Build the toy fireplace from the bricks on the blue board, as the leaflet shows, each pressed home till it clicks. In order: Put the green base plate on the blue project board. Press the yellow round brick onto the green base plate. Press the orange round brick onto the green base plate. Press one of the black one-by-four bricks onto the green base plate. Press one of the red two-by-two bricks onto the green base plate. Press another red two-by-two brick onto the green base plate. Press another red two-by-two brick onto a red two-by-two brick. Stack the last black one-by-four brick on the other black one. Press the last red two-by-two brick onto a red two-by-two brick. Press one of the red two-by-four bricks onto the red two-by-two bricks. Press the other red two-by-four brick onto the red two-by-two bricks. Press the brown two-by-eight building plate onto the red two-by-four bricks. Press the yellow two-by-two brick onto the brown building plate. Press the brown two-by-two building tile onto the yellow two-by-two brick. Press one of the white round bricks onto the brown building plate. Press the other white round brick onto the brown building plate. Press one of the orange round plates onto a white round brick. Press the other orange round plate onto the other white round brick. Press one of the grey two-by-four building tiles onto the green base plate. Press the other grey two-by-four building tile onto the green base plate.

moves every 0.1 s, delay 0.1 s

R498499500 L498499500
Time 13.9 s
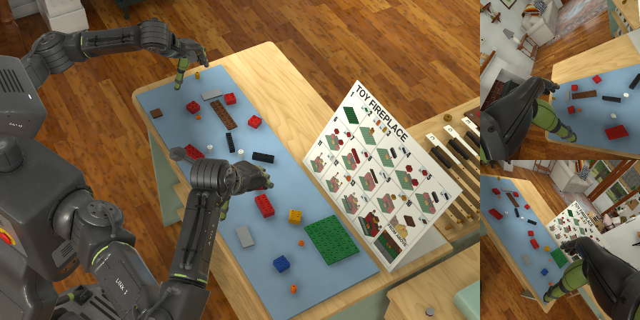C551 R491773443501600500560500580096t515488623i521606624m504606625r487607622l472604602e458751354 L458793560500600500439500421096t515512623i521394624m504394625r487393622l472396602e370768554

Lm500502500
Li498500500m500519499r500511501l500502501
Li496500500m500544485r500542494l502524507
Li495500500m502555462r502563467l506554496
Lm502541456r503550448l507561468
Li498500500m502517469r502523457l505538455
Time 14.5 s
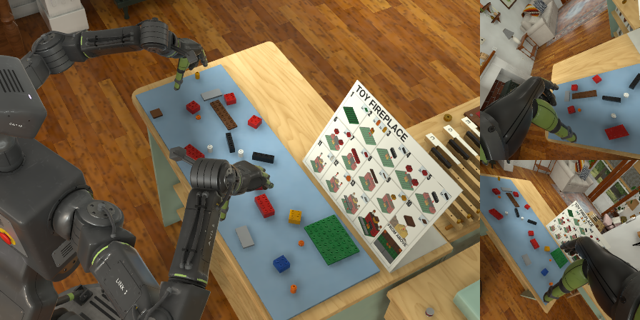C551 R491773443500600500560500580096t515488623i521606624m504606625r487607622l472604602e458751354 L457793560500600500439500421076t515512623i517395624m505448599r488450602l476438605e370768554

Ll501511465
Lm500501494l500500486
Lm500500496r500500498l501500497
Rm500498500 Lr500500498l501500498
Ri498500500m500481499r500489501l500498501 Lr500500498
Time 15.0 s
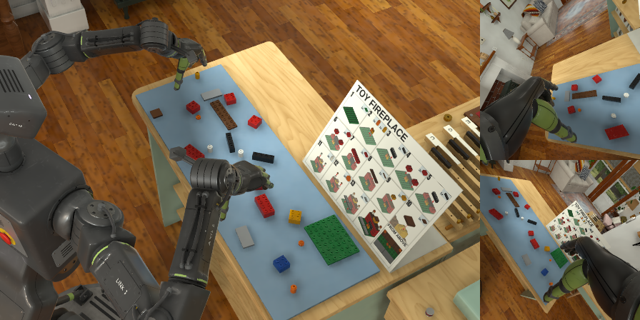C551 R491773443500600500560500580096t515488623i521606624m504606625r487607622l472604602e458751354 L457793560500600500439500421072t515512623i515395624m506456575r490461570l479462563e370768554

Ri496500500m500456485r500458494l502476507 Lr500500498
Ri495500500m502445462r502437467l506446496 Ll500500499
Rm502459456r503450448l507439468 Lr500500499
Ri498500500m502483469l505462455 Lr500499499l500499499
Rl501489465
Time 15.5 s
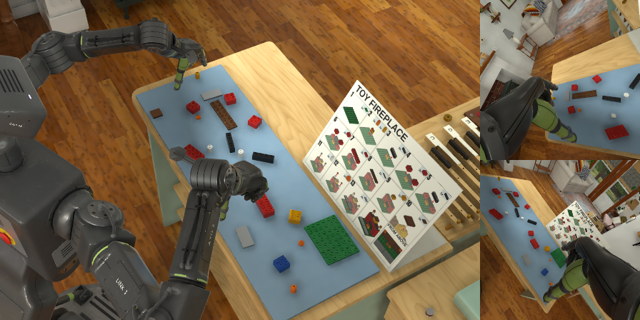C551 R491773443500600500560500580072t515488623i516604624m506545585r490540580l478541586e458751354 L457793560500600500439500421072t515512623i515395624m506456575r490461567l479462561e370768554

Rm500499494l500500486 Lr500499499
Rm500500496r500500495l501500495
Rl501501496 L496496500
Rl500501497 L490492500500501500500
L480490502500503500500
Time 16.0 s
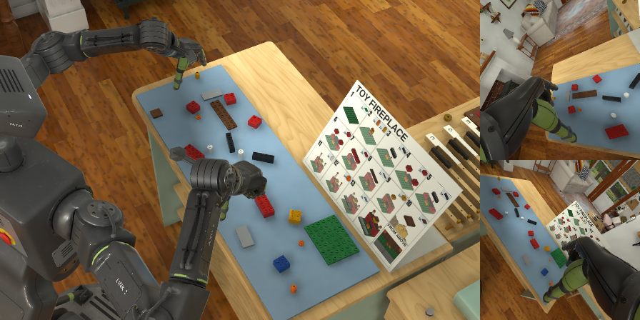C551 R491773443500600500560500580072t515488623i515605624m506544575r490540567l479539560e458751354 L457792560500600500439500421072t515512623i515394624m506456575r490460566l479461560e369768554

L469490504500504499500
R498498500 L458493505500504499500
L451495506500505500500
L448497506499506501500
L447498506499506501500e450505511
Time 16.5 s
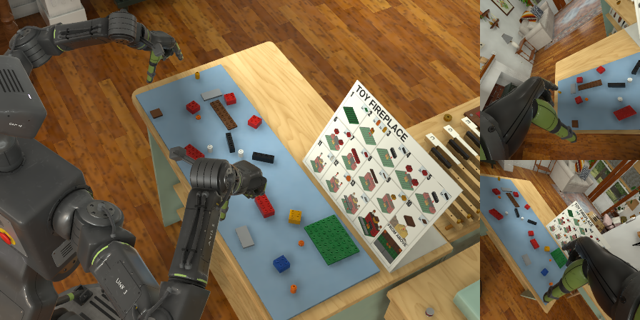C551 R490773443500600500560500580072t515488623i515605624m506544575r490540566l479539559e458751354 L437788563500600501433501426072t515512623i515394624m506456575r490460566l479461560e353769561

L447501506499506500500e446505508
Re500500500 L447502506500506500500
L447503506500506501500
L447503507499506500500
L448507507499505500500
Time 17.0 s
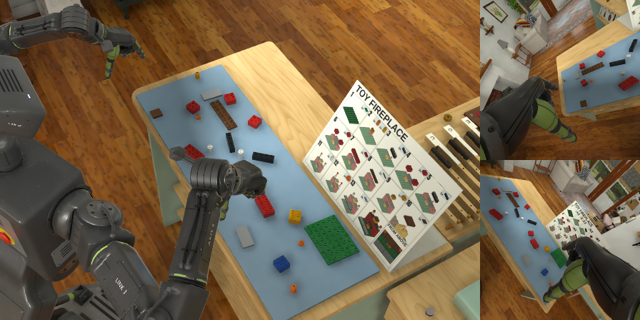C551 R491773443500600500560500580072t515488623i515605624m506544575r490540566l479539559e458751354 L409790566500600501425501434072t515512623i515394624m506456575r490460566l479461560e325772565

L451508506500505500500
L457509505500505501500
L465510504500504501500
L476511503499503500500
L487511502499502500500
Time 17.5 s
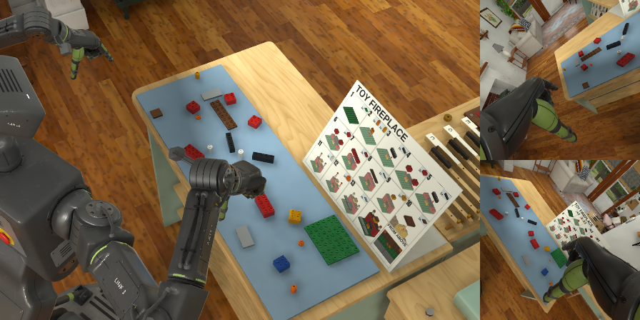C551 R490773443500600500560499580072t515488623i515605624m506544575r490540566l479539559e458751354 L387795569500600501420501441072t515512623i515394624m506456575r490460566l479461560e297774558

L494508501
hold
L500500501500500500500
hold
hold
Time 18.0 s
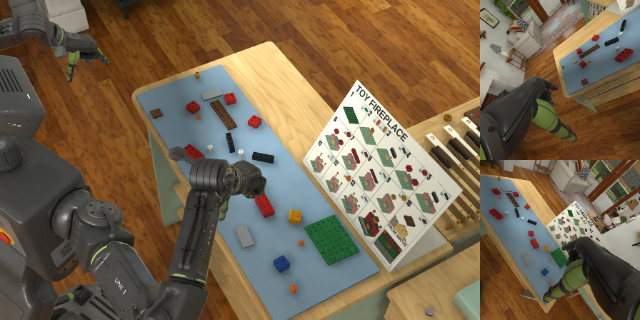C551 R490773443500600500560500580072t515488623i515605624m506544575r490540566l479539559e458751354 L385798569500600500419500442072t515512623i515394624m506456575r490460566l479461560e292775555

hold
B500500499
B503502490
B508504476
B514506460
L500501503 B518507447
B522509436
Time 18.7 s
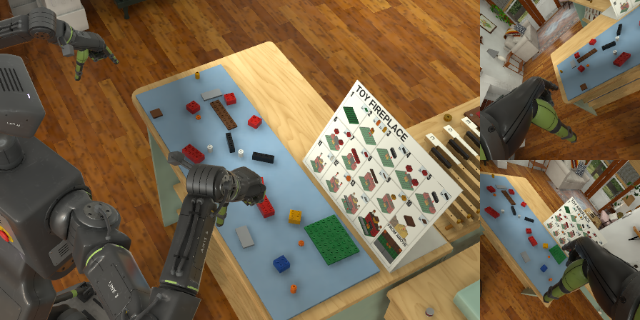C551 R490773438501600500565499576072t515488623i515606624m506544575r490540566l479539559e453751351 L393797571500600500415501447072t515512623i515394624m506456575r490460566l479461560e300775563

B524510431
B524510430
B523509433
B520508440
B516507451
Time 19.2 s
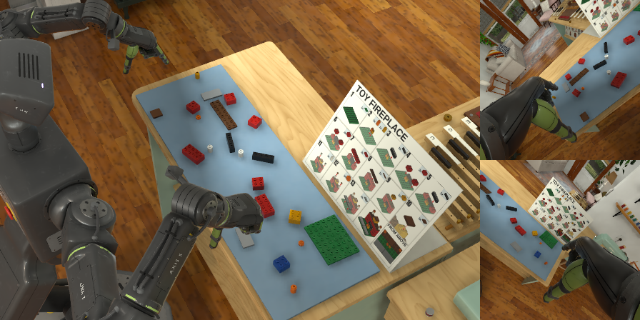C551 R490773421501600500582500558072t515488623i515606624m506544575r490540566l479539559e431751345 L428798574500600500405500470072t515512623i515394624m506456575r490460566l479461560e336775588

B512505464
B507503480
hold
hold
hold
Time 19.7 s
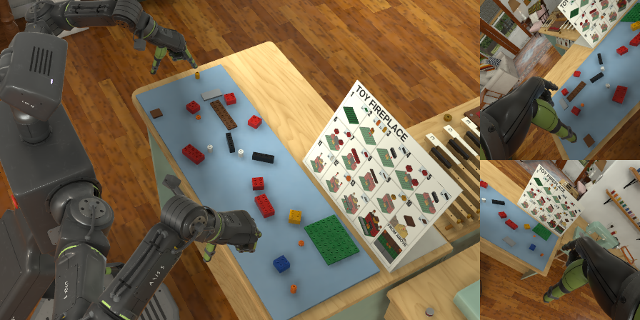C551 R488773413500600500588500548072t515488623i515606624m506544575r490540566l479539559e421751344 L444798572500600500402500481072t515512623i515394624m506456575r490460566l479461560e354775597

hold
hold
hold
hold
R503500501
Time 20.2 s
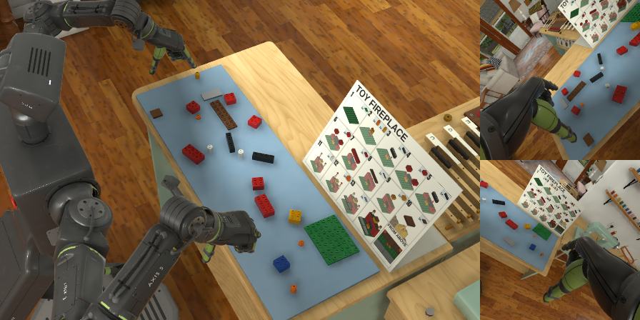C551 R488773413501600500588500548072t515488623i515606624m506544575r490540566l479539559e421751344 L444797571500600500402500481072t515512623i515394624m506456575r490460566l479461560e354775597

R510501502501500499500
R518503504e517507501
R524505506501500499500e526511503
R531507509501500499500e532513505
R536511512502501498500e536515509
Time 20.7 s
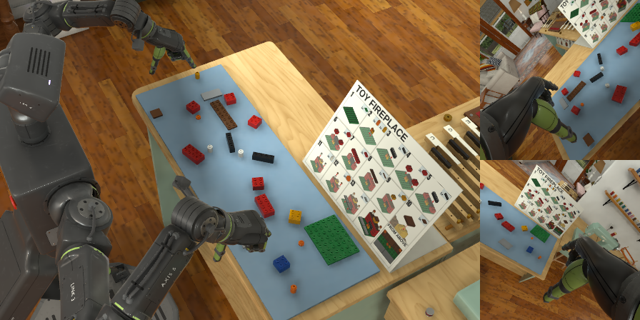C551 R495774414502600501588498548072t515488623i515606624m506544575r490540566l479539559e429753345 L444797571500600500402500481072t515512623i515394624m506456575r490460566l479461560e354775597

R539516516502501498500e538519511
R542520519502501498500
R544525522501501499500
R543530526501502499500
R541535530500502500500
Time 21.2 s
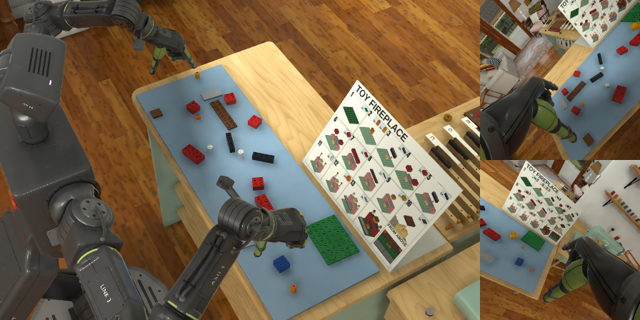C551 R516784423503600505588495547072t515488623i515606624m506544575r490540566l479539559e450764352 L444797571500600500402500481072t515512623i515394624m506456575r490460566l479461560e354775597

R537539532500502500500
R532541534499502500500
R527542535499502500500
R521542536498501500500
R515540535498501500500
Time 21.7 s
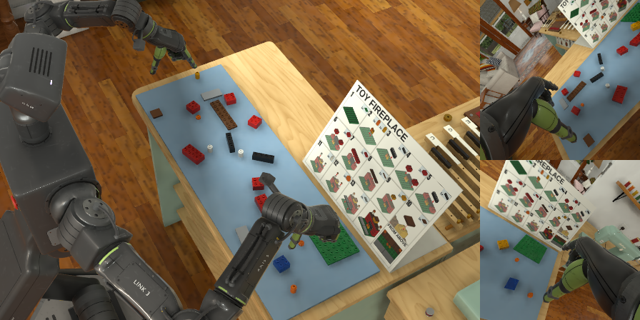C551 R536805441501600505590497544072t515488623i515606624m506544575r490540566l479539559e469781369 L444798572500600500402500481072t515512623i515394624m506456575r490460566l479461560e354775597

R511536532498501500500e514526531
R507532528498501500500e510524528
R503526523e507519523
R501519517499500500500e504514517
R500511511499500500500
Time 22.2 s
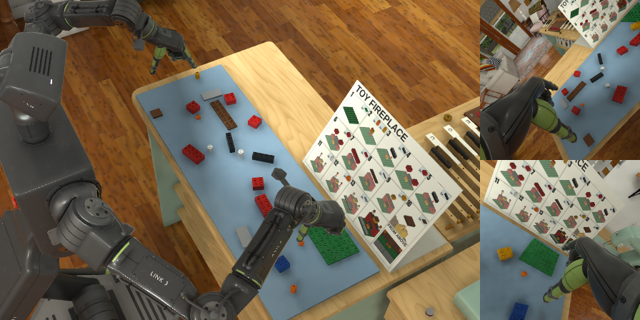C551 R541825457500600501590500543072t515488623i515606624m506544575r490540566l479539559e476794384 L444798572500600500402500481072t515512623i515394624m506456575r490460566l479461560e354775597

R500505505
hold
hold
hold
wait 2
R498497499
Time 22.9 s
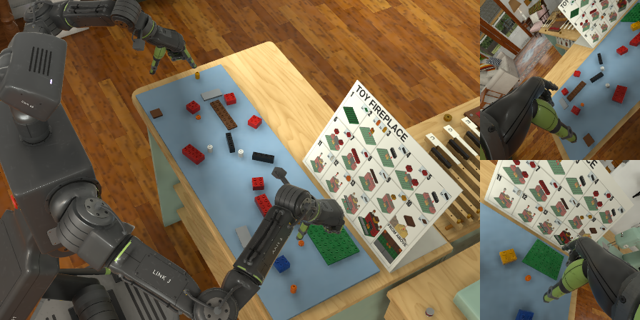C551 R541828460500600500590500543072t515488623i515606624m506544575r490540566l479539559e477796387 L444798572500600500402500481072t515512623i515394624m506456575r490460566l479461560e354775597

hold
R499498499
hold
hold
R505500503 L500497502t500495501i500505501
R511503506 L500496506t500488501i500511501
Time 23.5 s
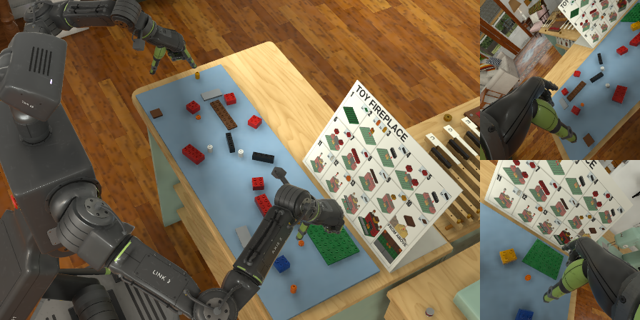C551 R542828460500600500591500543072t515488623i515606624m506544575r490540566l479539559e477796387 L444798572500600500402500481072t515512623i515395624m506456575r490460566l479461560e354775597

R517511510500500499500 L502498511t500487501i500514501
R521519511 L503501516t500487500i500514500
R518523510 L504504521t500488500i500513500
R512524506 L504507524500499500500t500487500i500513500
R505520502 L504510526t500487500i500513500
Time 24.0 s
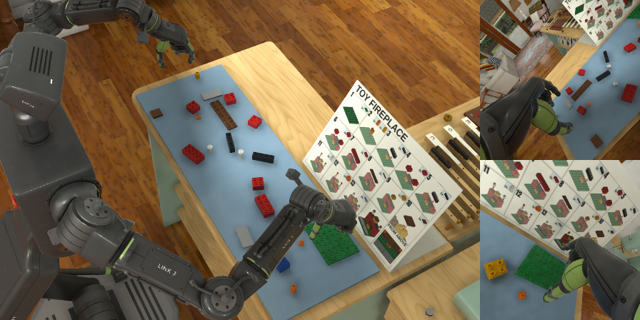C551 R551837465500600500590500543072t515488623i515606624m506544575r490540566l479539559e479799395 L446798580500600499402500481041t515492624i516416625m506456575r490460566l479461560e353775597

R501513500 L505511528t500489500i500512500
R499506499 L506513529t500491500i500504500
L506515529501499500500t500493500i500504500
L506516528t500498499i500505499m500500499r500500499l500500499
L506517527t501486497i502519496m500500497r500500497l500500498
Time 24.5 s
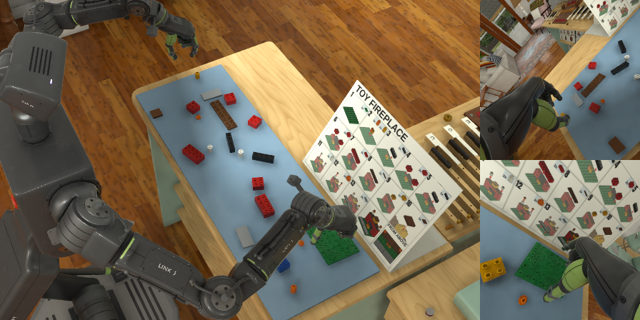C551 R552842465500600500590500543072t515488623i515606624m506544575r490540566l479539559e479801397 L450806595500600500402499479020t515477624i516429625m506456574r490460566l479461560e353777596

L505518526t500496499i500504499m500500499r500500499l500500499
L505519526t501484497i501512497m500500498r500500498l500500499
L505520525501499499500t499506502i498491503m500500502r500500502l500500501
L505522523
L504524521501499500500
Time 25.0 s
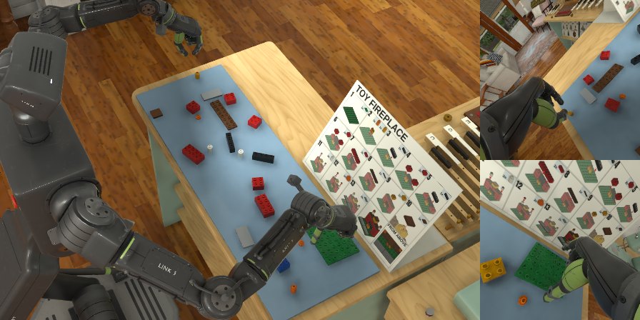C551 R552842465500600500590500543072t515488623i515606624m506544575r490540566l479539559e479801397 L453817610500600500402500479007t515469623i516437625m506457573r490460565l478461559e355781596

L503525519i500497500
L502526515500499500500
L502525512
L502523508l501500500
L501520505
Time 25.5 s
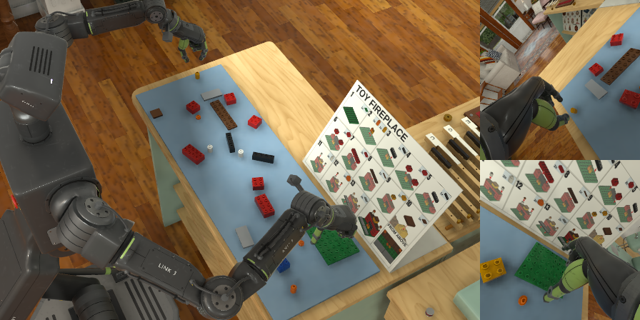C551 R552842465500600500590500543072t515488623i515606624m506544575r490540566l479539559e479801397 L456831619500600499403500478017t515476625i516432625m506456574r490460566l478461559e358785595

L499516502
L499513500
L499509499
L500506500
hold
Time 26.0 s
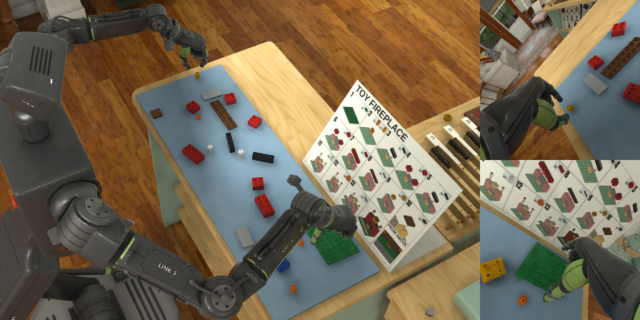C551 R552842465500600500590500543072t515488623i515606624m506544575r490540566l479539559e479801397 L456838620500600500403500477017t515476625i516432625m506456574r490460566l479461560e359789594

L499500499
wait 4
L499498499
hold
hold
L499498499
Le500496501
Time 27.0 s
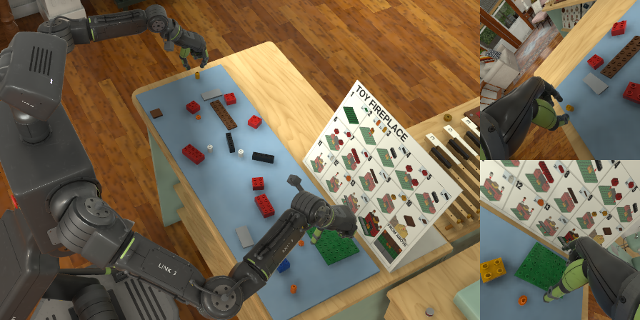C551 R552842465500600500590500543072t515488623i515606624m506544575r490540566l479539559e479801397 L456839620500600500403500477017t515476625i516432625m506456574r490460566l479461560e359789594

hold
R499499500
R499500502
R498502503
R498502503
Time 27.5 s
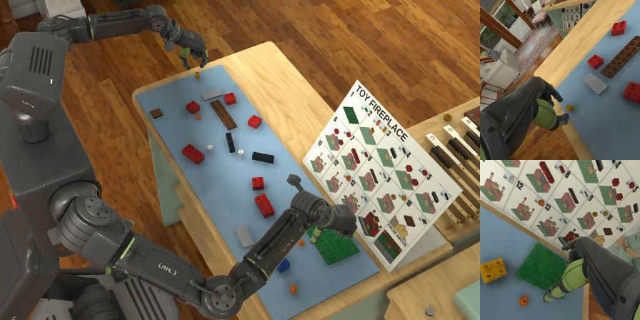C551 R551842466500600500590500543072t515488623i515606624m506544575r490540566l479539559e479801397 L456839620500600500403500477017t515476625i516432625m506456574r490460566l479461560e359788595

R498503502
R499503501
R500504499
R500504499
R499504499
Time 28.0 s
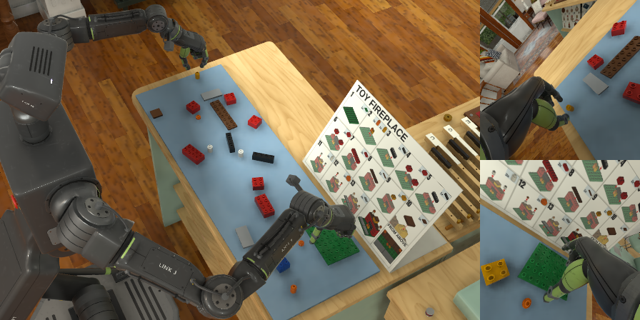C551 R551845467500600500590500543072t515488623i515606624m506544575r490540566l479539559e479802398 L456839620500600500403500477017t515476625i516432625m506456574r490460566l479461560e359788595

R499504499
R499504499
R499504499
R499503499
R500503499
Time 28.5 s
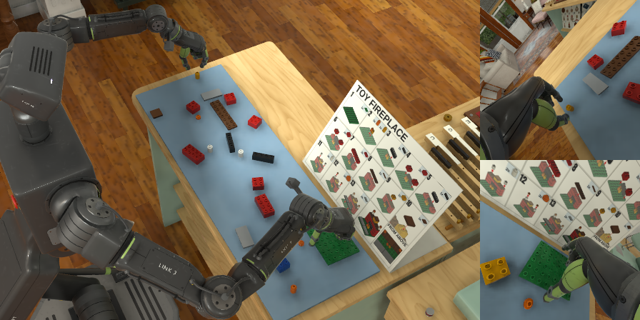C551 R551847467500600500590500543072t515488623i515606624m506544575r490540566l479539559e478803398 L456839620500600500403500477017t515476625i516432625m506456574r490460566l479461560e359788595

R500504500
R499504500
R499503499
R499502499
R499502499
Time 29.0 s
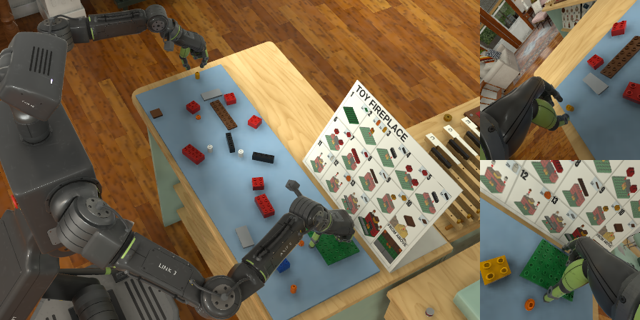C551 R551850467500600500590500543072t515488623i515606624m506544575r490540566l479539559e478804398 L456839620500600500403500477017t515476625i516432625m506456574r490460566l479461560e359788595

R500502499
R500502499
R499502500
R499502500
R499503500
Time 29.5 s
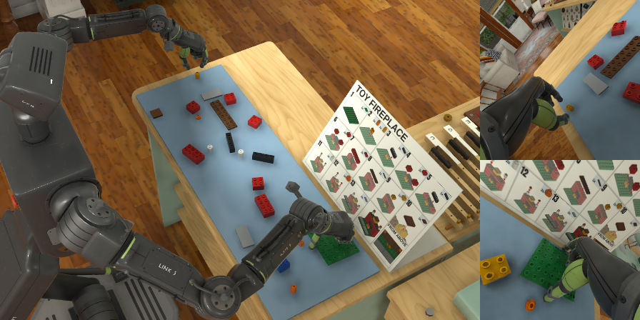C551 R551851467500600500590500543072t515488623i515606624m506544575r490540566l479539559e478805399 L456839620500600500403500477017t515476625i516432625m506456574r490460566l479461560e359788595

R499499499
hold
hold
hold
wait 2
Rt501505501i500496501
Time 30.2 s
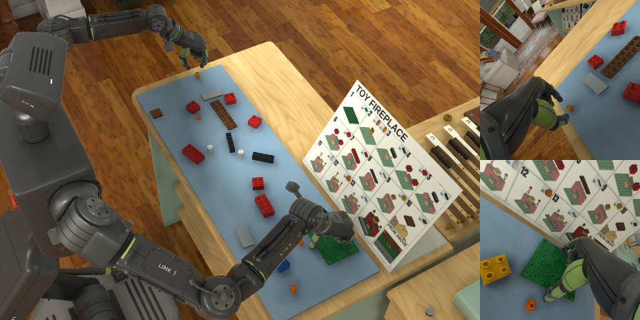C551 R551851467500600500590500543072t515487623i515606624m506544575r490540566l479539559e478805399 L456839620500600500403500477017t515476625i516432625m506456574r490460566l479461560e359788595

R499501499t500505501
Rt500505501i500496501
Rt500509501i500490501
hold
Rt500508501i500496501
Ri500493502m500500499
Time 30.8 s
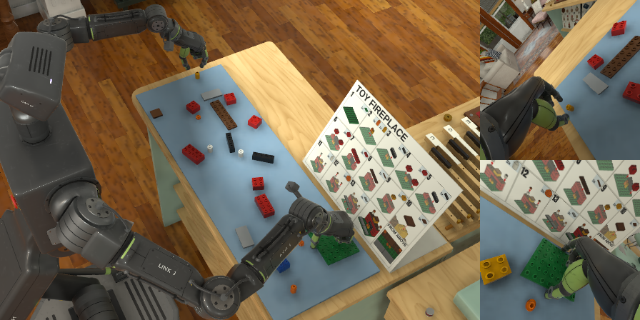C551 R551851467500600500590500543064t515493624i515601624m506544575r490540566l479539559e478805399 L456839620500600500403500477017t515476625i516432625m506456574r490460566l479461560e359788595

Rt500512502i500487503m500500497r500501498l500501498
Rt501517503i501481503r500500497l501500497
Rt501518503m500500497r500500497l501501497
Ri501481502m500500497r500500497l501501498
R499502499t500518502m500500497r500500497l501500498
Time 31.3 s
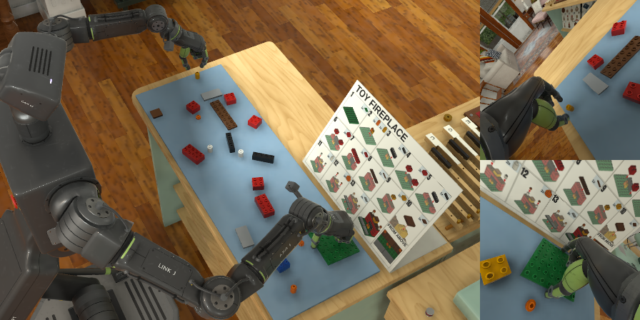C551 R551851467501600500590499543063t515494624i515599625m506544572r490540564l479539557e478805399 L456839620500600500403500477017t515476625i516432625m506456574r490460566l479461560e359788595

Rm500500497r500500497l500500498
hold
R499501499m500500497r500500497l500500498
R499495499 L501500499
R498486499500499500500m500500497r500501497l500501498 L503502499
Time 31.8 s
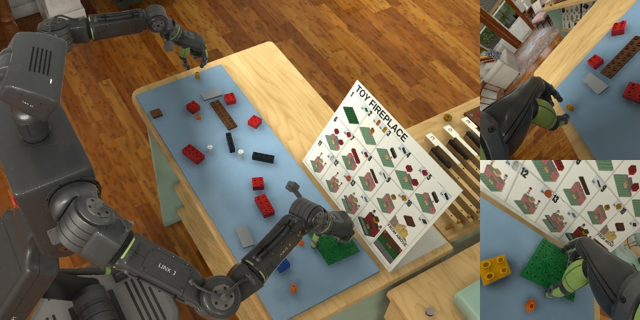C551 R551851467500600500590500543063t515494624i515599625m506544567r491540559l479540553e478805399 L456839620500600500403500477017t515476625i516432625m506456574r490460566l479461560e359788595

R496474501 L503506499
R491466504m500501498l500501499 L501509499
R480465512m500501498r499501499l500501499 L500512499
R468469519499499500500 L500512499t501494500i500505500
R461477524 L500510499
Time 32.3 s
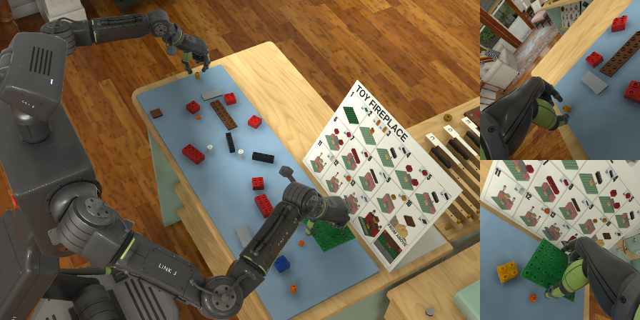C551 R545837471501600500590499543063t515494624i515599625m506545563r490541557l478542551e479801397 L457844620500600500403500477017t515476625i516432625m506456574r490460566l479461560e361790594

R457486526500499501500t501518502r500502499 L499506499t500494500i499505500
R455493527500499501500 L499502499501500500500t500495500i500505500
R456496526 Lt499495500i500505500
R456499526500499501500 Lt500495500i501506500
R456501526e501507519 Lt500499499i500502499
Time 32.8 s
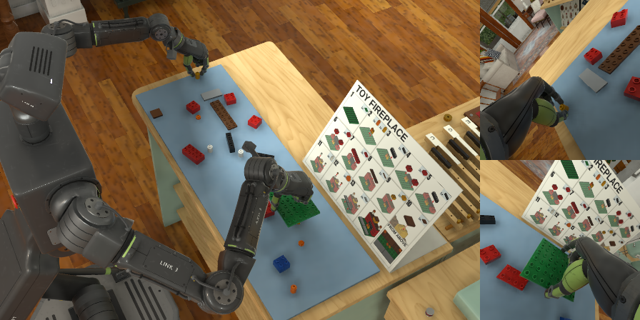C551 R522831485501600500590499545063t515494624i515599625m506545563r490543556l478542551e479804401 L457847620500600500403500477005t515467625i515439626m506456574r490460566l479461560e361791594

R455504527499499500500 Lt501494498i501507498m500500499r500500499l500500499
R456505527499499500500 Lt502488496i502511496m500500497r500500497l500500497
R456508526 Lt502484495i503514495
R456510525500499500500 Li502513495m500500497r500500497l501500497
R457513525500498500500 Li502514495m500500497r500500497l501499498
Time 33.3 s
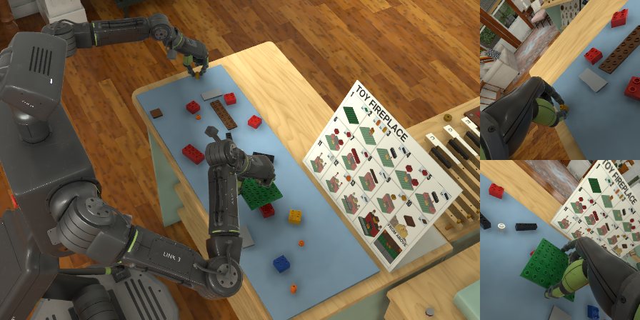C551 R499834500501600500589500546063t515494624i515599625m506545563r490543556l478542551e478810413 L457847620500600500403500477003t515466624i517441625m506456572r490460564l479461557e361791594

R458515525 Lm500500497r500500497l501499498
R461518523500499501500e490513527 L500499499m500500497r500500497l500500498
R465521520e489512522
R475524514 Lm500500497r500499497l500500498
R484524508500499500500
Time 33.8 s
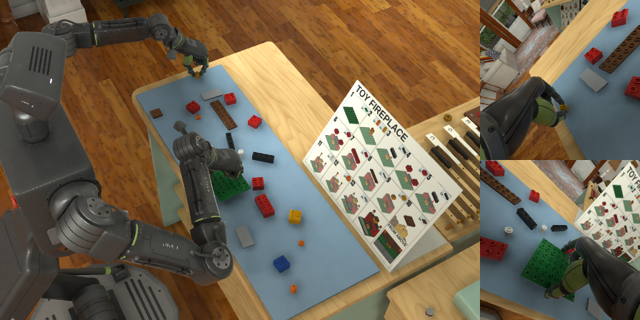C551 R478843513500600500588500547063t515494624i515599625m506545563r490543556l478542551e473817427 L457847620500600500403500477003t515466624i516441625m506456568r490460560l479460554e361791594

R492520503 Lm500500497r500499498l500499498
R497514500
R500508498 Lm500499497r500499498
hold
hold
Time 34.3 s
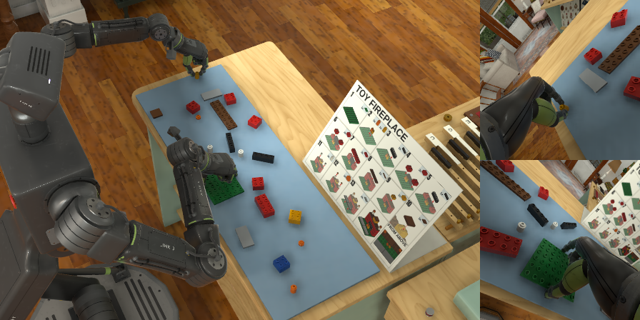C551 R475849514501600501588499548063t515493624i514598625m506545563r490543556l478542551e470821428 L457847620500600500403500477003t515466624i516441625m506455563r490459557l478459552e361791594

Lr499498499l500499499
hold
L501499499
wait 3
R500503498
R500499498t500514502i501488502
R500498498t500504501i500496501
Rt500499500i500501500 L500497499
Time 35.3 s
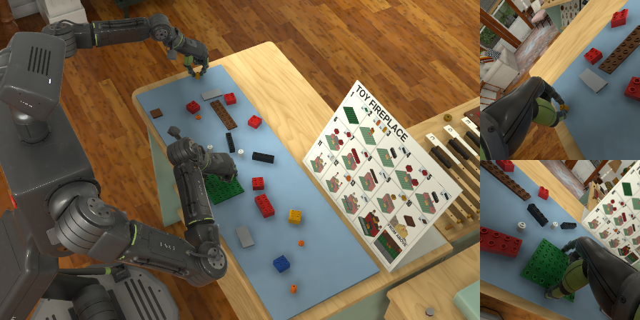C551 R475849514501600500588499548064t515493624i514598625m506545563r490543556l478542551e470821428 L457847620500600500403500477003t515466624i516441625m506455563r490457556l478458551e361791594

Rt500497500i500503500 L500490499
R500497498t500496499i500505499 L500483496
R500493499t500495499i500507498m500499505r500498504l501498502 L502478484
R500489499t500497499m500499506r500499504l500499503 L506477469
R501483497t500499500i501502500m500500506r500498507l500498506 L509478457
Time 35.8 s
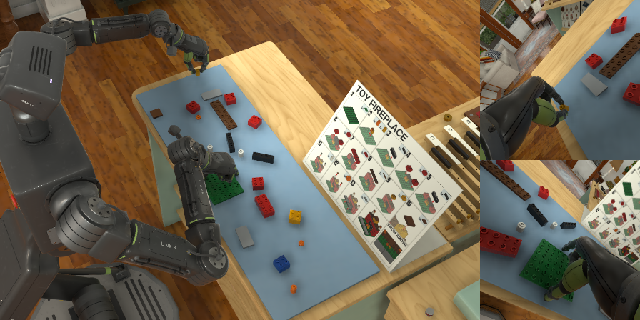C551 R475848514500600500588500548071t515488623i514604624m506545564r490542557l478541552e470821429 L458841617500600500403500477003t515466624i516441625m506455563r490457556l478458551e360789594

R503478492t500507502i501489502m500500508r500499507l500499507 L510483450
R509478483t500514502i500481503r500499506 L511488446
R515481474t500511501i500487501e511489479 L511490444499500500500t503485495e513502499
R518485467t500512500i500489500m500500501e510489470 L512492444e517503498
R519488465t500510500i500490500e507490466 L512493444
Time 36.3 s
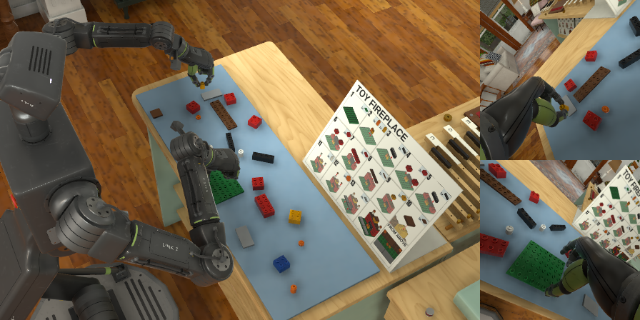C551 R479839508500600500588500548054t515499625i515591626m506544574r490540566l478539560e474817424 L463833591500600500403500477003t515466624i516441625m506455563r490457556l478458551e363789594

R519490464t500511500i500488500e504490464 L511494444
R519492464t500511500i500489500 L511495445
R519493464500501500500t500510500i500488500 L511497444
R520494464t500510500i500495500 L511498444
R520495463t500509500i500495500 L511498445
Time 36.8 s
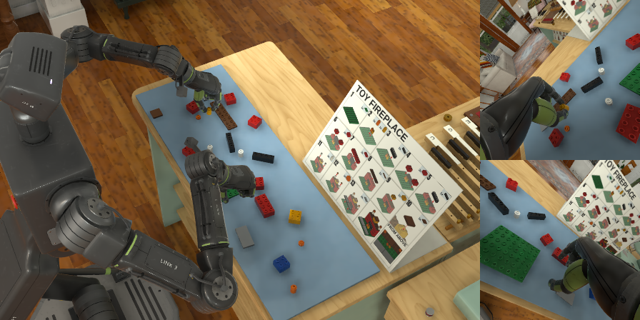C551 R490834489500600500588500548030t515514625i515574626m506544574r490540566l478539560e475811404 L469831562500600500403500477003t516466624i516441625m506455563r490457556l478458551e377794591

R520496463500500501500t500500499i500496499 L510499445
R520496464t501504499i501490498m500500498r500500498l501500498 L510501444e539508479
R520496464t500501500i500498500m500499500r500500499l501500500 L510503445
R519497464t500508499i500495499m500500499r500500499l500500499 L510505447
R519498464t500502501i499504501m500500501r500500501l500500501 L509507450
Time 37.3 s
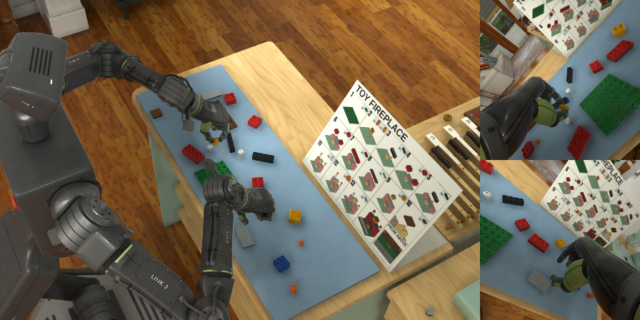C551 R501832469499600499588501547017t515522624i516565625m506543573r490540565l479539559e471803383 L474831532500600500403500477003t516466624i516441625m506455563r490457556l478458551e397799580

R519498465t500503500i500498500 L508509457
R519499465t500499501i500504501 L506512467
R519500465i500502500 L502513482
R519500465500501500500t500499500 L500512494e502504496
R519501466 L498507499
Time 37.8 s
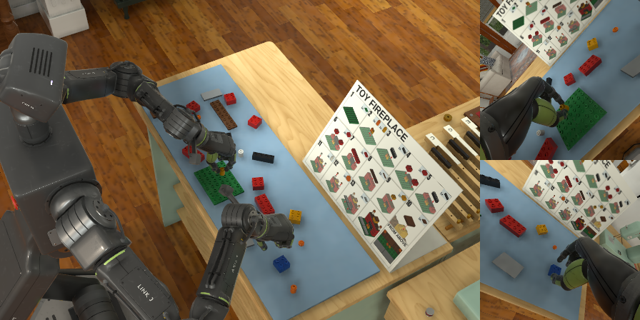C551 R512833450499600499588501548016t515525625i516568625m506543574r490540566l479539560e463791366 L478837512500600500403500477003t516466624i516441625m506455563r490457556l478458551e409805567

R519503466
R517504469
R515505473
R511508480
R507510486
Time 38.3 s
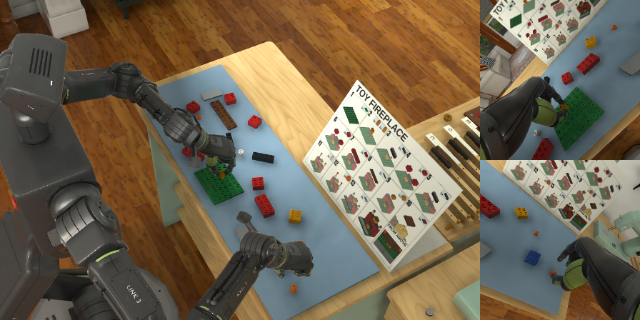C551 R522835433499600499588501547017t515524624i515569625m506543574r490540566l479539560e457780358 L478839512500600500403500477003t516466624i516441625m506455563r490457556l478458551e408805568

R502510493
R499508498
hold
hold
R499499500
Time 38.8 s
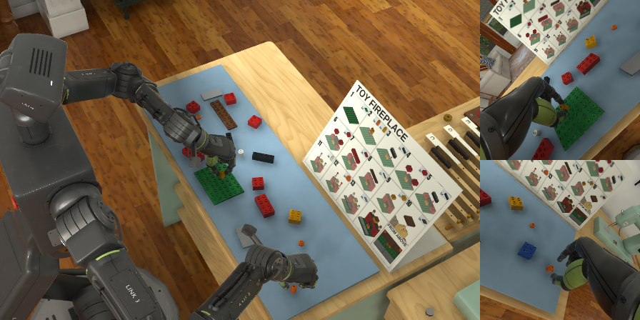C551 R524841429499600499588501547017t515524624i515569625m506543574r490540566l479539560e456779357 L478839512500600500403500477003t516466624i516441625m506455563r490457556l478458551e408805568

hold
hold
hold
R499498501
R499498502 L498499501
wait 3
L499500500
L499502500501500500500
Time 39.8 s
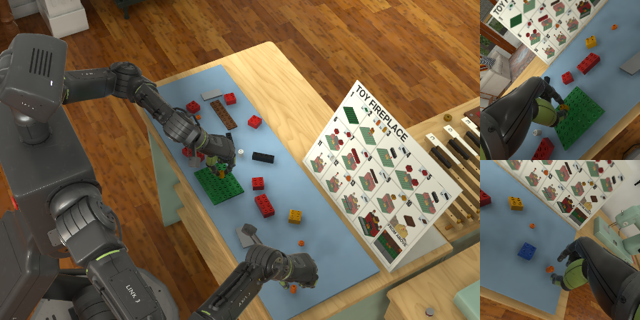C551 R524840429499600499588501547017t515524624i515569625m506543574r490540566l479539560e457780357 L478839512500600500403500477003t516466624i516441625m506455563r490457556l478458551e408805568

L499503499
L499504499501500499500
L499504499501500499500
L499504499502500499500
L499503499
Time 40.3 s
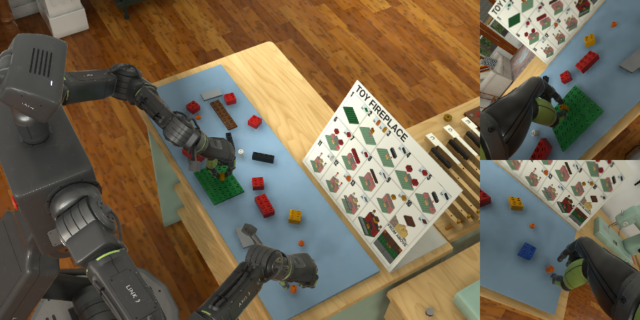C551 R524841429499600499588501547017t515524624i515569625m506543574r490540566l479539560e457780357 L478842512501600502403501477003t516466624i516441625m506455563r490457556l478458551e408806567

L499504499501500500500
L499504499501500500500
L499503500
hold
L499501501
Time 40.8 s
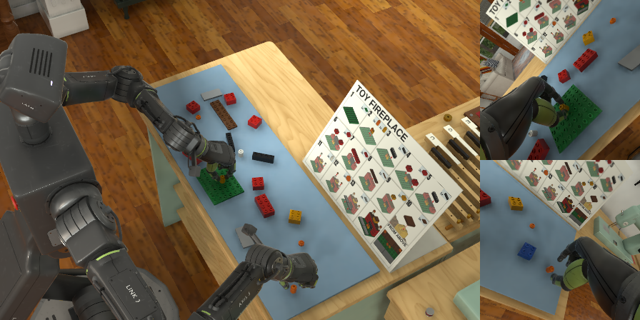C551 R524841429499600499588501547017t515524624i515569625m506543574r490540566l479539560e457780357 L478844511501600504403502477003t516466624i516441625m506455563r490457556l478458551e409807566

L499501500
L498502500
L499499500
hold
L499498501
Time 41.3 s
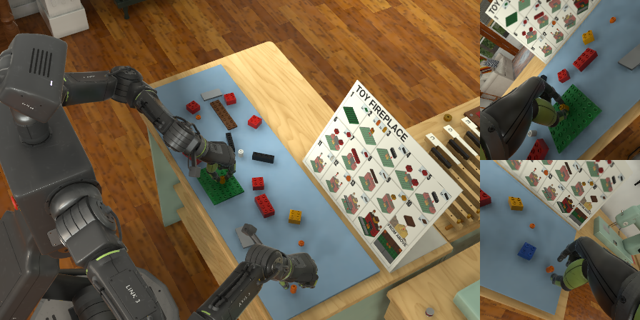C551 R524841429499600499588501547017t515524624i515569625m506543574r490540566l479539560e457780357 L478844511501600504403502477003t516466624i516441625m506455563r490457556l478458551e408807566

hold
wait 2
R499504500501500499500 L499499501
R499510500
R498513500 L498500501
R498513501t500506500i500496500
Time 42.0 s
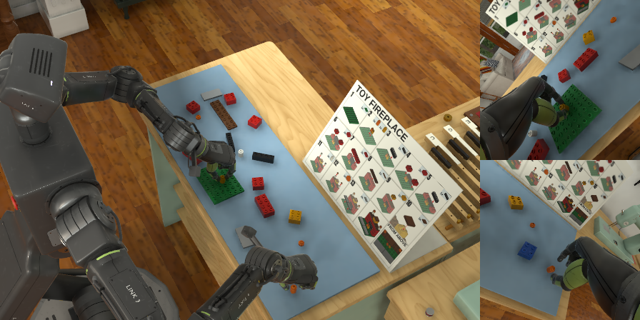C551 R524843429500600500588500547017t515524624i515569625m506543574r490540566l479539560e456780357 L478844511501600504403502477003t516466624i516441625m506455563r490457556l478458551e408807566

R499510501 L497499500
R499506501i500496500 L498499499
R499502500t500504500i500496500
Rt500504500i500496500 L500499499
Rt500504500i500496500 L501499500t501486496
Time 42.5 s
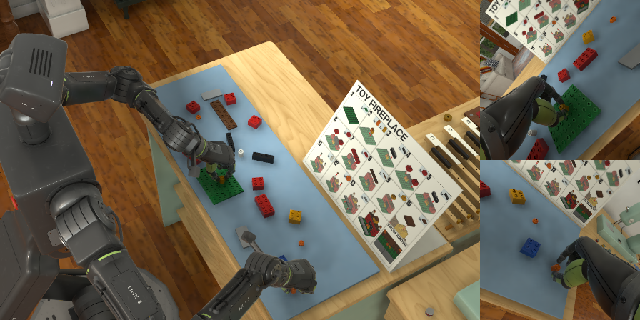C551 R524848429500600500588500547008t515531624i516564625m506543574r490540566l479539560e457783358 L478844511501600504403502477003t516466624i516441625m506455563r490457556l478458551e408807566

Rt500504500i500495500
Rt499500500i500497500 L499500501
Rt500505498i500495498l500500499 L498501501
Rt501511496i502491496m500500497r500500497l500500497 L498503501
Rt502515495i502487495 L498506501
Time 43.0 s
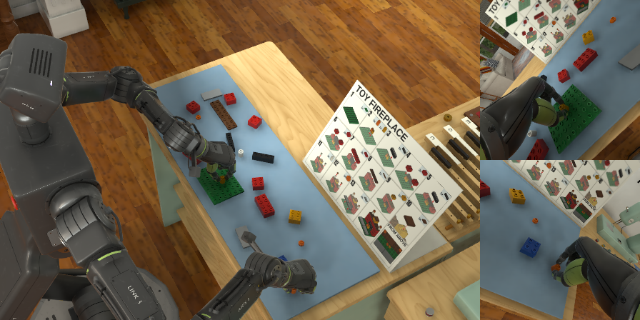C551 R524848429500600500588500547004t515533625i515560626m506543574r490540566l479539560e457783358 L478845511501600504403502477003t516466624i516441625m506455563r490457556l478458551e408807566

Ri502488496m500500497r500500497l501500497 L498507501
Rm500500497r500500497l501501498 L497507500
Rm500500497l501501498
Rm500500497r500500497l500500498
Rm500500497r500500497l500500498
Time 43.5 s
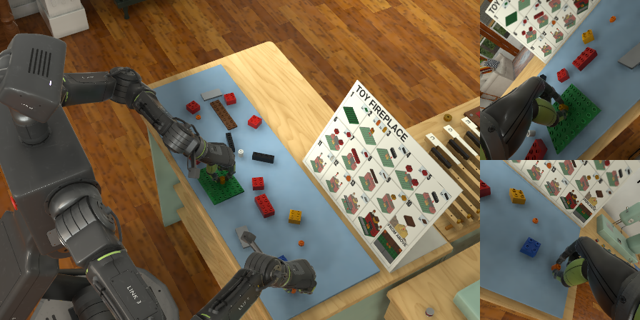C551 R524848429500600500588500547002t515535624i516560625m506544569r490540561l479540555e457783358 L478846511502600504403503477003t515466624i516441625m506455563r490457556l478458551e408808566

hold
Rm500500497r500501497l500501498
L498503501
Rm500500497l500501498 L498500501t502489497i501510497
Rm500501498r499501499 L499499501t500496499i500504499
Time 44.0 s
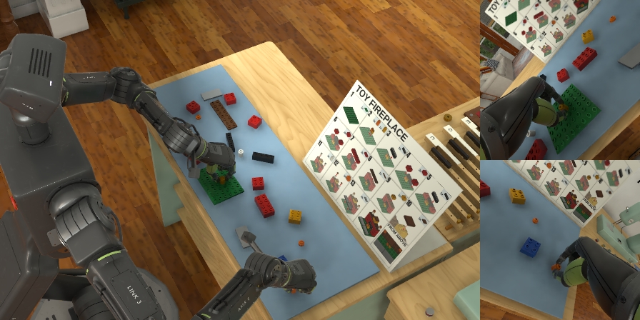C551 R524848429500600500588500547002t515535624i516560625m506544565r490541557l479541552e457783358 L478845511502600504403502477003t515466624i516441625m506455563r490457556l478458551e408808566

R499497500 L499499501t500501500i500499500
R498491500 Lt500503500i500497500
R497485503m500500499r500502499 L498498501t500504500i500495500
R492480512 L498492501t500507500i500492500m500501505r500502504l500502504
R486478523 L498485502i499494500m500501504l500501503
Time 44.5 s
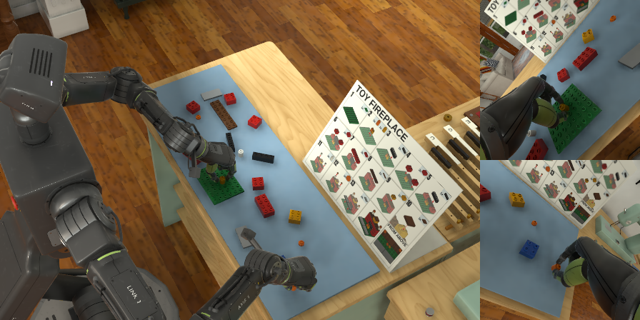C551 R524844430500600500588500547003t515535624i516560625m506545563r490543556l478541551e457781358 L478845511501600504403502477009t515470625i516437625m506455563r490457556l478458551e408808566

R480480534 L496479509500498500500t500503500i499497500m500501508r500502507l501502506
R477484541 L493476520500495500500t500504500i499496500m500500504r500500504l501500503
R475488545 L489479533499492500500t500509500i500491500m500499504r500500502l500500503e488488519
R474491546 L485485543499491500500m500500502r500500502l500500502
R473493546 L483490548499491500500m500500502
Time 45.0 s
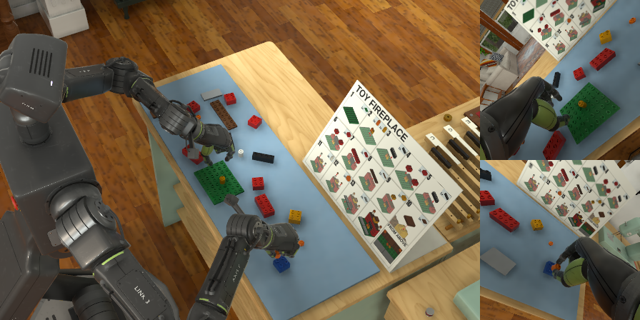C551 R513835450500600500588500547003t515535624i516560625m506545562r490543556l478541551e462791365 L475835522501600503405502469024t515480625i515426626m506456571r490459562l478460557e406804571

R474495545499499500500 L482493549499491500500m500501503r500500502
R475496545 L482495549500490501500r500500502l501500501
R474496546 L483496549500490501500e468491521
R474497546 L483498549499491500500e467489519
R474498546 L483498549499491500500r500501501l500501501e466490517
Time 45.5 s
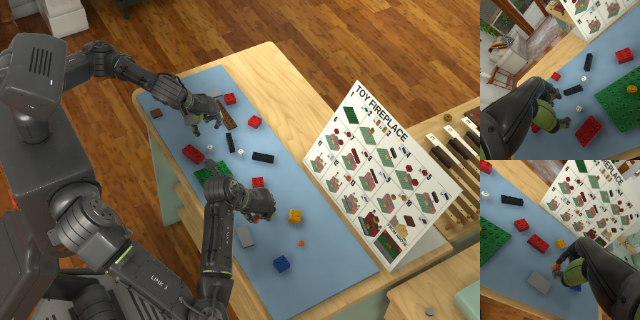C551 R500833474500600500588500547003t515535624i516560625m506545562r490543556l478541551e471806386 L466832548500600502412501453028t515484625i515423626m506457574r490459565l479460559e389800584

R474499546 L482501549500491500500e466491514
R474500546 L482501549500490500500
R475502545e503508551 L483503547500491500500
R475503544500500499500e501506549 L484505543500492500500
R476504543 L487508535500493500500
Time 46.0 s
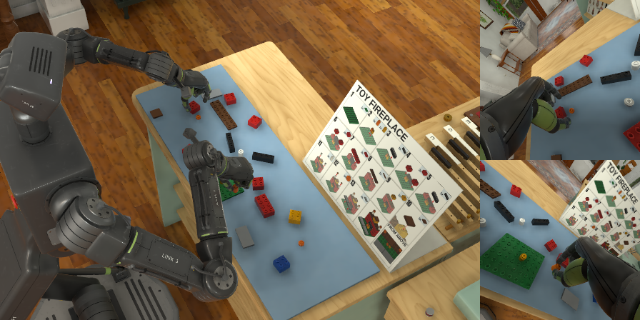C551 R486833499500600500588500547003t515535624i516560625m506545562r490543556l478541551e475814414 L458834574499600501421500439029t515484625i515423625m506457574r490460566l478461560e371795592

R477507540 L490509526500494500500
R481509533 L494510515500496500500
R486511524 L498510504
R492512513 L499507499
R497512504 L500501498
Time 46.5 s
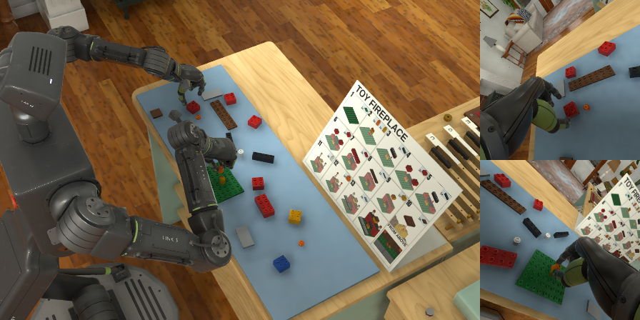C551 R476838518501600499588500547003t515535624i516560625m506545562r490543556l478541551e472817435 L454839584499600500426499433029t515484625i515423625m506457574r490460566l478461560e363794593

hold
R500501498
hold
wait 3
R501500498 L501499497
hold
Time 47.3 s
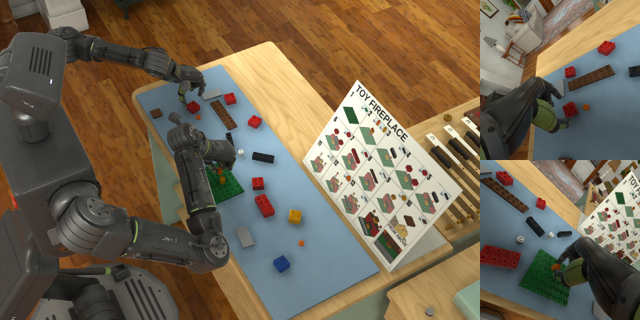C551 R476841518500600500588500547003t515535624i516560625m506545562r490543556l478541551e471819435 L455839584499600500426500433029t515484625i515423626m506457574r490460566l478461560e363795593

R500499498 L500498498
hold
hold
R499501497
R499504496
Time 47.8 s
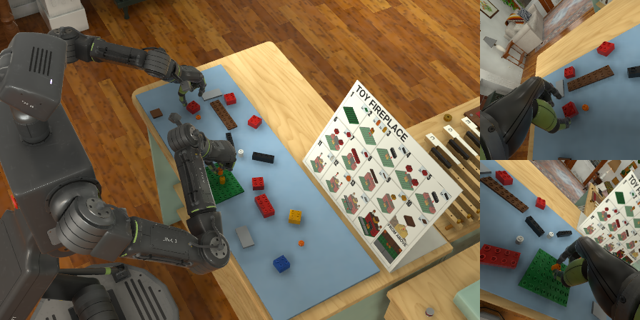C551 R476841518500600500588500547003t515535624i516560625m506545562r490543556l478541551e471819435 L455839584499600500426500433029t515484625i515423625m506457574r490460566l478461560e364795592

R499505496
R498505496
R498505497
R499504498
R501502499
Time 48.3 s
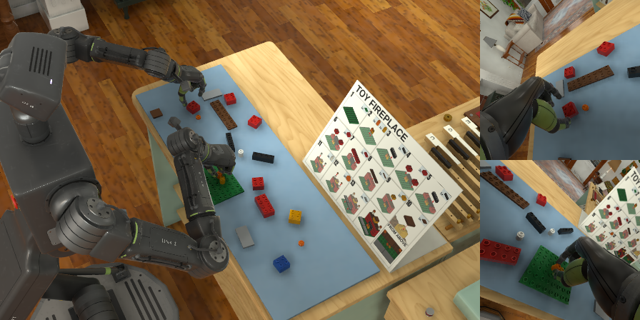C551 R475844517500600500588500547003t515535624i516560625m506545562r490543556l478541551e470820433 L455839584499600500426500433029t515484625i515423625m506457574r490460566l478461560e364795592

R501501499
hold
R500501500
R499501500 L500499499
hold
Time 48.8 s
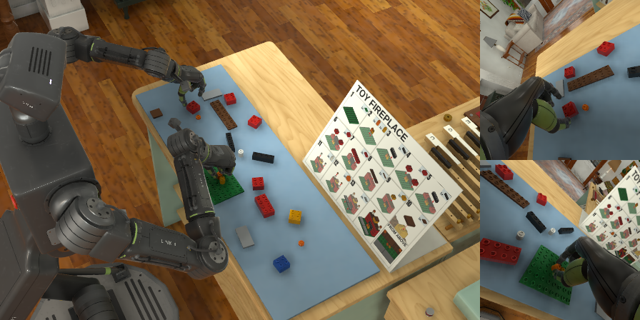C551 R476844517501600500588500547003t515535624i516560625m506545562r490543556l478541551e470820433 L455839584499600500426500433029t515484625i515423625m506457574r490460566l478461560e364795592

R498500498
R498500497
R499500497
R500500497
R500501498
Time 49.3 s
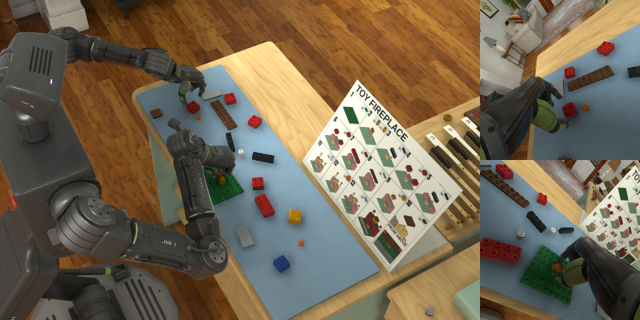C551 R475845517501600500588499547003t515535624i516560625m506545562r490543556l478541551e470821432 L455839584499600500426500433029t515484625i515423625m506457574r490460566l478461560e364795592

R500502499
R499504499
R499505499
R499506498e501499498
R499508498
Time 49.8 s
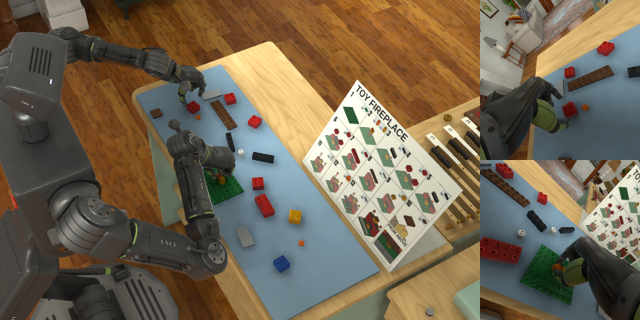C551 R475846517501600500588499547003t515535624i516560625m506545562r490543556l478541551e469821432 L455839584499600500426500433029t515484625i515423626m506457574r490460566l478461560e364795592

hold
R499507498
hold
hold
R499502498
R500498498t502509497i502490497
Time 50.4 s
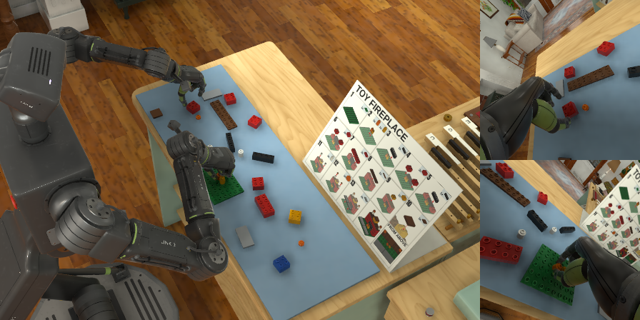C551 R475846517501600501588499547002t515535624i516560625m506545562r490543556l478541551e470820432 L455839584499600500426500433029t515484625i515423625m506457574r490460566l478461560e364795592

R500497499t500503499i500496499
Rt500499500i500501500
Rt500497500i500503500
R500497498t500496500i500505500
R500490499t500493500i500506500m500499505r500498504l500500503
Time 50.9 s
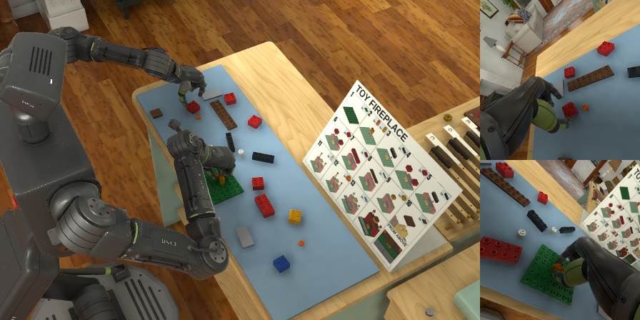C551 R475846517500600500588500547006t515533624i516562625m506545562r490543556l478541551e470820432 L455839584499600500426500433029t515484625i515423625m506457574r490460566l478461560e364795592

R500483500500499500500i499504500m500499506l500499503
R501482504500492500500m500501507r500498507l501498506
R502484508500486501500t500493500i500505500m500500503r500500504l500499503
R503488511501483501500t500482500i500517500m500500502r500500504l500500503
R504492514501482501500t500475500i500524500m500500502r500500502l500500502
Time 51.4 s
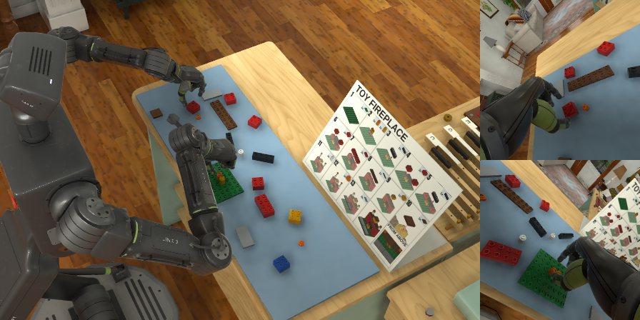C551 R476839519500600500583500556016t515525624i515569625m507544569r490541562l478540556e473817433 L455839584499600500426500433029t515484625i515423625m506457574r490460566l478461560e364795592

R504494515501481500500m500500504r500500502
R504495516500481500500t500490500r500500502
R504496516500482500500l501500501
R504497516501482501500r500499501e506489504
R504498515501482501500
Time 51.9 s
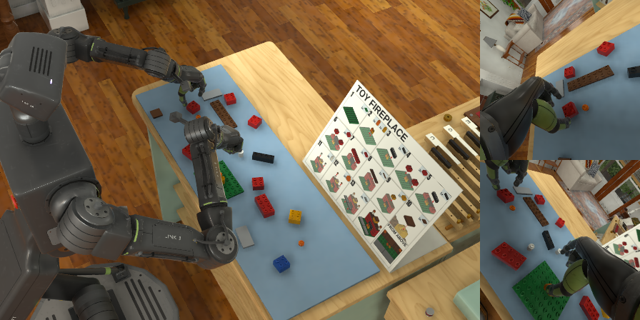C551 R478836528500600499559501581053t515501624i515593625m507544574r490541565l478540558e476812435 L455839584499600500426500433029t515484625i515423625m506457574r490460566l478461560e364795592

R505498515501482501500l500499501
R504498516501481500500
R504498516501481500500
R504498516501482500500
R504499516501482501500
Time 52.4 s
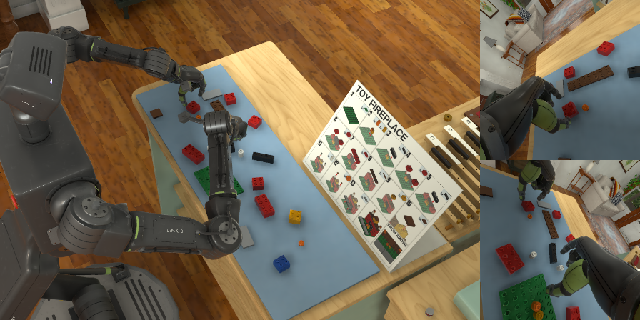C551 R480836537500600499527501596053t515501624i515593625m507544574r490540566l479539560e478807439 L455839584499600500426500433029t515484625i515423625m506457574r490460566l478461560e364795592

R504499516501482501500
R504500516501482500500
R504501516501481500500
R503503514501482500500
R503506509501487500500
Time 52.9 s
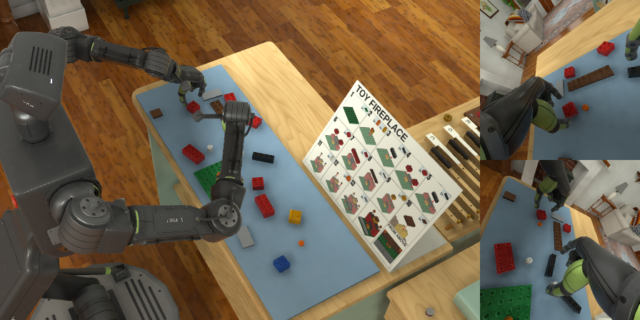C551 R483837546499600499493500600053t515501624i515593625m507544574r490540566l479539560e477802448 L455839584499600500426500433029t515484625i515423625m506457574r490460566l478461560e364795592

R501509503500493500500
R500506499
R500502498
hold
hold
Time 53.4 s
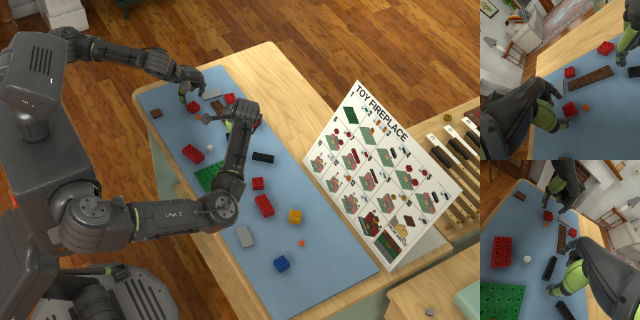C551 R484840549499600499480501598053t515501624i515593625m507544574r490540566l479539560e476802452 L455839584499600500426500433029t515484625i515423625m506457574r490460566l478461560e364795592

R498500500501500499500
R497501501
R497505501500499499500
R498508501
R498511500
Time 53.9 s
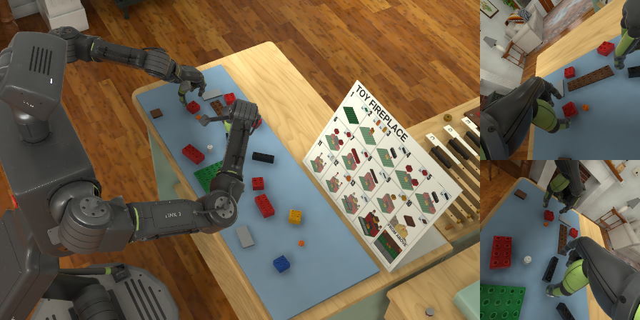C551 R483842550500600500479500598053t515501624i515593625m507544574r490540566l479539560e475802453 L455839584499600500426500433029t515484625i515423626m506457574r490460566l478461560e364795592

R499511499501500500500t500505500i500494500
R499509498
R500506498t500505500i500494500
R500503499t500505500i500494500
Rt500505500i500494500
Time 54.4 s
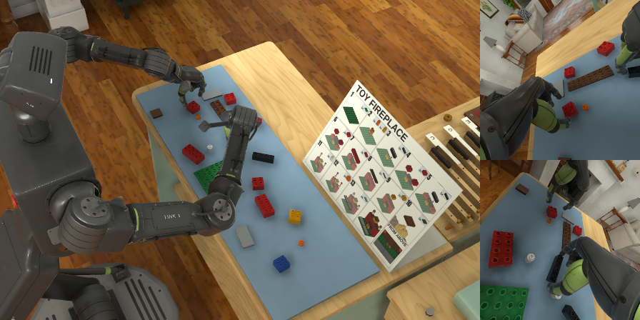C551 R483847550500600500479500598044t515506624i515586625m507544574r490540566l479539560e474805452 L455839584499600500426500433029t515484625i515423626m506457574r490460566l478461560e364795592

Rt500505500i500494500
hold
Rt501513499i501487499m500500498r500500498l500501498
Rt501522498i502479497m500500497r500500497l501500497
Rt501524498i502477497m500500497r500500497l501501497
Rt501525497i502475496m500500497r500500497l501501497
R500497498m500500497r500500497
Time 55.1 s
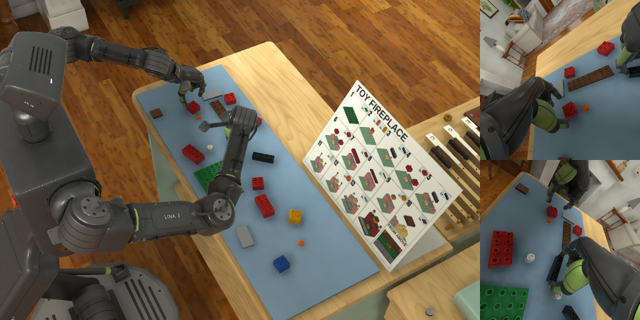C551 R482847550500600500479500598039t515509624i515582625m507544571r490540563l479539557e474805453 L455839584499600500426500433029t515484625i515423626m506457574r490460566l478461560e364795592

R499492498m500500497r500500497l500500498
R499485497500499500500m500500497r500500497l500500498
R500480487500496500500e509492491
R500479475500493500500m500500497r500501497l500501498e513493481
R500481462500490500500
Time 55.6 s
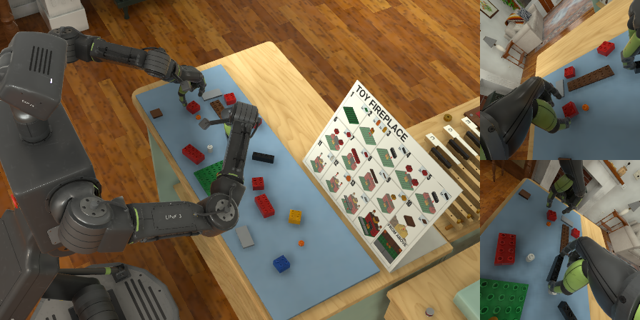C551 R483841546501600500476500597039t514509624i515582625m507544566r490540559l479540553e476803451 L455840584499600500426500433029t515484625i515423625m506457574r490460566l478461560e364795592

R501483455500489500500
R501490452500489501500m500501498r499501499l500501499
R500497455499489501500
R500506464499490501500
R500512475500492501500r500502499l500500499
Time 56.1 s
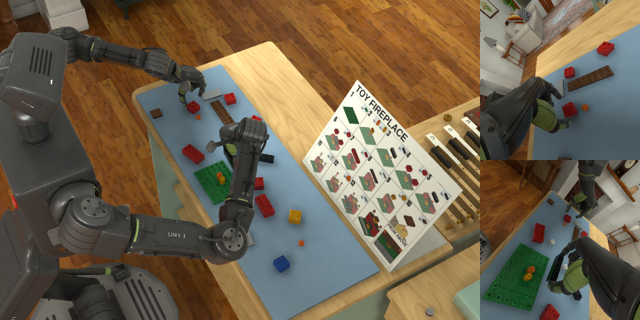C551 R483836524501600500457500591039t514509624i515582625m507545563r490541557l478542552e481804432 L455839584499600500426500433029t515484625i515423625m506457574r490460566l478461560e364795592

R500515486500495501500
R500512495499498500500
R499507498
hold
R500499499
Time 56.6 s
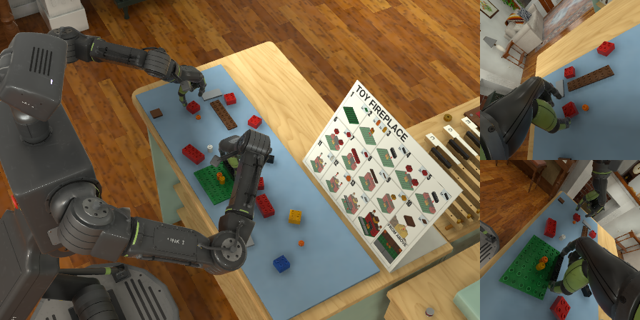C551 R483842519500600500452501588039t514509624i515582625m507545563r490543556l478542551e480806427 L455839584499600500426500433029t515484625i515423625m506457574r490460566l478461560e364795592

hold
hold
R500501499
R500504498500501499500
R500505498
R500505499
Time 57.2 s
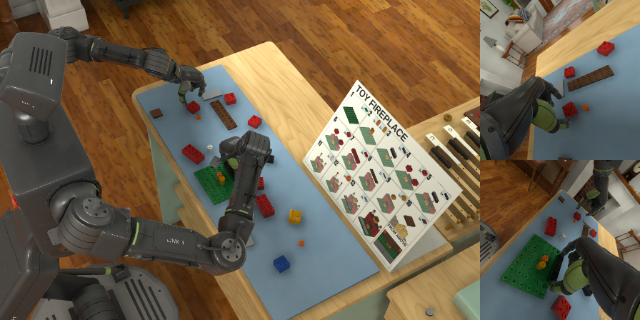C551 R484844519501600499453501588039t514509624i515582625m507545563r490543556l478542551e480807427 L455839584499600500426500433029t515484625i515423625m506457574r490460566l478461560e364795592

hold
R500501500
R499500499
R498500499
R498500497
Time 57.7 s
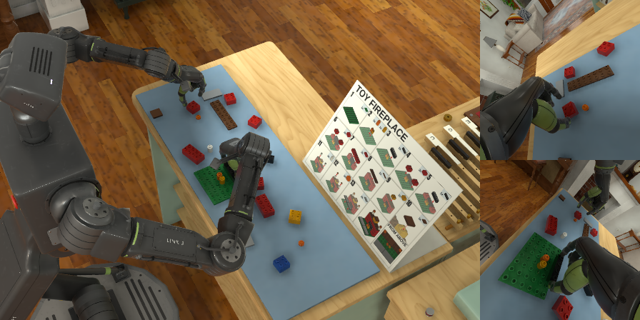C551 R484845519501600499453501588039t514509624i514582625m507545563r490543556l478542551e480807427 L455839584499600500426500433029t515484625i515423625m506457574r490460566l478461560e364795592

hold
R500500497
R502500497
R502500498
R502500500
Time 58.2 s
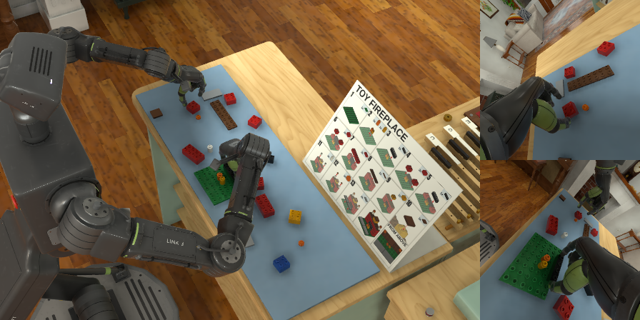C551 R484845519501600500453501588039t514510624i515582625m507545563r490543556l478542551e480808426 L455839584499600500426500433029t515484625i515423626m506457574r490460566l478461560e364795592

R500500500
R499501499
R499503498
R499505498
R499507498
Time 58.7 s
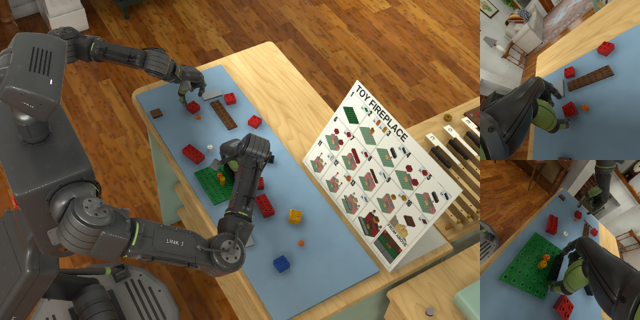C551 R484846519501600500453501588039t514509624i515582625m507545563r490543556l478542551e480808427 L455839584499600500426500433029t515484625i515423625m506457574r490460566l478461560e364795592

R500509498
R500509498
R500510498
hold
hold
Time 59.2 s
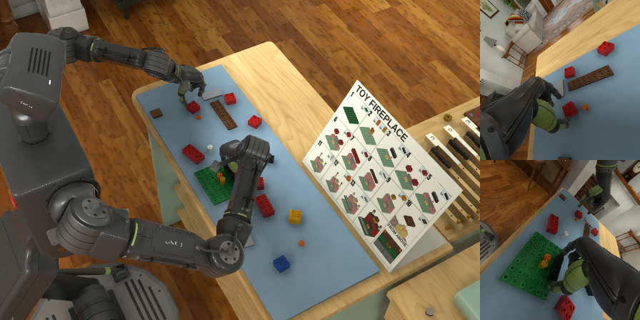C551 R484847519501600500453500588039t515509624i515581625m507545563r490543556l478542551e479808427 L455839584499600500426500433029t515484625i515423625m506457574r490460566l478461560e364795592

R500504498 L501505500
R499499499t501519498i502482498 L500511500499501499500
R499498499t501506500i501494500 L500515500
R499498499t500499500i500501500 L499513500t500495500i500505500
Rt500497500i500503500 L499509499
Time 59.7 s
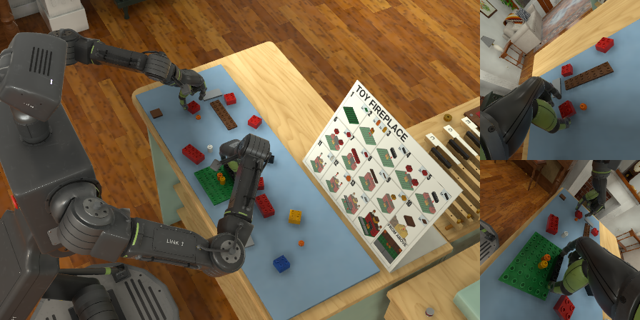C551 R484846519501600499453501588041t515508624i515582625m507545563r490543556l478542551e480808427 L455845584500600499425499434028t515483625i515423626m506457574r490460566l478461560e363796592

R499497499t500495500i500505500 L499505498t500495500i500505500
R499491499t500492500i500510500m500499505r500498503l501499504 L499502498t500495500i500505500
R500484499500501500500t500495500i500508500m500499506l500499503 Lt500495500i500505500
R501484499500507500500t500499500i500504500m500500506r500498507l501498506 Lt500495500i500505500
R502488498500514500500t500506500i500492500m500499507r500499508l501498506 Lt500495500i500506500
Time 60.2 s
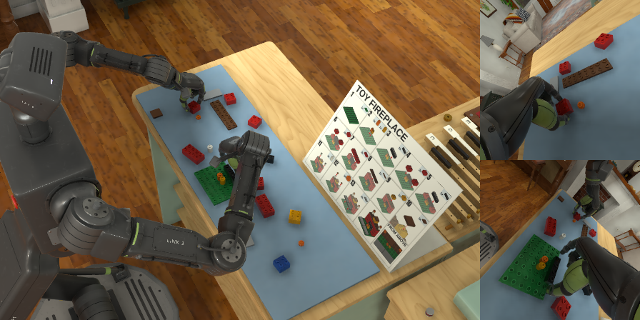C551 R484842519501600499454501589053t515500624i515592625m507544568r490541559l478541554e480807427 L455847584500600499425500434017t515476625i515431626m506457574r490460566l478461560e362797592

R503492497500518499500t500512500i500487500 Lt500495499i500506499r500500499
R505494497500519499500t500512500i500487500 Lt501486496i502514496m500500497r500500497l501499498
R505495497500518500500t500510500i500495500 Lt501478493i503521492
R506496496500518500500t500503500i500497500 Lt502477492i503522492m500500497r500500497l501499497
R506497496500519500500t500502500i500498500 Lt502476492i503523492m500500497r500500497
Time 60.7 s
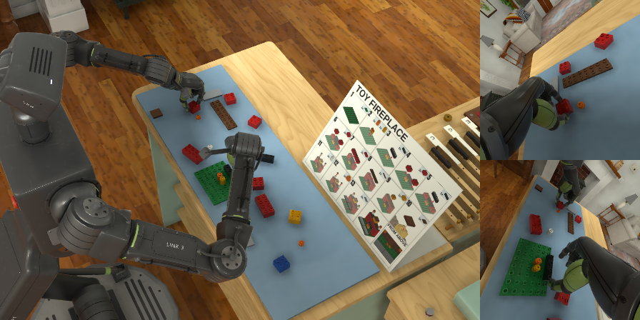C551 R486839518501600499486501599032t515514624i515579625m507543574r490540566l479539559e481807422 L455847584500600499425500434014t515474624i515433625m507457572r490460564l479460558e362797592

R506498496500519499500t500499500 Lm500500497r500500497l501500498
R506498496500518499500t501508499i501491499m500500499r500500498l500501499 Lt502476493m500500497r500500497l500500498
R506498496500518500500t501503500i501496500m500501500r500500499l500501500e500499496 Lm500500497r500500497l500500498
R506498496500519500500t500501500i500502500r500500501
R506498496500519499500m500500501r500500501l500500501 Lm500500497r500499497l500499498
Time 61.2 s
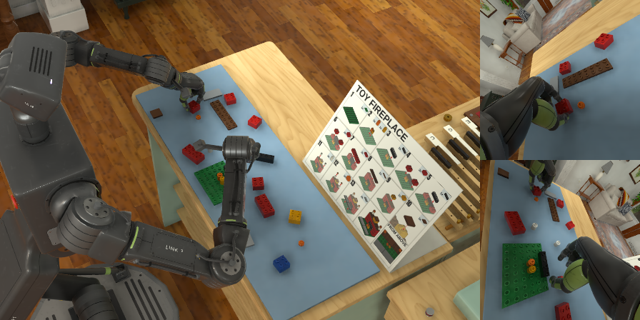C551 R490838516500600499520501598024t515519624i516572625m507544573r490540565l479540559e480807419 L455847584500600499425500434014t515474624i515433625m507457567r490460559l479460554e362797592

R506499496500518499500
R506498497500518500500t500499500
R506498497500518500500 Lm500499498r500499499l500499498
R506499496500519499500
R506499496500519499500
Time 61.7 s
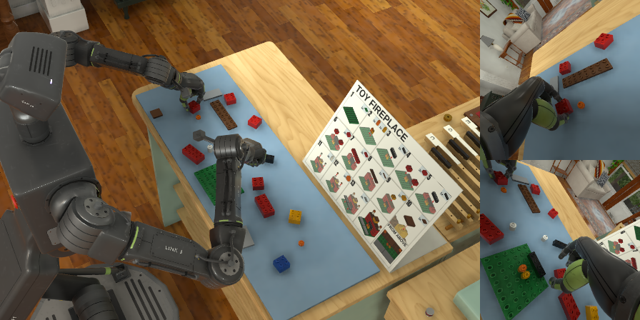C551 R493837515500600499552501585029t515517624i515577625m507543574r490540566l479539560e479809420 L455847584500600499425500434014t515474624i515433625m507456564r490459557l478459552e362797591

R506499496500518500500 Lm500499499r500499499
R506499496500518500500
R506499496500518499500
R506499496500519499500
R506499497500519499500
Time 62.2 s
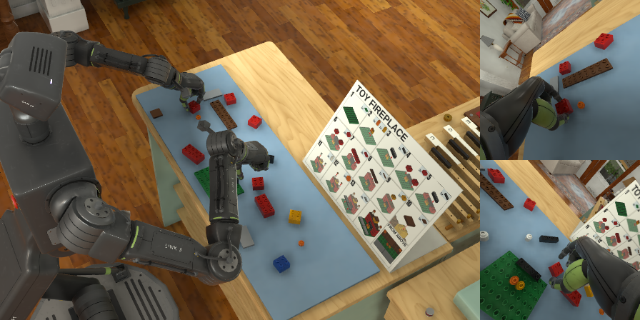C551 R497837513500600499578500562029t515517624i515577625m507543574r490540566l479539560e478811423 L455847584500600499425500434015t515474624i515433625m507455562r490458556l478458551e362797592

R506500497500518500500
R507500496499518500500
R507500496499519499500
R506500496500519499500
R506501496500518499500
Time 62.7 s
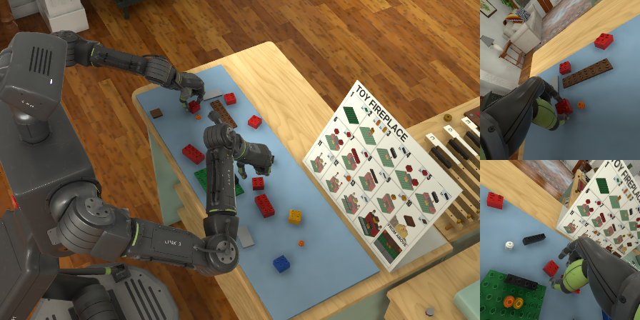C551 R501838512500600499595500531029t515517624i515577625m507543574r490540566l479539560e476813430 L455847584500600499425500434015t515474624i515433625m507455562r490458556l478458551e362797592

R505501496500517500500
R504504497500513500500
R502508498500508500500
hold
hold
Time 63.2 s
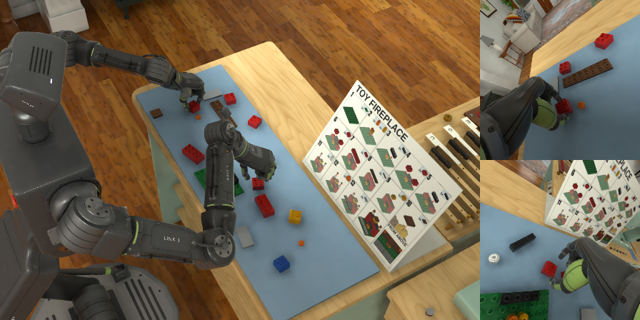C551 R503840511500600499600500508029t515517624i515577625m507543574r490540566l479539560e474814435 L455847584500600499425500434015t515474624i515433625m507455562r490458556l478458551e362797592

R499499499
hold
R499500499
R500505500e501500498
R500510501501499499500
R500512500
R499512499t500505500i500496500
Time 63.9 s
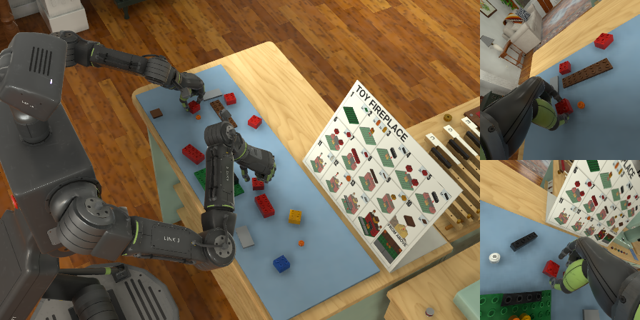C551 R503843512500600499600500509029t515517624i515577625m507543574r490540566l479539560e474815434 L455847584500600499425500434015t515474624i515433625m507455562r490458556l478458551e362797592

R500509499
R500506499t500505500i500496500
Rt500504500i500496500
Rt500504500i500496500
Rt500504500i500496500
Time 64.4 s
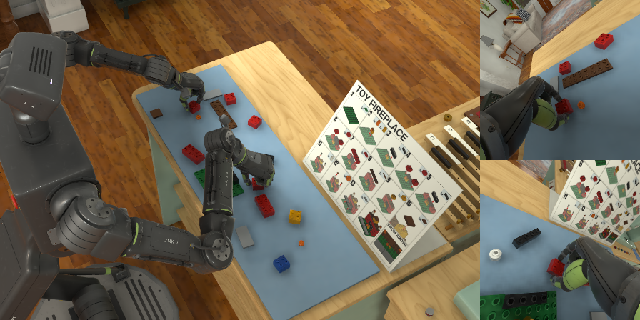C551 R503848512501600500600499509021t515522624i515572625m507543574r490540566l479539560e473817433 L455847584500600499425500434015t515474624i515433625m507455562r490458556l478458551e362797592

Rt500504500i500496500 Lt501476492r499499500
Rt500504500i500496500
Rt500504499
Rt501513497i501488497m500500497r500500498l500500498
Rt502521494i503480494r500500497l501500497
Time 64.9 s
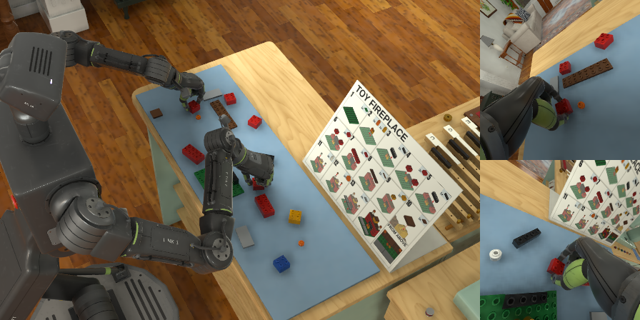C551 R503847512501600500600499509016t515525625i515569626m507543574r490540566l479539560e473817433 L455847584500600499425500434015t514474624i515433625m507455562r490457556l478458551e362797592

R500498499t502522493i503479493m500500497r500500497
R500492499t502523493i503477493m500500497r500500497l501501497
R498485498500498500500m500500497r500500497
R490480496501491500500m500500497r500500497l500500498
R482479492501485501500m500500497r500500497l500500498
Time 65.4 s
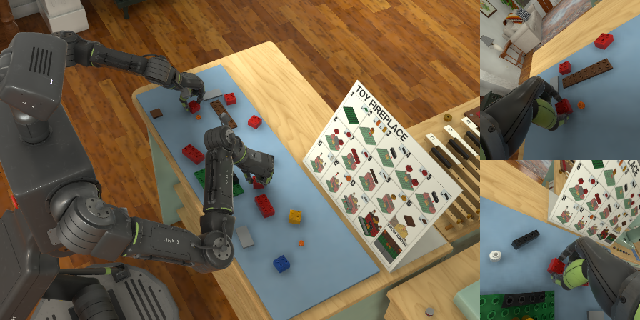C551 R503845512501600500599499510014t515527624i515568625m507543569r490540562l479540555e473816434 L455847584500600499425500434015t514474624i515433625m507455562r489457556l478458551e362797592

R476482490500483501500
R474488489500483501500m500500497r500501497l500501498e504497482
R475499490500483501500
R479508492500484501500
R487512495500489501500t501523493m500501498r500501499l500501498
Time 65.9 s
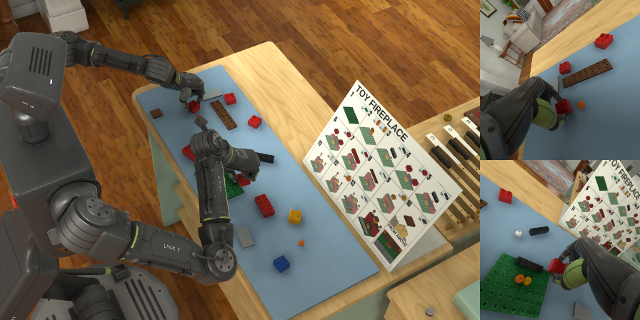C551 R491838507500600501592500539014t515527624i515568625m507543565r490541558l479541552e475815424 L455847584500600499425500434015t514474624i515433625m507455562r489457556l478458551e362797592

R496511497500495500500
R500507499
R500502499m500501499r499501499
hold
hold
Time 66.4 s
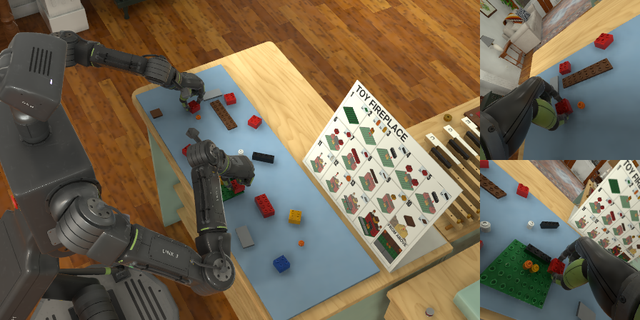C551 R488843506500600500588500548014t515527624i515568625m507545563r490542556l478542551e474817420 L455847584500600499425500434015t514474624i515433625m507455562r489457556l478458551e362797592

R498501501501499499500
R497503502502499497500
R498504502
R499505500
R500504500
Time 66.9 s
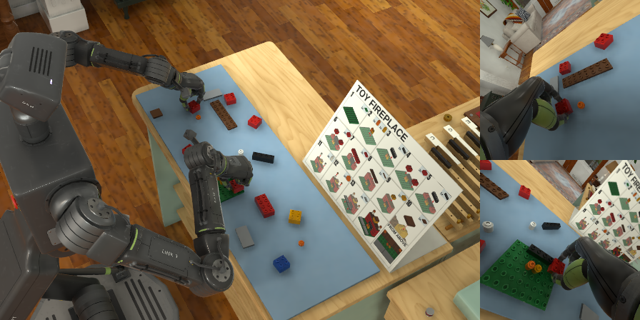C551 R488844507502600502587497549014t514527624i515568625m507545562r490543556l478542551e473818420 L455847584500600499425500434015t514474624i515433625m507455562r489457556l478458551e362797592

R500502500
hold
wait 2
R499500499
R498500498
R497501498
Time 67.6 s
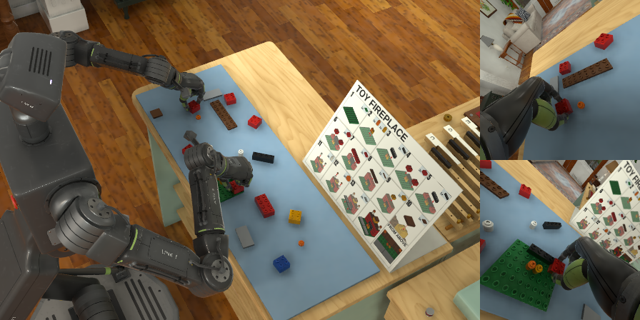C551 R487845508502600502587497549014t514527624i515568625m507545562r490543556l478542551e473818420 L455847584500600499425500434015t514474624i515433625m507455562r489457556l478458551e363797592

hold
hold
R499501498
R500502498
R500505498 Lt503477493
R499507498
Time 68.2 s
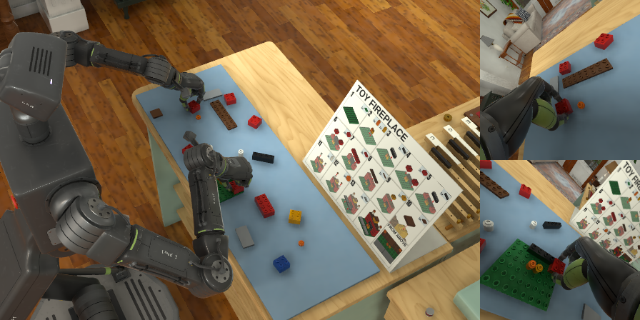C551 R487845508503600502587496549014t514528624i515568625m507545562r490543556l478542551e473818419 L455847584500600499425500434015t514474624i515433625m507455562r489457556l478458551e362797592

R499510498
R499511498
hold
hold
R499503498
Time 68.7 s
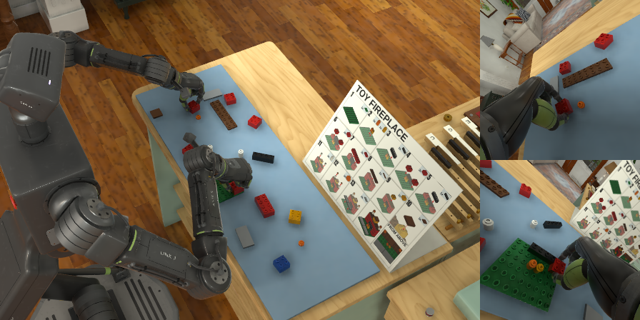C551 R487846507503600503587496549014t514528624i515568625m507545562r490543556l478542551e472819419 L455847584500600499425500434015t515474624i515433625m507455562r489457556l478458551e363797591

R500498498t502517495i503483495
R500497499t501506499i501494499
Rt500499500i500501500
Rt500497500i500503500
R500497499t500496500i500505500
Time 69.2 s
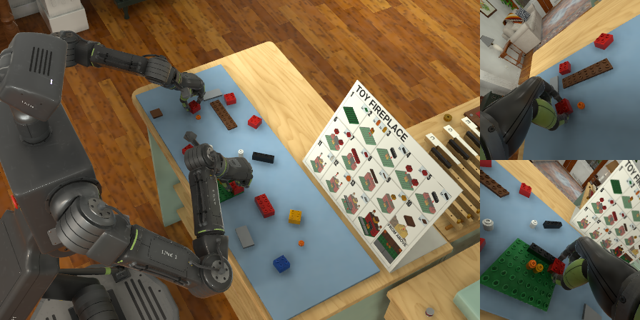C551 R487846507502600502587497549016t514526624i515569626m507545562r490543556l478542551e472819419 L455847584500600499425500434015t515474624i515433625m507455562r489457556l478458551e363797592

R500491499t500491500i500508500m500499505r500500503l500498504
R500484499500499500500t500493500i500505500m500498507r500499504l500499503 L500498499
R503479498500494500500t501496500m499499508r500498507l501498506 L500492499
R507478496500488500500t501506500i501494500m499500508r500498508l501499506e511484491 L501484496
R513480494500485501500l501499505 L505480484500502500500
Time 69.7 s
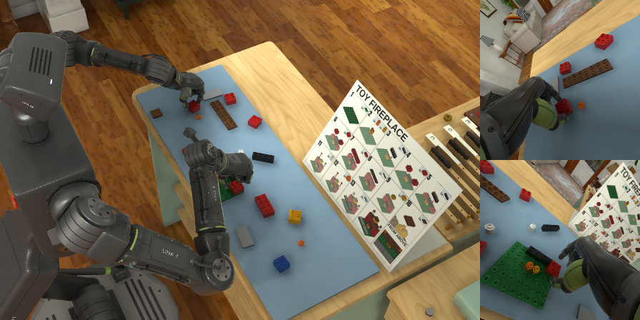C551 R488840507502600502585497552027t514518624i515577626m507543569r490541560l478540554e474817420 L455846584500600499425500434015t515474624i515433625m507455562r489457556l478458551e363797592

R517484492500483501500i500494500m500500503 L511482470500504500500
R520488491500483501500t500504499i500495499r501500500 L517485458501505500500e530504495
R521490491500483501500t501510498i501489498m500500498r500500498l500500498 L519489452501505500500e536506492
R522492491500483501500t500499500i500499500m501500500r500500499l500500501 L520492449500505500500e539509488
R522493490500483501500m500500501r500500501l500500501 L520495449500506500500e540510484
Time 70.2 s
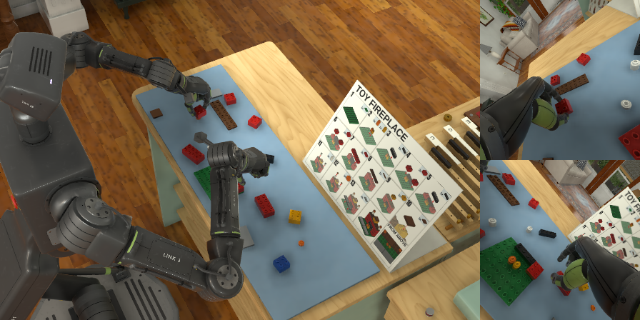C551 R497833504501600501566499575013t515527624i516567625m506543574r490540566l479539559e479808411 L461838568500600500421500439015t515474624i515433625m507455562r489457556l478458551e374798590

R522494490500483501500t499495501m500500501r500500501 L520497449500506500500e540510481
R522495491500483501500 L519499449500506500500e539509479
R522497491500483500500 L518501450500505500500e538508477
R521499491500484500500 L518502454500505500500
R517501493500486500500 L515505460500505500500
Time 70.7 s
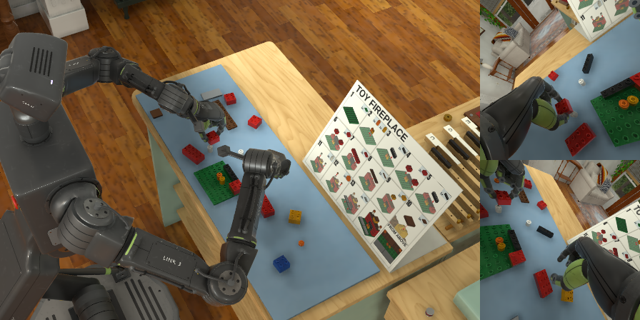C551 R509831499499600500539500592017t515525624i515569626m506544574r490540566l479539560e481802405 L472837541500600500415500447015t515474624i515433625m507455562r489457556l478458551e395803579

R511502496500490500500 L511508469500504500500
R504501498500495500500 L506510482
R500499500 L501510493
L499506499
hold
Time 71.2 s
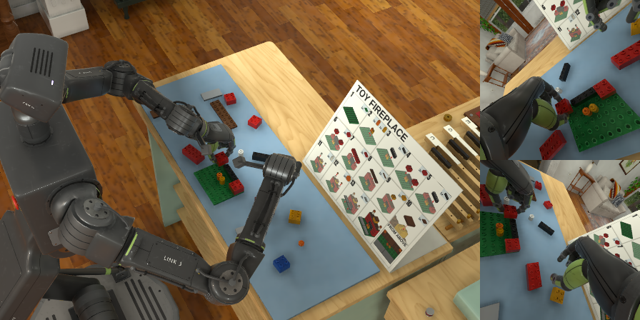C551 R515832497499600499524501597017t515525624i515569626m506544574r490540566l479539560e482801405 L477842527500600500412500452015t515474624i515433625m507455562r489457556l478458551e404807571

hold
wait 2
L498499501
R498499501
L498500501
R498499501
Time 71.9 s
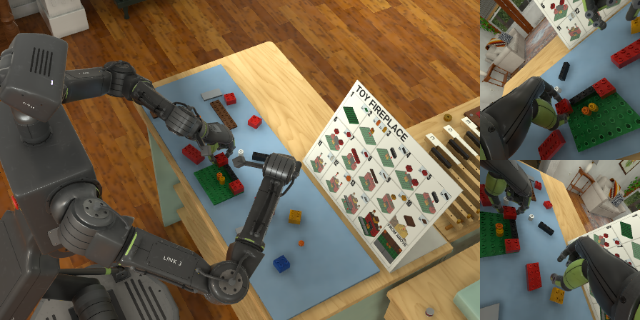C551 R515832497499600499525501597017t515525624i515569626m506544574r490540566l479539560e482801406 L477842527500600500412500452015t515474624i515433625m507455562r489457556l478458551e403807571

hold
hold
L499499499500501499500
L498500498
L498501497500501499500
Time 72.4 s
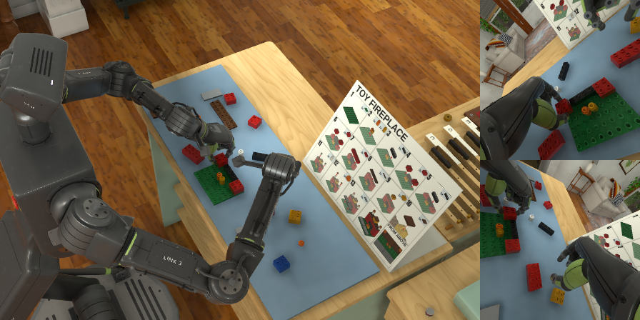C551 R515832497499600499525501597017t515525624i515569626m506544574r490540566l479539560e482801406 L477842527501600500412501453015t515474624i515433625m507455562r489457556l478458551e403807571

L498502497500501499500
L498503498500501499500
L499504500
L500503500
hold
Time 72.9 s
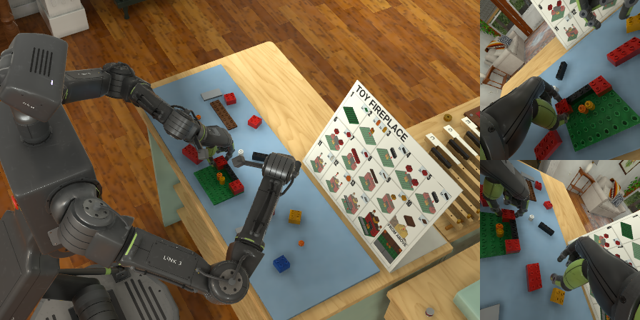C551 R515832497499600499525501597017t515525624i515569626m506544574r490540566l479539560e482801406 L477844526502600500411502454015t515474624i515433625m507455562r489457556l478458551e402808571

L500500500
hold
L499500500
L498500499
L497500499
L497500499
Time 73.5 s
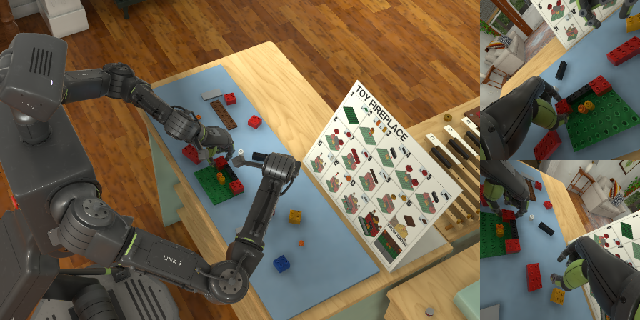C551 R515832497499600499525501597017t515525624i515569626m506544574r490540566l479539560e482801406 L477845526502600500411502453015t515474624i515433625m507455562r489457556l478458551e402809571

hold
L498501499
L499501500
L499502501
L499504501
L498507500
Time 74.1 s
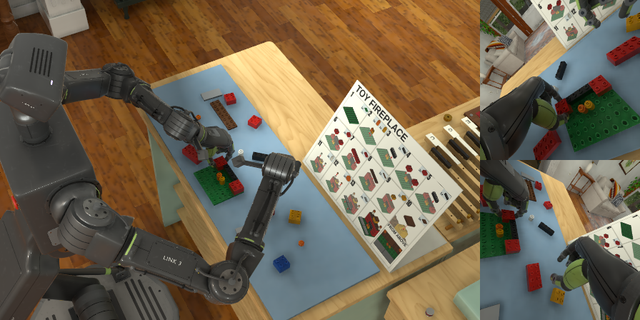C551 R515832497499600499525501597017t515525624i515569626m506544574r490540566l479539560e482801406 L477845526502600500411502454015t515474624i515433625m507455562r489457556l478458551e402809571

L498510500
L498511500
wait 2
L498509500
hold
L497508500
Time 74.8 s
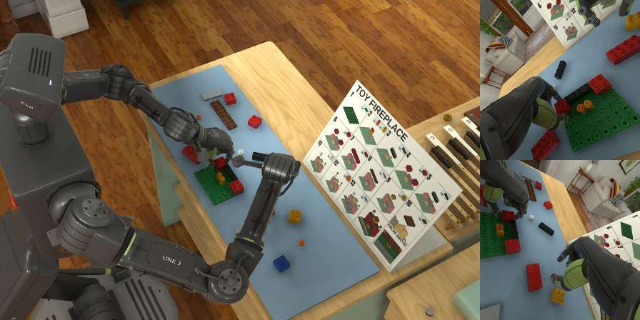C551 R515832497499600499525501597017t515525624i515569626m506544574r490540566l479539560e482801406 L477846526503600500411502454014t515473624i515433625m507455562r489457556l478458551e401810570

L498503500
L499497501t502483495i503518495e502495502
L499496501t500494499i501506499
Lt500501500i500499500
L499497500t500503500i500497500
L499496500t500504500i500495500
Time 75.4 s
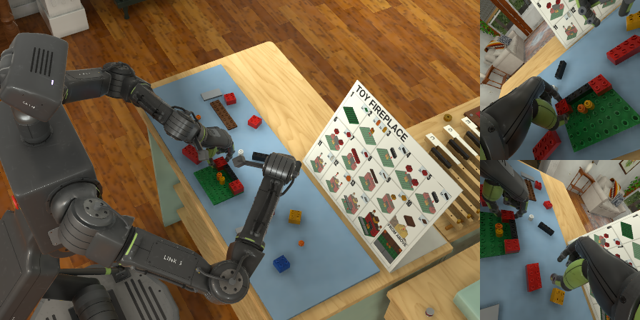C551 R515832497499600499525501597017t515525624i515569626m506544574r490540566l479539560e482801406 L477845526501600500411501454016t515475624i515432626m507455562r489457556l478458551e402808571

L500490500t500507500i500492500m500501505r500502503l501502504
L500483502500499500500i500494500m500502507r501503504l500501503
L500479509500493500500t500503500i500497500m500501508r500500505l501502506
L500479518500486500500t500502500i500499500m500500506r500500503
L501484525500483500500m499500505r500500502l500500503
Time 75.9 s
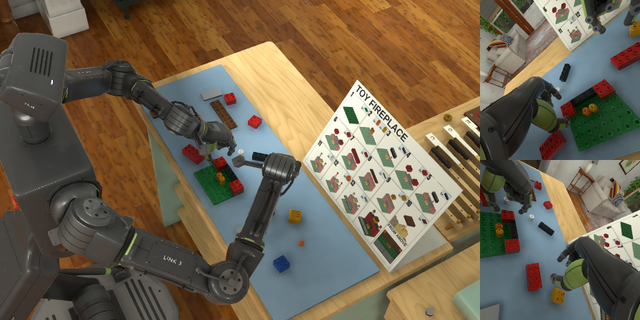C551 R515832497499600499525501597017t515525624i515569626m506544574r490540566l479539560e482801406 L477839528502600500413502450027t515482624i515424626m507457569r490459560l478460555e404806571

L502489530500482500500r500500502l500500502
L502492533501481500500r500500502
R498498501 L502494533501481500500r500500502
R497496506 L502495532500481501500r500500502l501500501e502493503
R496494513 L501496532500481501500
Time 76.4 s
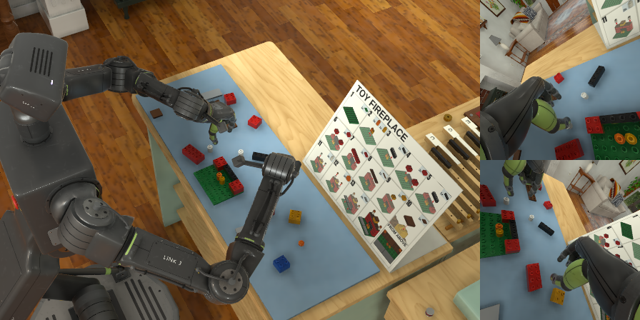C551 R515832497499600499525501597017t515525624i515569626m506544574r490540566l479539560e482801406 L479834543501600501435502424028t515483624i515423626m506457574r490459564l478461559e404804572

R494494525 L501497533500482500500r500500501
R492496535500500499500 L502498533501482500500r500501501
R490500544 L502498533501481500500
R490503548 L502498532500481500500
R490506548 L501499532500482500500
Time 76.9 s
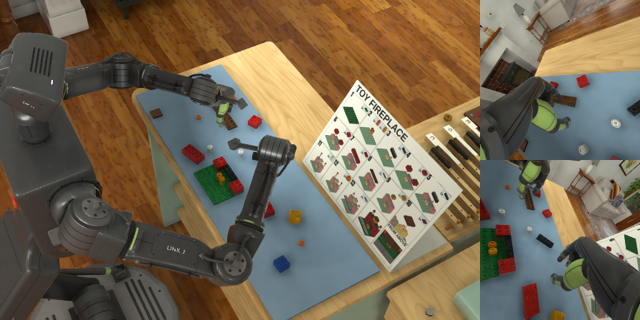C551 R512830512500600499525501597017t515525624i515569626m506544574r490540566l479539560e483800419 L480833561500600501465501406028t515483624i515423626m506457574r490460566l479461559e405801573

R490508545 L501500532500482500500
R491513537e495499533 L502500531501481500500
R494515526 L502501531501481500500
R497514513 L502501531500482500500
R498512504501500499500 L502503531500482500500
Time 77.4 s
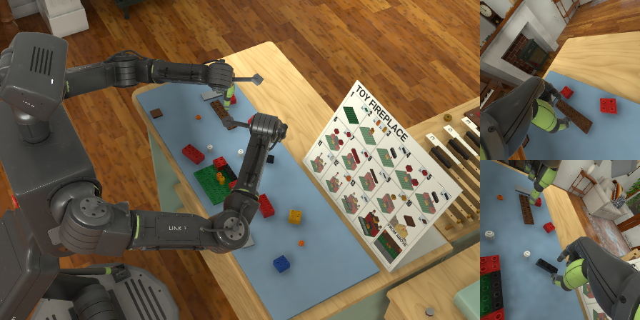C551 R508836534500600499524501597017t515525624i515569626m506544574r490540566l479539560e482800438 L482834578499600500499500400028t515483624i515423626m506457574r490460566l479461559e409799571

R499507499 L502505529501482500500
L501508526501483499500
L500510517501489499500
L499511507501494500500
L499507501
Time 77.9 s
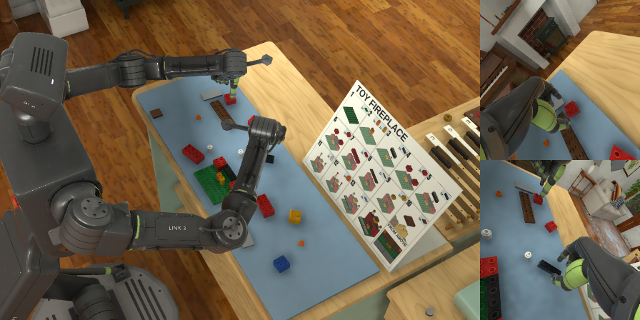C551 R507840535500600500524500597017t515525624i515569626m506544574r490540566l479539560e481802439 L484837593499600500529500404028t515483624i515423626m506457574r490460566l479461559e414796568

hold
hold
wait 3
R500499499 L499498498
hold
hold
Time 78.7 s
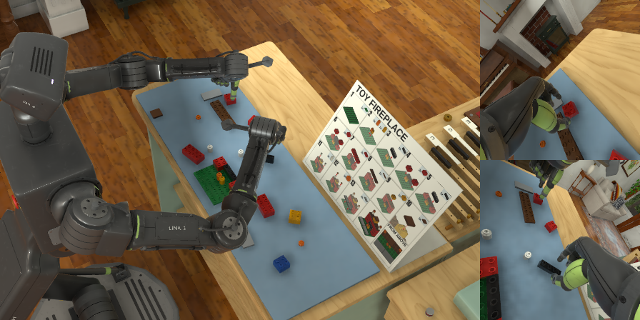C551 R507840535500600500524500597017t515525624i515569626m506544574r490540566l479539560e481802439 L484839593499600501531501405028t515483624i515423626m506457574r490460566l479461559e415797567

hold
R498504500500501500500 L499505500499500499500e500499500
R497510501 L499510500e499501500
R497513501 L498513500
R499513500t500505500i500495500 L498513500t500495500i500506500
R500509499 L499509499
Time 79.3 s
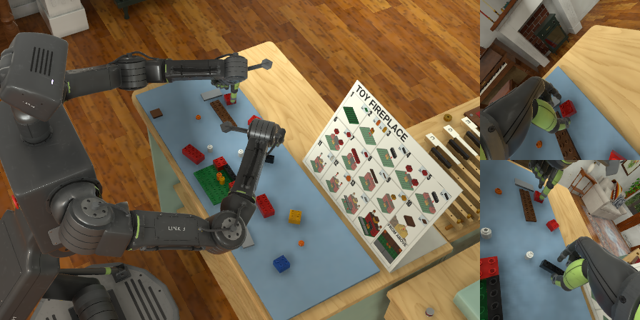C551 R507844535500600500525500597017t515525624i515569626m506544574r490540566l479539560e480804439 L483843593500600500531500405028t515483624i515423626m506457574r490460566l479461559e414798567

R499506499t500505500i500495500 L499506499t500495500i500506500
Rt500504500i500494500 Lt500496500i500506500
R499500499t500504500i500494500 Lt500496500i500506500
Rt500504500i500494500 Lt500496500i500506500
Rt500504500 Lt500499500i500502500
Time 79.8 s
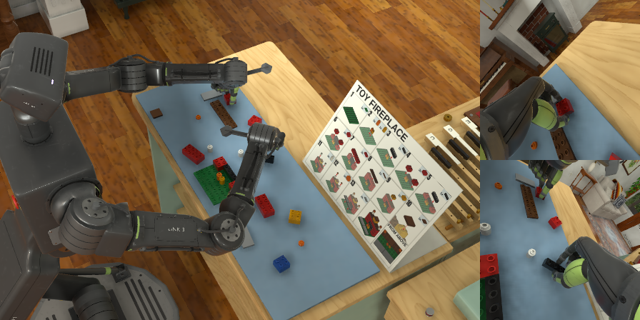C551 R507847536500600500525500597006t515531624i515561626m506543574r490540566l479539560e479805439 L483847593500600500531500405018t515477625i515431626m506457574r490460566l479461559e414799566

Rt501507498i502491497m500500499r500500499l500500499 Lt501492498i501509497m500500499r500500499l500500499
Rt501515494i503483493m500500497r500500497l501500497 Lt501483495i502518494m501500497r500500497l500500497
Rt502522491i504477490 Lt502477493i503523492
Rm500500497r500500497l501501497 Lt502477493m500500497r500500497l501500497
R499498500t503523492m500500497r500500497l501500497 Lm500500497r500500497l501499498
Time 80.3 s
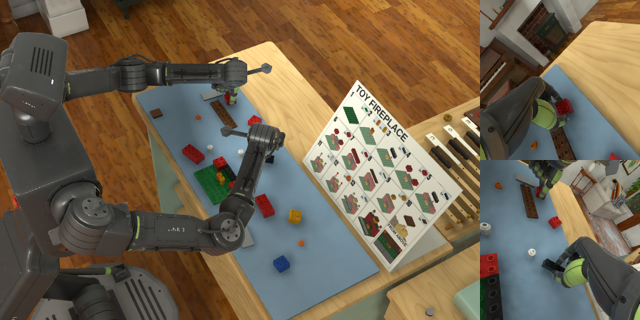C551 R507847535500600500525500597003t515533624i517558625m506544572r490540564l479539557e479805439 L484847593500600500531500405015t515475624i515434625m507457571r490460563l479461557e414799566

R499492500500501500500i499478490m500500497l500500498 Lm500500497l501499498
R498485499500503500500t506521492m500500497r500500497l500500498 Lm500500497r500500497l500500498
R494482495500508500500t508521492m500500497l500500498
R489482492500514500500t509521492m500500497r500501497l500501498 Lm500500497r500499497l500500498
R485485489500517500500
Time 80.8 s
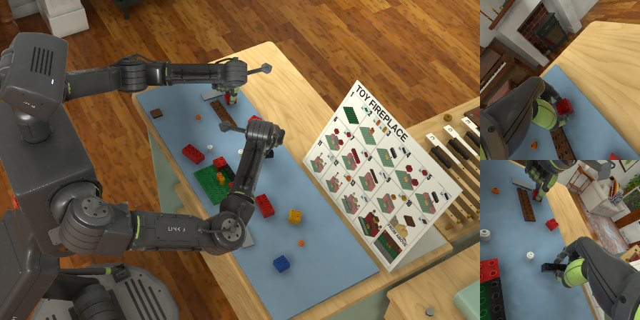C551 R506843535500600500531500595001t512535623i521558626m506544567r490540560l479540554e480804438 L484847593500600500531500405014t515475624i515434625m507457567r490460559l479460554e414799566

R483489488500518500500t509521492m500500497r500501498l500501498 Lm500500497l500499498
R481492487499518500500
R480492487499517500500 Lm500499498r500499499l500499499
R481493487500517500500i499477489m500501499r499501499l500501499
R481495486500517500500
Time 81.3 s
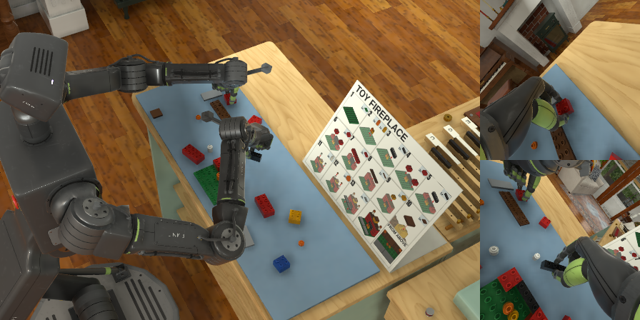C551 R497836529500600500560500580002t516534624i521558626m506544563r490541557l478541551e479807434 L483847593500600500531500405014t515475624i515434625m507456563r490459557l478459552e414799566

R480496486499517500500 Lm500499500r499499499l500499499
R480497486499518500500i502478490r500502499
R480498487499518500500
R481500488499516500500i504479491
R487505491500511500500
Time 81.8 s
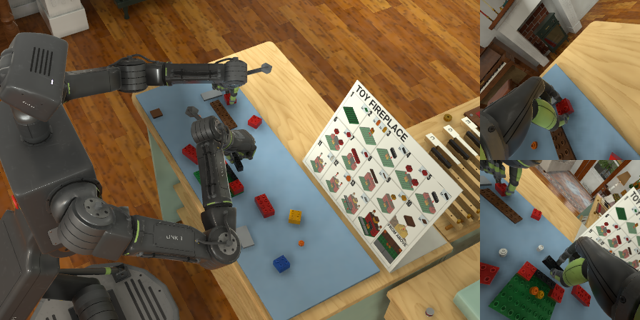C551 R487835522500600501583500556003t521533624i516558625m506545563r490543556l478542551e476811434 L483847593500600500531500405015t515475624i515434625m507455563r490458556l478458551e414799566

R493508495500506500500
R498506498t499522492
hold
R499499500499500500500
hold
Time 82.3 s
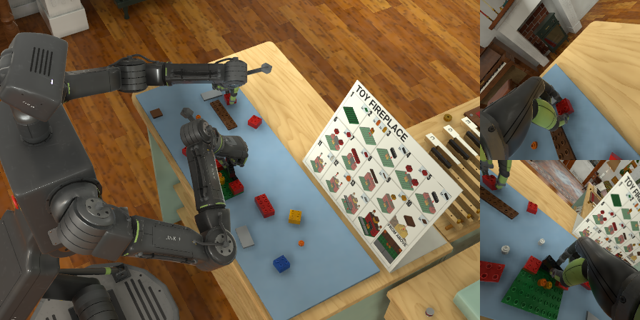C551 R484837519500600501588500547003t521534624i516558625m506545563r490543556l478542551e474814435 L484847593500600500531500405015t515475624i515434625m507455563r490458556l478458551e414799566

R499499499t498522492
hold
R499499499497498499500
R499499500494496498500
R499499501493495497500e504490508
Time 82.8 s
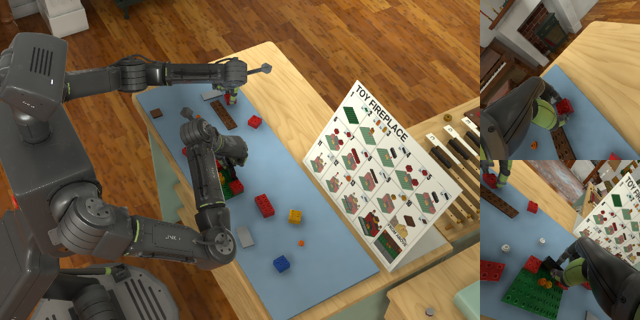C551 R484838519500600498588500548003t519533624i516558625m506545563r490543556l478542551e475814435 L484847593500600500531500405015t515475624i515434625m507455563r490458556l478458551e414799566

R498499501493495497500
R498499500493495497500
R498500500493495497500t499522491
R499499500493495496500
R499500500493495496500
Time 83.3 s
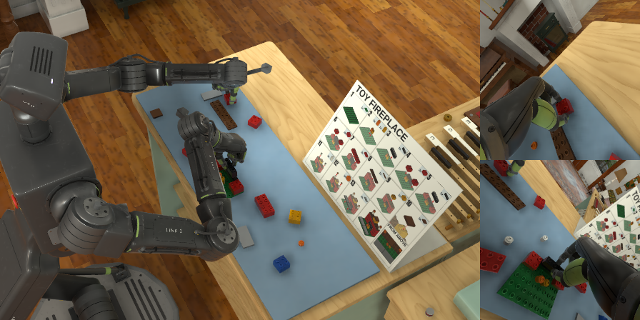C551 R483838519507599485583503555003t518533624i516558625m506545563r490543556l478542551e476810439 L483847593500600500531500405015t515475624i515434625m507455563r490458556l478458551e414799566

R499501500
R499501500
R499502499
R499502499
R499502499
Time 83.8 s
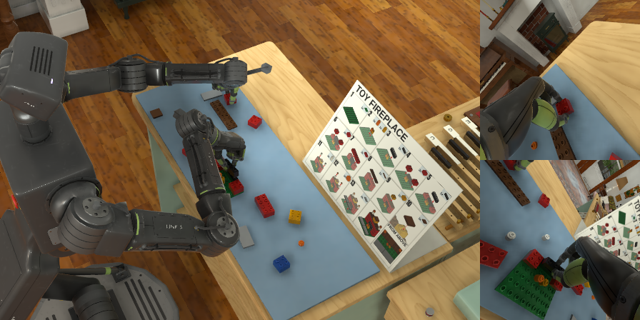C551 R483838520511597480581503559003t516533624i516558625m506545563r490543556l478542551e476809441 L483847593500600500531500405015t515475624i515434625m507455563r490458556l478458551e414799566

R499502499
R499498499
Lt501478493r500499500
hold
hold
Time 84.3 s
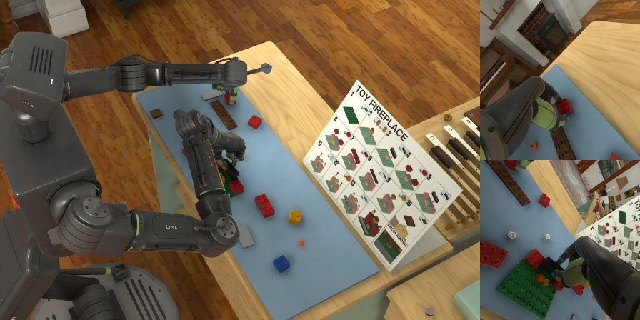C551 R483839520511597480581503559003t516533624i516558625m506545563r490543556l478542551e476809441 L483847593500600500531500405015t515475624i515434625m507455563r490457556l478458551e414799566

hold
hold
R500500499500503500500
R500500499500505500500
R500500500500504500500t500521492i504478490
R500500501
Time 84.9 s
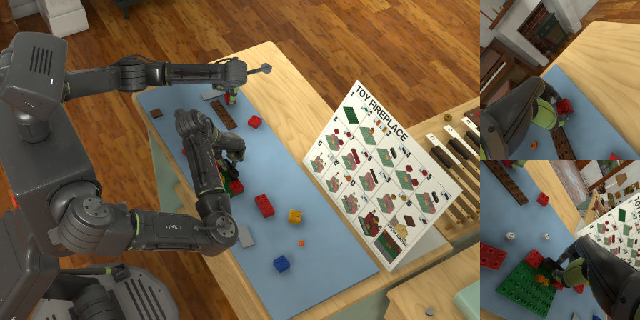C551 R483839520510597479583503556003t516533624i516558625m506545563r490543556l478542551e476809442 L483847593500600500531500405015t514474624i515434625m507455563r490457556l478458551e414799566

R499500500
R498500499
R497500498
hold
R500500498
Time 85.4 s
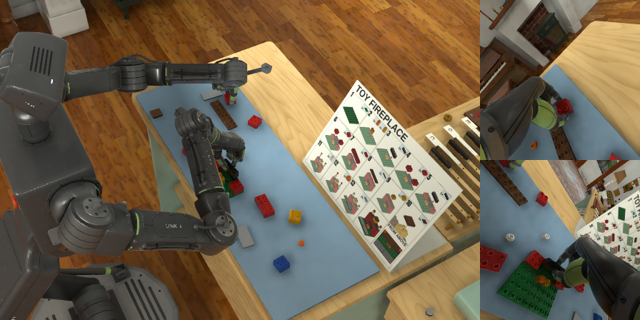C551 R483839520510597479584503555003t515533624i516558625m506545563r490543556l478542551e475809443 L484847593500600500531500405015t514474624i515434625m507455563r490457556l478458551e414799566

hold
hold
R500501499
R500503499
R499504499t503522492
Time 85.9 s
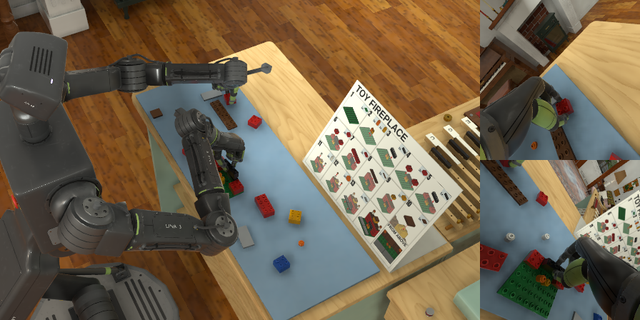C551 R483839520510597479584503555003t514533624i516558625m506545563r490543556l478542551e475809442 L483847593500600500531500405015t514474624i515434625m507455563r490457556l478458551e414799566

R498506499
R498508499
R498509499
R498511499t505523492i504480492
hold
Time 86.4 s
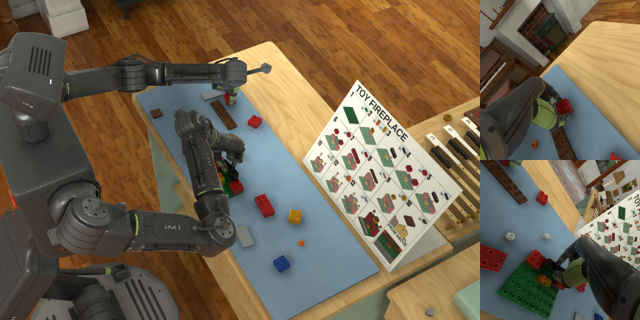C551 R483840520510597480584502554003t514533624i516557625m506545563r490543556l478542551e475810442 L483847593500600500531500405015t514474624i515434625m507455563r490457556l478458551e414799566

Rt504523492i504479491
hold
hold
R498510498t506532486i506471484
R498512498t507534484i507468482
R498513498t507535484
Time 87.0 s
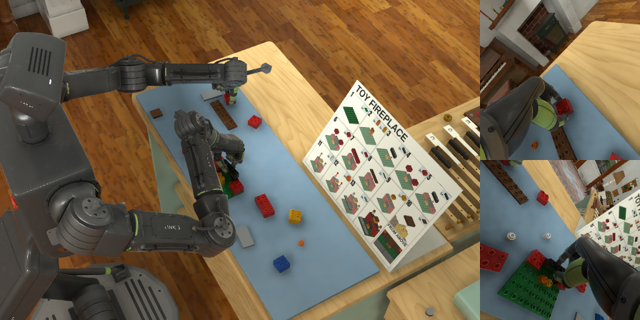C551 R483841520510597480584502554003t512533624i516556625m506545563r490543556l478542551e475810442 L483847593500600500531500405015t514474624i515434625m507455563r490457556l478458551e414799566

R498514498
hold
hold
hold
R499504498
R500496498t506527489i505475488
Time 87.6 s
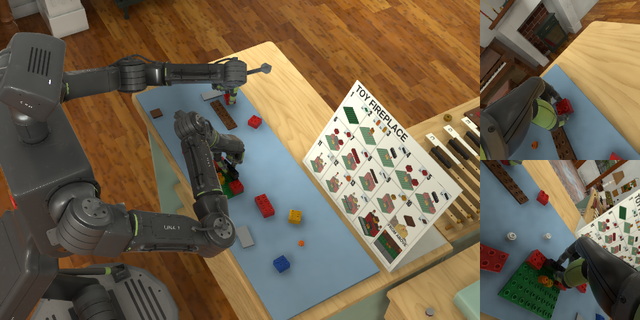C551 R483841520511597480584502554003t512533624i516556624m506545563r490543556l478542551e475811442 L483847593500600500531500405015t514474624i515434625m507455563r490457556l478458551e414799566

R500495499t501510497i501491497
Rt500499500i500501500
Rt500497500i500503500
Rt500495500i499504500
Rt502493500i499509500m500499505r500498504l500498504
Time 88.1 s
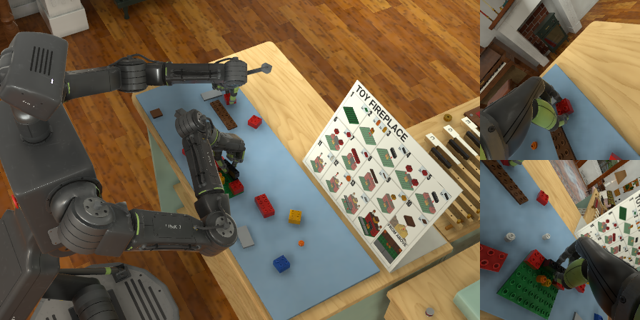C551 R483840520510597479584503555007t512530624i516559625m506545563r490543556l478542551e475810443 L483847593500600500531500405015t514474624i515434625m507455563r490457556l478458551e414799566

Rt503495500m500499504l500499503
Rt503498500m500499508r500498507l501498506
Rr500500504l501500503
R499498499t501501500m500501504r500500502l500500503
R499497499m500500502r500500502l500500502
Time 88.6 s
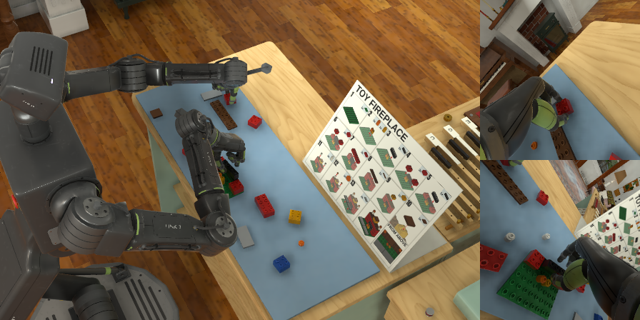C551 R483840520510597479584504555016t515525624i515568625m507543571r490541563l478540556e475810443 L483847593500600500531500405015t514474624i515434625m507455563r490457556l478458551e414799566

Rm500500502r500500502
R500498499501500500500m500500502r500500502
R500497498505500503500m500500502r500500502l501500501
R500496497510500506500
R500496497513500507500r500499501
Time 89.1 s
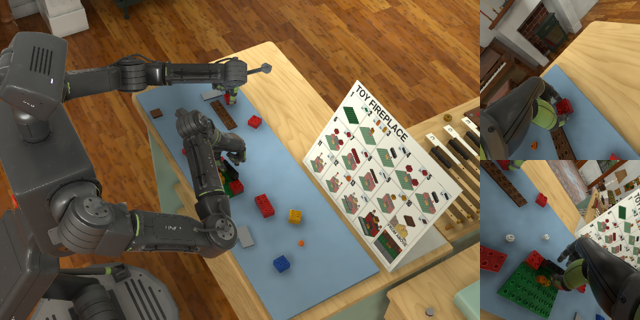C551 R483839520507598484584503555015t515525624i515568625m507543574r490541565l479540559e475810441 L483847593500600500531500405015t514474624i515434625m507455563r490457556l478458551e414799566

R501496497513500507500l500499501
R500493498509500504500
R499490499
R498490500
R497491498e504494502
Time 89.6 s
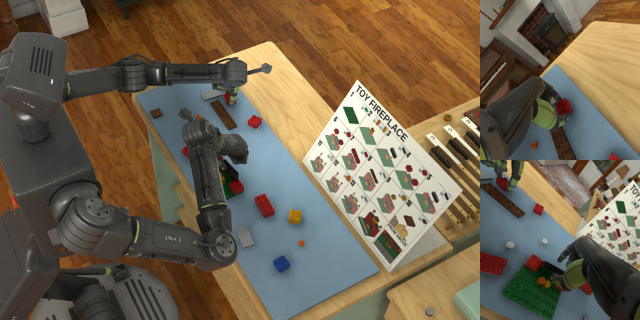C551 R483836519499600499583501555015t515525624i515568625m507543574r490540566l479539560e475813434 L483847593500600500531500405015t514474624i515434625m507455563r490457556l478458551e414799566

R493494494
R490497490
R490499491
R493499493
R496500496
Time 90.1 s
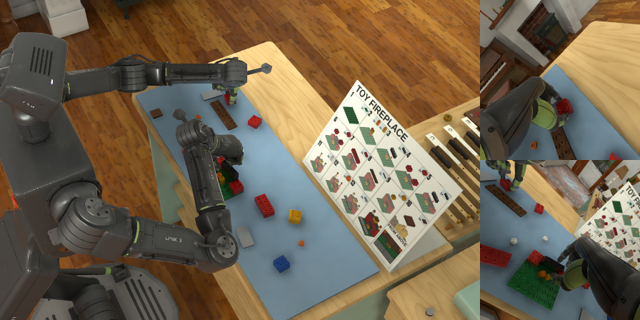C551 R480834516499600499583501555015t515525624i515568625m507543574r490540566l479539560e476813432 L483847593500600500531500405015t514474624i515434625m507455563r490457556l478458551e414799566

R498500498
hold
hold
R501499501t500499500i500501500
R503499502500499500500
R505499503500498500500
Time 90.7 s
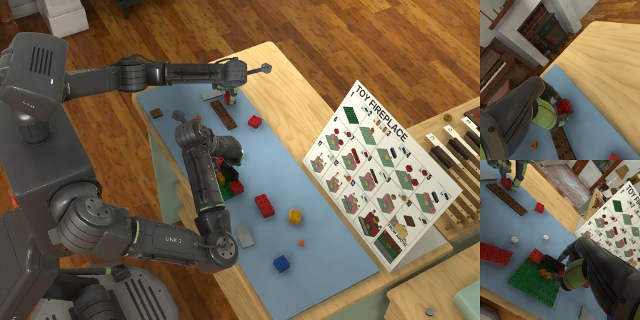C551 R479834516499600499583501555016t515525624i515568625m507543574r490540566l479539560e476813432 L484847593500600500531500405015t514474624i515434625m507455563r490457556l478458551e414799566

R506500503500497500500
R506501503501497500500
R505502503
R503504502501499500500
R502505501
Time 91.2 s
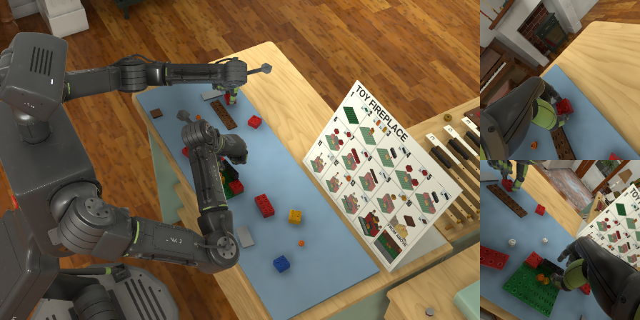C551 R483835518499600499581501559017t515525624i515569625m507543574r490540566l479539560e476812432 L484847593500600500531500405015t514474624i515434625m507455563r490457556l478458551e414799566

R501506500500499499500
R499507500
R499506499500500500500
R499504499
R500502499
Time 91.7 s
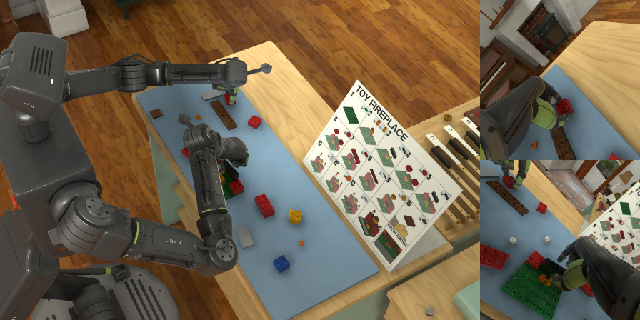C551 R483839518500600500580501559017t515525624i515569625m507543574r490540566l479539560e475814431 L483847593500600500531500405015t514474624i515434625m507455563r490457556l478458551e414799566

R499501499
hold
R499499500
Rt500504500i500496500
Lt503478493
Rt500504500i500496500
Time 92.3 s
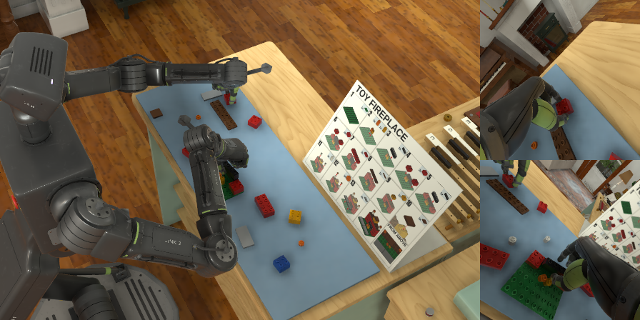C551 R483840518499600500580501559015t515525624i515568625m507543574r490540566l479539560e475814430 L483847593500600500531500405015t514474624i515434625m507455563r490457556l478458551e414799566

Rt500503500i500496500
Rt500503500i500496500
Rt500503500i500496500
Rt500503500i500496500
Rt500503500i501496500
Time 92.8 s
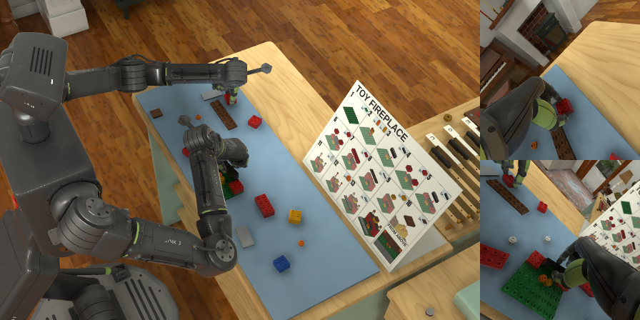C551 R483839519500600500580501559007t515531624i515562625m507543574r490540566l479539560e475814430 L484847593500600500531500405015t515474624i515434625m507455563r490457556l478458551e414799566

Rt500504500i500497500
Rt500503499i500496499
Rt501509497i502490496m500500498r500501498l501501498
Rt502515495i503484494m500500497r500500497
Rt502516495m500500497r500500497l501500497
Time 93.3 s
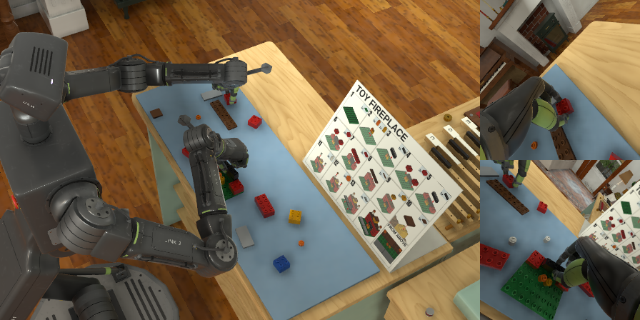C551 R483839519500600500580501559003t515533624i516559625m507543573r490540565l479539559e475814430 L483847593500600500531500405015t515474624i515434625m507455563r490457556l478458551e414799566

Rt501516495m500500497r500500497l500500497
Ri502485494m500500497r500500497
Rm500500497r500500497l500500498
Rm500500497r500500497l501501498
hold
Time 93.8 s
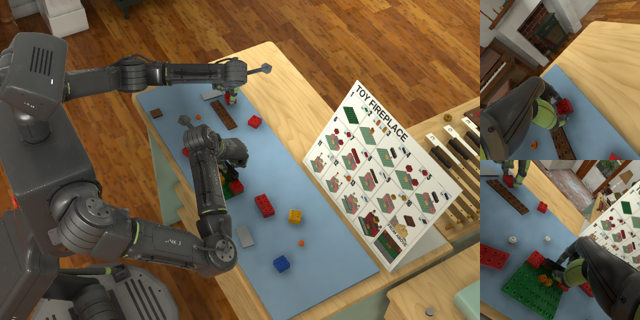C551 R483840519500600500580501559003t515533624i516558625m507543568r490540560l479539555e475814430 L484847593500600500531500405015t515474624i515434625m507455563r490457556l478458551e414799566

Rt503516495m500500497r500501497l500501498
R499498499
R499496499m500500497l500500498
R499494499
R499494499m500501498r499501499l500501499
hold
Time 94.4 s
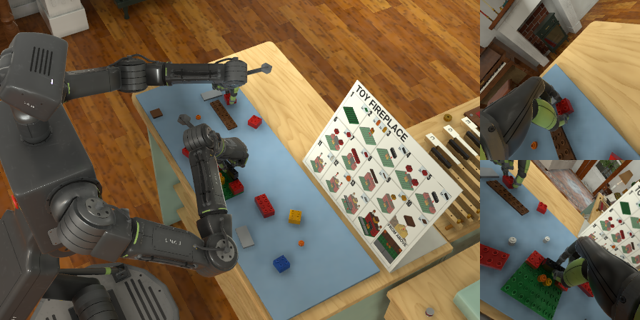C551 R483838518500600500580501559003t516533624i516558625m507544564r490541557l479540552e475814431 L484847593500600500531500405015t515474624i515434625m507455563r490457556l478458551e414799566

hold
R500499500r500502499
hold
Rt502519493i503482493
R500500500500504499500t502521492i504480492
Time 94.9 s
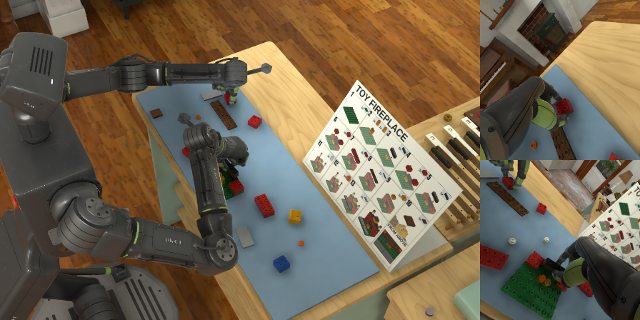C551 R483838519500600500580501559003t516533624i516558625m507545563r490543556l478542551e475814431 L484847593500600500531500405015t515474624i515434625m507455563r490457556l478458551e414799566

R501501500500508499500t502522492
R501501501500509499500i503479491
R501501500499509499500i499478490 Lt501478493i504523492
R500501500t506520492
R499502499500502499500
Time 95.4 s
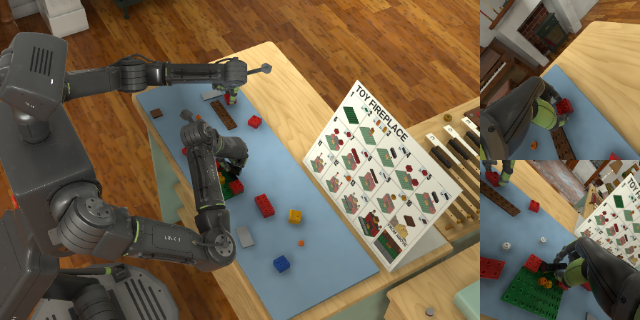C551 R484839519501600499588500548000t511536623i523557625m507545563r490543556l478542551e474814434 L483847593500600500531500405015t515474624i515434625m507455563r490457556l478458551e414799566

R499502499t510520493i497478490
hold
R500501499
R500502499t508521492i501479491
R499499499
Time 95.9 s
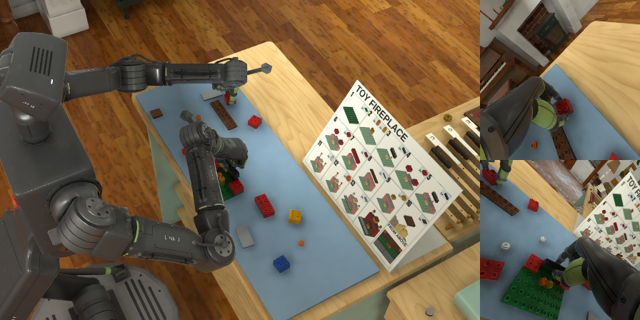C551 R484840519501600499588499548003t516534624i517558625m507545563r490543556l478542551e474815434 L483847593500600500531500405015t514474624i515434625m507455563r490457556l478458551e414799566

hold
R499499500
hold
Rt500521492i504480492
hold
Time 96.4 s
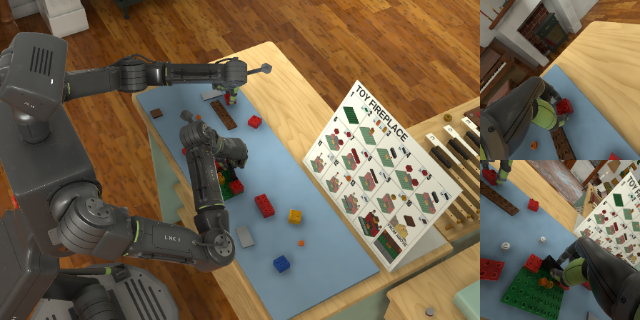C551 R484840519501600499588499548002t521534624i516558625m507544563r490543556l478542551e474815434 L484847593500600500531500405015t514474624i515434625m507455563r490457556l478458551e414799566

hold
R499497499t499521492i499478490
R499494499
Rt503521492i499477490
R500497499
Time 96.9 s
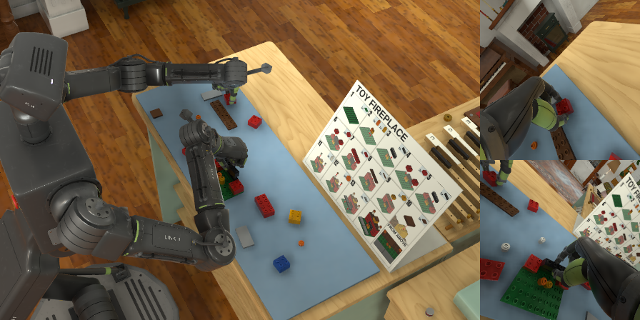C551 R484838519501600499588499548002t516534624i519559626m507544563r490543556l478542551e474815435 L484847593500600500531500405015t514474624i515434625m507455563r490457556l478458551e414799566

Rt505521492i503478491
hold
hold
R499499499500497500500t500521492i504479491
R499499499500494500500
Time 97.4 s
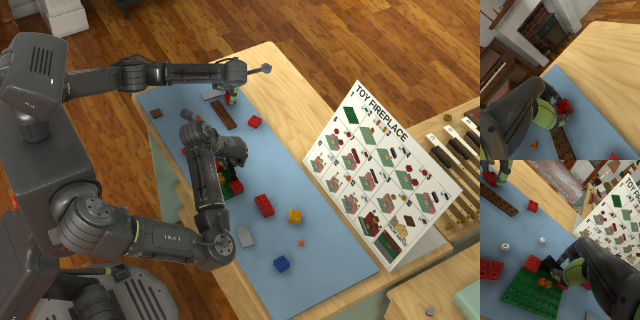C551 R484838519501600499588499548002t520534624i516558625m507544563r490543556l478542551e474814435 L483847593500600500531500405015t514474624i515434625m507455563r490457556l478458551e414799566

R499499499500492499500
R499499499500492499500t499521492
R499500499500492500500
R499500498501492500500
R499500499501494500500
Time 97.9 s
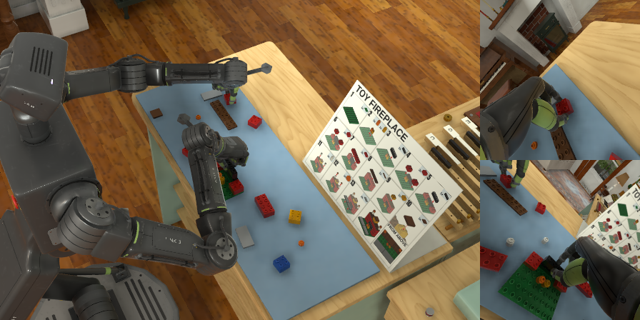C551 R484838519502600499580499560002t519534624i516558625m507544563r490543556l478542551e475814432 L483847593500600500531500405015t514474624i515434625m507455563r490457556l478458551e414799566

R499501499
R500502499t498521492
R500502499
R499502500
hold
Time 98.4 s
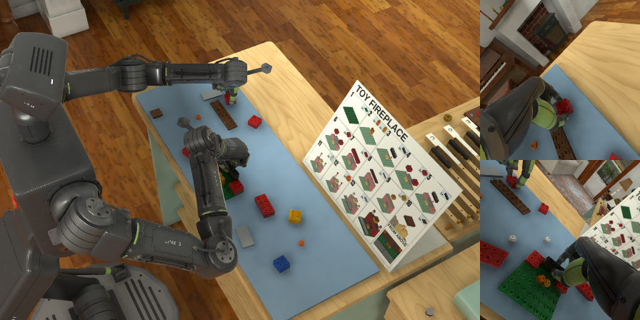C551 R484840519502600500578498563002t517534624i516559625m507544563r490543556l478542551e475814429 L483847593500600500531500405015t514474624i515434625m507455563r490457556l478458551e414799566

R499499499
hold
hold
hold
hold
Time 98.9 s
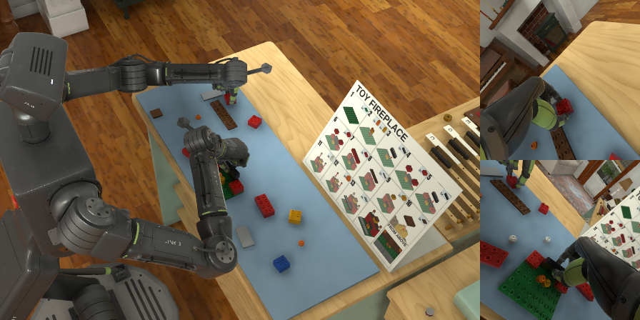C551 R484840519502600500578498563002t516534624i516559626m507544563r490543556l478542551e475814429 L484847593500600500531500405015t514474624i515434625m507455563r490457556l478458551e414799566

hold
R499499499500506500500
R500500500500511499500 Lt503478494
R499500501500509499500
R498500501
R497500500
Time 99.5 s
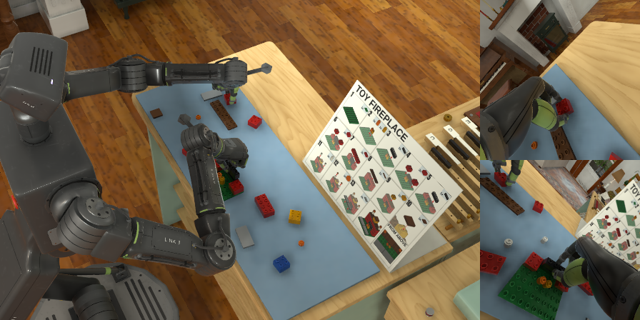C551 R484840519503600500584498554002t515534624i516559626m507544563r490543556l478542551e474815432 L483847593500600500531500405015t515475624i515434625m507455563r490457556l478458551e414799566

R497500499
R497500498
R498500497
R500500497
R501501498
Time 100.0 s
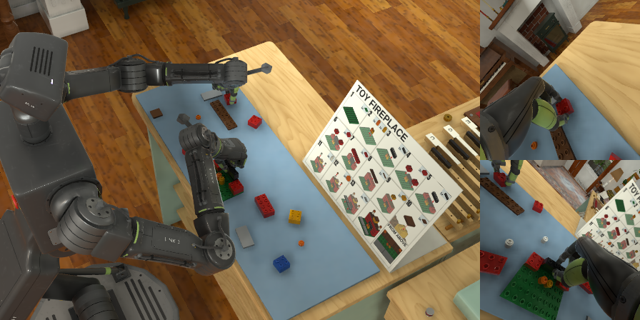C551 R483840519503600500584498554002t515535624i516559626m507544563r490543556l478542551e474815432 L484847593500600500531500405015t515475624i515434625m507455563r490457556l478458551e414799566

hold
R500502500
R499504500
R499506499
R499508499
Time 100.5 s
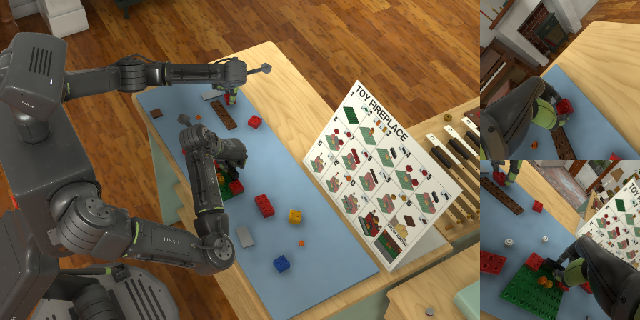C551 R483840519503600500584498554002t515534624i516559625m507544563r490543556l478542551e474815432 L483847593500600500531500405015t515475624i515434625m507455563r490457556l478458551e414799566

R499510499499500501500
R499512498
R499513498
R498513498
hold
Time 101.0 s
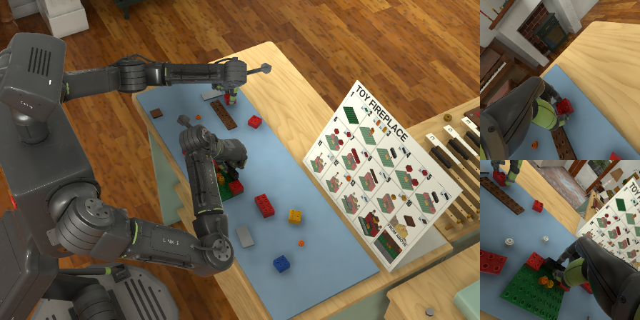C551 R483841519503600500584497554002t515534624i516559625m507544563r490543556l478542551e473816432 L483847593500600500531500405015t515475624i515434625m507455563r490457556l478458551e414799566

hold
R499504498
R500497499t502516495i503483494
R500497499t501505498i501494498
R500497499t500499500i500501500
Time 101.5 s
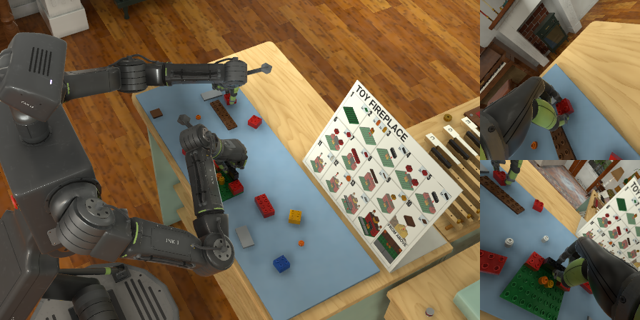C551 R483840519502600499584498554003t515534624i516559625m507544563r490543556l478542551e474816432 L484847593500600500531500405015t515475624i515434625m507455563r490457556l478458551e414799566

Rt500497500i499503500
Rt500496500i499505500
Rt500492500i499508499m500501503r500498504l500499501
Rt500495500m500499504r500499503l501498505
Ri500504500m499499508r500498507l500499504
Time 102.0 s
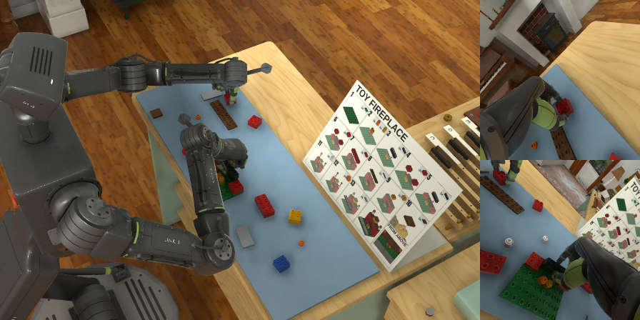C551 R484840519502600499584499554011t514529624i515564625m507545564r490543557l478541551e474816432 L483847593500600500531500405015t515475624i515434625m507455563r490457556l478458551e414799566

Rm499500505r500500504l500499503
R499498499m500501504r500500504l500500502
R499497500i500499500m500500502r500500502
Rm500500502r500500502l501500502
Rm500500502
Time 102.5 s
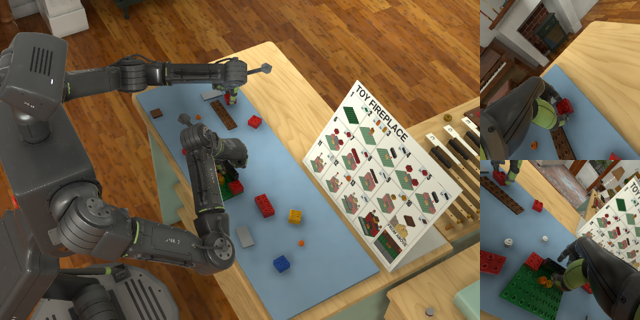C551 R484840519502600499584499554016t514526624i515569625m507544571r490541564l478540557e474815433 L483847593500600500531500405015t515475624i515434625m507455563r490457556l478458551e414799566

R499496499500500501500m500500502r500500501l500500502
R499493499500500503500r500499501
R500491499m500500501
R500490499r500499501
R499489499l501499501
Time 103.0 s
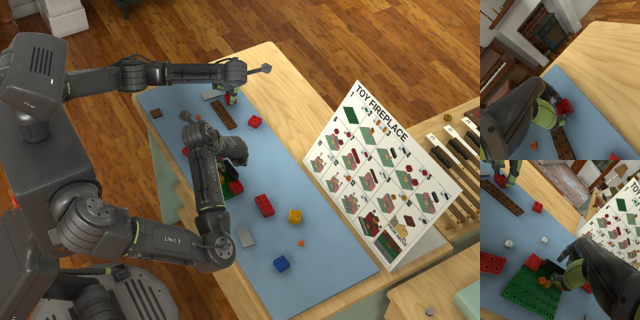C551 R484837519500600499584501554015t514526624i515568625m506544573r490541565l478540559e474815433 L484847593500600500531500405015t515475624i515434625m507455563r490457556l478458551e414799566

R497491498
R492494495
R489497492
R489499492
R492500494
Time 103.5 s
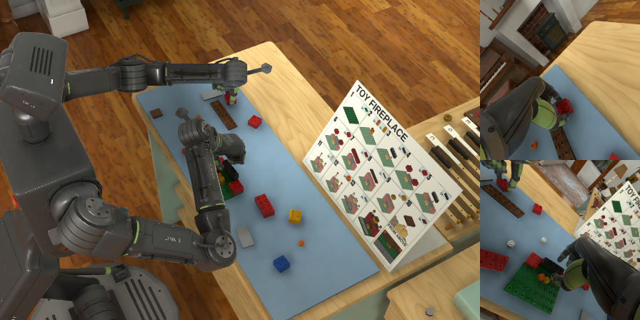C551 R481834517500600499584501554015t514526624i515568625m507544574r490540566l479539560e475814433 L484847593500600500531500405015t515475624i515434625m507455563r490457556l478458551e414799566

R495500496
hold
hold
hold
R502499501t501499500i500501500
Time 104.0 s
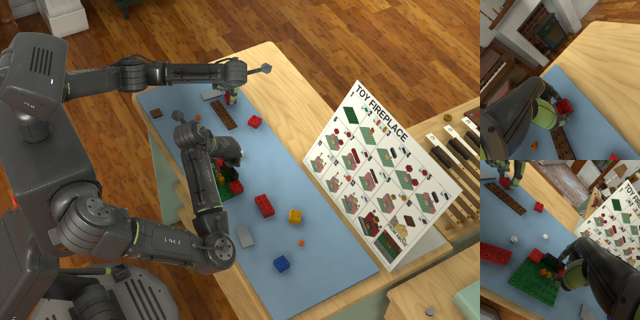C551 R479834515500600499584501554015t514526624i515568625m507544574r490540566l479539560e474815432 L483847593500600500531500405015t515475624i515434625m507455563r490457556l478458551e414799566

R504499503 Lt502477493i504522493
R506499504
R506500504501500500500
R506501503e503496500
R506502503
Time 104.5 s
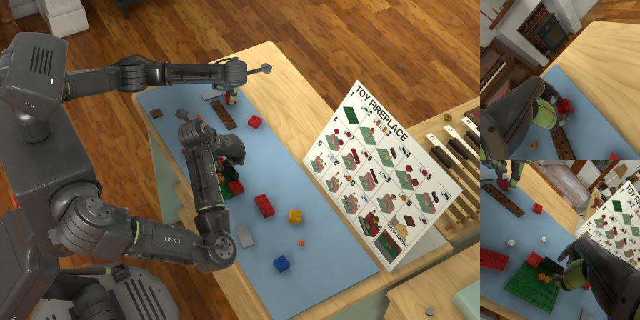C551 R482834518499600500584501554017t515525624i515569625m507544574r490540566l479539560e474814433 L484847593500600500531500405015t515474624i516434626m507455563r490457556l478458551e414799566

R505503502
R502505501
R500506500
R499506499
R499505499
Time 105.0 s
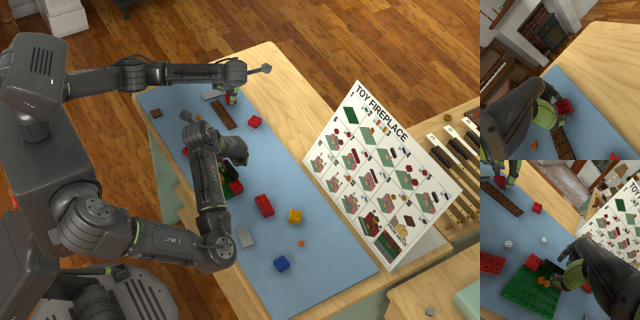C551 R484837519499600500584501554017t515525624i515569625m507544574r490540566l479539560e475814433 L484847593500600500531500405015t514474624i516434626m507455563r490457556l478458551e414799566

R500504499
R500503500
hold
hold
R499499499t500504500i500496500
hold
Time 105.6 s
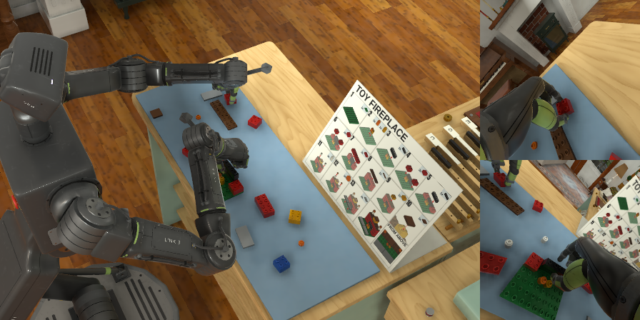C551 R484839519500600500584501554017t515525624i515569625m507544574r490540566l479539560e474815432 L483847593500600500531500405015t514474624i516434626m507455563r490457556l478458551e414799566

Ri500495500
Rt500503500i500495500
Ri500495500 Lt504477493
Rt499503500i500495500
Rt499503500i500495500
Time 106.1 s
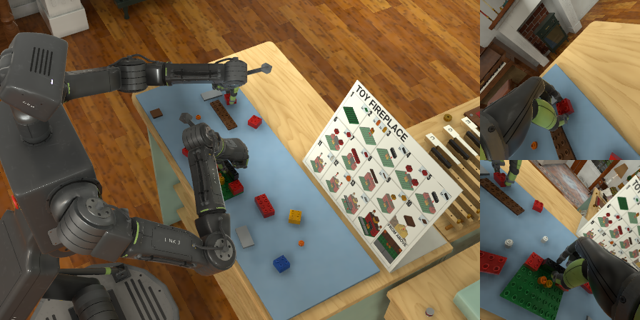C551 R484839519500600500584501554008t515530624i516562625m507544574r490540566l479539560e474815432 L483847593500600500531500405015t515474624i516434626m507455563r490457556l478458551e414799566

Rt500503500i501495500
Rt501500500i500498499
Rt501506498i501493497m500500499r500500499l500501499
Rt501513496i502487495m500500497r500500497l500500497
Rt502517494i503485494l501500497
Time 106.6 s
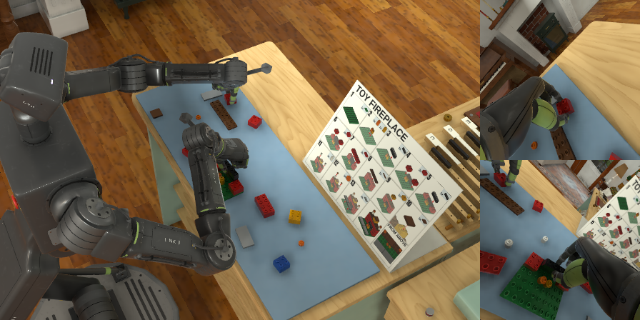C551 R484839519500600500584501554005t515531624i516558625m507544574r490540566l479539560e474815432 L484847593500600500531500405015t516475624i516434626m507455563r490457556l478458551e414799566

Rt501516495m500500497r500500497l501500497
Rm500500497r500500497l501501497
Ri502485494m500500497r500500497
Rm500500497r500500497l500500498
Rm500500497r500500497l500500498
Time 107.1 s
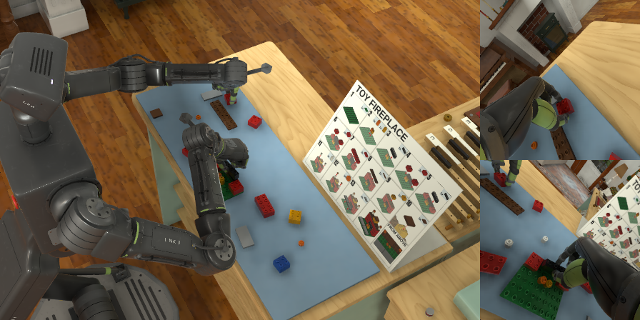C551 R484839519500600500584501554003t515532624i517557625m507544569r490540561l479540555e474815432 L484847593500600500531500405015t516475624i516434626m507455563r490457556l478458551e414799566

hold
Rt503516495m500500497r500501498l500501498
R499497499
R499496499
R499495500m500501498r499501499l500501499
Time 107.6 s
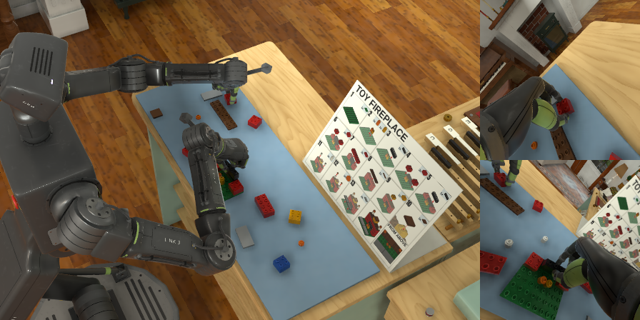C551 R484839518500600500584501554004t515532624i516557625m507544565r490540558l479541552e474815432 L484847593500600500531500405015t516475624i516434626m507455563r490457556l478458551e414799566

R499495500
hold
R500497499r500502499
hold
hold
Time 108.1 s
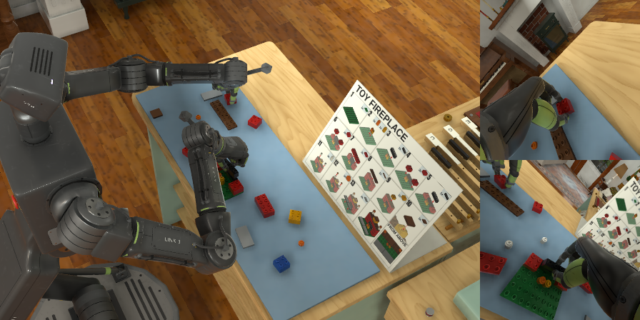C551 R484838519500600500584501554004t515532624i516557625m507545563r490542557l478542551e474815433 L483847593500600500531500405015t516475624i516434626m507455563r490457556l478458551e414799566

Rt503518494i503483494
R499500500500503499500t503521492i503481492
R499501500500506499500i503480491
R498501500499507499500t503521492i503479491
R499501500499507499500
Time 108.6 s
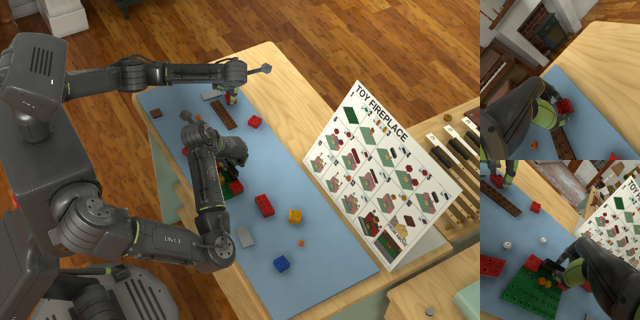C551 R484838519500600500586500550003t515533623i517558625m507545563r490543556l478542551e474815434 L484847593500600500531500405015t516475624i516434626m507455563r490457556l478458551e414799566

R499502500
R499502499
R500502499
R500501499
R499501499
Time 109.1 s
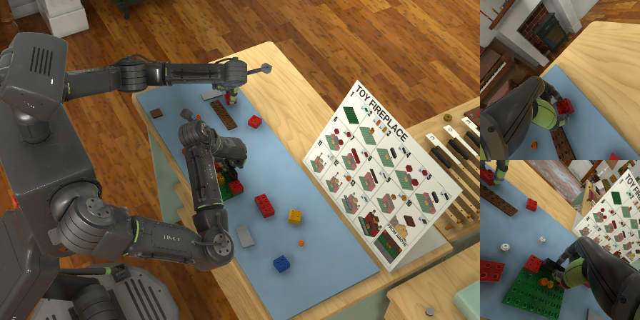C551 R484839519501600499589500545003t515533623i516558625m507545563r490543556l478542551e473816435 L483847593500600500531500405015t516475624i516434626m507455563r490457556l478458551e414799566

R499501499
R499502499
hold
R499498499
hold
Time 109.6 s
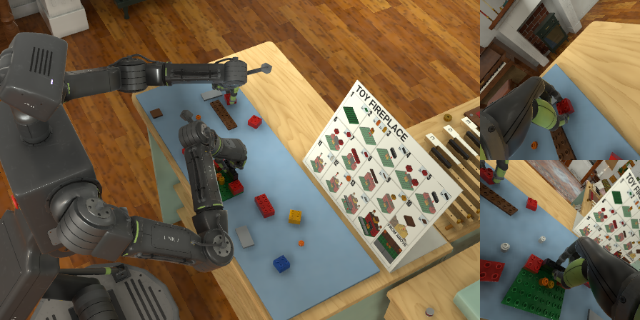C551 R484840519501600499589499545003t515533623i516558625m507545563r490543556l478542551e473816435 L483847593500600500531500405015t516475624i516434626m507455563r490457556l478458551e414799566

hold
hold
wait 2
R500499499
R501500499
R501500500
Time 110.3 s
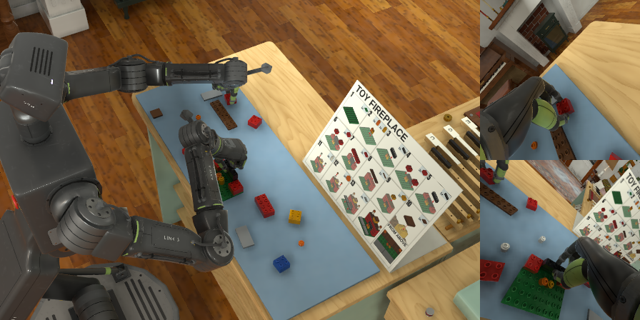C551 R484840519501600499589500545003t515533623i516558625m507545563r490543556l478542551e473816435 L484847593500600500531500405015t516475624i516434626m507455563r490457556l478458551e414799566

R500500501
R498500501
R497500500
R496500498
R497500497
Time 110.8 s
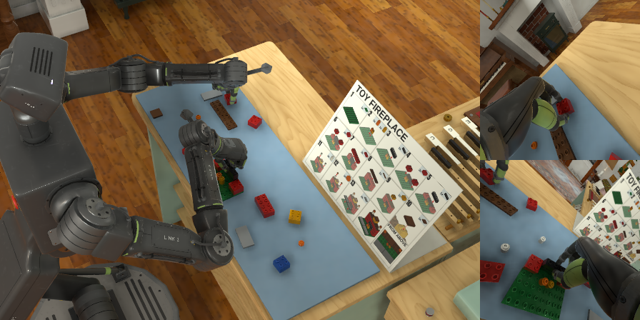C551 R483840519501600499589500545003t515533623i516558625m507545563r490543556l478542551e473816435 L484847593500600500531500405015t516475624i516434626m507455563r490457556l478458551e414799566

R499500497
R501500497
R501501498
R500502500
R500503500
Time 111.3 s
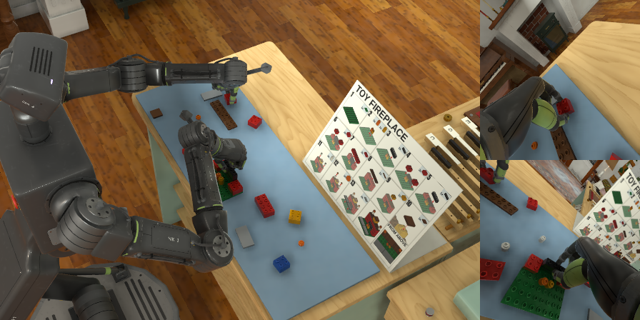C551 R483840519501600499589500545003t516533623i516558625m507545563r490543556l478542551e473816435 L483847593500600500531500405015t516475624i516434626m507455563r490457556l478458551e414799566

R500505499 Lt504477493
R499508499
R499509499
R499509499
R499511498
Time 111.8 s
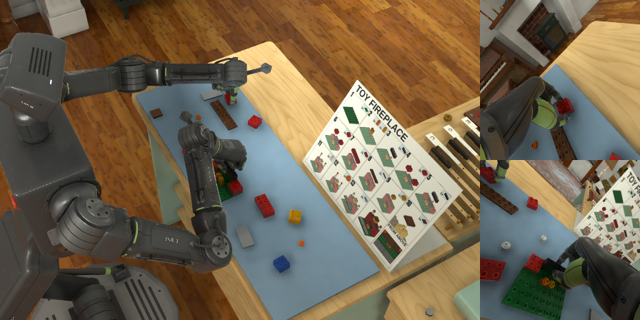C551 R483841519501600500589499545003t515533623i516558625m507545563r490543556l478542551e472817435 L483847593500600500531500405015t517475624i516434626m507455563r490457556l478458551e414799566

Rt502521493
hold
hold
R500503499
R500497499t502516495i503484494
R500496499t501506498i501494498
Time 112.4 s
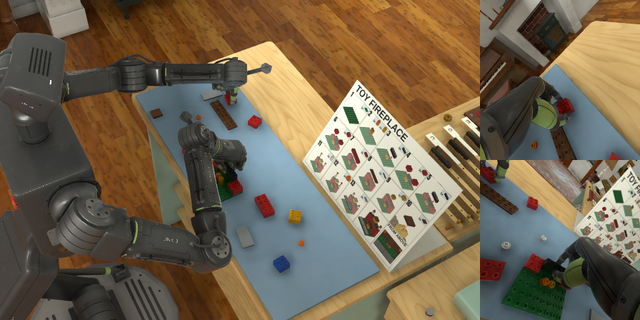C551 R483841519501600499589499545004t515532624i516557625m507545563r490543556l478542551e472817435 L483847593500600500531500405015t517475624i516434626m507455563r490457556l478458551e414799566

R500497499t500499500i500501500 L499497499
Rt499497500i499503500 L498491498500501500500
R499496499t500496500i499505500 L498484497500503500500
R499490500t500494500i499509500m500499505r500498503l500500503 L498479489500509500500t501477493
R501483499t500497500m500499504r500498506l500499503 L498479480500515500500
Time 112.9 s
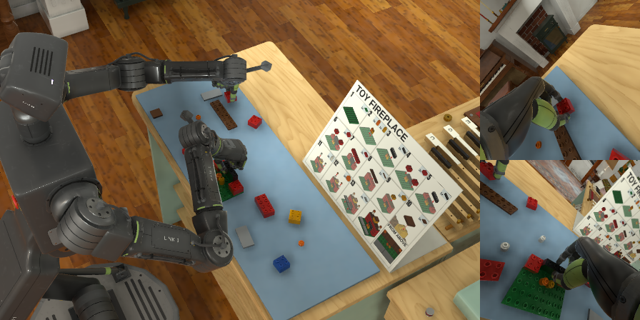C551 R484840519501600499589500545010t515528624i516562625m507545563r490543556l478542551e473817435 L483843592500600500527500404015t517475624i516434626m507455563r490457556l478458551e413798567

R508476491m500499507r500500505l501498506 L497484474500517500500
R516474481t500495500i499506500m499500504r500500503l500499503 L496488471500518500500
R525478470500501501500t500491500i500509500m499501504r500500502l500500503 L496490468500518500500
R533484462m500500502r500500502l500500502e512488465 L497491467500518500500
R536489459500501501500m500500502r500500502e510489459 L497493468499518500500
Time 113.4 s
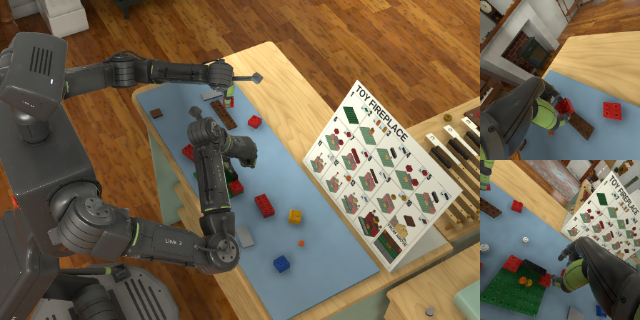C551 R492829510500600499590500544024t515520624i515574625m506544571r490541563l478540557e476812430 L482835578500600500495500400015t517475624i516434626m507455563r490457556l478458551e407800572

R536492459500501500500m500499503r500500502e506490459 L497493468499518500500
R536495459500501500500l500500501 L496494468500518500500
R536497459500501500500r500499501 L496495469500518500500e498499502
R536498458500501500500r500499501 L496497469499518501500
R536499459500502500500l501499501 L497496468499518500500
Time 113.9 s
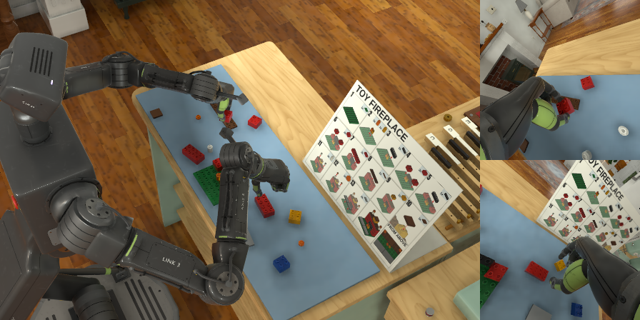C551 R512827487500600499590501543028t515517624i515577625m506543574r490541565l478540559e479807408 L480833561500600500462500408015t517475624i516434626m507455563r490457556l478458551e404802574

R535502460 L496498467500518500500
R533503462501501500500 L496498468500518500500
R528504468 L496498469499518500500
R522506474500501500500 L496499469499518500500
R514507483 L496500469500518500500
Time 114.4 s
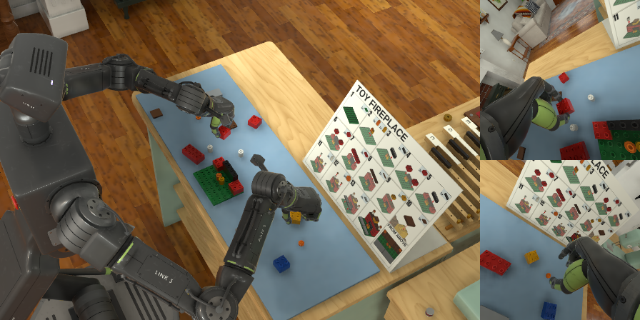C551 R530829468499600499591501541028t515517624i515577625m506543574r490540566l479539560e476803392 L478832543500600500433500425015t517475624i516434626m507455563r490457556l478458551e404803573

R508507491 L496501469500517500500e503500498
R503504496 L496504470499517500500
L496506474499516500500
L496509483500511500500
L498510493500506500500
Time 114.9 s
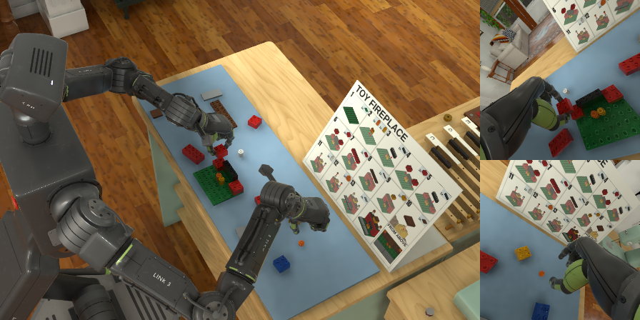C551 R533832463499600499591502540028t515517624i515577625m506543574r490540566l479539560e475803389 L476835528500600500414500449015t517475624i516434626m507455563r490457556l478458551e405804572

L499507498
hold
hold
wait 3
R498499501 L499499502
R498499502
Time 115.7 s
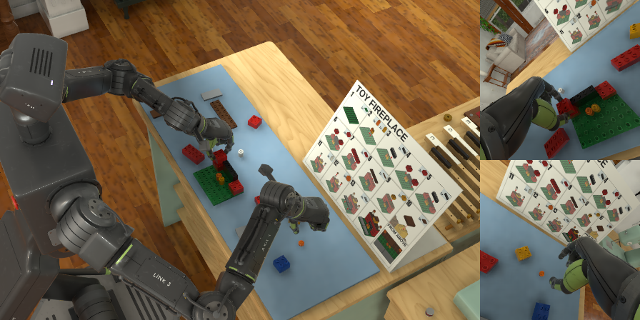C551 R533832464499600499591501540028t515517624i515577625m506543574r490540566l479539560e475803389 L476837527499600500412500452015t517475624i516434626m507455563r490457556l478458551e404806571

hold
hold
R499498500
L498499500500500499500
L498501498501501498500t500477493
L497504497503502498500
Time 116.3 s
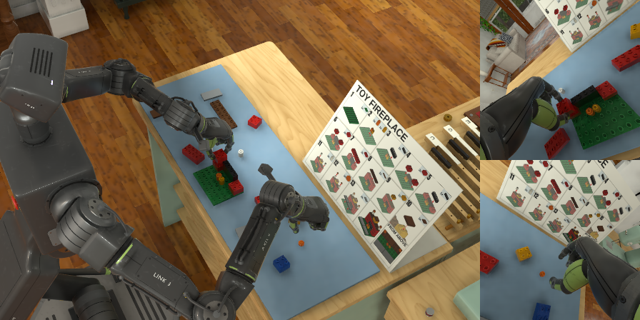C551 R533832464499600499591502540028t515517624i515577625m506543574r490540566l479539560e475803389 L476837527500600500412501452015t517475624i516434626m507455563r490457556l478458551e404806571

L498505497502502499500
L499505499
L499504500
L499502500t503478493
L500501500
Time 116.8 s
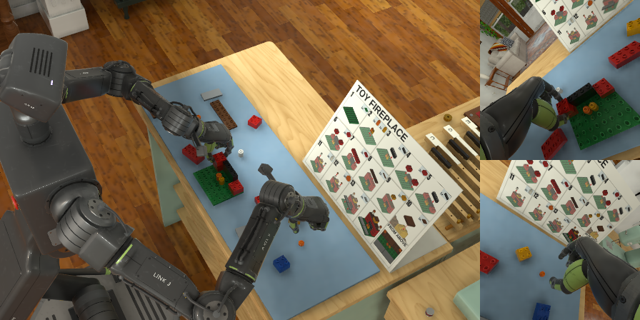C551 R533832464499600499591501540028t515517624i515577625m506543574r490540566l479539560e475803389 L476840526502600503411503454015t515474624i516434626m507455563r490457556l478458551e403807571

hold
L499500500
L498500500
L497501499
L496501499
hold
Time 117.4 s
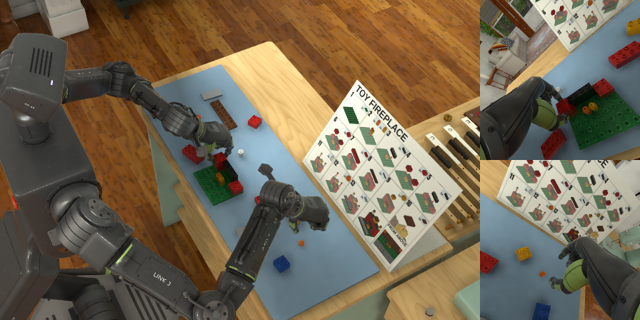C551 R533832464499600499591502540028t515517624i515577625m506543574r490540566l479539560e475803389 L476840526502600503411503454015t515474624i516433626m507455563r490457556l478458551e403807571

L498501500
hold
L499502501
L498505501
L498507501
L497510500
L497511500
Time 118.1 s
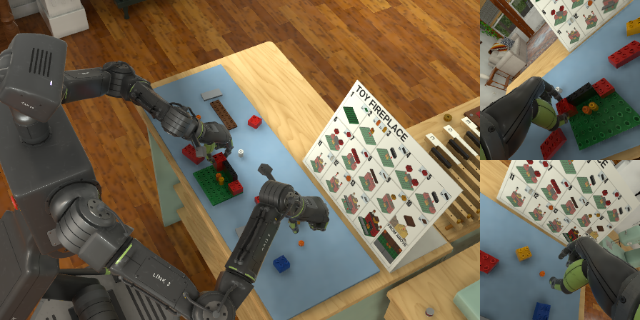C551 R533832464499600499591501540028t515517624i515577625m506543574r490540566l479539560e475803389 L476840526502600502411503454015t515474624i516433626m507455563r490457556l478458551e403808571

hold
hold
L498504501
L499499501t501484496i502518494
L499498501t500495499i500506499
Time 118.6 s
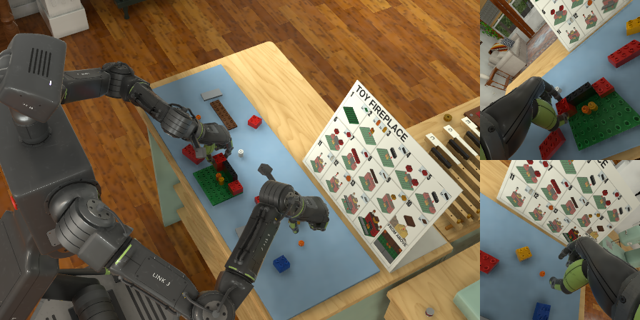C551 R533832464499600499591501540028t515517624i515577625m506543574r490540566l479539560e475803390 L476841526503600502411503454014t515474624i516433626m507455563r490457556l478458551e403808571

L499498501t500501500i500499500
L498498501t500502500i500496500
L498497501t500504500i501495500
L499492501t500508500i500491500m500501505r500502503l500502504
L500486502t500506500i500494500m500501506r500501503l500501503e505491502
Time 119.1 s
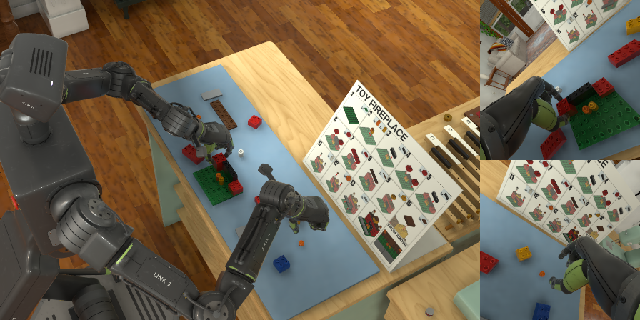C551 R533832464499600499591501540028t515517624i515577625m506543574r490540566l479539560e475803389 L476840526501600502411502454020t515477624i516430626m507455563r490457556l478458551e403808571

L504481508500497500500t500503500m500500506r500502507l501502506
L510480518500493500500t500501500i499499499m500500506r500500504l501500503
L517484529499490500500i499499500m500501505r500500502l500500503
L522489538499489501500r500500502l500500502
L524492542500488500500
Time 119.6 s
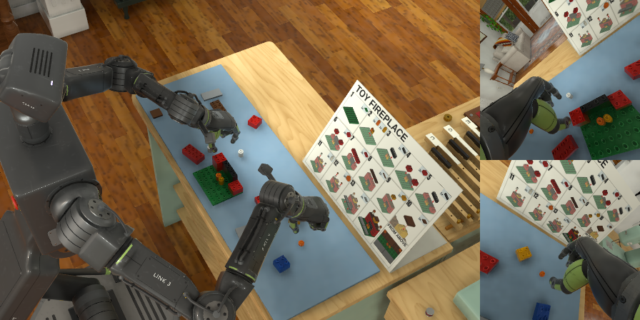C551 R533832464499600499591501540028t515517624i515577625m506543574r490540566l479539560e475803389 L481832533501600502416502446028t515483624i515423625m507456572r490459562l478460556e405803572

L524495542500488500500r500500502e507488501
L524498542500487500500r500500502l501500501
L524500542500487500500
L523505540500488500500r500501501
L521509537500489499500r500501501l500501501
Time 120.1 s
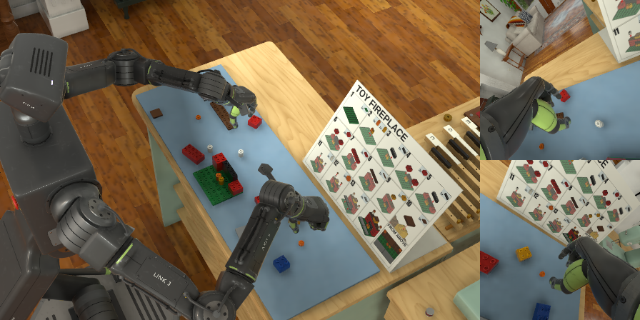C551 R533832464499600499591501540028t515517624i515577625m506543574r490540566l479539560e475803389 L495831556499600501430500428028t515483624i515423626m507457574r490459565l479460559e410797572

L515514528500491499500
L509517519500492499500
L503516509
L500512502500498500500
L499506500
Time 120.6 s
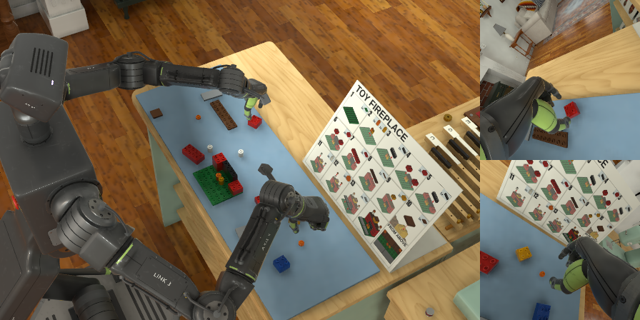C551 R533832464499600499591501540028t515517624i515577625m506543574r490540566l479539560e475803389 L503838569499600500442499418028t515483624i515423626m507457574r490460566l478461560e413797568

hold
hold
hold
L499504500500502499500
L499510501500503498500
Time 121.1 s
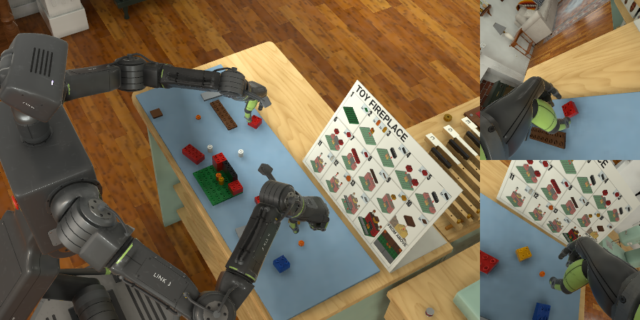C551 R533832464499600499591501540028t515517624i515577625m506543574r490540566l479539560e475803389 L503840569499600500443499418028t515483624i515423626m507457574r490460566l478461560e414798567

L498513501
L498512500t500496501i500506500
L499508500500501500500
L499506500t500495500i500506499
Lt500495500i500507500e501498500
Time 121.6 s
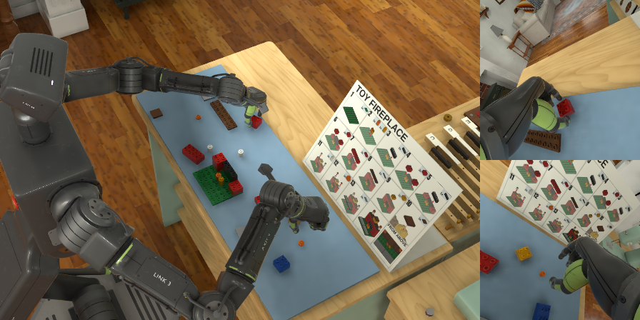C551 R533832464499600499591501540028t515517624i515577625m506543574r490540566l479539560e475803389 L503846569500600500440500420022t515480625i515428626m507457574r490460566l478461560e412801567

Lt500495500m499500501
Lt500496500i500505500
Lt500499499i500503499
Lt500491498i501511497m500500499r500500499l500500499
Lt501482495i503518494m500500497r500500497l501500497
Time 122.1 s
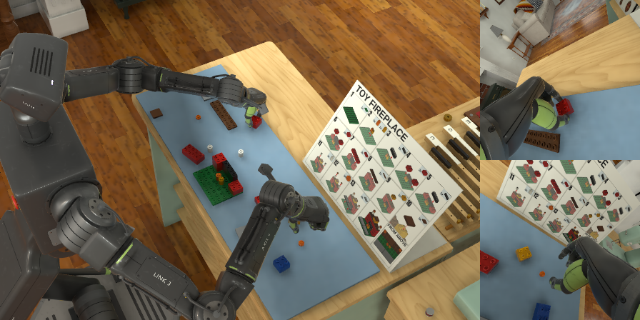C551 R533832464499600499591501540028t515517624i515577625m506543574r490540566l479539560e475803389 L503847569500600500440500420017t515477624i515433626m506457574r490460566l478461560e412801567

Lt502476493i504522492
Lm500500497r500500497l501499497
L499498500m500500497r500500497l501499497
L499491500m500500497
L498483497m500500497r500500497l500500498
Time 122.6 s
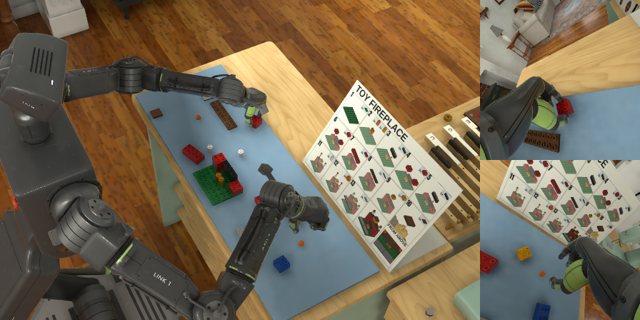C551 R533832464499600499591501540028t515517624i515577625m506543574r490540566l479539560e475803389 L503847569500600500440500420014t515475624i517434625m506457570r490460562l479460555e412801567

L496475488500503500500
L494471476500506500500t503477493m500500497r500499497l500500498
L492471464500508500500
L490474455500509500500m500500497r500499498l500499498
L489478450500509500500e507496495
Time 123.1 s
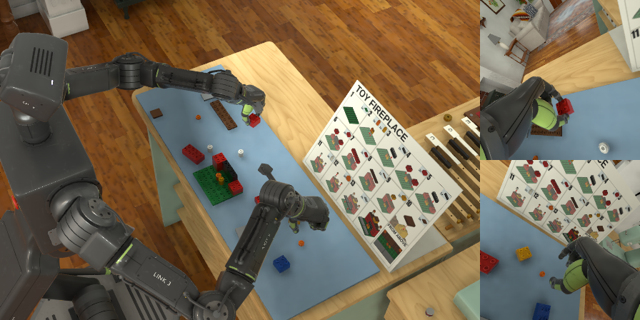C551 R533832464499600499591501540028t515517624i515577625m506543574r490540566l479539560e475803389 L500833557500600500433501426014t515475624i517434625m506457565r490459558l479460552e412798568

L489481449499509500500e510496492
L489484448499509500500m500499499r500499499l500499499e512498488
L488487447500509501500e513500484
L488491446500509501500e514501481
L488496446499509500500t504477493i502521493m500499499r499499499e514496483
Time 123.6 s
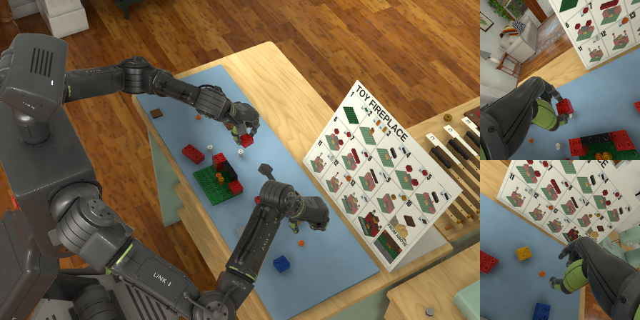C551 R533832464499600499591501540028t515517624i515577625m506543574r490540566l479539560e475803389 L494825529500600501421501438015t515475624i517434625m506456563r490458556l478459551e417797563

L489504448499508500500e513495484
L489512454500508500500e511501483
L491520466500507500500
L494525480500506500500
L497521491499504500500
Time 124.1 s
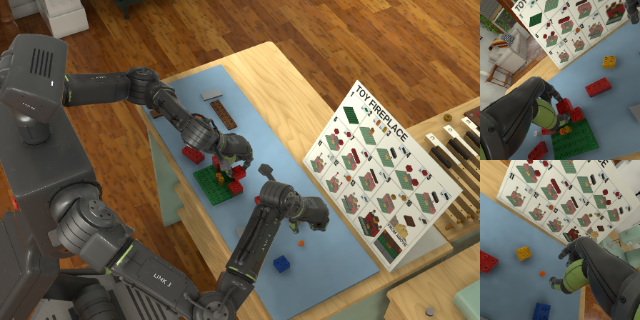C551 R533832464499600499591502540028t515517624i515577625m506543574r490540566l479539560e475803389 L489831505500600501413501450015t517475624i516434625m506455562r490458556l478458551e423798555

L498516498
L499508501
hold
hold
hold
L497499502501501499500
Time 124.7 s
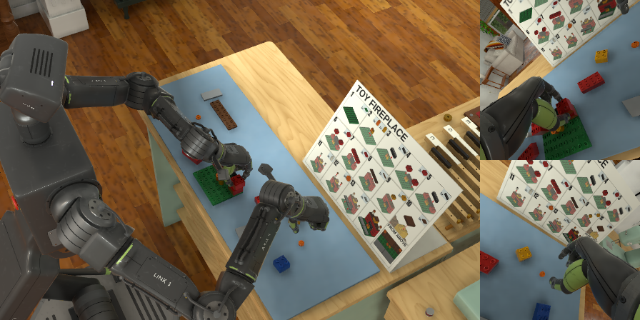C551 R533832464499600499591501540028t515517624i515577625m506543574r490540566l479539560e475803389 L489837504500600500412500452015t517475624i516434625m506455562r490458556l478458551e421802554

L495501503502503499500
L495502503502503499500
L496501502501502499500
L497502501501501499500
L498504501
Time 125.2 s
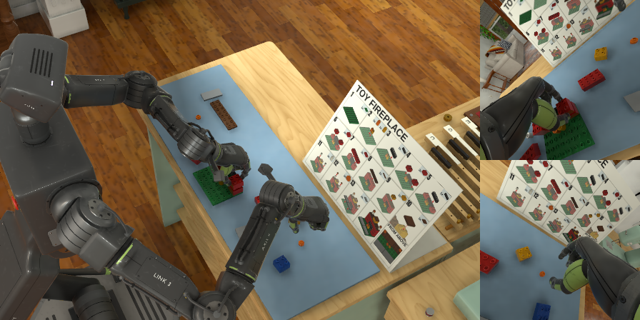C551 R533832464499600499591501540028t515517624i515577625m506543574r490540566l479539560e475803389 L488838505502600502411503455015t517475624i516434625m506455562r490458556l478458551e420802555

L499504501
L499502502
hold
L499499501
L499499500t501478493r500499500
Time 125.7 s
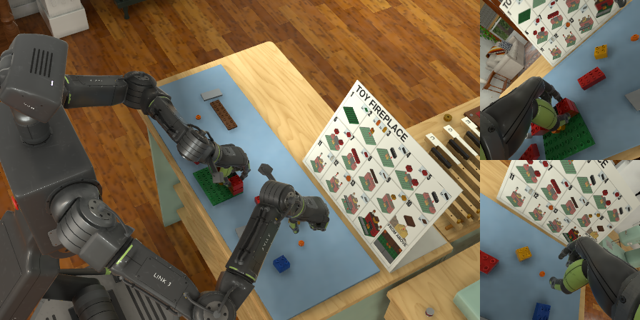C551 R533832464499600499591501540028t515517624i515577625m506543574r490540566l479539560e475803389 L487840505502600503411503455015t517475624i516434625m506455562r490458556l478458551e419803556

L498499500
L497500499
L496500499
hold
L498500500
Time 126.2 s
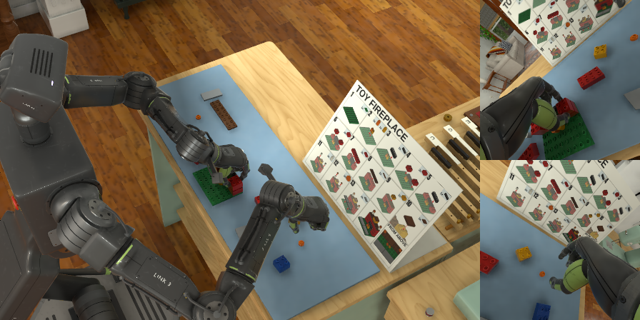C551 R533832464499600499591501540028t515517624i515577625m506543574r490540566l479539560e475803389 L487840505502600503411503455015t517474624i516434625m506455562r490457556l478458551e419803556

L499500500
L500501500
L500504500
L499506500
L498509500
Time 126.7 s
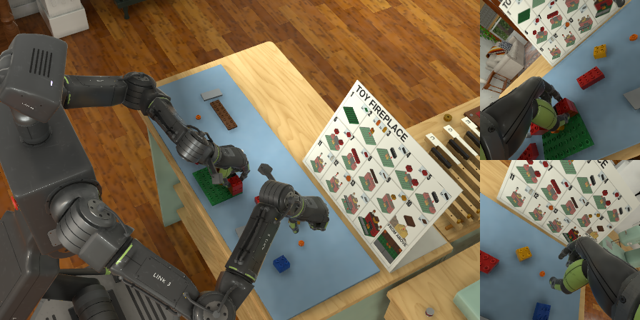C551 R533832464499600499591501540028t515517624i515577625m506543574r490540566l479539560e475803389 L487840505502600503411503455015t516474624i516434625m506455562r490457556l478458551e419803555

L498511500
hold
hold
L499502501
L499497501t501484496i502517495e502495501
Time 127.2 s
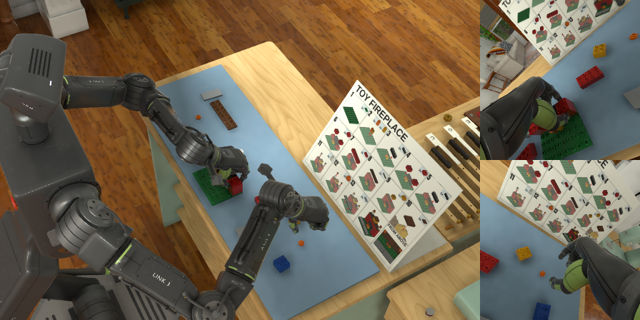C551 R533832464499600499591501540028t515517624i515577625m506543574r490540566l479539560e475803390 L487841505503600503411504455014t516474624i516433625m506455562r490457556l478458551e419804555

L500497501t500495499i500506499
L500497501t500501500i500499500
Lt500502500i500497500
L498496500t500504500i501495500
L499491500t499507500i500492500m500501505r500502503l500501504
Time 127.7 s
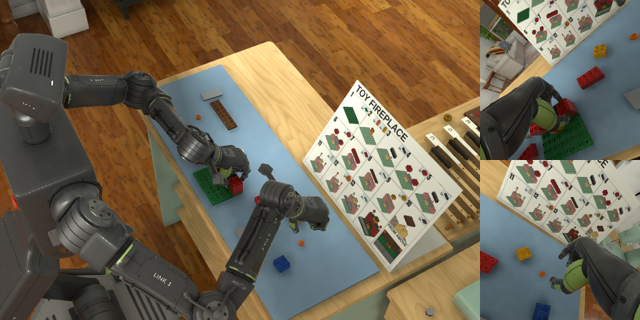C551 R533832464499600499591501540028t515517624i515577625m506543574r490540566l479539560e475803389 L487841505502600503411503455019t516477624i515431625m506455562r490457556l478458551e420803556

L498484502t499505500m500501506r500503504l500501503
L493477507500497500500i500497500m500500506r500501505l501502505
L486474515500494500500t500502501i500498500m500500506r500501503l500500503
L475481525499492501500m500500505l500499503e491488522
L467490533499490501500t500501500m500501504r500500502l500500503e483487531
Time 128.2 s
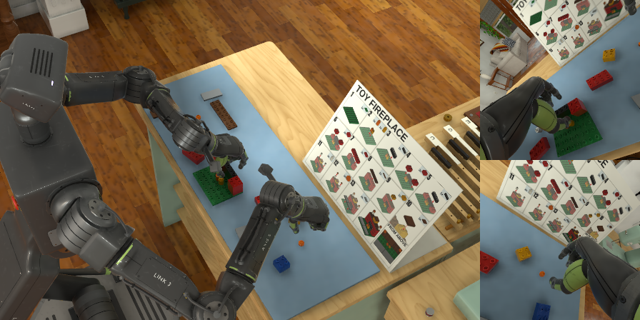C551 R533832464499600499591501540028t515517624i515577625m506543574r490540566l479539560e475803389 L483831509502600503413503451028t515483624i515423626m506456571r490459561l478460556e420800558

L463498538499489501500r500500502l500500502e475495532
L462504538499490501500m500500501r500500502e470503529
L464509536499490501500r500500502l501501501e468507526
L466511534499490501500r500500502e468506522
L472512528499491501500r500500502
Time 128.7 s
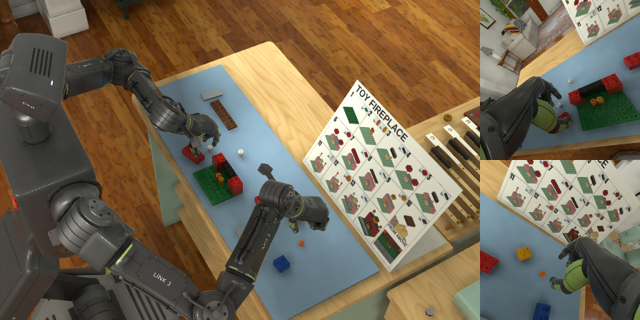C551 R533832464499600499591502540028t515517624i515577625m506543574r490540566l479539560e475803389 L465832529501600501424501435029t515483624i515423626m506456574r490460564l478460559e406798574

L478513522499493501500
L487513513500496501500
L494511505
L498507501
hold
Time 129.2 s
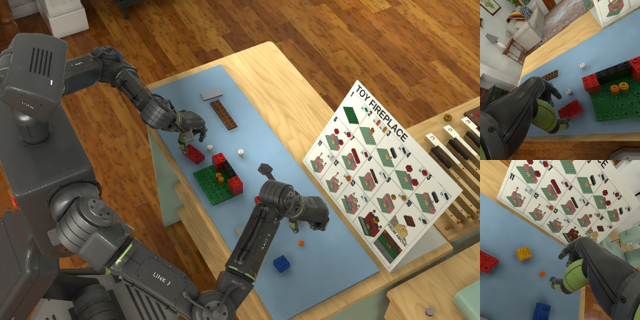C551 R533832464499600499591501540028t515517624i515577625m506543574r490540566l479539560e475803389 L457839537499600500430499429029t515483624i515423626m506456574r490460566l479461559e395802580

hold
hold
L498504500
L497510500
L496514500
L498513500500500499500t500495500i500505500
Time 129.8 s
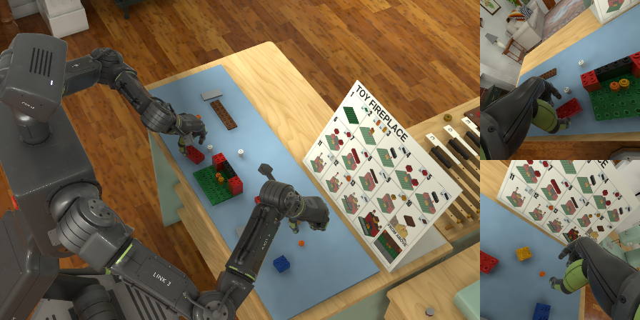C551 R533832464499600499591501540028t515517624i515577625m506543574r490540566l479539560e475803389 L457842537499600500430499429029t515483624i515423626m506456574r490460566l479461559e394803580

L499510500
L499507500i500505500
Lt500496500i500505500
Li500505500
Lt500497500i500506500
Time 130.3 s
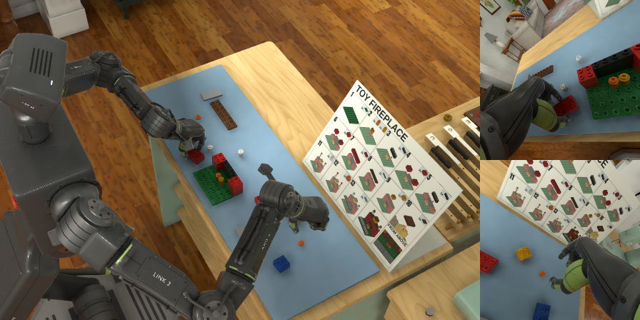C551 R533832464499600499591501540028t515517624i515577625m506543574r490540566l479539560e475803389 L457847537500600500430500429020t515478624i516429626m506456574r490460566l479461559e392805580

Lt500496500i500506500
Lt500499500i500501500
Lt500488497i501513496m500500499r500500499l500500499
Lt502475492i504525490m500500497r500500497l500500497
Lt504466487i506534485l501500497
L499498500i505532486m500500497r500500497
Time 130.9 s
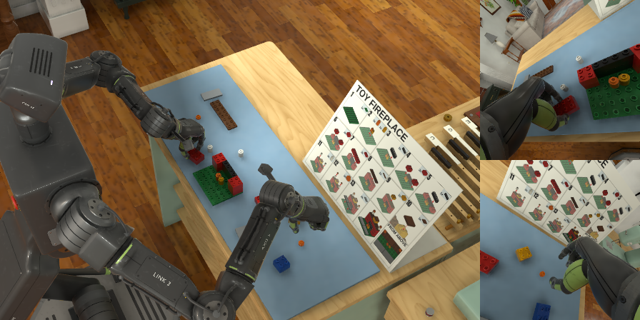C551 R533832464499600499591501540028t515517624i515577625m506543574r490540566l479539560e475803389 L457847537500600500430500429015t515475624i516434625m506456573r490460565l478461558e392805580

L499492500t504466487i505533486m500500497r500500497l501499498
L499484500500501500500m500500497l501499498
L503474497500504500500i506533485m500500497r500500497l500500498e508486504
L508466494500507500500m500500497l500500498e513481503
L519463488500510500500m500500497r500499497l500500498
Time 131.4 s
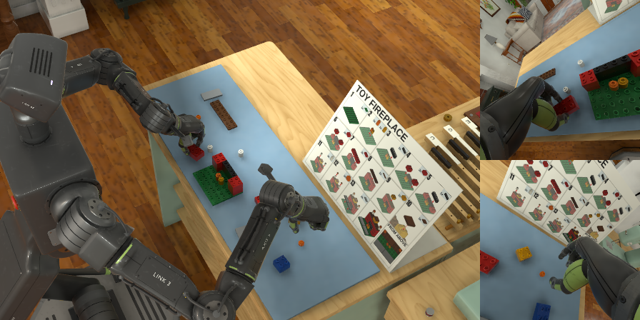C551 R533832464499600499591501540028t515517624i515577625m506543574r490540566l479539560e475803389 L457841536500600500428500430014t515474624i515434625m506456568r490460560l479460554e394802580

L528466482499512500500
L535475478499512500500m500500497r500499498l500499498
L536486478500511500500
L529500481500510499500
L520511487500508499500m500499499r500499499l500499499
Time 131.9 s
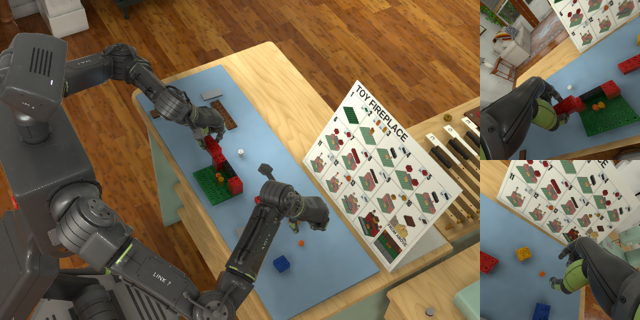C551 R533832464499600499591502540028t515517624i515577625m506543574r490540566l479539560e475803389 L472826527499600500416499446014t515474624i516434625m506456563r490459557l478459552e408795575

L510515494
L503512498500502499500
L499507500r499498499e498501502
hold
hold
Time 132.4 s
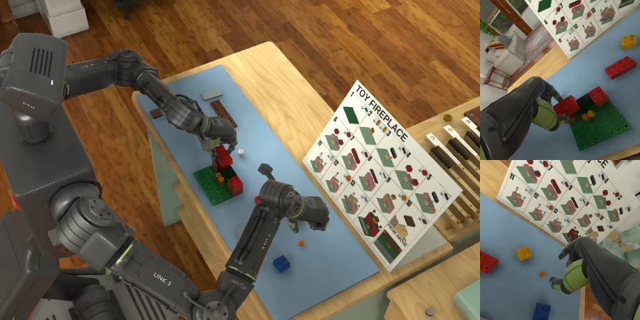C551 R533832464499600499591501540028t515517624i515577625m506543574r490540566l479539560e475803389 L478832523500600500411500454014t515474624i516434625m506455562r490458556l478458551e410796572

hold
L498502500500499499500
L497505499499499498500
L497506499
L498505500
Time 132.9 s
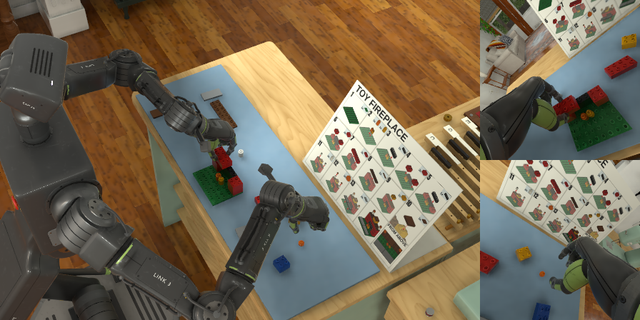C551 R533832464499600499591501540028t515517624i515577625m506543574r490540566l479539560e475803389 L478834522502600499412501453014t515474624i516434625m506455562r490457556l478458551e409797572

L499503501
L499501502
L498501501
L497501501
L497501500
L497501499
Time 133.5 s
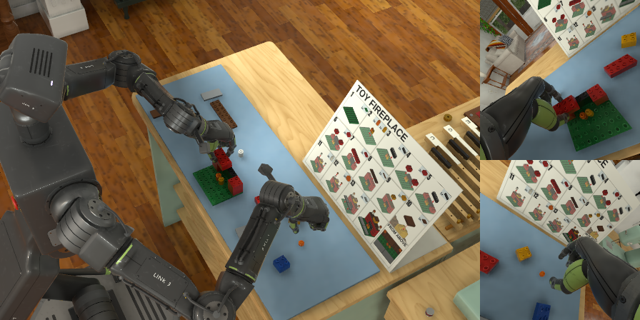C551 R533832464499600499591502540028t515517624i515577625m506543574r490540566l479539560e475803389 L478835522502600499412501453014t515474624i516434625m506455562r490457556l478458551e408798572

L498501498
L500501499
L500501500
L500501501
L499502501
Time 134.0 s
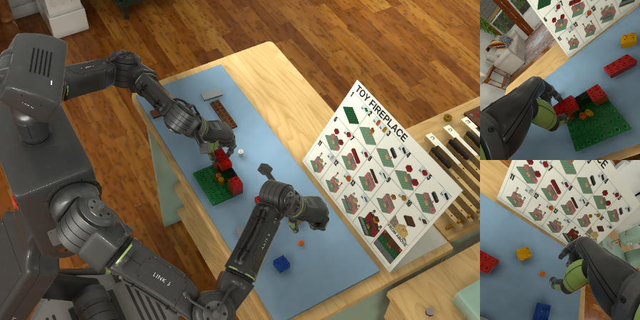C551 R533832464499600499591501540028t515517624i515577625m506543574r490540566l479539560e475803389 L478835522502600499412501453014t515474624i516435625m506455562r490457556l478458551e409798572

L498503500
L498505500
L497508500
L497511500
L497512500
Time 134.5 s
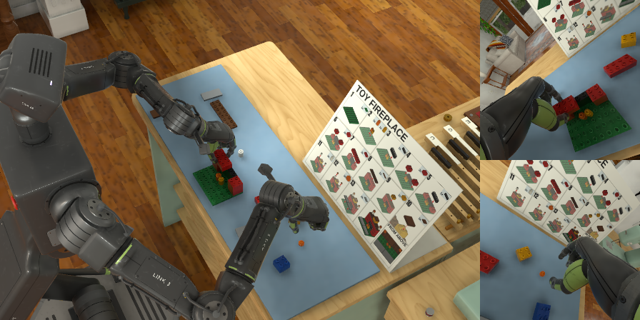C551 R533832464499600499591501540028t515517624i515577625m506543574r490540566l479539560e475803389 L478835522503600499412502453014t515474624i516435625m506455562r490457556l478458551e408799572

L496515500
L496516500
L496516500500500502500
hold
hold
L498505500
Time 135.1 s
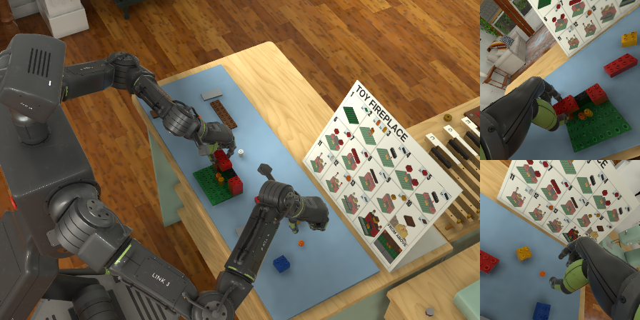C551 R533831464499600499591501540028t515517624i515577625m506543574r490540566l479539560e475803390 L478836522504600499412503452014t515474624i516434625m506455562r490457556l478458551e408800572

L499497501t503475491i504526490
L499496501t501491498i501509498
Lt500501500i500499500
L498497499t500502500i500497500
L498496500t500504500i500495500
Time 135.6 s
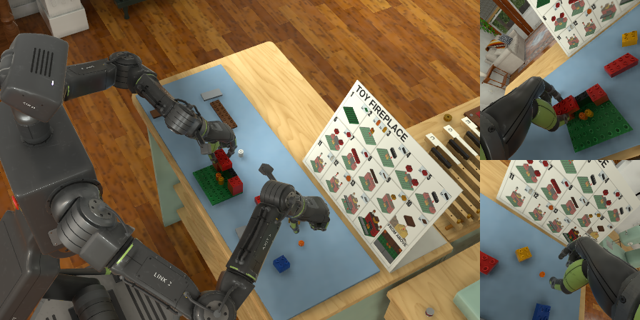C551 R533832464499600499591502540028t515517624i515577625m506543574r490540566l479539560e475803389 L478836522501600499412501452016t515476624i516433625m506455562r490457556l478458551e408799572

L499491500t500508500i500491500m500501505r500502504l500502504
R498499501 L499486502t500506500i499492500m500501506l500501503e503490502
R495496505 L498482510t500503500i499496500m500500507r500502507l501502505
R490494510 L497481521m500500506r500500504
R482494519 L495485534500500501500m500500505r500500504
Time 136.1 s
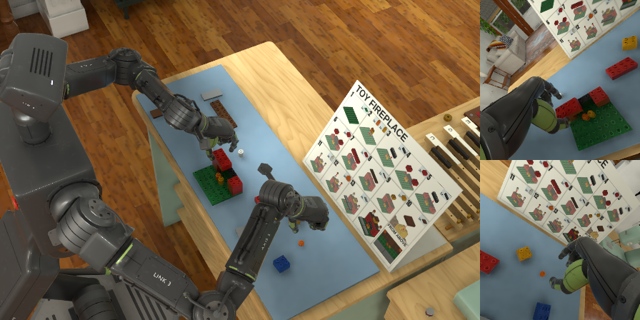C551 R533831465499600499591502540028t515517624i515577625m506543574r490540566l479539560e475803390 L478831524502600500412501452028t515483624i515424625m506456568r490459560l478460554e409796573

R475497527 L494491545m500500504l500500502
R469500534e504508521 L493496549500500501500m500500502r500500502
R465503537500500499500e504510525 L493499550r500500502l500500502
R465507537e502513527 L493501550
R468511534e499514528 L493502549500500501500r500501501l501500502
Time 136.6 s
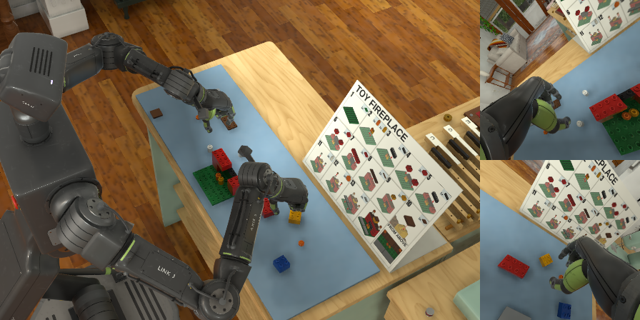C551 R519831479500600499592501540028t515517624i515577625m506543574r490540566l479539560e477806399 L476827547500600500412500453028t515483624i515424625m506456574r490459565l478461558e395792584

R474514528501500500500e497513523 L493503546r500501501
R481516520 L494505543501500501500
R489516510 L494506536
R496512502 L496505528
R499507499 L497507518
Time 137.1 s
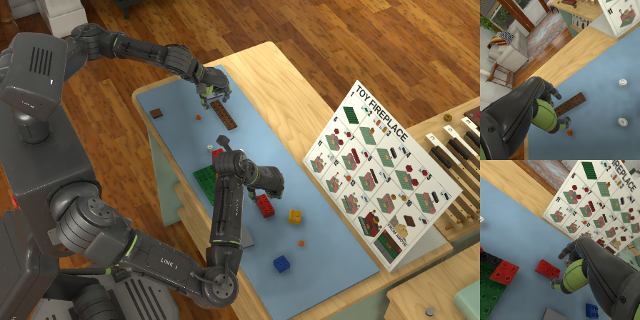C551 R507838493500600500592500540028t515517624i515577625m506543574r490540566l479539560e476813409 L473829571498600500412498453028t515483624i515424625m506456574r490460566l479461560e382789591

L498506510
L498503504
hold
hold
hold
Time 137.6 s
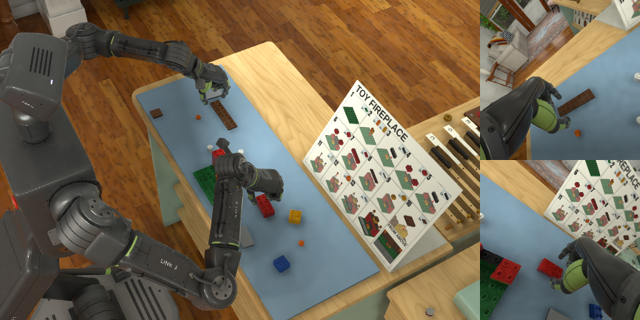C551 R507840493500600500592500540028t515517624i515577625m506543574r490540566l479539560e475814409 L472832576498600500412499453028t515483624i515424625m506456574r490460566l479461560e379790591

hold
L500499499
R500499499 L500499497
R501499498
hold
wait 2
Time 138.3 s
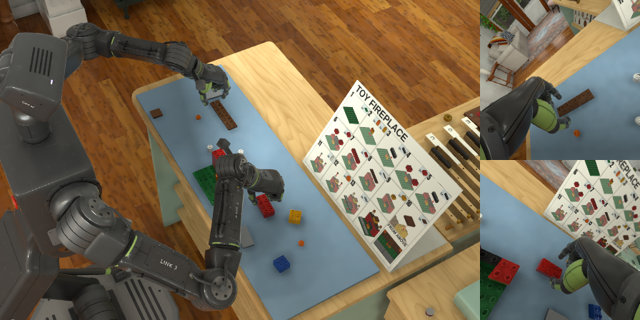C551 R508840492500600500592500540028t515517624i515577625m506543574r490540566l479539560e475814408 L472832576498600500412499453028t515483624i515424625m506456574r490460566l479461560e379790591

R498505500
R498510500500501500500
R499513500
R500512500t501504500i500495500
R499510499
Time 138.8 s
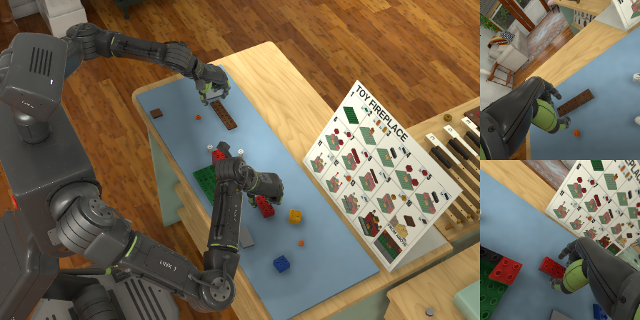C551 R507845493500600500592500539028t515517624i515577625m506543574r490540566l479539560e474815408 L472832576498600500412499453028t515483624i515424625m506456574r490460566l479461560e379790591

R499506499t500504500i500495500
Rt500503500i500496500
R499500500t500503500i500496500
Rt500503500i500495500
Rt500503500i500495500
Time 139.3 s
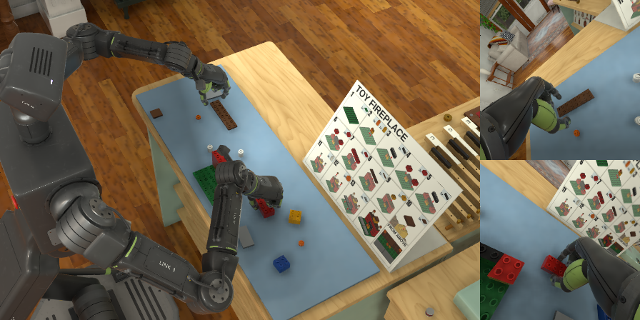C551 R507847493500600500592500539019t515523624i516570625m506543574r490540566l479539560e473816408 L472832576498600500412499453028t515483624i515424625m506456574r490460566l479461560e379790591

Rt500503500i500495500
Rt500504500i500495499
Rt501517496i502482494m500500498r500500498l500501498
Rt503529490i505471488m500500497r500500497l501500497
Rt503534487i505468486m500500497l501500497
Rt503535487i506468486m500500497r500500497l501500497 Lt500503501i500496501
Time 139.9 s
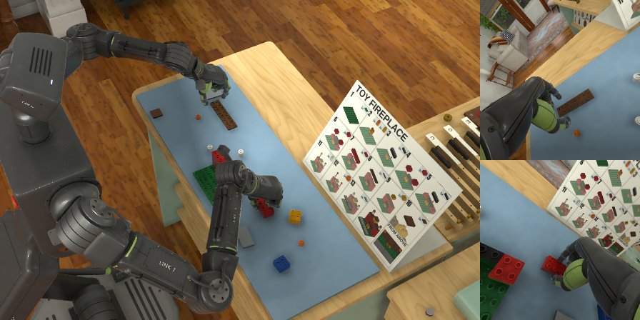C551 R507847493500600500592500539015t515525624i515565625m506543572r490540564l479539558e473816408 L472832576498600500412499453028t515483624i515424625m506456574r490460566l479461560e379790591

Rt503534487i506467485m500500497r500500497 Lt500512501i500486501
Rm500500497l500500498 Lt500522501i500478500
Rm500500497r500500497l500500498 Lt500524498i500477497
Lt500517497i500485497
Rt505534487m500500497r500501497l500501498
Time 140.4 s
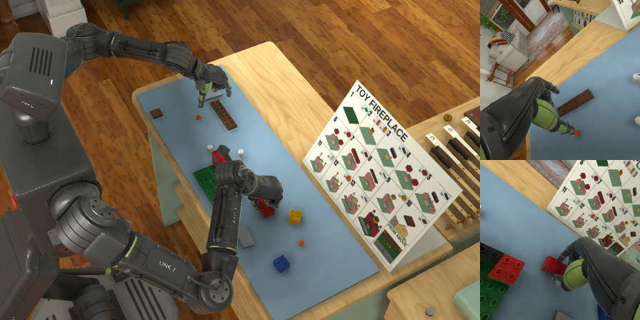C551 R507847493500600500592500539014t514526624i516566625m506544567r490540560l479539554e473816408 L472832576498600500412499453060t515504625i515402626m506456574r490460566l479461560e379790591

hold
hold
Rm500501498r499501499l500501499
hold
hold
R499492499m500501499r500501499l500501499 L500500500t500485502i500514502
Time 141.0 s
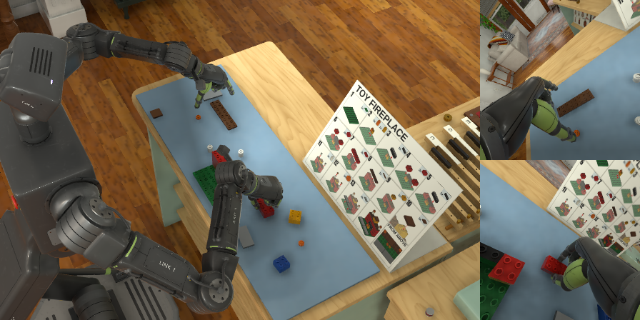C551 R507847493500600500592500539014t515526624i516565625m506544563r490541557l478541552e473816408 L472832576498600500412499453071t515512623i515395624m506456574r490460566l479461560e379790591

R499484500 L502501500t500484499i500517499
R496475502500499499500 L503502500t500485496i500515496
R490469506500498500500 L503503500t500490490i500512485
R480468514500497500500 L503504501t501489484i501511484e503498500
R471472521499497500500e508493527 L503505501t501490488i501508490
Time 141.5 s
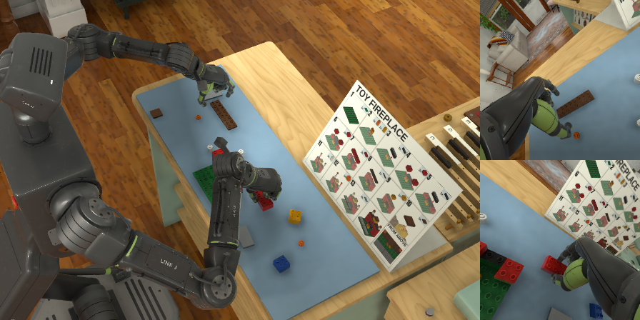C551 R505838494500600500591500541015t515526624i516565625m506545562r490542556l478542551e475814410 L474833576498600500412499453042t515493619i515416619m506456574r490460566l479461560e380791591

R466482526499496500500 L504506502t500492496i501504500m500500499r500500499l500500499
R465490526500497500500 L504508502t500497497i500501499m500500501r501500500l500501500
R469498522500498500500 L504509501500501499500t500495499i501505497m500500499r500500499l500500499
R476502517500498500500 L505510501t501488497i502512494m500500497r500500497l500500498
R486506510 L504511500t500501499i500499499m500500501r499500500l500499500
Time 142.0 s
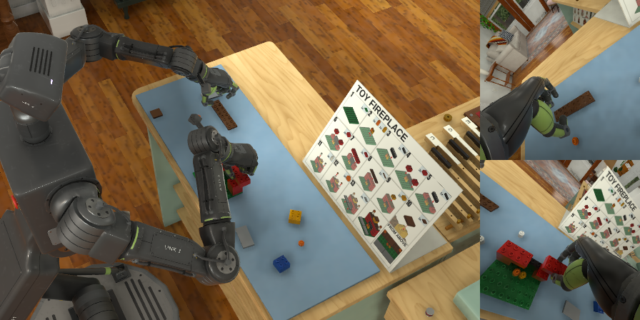C551 R489830507500600500589500545015t515526624i516565625m506545562r490542556l478542551e476813425 L476838577499600500412499453025t516481607i516425608m506456574r490460566l479461559e382791590

R494509503 L503511500i499495501m500500502r500500501l500500501
R498506500 L502510500m500500502
L502509499
L501508499
L500508500500500499500
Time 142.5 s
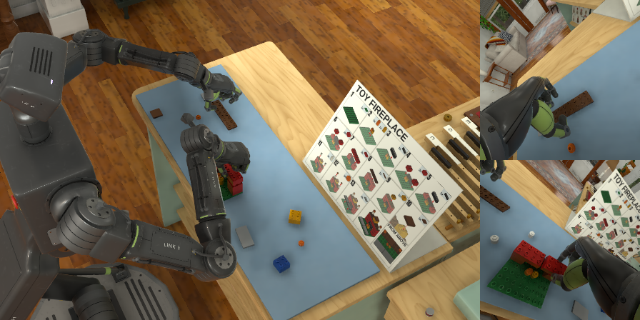C551 R485833510500600500589500547015t515526624i516565625m506545562r490542556l478542551e475815428 L478844578499600500411499453026t516482606i516424607m506456574r490460566l478461559e383794589

L500507499
L500505499
L500504499
L499503499
L499502499
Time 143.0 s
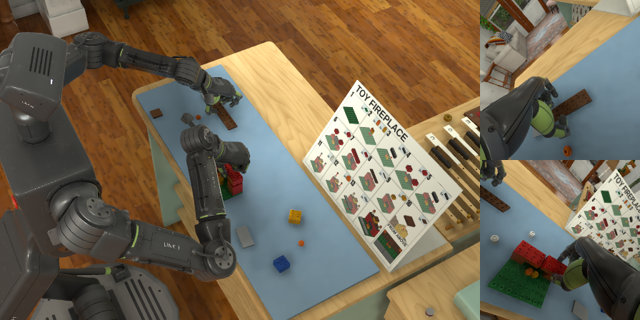C551 R485833510500600500588500547015t515526624i516565625m506545562r490542556l478542551e475815428 L478848578500600500412500453027t516482606i516424607m506456574r490460566l478461560e383796588

L499501499
hold
hold
L500499499
Rt504534486i505468486r500501500
hold
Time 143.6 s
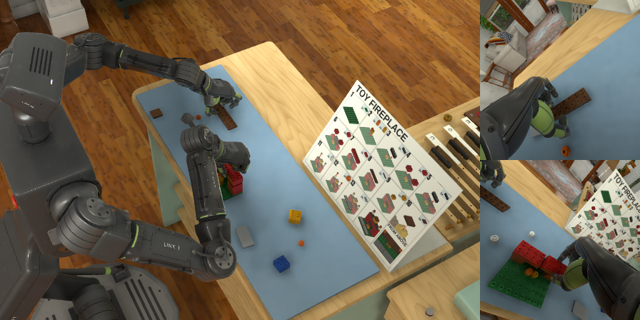C551 R485833510500600500588500547015t515526624i516565625m506545562r490542556l478542551e475815428 L478849578500600500412500453027t516482606i516424607m506456574r490460566l478461560e382797588

R499501500501501500500
R499503502502502500500
R499505502
R500505500
R500503500
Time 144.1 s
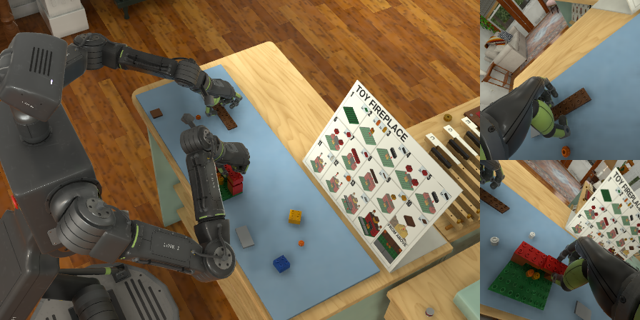C551 R485834511500600501589499545014t515526624i517566625m506545562r490543556l478542551e474816428 L478849578500600500412500453027t516482606i516424607m506456574r490460566l478461560e382797588

R500501500
R500501500
hold
R500502500
R499502499t505533487
R498502499
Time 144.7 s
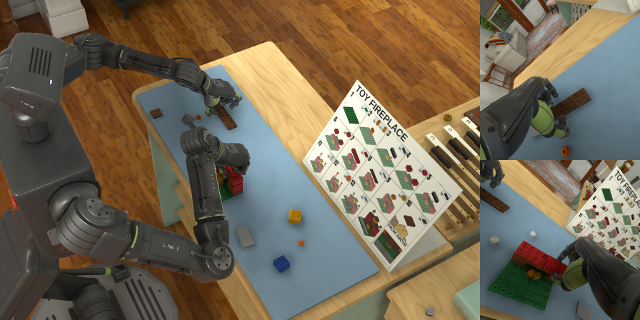C551 R485835511500600501589499545014t515526624i517566625m506545562r490543556l478542551e474817428 L478849578500600500412500453027t516482606i516424607m506456574r490460566l478461560e383797588

R497502499
hold
R498502499
R499502499
R500503499
R500505499
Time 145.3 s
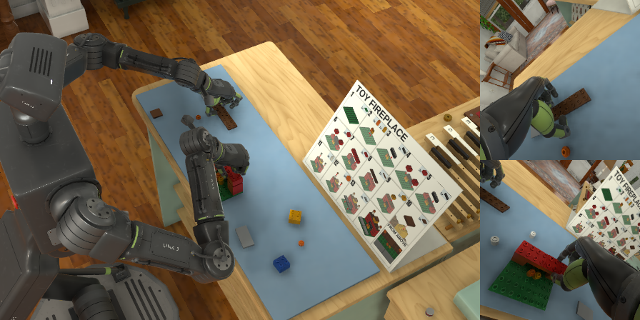C551 R485835511501600502589499545015t516526624i517566625m506545562r490543556l478542551e473817428 L478849578500600500412500453027t516482606i516424607m506456574r490460566l478461560e382797588

R499508498
R499511498
R498513498
R498514498
R498516498t503533487i505466485
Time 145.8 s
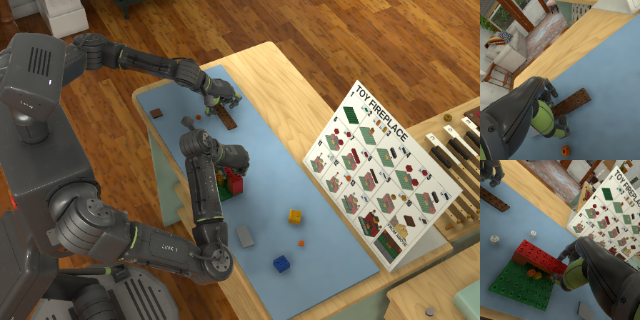C551 R485836511501600503589498545014t516526624i517566625m506545562r490543556l478542551e473818427 L478849578500600500412500453027t516482606i516424607m506456574r490460566l478461560e383797588

R498516498
hold
hold
hold
R499505498t504528490i506471488 L501503499
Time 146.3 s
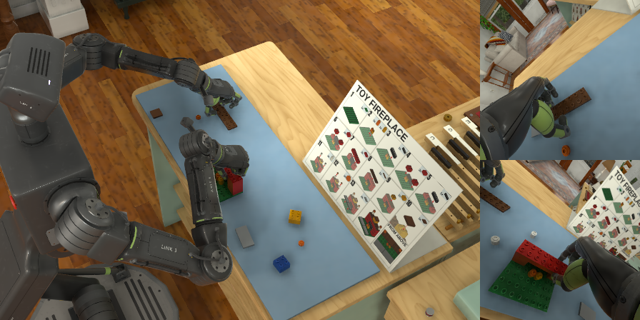C551 R485837511501600503589497545014t514526624i515566625m506545562r490543556l478542551e473818427 L478849578500600500412500453027t516482606i516424607m506456574r490460566l478461560e383797588

R500497498t503520494i504479493e504495502 L502506499
R501496498t500507498i501492498 L501507499
Rt500499500i500501500 L500505498
R499497498t500498500i500503500 L498504498
R499496499t500496500i500505500 L498504499t501495500i501505500
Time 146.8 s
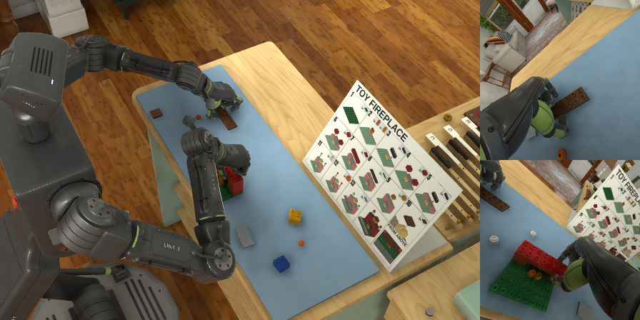C551 R485836511500600501589499545018t514524624i515567625m506545562r490543556l478542551e474817427 L479852578500600500412500453027t516482606i516424607m506456574r490460566l478461560e383798587

R499491500t500493500i500509500m500499505r500499502l501498502 L499503500
R501485499i500507500m500498507r500498506l500499503 L500502499i501505500
R509480491500504500500t500497500i500504500m500499508r500499504l501498506 L500501499i500505500
R518479482499509500500t501500500m500500506r500499503l500499503 Lt500499500
R528484473499513500500m500500505r500500502l501498503 Li500505501
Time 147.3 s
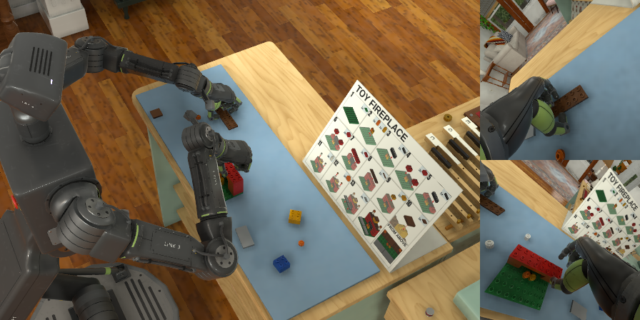C551 R488829508500600501591499541028t514517624i515576625m506544570r490541561l479540555e475814428 L479854578500600500412500453019t517477606i517431607m506456574r490460566l478461560e383799587

R535491467499515500500l501499503 Lt500496500i500504501
R538496463499516500500r500500502 Lt501496500i500500501
R538498463499517500500r500500502l500500502 Lt500498499i500502499
R538500463499517500500r500500502e503493478 Lt500496498i501506497m500500497r500500498l501500498
R538502464499516500500r500500502e503492478 Lt501493497i502510496r500500497
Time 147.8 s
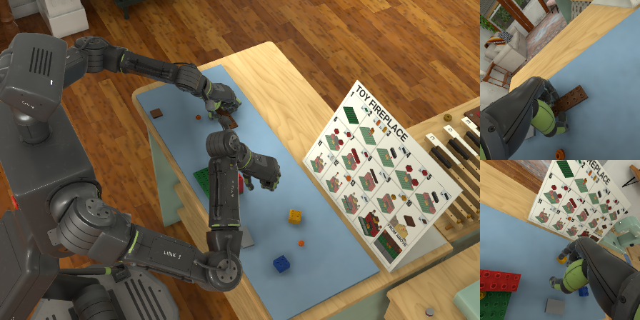C551 R507826490500600499599500513027t515518624i515576625m506543574r490541564l479539559e478811419 L479853578500600500412500453016t517475606i517432608m506456574r490460566l478461559e383799587

R537503465500516500500 Lt501492498m500500497l501499497
R535504467500515500500r500499501 Lt501491497i502510496m500500497r500500497
R530506471499513500500 Lm500500497r500500497l501500498
R523507477499510500500 Lm500500497r500500497l500500498
R515507485500507499500 Lm500500497r500500497l500500498
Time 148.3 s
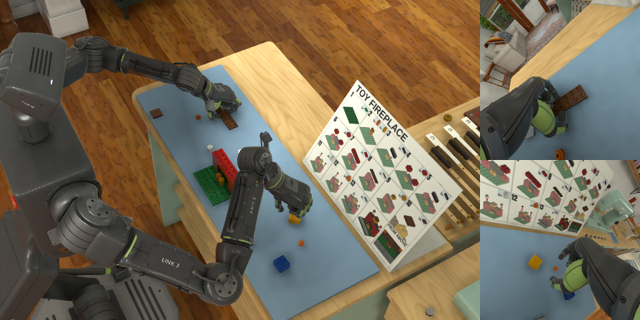C551 R526830473498600498599502487027t515518624i515576625m506543574r490540566l479539559e478808409 L479854578500600500412500453015t517475606i518432607m506456569r490460561l479460556e383799587

R509506491500505499500
R503504496 Lm500500497r500499497l500499498
hold
Lm500500497l500499498
hold
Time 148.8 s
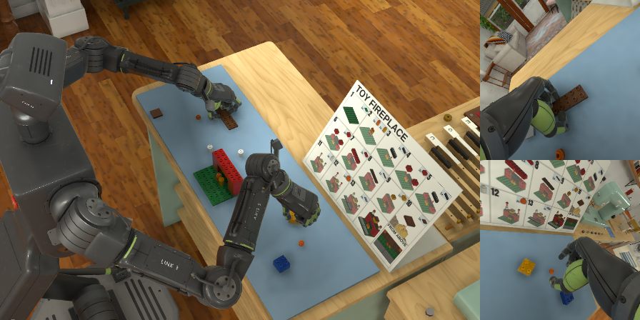C551 R529832470499600498598501481027t515518624i515576625m506543574r490540566l479539559e478809407 L479854578500600500412500453015t517475606i518432607m506456564r490459557l479459552e383799587

Lm500499498r499499499l500499499
hold
Rt500499501i500501501
Rt500493502i500508502 Lr500498499
Rt500483502i500519501
Rt500475499i500524498
Rt500478497i500520496
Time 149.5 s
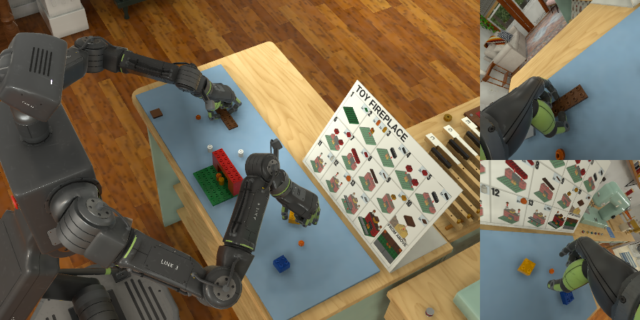C551 R529832470499600498598501481046t515506626i515591627m506543574r490540566l479539559e478809407 L479854578500600500412500453016t517475606i518432607m506455562r490457556l478458551e383799587

hold
hold
hold
hold
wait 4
R499498500t500506501i500494502 L499496498
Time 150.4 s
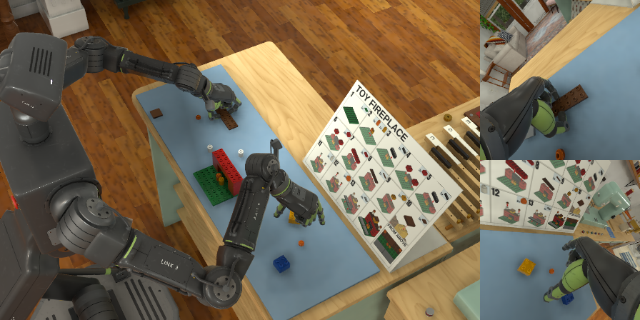C551 R529832470499600498598501481072t515488623i515606623m506543574r490540566l479539559e478809407 L479854578500600500412500453016t517475606i518432607m506455562r490457556l478458551e383799587

R499498502t500516501i500481498 L499491498
R499499504t500515499 L500484497
R499500505t500512494i501487491 L500479493
R498500507t500511488i501489485 L500474482
R498501508t501511485i501493489 L501471470
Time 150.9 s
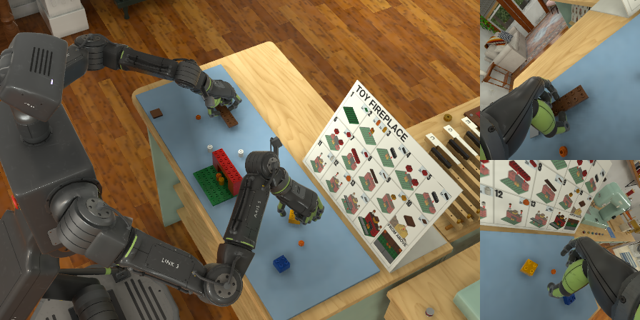C551 R529832472498600498598501481042t515507621i515584618m506543574r490540566l479539559e478809409 L479847575500600500412500453016t517475607i518433607m506455562r490457556l478458551e383797588

R498503508t500505491i500497493 L503473458e519494495
R499504509501501499500t500501496i500501500 L503477450e525494492
R499505510t499502499i500498499m500500499 L503481447
R498506511t500502498i500499499m500500501 L503484446
R498507511t500503500i501496498m500500499 L503487445
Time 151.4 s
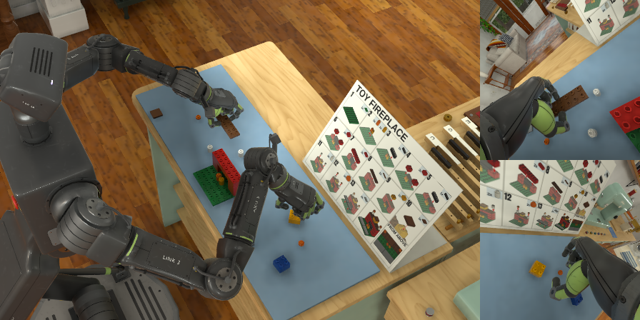C551 R528835478499600499598501480030t515515609i516578609m506544574r490540566l479539559e478810413 L480835551500600500412500453016t517475607i518433607m506455562r490457556l478458551e393794585

R498508510t501501498i500500499m500500501 L502489445
R497509509 L502492446
R498509506501500499500 L502495448e531502473
R498508504 L502499456e526502475
R498508503 L501503465e519503479
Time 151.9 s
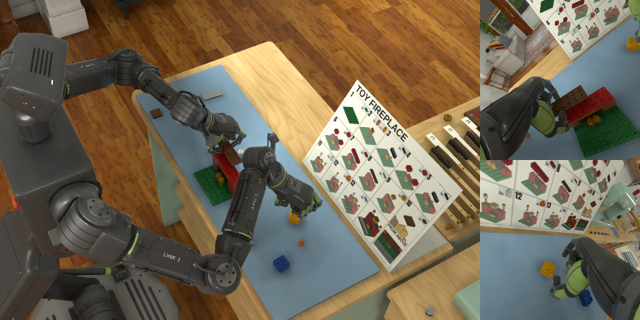C551 R528840482500600500598500480028t516517607i516577607m506543575r490540566l479539559e477812417 L481831523500600500411500453016t517475607i518433607m506455562r490457556l478458551e410796572

R499507502 L499508479
R499506501 L499509491
R499505501 L499507499
R499503501 L499502500
R499502500
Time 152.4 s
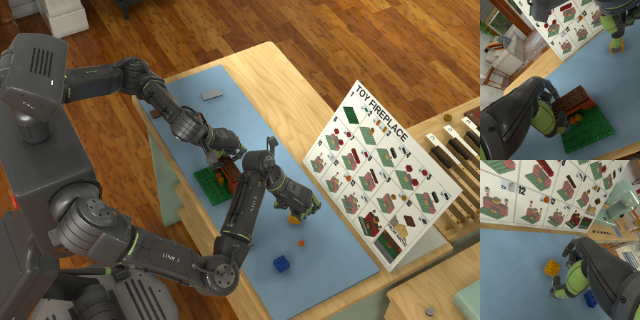C551 R528844483500600500598500481028t516517607i516577607m506543575r490540566l479539559e476814417 L482835515500600500412500453016t517475607i518433607m506455562r490457556l478458551e415799565

hold
R499500500
hold
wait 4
R498498501 L498499502
hold
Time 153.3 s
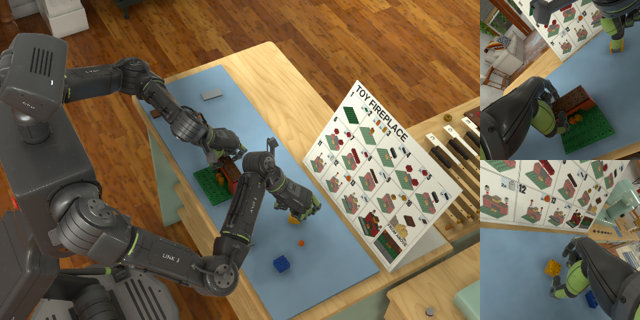C551 R528845483500600500598500481028t516517607i516577607m506543575r490540566l479539559e476814417 L482835515500600500411500453016t517475607i518433607m506455562r490457556l478458551e415799565

hold
L499499500
hold
R499500500 Lt500489496i501512496
R499505499 L500501500497501499500t501488495i502513495
R499511499500499500500e499501496 L500503500495501499500
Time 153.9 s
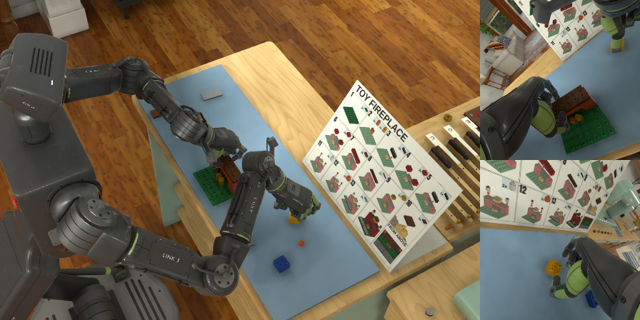C551 R528845483500600500598500481028t516517607i516577607m506543575r490540566l479539559e476814418 L482835515500600500411500453016t517475607i517433607m506455562r490457556l478458551e415799566

R499513499 L499504500496500499500
R499512499t500505500i500495500 L499504500
R499510500 L499503501t500488495
R499506501i501495500 L499502502
Rt501503500i501495500 L498502501
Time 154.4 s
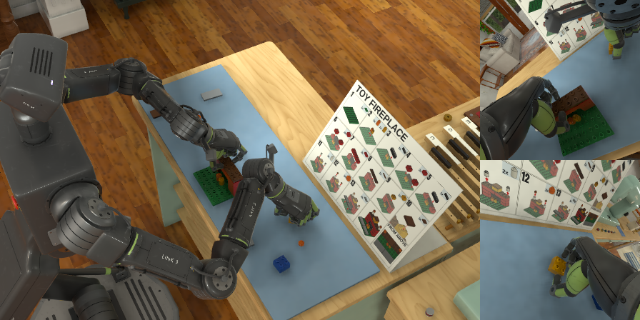C551 R528851483500600500598500482023t516520607i516573608m506543575r490540566l479539559e474816416 L482836515501600495411499454016t517475607i518433608m506455562r490457556l478458551e413801567

R499500500i501495500 L497502501
Ri500495500 L497502500
Rt500503500i500495500 L497503499
Rt500500499i500499499 L498503498
Rt500505498i501495498m500500497r500501498l500501499 L500503498
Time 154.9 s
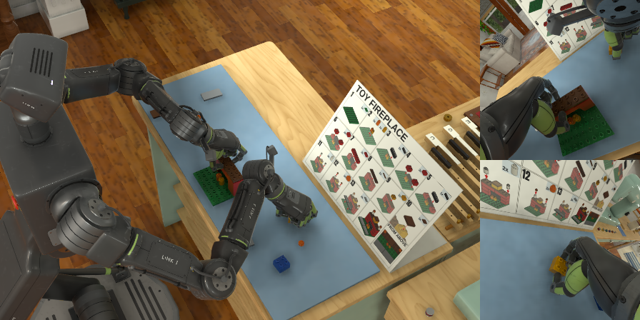C551 R528852483500600500598500481017t517523607i517567608m506543575r490540566l479539559e474816416 L482837515501600495411499454016t517475607i518433608m506455562r490457556l478458551e412801567

Rt501510496i502491495r500500497l501500497 L500503499
Rt501512496i502489495m500500497r500500497l501501497 L500503501
Rt501512496i502487495m500500497r500500497
Rm500500497r500500497l501500498 L499503500t500491497i501510496
Rt500512496m500500497r500500497l500500498 L498503500t500497499i500504499
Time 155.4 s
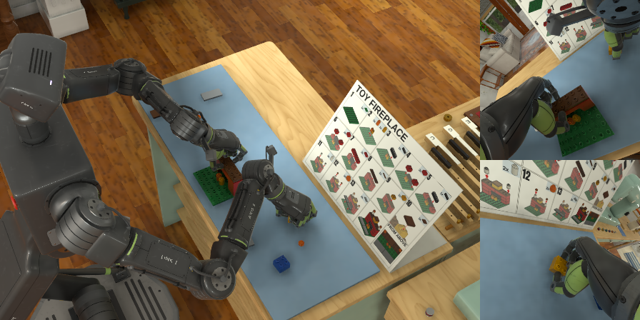C551 R528852483500600500598500481016t518525607i517567608m506544570r490540562l479540556e474816416 L482837515501600495411499454016t517475607i518433608m506455562r490457556l478458551e413801566

Rm500500497r500500497l500500498 L498501500t500501500i500499500
L498500501t500504500i500497500
Rm500500497r500501497l500501498 L499498500t499506502i500495500
L499498500t498507500i499492500m500501505r500502504l501502502
Rm500500497l500501498 Lt499503500i499495500m500501506r500501503l500501502
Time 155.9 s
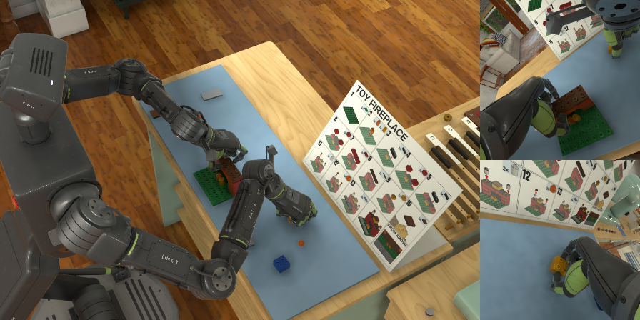C551 R528852483500600500598500481016t517525607i517567608m506544566r491541558l479540553e474816416 L482837515501600495411498454023t516480608i517429608m506455563r490457556l478458551e413801566

Rm500501498r499501499 L499496500503500500500t500501499m500499507r500502507l500502505
L499492499505500500500m500500506r500500504
L499490499504500500500m500500505r500500504
Rm500501499r500502499l500501499 L498489500m500501504r500500502l501500502
L499491501r500500502
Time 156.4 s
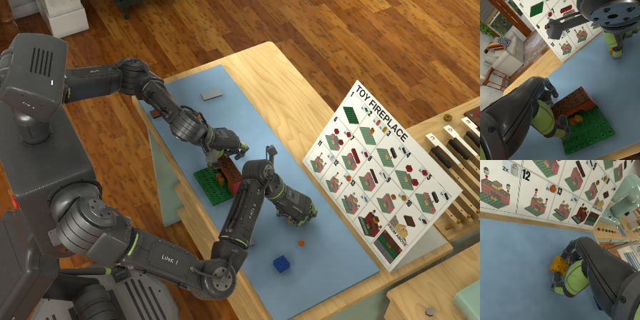C551 R528852483500600500598500481016t517525607i517567608m506545563r490542556l478541551e474816416 L482834515501600500411501454026t516482607i516425608m506456573r490459563l478461557e414799565

L499493502t501495500i501505500r500501503l501500503
L499496502r500501502
L499498502i500505500
Li500505500
Li500505500
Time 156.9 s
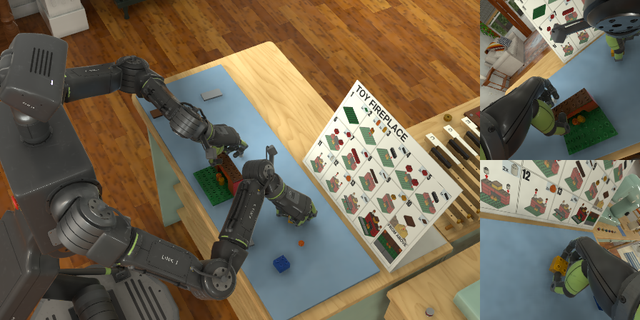C551 R528852483500600500598500481016t517525607i517567608m506545563r490543556l478542551e474816416 L482832516501600500411501454019t517477607i517430608m506457574r490460566l479461560e415798566

Lt500498500i501505500
Lt500497500i501505500
Lt500496500i500505500
Lt500496500i500505500
Lt501496500i501505500
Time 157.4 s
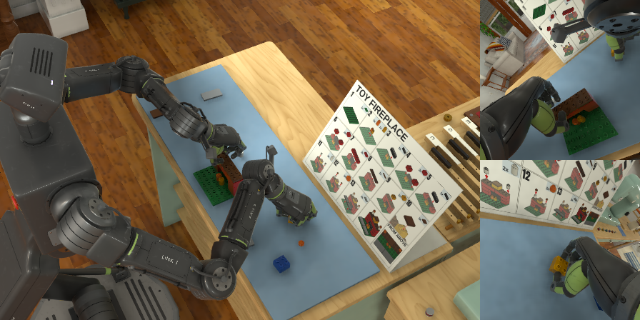C551 R528852483500600500598500481016t517525607i517567608m506545563r490543556l478542551e474816416 L482832516501600500411501454011t517473607i518438608m506457574r490460566l479461560e415798566

Lt501496500i501505500
Lt500496500i500505500
Lt500496500i500505500
Lt500496499i501505499
L499500500t500496499i501505499
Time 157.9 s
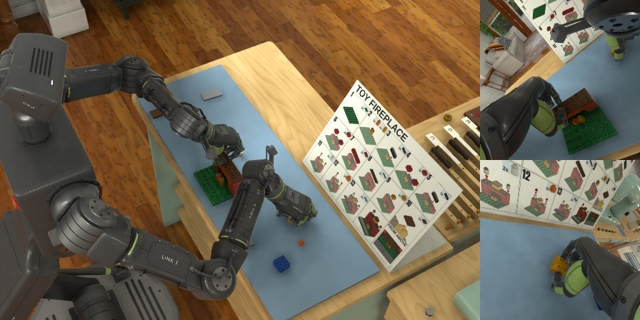C551 R528852483500600500598500481016t517525607i517567608m506545563r490543556l478542551e474816416 L482832516501600500411501454001t518467607i519445608m506457574r490460566l479461560e415798566

L499501500t500496500
L499503500t500497500
L499504500t500496500
L498505500t500496500
L498506501t500495500
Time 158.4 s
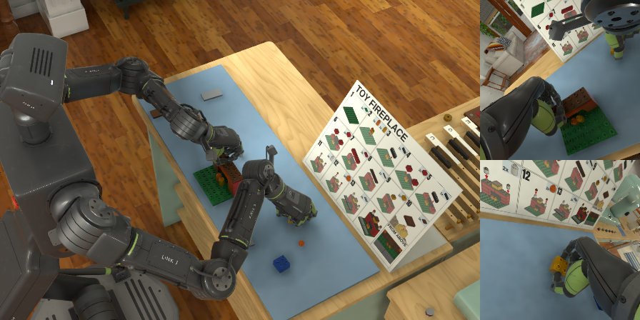C551 R528852483500600500598500481016t517525607i517567608m506545563r490543556l478542551e474816416 L482834516501600500411500454000t518462607i520449608m506457574r490460566l479461560e414799566

L498507501t500500499
L498510501t501496497i501504498m500500499r500500499l500500499
L497513501t501491495i501509496m500500497r500500497l500500497
L497515501t502488494i502511494
L496518500m500500497r500500497l501500497
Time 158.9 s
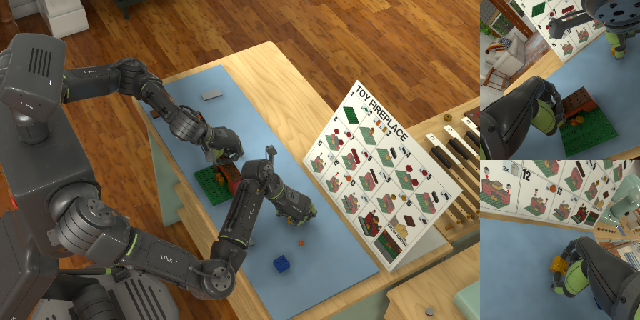C551 R527852483500600500598500482016t517525607i517567608m506545563r490543556l478542551e474816416 L482835516503600500411502454000t518460604i521450606m506456572r490460564l479461558e414800566

L496520500m500500497r500500497l501499498e497505500
L495523501m500500497l501499498
L495525502m500500497r500500497l500500498
L495527502i502510496m500500497l500500498
Lm500500497r500499497l500500498
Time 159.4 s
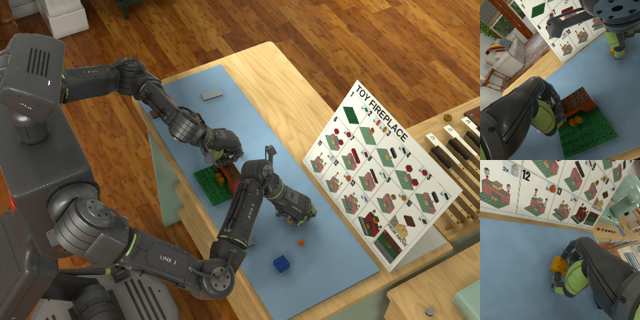C551 R527852483500600500598500482016t517525607i517567608m506545563r490543556l478542551e474816416 L482836516504600499411503454000t517460603i520450604m507456568r490460560l479460554e413800566

Lm500500497l500499498
Lm500500497r500499498l500499498
Lm500499498
Lm500499498r499499499l500499499
L495524502r499499499
L495524502502500505500
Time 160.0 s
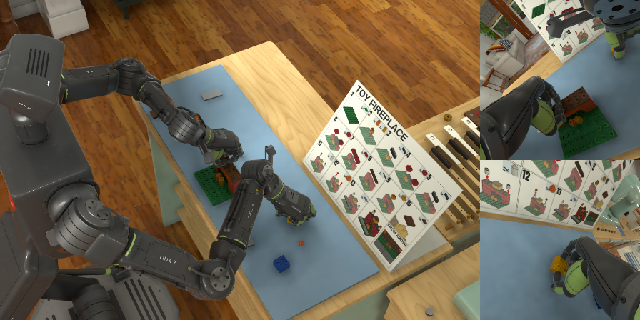C551 R527852483500600500598500482016t517525607i517567608m506545563r490543556l478542551e474816416 L482836516505600499411504454000t517460603i520450604m507455563r490458557l478458551e413800566

L495524501503499504500r500499499
L495524501504499503500
Lr500499499
L495524502501500505500
L496524502499500508500
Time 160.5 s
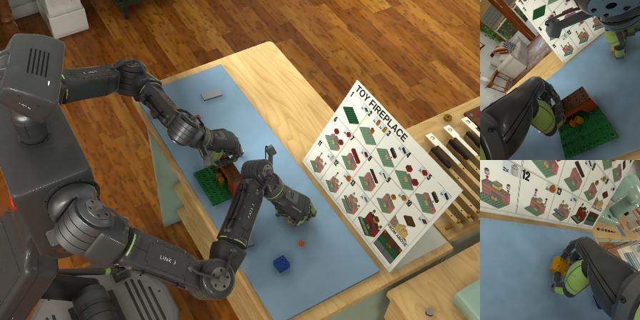C551 R527852483500600500598500482016t517525607i517567608m506545563r490543556l478542551e474816416 L482836516505600503411506454000t517460603i520450604m507455563r490457556l478458551e414800566

L496524502497499511500
L496524502496499513500
L496524502497500511500
L495524502500500507500
L495524502501500504500
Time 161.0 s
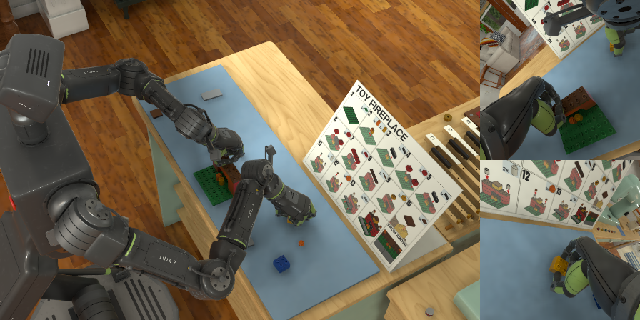C551 R527852483500600500598500482016t517525607i517567608m506545563r490543556l478542551e474816416 L482836516495600497411494454000t517461603i520450604m507455562r490457556l478458551e415799565

hold
hold
L501501501500500500500
hold
L501502501i502510495
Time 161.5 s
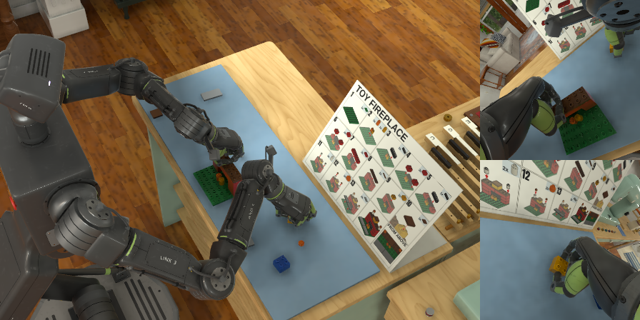C551 R528852483500600500598500481016t517525607i517567608m506545563r490543556l478542551e474816416 L483835516497600497411496455000t517460605i520450606m507455562r490457556l478458551e415799565

Lt502489494i502509494
hold
Lt501493496i501506496m500499498r500499498l500499498
L498501500t501498498i501501499m500499497
L499500500t501501500i500499501m500499500r500499500l500500499
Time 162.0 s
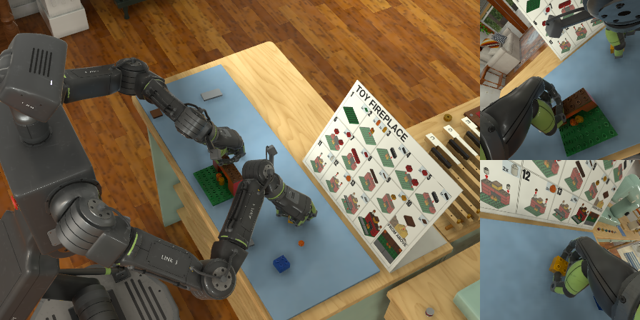C551 R528852483500600500598500481016t517525607i517567608m506545563r490543556l478542551e474816416 L483835516497600498411496454000t517460605i521450606m507455561r490457555l478457550e415799565

L499497499t500501500m500501504r500501503l501501502
L499494500i499499501m500501505r500502504l501502504
L499491500m500501505r500502504
L499490500t501495498i501503498r500501503l501501503
L499492500t502491495i502508495r500500501l500500501
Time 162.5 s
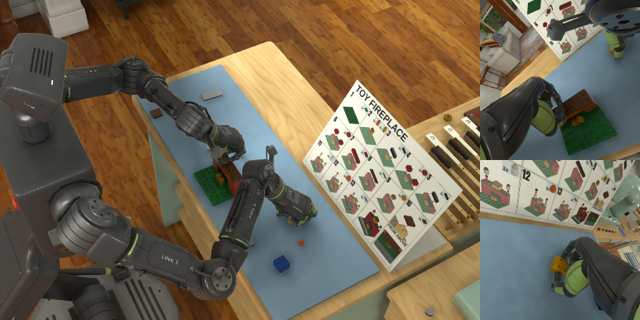C551 R528852483500600500598500481016t517525607i517567608m506545563r490543556l478542551e474816416 L483833516496600498411496454000t517462605i520449607m507456566r490459559l478459553e415798565

Lt502490494i502508494m500500498r500499498l500499498
Lt501496498i501503498m500500497
Lt500501500i500499501r500499497
L498500500r500500499
L495502499m500500501r500500501l501501501
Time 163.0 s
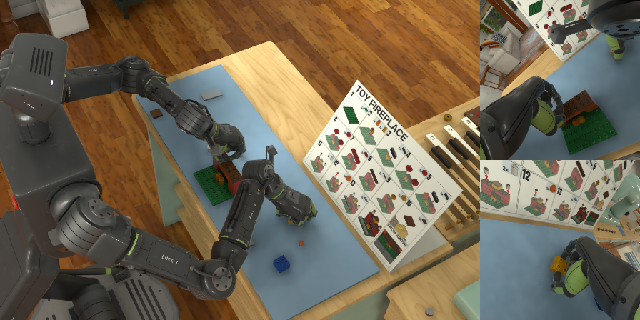C551 R528852483500600500598500481016t517525607i517567608m506545563r490543556l478542551e474816416 L483832516496600498411496454000t517461605i520449607m507456564r490457557l478458552e416798565

L493503498t501498499i501501499m500500503r500501503l501501502
L494504498t501493496i502506496
L497505499t501489494i502510493m500500501r499500500
L498507500t501492495i500507495m500500497r500499497l500499498
L498507501t500497499i498502499
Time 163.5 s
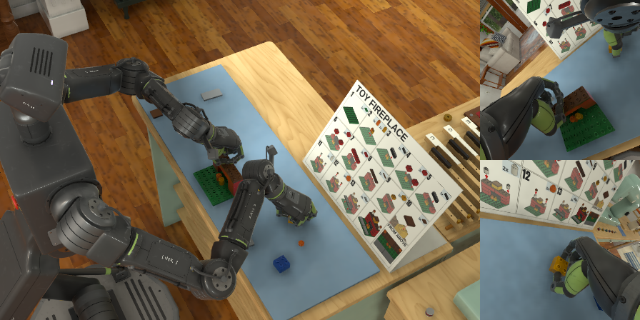C551 R528852483500600500598500481016t517525607i517567608m506545563r490543556l478542551e474816416 L481834515496600498411496454000t517460604i521450606m507456566r490458559l479459553e415799565

L498507501t501502501i500498501m500500497
L498507500m500500499
L498510500t501500500i501500500m500500502r500500502l500501502
L498513500t501497500i500502500m500500504r500501503
L498515499t501496500i500503499l500501502
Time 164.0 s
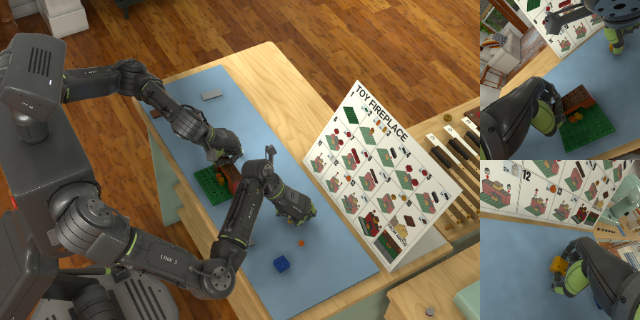C551 R527852483500600500598500482016t517525607i517567608m506545563r490543556l478542551e474816416 L481836516498600498411497454000t517461603i521450605m507456564r490458558l478459552e413801565

L497518499i500504500
L497521500t502494500
L497524500i501505499
L497525499t502493500i500506499m500500499r499500499
Lt502492500
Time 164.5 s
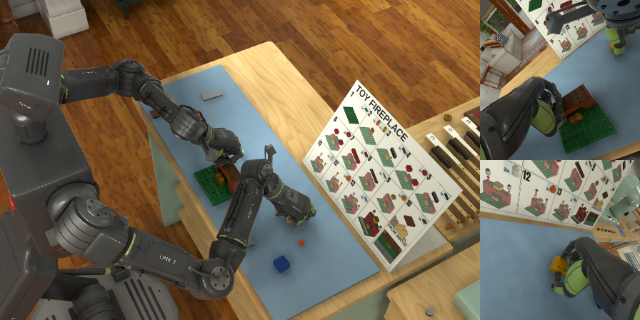C551 R527852483500600500598500482016t517525607i517567608m506545563r490543556l478542551e474816416 L481836517500600497411499454000t518461602i522451604m507456567r490459559l478460554e413801566

hold
Lt501490499m500500499r500499499l500499499
L496524496
L497518496t501488498i498506499m500500498r500499498l501499499e501502498
L498511495l501500499
L500502496t502488497i499508497
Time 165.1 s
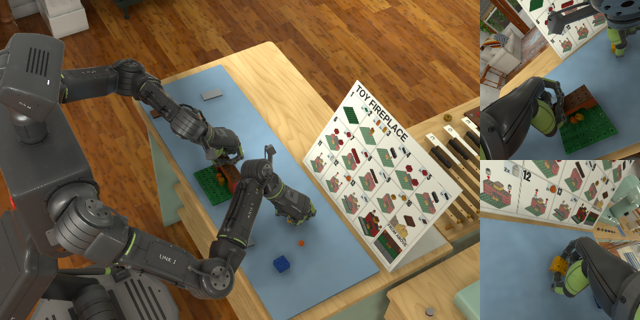C551 R527852483500600500598500481016t517525607i517567608m506545563r490543556l478542551e474816416 L481836516500600497411498454000t517461603i522451604m507456565r490458558l478459553e413801566

L500494499m500499499l500500499
L500490500t503493497i501505497m500500501r500500501l500500501
L500489500t502501500i500496499m500501506r500502503l501502503
L499487499t502508503i499489501m499501509r500501505l500501504
R498498500 L498483500t501509503i498489501m499500506r500501504l500501503
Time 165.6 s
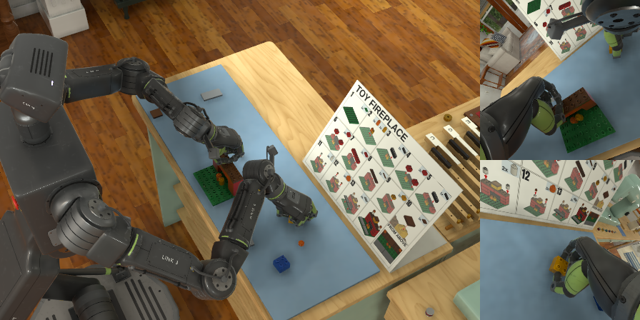C551 R528852483500600500598500481016t517525607i517567608m506545563r490543556l478542551e474816416 L482833515496600498411495454000t517459605i521449607m507456566r490458558l478459553e415799565

R498492500 L492481508t500507501i498493501m500500505
R498484501500498500500 L484482517i499496500r500500502l500500502
R492475506500494500500t500512495i503486493 L475487528500501500500t499513500i498486500r500500502e478493525
R483469512500490500500 L469493535t498514500i498486500r500500502e467495532
R473469519500487500500 L465498539500501500500t498510500r500500502l501500502
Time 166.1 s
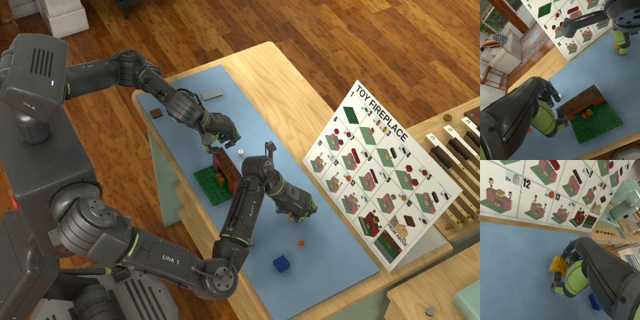C551 R527846484500600500599500485016t517525607i517567608m506545563r490543556l478542551e475814416 L476825522496600498411496455010t518470607i518435608m506457574r490459563l478460557e411795572

R465473525500485500500 L464502539t499505499r500500502
R460477529500484500500 L465504539501501501500
R459481530499483500500 L465505539r500501501l500501501
R459484531499484501500e502498521 L465507538
R458487531500484501500e501498522 L466507537500501500500e443489519
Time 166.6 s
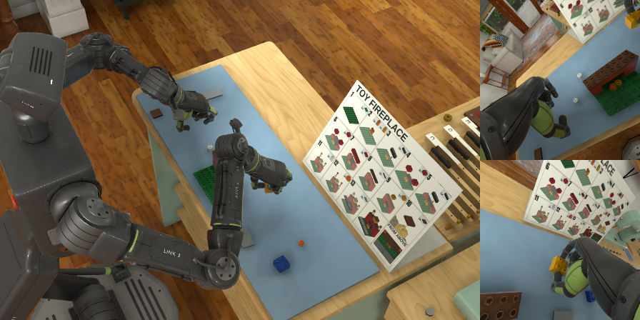C551 R509833497500600500599500513016t517525607i518567608m506545563r490543556l478542551e477813422 L458826543496600499410496456026t516482606i516425608m506456574r490459566l479461559e386794588

R458490530500484501500e498500523 L466508537501502500500
R459493529500485500500e496501523 L465510537
R464498525500487500500 L466513537
R472501520501489501500 L467514536500501500500
R483506512501493501500 L469517533501501500500
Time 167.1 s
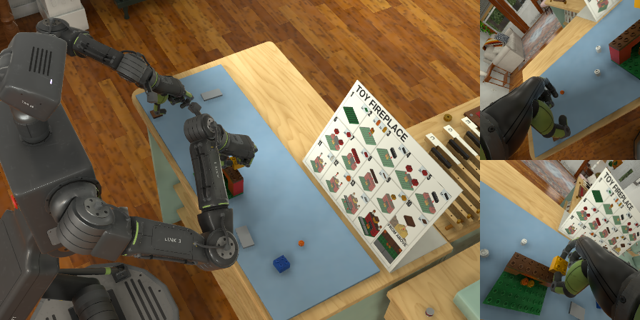C551 R487828513500600500592500540016t517525607i518567608m506545563r490543556l478542551e476813434 L440832564496600500409496458027t516482606i516425608m506456574r490460566l478461560e355787595

R492509504500497500500 L472520530501501500500
R498507500500499500500 L478522522
L484522515
L491518507501500500500
L497513501
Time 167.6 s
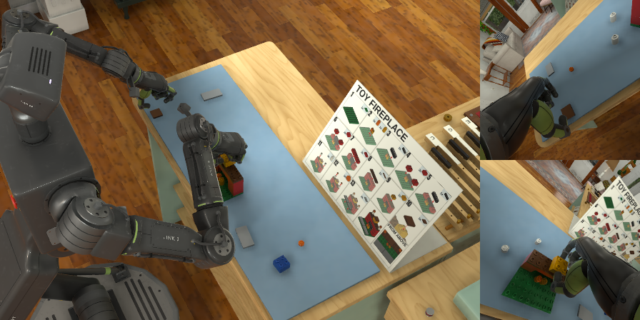C551 R482831517500600500589500546016t517525607i518567608m506545563r490543556l478542551e474814435 L427843578496600500409496459027t516482606i516425608m506456574r490460566l478461560e335779593

L499507499
L499502499500500500500
hold
hold
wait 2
R501500498 L501498498
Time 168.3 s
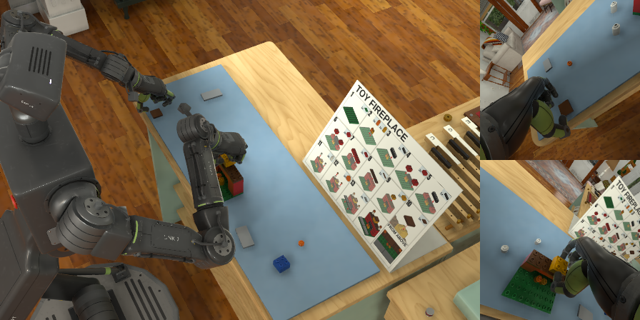C551 R483831517500600500589500546016t517525607i518567608m506545563r490543556l478542551e474814435 L426847579496600501409497460027t516482606i516425608m506456574r490460566l478461560e335780593

R501500497
L501499498
L500499498
hold
hold
R498499500501501499500
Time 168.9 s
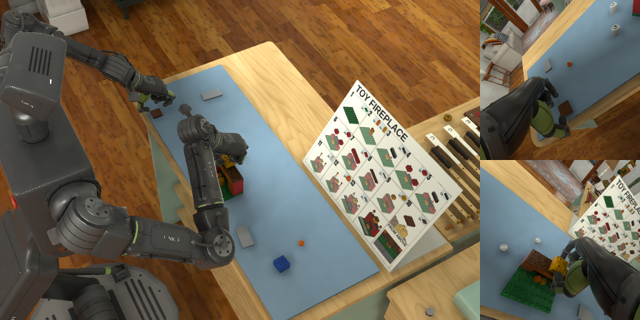C551 R483832516500600500589500546016t517525607i518567608m506545563r490543556l478542551e474815435 L427847578496600501409497460027t516482606i516425608m506456574r490460566l478461560e335780593

R496500500502502499500
R496503500
R498504499
R500503498
R501502498
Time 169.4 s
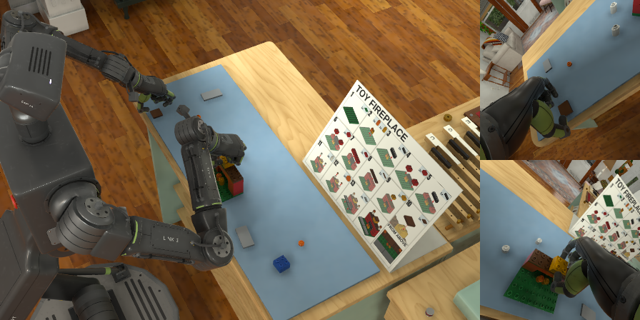C551 R482833517501600502590499544016t517525607i518567608m506545563r490543556l478542551e473816435 L427847578496600501409497460027t516482606i516425608m506456574r490460566l478461560e335780593

hold
R500501500t502512496
R499501500
R498501500
R498501499
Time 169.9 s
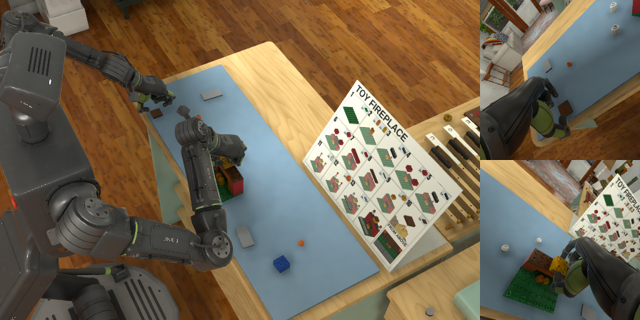C551 R482833517501600502590499544016t517525607i518567608m506545563r490543556l478542551e473816435 L427847578496600501409497460027t516482606i516425608m506456574r490460566l478461560e335780593

R498501498
hold
R499501497
R499502498
R499502499
R499505499
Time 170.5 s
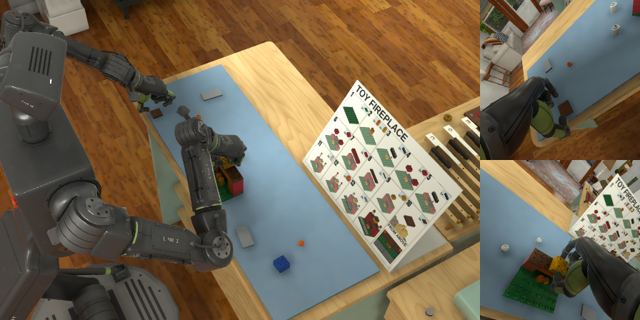C551 R482833517501600502590498544016t517525607i518567608m506545563r490543556l478542551e473816434 L427847578496600501409497460027t516482606i516425608m506456574r490460566l478461560e335780593

R498508499
R498510499
R498510499
R498510498
hold
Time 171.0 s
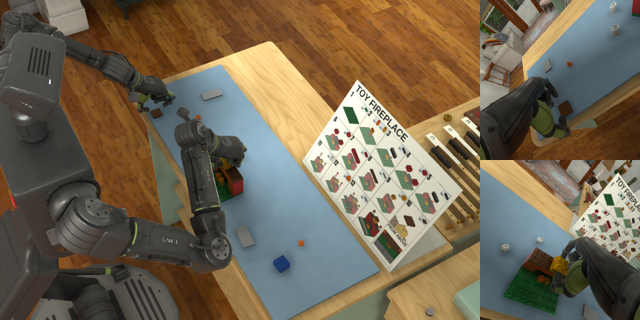C551 R482834517501600502590498544016t517525606i518567607m506545563r490543556l478542551e473817434 L426847578496600501409497460027t516482606i516425608m506456574r490460566l478461560e335780593

R498509498
hold
R498507498t502511497i501487495
R499503499 L500503500500499498500
R499499499t502508498i501490497 L499508501500498496500
R500498498t501503499i501496499 L498511501
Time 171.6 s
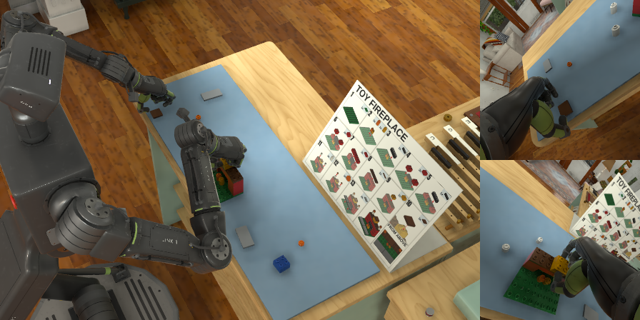C551 R482835517501600502590498544016t516525606i518567607m506545563r490543556l478542551e472817434 L427847578497600501409498459027t516482606i516425608m506456574r490460566l478461560e335780592

R500498498t501499500i501501500 L498511499
R500498499t499497500i500503499 L499509499
R500497499t499495500i500505500 L500506499t501496500i501505500
R499492499t497492500i498508500m500499505r500499502l500499501 L500503499
R500486498t500495499i499506500m500499506r500498506l501498505 L500502499t501496500i501505500
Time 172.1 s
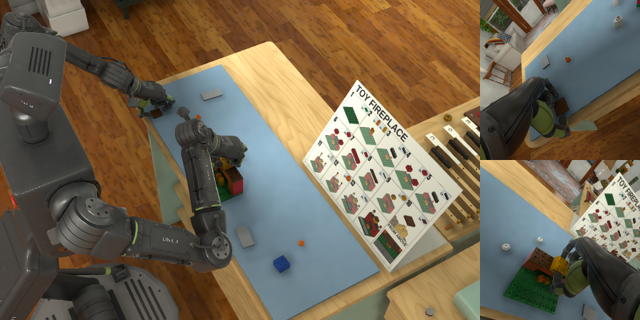C551 R482834517501600501590499544021t516522607i518570607m506545563r490543556l478542551e473817434 L426853579499600500409500458025t516482606i516426608m506456574r490460566l478461560e335782592

R506481493500502500500i499503500m500500506r500498504l500498504 Li500505500
R514480485500505500500t501505500i500495501m500499508r500498508l501498507e509489495 Lt500498500i500505500
R524484476500508500500i500495501e510490485 Li500505500
R532490468499509500500i500495500e509492477 L499500498t500496500i500505500
R535495464499510500500e507495472 Lt500500499i500501500
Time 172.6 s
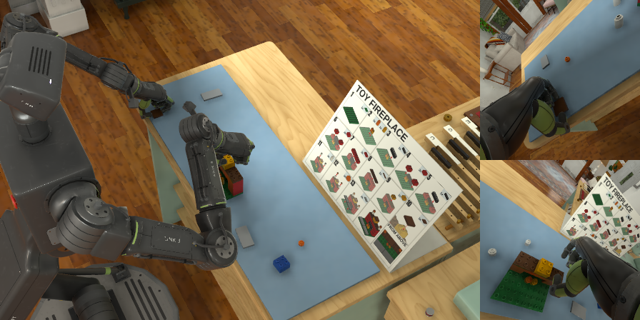C551 R488826511501600501593499538022t516521607i517572608m506543573r490540565l479539558e476812432 L427854579500600500409500458017t517477606i517432607m506456574r490460566l478461560e335782592

R535497464500510500500t501502500e505496472 Lt500496499i501504499m500500498r500500498l501499499
R535499464500510500500i500499500e503496472 Lt500493498i501507497m500500497r500500497l501499497
R536500464499511500500t500498500i500498500e502496474 Lt501492498i502509497m500500497r500500497
R536502464499511500500t500501499i501496499m500500498r500500499l500501499e502495474 Lt501491497i502510496m500500497r500500497l501500497
R535503465500510500500i500499500m500500499r499500500l500501500 Lt501491497m500500497r500500497
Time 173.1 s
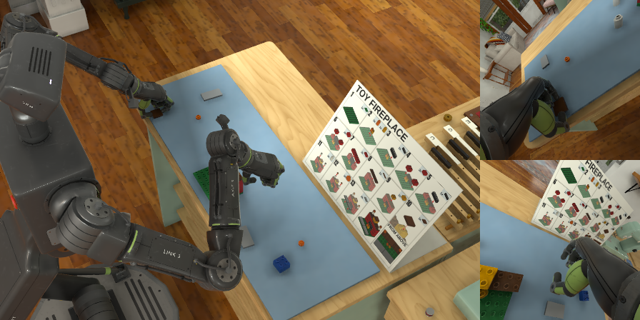C551 R507825492500600500598500520018t517523607i517569608m506543574r490540566l479539559e478810417 L426854579500600500409500458016t517475606i517433608m507456572r490460563l479460557e335782592

R534504466500510500500t500502500i500501500m500500501r500500501l500500501 Lm500500497r500500497l500500498
R532506467500510500500m500500501r500500501 Lm500500497r500500497l500500498
R526507472500508500500
R521507478500506500500i500501500 Lm500500497r500499497l500499498
R514507485500505500500
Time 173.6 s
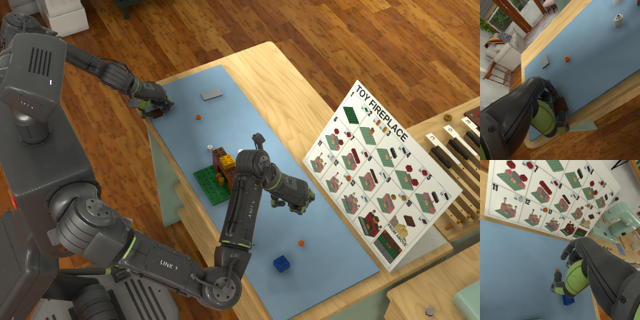C551 R525829475499600500600501502017t517524607i517569607m506543574r490540566l479539560e478808406 L426854579499600500409500458015t517475606i518433608m507456567r490460559l479460554e335782592

R508507491 Lm500500497l500499498
R503504496499502499500
Lm500499498r500499499l500499499
R499499500500500500500
hold
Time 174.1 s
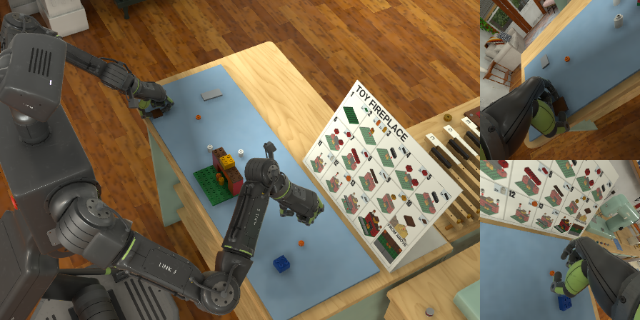C551 R529832471499600499600501497017t517525607i517569608m506543574r490540566l479539560e477809404 L426854579499600500409500458015t517475606i518433608m507456563r490459557l478459552e335782592

Lt501491497i501511496r499498499
L500496498
L500491498
L501484498
L503479496500499499500
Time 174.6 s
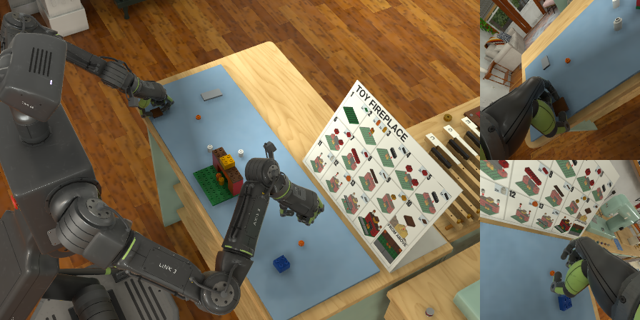C551 R529832471499600499600501497017t517525607i517569608m506543574r490540566l479539560e477809404 L427851579499600500409500458016t518475607i517433608m507455563r490457556l478458551e334781592

L509473488
L518468479
L526469470499499500500e535514506
L531472465
L534476461
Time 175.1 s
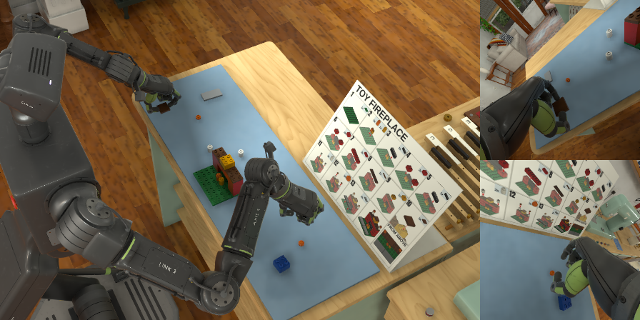C551 R529832471499600499600501497017t517525607i517569608m506543574r490540566l479539560e477808404 L435837569500600500410500456016t518475607i517433608m507455563r490457556l478458551e342784594

L535479460500499500500
L535482459
L535484459500499500500
L535486458500499500500e566508482
L536488458e563504478
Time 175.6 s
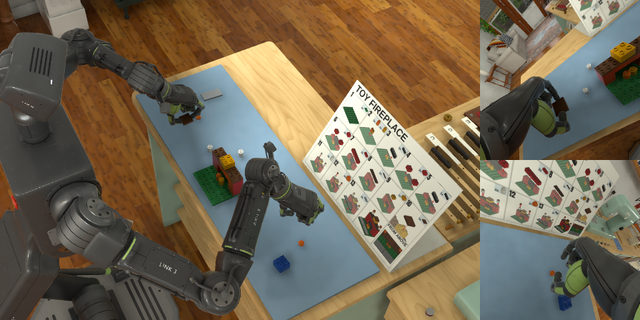C551 R529832471499600499600501497017t517525607i517569608m506543574r490540566l479539560e477808404 L454827548500600499411500455016t518475607i517433608m507455563r490457556l478458551e375795591

L536490458500499500500e560502473
L536491459
L535493459500499499500
L534496461t500490495i502511495
L529501466
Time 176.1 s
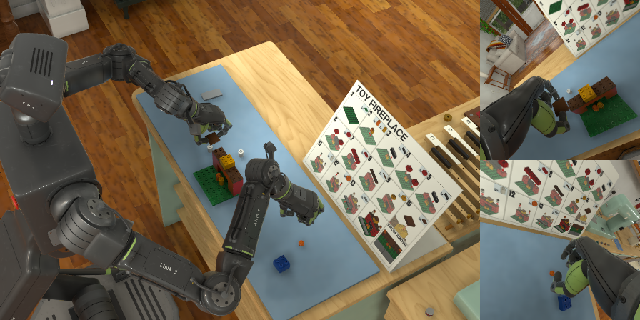C551 R529832471499600499600501497017t517525607i517569608m506543574r490540566l479539560e477809404 L474823525500600499411500453016t518475607i517433608m507455563r490457556l478458551e405796576

L523505473500499499500
L513508484
L504510494
L499508499e500501499
hold
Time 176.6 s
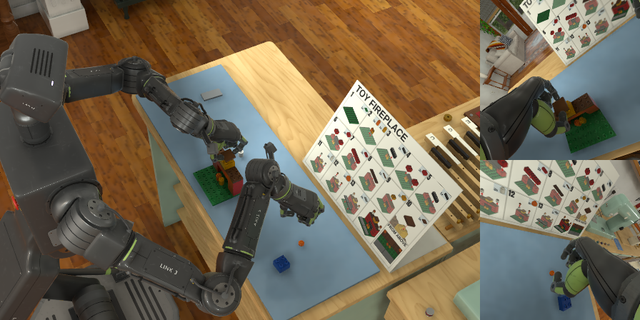C551 R529832470499600499600501497017t517525607i517569608m506543574r490540566l479539560e477809404 L482827515500600500412500453016t518475607i517433608m507455563r490457556l478458551e416797564

hold
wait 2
L499499501
L498499502
hold
L498499501
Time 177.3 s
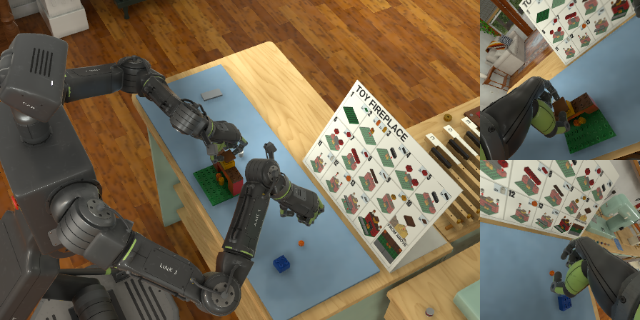C551 R529832470499600499600501497017t517525607i517569608m506543574r490540566l479539560e477809404 L482827515501600499412500453016t518475607i517433608m507455563r490457556l478458551e416797565

hold
hold
L498500501497502499500
L497501501494504499500
L497502501493505498500
L498501501493505498500
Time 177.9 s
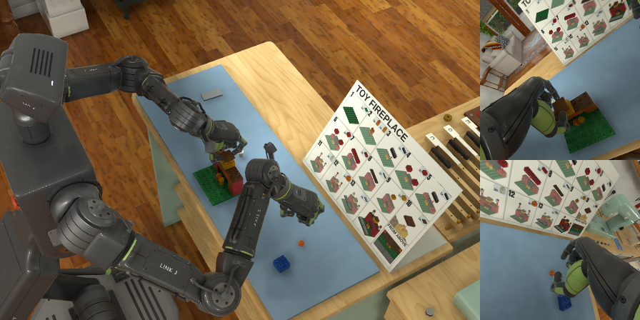C551 R529832470499600499600501497017t517525607i517569608m506543574r490540566l479539560e477809404 L482828515501600495411499455016t518475607i517433608m507455563r490457556l478458551e414798567

L498503500495503499500
L499504500t499490496
L499503501
L499501502
L498501501
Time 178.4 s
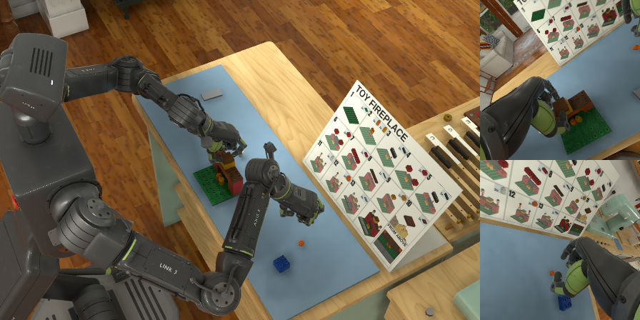C551 R529832470499600499600501497017t517525607i517569608m506543574r490540566l479539560e477809404 L482830515502599488409497459016t517475607i517433608m507455563r490457556l478458551e410800569

L497501501
L497501500
L498501499
L499501498
L500501498
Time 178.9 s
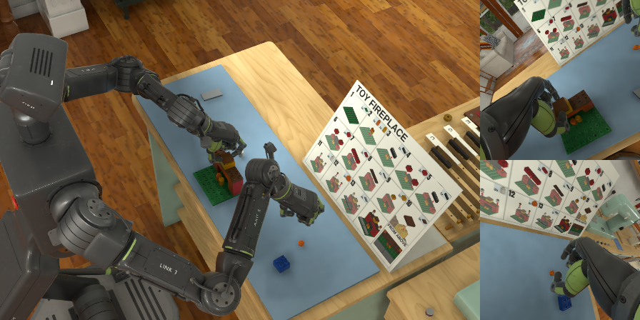C551 R529832471499600499600501497017t517525607i517569608m506543574r490540566l479539560e477809404 L482830515503599488409498459016t517475607i517433608m507455563r490457556l478458551e410801569

L500501500
L500501502
L499502502
L498502501t500492497i502508497
Lt500497499i501503499
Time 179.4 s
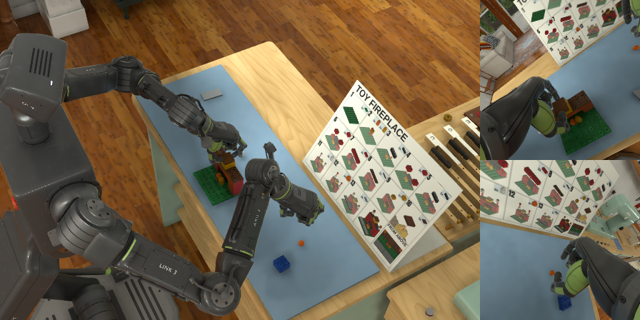C551 R529832470499600499600501497017t517525607i517569608m506543574r490540566l479539560e477809404 L482830515503599488409498459016t517475607i517433608m507455563r490457556l478458551e410801569

L498500501t500501500i500499500
L498499501t499504500i499497500
L499498500t499506501i499495500
L499497500t499508501i499492500m500501505r500502504l501502502
L499497500501500500500t500503499m500502507r500501504l501502503
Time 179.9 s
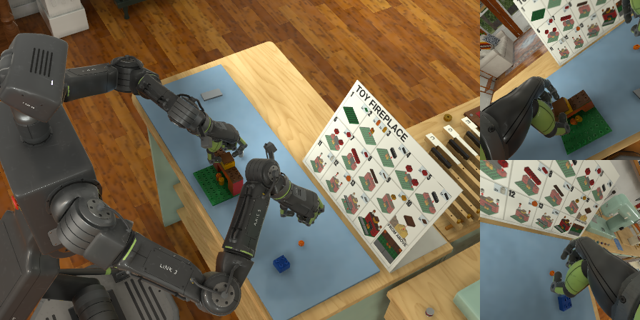C551 R529832471499600499600501497017t517525607i517569608m506543574r490540566l479539560e477809404 L482830515502599488409497459021t517479607i517430608m507455563r490457556l478458551e410801569

L499495499507500501500t499508506i498487511m500501509r500502507l501502506
L499492498512500503500t499510511i499491511r500500504
L498488498509500502500t499509510m500499504r500500503
L497486498t499504505i500497502r500500502l500500502
L493487498t499501501i500498501r500500502l500500502
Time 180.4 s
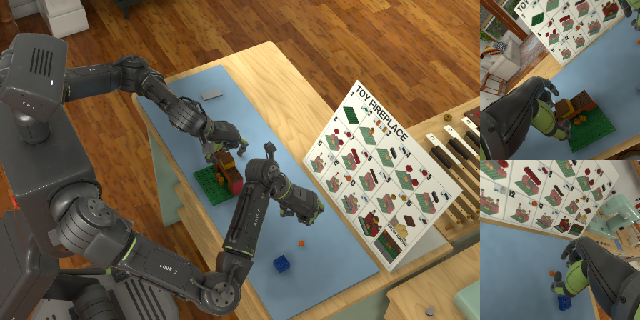C551 R529832470499600499600501497017t517525607i517569608m506543574r490540566l479539560e477808404 L482827515500600500409500459040t515492617i515416619m507457573r490459563l479461557e415797566

L489489497t500501501
L486492495r500500501
L484496493r500501501e500498501
L484499493
L486500495m500500501
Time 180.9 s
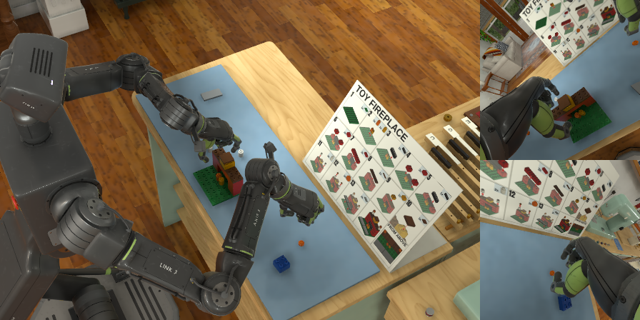C551 R529832471499600499600501497017t517525607i517569608m506543574r490540566l479539560e477808404 L476822513500600500409500459043t515493619i515414620m507456574r490459565l478461559e416796566

L491500497
hold
hold
hold
L503499503t500493493i501511488
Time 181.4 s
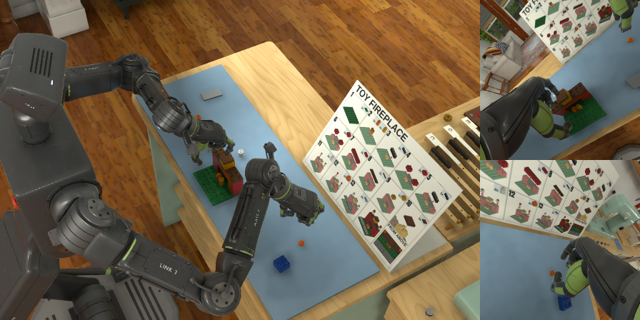C551 R529832470499600499600501497017t517525607i517569608m506543574r490540566l479539560e477808404 L473823511500600500409500459043t515493619i515414620m507456575r490460566l478461559e415796566

L508499505t501489491i501508494
L511499507500499500500t500494499i500503500m500500498r500500499l500500499
L512500507t500499496i500501496m499500500r500500501l501500500
L512502507t500500494i500501493r500500501
L511504506m500500501r500500501l500500501
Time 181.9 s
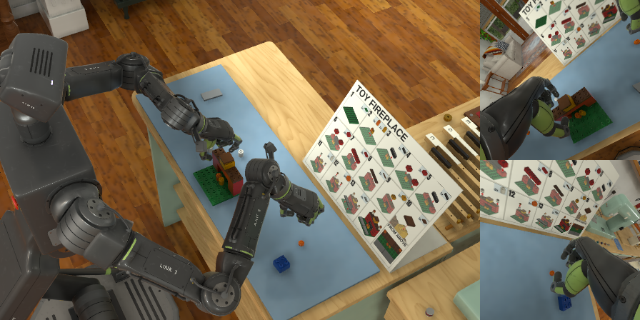C551 R529832470499600499600501497017t517525607i517569608m506543574r490540566l479539560e477808404 L478823514499600500409500458030t516485612i516423612m506456574r490460566l479461559e416795566

L508506504499499500500t500498496i500501498
L504508503t500499500i500503499
L501508502t500496500i501507499m500500498r500500498l501500498
L499509501t500499499i500500501m500501500r500500499l501500500
L499508500m500500501r501500500
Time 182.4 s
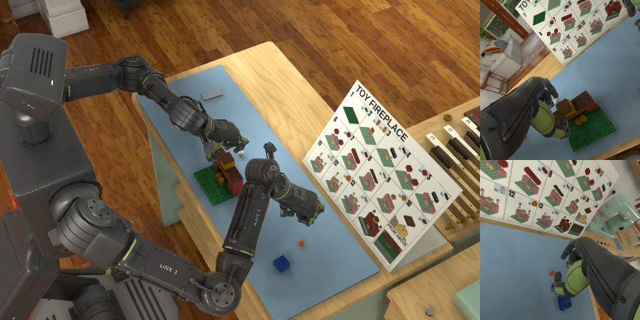C551 R529832470499600499600501497017t517525607i517569608m506543574r490540566l479539560e477808404 L482827515499600500409499458025t516482607i517427607m506456573r490460565l479461559e415797566

L499507500i499497501m500500501r500500501l500500501
Li500499500
L498501501
L498500501
Lt501496500i501505500
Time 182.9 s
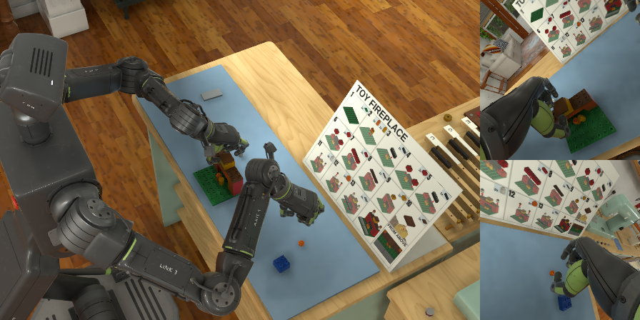C551 R529832470499600499600501497017t517525607i517569608m506543574r490540566l479539560e477808404 L482830515499600499409499457027t516482606i516424608m506456574r490460566l479461560e414799566

L499499500
Lt501496500i501505500
Li500505500
Lt500498500i500505500
Lt499502500i500505500
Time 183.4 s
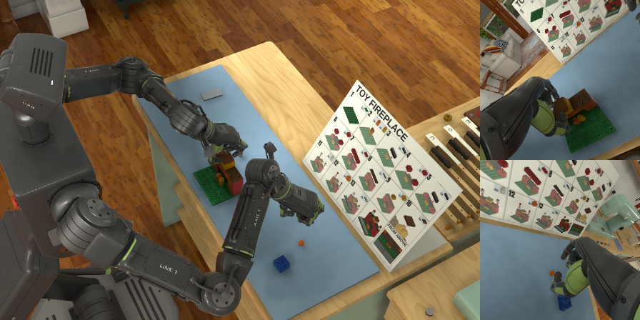C551 R529832470499600499600501497017t517525607i517569608m506543574r490540566l479539560e477808404 L482830515499600499409499457018t517477606i517432608m506456574r490460566l479461560e414799566

Lt499504500
Lt500497499i500503498m500500499r500500499l500500499
Lt501492498i501505497m500500497r500500497l500500497
Lt501488497i501508496l501500497
Lt501491498m500500497r500500497
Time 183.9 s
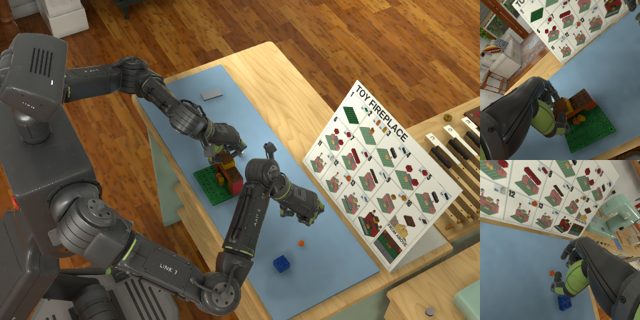C551 R529832470499600499600501497017t517525607i517569608m506543574r490540566l479539560e477808404 L482830515499600499409499458016t517476606i518435607m506456572r490460564l478461558e414799566

Li501509497m500500497r500500497l501499497
Lt500491497m500500497
Lm500500497r500500497
Lm500500497r500499497l500500498
hold
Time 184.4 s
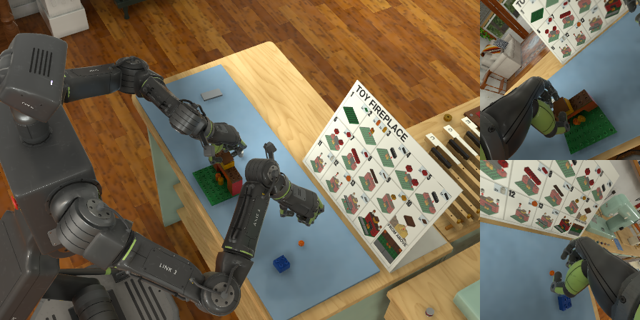C551 R529832470499600499600501497017t517525607i517569608m506543574r490540566l479539560e477808404 L482830515499600499409499457015t517475608i518435607m506456568r490460560l479460554e414799566

L499500500m500500497r500499497l500500498
L499498500
L499497501
L499495501t500491495m500499498r500499499l500499499
L498495500
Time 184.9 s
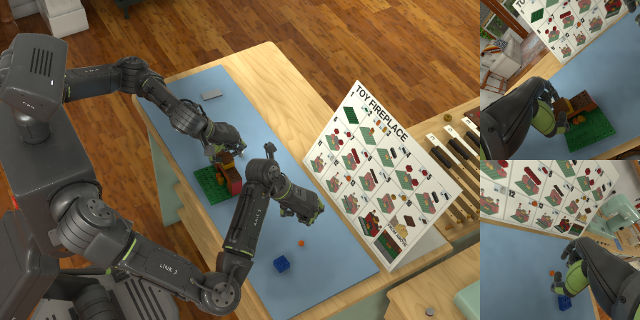C551 R529832471499600499600501497017t517525607i517569608m506543574r490540566l479539560e477808404 L482829515499600499409499457014t517475608i518435607m506456564r490459557l479460552e415798566

hold
L499498500i501508498r499499499l500499499
hold
hold
L499499501499501500500i502510497r500499500
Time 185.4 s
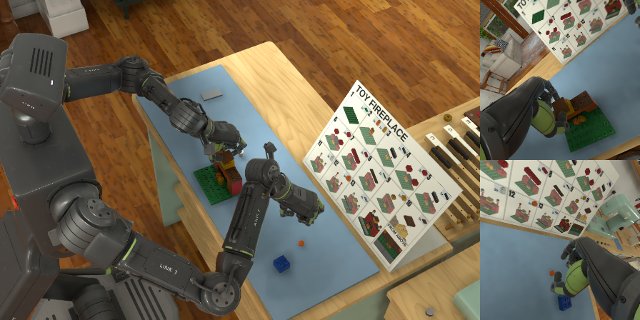C551 R529832470499600499600501497017t517525607i517569608m506543574r490540566l479539560e477808404 L482828515499600500409499458015t517475608i517435607m506455563r490458556l478458551e415798566

L499499501496501500500
L498499501493501500500
L498499501493502500500
L499499501493502501500
L500499501493502501500e494500506
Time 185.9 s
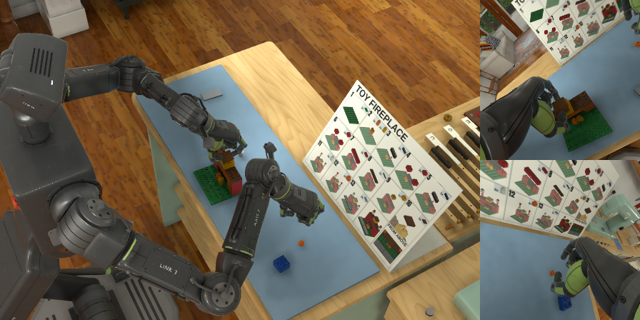C551 R529832471499600499600501497017t517525607i517569608m506543574r490540566l479539560e477808404 L482828515499600491408495460015t517475608i518435608m506455563r490457556l478458550e412799568

L499500501494501501500
L499501501t500491494i501509497
L499502500
L499502500
L498502500
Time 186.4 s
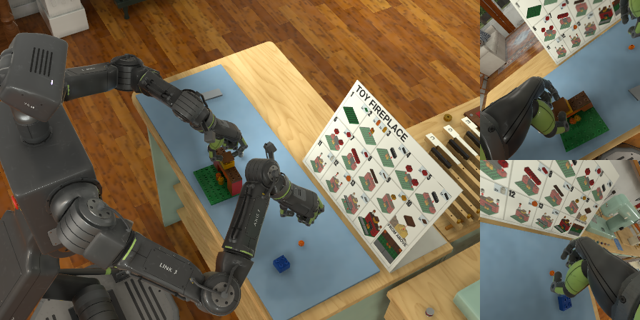C551 R529832470499600499600501497017t517525607i517569608m506543574r490540566l479539560e477808404 L482829515497599484408491462015t517475608i518435608m506455563r490457556l478458550e411800569

hold
L499499501
hold
hold
hold
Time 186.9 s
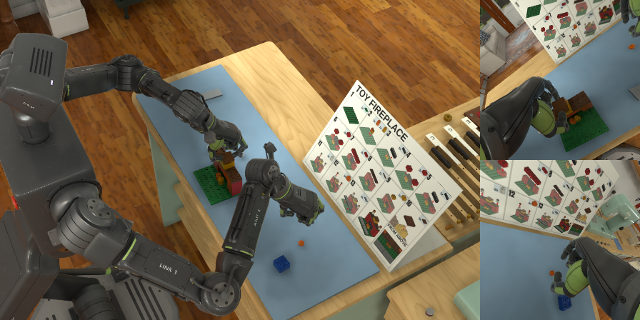C551 R529832470499600499600501497017t517525607i517569608m506543574r490540566l479539560e477808404 L482829515497599484408491462015t517474607i518434608m506455563r490457556l478458550e410800569

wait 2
L498498500
L497498500500501500500
hold
L498500501
L498500501
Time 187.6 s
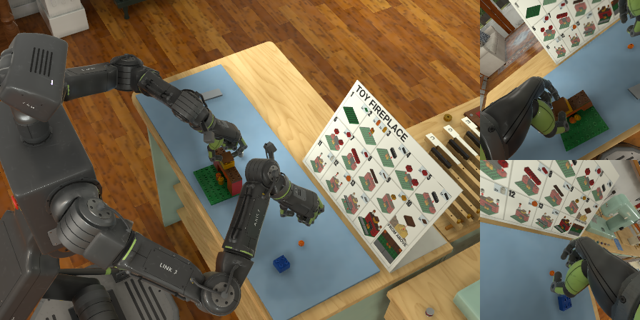C551 R529832471499600499600501497017t517525607i517569608m506543574r490540566l479539560e477808404 L482829515497599484408491463015t517474607i518434608m506455563r490457556l478458550e410800569

L497500500
hold
L498499499
L499499498
L501499499
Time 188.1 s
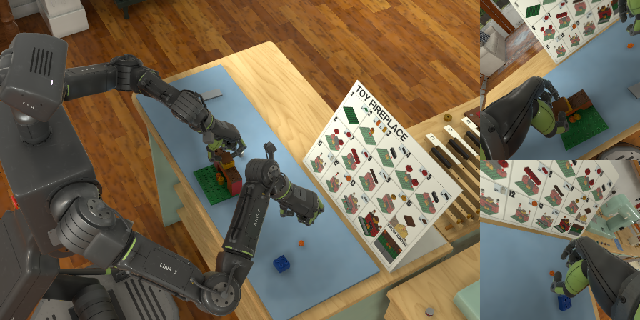C551 R529832471499600499600501497017t517525607i517569608m506543574r490540566l479539560e477808404 L481830515497599484408491463015t517474607i518434608m506455563r490457556l478458550e410800569

L501500501
hold
L499500501
L498500501t501493497i501507498
L498499500t500498499i500503500
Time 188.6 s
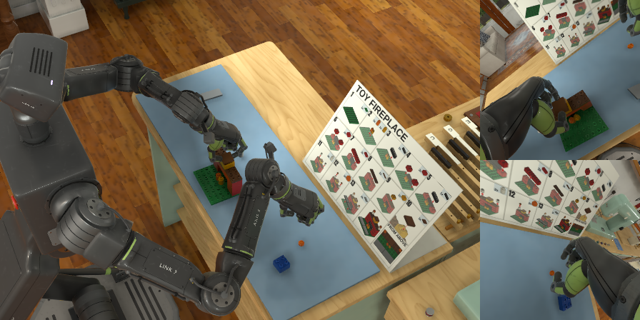C551 R529832470499600499600501497017t517525607i517569608m506543574r490540566l479539560e477808404 L482830515497599484408491463015t516474607i518434608m506455563r490457556l478458550e410800569

L498498500t500501500i500499500
L498497500t500504500i500497499
L498496500t499506499i500495499
Lt500506500i499491499m500501505r500502504l500502504
L499498500501500499500t500504500i499494500m500502507r500501503l500501503
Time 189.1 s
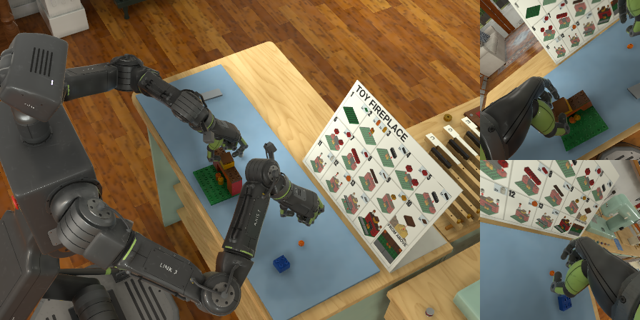C551 R529832471499600499600501497017t517525607i517569608m506543574r490540566l479539560e477808404 L481829515497599484408491463022t516479607i518430608m506455563r490457556l478458551e410800569

L499497500504500499500t499509507i498487511m500501508r500502507l501502506
L499496499508500498500t499511512i498488513m500500506r500500504l501501503
L499495498511500498500m500499504r500500504
L498495498510500498500t499504505r500500502l500500502
L498491499506500498500t499501501r500500502
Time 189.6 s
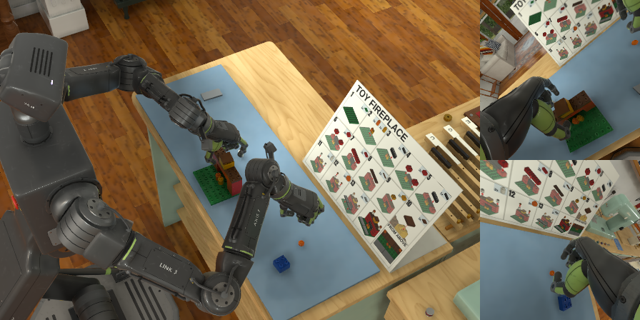C551 R529832470499600499600501497017t517525607i517569608m506543574r490540566l479539560e477808404 L481828515499600496408498462042t515492618i515413620m506457573r490459563l478461556e413798568

L496488499t500501501m500500501
L493488499r500501501l501500502
L490490497r500501501
L486494496
L484497494r500500501
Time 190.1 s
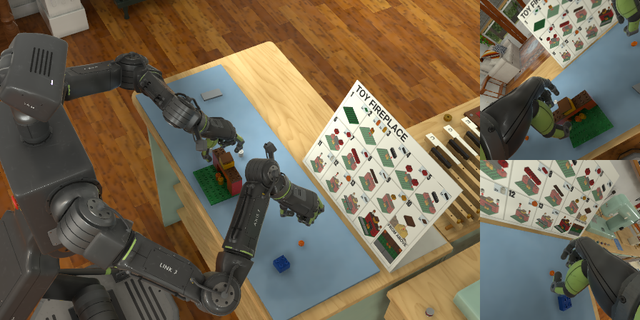C551 R529832471499600499600501497017t517525607i517569608m506543574r490540566l479539560e477808404 L478823514501600500407501462043t515493620i515413620m506456574r490460565l479461559e415796567

L484499494
L486500495
L491500498
hold
hold
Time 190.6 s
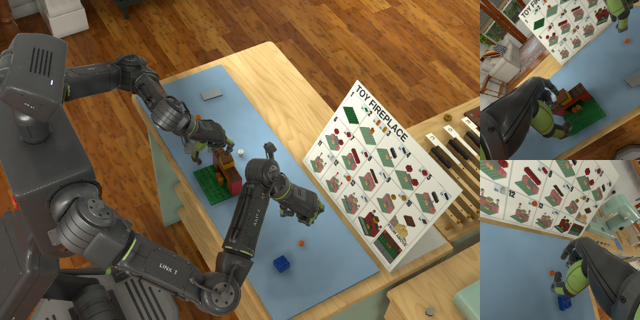C551 R529832470499600499600501497017t517525607i517569608m506543574r490540566l479539560e477808404 L472823511501600500408501462043t515493620i515413621m506456574r490460566l479461560e414797567

hold
L499501500
L499504501
L499505501
L499505501
L498505500e499500501
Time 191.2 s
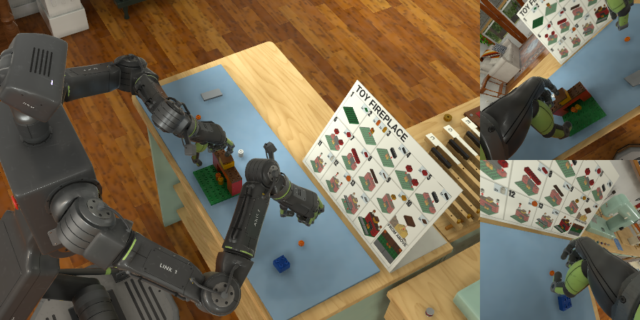C551 R529832470499600499600501497017t517525607i517569608m506543574r490540566l479539560e477808404 L473825512501600500407501462043t515493620i515413621m506456574r490460566l479461560e413798567

L498505500e500499500
L497507500500500501500
L497510500
L497512500
L496514500
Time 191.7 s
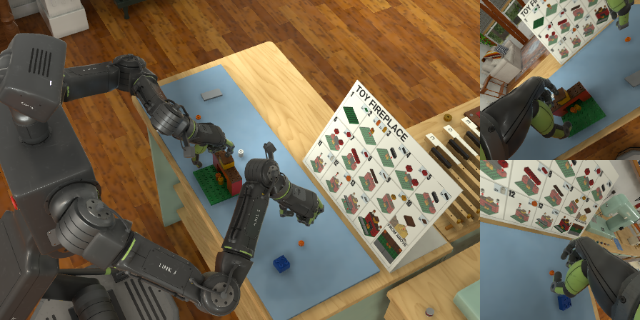C551 R529832470499600499600501497017t517525607i517569608m506543574r490540566l479539560e477808404 L473826511503600500408503462044t515493620i514413619m506456574r490460566l479461560e413798568

L496514500i501501501
Li501502502
hold
hold
L496514500i502503503
L496515500
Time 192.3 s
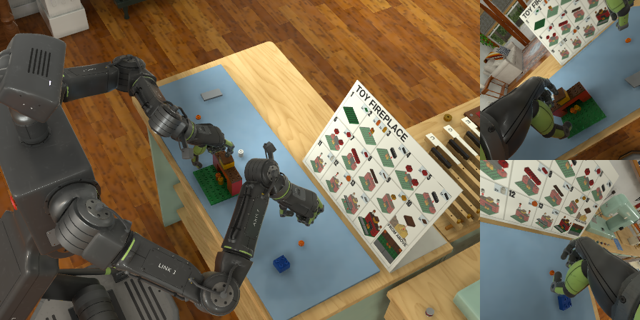C551 R529832470499600499600501497017t517525607i517569608m506543574r490540566l479539560e477808404 L472826511505600501408505462044t515493620i514412619m506456574r490460566l479461560e413799568

hold
L496516500i502503503
Li502504503
hold
L497515500i502504503
L498510501
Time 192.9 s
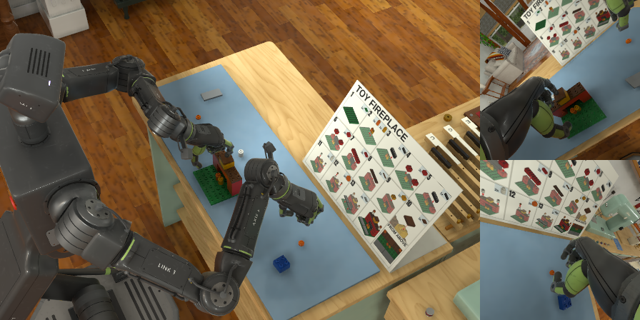C551 R529832470499600499600501497017t517525607i517569608m506543574r490540566l479539560e477808404 L472826511506600501408506461044t515493620i514412619m506456574r490460566l479461560e412799568

L500504501i503505503
L501499501
L500494501
L499491500i501501501
L499489499i499499499
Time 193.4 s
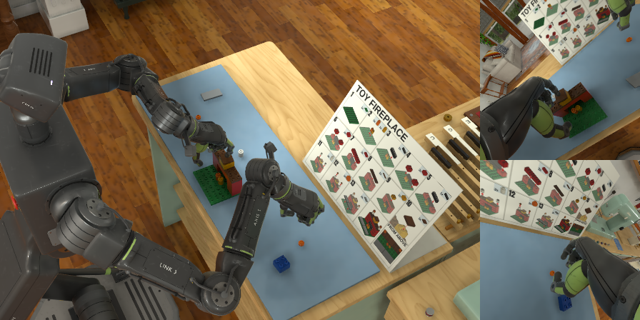C551 R529832471499600499600501497017t517525607i517569608m506543574r490540566l479539560e477809404 L473825512502600500408502462042t515493620i517416622m506456574r490460566l479461560e414798567

Li498497498
hold
hold
L503499503500501500500t500498497i499503493
L507499505t501490488i501510487
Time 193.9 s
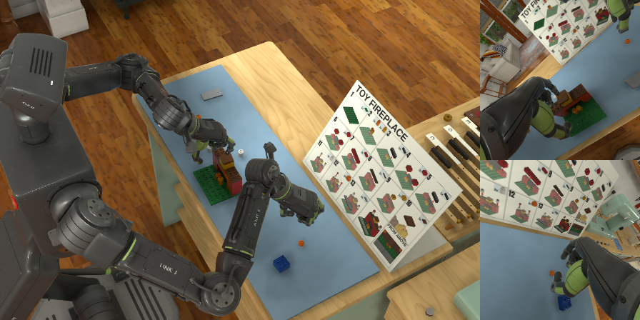C551 R529832470499600499600501497017t517525607i517569608m506543574r490540566l479539560e477808404 L473822511500600500408500462043t515493620i515414621m506456574r490460566l479461560e415796567

L511499507500502500500t501492495i500502500
L512501507500503500500t500500497i500499498
L512503507500503500500t500498495i500502495
L510504506t500498494i501503493
L507506505500501499500i501503496
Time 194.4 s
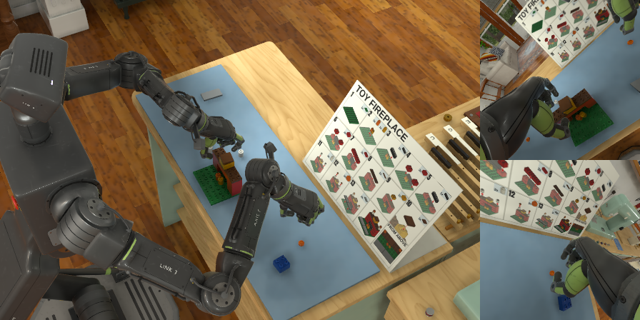C551 R529832470499600499600501497017t517525607i517569608m506543574r490540566l479539560e477808404 L479823514500600500406500466033t516486612i515420612m506456574r490460566l479461560e414796568

L504508503500501499500t500501500i500499500
L501510501500501500500t500496499i500504498m500500499r500500499l500500499e498502501
L499511500t500498499i500502499m499500500r500501500l500501500e498502501
L499509500t500496499i500502499m500500499r500500499l500500499
L499508501t500501500i500499501m500500501r500500501l500500501
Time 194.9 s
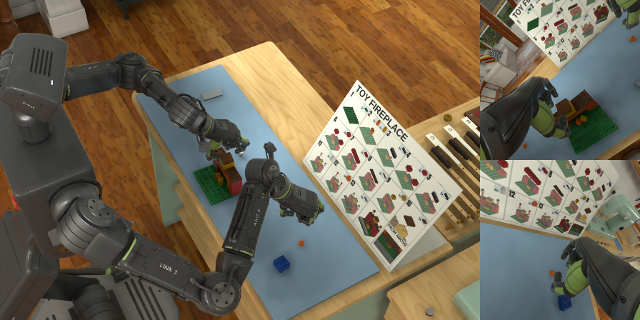C551 R529832471499600499600501497017t517525607i517569608m506543574r490540566l479539560e477808404 L482828516500600500405500467026t516481607i516425607m506456574r490460566l479461559e413797568

L498505501i500499500
L498502501
L499500500
hold
hold
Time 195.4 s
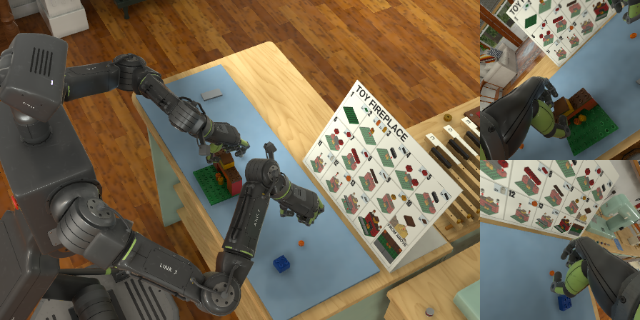C551 R529832470499600499600501497017t517525607i517569608m506543574r490540566l479539560e477808404 L482831516500600500406500467027t516482607i516424607m506456575r490460567l479461560e413798568

Lt501495499i500505500
hold
Lt501495500
Li500505500
hold
Li500505500
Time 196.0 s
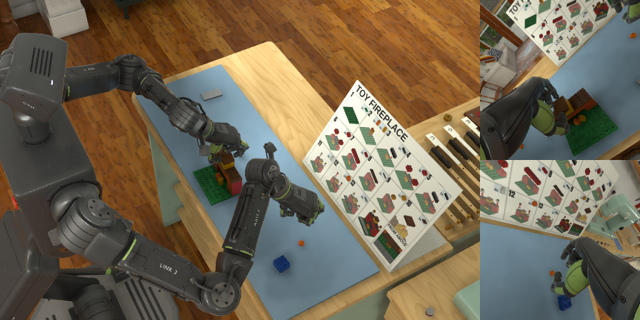C551 R529832470499600499600501497017t517525607i517569608m506543574r490540566l479539560e477808404 L482831516500600500406500467019t517477606i517429607m506456575r490460567l479461560e413798568

Lt500499500i500502500
Lt500498499i500502499m500500499r500500499l500500499
Lt500494498i501505498m500500497r500500497l501500497
Lt501492497i502508496
Lm500500497r500500497l501499497
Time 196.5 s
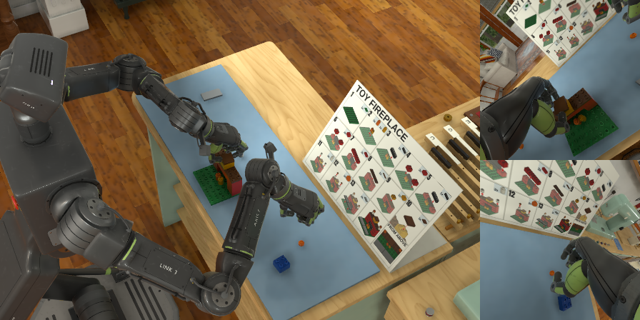C551 R529832470499600499600501497017t517525607i517569608m506543574r490540566l479539560e477808404 L482831516500600500406500467016t517475606i517433607m506456573r490460565l479461558e413798568

Lt501491498i501509497m500500497r500500497l501500497
Lm500500497r500500497
Lm500500497r500500497l500500498
Lm500500497r500500497l500500498
hold
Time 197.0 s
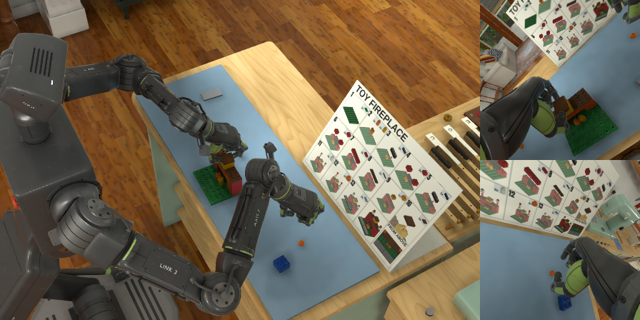C551 R529832470499600499600501497017t517525607i517569608m506543574r490540566l479539560e477808404 L482831516500600500406500467015t517475607i517433607m506456568r490460560l479461554e413798568

Lm500500497r500499497l500499498
L498497500
L498496500m500500497
L499495501m500499498r499499499l500499499
L499495501
L499496500
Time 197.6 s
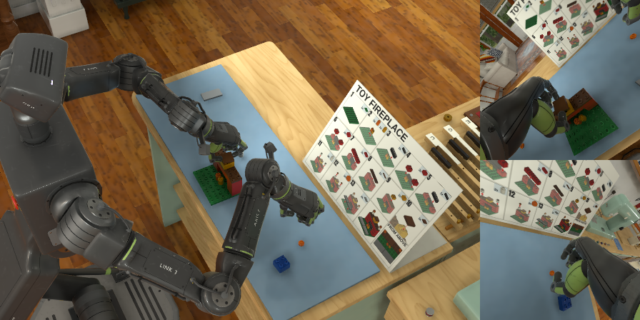C551 R529832470499600499600501497017t517525607i517569608m506543574r490540566l479539560e477808404 L482830516500600500406500467015t517474607i517433607m506456564r490459557l479459552e413798568

Lr500498499l500499499
hold
hold
L498499501500498499500t501491496i502510496
L497500501499495499500
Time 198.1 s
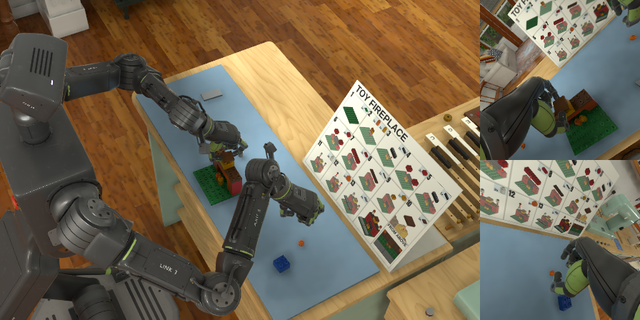C551 R529832470499600499600501497017t517525607i517569608m506543574r490540566l479539560e477808404 L482829516500600500406500467015t517474607i517433607m506455563r490457556l478458551e413797568

L497500501498492499500
L497500500498491499500
L497500500498493500500
L498501500
L499502501500499500500
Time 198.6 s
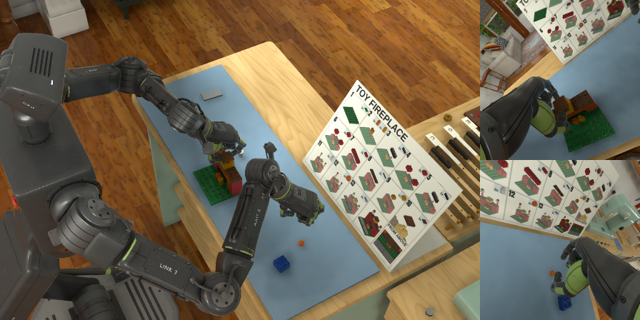C551 R529832470499600499600501497017t517525607i517569608m506543574r490540566l479539560e477808404 L481829516501600497411499455015t518474606i518433607m506455563r490457556l478458551e413799567

L499502501
L498502500
L498501500
L499501500
L499501501
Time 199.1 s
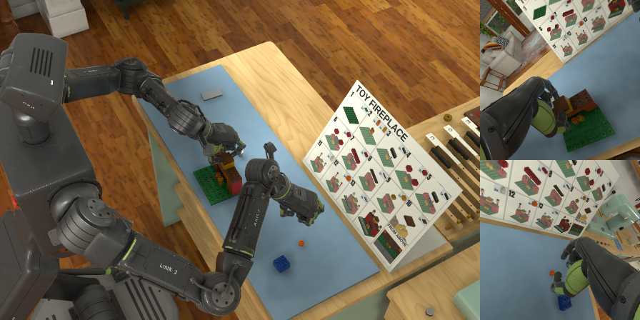C551 R529832470499600499600501497017t517525607i517569608m506543574r490540566l479539560e477808404 L481831516501600497411500455015t518474606i518433607m506455563r490457556l478458551e413800566

L499501501
L499499500
hold
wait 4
L498499502500502500500
L498499503500504500500
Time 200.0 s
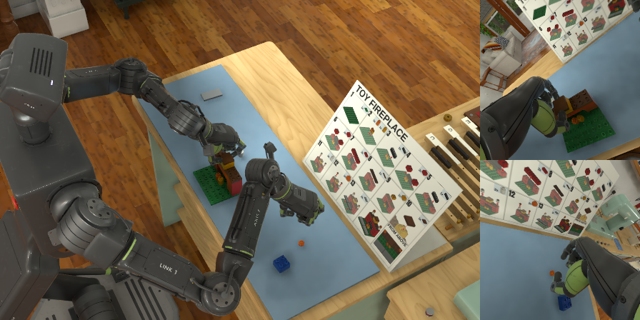C551 R529832470499600499600501497017t517525607i517569608m506543574r490540566l479539560e477808404 L481831516501600497411500455015t518474606i518433607m506455563r490457556l478458551e413800566

hold
L498500502
L497500501500501500500
hold
L497500499
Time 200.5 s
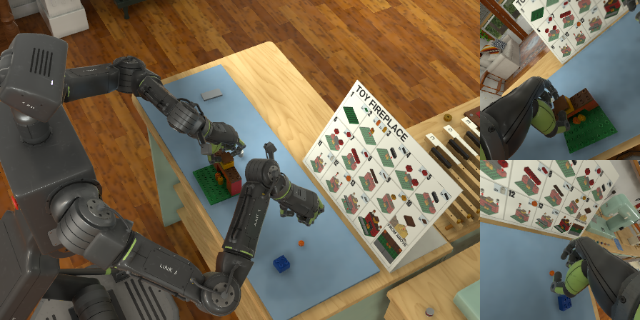C551 R529832470499600499600501497017t517525607i517569608m506543574r490540566l479539560e477808404 L481831516501600498409500459015t518474606i518433607m506455563r490457556l478458551e412800568

L498500498
L499500498
L500500499t499492498
L501500500
L501500501
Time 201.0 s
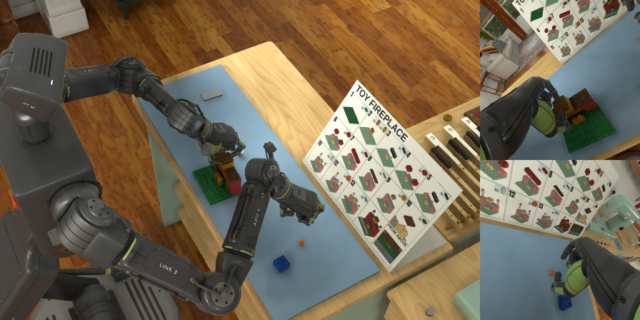C551 R529832471499600499600501497017t517525607i517569608m506543574r490540566l479539560e477808404 L481831516501600497409500459015t518474606i518433607m506455563r490457556l478458551e412800567

L500500501
L498501500t500494498i501508497
L498500500t500498499i500503499
L498498500t500501500i500499500
L499497501t499504500i500497500
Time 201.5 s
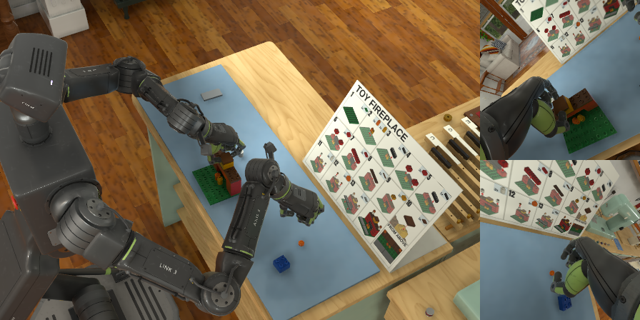C551 R529832470499600499600501497017t517525607i517569608m506543574r490540566l479539560e477808404 L481831516501600497409500459015t518474606i517432607m506455563r490457556l478458551e412800567

L499497501t499506501i500496500
L499497501t498508502i499493500m500501505r500502504l500502504
L499497500t499504500m500500506r500501504l500501503
L499495500501500500500t498509507i498486512m500500506r500502507l501502506
L499491500502500501500t499511512i499491512m500500506l501500503
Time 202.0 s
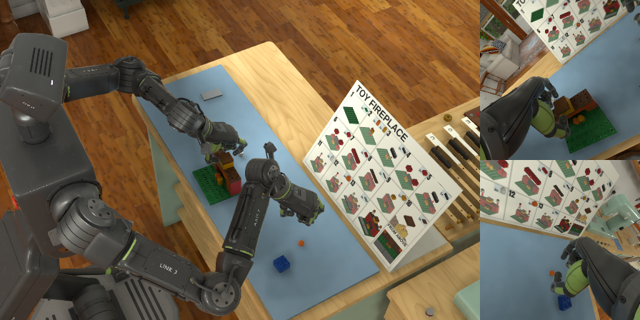C551 R529832471499600499600501497017t517525607i517569608m506543574r490540566l479539560e477808404 L481830516501600498409500459027t516482608i516424608m506456568r490458559l478459554e412800567

L498487499t499510510m500501505r500500503l500500503
L497484498501500500500t498505505i500498502r500500502l500500502
L494485497r500500502
L490488496t501500500
L487492494t501500500r500500501l500500501
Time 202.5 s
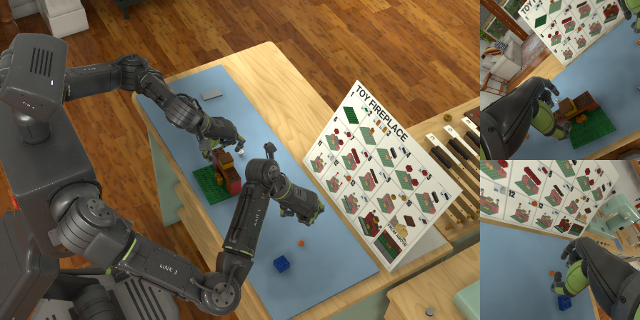C551 R529832470499600499600501497017t517525607i517569608m506543574r490540566l479539560e477808404 L479824515500600500409500459043t514493619i515414620m506457574r490459565l478460558e415797567

L485496492t501500500
L485499491
L487500493r500501501l501501501
L492499496
L496499499
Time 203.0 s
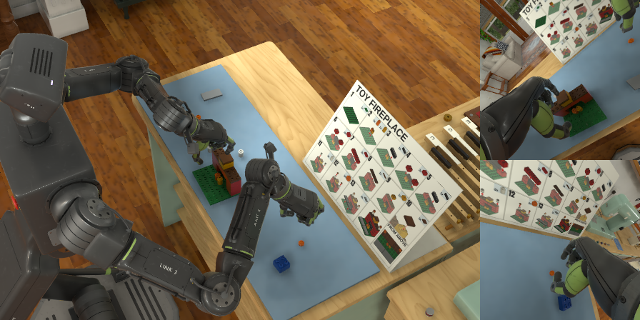C551 R529832470499600499600501497017t517525607i517569608m506543574r490540566l479539560e477808404 L473823511500600500409500459043t515493619i515414620m506457574r490460566l479461559e415798566

hold
hold
L499502501
L499505501
L498506501
L498505500e499500501
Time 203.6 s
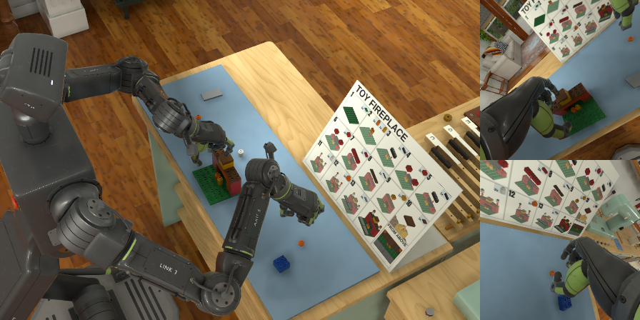C551 R529832470499600499600501497017t517525607i517569608m506543574r490540566l479539560e477808404 L472824511500600500409500459043t515493619i515414620m506457574r490460566l479461560e414798566

L498505500e499499502
L498505500
L497506500
L497508500i500499501
L497510501
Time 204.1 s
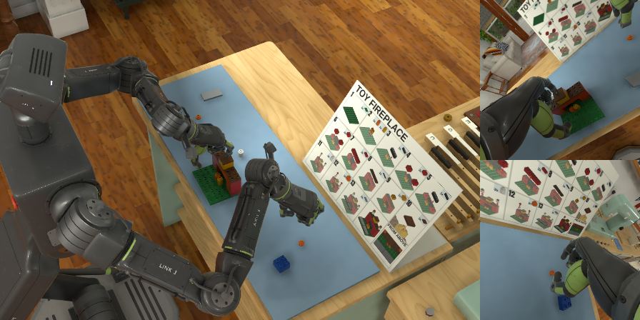C551 R529832470499600499600501497017t517525607i517569608m506543574r490540566l479539560e477809404 L472826511501600500409501459043t515493619i515413619m506457574r490460566l479461560e414799566

L497511500
L497511500
hold
Li501500502
hold
L497509501
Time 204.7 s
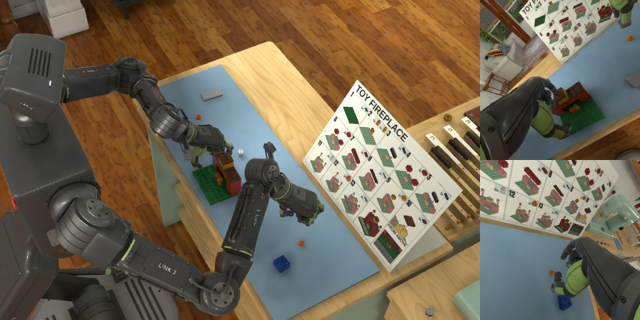C551 R529832470499600499600501497017t517525607i517569608m506543574r490540566l479539560e477809404 L472827511504600501409504459043t515493619i514413619m506457574r490460566l479461560e413800566

L498507501
L499504501i501500502
L499500501i501500502
L499497501
L499494501i501499501
L499491501
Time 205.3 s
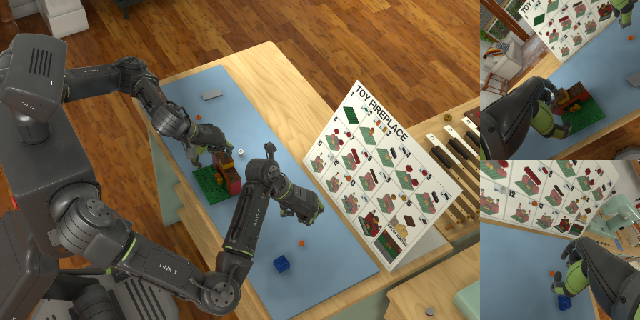C551 R529832471499600499600501497017t517525607i517569608m506543574r490540566l479539560e477809404 L472826511501600500409501459043t515493619i515414621m506457574r490460566l479461560e414799566

L499487500i500500499
L499486502
L498489509500501500500i499500499
L497494518500502500500t500498497i499504493
L496500526499503501500t501489488i501511487
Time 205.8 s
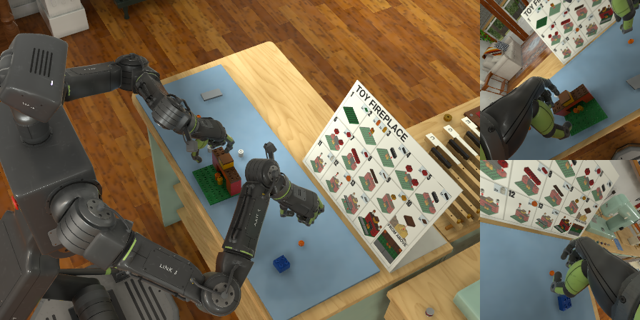C551 R529832470499600499600501497017t517525607i517569608m506543574r490540566l479539560e477809404 L472821513500600500409500459043t515493619i515413621m506457574r490460566l479461560e414796567

L495504529499504501500t501488488i501511489
L494507530500504500500t501490491i501510494
L495510529500504500500t501493497i501507499
L495513528500504501500t500502499i501504499e474500518
L495515527500504501500t500499499i501506498m500500499r500499498l500500498e474500516
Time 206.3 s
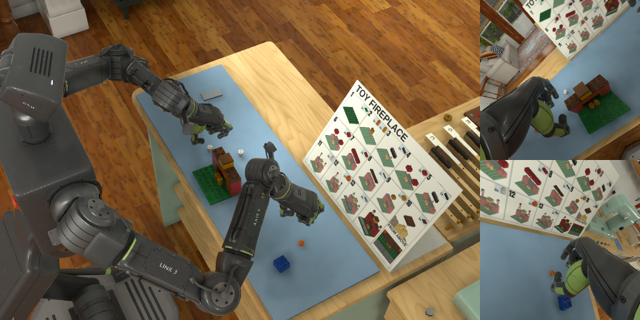C551 R529832471499600499600501497017t517525607i517569608m506543574r490540566l479539560e477809404 L471824527499600499406499466021t516479607i517429608m506457574r490460566l479461560e402797578

L495518524500504500500t500499500i500501500m500500501r500499500l500499500e475503513
L496520521500504500500l500500501
L496522516500504501500m500500501r500500501l500500501
L496521512500503500500t501498500i500499500
L497520508500503500500
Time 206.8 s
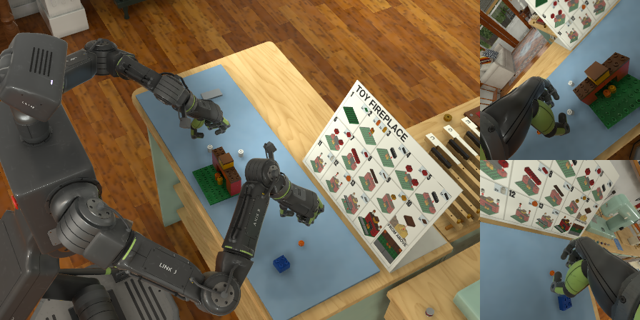C551 R529832471499600499600501497017t517525607i517569608m506543574r490540566l479539560e477808404 L469834539497600500404497473018t516477607i517431608m506457574r490459566l479461560e390799584

L498517505500502500500
L499514502500502500500
L498511501
L498508500
L499505500
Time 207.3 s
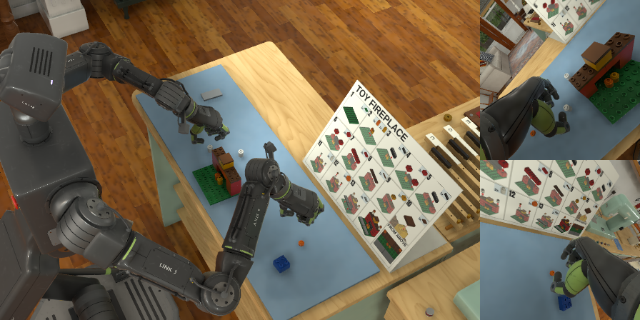C551 R529832471499600499600501497017t517525607i517569608m506543574r490540566l479539560e477808404 L468843542497600499403497477017t517476607i517431608m506457574r490459566l479461560e386802585

L499502499
L499500499
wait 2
L499499500
L499500500
L500505501500500498500
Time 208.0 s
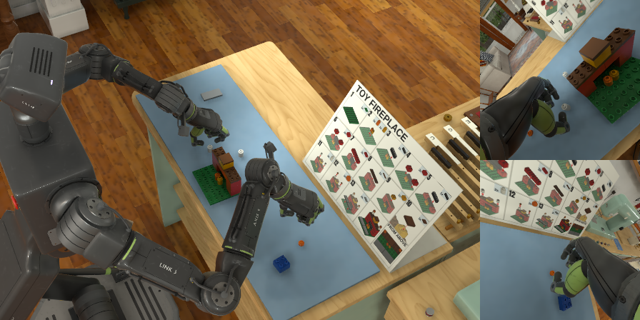C551 R529832471499600499600501497017t517525607i517569608m506543574r490540566l479539560e477808404 L468845542497600499403497477017t517476607i517431608m506457574r490459566l479461560e385803584

L501509501500500497500
L500512501
L499511500t500495500i500505500
L499509500
L499506500i500505500
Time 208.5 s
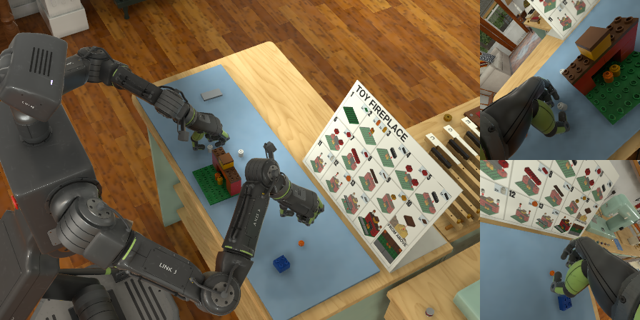C551 R529832471499600499600501497017t517525607i517569608m506543574r490540566l479539560e477808404 L469850542499600499403499477014t517474607i517433608m506457574r490459566l479461560e383805584

L499503500t500498500i500505500
Li500505500
Lt500498500i500505500
Lt500497500i501505500
Lt500496500i501505500
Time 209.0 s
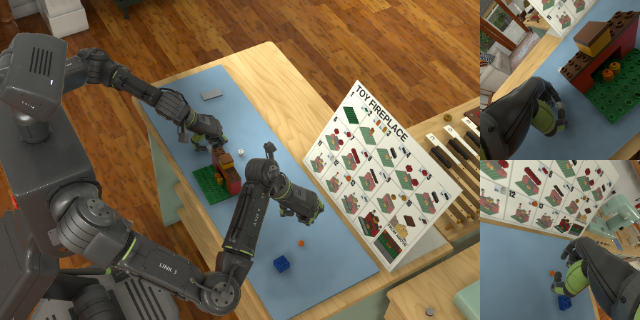C551 R529832471499600499600501497017t517525607i517569608m506543574r490540566l479539560e477808404 L469852542499600499403499477006t517470607i518440608m506457574r490459566l479461560e383806583

Lt500500499i500501499
Lt501497498i501504497m500500498r500500498l500500499
Lt501494496i501506495m500500497r500500497l501500497
Lt501493496i501507496m500500497r500500497
Lt500493497i501508496m500500497r500500497l501499497
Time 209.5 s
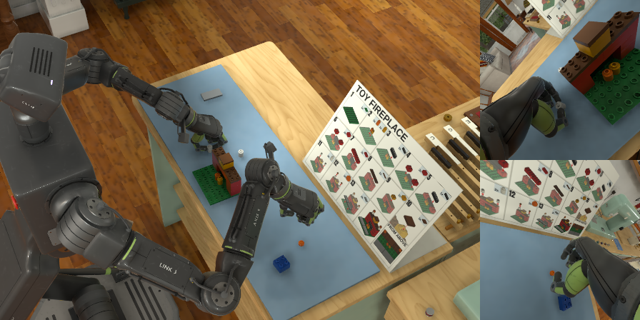C551 R529832471499600499600501497017t517525607i517569608m506543574r490540566l479539560e477808404 L469852542499600499403499477003t518467606i518441608m506457572r490459564l479461558e383806583

Lm500500497r500500497l501500497
L500499499i502509496m500500497r500500497l500500498
Lm500500497r500500497l500500498
hold
Lt501494497m500500497r500499497l500499498
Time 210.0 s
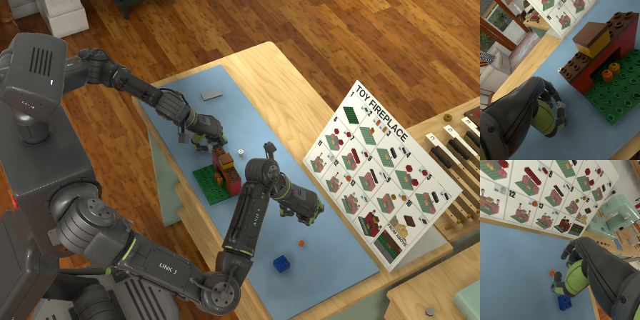C551 R529832471499600499600501497017t517525607i517569608m506543574r490540566l479539560e477808404 L469852542499600499403499477003t517467606i519441608m506457567r490460560l479460554e383806583

hold
L499495500m500500497l500499498
L499490500m500499498r499499498
L500481499500501499500
L501472498e507486505
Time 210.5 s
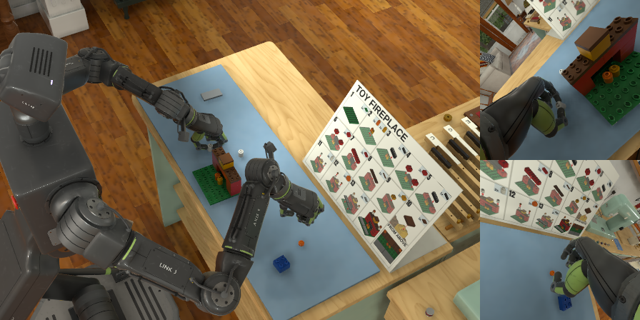C551 R529832471499600499600501497017t517525607i517569608m506543574r490540566l479539560e477808404 L469849542499600499403499477003t518467606i519441608m506456564r490458557l478459552e384805583

L503464494500502500500
L506459489501503500500
L510460483501503500500
L513465478500503500500
L514479477
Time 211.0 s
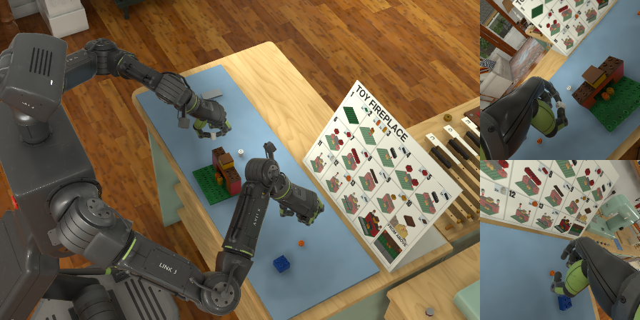C551 R529832471499600499600501497017t517525607i517569608m506543574r490540566l479539560e477809404 L473830536500600500402500481003t518467606i519441608m506456563r490458556l478459551e391798584

L512496480500502500500
L507508487
L502511495
L500508500
L499503500
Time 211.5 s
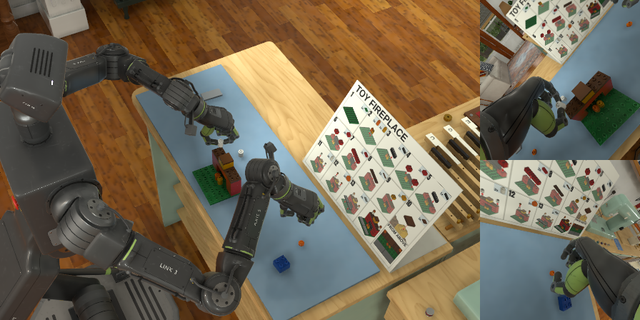C551 R529832471499600499600501497017t517525607i517569608m506543574r490540566l479539560e477809404 L477830529500600500401500484003t518467606i519441608m506456563r490458556l478459551e400798579

hold
hold
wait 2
L498501501501500499500
L498502501501500498500
L499503501501500498500
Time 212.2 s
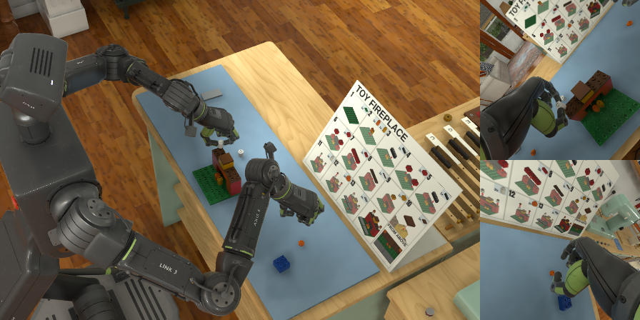C551 R529832471499600499600501497017t517525607i517569608m506543574r490540566l479539560e477809404 L477831529501600501401501484003t518467606i519441608m506456563r490458556l478459551e399799579

L499502501501500498500
L499502501
L499502500
L499502500
L499501500
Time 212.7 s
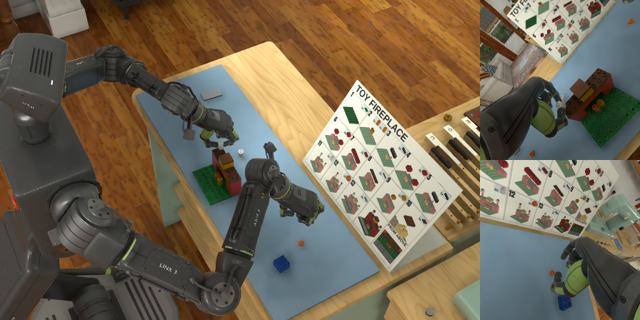C551 R529832471499600499600501497017t517525607i517569608m506543574r490540566l479539560e477809404 L477833530503600502401504484003t518467606i519441608m506456563r490458556l478459551e398800579

L498501501
L498502501
L499499500
hold
hold
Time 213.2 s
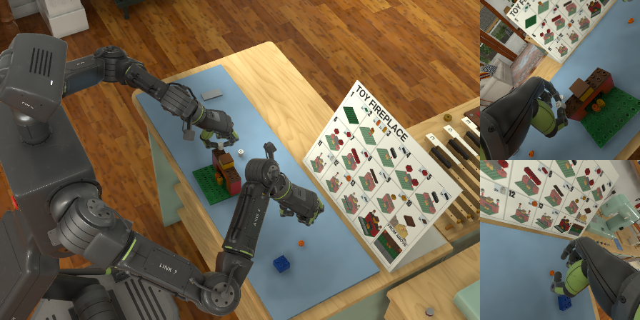C551 R529832470499600499600501497017t517525607i517569608m506543574r490540566l479539560e477809404 L477833530503600502401504484003t518467606i519441608m506456563r490458556l478459551e398800579

hold
hold
hold
L498499501
L498500501
L498500500
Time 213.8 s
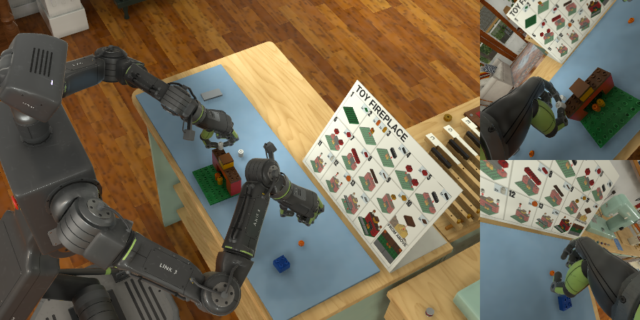C551 R529832471499600499600501497017t517525607i517569608m506543574r490540566l479539560e477809404 L477833530503600502401504484003t518467606i519441608m506456563r490458556l478459551e398800579

L499500499
L498499499
L497499500
hold
L498500499
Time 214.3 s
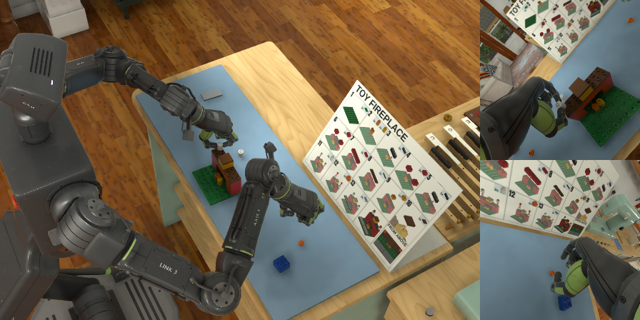C551 R529832471499600499600501497017t517525607i517569608m506543574r490540566l479539560e477809404 L477833530503600502401504484003t518467606i519441608m506456563r490458556l478459551e398801579

hold
Lt501495498i501510494m500499499r500499499l500499499
L499500500
L500501500
L499503501
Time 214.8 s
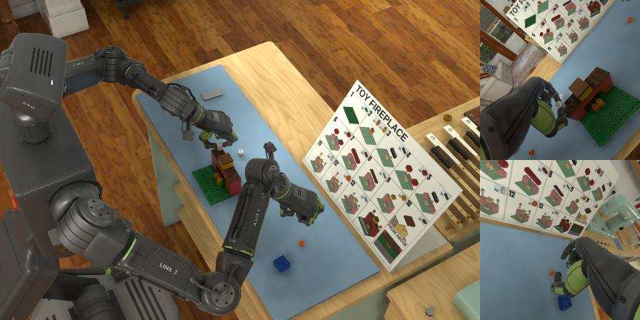C551 R529832471499600499600501497017t517525607i517569608m506543574r490540566l479539560e477809404 L477834529503600502401504484004t518467606i518442608m506455563r490457555l478458551e398801579

L499505500
L499507500
L498507500
L498507500
hold
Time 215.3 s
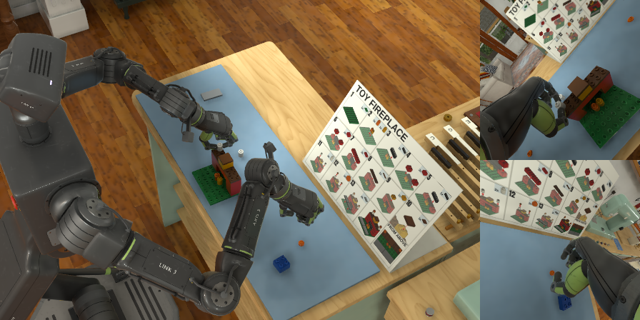C551 R529832471499600499600501497017t517525607i517569608m506543574r490540566l479539560e477809404 L477835529504600502401504484004t518467606i518441607m506455562r490457555l478458550e397801579

hold
R496495505500496500500 L499502500
R493490512500492500500 L499499500t500496499i501507497
R487490522500488500500 L499498500t500499499i500503499
R482492530500484500500 L499497500t500501500i500499500
R479495535500482500500 Lt500504501i500497500
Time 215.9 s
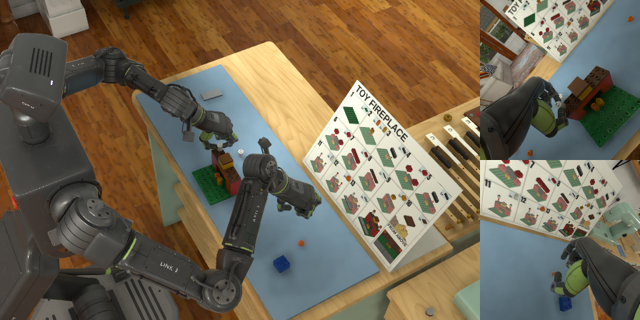C551 R527829475499600499600501508017t517525607i517569608m506543574r490540566l479539560e478808406 L477835529503600502401503484004t518467606i518441607m506455562r490457555l478458550e397801579

R479497536500482500500 L500497500t500506501i500495499
R479499536501481500500 L500492500t499508501i499491500m500501505r500502503l501502504
R479500536501481500500 L498485502t499504499i499493500m500502507r500502506l500501503
R479501535501482500500e502499517 L489481507t499501499m500501508r500501504l501502505
R479502535500482500500 L479482515500499501500m500500506r500500506l500501503
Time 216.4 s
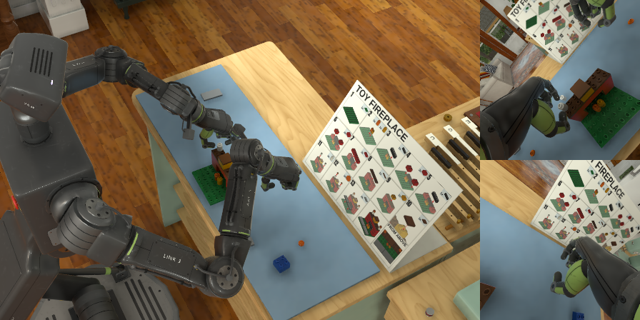C551 R516828495500600499591501541017t517525607i517569608m506543574r490540566l479539560e479809415 L477831530503600502401504484016t518476607i517432607m506456567r490459558l478459553e398800579

R478503536500481500500 L469487523m500500504
R478503536501481500500 L462494529499498501500m500500503r500500504l500500502
R479504535501482500500 L459499532499498502500e452490522
R480505535501482500500 L459501531499498502500r500500502l501500502e450487519
R480507535501481500500 L460503530
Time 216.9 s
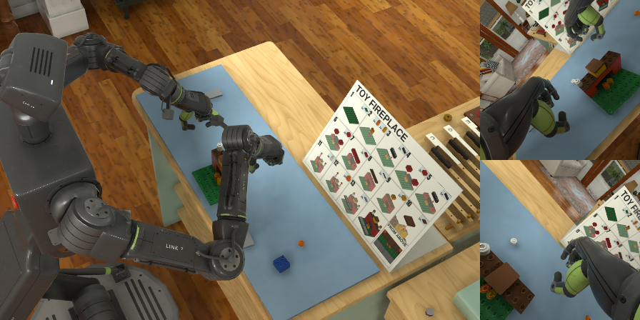C551 R505830514500600499572501570017t517525607i517569608m506543574r490540566l479539560e479809426 L460826543502600501402502481016t517475606i517431607m506456574r490459565l478460557e381795589

R480509534501481501500 L462505528500498501500l501500502
R481511533501482500500 L468505523500498501500
R482513531501482500500 L475506518
R485517527501483500500 L483507512499499501500
R488520521501485500500 L490506507
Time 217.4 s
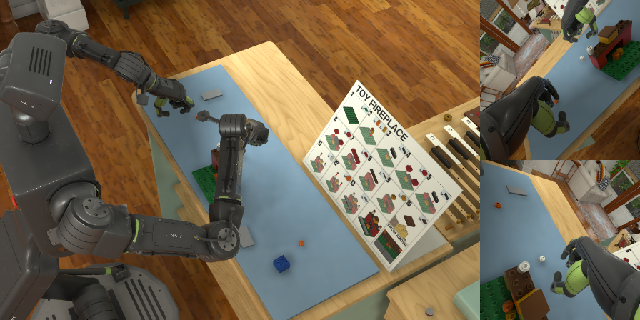C551 R494836533500600499544501590017t517524607i517569608m506543574r490540566l479539560e477810438 L442829557500600501402500478016t517475606i517431607m506456574r490459566l479461559e355789594

R493519511501490500500 L496503502500500501500
R497514502
R500507499501499500500 L500499498
hold
L499499499
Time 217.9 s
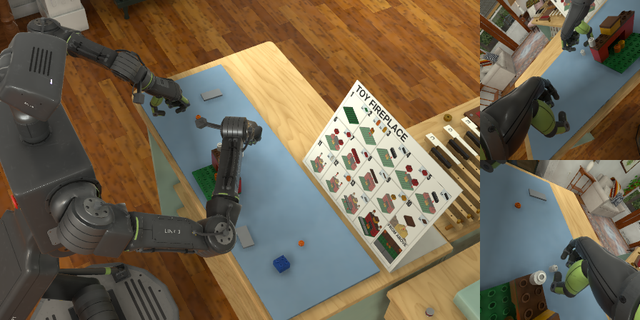C551 R491845539500600500529500596017t517524607i517569608m506543574r490540566l479539560e474812441 L440831559499600500403499478016t517475606i517431607m506456574r490459566l479461559e351788594

R499498499500500500500
R499500498
R499504498
R500509498
R500512498500500501500
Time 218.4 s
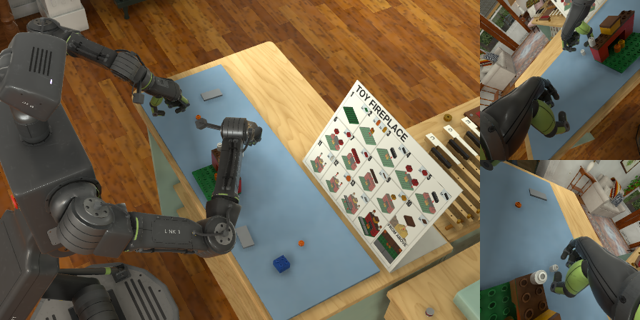C551 R491846539500600500529500596017t517524607i517569608m506543574r490540566l479539560e474812441 L440831559499600500403499478016t517475606i517431607m506456574r490459566l479461559e351788594

R499512499t501505500i501495500
R499509499
R500506499i500495500
Ri500495500
Rt500501500i500495500
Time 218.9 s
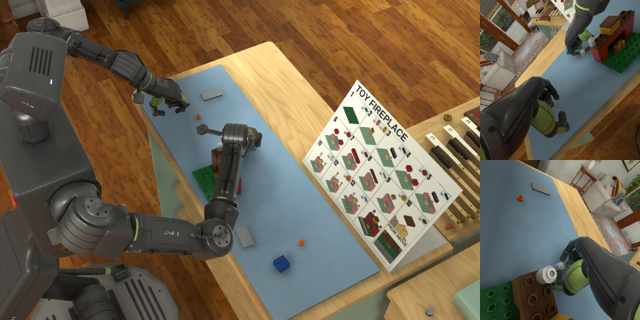C551 R491851539499600500529500596010t518529607i518565608m506543574r490540566l479539560e473814441 L440831559499600500403499478016t517475606i517431607m506456574r490459566l479461559e351788594

Rt500502500i501495500
Rt500503500i501495500
Rt500504500i501495500
Rt500500499i500499499
Rt500503497i500496497m500500498r500500498l500501498
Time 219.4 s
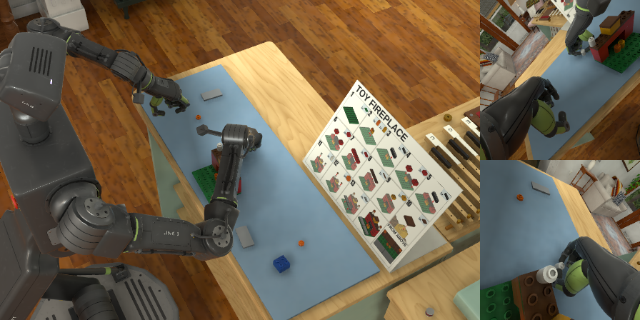C551 R491852539499600500529500596005t517532607i519559609m506543574r490540566l479539560e473814441 L440831559499600500403499478016t517475606i517431607m506456574r490459566l479461559e351788594

Rt501506496i501494495m500500497r500500497l501500497
Rt501507497m500500497r500500497l501500497 L501499500
R500492498t501507497i502492496m500500497r500500497l501501497 L505498504
R501484498500502500500m500500497r500500497l501500497 L511499508
R508474497500506499500t500506498i501491496m500500497r500500497l500500498 L520503515
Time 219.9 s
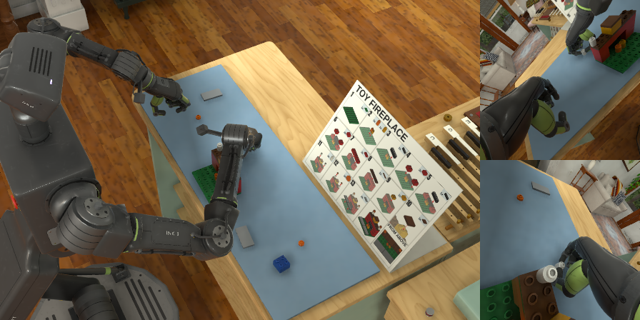C551 R491851539499600500529501596003t518533606i519559608m506543571r490540563l479539556e473814441 L441831560499600500403499478016t517475606i517431607m506456574r490459566l479461559e352788594

R516468493500511499500m500500497r500500497l500500498e510485500 L527510522
R522465483500515500500 L531518526500499499500
R521468471500517500500t500506497m500500497r500501497l500501498 L530523525
R510473460500517500500 L523526519
R496479454500517500500 L514526512
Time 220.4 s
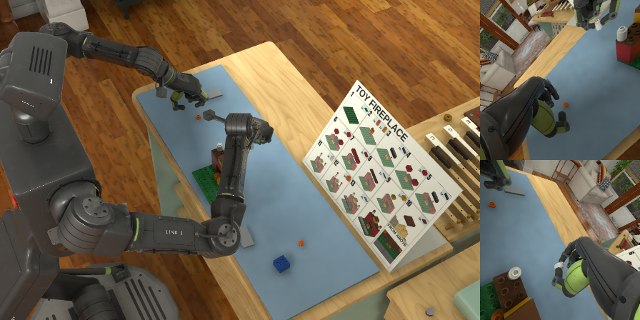C551 R499835532500600500549500587003t518533606i518559608m507543566r490540559l479540553e478808437 L455839571499600499403499477016t517475606i517431607m506456574r490459566l479461560e360792593

R484486453500517499500m500501498r500501499l500501499 L506522505
R477492456499516499500 L501516501
R476496463499513500500 L499507500
R479500472499511501500i502491495m500501499r499501499l500501499 L499502499
R486505483499507501500 L500499499
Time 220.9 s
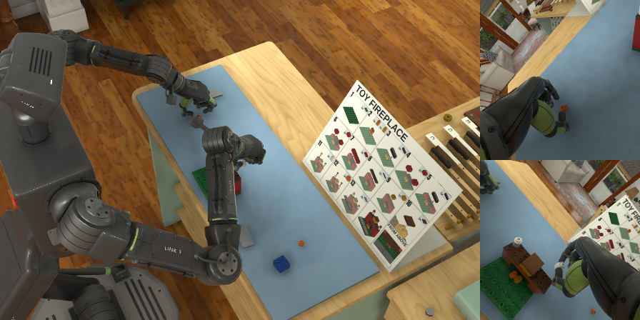C551 R492828510501600501572499569004t518533606i518559608m507544563r490541557l478541552e477812421 L459849575500600500403500477016t517475606i517431607m506456574r490459566l479461560e362797592

R493508492499503500500
R497506497
hold
hold
hold
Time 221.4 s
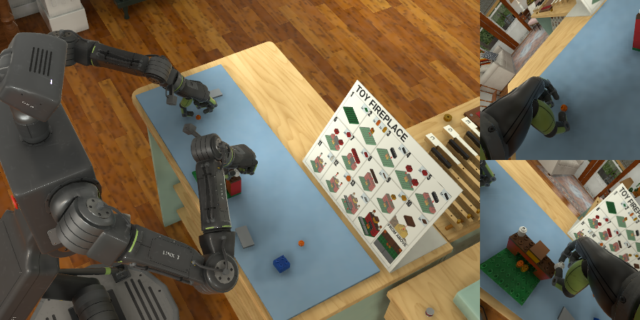C551 R489831505501600500577499564004t518533606i519559608m506545563r490542556l478542551e476814419 L459849575500600500403500477016t517475606i517431607m506456574r490459566l479461560e362797592

hold
hold
hold
L500499498
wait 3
L499500499
L499502499
L499503500
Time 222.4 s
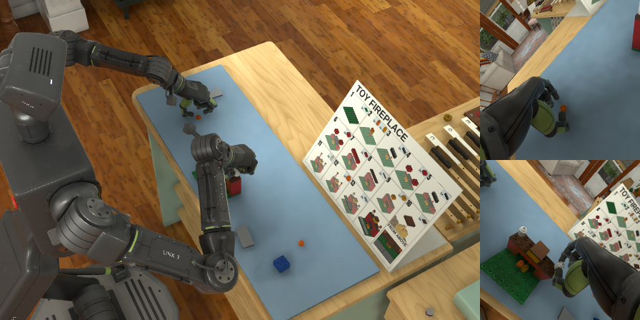C551 R489831505501600500577499564004t518533606i519559608m506545563r490542556l478542551e476814419 L459849575500600500403500477016t517475606i517431607m506456574r490459566l479461560e362797592

L499503500e501498501
L500503499
L500503499
L499503499
L499503499
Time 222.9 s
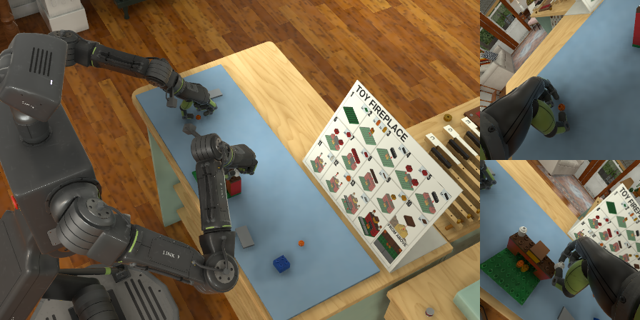C551 R489831505501600500577499564004t518533606i519559608m506545563r490542556l478542551e476814419 L459852575500600500403500477016t517475606i517431607m506456574r490459566l479461560e362797592

L499503499
L500502499
L500502499
L500502499
L499502499
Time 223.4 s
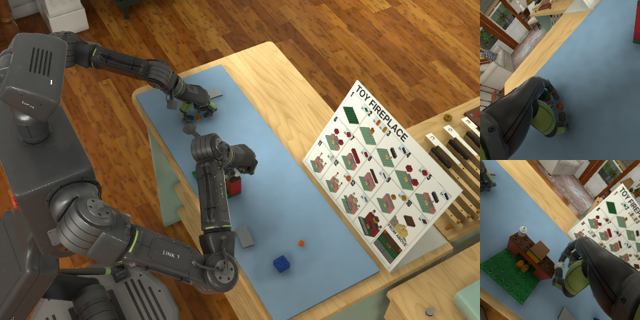C551 R489831505501600500577499564004t518533606i519559608m506545563r490542556l478542551e476814419 L459854575500600500403500477016t517475606i517432607m506456574r490459566l479461560e362798592

L500499499i500500501
Lt500499500
Li500501501
Rt500505498i502490494r500501499 L499499499
hold
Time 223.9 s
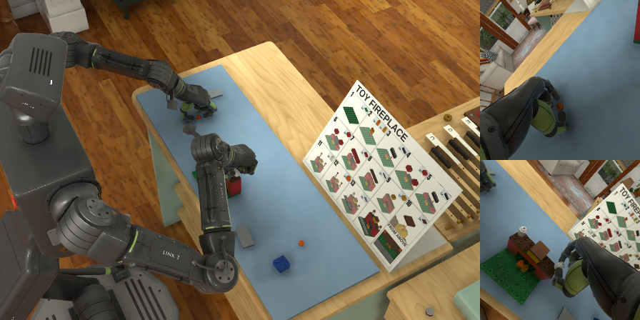C551 R489831505501600500577499564004t518533606i519559608m506545563r490542556l478542551e476814419 L459854575500600500403500477015t517474606i517432607m506456574r490459566l479461560e362798591

hold
L499500499t500497500i500504500
L499501499t500496500i500505500
Lt500496500
Lt500497500i500505500
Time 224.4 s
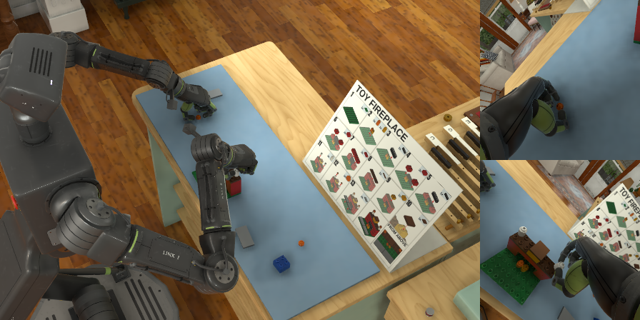C551 R489831505501600500577499564004t518533606i520559608m506545563r490543556l478542551e476814419 L459854575500600500403500477010t517471606i518435607m506456574r490459566l479461560e362798591

hold
Lt500498500i500505500
Lt500498500i500505500
Lt500498500
Lt500501500i500500501
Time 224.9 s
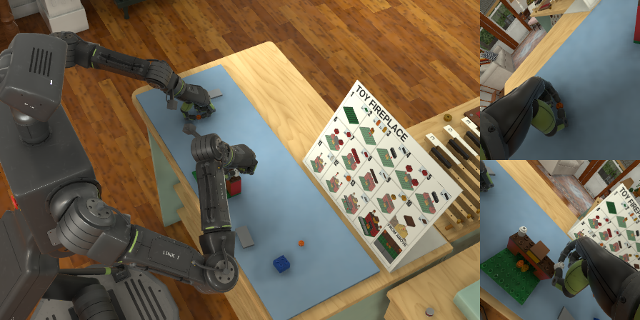C551 R489831505501600500577499564004t518533606i520558608m506545563r490543556l478542551e476814419 L459854575500600500403500477005t517468607i518440608m506456574r490459566l479461560e362798591

Lt500498498i500503498m500500499r500500499l500500499
Lt501495497i501506497m500500497r500500497l500500497
Lt501492496i501508496
Lm500500497r500500497l501500497
Lm500500497r500500497l501499498
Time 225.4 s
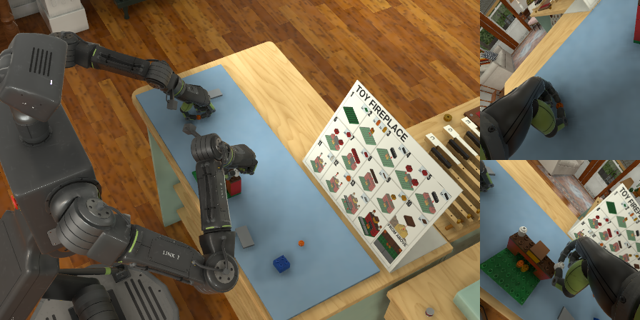C551 R489831505501600500577499564004t518533606i520558608m506545563r490543556l478542551e476814419 L459854575500600500403500477003t518467605i518440607m506456571r490460564l479460557e362798591

Li502509496m500500497l501499498
R501501499500500497500 Lm500500497r500500497l500500498
R502503500501500495500 Lm500500497l500500498
R502503499501500495500 L499500498t500493497m500500497r500499497l500500498
R501502499
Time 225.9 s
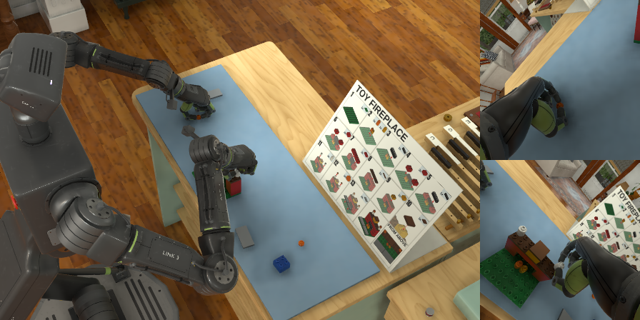C551 R489832506505600501577495564004t518533606i520558608m506545563r490543556l478542551e476815418 L459854575500600500403500477003t518467606i519440607m506456566r490460560l479460553e362798591

R500502499 Lm500500497r500499497l500499498
R499502499
R499502499
Lm500499499r499499499
R500499499 L500499499
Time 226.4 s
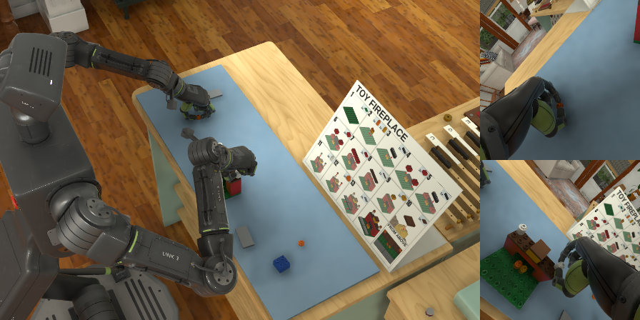C551 R490833506507600501577494564004t518533606i520559608m506545563r490543556l478542551e475815418 L459854575500600500403500477003t518467606i519440607m506456563r490459557l478459551e362798591

hold
hold
R499499499
hold
hold
R499500498
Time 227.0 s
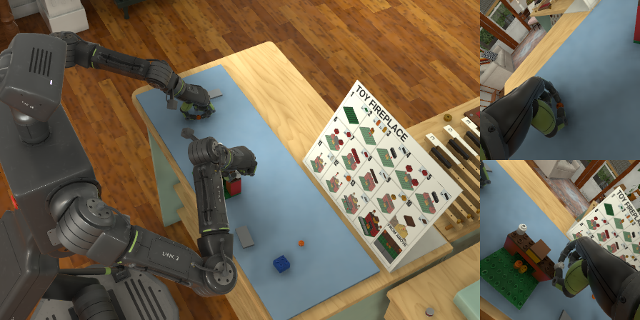C551 R490833506507600501577494564004t518533606i520558608m506545563r490543556l478542551e475815418 L459853575500600500403500477004t518467606i519441608m506455562r490458556l478459551e362798591

hold
R498500498
R498500499
hold
R499500498t502505498
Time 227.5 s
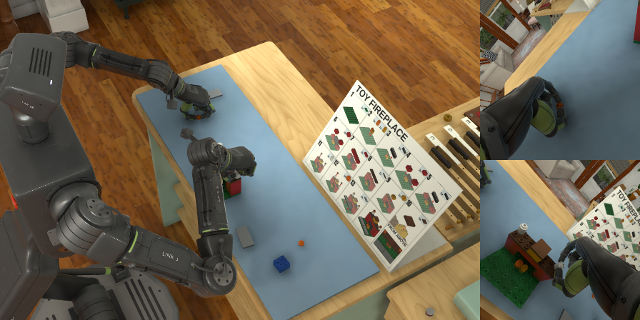C551 R489833505507600501577494564004t518533606i520558608m506545563r490543556l478542551e475815418 L459853575500600500403500477004t518467606i519441608m506455562r490458556l478459551e362798591

R498500498
R497500499
hold
R498500498
R500500499
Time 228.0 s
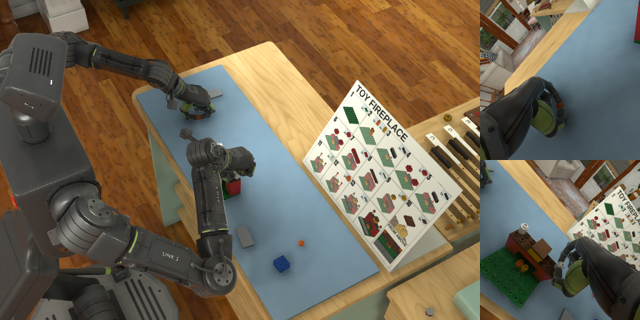C551 R489833505507600501577494564004t519533607i520558608m506545563r490543556l478542551e475816417 L459853575500600500403500477004t518467606i519441608m506455562r490458556l478459551e362798591

R501501499
R501503499
R500505499
R500506499
R499507499
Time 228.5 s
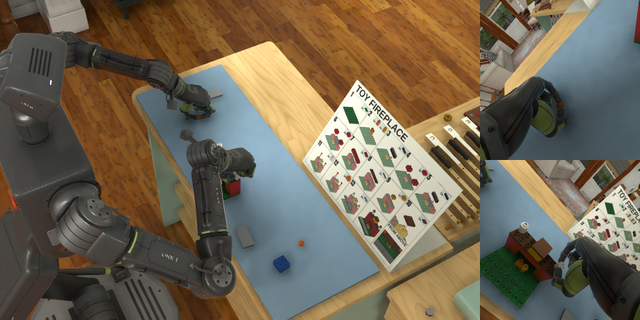C551 R489834505507600501577494564004t519532606i520558608m506545563r490543556l478542551e474816417 L459853575500600500403500477004t518467606i519441608m506455562r490458556l478459551e362798591

R499507499
hold
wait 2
R499505499
R499501500
R500498500t500505498i500492496 L499498499
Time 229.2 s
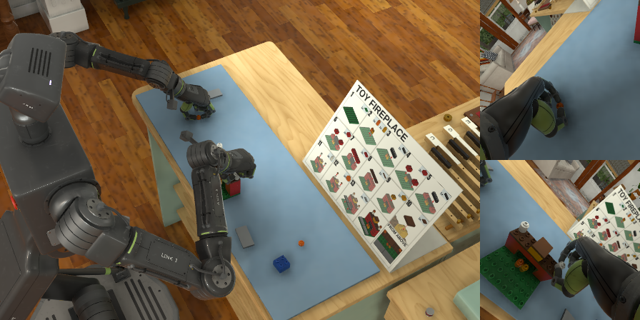C551 R489835505507600501577494564005t519532606i520558607m506545563r490543556l478542551e474816417 L459853575500600500403500477004t518467606i519441608m506455562r490458556l478459551e362798591

R500497500t500502500i500497499 L499494499
Rt500499500i500501500 L500489499
Rt500497500i500503500 L500483498
R500497499t500495500i500505500 L501477495
R500490499t499492500i499509500m500499505r500498504l500498503 L505471485
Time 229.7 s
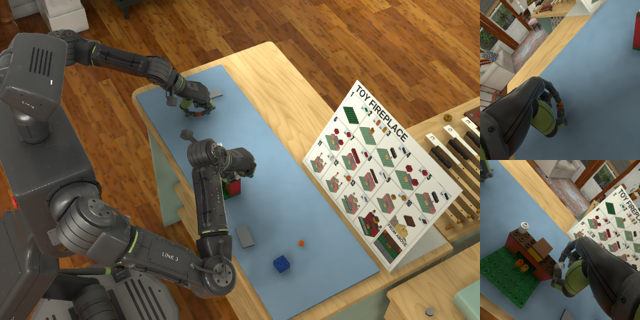C551 R489834505506600501577495564008t519530607i519560607m506545563r490543556l478542551e474816417 L459849574500600500403500477004t518467606i519441608m506455562r490458556l478459551e362797592

R501484497t499496499i499507500m500498507r500499503l501497505 L510466474500501500500
R511483488t499499499m500498507r500498507l501498506 L515466463
R522487477500499501500i499501500m500500506r500499504 L517469456500501500500
R531493468500499502500t499501500m500500504l500500504 L519474451500501500500t501493497r500499499
R537500462500499502500m500500503r500500502l500500502 L519477450e545499488
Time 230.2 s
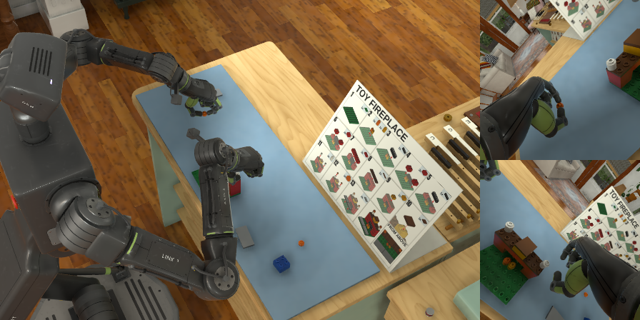C551 R495828499506600501576495565015t518525606i518568607m507543572r490540562l479540557e477813414 L466832558500600500402500478004t518467606i519441608m506455562r490458556l478459551e374796591

R539505460500498502500r500500502l500500502 L519482450500502500500
R538508460500498502500r500500502 L518485451
R538510461r500500502 L516491457500501500500
R537512462500499501500 L513496466
R535515464500499502500 L507504480
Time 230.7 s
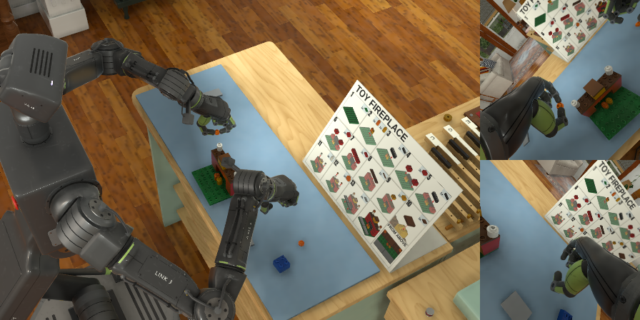C551 R516832478502600500574498567015t517526606i517568607m506543574r490540565l478539559e474807393 L475825533500600500402500480004t518467606i519441608m506455562r490457556l478459551e397796582

R533518467 L502508491
R526520474500499501500e496495487 L499506498
R518520482 L499502500
R509518491
R502514497
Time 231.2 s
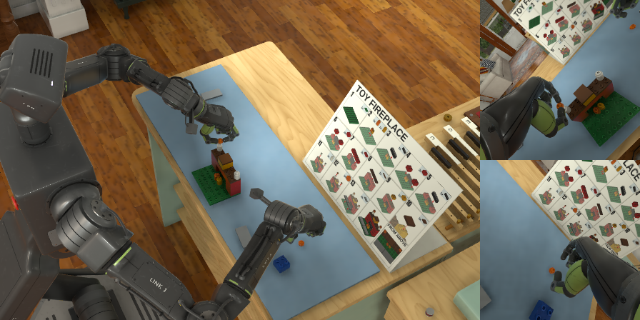C551 R531843464500600500573501568015t517526606i517568607m506543574r490540566l478540559e471805384 L477828529500600500402500480004t518467606i519441608m506455562r490457556l478459551e401798578

R499507500
hold
hold
R498499500
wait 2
R499498501 L498499501
R498498502 L498499502
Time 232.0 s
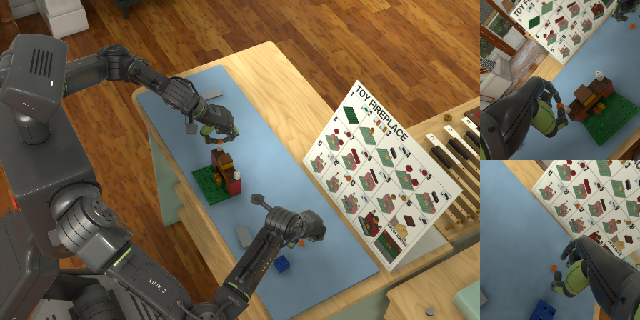C551 R531847463500600500573500568015t517526606i517568607m506543574r490540566l478540559e470806384 L477828529500600500402500480004t518467606i519441608m506455562r490457556l478459551e401798578

hold
hold
hold
R499500500
R499502499
R499504499
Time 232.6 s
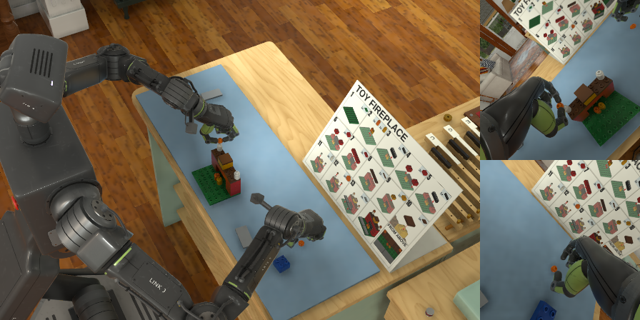C551 R531847464500600500573500568015t517526606i517568607m506543574r490540566l478540559e470806384 L477828529500600500402500480004t518467606i519441608m506455562r490457556l478459551e401798579

R499504500
R499504501
R499504500
R499504500
R499504500
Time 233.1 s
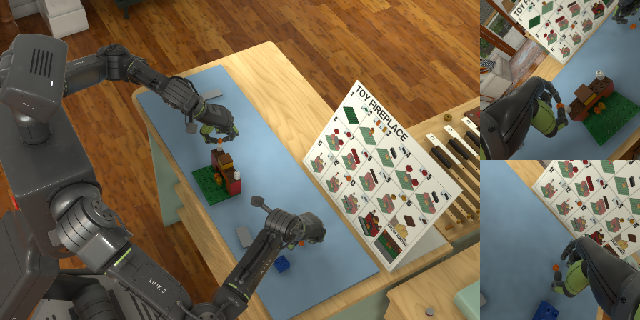C551 R531850463500600499573500568015t517526606i517568607m506543574r490540566l478540559e470807384 L477828529500600500402500480004t518467606i519441608m506455562r490457556l478459551e401798579

R499504501
R499503501
R499503500
R499504500
R498504500
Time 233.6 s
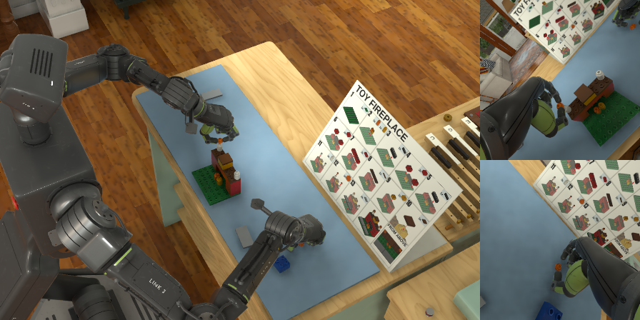C551 R531852463500600500573500568015t517526606i517568607m506543574r490540566l478540559e469808384 L477828529500600500402500480004t518467606i519441608m506455562r490457556l478459551e401798579

R498503500
R499502500
R499501500
R499501501
R499501501
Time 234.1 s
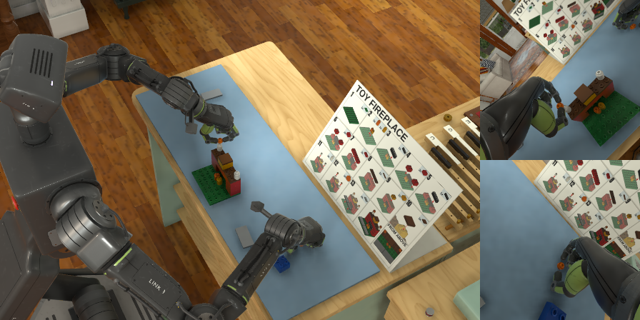C551 R531855463500600499573501568015t517526606i517568607m506543574r490540566l478540559e469809384 L477828529500600500402500480004t518467606i519441608m506455562r490457556l478459551e401798579

R499502500
R499499500
hold
Ri500501501
hold
Ri499501502
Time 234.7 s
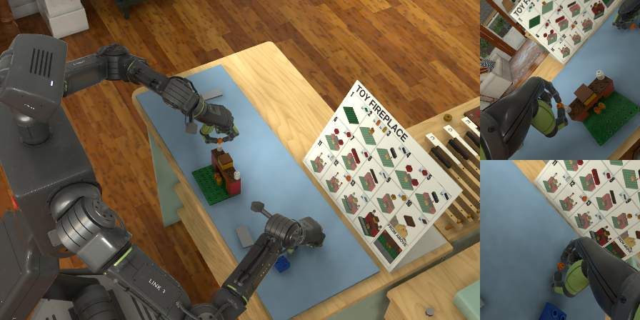C551 R531855463500600500573500568015t517526606i517568607m506543574r490540566l478540559e469809385 L477828529500600500402500480004t518467606i519441608m506455562r490457556l478459551e401798579

hold
Rt500505500i500496501
Ri500495500
R498501500i501495500 Lt501494498i501509495
Ri501495500
Rt500501500i500495500
Rt500502500i500495500
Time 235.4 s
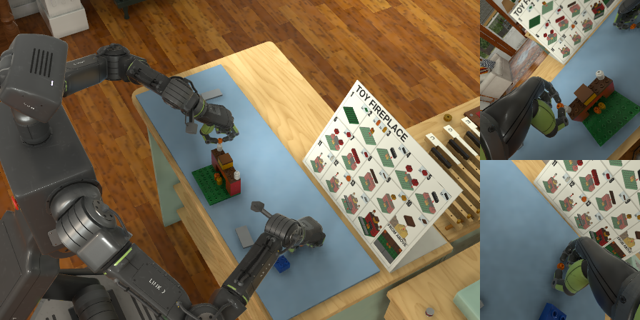C551 R531855464500600500573500568007t517531606i518563608m507543574r490540566l478540559e469809385 L477828529500600500402500480004t519467607i518441607m506455562r490457556l478459551e401798578

Rt500503500i500495500
Rt500503500i500495500 Lt500491496
Rt500500499i500499499
Rt501503498i501496498m500500499r500500499l501500499
Rt501506496i501493496m500500497r500500497l501500497
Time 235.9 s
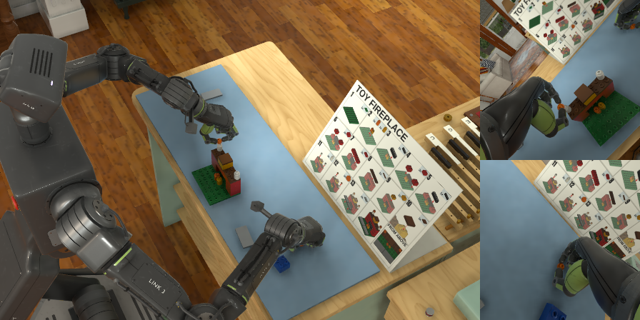C551 R531854464500600500573500568004t517533607i518560608m507543574r490540566l478540559e469809385 L477828529500600500402500480004t519468608i519443606m506455562r490457556l478459551e401798579

Rt501507496i501492496
Rt501508497i502491496m500500497r500500497 Lt501490494i501506497
Rm500500497r500500497l501500498
Rm500500497l501501498
Rm500500497r500500497l500500498
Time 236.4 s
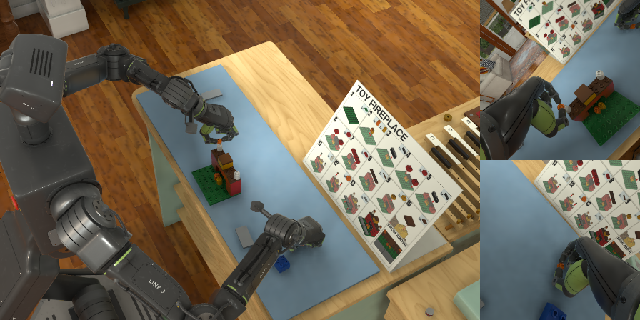C551 R531855464500600500573500568003t518533606i519559608m507543570r490540562l479540556e469809384 L477828529500600500402500480004t519468608i519443606m506455562r490457556l478459551e401798578

Rm500500497l500500498 L500500500
Rt500508496m500500497r500501497l500500498 L500501501
L500502501
Rm500501498r500501498l500501498 L500503501
L500503500t500491494i501505498
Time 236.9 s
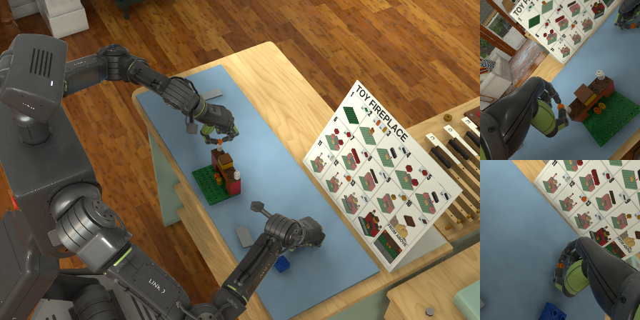C551 R531855463500600500573500568003t518533606i519559608m507543565r490541558l479540553e469809385 L477828529500600500402500480004t519468608i519443606m506455562r490457556l478459551e401799578

L499502500
R499499500m500501499r500501499l500501499 L499499500
hold
hold
Rr499501500
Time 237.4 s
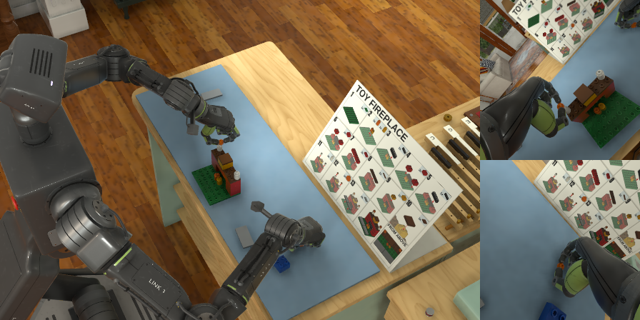C551 R531855463500600500573500568004t518533606i519559608m507545563r490542556l478542551e469809385 L478829529500600500402500480004t519467607i519441607m506455562r490457556l478459551e401799578

hold
hold
L498496500
L498493500
hold
hold
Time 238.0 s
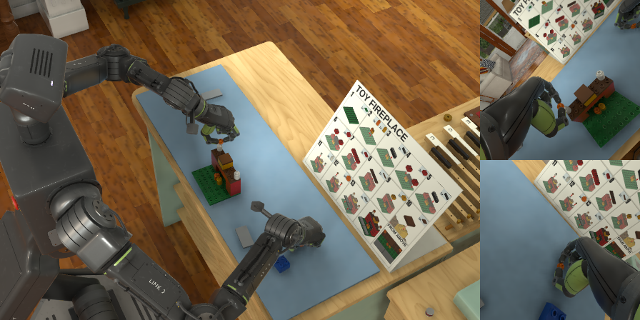C551 R531855463500600500573500568004t518533606i519559608m507545563r490543556l478542551e469809385 L477828529500600500402500480004t519467607i518441608m506455562r490457556l478459551e401798578

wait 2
L498499499
L497499498
L496500498
L497501499
L498502500
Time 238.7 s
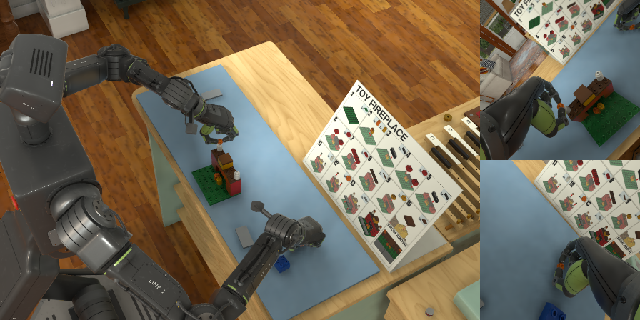C551 R531855463500600500573500568004t518533606i519559608m507545563r490543556l478542551e469809385 L477828528500600500402500480004t519467607i518441608m506455562r490457556l478459551e401798578

L498502500
L498502501
L499501501
L499501500
L499501500
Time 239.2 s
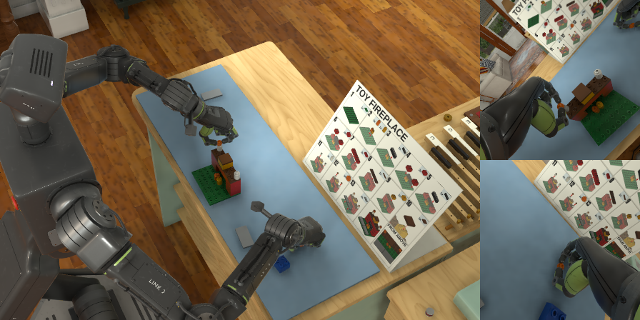C551 R531855463500600500573500568004t518533606i519559608m507545563r490543556l478542551e469809385 L477829529500600500402500480004t519467607i518441608m506455562r490457556l478459551e400799578

L499502500
hold
hold
L499499500
hold
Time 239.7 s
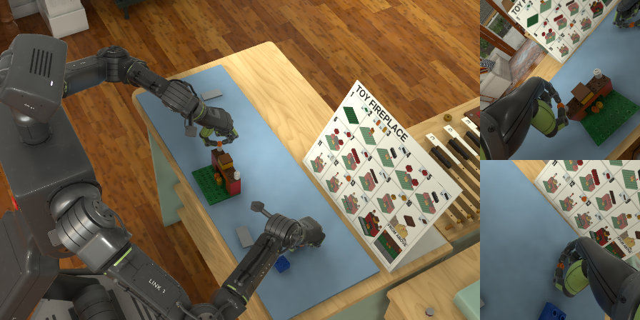C551 R531855463500600500573500568004t518533606i519559608m507545563r490543556l478542551e469809385 L477830528500600500402500480004t519467606i518441608m506455562r490457556l478459551e400800578

hold
hold
hold
hold
L499497501
L499496501
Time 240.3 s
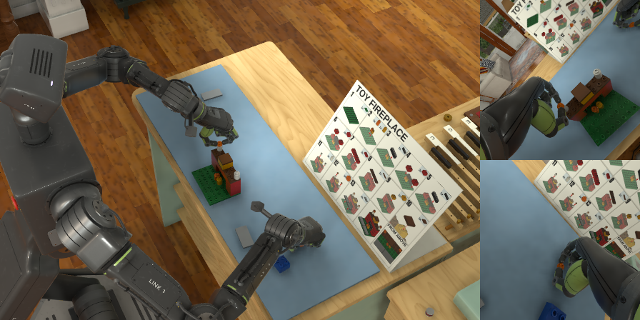C551 R531855463500600500573500568004t518533606i519559608m507545563r490543556l478542551e469809385 L477830528500600500402500480004t519467606i518441608m506455562r490457556l478459551e400800578

hold
L499499501
L498501502
L498502502t499492496i501508496
L498502500
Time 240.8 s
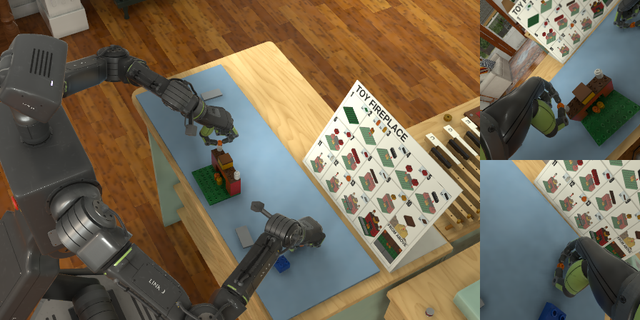C551 R531855463500600500573500568004t518533606i519559608m507545563r490543556l478542551e469809385 L477829529500600500402500480004t519467606i518441608m506455562r490457556l478459551e400799578

L498501498
L498501499
L498500501
L497500500
L498500499
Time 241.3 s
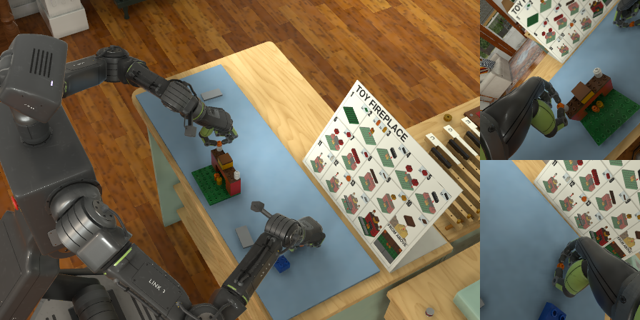C551 R531855463500600500573500568004t518533606i519559608m507545563r490543556l478542551e469809385 L476830529500600500402500480004t517467606i518441608m506455562r490457556l478459551e400800578

L498500499
hold
hold
L499501500
L499503500
L499504500
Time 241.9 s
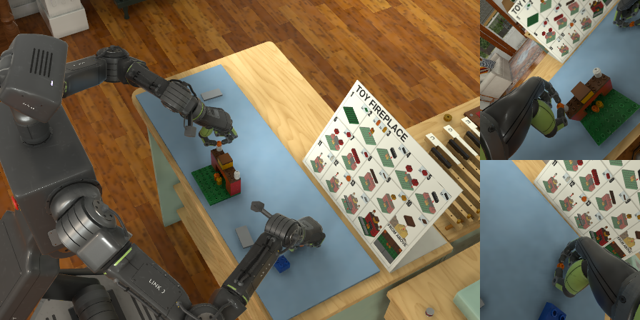C551 R531855463500600500573500568004t518533606i519559608m507545563r490543556l478542551e469809385 L476830529500600500402500480004t517467606i518441608m506455562r490457556l478459551e400800578

L499505500
L498506500
hold
hold
L499502500t501495498i501507496
L499501500t500498499i500503499
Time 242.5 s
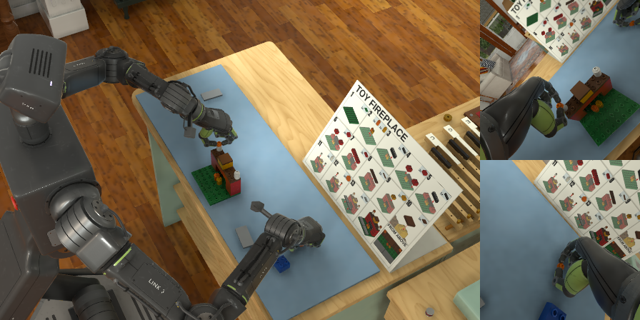C551 R531855463500600500573500568004t518533606i519559608m507545563r490543556l478542551e469809385 L476831529501600500402501480004t517466605i518440608m506455562r490457556l478459551e399801578

L499499500t500501500i500499500
R499498500 L500498500t500504500i500497500
R499494500 Lt500506501i500495500
R499489501 L499497501t500509501i499492500m500501505r500502504l500500503
R497482502 L498490501t500505501m500501506r500501504l500501503
R494478504 L498484502500499500500m500499507r500502507l501502506
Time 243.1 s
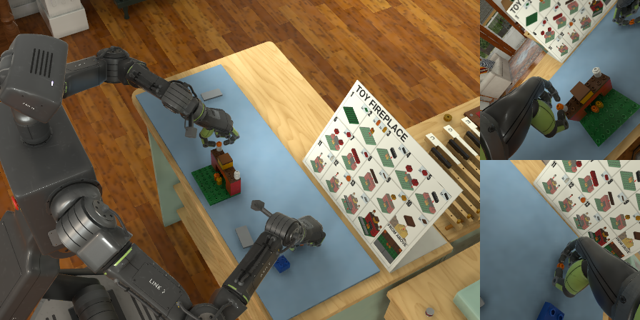C551 R531853463500600500573500568004t518533606i519559608m507545563r490543556l478542551e469808384 L476831528500600500402500480012t517473606i518435608m506456564r490458557l478459552e400800578

R488472511500501500500 L498482509500493500500i500499500m500500506
R480468519 L497485518500487500500t500505500i499494500m500500505r500500504l500500503
R471468527 L496491525500483500500t499507500i499493499r500500502l500500502
R466471532499501500500t501507497i501491495 L495497527500482500500m500500502r500500502l500500502
R463475535 L495500528500482500500t500503500
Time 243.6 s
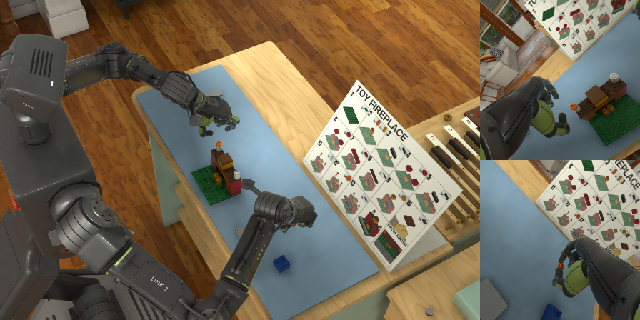C551 R523838471500600500574500567004t518533606i519559608m507545563r490543556l478542551e472806387 L476824535500600500407500465023t516479607i516427608m506456573r490459564l478460558e400797579

R462478536500501500500 L496501528501482500500i500499500r500500501
R461482536500501500500 L496502528501481500500e496498504
R461485537500501500500 L495503528500481500500
R461488537500501500500 L495503528500482500500
R462490536500501500500 L496504528501482500500
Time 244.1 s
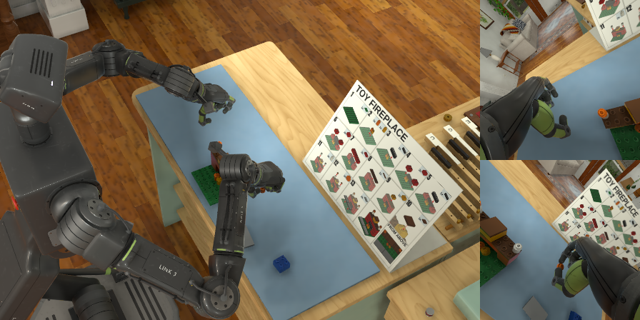C551 R503827490500600500576500566004t518533607i518559608m507545563r490543556l478542551e477809404 L474825550500600500424500435027t516482607i516424607m506456574r490459566l478461559e397797581

R467495531 L496504527501482500500
R474500525499501500500 L496505526500482500500
R484506514 L496505526500482500500
R492509506 L496506526501482500500
R497507501 L496506526501482500500
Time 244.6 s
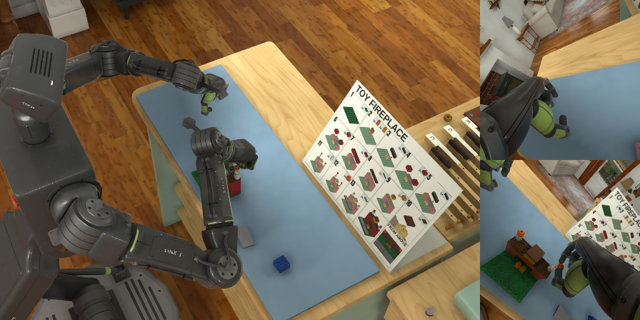C551 R488826505500600499577500564004t518533607i518559608m507545563r490543556l478542551e478812421 L472828565500600500450500413027t516482607i516424607m506456574r490459566l478461559e396798582

L496506525500482500500
L496506526500482500500e502498499
L496508526501482500500
L496508526501481500500
L496510524500482500500
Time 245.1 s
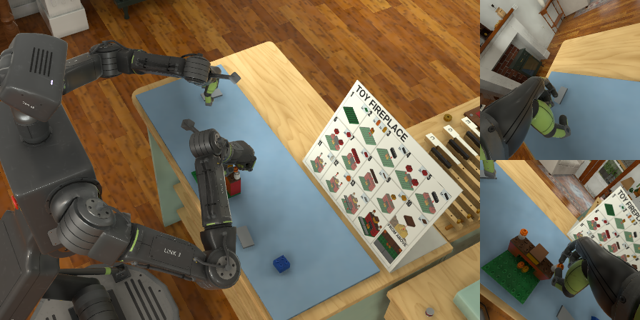C551 R488828506500600500577500564004t518533607i518559608m507545563r490543556l478542551e477813421 L471832580500600500482500402027t516482607i516424607m506456574r490459566l478461559e395799581

L496510524501482500500
L496511524501482500500
L496513523500482500500
L496515522500482500500
L497518518501482500500
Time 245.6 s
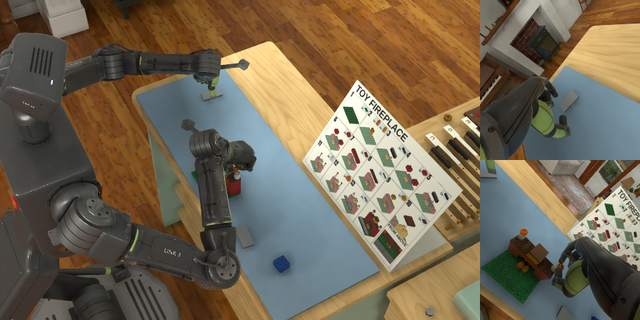C551 R488828506500600499577500564004t518533607i518559608m507545563r490543556l478542551e477813421 L469839593499600500516500401027t516482607i516424607m506456574r490459566l478461559e398800579

L498519513501483500500
L498517507501488500500
L498513502500494500500
L499507500
R499499499
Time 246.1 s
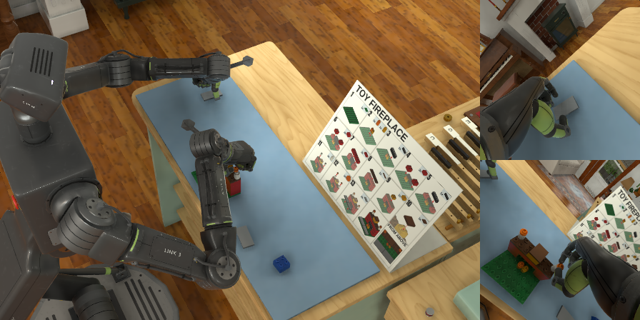C551 R488828506500600499577500564004t518533607i518559608m507545563r490543556l478542551e477813421 L469848600499600500540500408027t516482607i516424607m506456574r490459566l478461559e402803575

L499499499
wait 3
R500499499
L500498499
hold
hold
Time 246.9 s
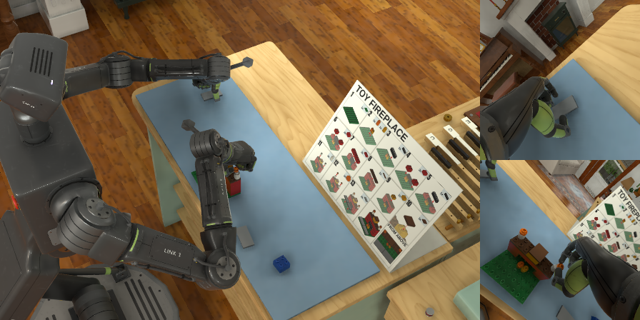C551 R488828506500600499577500564004t518533607i518559608m507545563r490543556l478542551e477813420 L469849600499600500540500408027t516482607i516424607m506456574r490459566l478461559e402803575

Rt499508496
hold
R500500499
R502502500
R503503501
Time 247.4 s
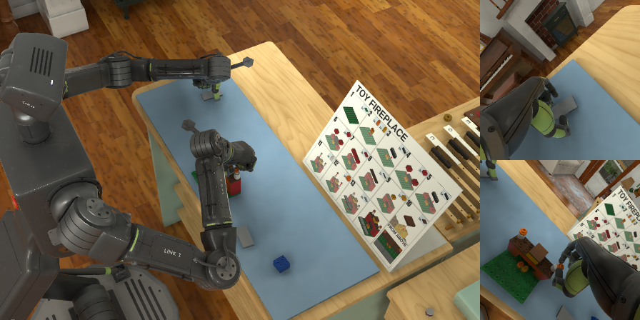C551 R488828506500600499577500564004t517533607i518559608m507545563r490543556l478542551e477813420 L469849599499600500540500408027t516482607i516424607m506456574r490459566l478461559e402803574

R501503501 L499499499
R500503500501500500500
R499502499
R499501499
R499501499
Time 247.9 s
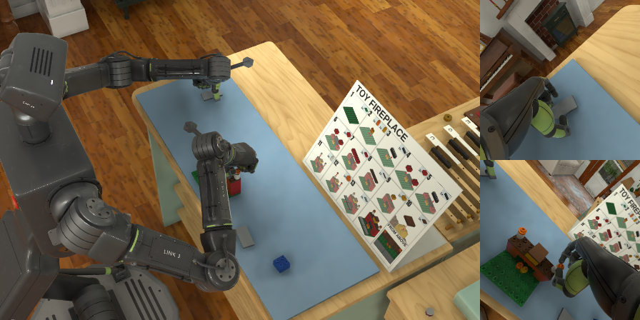C551 R489830506500600500577500564004t517533607i518559608m507545563r490543556l478542551e476814420 L469849599499600500540500408027t516482607i516424607m506456574r490459566l478461559e402803574

R499502499
R499499499
hold
hold
hold
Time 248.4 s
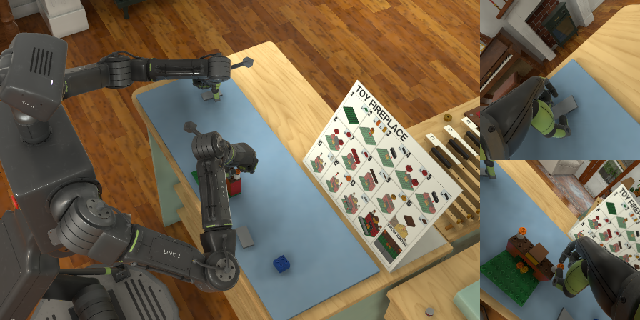C551 R489830506500600500577500564004t517533607i518559608m507545563r490543556l478542551e476814420 L469849599499600500540500408027t516482607i516424607m506456574r490459566l478461559e402803574

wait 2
L499502500500501499500
R499500499 L499506500500502499500
R498500499 L499507500
R497500500 L499505500
R498500499 L500505499
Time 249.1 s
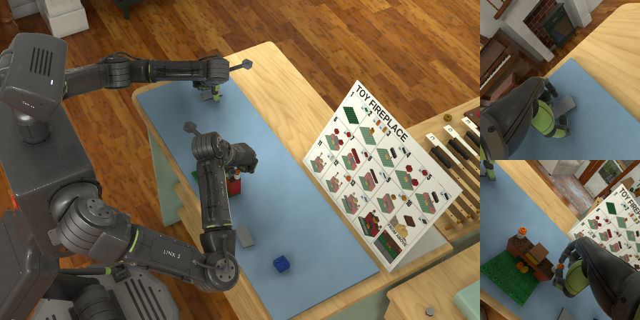C551 R489830506500600500577500564004t517533607i518559608m507545563r490543556l478542551e476814420 L469851600500600499539500408027t516482607i516424607m506456574r490459566l478461559e401804574

R499500498 L500504499t500495500i500505500
R498499498 L499503499
R497499499 L499502499
Li500505500
R498500499 L499500499
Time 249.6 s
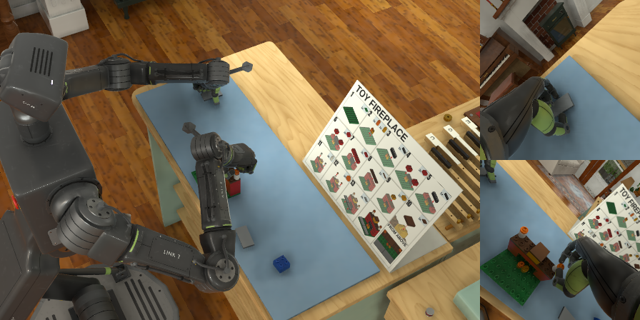C551 R488830506500600500577500564004t517533607i518559608m507545563r490543556l478542551e476814419 L469853600500600500539500408020t517478607i517428607m506456574r490459566l478461559e401805574

R500500500 Lt500499500i500505501
R501501500 Lt501497500i501505501
R501502500 Lt501496500
R500504500 Lt500499499i500501499
R500505500 Lt500496498i501504497m500500498r500500499l501500499
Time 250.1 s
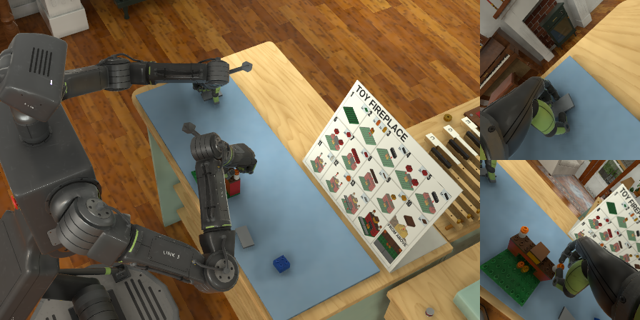C551 R488831506500600500577500564004t517533606i518559608m507545563r490543556l478542551e476814419 L469853600500600500539500408016t517476607i518433608m506456574r490459566l478461559e401805574

R499505500 Lt500493497i501507496m500500497r500500497l501500497
Lt500493498i501508497m500500497
Rt502507497 Lt500492498i501510497m500500497r500500497
Lm500500497r500500497l501499498
Lm500500497l501499498
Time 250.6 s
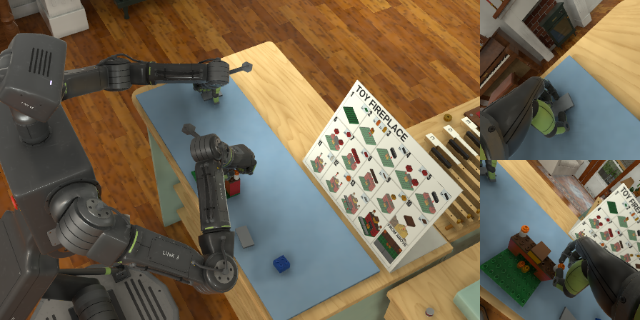C551 R488832506500600500577499564004t516533606i518559608m507545563r490543556l478542551e476815419 L469853600500600500538500408016t517475606i517433607m506456571r490460562l479461557e402805574

Rt502506498i501493496 Lm500500497r500500497l500500498
R500502500t500502499i500497499 L499496499t501492497i502510496m500500497l500500498
R500500500t500499500i500501500 L499491499501501500500m500500497r500499497l500500498
R500499499t500496501i500503500 L497486496502504500500
R500498499t500494501i500505500 L495484490502507500500t500491496m500500497r500499498l500499498
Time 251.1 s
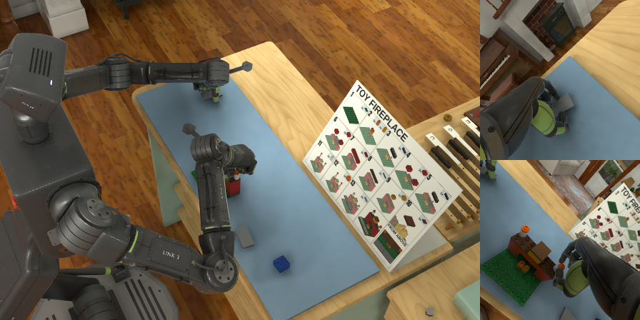C551 R488832506500600500577500564004t516533606i518560608m507545563r490543556l478542551e476815419 L469852599500600500538500407016t517475607i518433608m507456566r490459559l479460553e401805574

R500497499t500491501i499508500m500499505r500499502l500498504 L491484480502511501500
R500496499t500493500m500500506r500498506l500499503 L487486471503515501500
R499491500t500498499m500500506r500500505l501498506 L486489466504517501500m500499499r500499499l500499499
R499486498t501502499m500500506r500499503l501500503 L487491465504518501500e487498509
R501487487500503500500r500500502l500500503 L488492464504518501500e491490511
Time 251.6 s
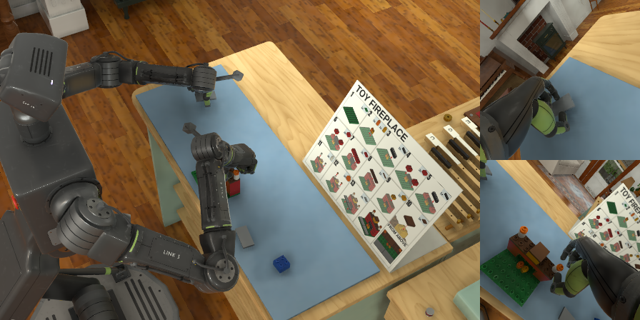C551 R488830506500600500577500564018t516523607i517568608m507545569r490541561l478540555e476814420 L464845588500600506516506402016t517475607i518433608m507456563r490458556l478459551e393806578

R504493474500506500500t500495500i499507500m500499504r500500502l500500502 L488492464504517501500e494486511
R505502461500509500500t499493501i499508500r500500502 L489494463504517500500e498486508
R505511454499510500500t499494500i499506500r500500502 L491495462504517500500e501488506
R506518452499511500500r500500502l501500501 L491495462504517500500e504490503
R506521454500511500500r500500502 L492496462503518499500e506491501
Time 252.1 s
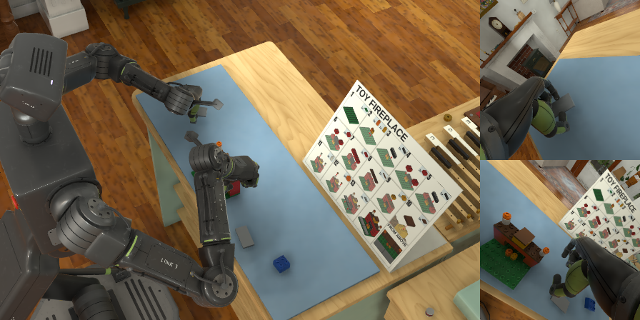C551 R490829491500600500584500555025t516519607i516576608m507543574r490541564l478540558e475814408 L457842569502599514484514402016t517475607i518433608m507455562r490458556l478458551e391800583

R505524458500511500500t500499500 L493496463503518499500e509491499
R504527464499510500500r500499501l500499501 L494497463504517499500e512493497
R503526474499509500500 L496498462504517499500e515495494
R502525483500507500500 L498499462503518498500e515498492
R501520492500504500500 L499499463503518498500e515500491
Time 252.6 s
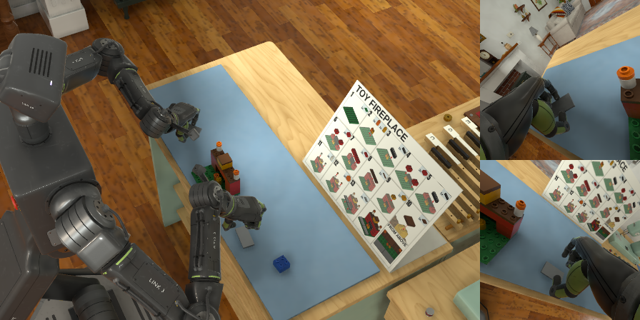C551 R493843470500600500593500538027t516518606i516576608m507543574r490540566l478539560e466814387 L454841549510598520454522414016t517475607i518433608m507455562r490458556l478458551e396797582

R499513498 L500499463503517498500e516502489
R499506500 L502500463503517497500e517502487
L504502463502518497500e516502487
L507503464502518497500e516501487
L509504466502517497500
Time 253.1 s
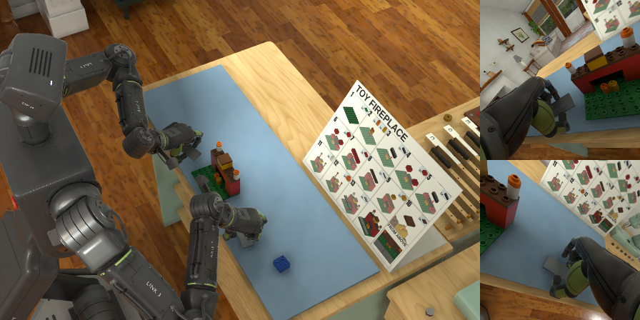C551 R494850468499600500594501534027t516518606i516576608m507543574r490540566l478539560e463815384 L455841529521596520430529435016t517475607i518433608m507455562r490458556l478458551e405797576

L511507470502516497500
L512510476502515497500
L508512486501510498500
L502511495500505498500
L499507499500502499500e500500500
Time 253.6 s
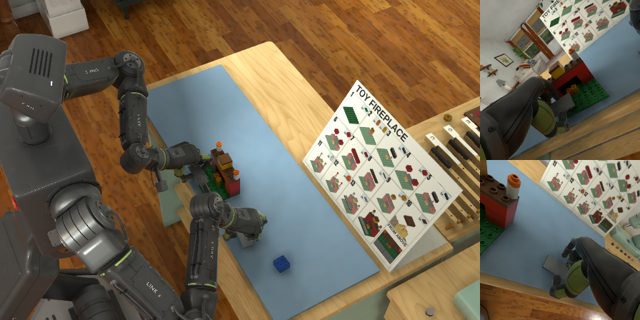C551 R494849468499600500594501534027t516518606i516576608m507543574r490540566l478539560e463815384 L462846515530594517417535457016t517475607i518433608m507455562r490458556l478458551e410799570

hold
hold
hold
L499499502498500500500
L500499503496501501500
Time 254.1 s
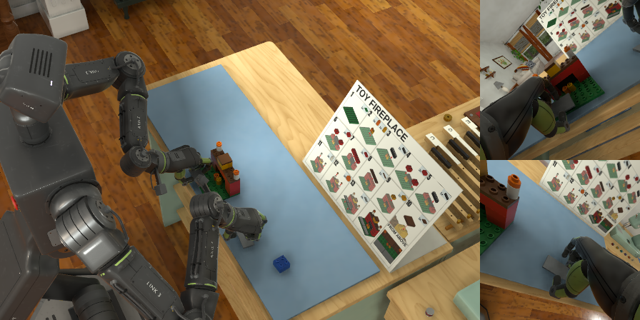C551 R494849468499600500594501534027t516518606i516576608m507543574r490540566l478539560e463815384 L462848514531594517416535459016t517475607i518433608m507455562r490458556l478458551e410799570

L500500503496501501500
L500502502498501501500
L499504501
hold
L499502500
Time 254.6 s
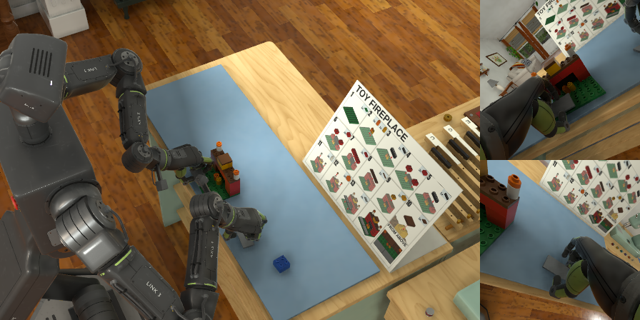C551 R494849468499600500594501534027t516518606i516576608m507543574r490540566l478539560e463815384 L462849515530595512415532458016t517475607i518433608m507455562r490458556l478458551e408798573

hold
L499501500
L499501500
L498502500
hold
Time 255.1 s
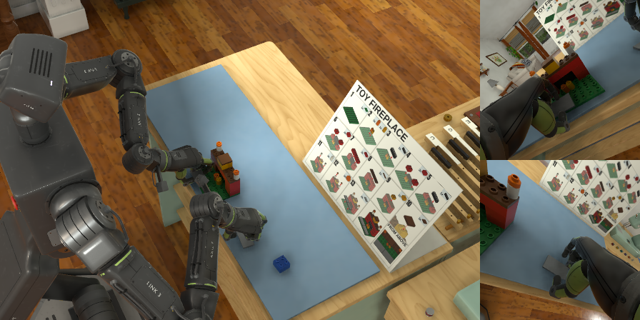C551 R494849468499600500594501534027t516518606i516576608m507543574r490540566l478539560e463815384 L462850515530595512415532458016t517475607i518433608m507455562r490458556l478458551e408799572

L499499500
L499500501
hold
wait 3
L498501502
L498502503
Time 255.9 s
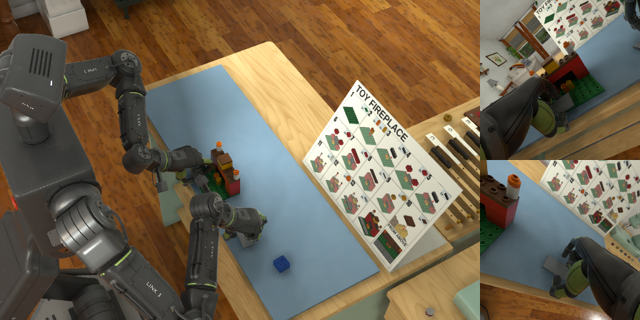C551 R494849468499600500594501534027t516518606i516576608m507543574r490540566l478539560e463815384 L462850515530595512415532458016t517475607i518433608m507455562r490458556l478458551e408799573

L499502502
hold
L500502502
hold
L500503502
hold
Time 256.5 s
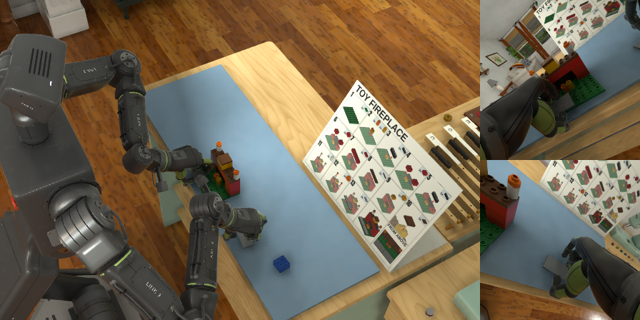C551 R494849468499600500594501534027t516518606i516576608m507543574r490540566l478539560e463815384 L462851516530595512415532458016t518475606i518432608m507455562r490458556l478458551e407799573

L499502502
Lt499492498r499499500
Lt500494499i501508497
R499502500 L498501502t500498499i500503499r500500499
R500506499500501499500 L497501501t500501500i500499500r501501500
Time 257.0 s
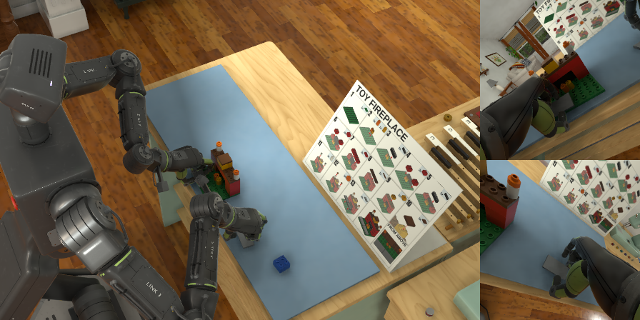C551 R494849468499600500594501534027t516518606i516576608m507543574r490540566l478539560e463815384 L463851516530595512415532458016t517474606i518432608m507455562r490457556l478458551e407799573

R500507499 Lt500504500i500497500
R499506500 Lt499505501i500496500
R499505500 Lt500503500
R498504500t501505500i501495500 L498498500500500500500t500501500
R498503500 L498496500499500503500
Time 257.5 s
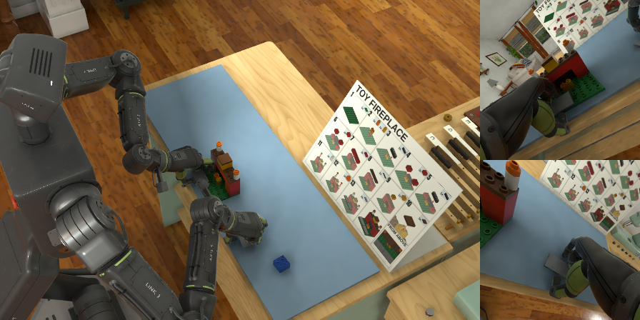C551 R494853468500600500594500534027t516518606i516576608m507543574r490540566l478539560e462816383 L462851516530595512415532458022t517479606i518428608m507455562r491458556l478458551e407800573

R499502500i500495500 L496494500497500506500t499503500i499497500m500501502r500500502l500501501
Rt500502500i500495500 L494492499496500510500m500501507r499501502l500501503
R498501500 L493491498496500511500m500501509r499501506l501502506
R498501500t500501500i501495500 L493492498495500512500m500501507r500501504l500501504
Rt500503500i500495500 L493494498495500512500m500500505e501492503
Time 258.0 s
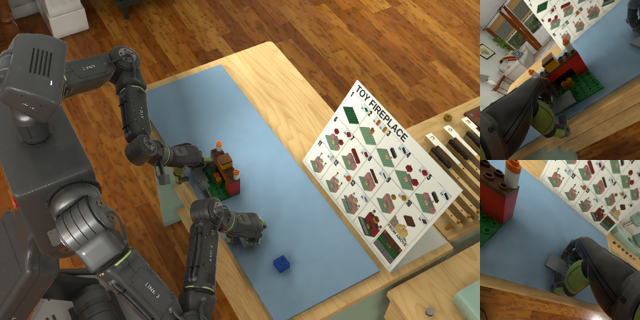C551 R494854468501600500594499533018t517523606i517569607m507543574r490540566l478539560e461817383 L459848515515599506411516457026t516481606i517425608m507456570r490459560l478460555e407797574

L494496499496500510500r500500502l500500502e502492502
Rt500501500i500499500 L495498499496500508500m500500502
Rt501504498i501496498m500500497r500500498l501501498 L497498500498500505500r500500502
Rt501508497i502492497r500500497 Lr500500502l501500502
Rm500500497l501500497 L499499500r500500502
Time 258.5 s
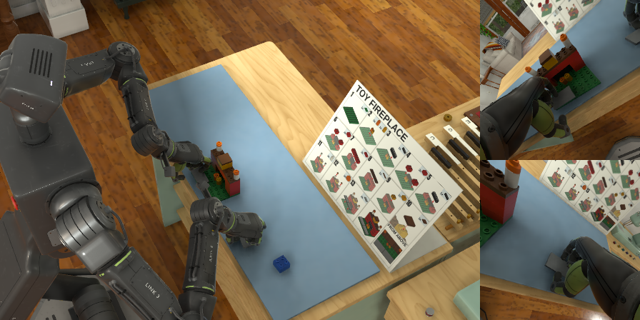C551 R494854468500600500594500533016t517525606i517568607m507544573r490540565l479539559e461817383 L456847514500600501410500457026t516481606i517425608m507457574r490459563l478460558e407794575

Rt500509497i501490497m500500497r500500497l501500497 Lr500500502
Rm500500497r500500497 Ll500501501
Rm500500497r500500497l500500498
Rm500500497r500500497l500500498
hold
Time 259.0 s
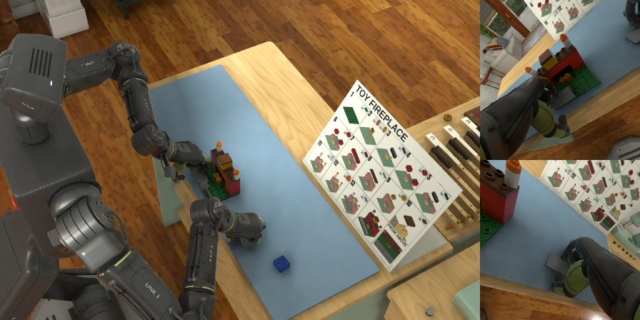C551 R494854468500600500594500534015t517525606i517568607m507544568r490540561l479539555e461817383 L456847514500600501410500457026t516481606i517425608m507457574r490459566l478461560e407794575

Rm500500497r500501497l500501498 L499500500
L500501499
Rm500500497r500501498l500501498 L500503498
L499504499
L499505500
Rm500501499r500501499l500501499 L499505501
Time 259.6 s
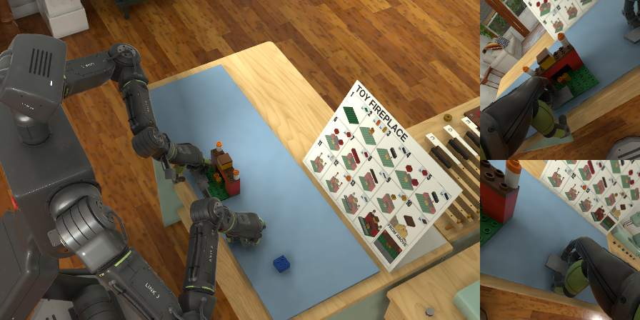C551 R494854468500600500594500534015t517525606i517568607m507544564r490541557l478541552e461817383 L457849513500600501410500457026t516481606i517425608m507457574r490459566l478461560e408795575

L498506500i499501500
L498507500
Rr499502499 L497509500
L496511499
L496513499
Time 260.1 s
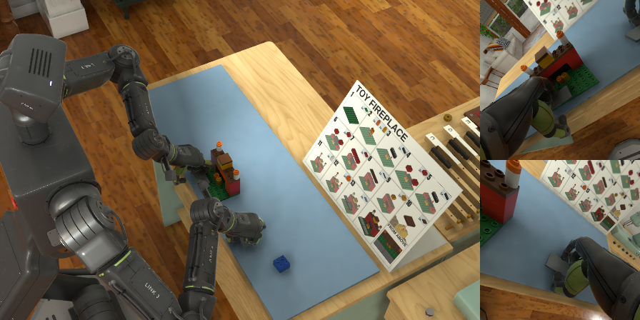C551 R494854468500600500594500534016t517525606i517568607m507545563r490542556l478542551e461817383 L457850514502600501410502456025t516481606i517426605m507457574r490459566l478461560e407796574

L495514499
L495513499i499499504
Li499498506
hold
Li498498507
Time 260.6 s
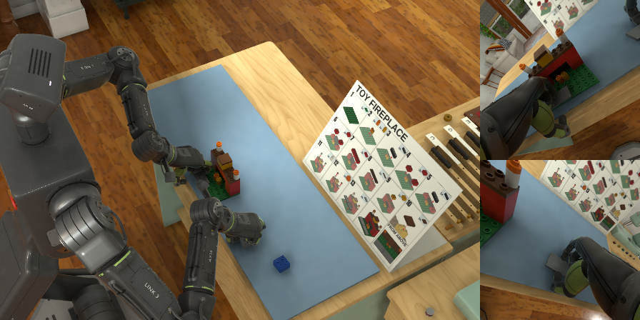C551 R494854468501600500594499533016t517525606i517568607m507545563r489543556l478542551e461817383 L457852514504600501410504456025t516481606i517426604m507457574r490459566l478461560e406797574

Li498497508
L495510498499500504500i498497509
L495507499i498496509
L496503499
L497500500e502496500
L496497499e503494500
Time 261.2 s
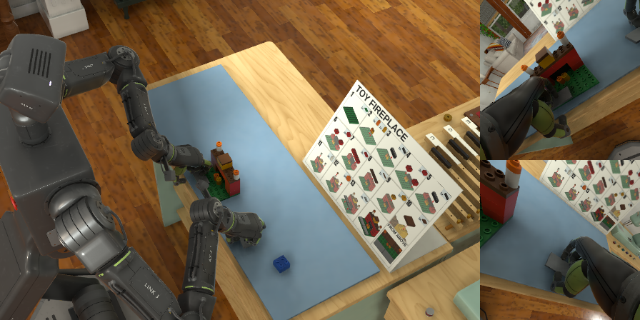C551 R494854468501600500594499533016t517525606i517568607m507545563r489543556l478542551e461817383 L457850513503600501410503456025t516481606i516426609m507457574r490459566l478461560e407797574

L494495499i499496503
L493491499i499497501
L496486499i500499499
R498499500 L499477501i501502496
R498495500 L499468505i501503495
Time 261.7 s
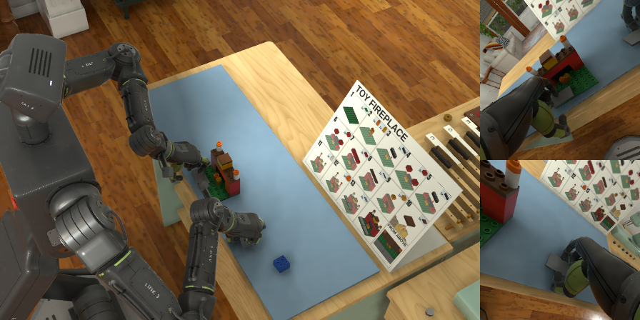C551 R494854468500600500594500534016t517525606i517568607m507545563r489543556l478542551e461817383 L455845513500600500410500456027t516481606i515422612m507457574r490459566l478461560e408794575

R497489501 L496462513499500501500t500499500i500499501e495476513
R496483504501499498500 L492460523t500501500i500500498
R491480510501499496500 L488461533500500501500
R483476519502498494500 L485466539500500501500
R476476527503498492500 L484471542
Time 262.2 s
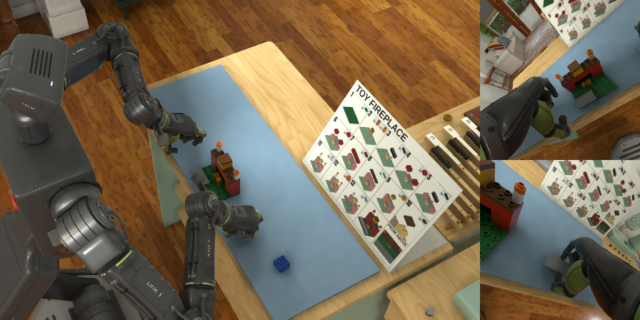C551 R492847471504600501594496535016t517525607i517567608m507545563r489543556l478542551e463817385 L452826524499600500410499456027t516482606i516424608m507457574r490459566l478461560e402783583

R471478533503497491500 L484475544499500501500
R469481537503497491500e504516545 L483479545e447482521
R467485539504497491500e502515548 L483483545500500501500
R467494538504497491500e496516546 L484487541
R469505536504497491500e490516539 L487491534500500501500
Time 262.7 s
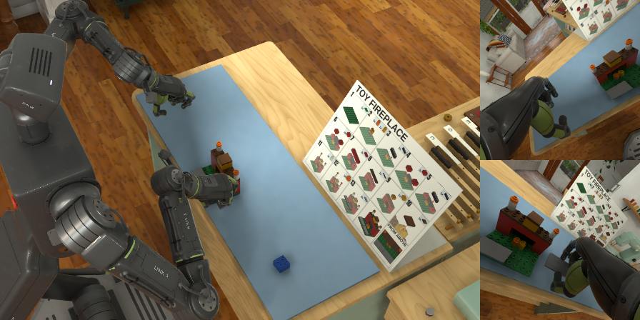C551 R476837490520598509590478538016t517525607i517567608m507545563r489543556l478542551e465825405 L444815548497600499410497456027t516482606i516424607m507457574r490459566l478461560e375773595

R475515528503498492500e488513524 L490496525
R484523517503498493500e488510507 L494501516
R492524507503498496500 L497502508
R497519501502499498500 L499501502
R499511499
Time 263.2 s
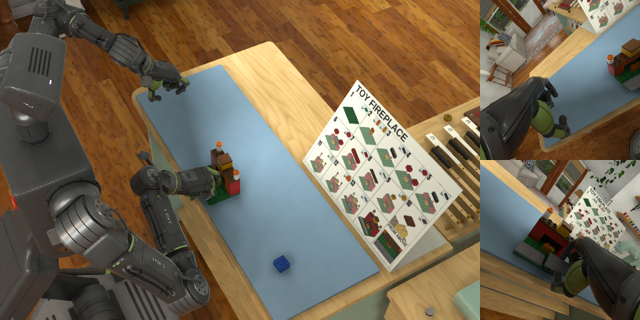C551 R467846501531594514585466540016t517525607i517567608m507545563r489543556l478542551e459831415 L440814558497600499410497457027t516482606i516424607m507457574r490459566l478461560e360772597

L499499499
hold
hold
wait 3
R500499498 L500499498
hold
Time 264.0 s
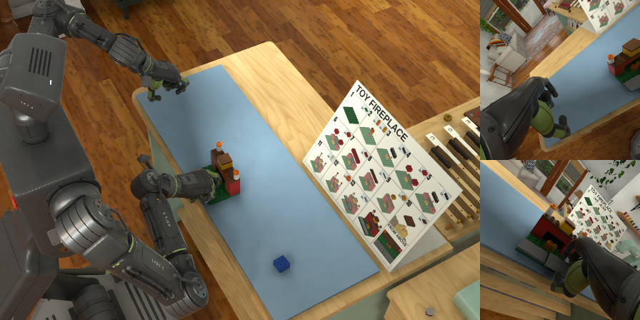C551 R467848501531594515585465540016t517525607i517567608m507545563r489543556l478542551e458832414 L440814558497600499410497456027t516482606i516424607m507457574r490459566l478461560e360772597

L500499498
R500499499
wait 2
R502499500502500501500
R503499501504499502500
R503499500504499502500
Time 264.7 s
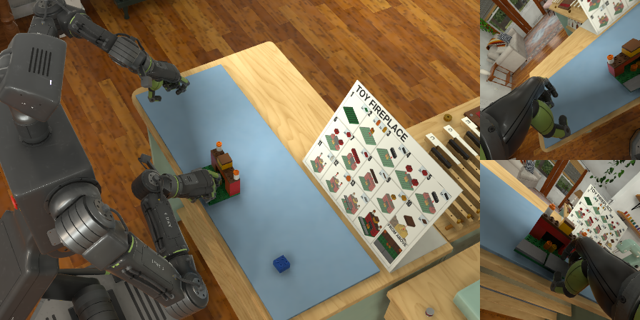C551 R468848502531594516585465539016t517525607i517567608m507545563r489543556l478542551e458832414 L440814558497600499410497456027t516482606i516424607m507457574r490459566l478461560e360772597

R503499500504499502500
R502501500
R500503499501500501500
R499503499
R499502499
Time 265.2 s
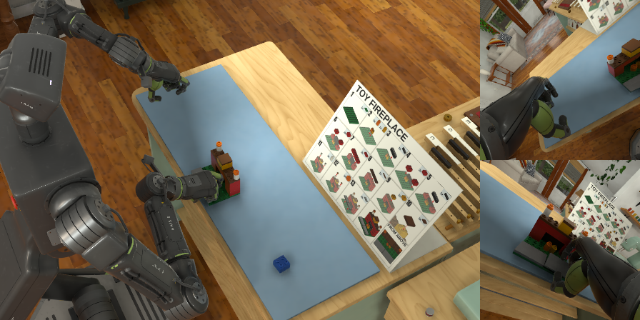C551 R469849502528594521586466539016t517525607i517567608m507545563r489543556l478542551e458831411 L440814558497600499410497456027t516482606i516424607m507457574r490459566l478461560e360772597

R499501499
R500501499
R500501499
R500501499
R499501499
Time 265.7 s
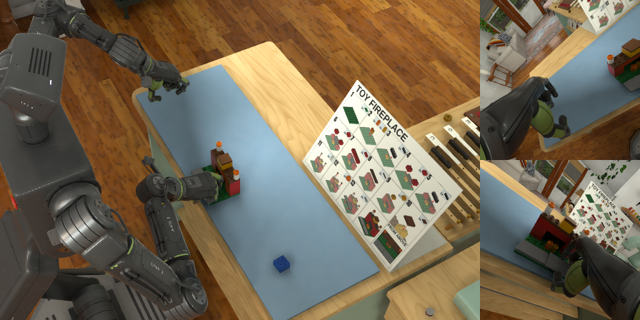C551 R469850502528594521586466539016t517525607i517567608m507545563r489543556l478542551e458832410 L440814558497600499410497456027t516482606i516424607m507457574r490459566l478461560e360772597

R500499499
R499500499
Rt500508497i502489495
hold
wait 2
R499502501
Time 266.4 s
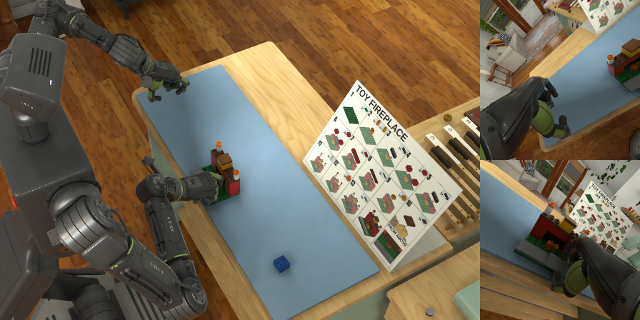C551 R469850502528594521586466539016t517525606i517568608m507545563r489543556l478542551e458832410 L440814558497600499410497456027t516482606i516424607m507457574r490459566l478461560e360772597

R498502502
R499502502
R499502501
R500502501
hold
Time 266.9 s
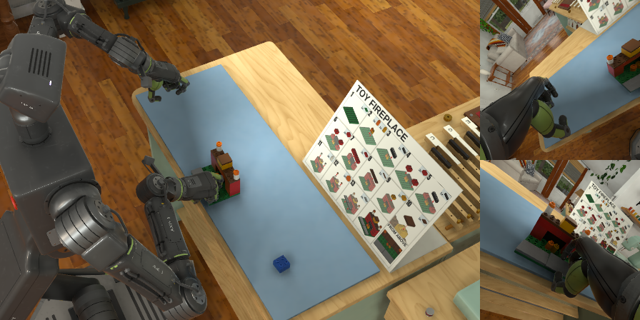C551 R469850503528594521586466538016t516526606i517568608m507545563r489543556l478542551e458832411 L440814558497600499410497456027t516482606i516424607m507457574r490459566l478461560e360772597

R500502501
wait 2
Rt501504499i501494498
R499501500t500500501i500499500
Rt500498500i500502500
R499501500t499495500i499504500
hold
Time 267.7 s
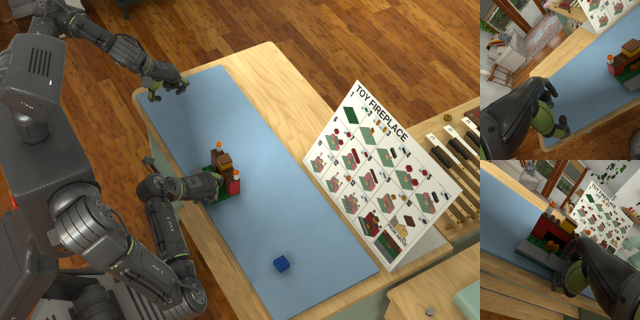C551 R469850503528594521586466539016t516525606i517569608m507545563r489543556l478542551e458832411 L440814558497600499410497456027t516482606i516424607m507457574r490459566l478461560e360772597

R499499499i500502500
R498496498498500503500
R496493497495500506500t500498500i499503500m500499502r500499502l500499501
R495492496493500509500t501498500i500503499m500499506r500498504l500499504
R495492496492500510500m500499508r501497505l501497504
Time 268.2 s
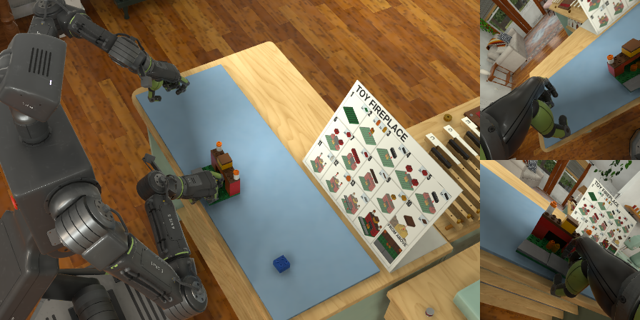C551 R468850503523596518587471540023t515520606i516573608m507544563r490543556l478541551e458832412 L440814558497600499410497456027t516482606i516424607m507457574r490459566l478461560e360772597

R494493496492500511500m500499507r500499506l501499505
R494494495491500511500m500500505r500500504
R495495496492500510500m500501503r500501503l501500503
R496497496494500508500m500501502r500500502l500500502
Rr500500502l500500502
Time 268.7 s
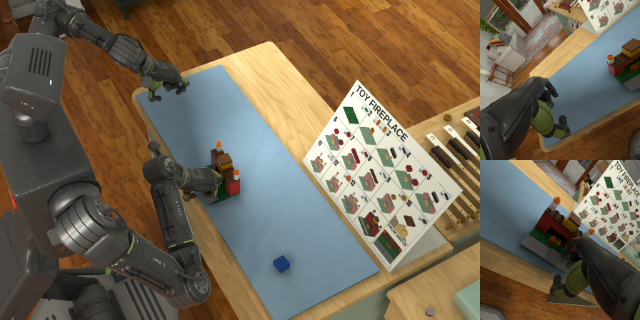C551 R465847500504600503590495542025t516519606i517575607m507543573r490541563l479539557e459831420 L440814558497600499410497456027t516482606i516424607m507457574r490459566l478461560e360772597

R499499498499500501500
Rr500499501
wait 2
R500501499
R500502498
R500504497
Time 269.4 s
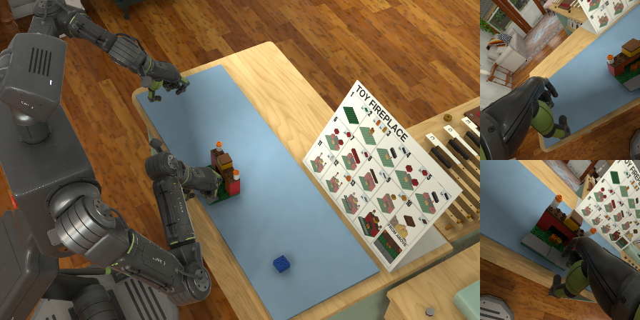C551 R464847500500600500590500543026t516519606i517575607m507544574r490540566l478539559e459831421 L440814558497600499410497456027t516482606i516424607m507457574r490459566l478461560e360772597

R500504498
R500505499
R500506499
R499506498e501499497
R498507498
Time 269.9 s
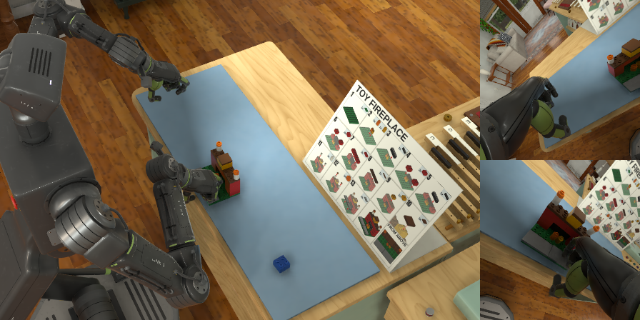C551 R464850500501600500591499542025t516519606i517575606m507544574r490540566l478539559e459832419 L440814558497600499410497456027t516482606i516424607m507457574r490459566l478461560e360772597

R498509498i499500502
R497511498i499500503
R497513498i499501504
R497513497i499501505
R496513497i499502506
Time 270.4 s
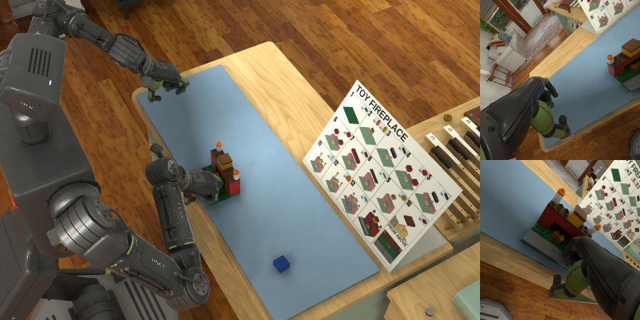C551 R465851500502600502591497542025t516519606i517574604m507544574r490540566l478539559e459832418 L440814558497600499410497456027t516482606i516424607m507457574r490459566l478461560e360772597

hold
Ri498502507
Ri498503508
R496512497
R496509497i498504508
R497505498i498505508
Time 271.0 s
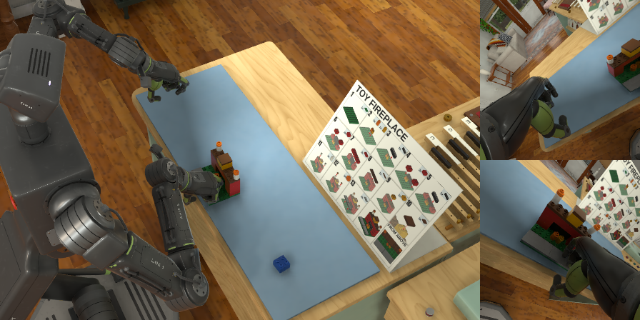C551 R465851500503600503591496542025t516519606i517574605m507544574r490540566l478539559e459832418 L440814558497600499410497456027t516482606i516424607m507457574r490459566l478461560e360772597

R498501498
R498498498
R497496497
R495493496
R496488497i499502500
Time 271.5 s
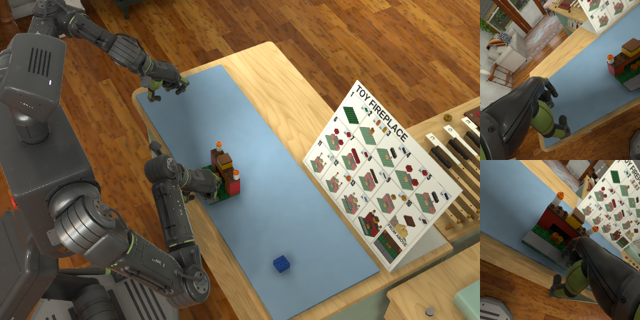C551 R464849499501600501590498543026t516519606i515576612m507544574r490540566l478539559e459832420 L440814558497600499410497456027t516482606i516424607m507457574r490459566l478461560e360772597

R498482498i500498496
R501476498i501497495e515487510
R504473497e539463506
R508470492499501501500i500502500e550447500
R515465481t500499500i500501499e542447489
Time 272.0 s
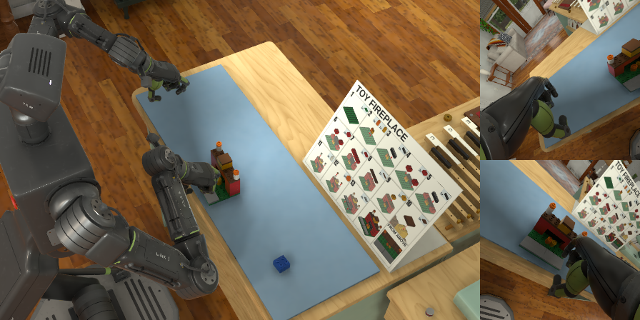C551 R463839499501600501590499543026t516519606i516575608m507544574r490540566l478539559e467824423 L440814558497600499410497456027t516482606i516424607m507457574r490459566l478461560e360772597

R520462473e531453476
R524465467499500501500e525452463
R526469463499500502500t500499500e518450453
R527473461e509451444
R528477461500500502500e497463444
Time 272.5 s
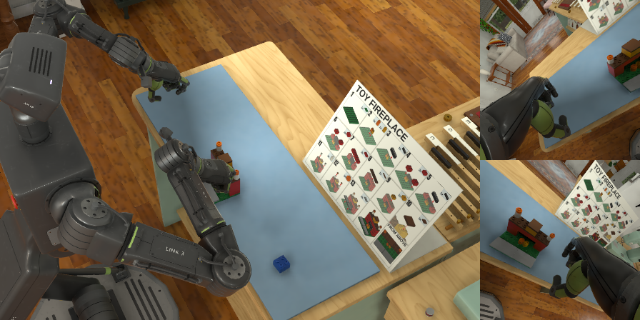C551 R475822485499600498591501542027t516518606i516576607m507544574r490540566l478539559e484797408 L440814558497600499410497456027t516482606i516424607m507457574r490459566l478461560e360772597

R528482462e488475446
R527486463
R523491468
R518495475499500501500
R512500483
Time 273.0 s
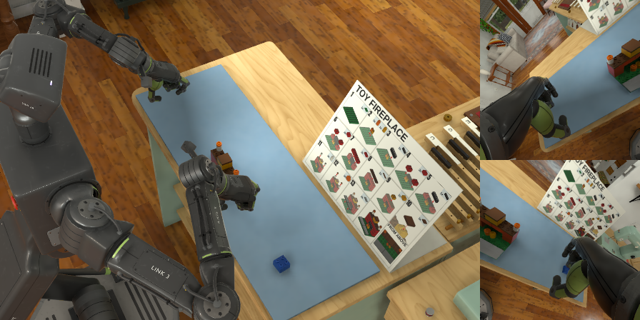C551 R489813465498600498590503543028t516517606i516576607m507544574r490540566l478539559e478783381 L440814558497600499410497456027t516482606i516424607m507457574r490459566l478461560e360772597

R507502490
R502502495
hold
hold
hold
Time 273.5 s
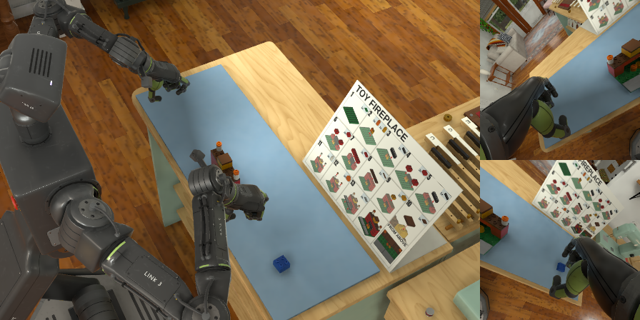C551 R493814460497600497590504543028t516517606i516576607m507544574r490540566l478539559e474782375 L440814558497600499410497456027t516482606i516424607m507457574r490459566l478461560e360772597

hold
hold
R498499501
hold
hold
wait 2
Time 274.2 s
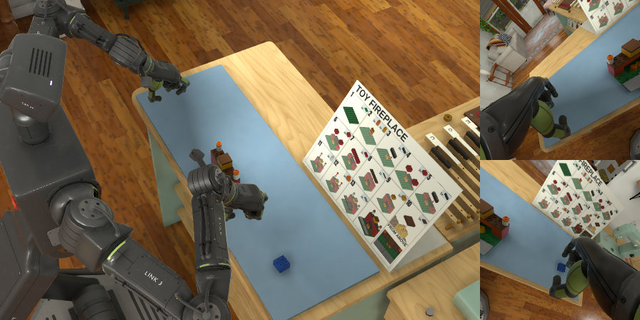C551 R493814460497600497590504543028t516517606i516576607m507544574r490540566l478539559e474782375 L440814558497600499410497456027t516482606i516424607m507457574r490459566l478461560e360772597

hold
hold
hold
hold
hold
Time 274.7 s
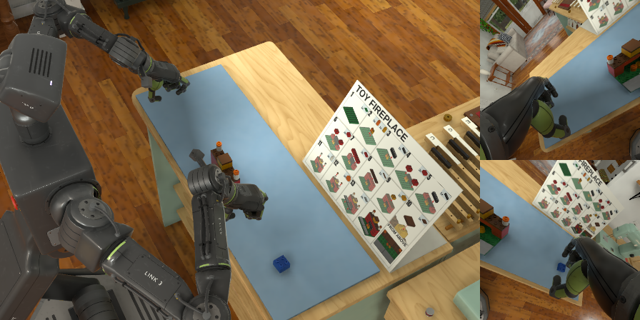C551 R493814460497600497590504543028t516517606i516576607m507544574r490540566l478539559e474782375 L440814558497600499410497456027t516482606i516424607m507457574r490459566l478461560e360772597

done
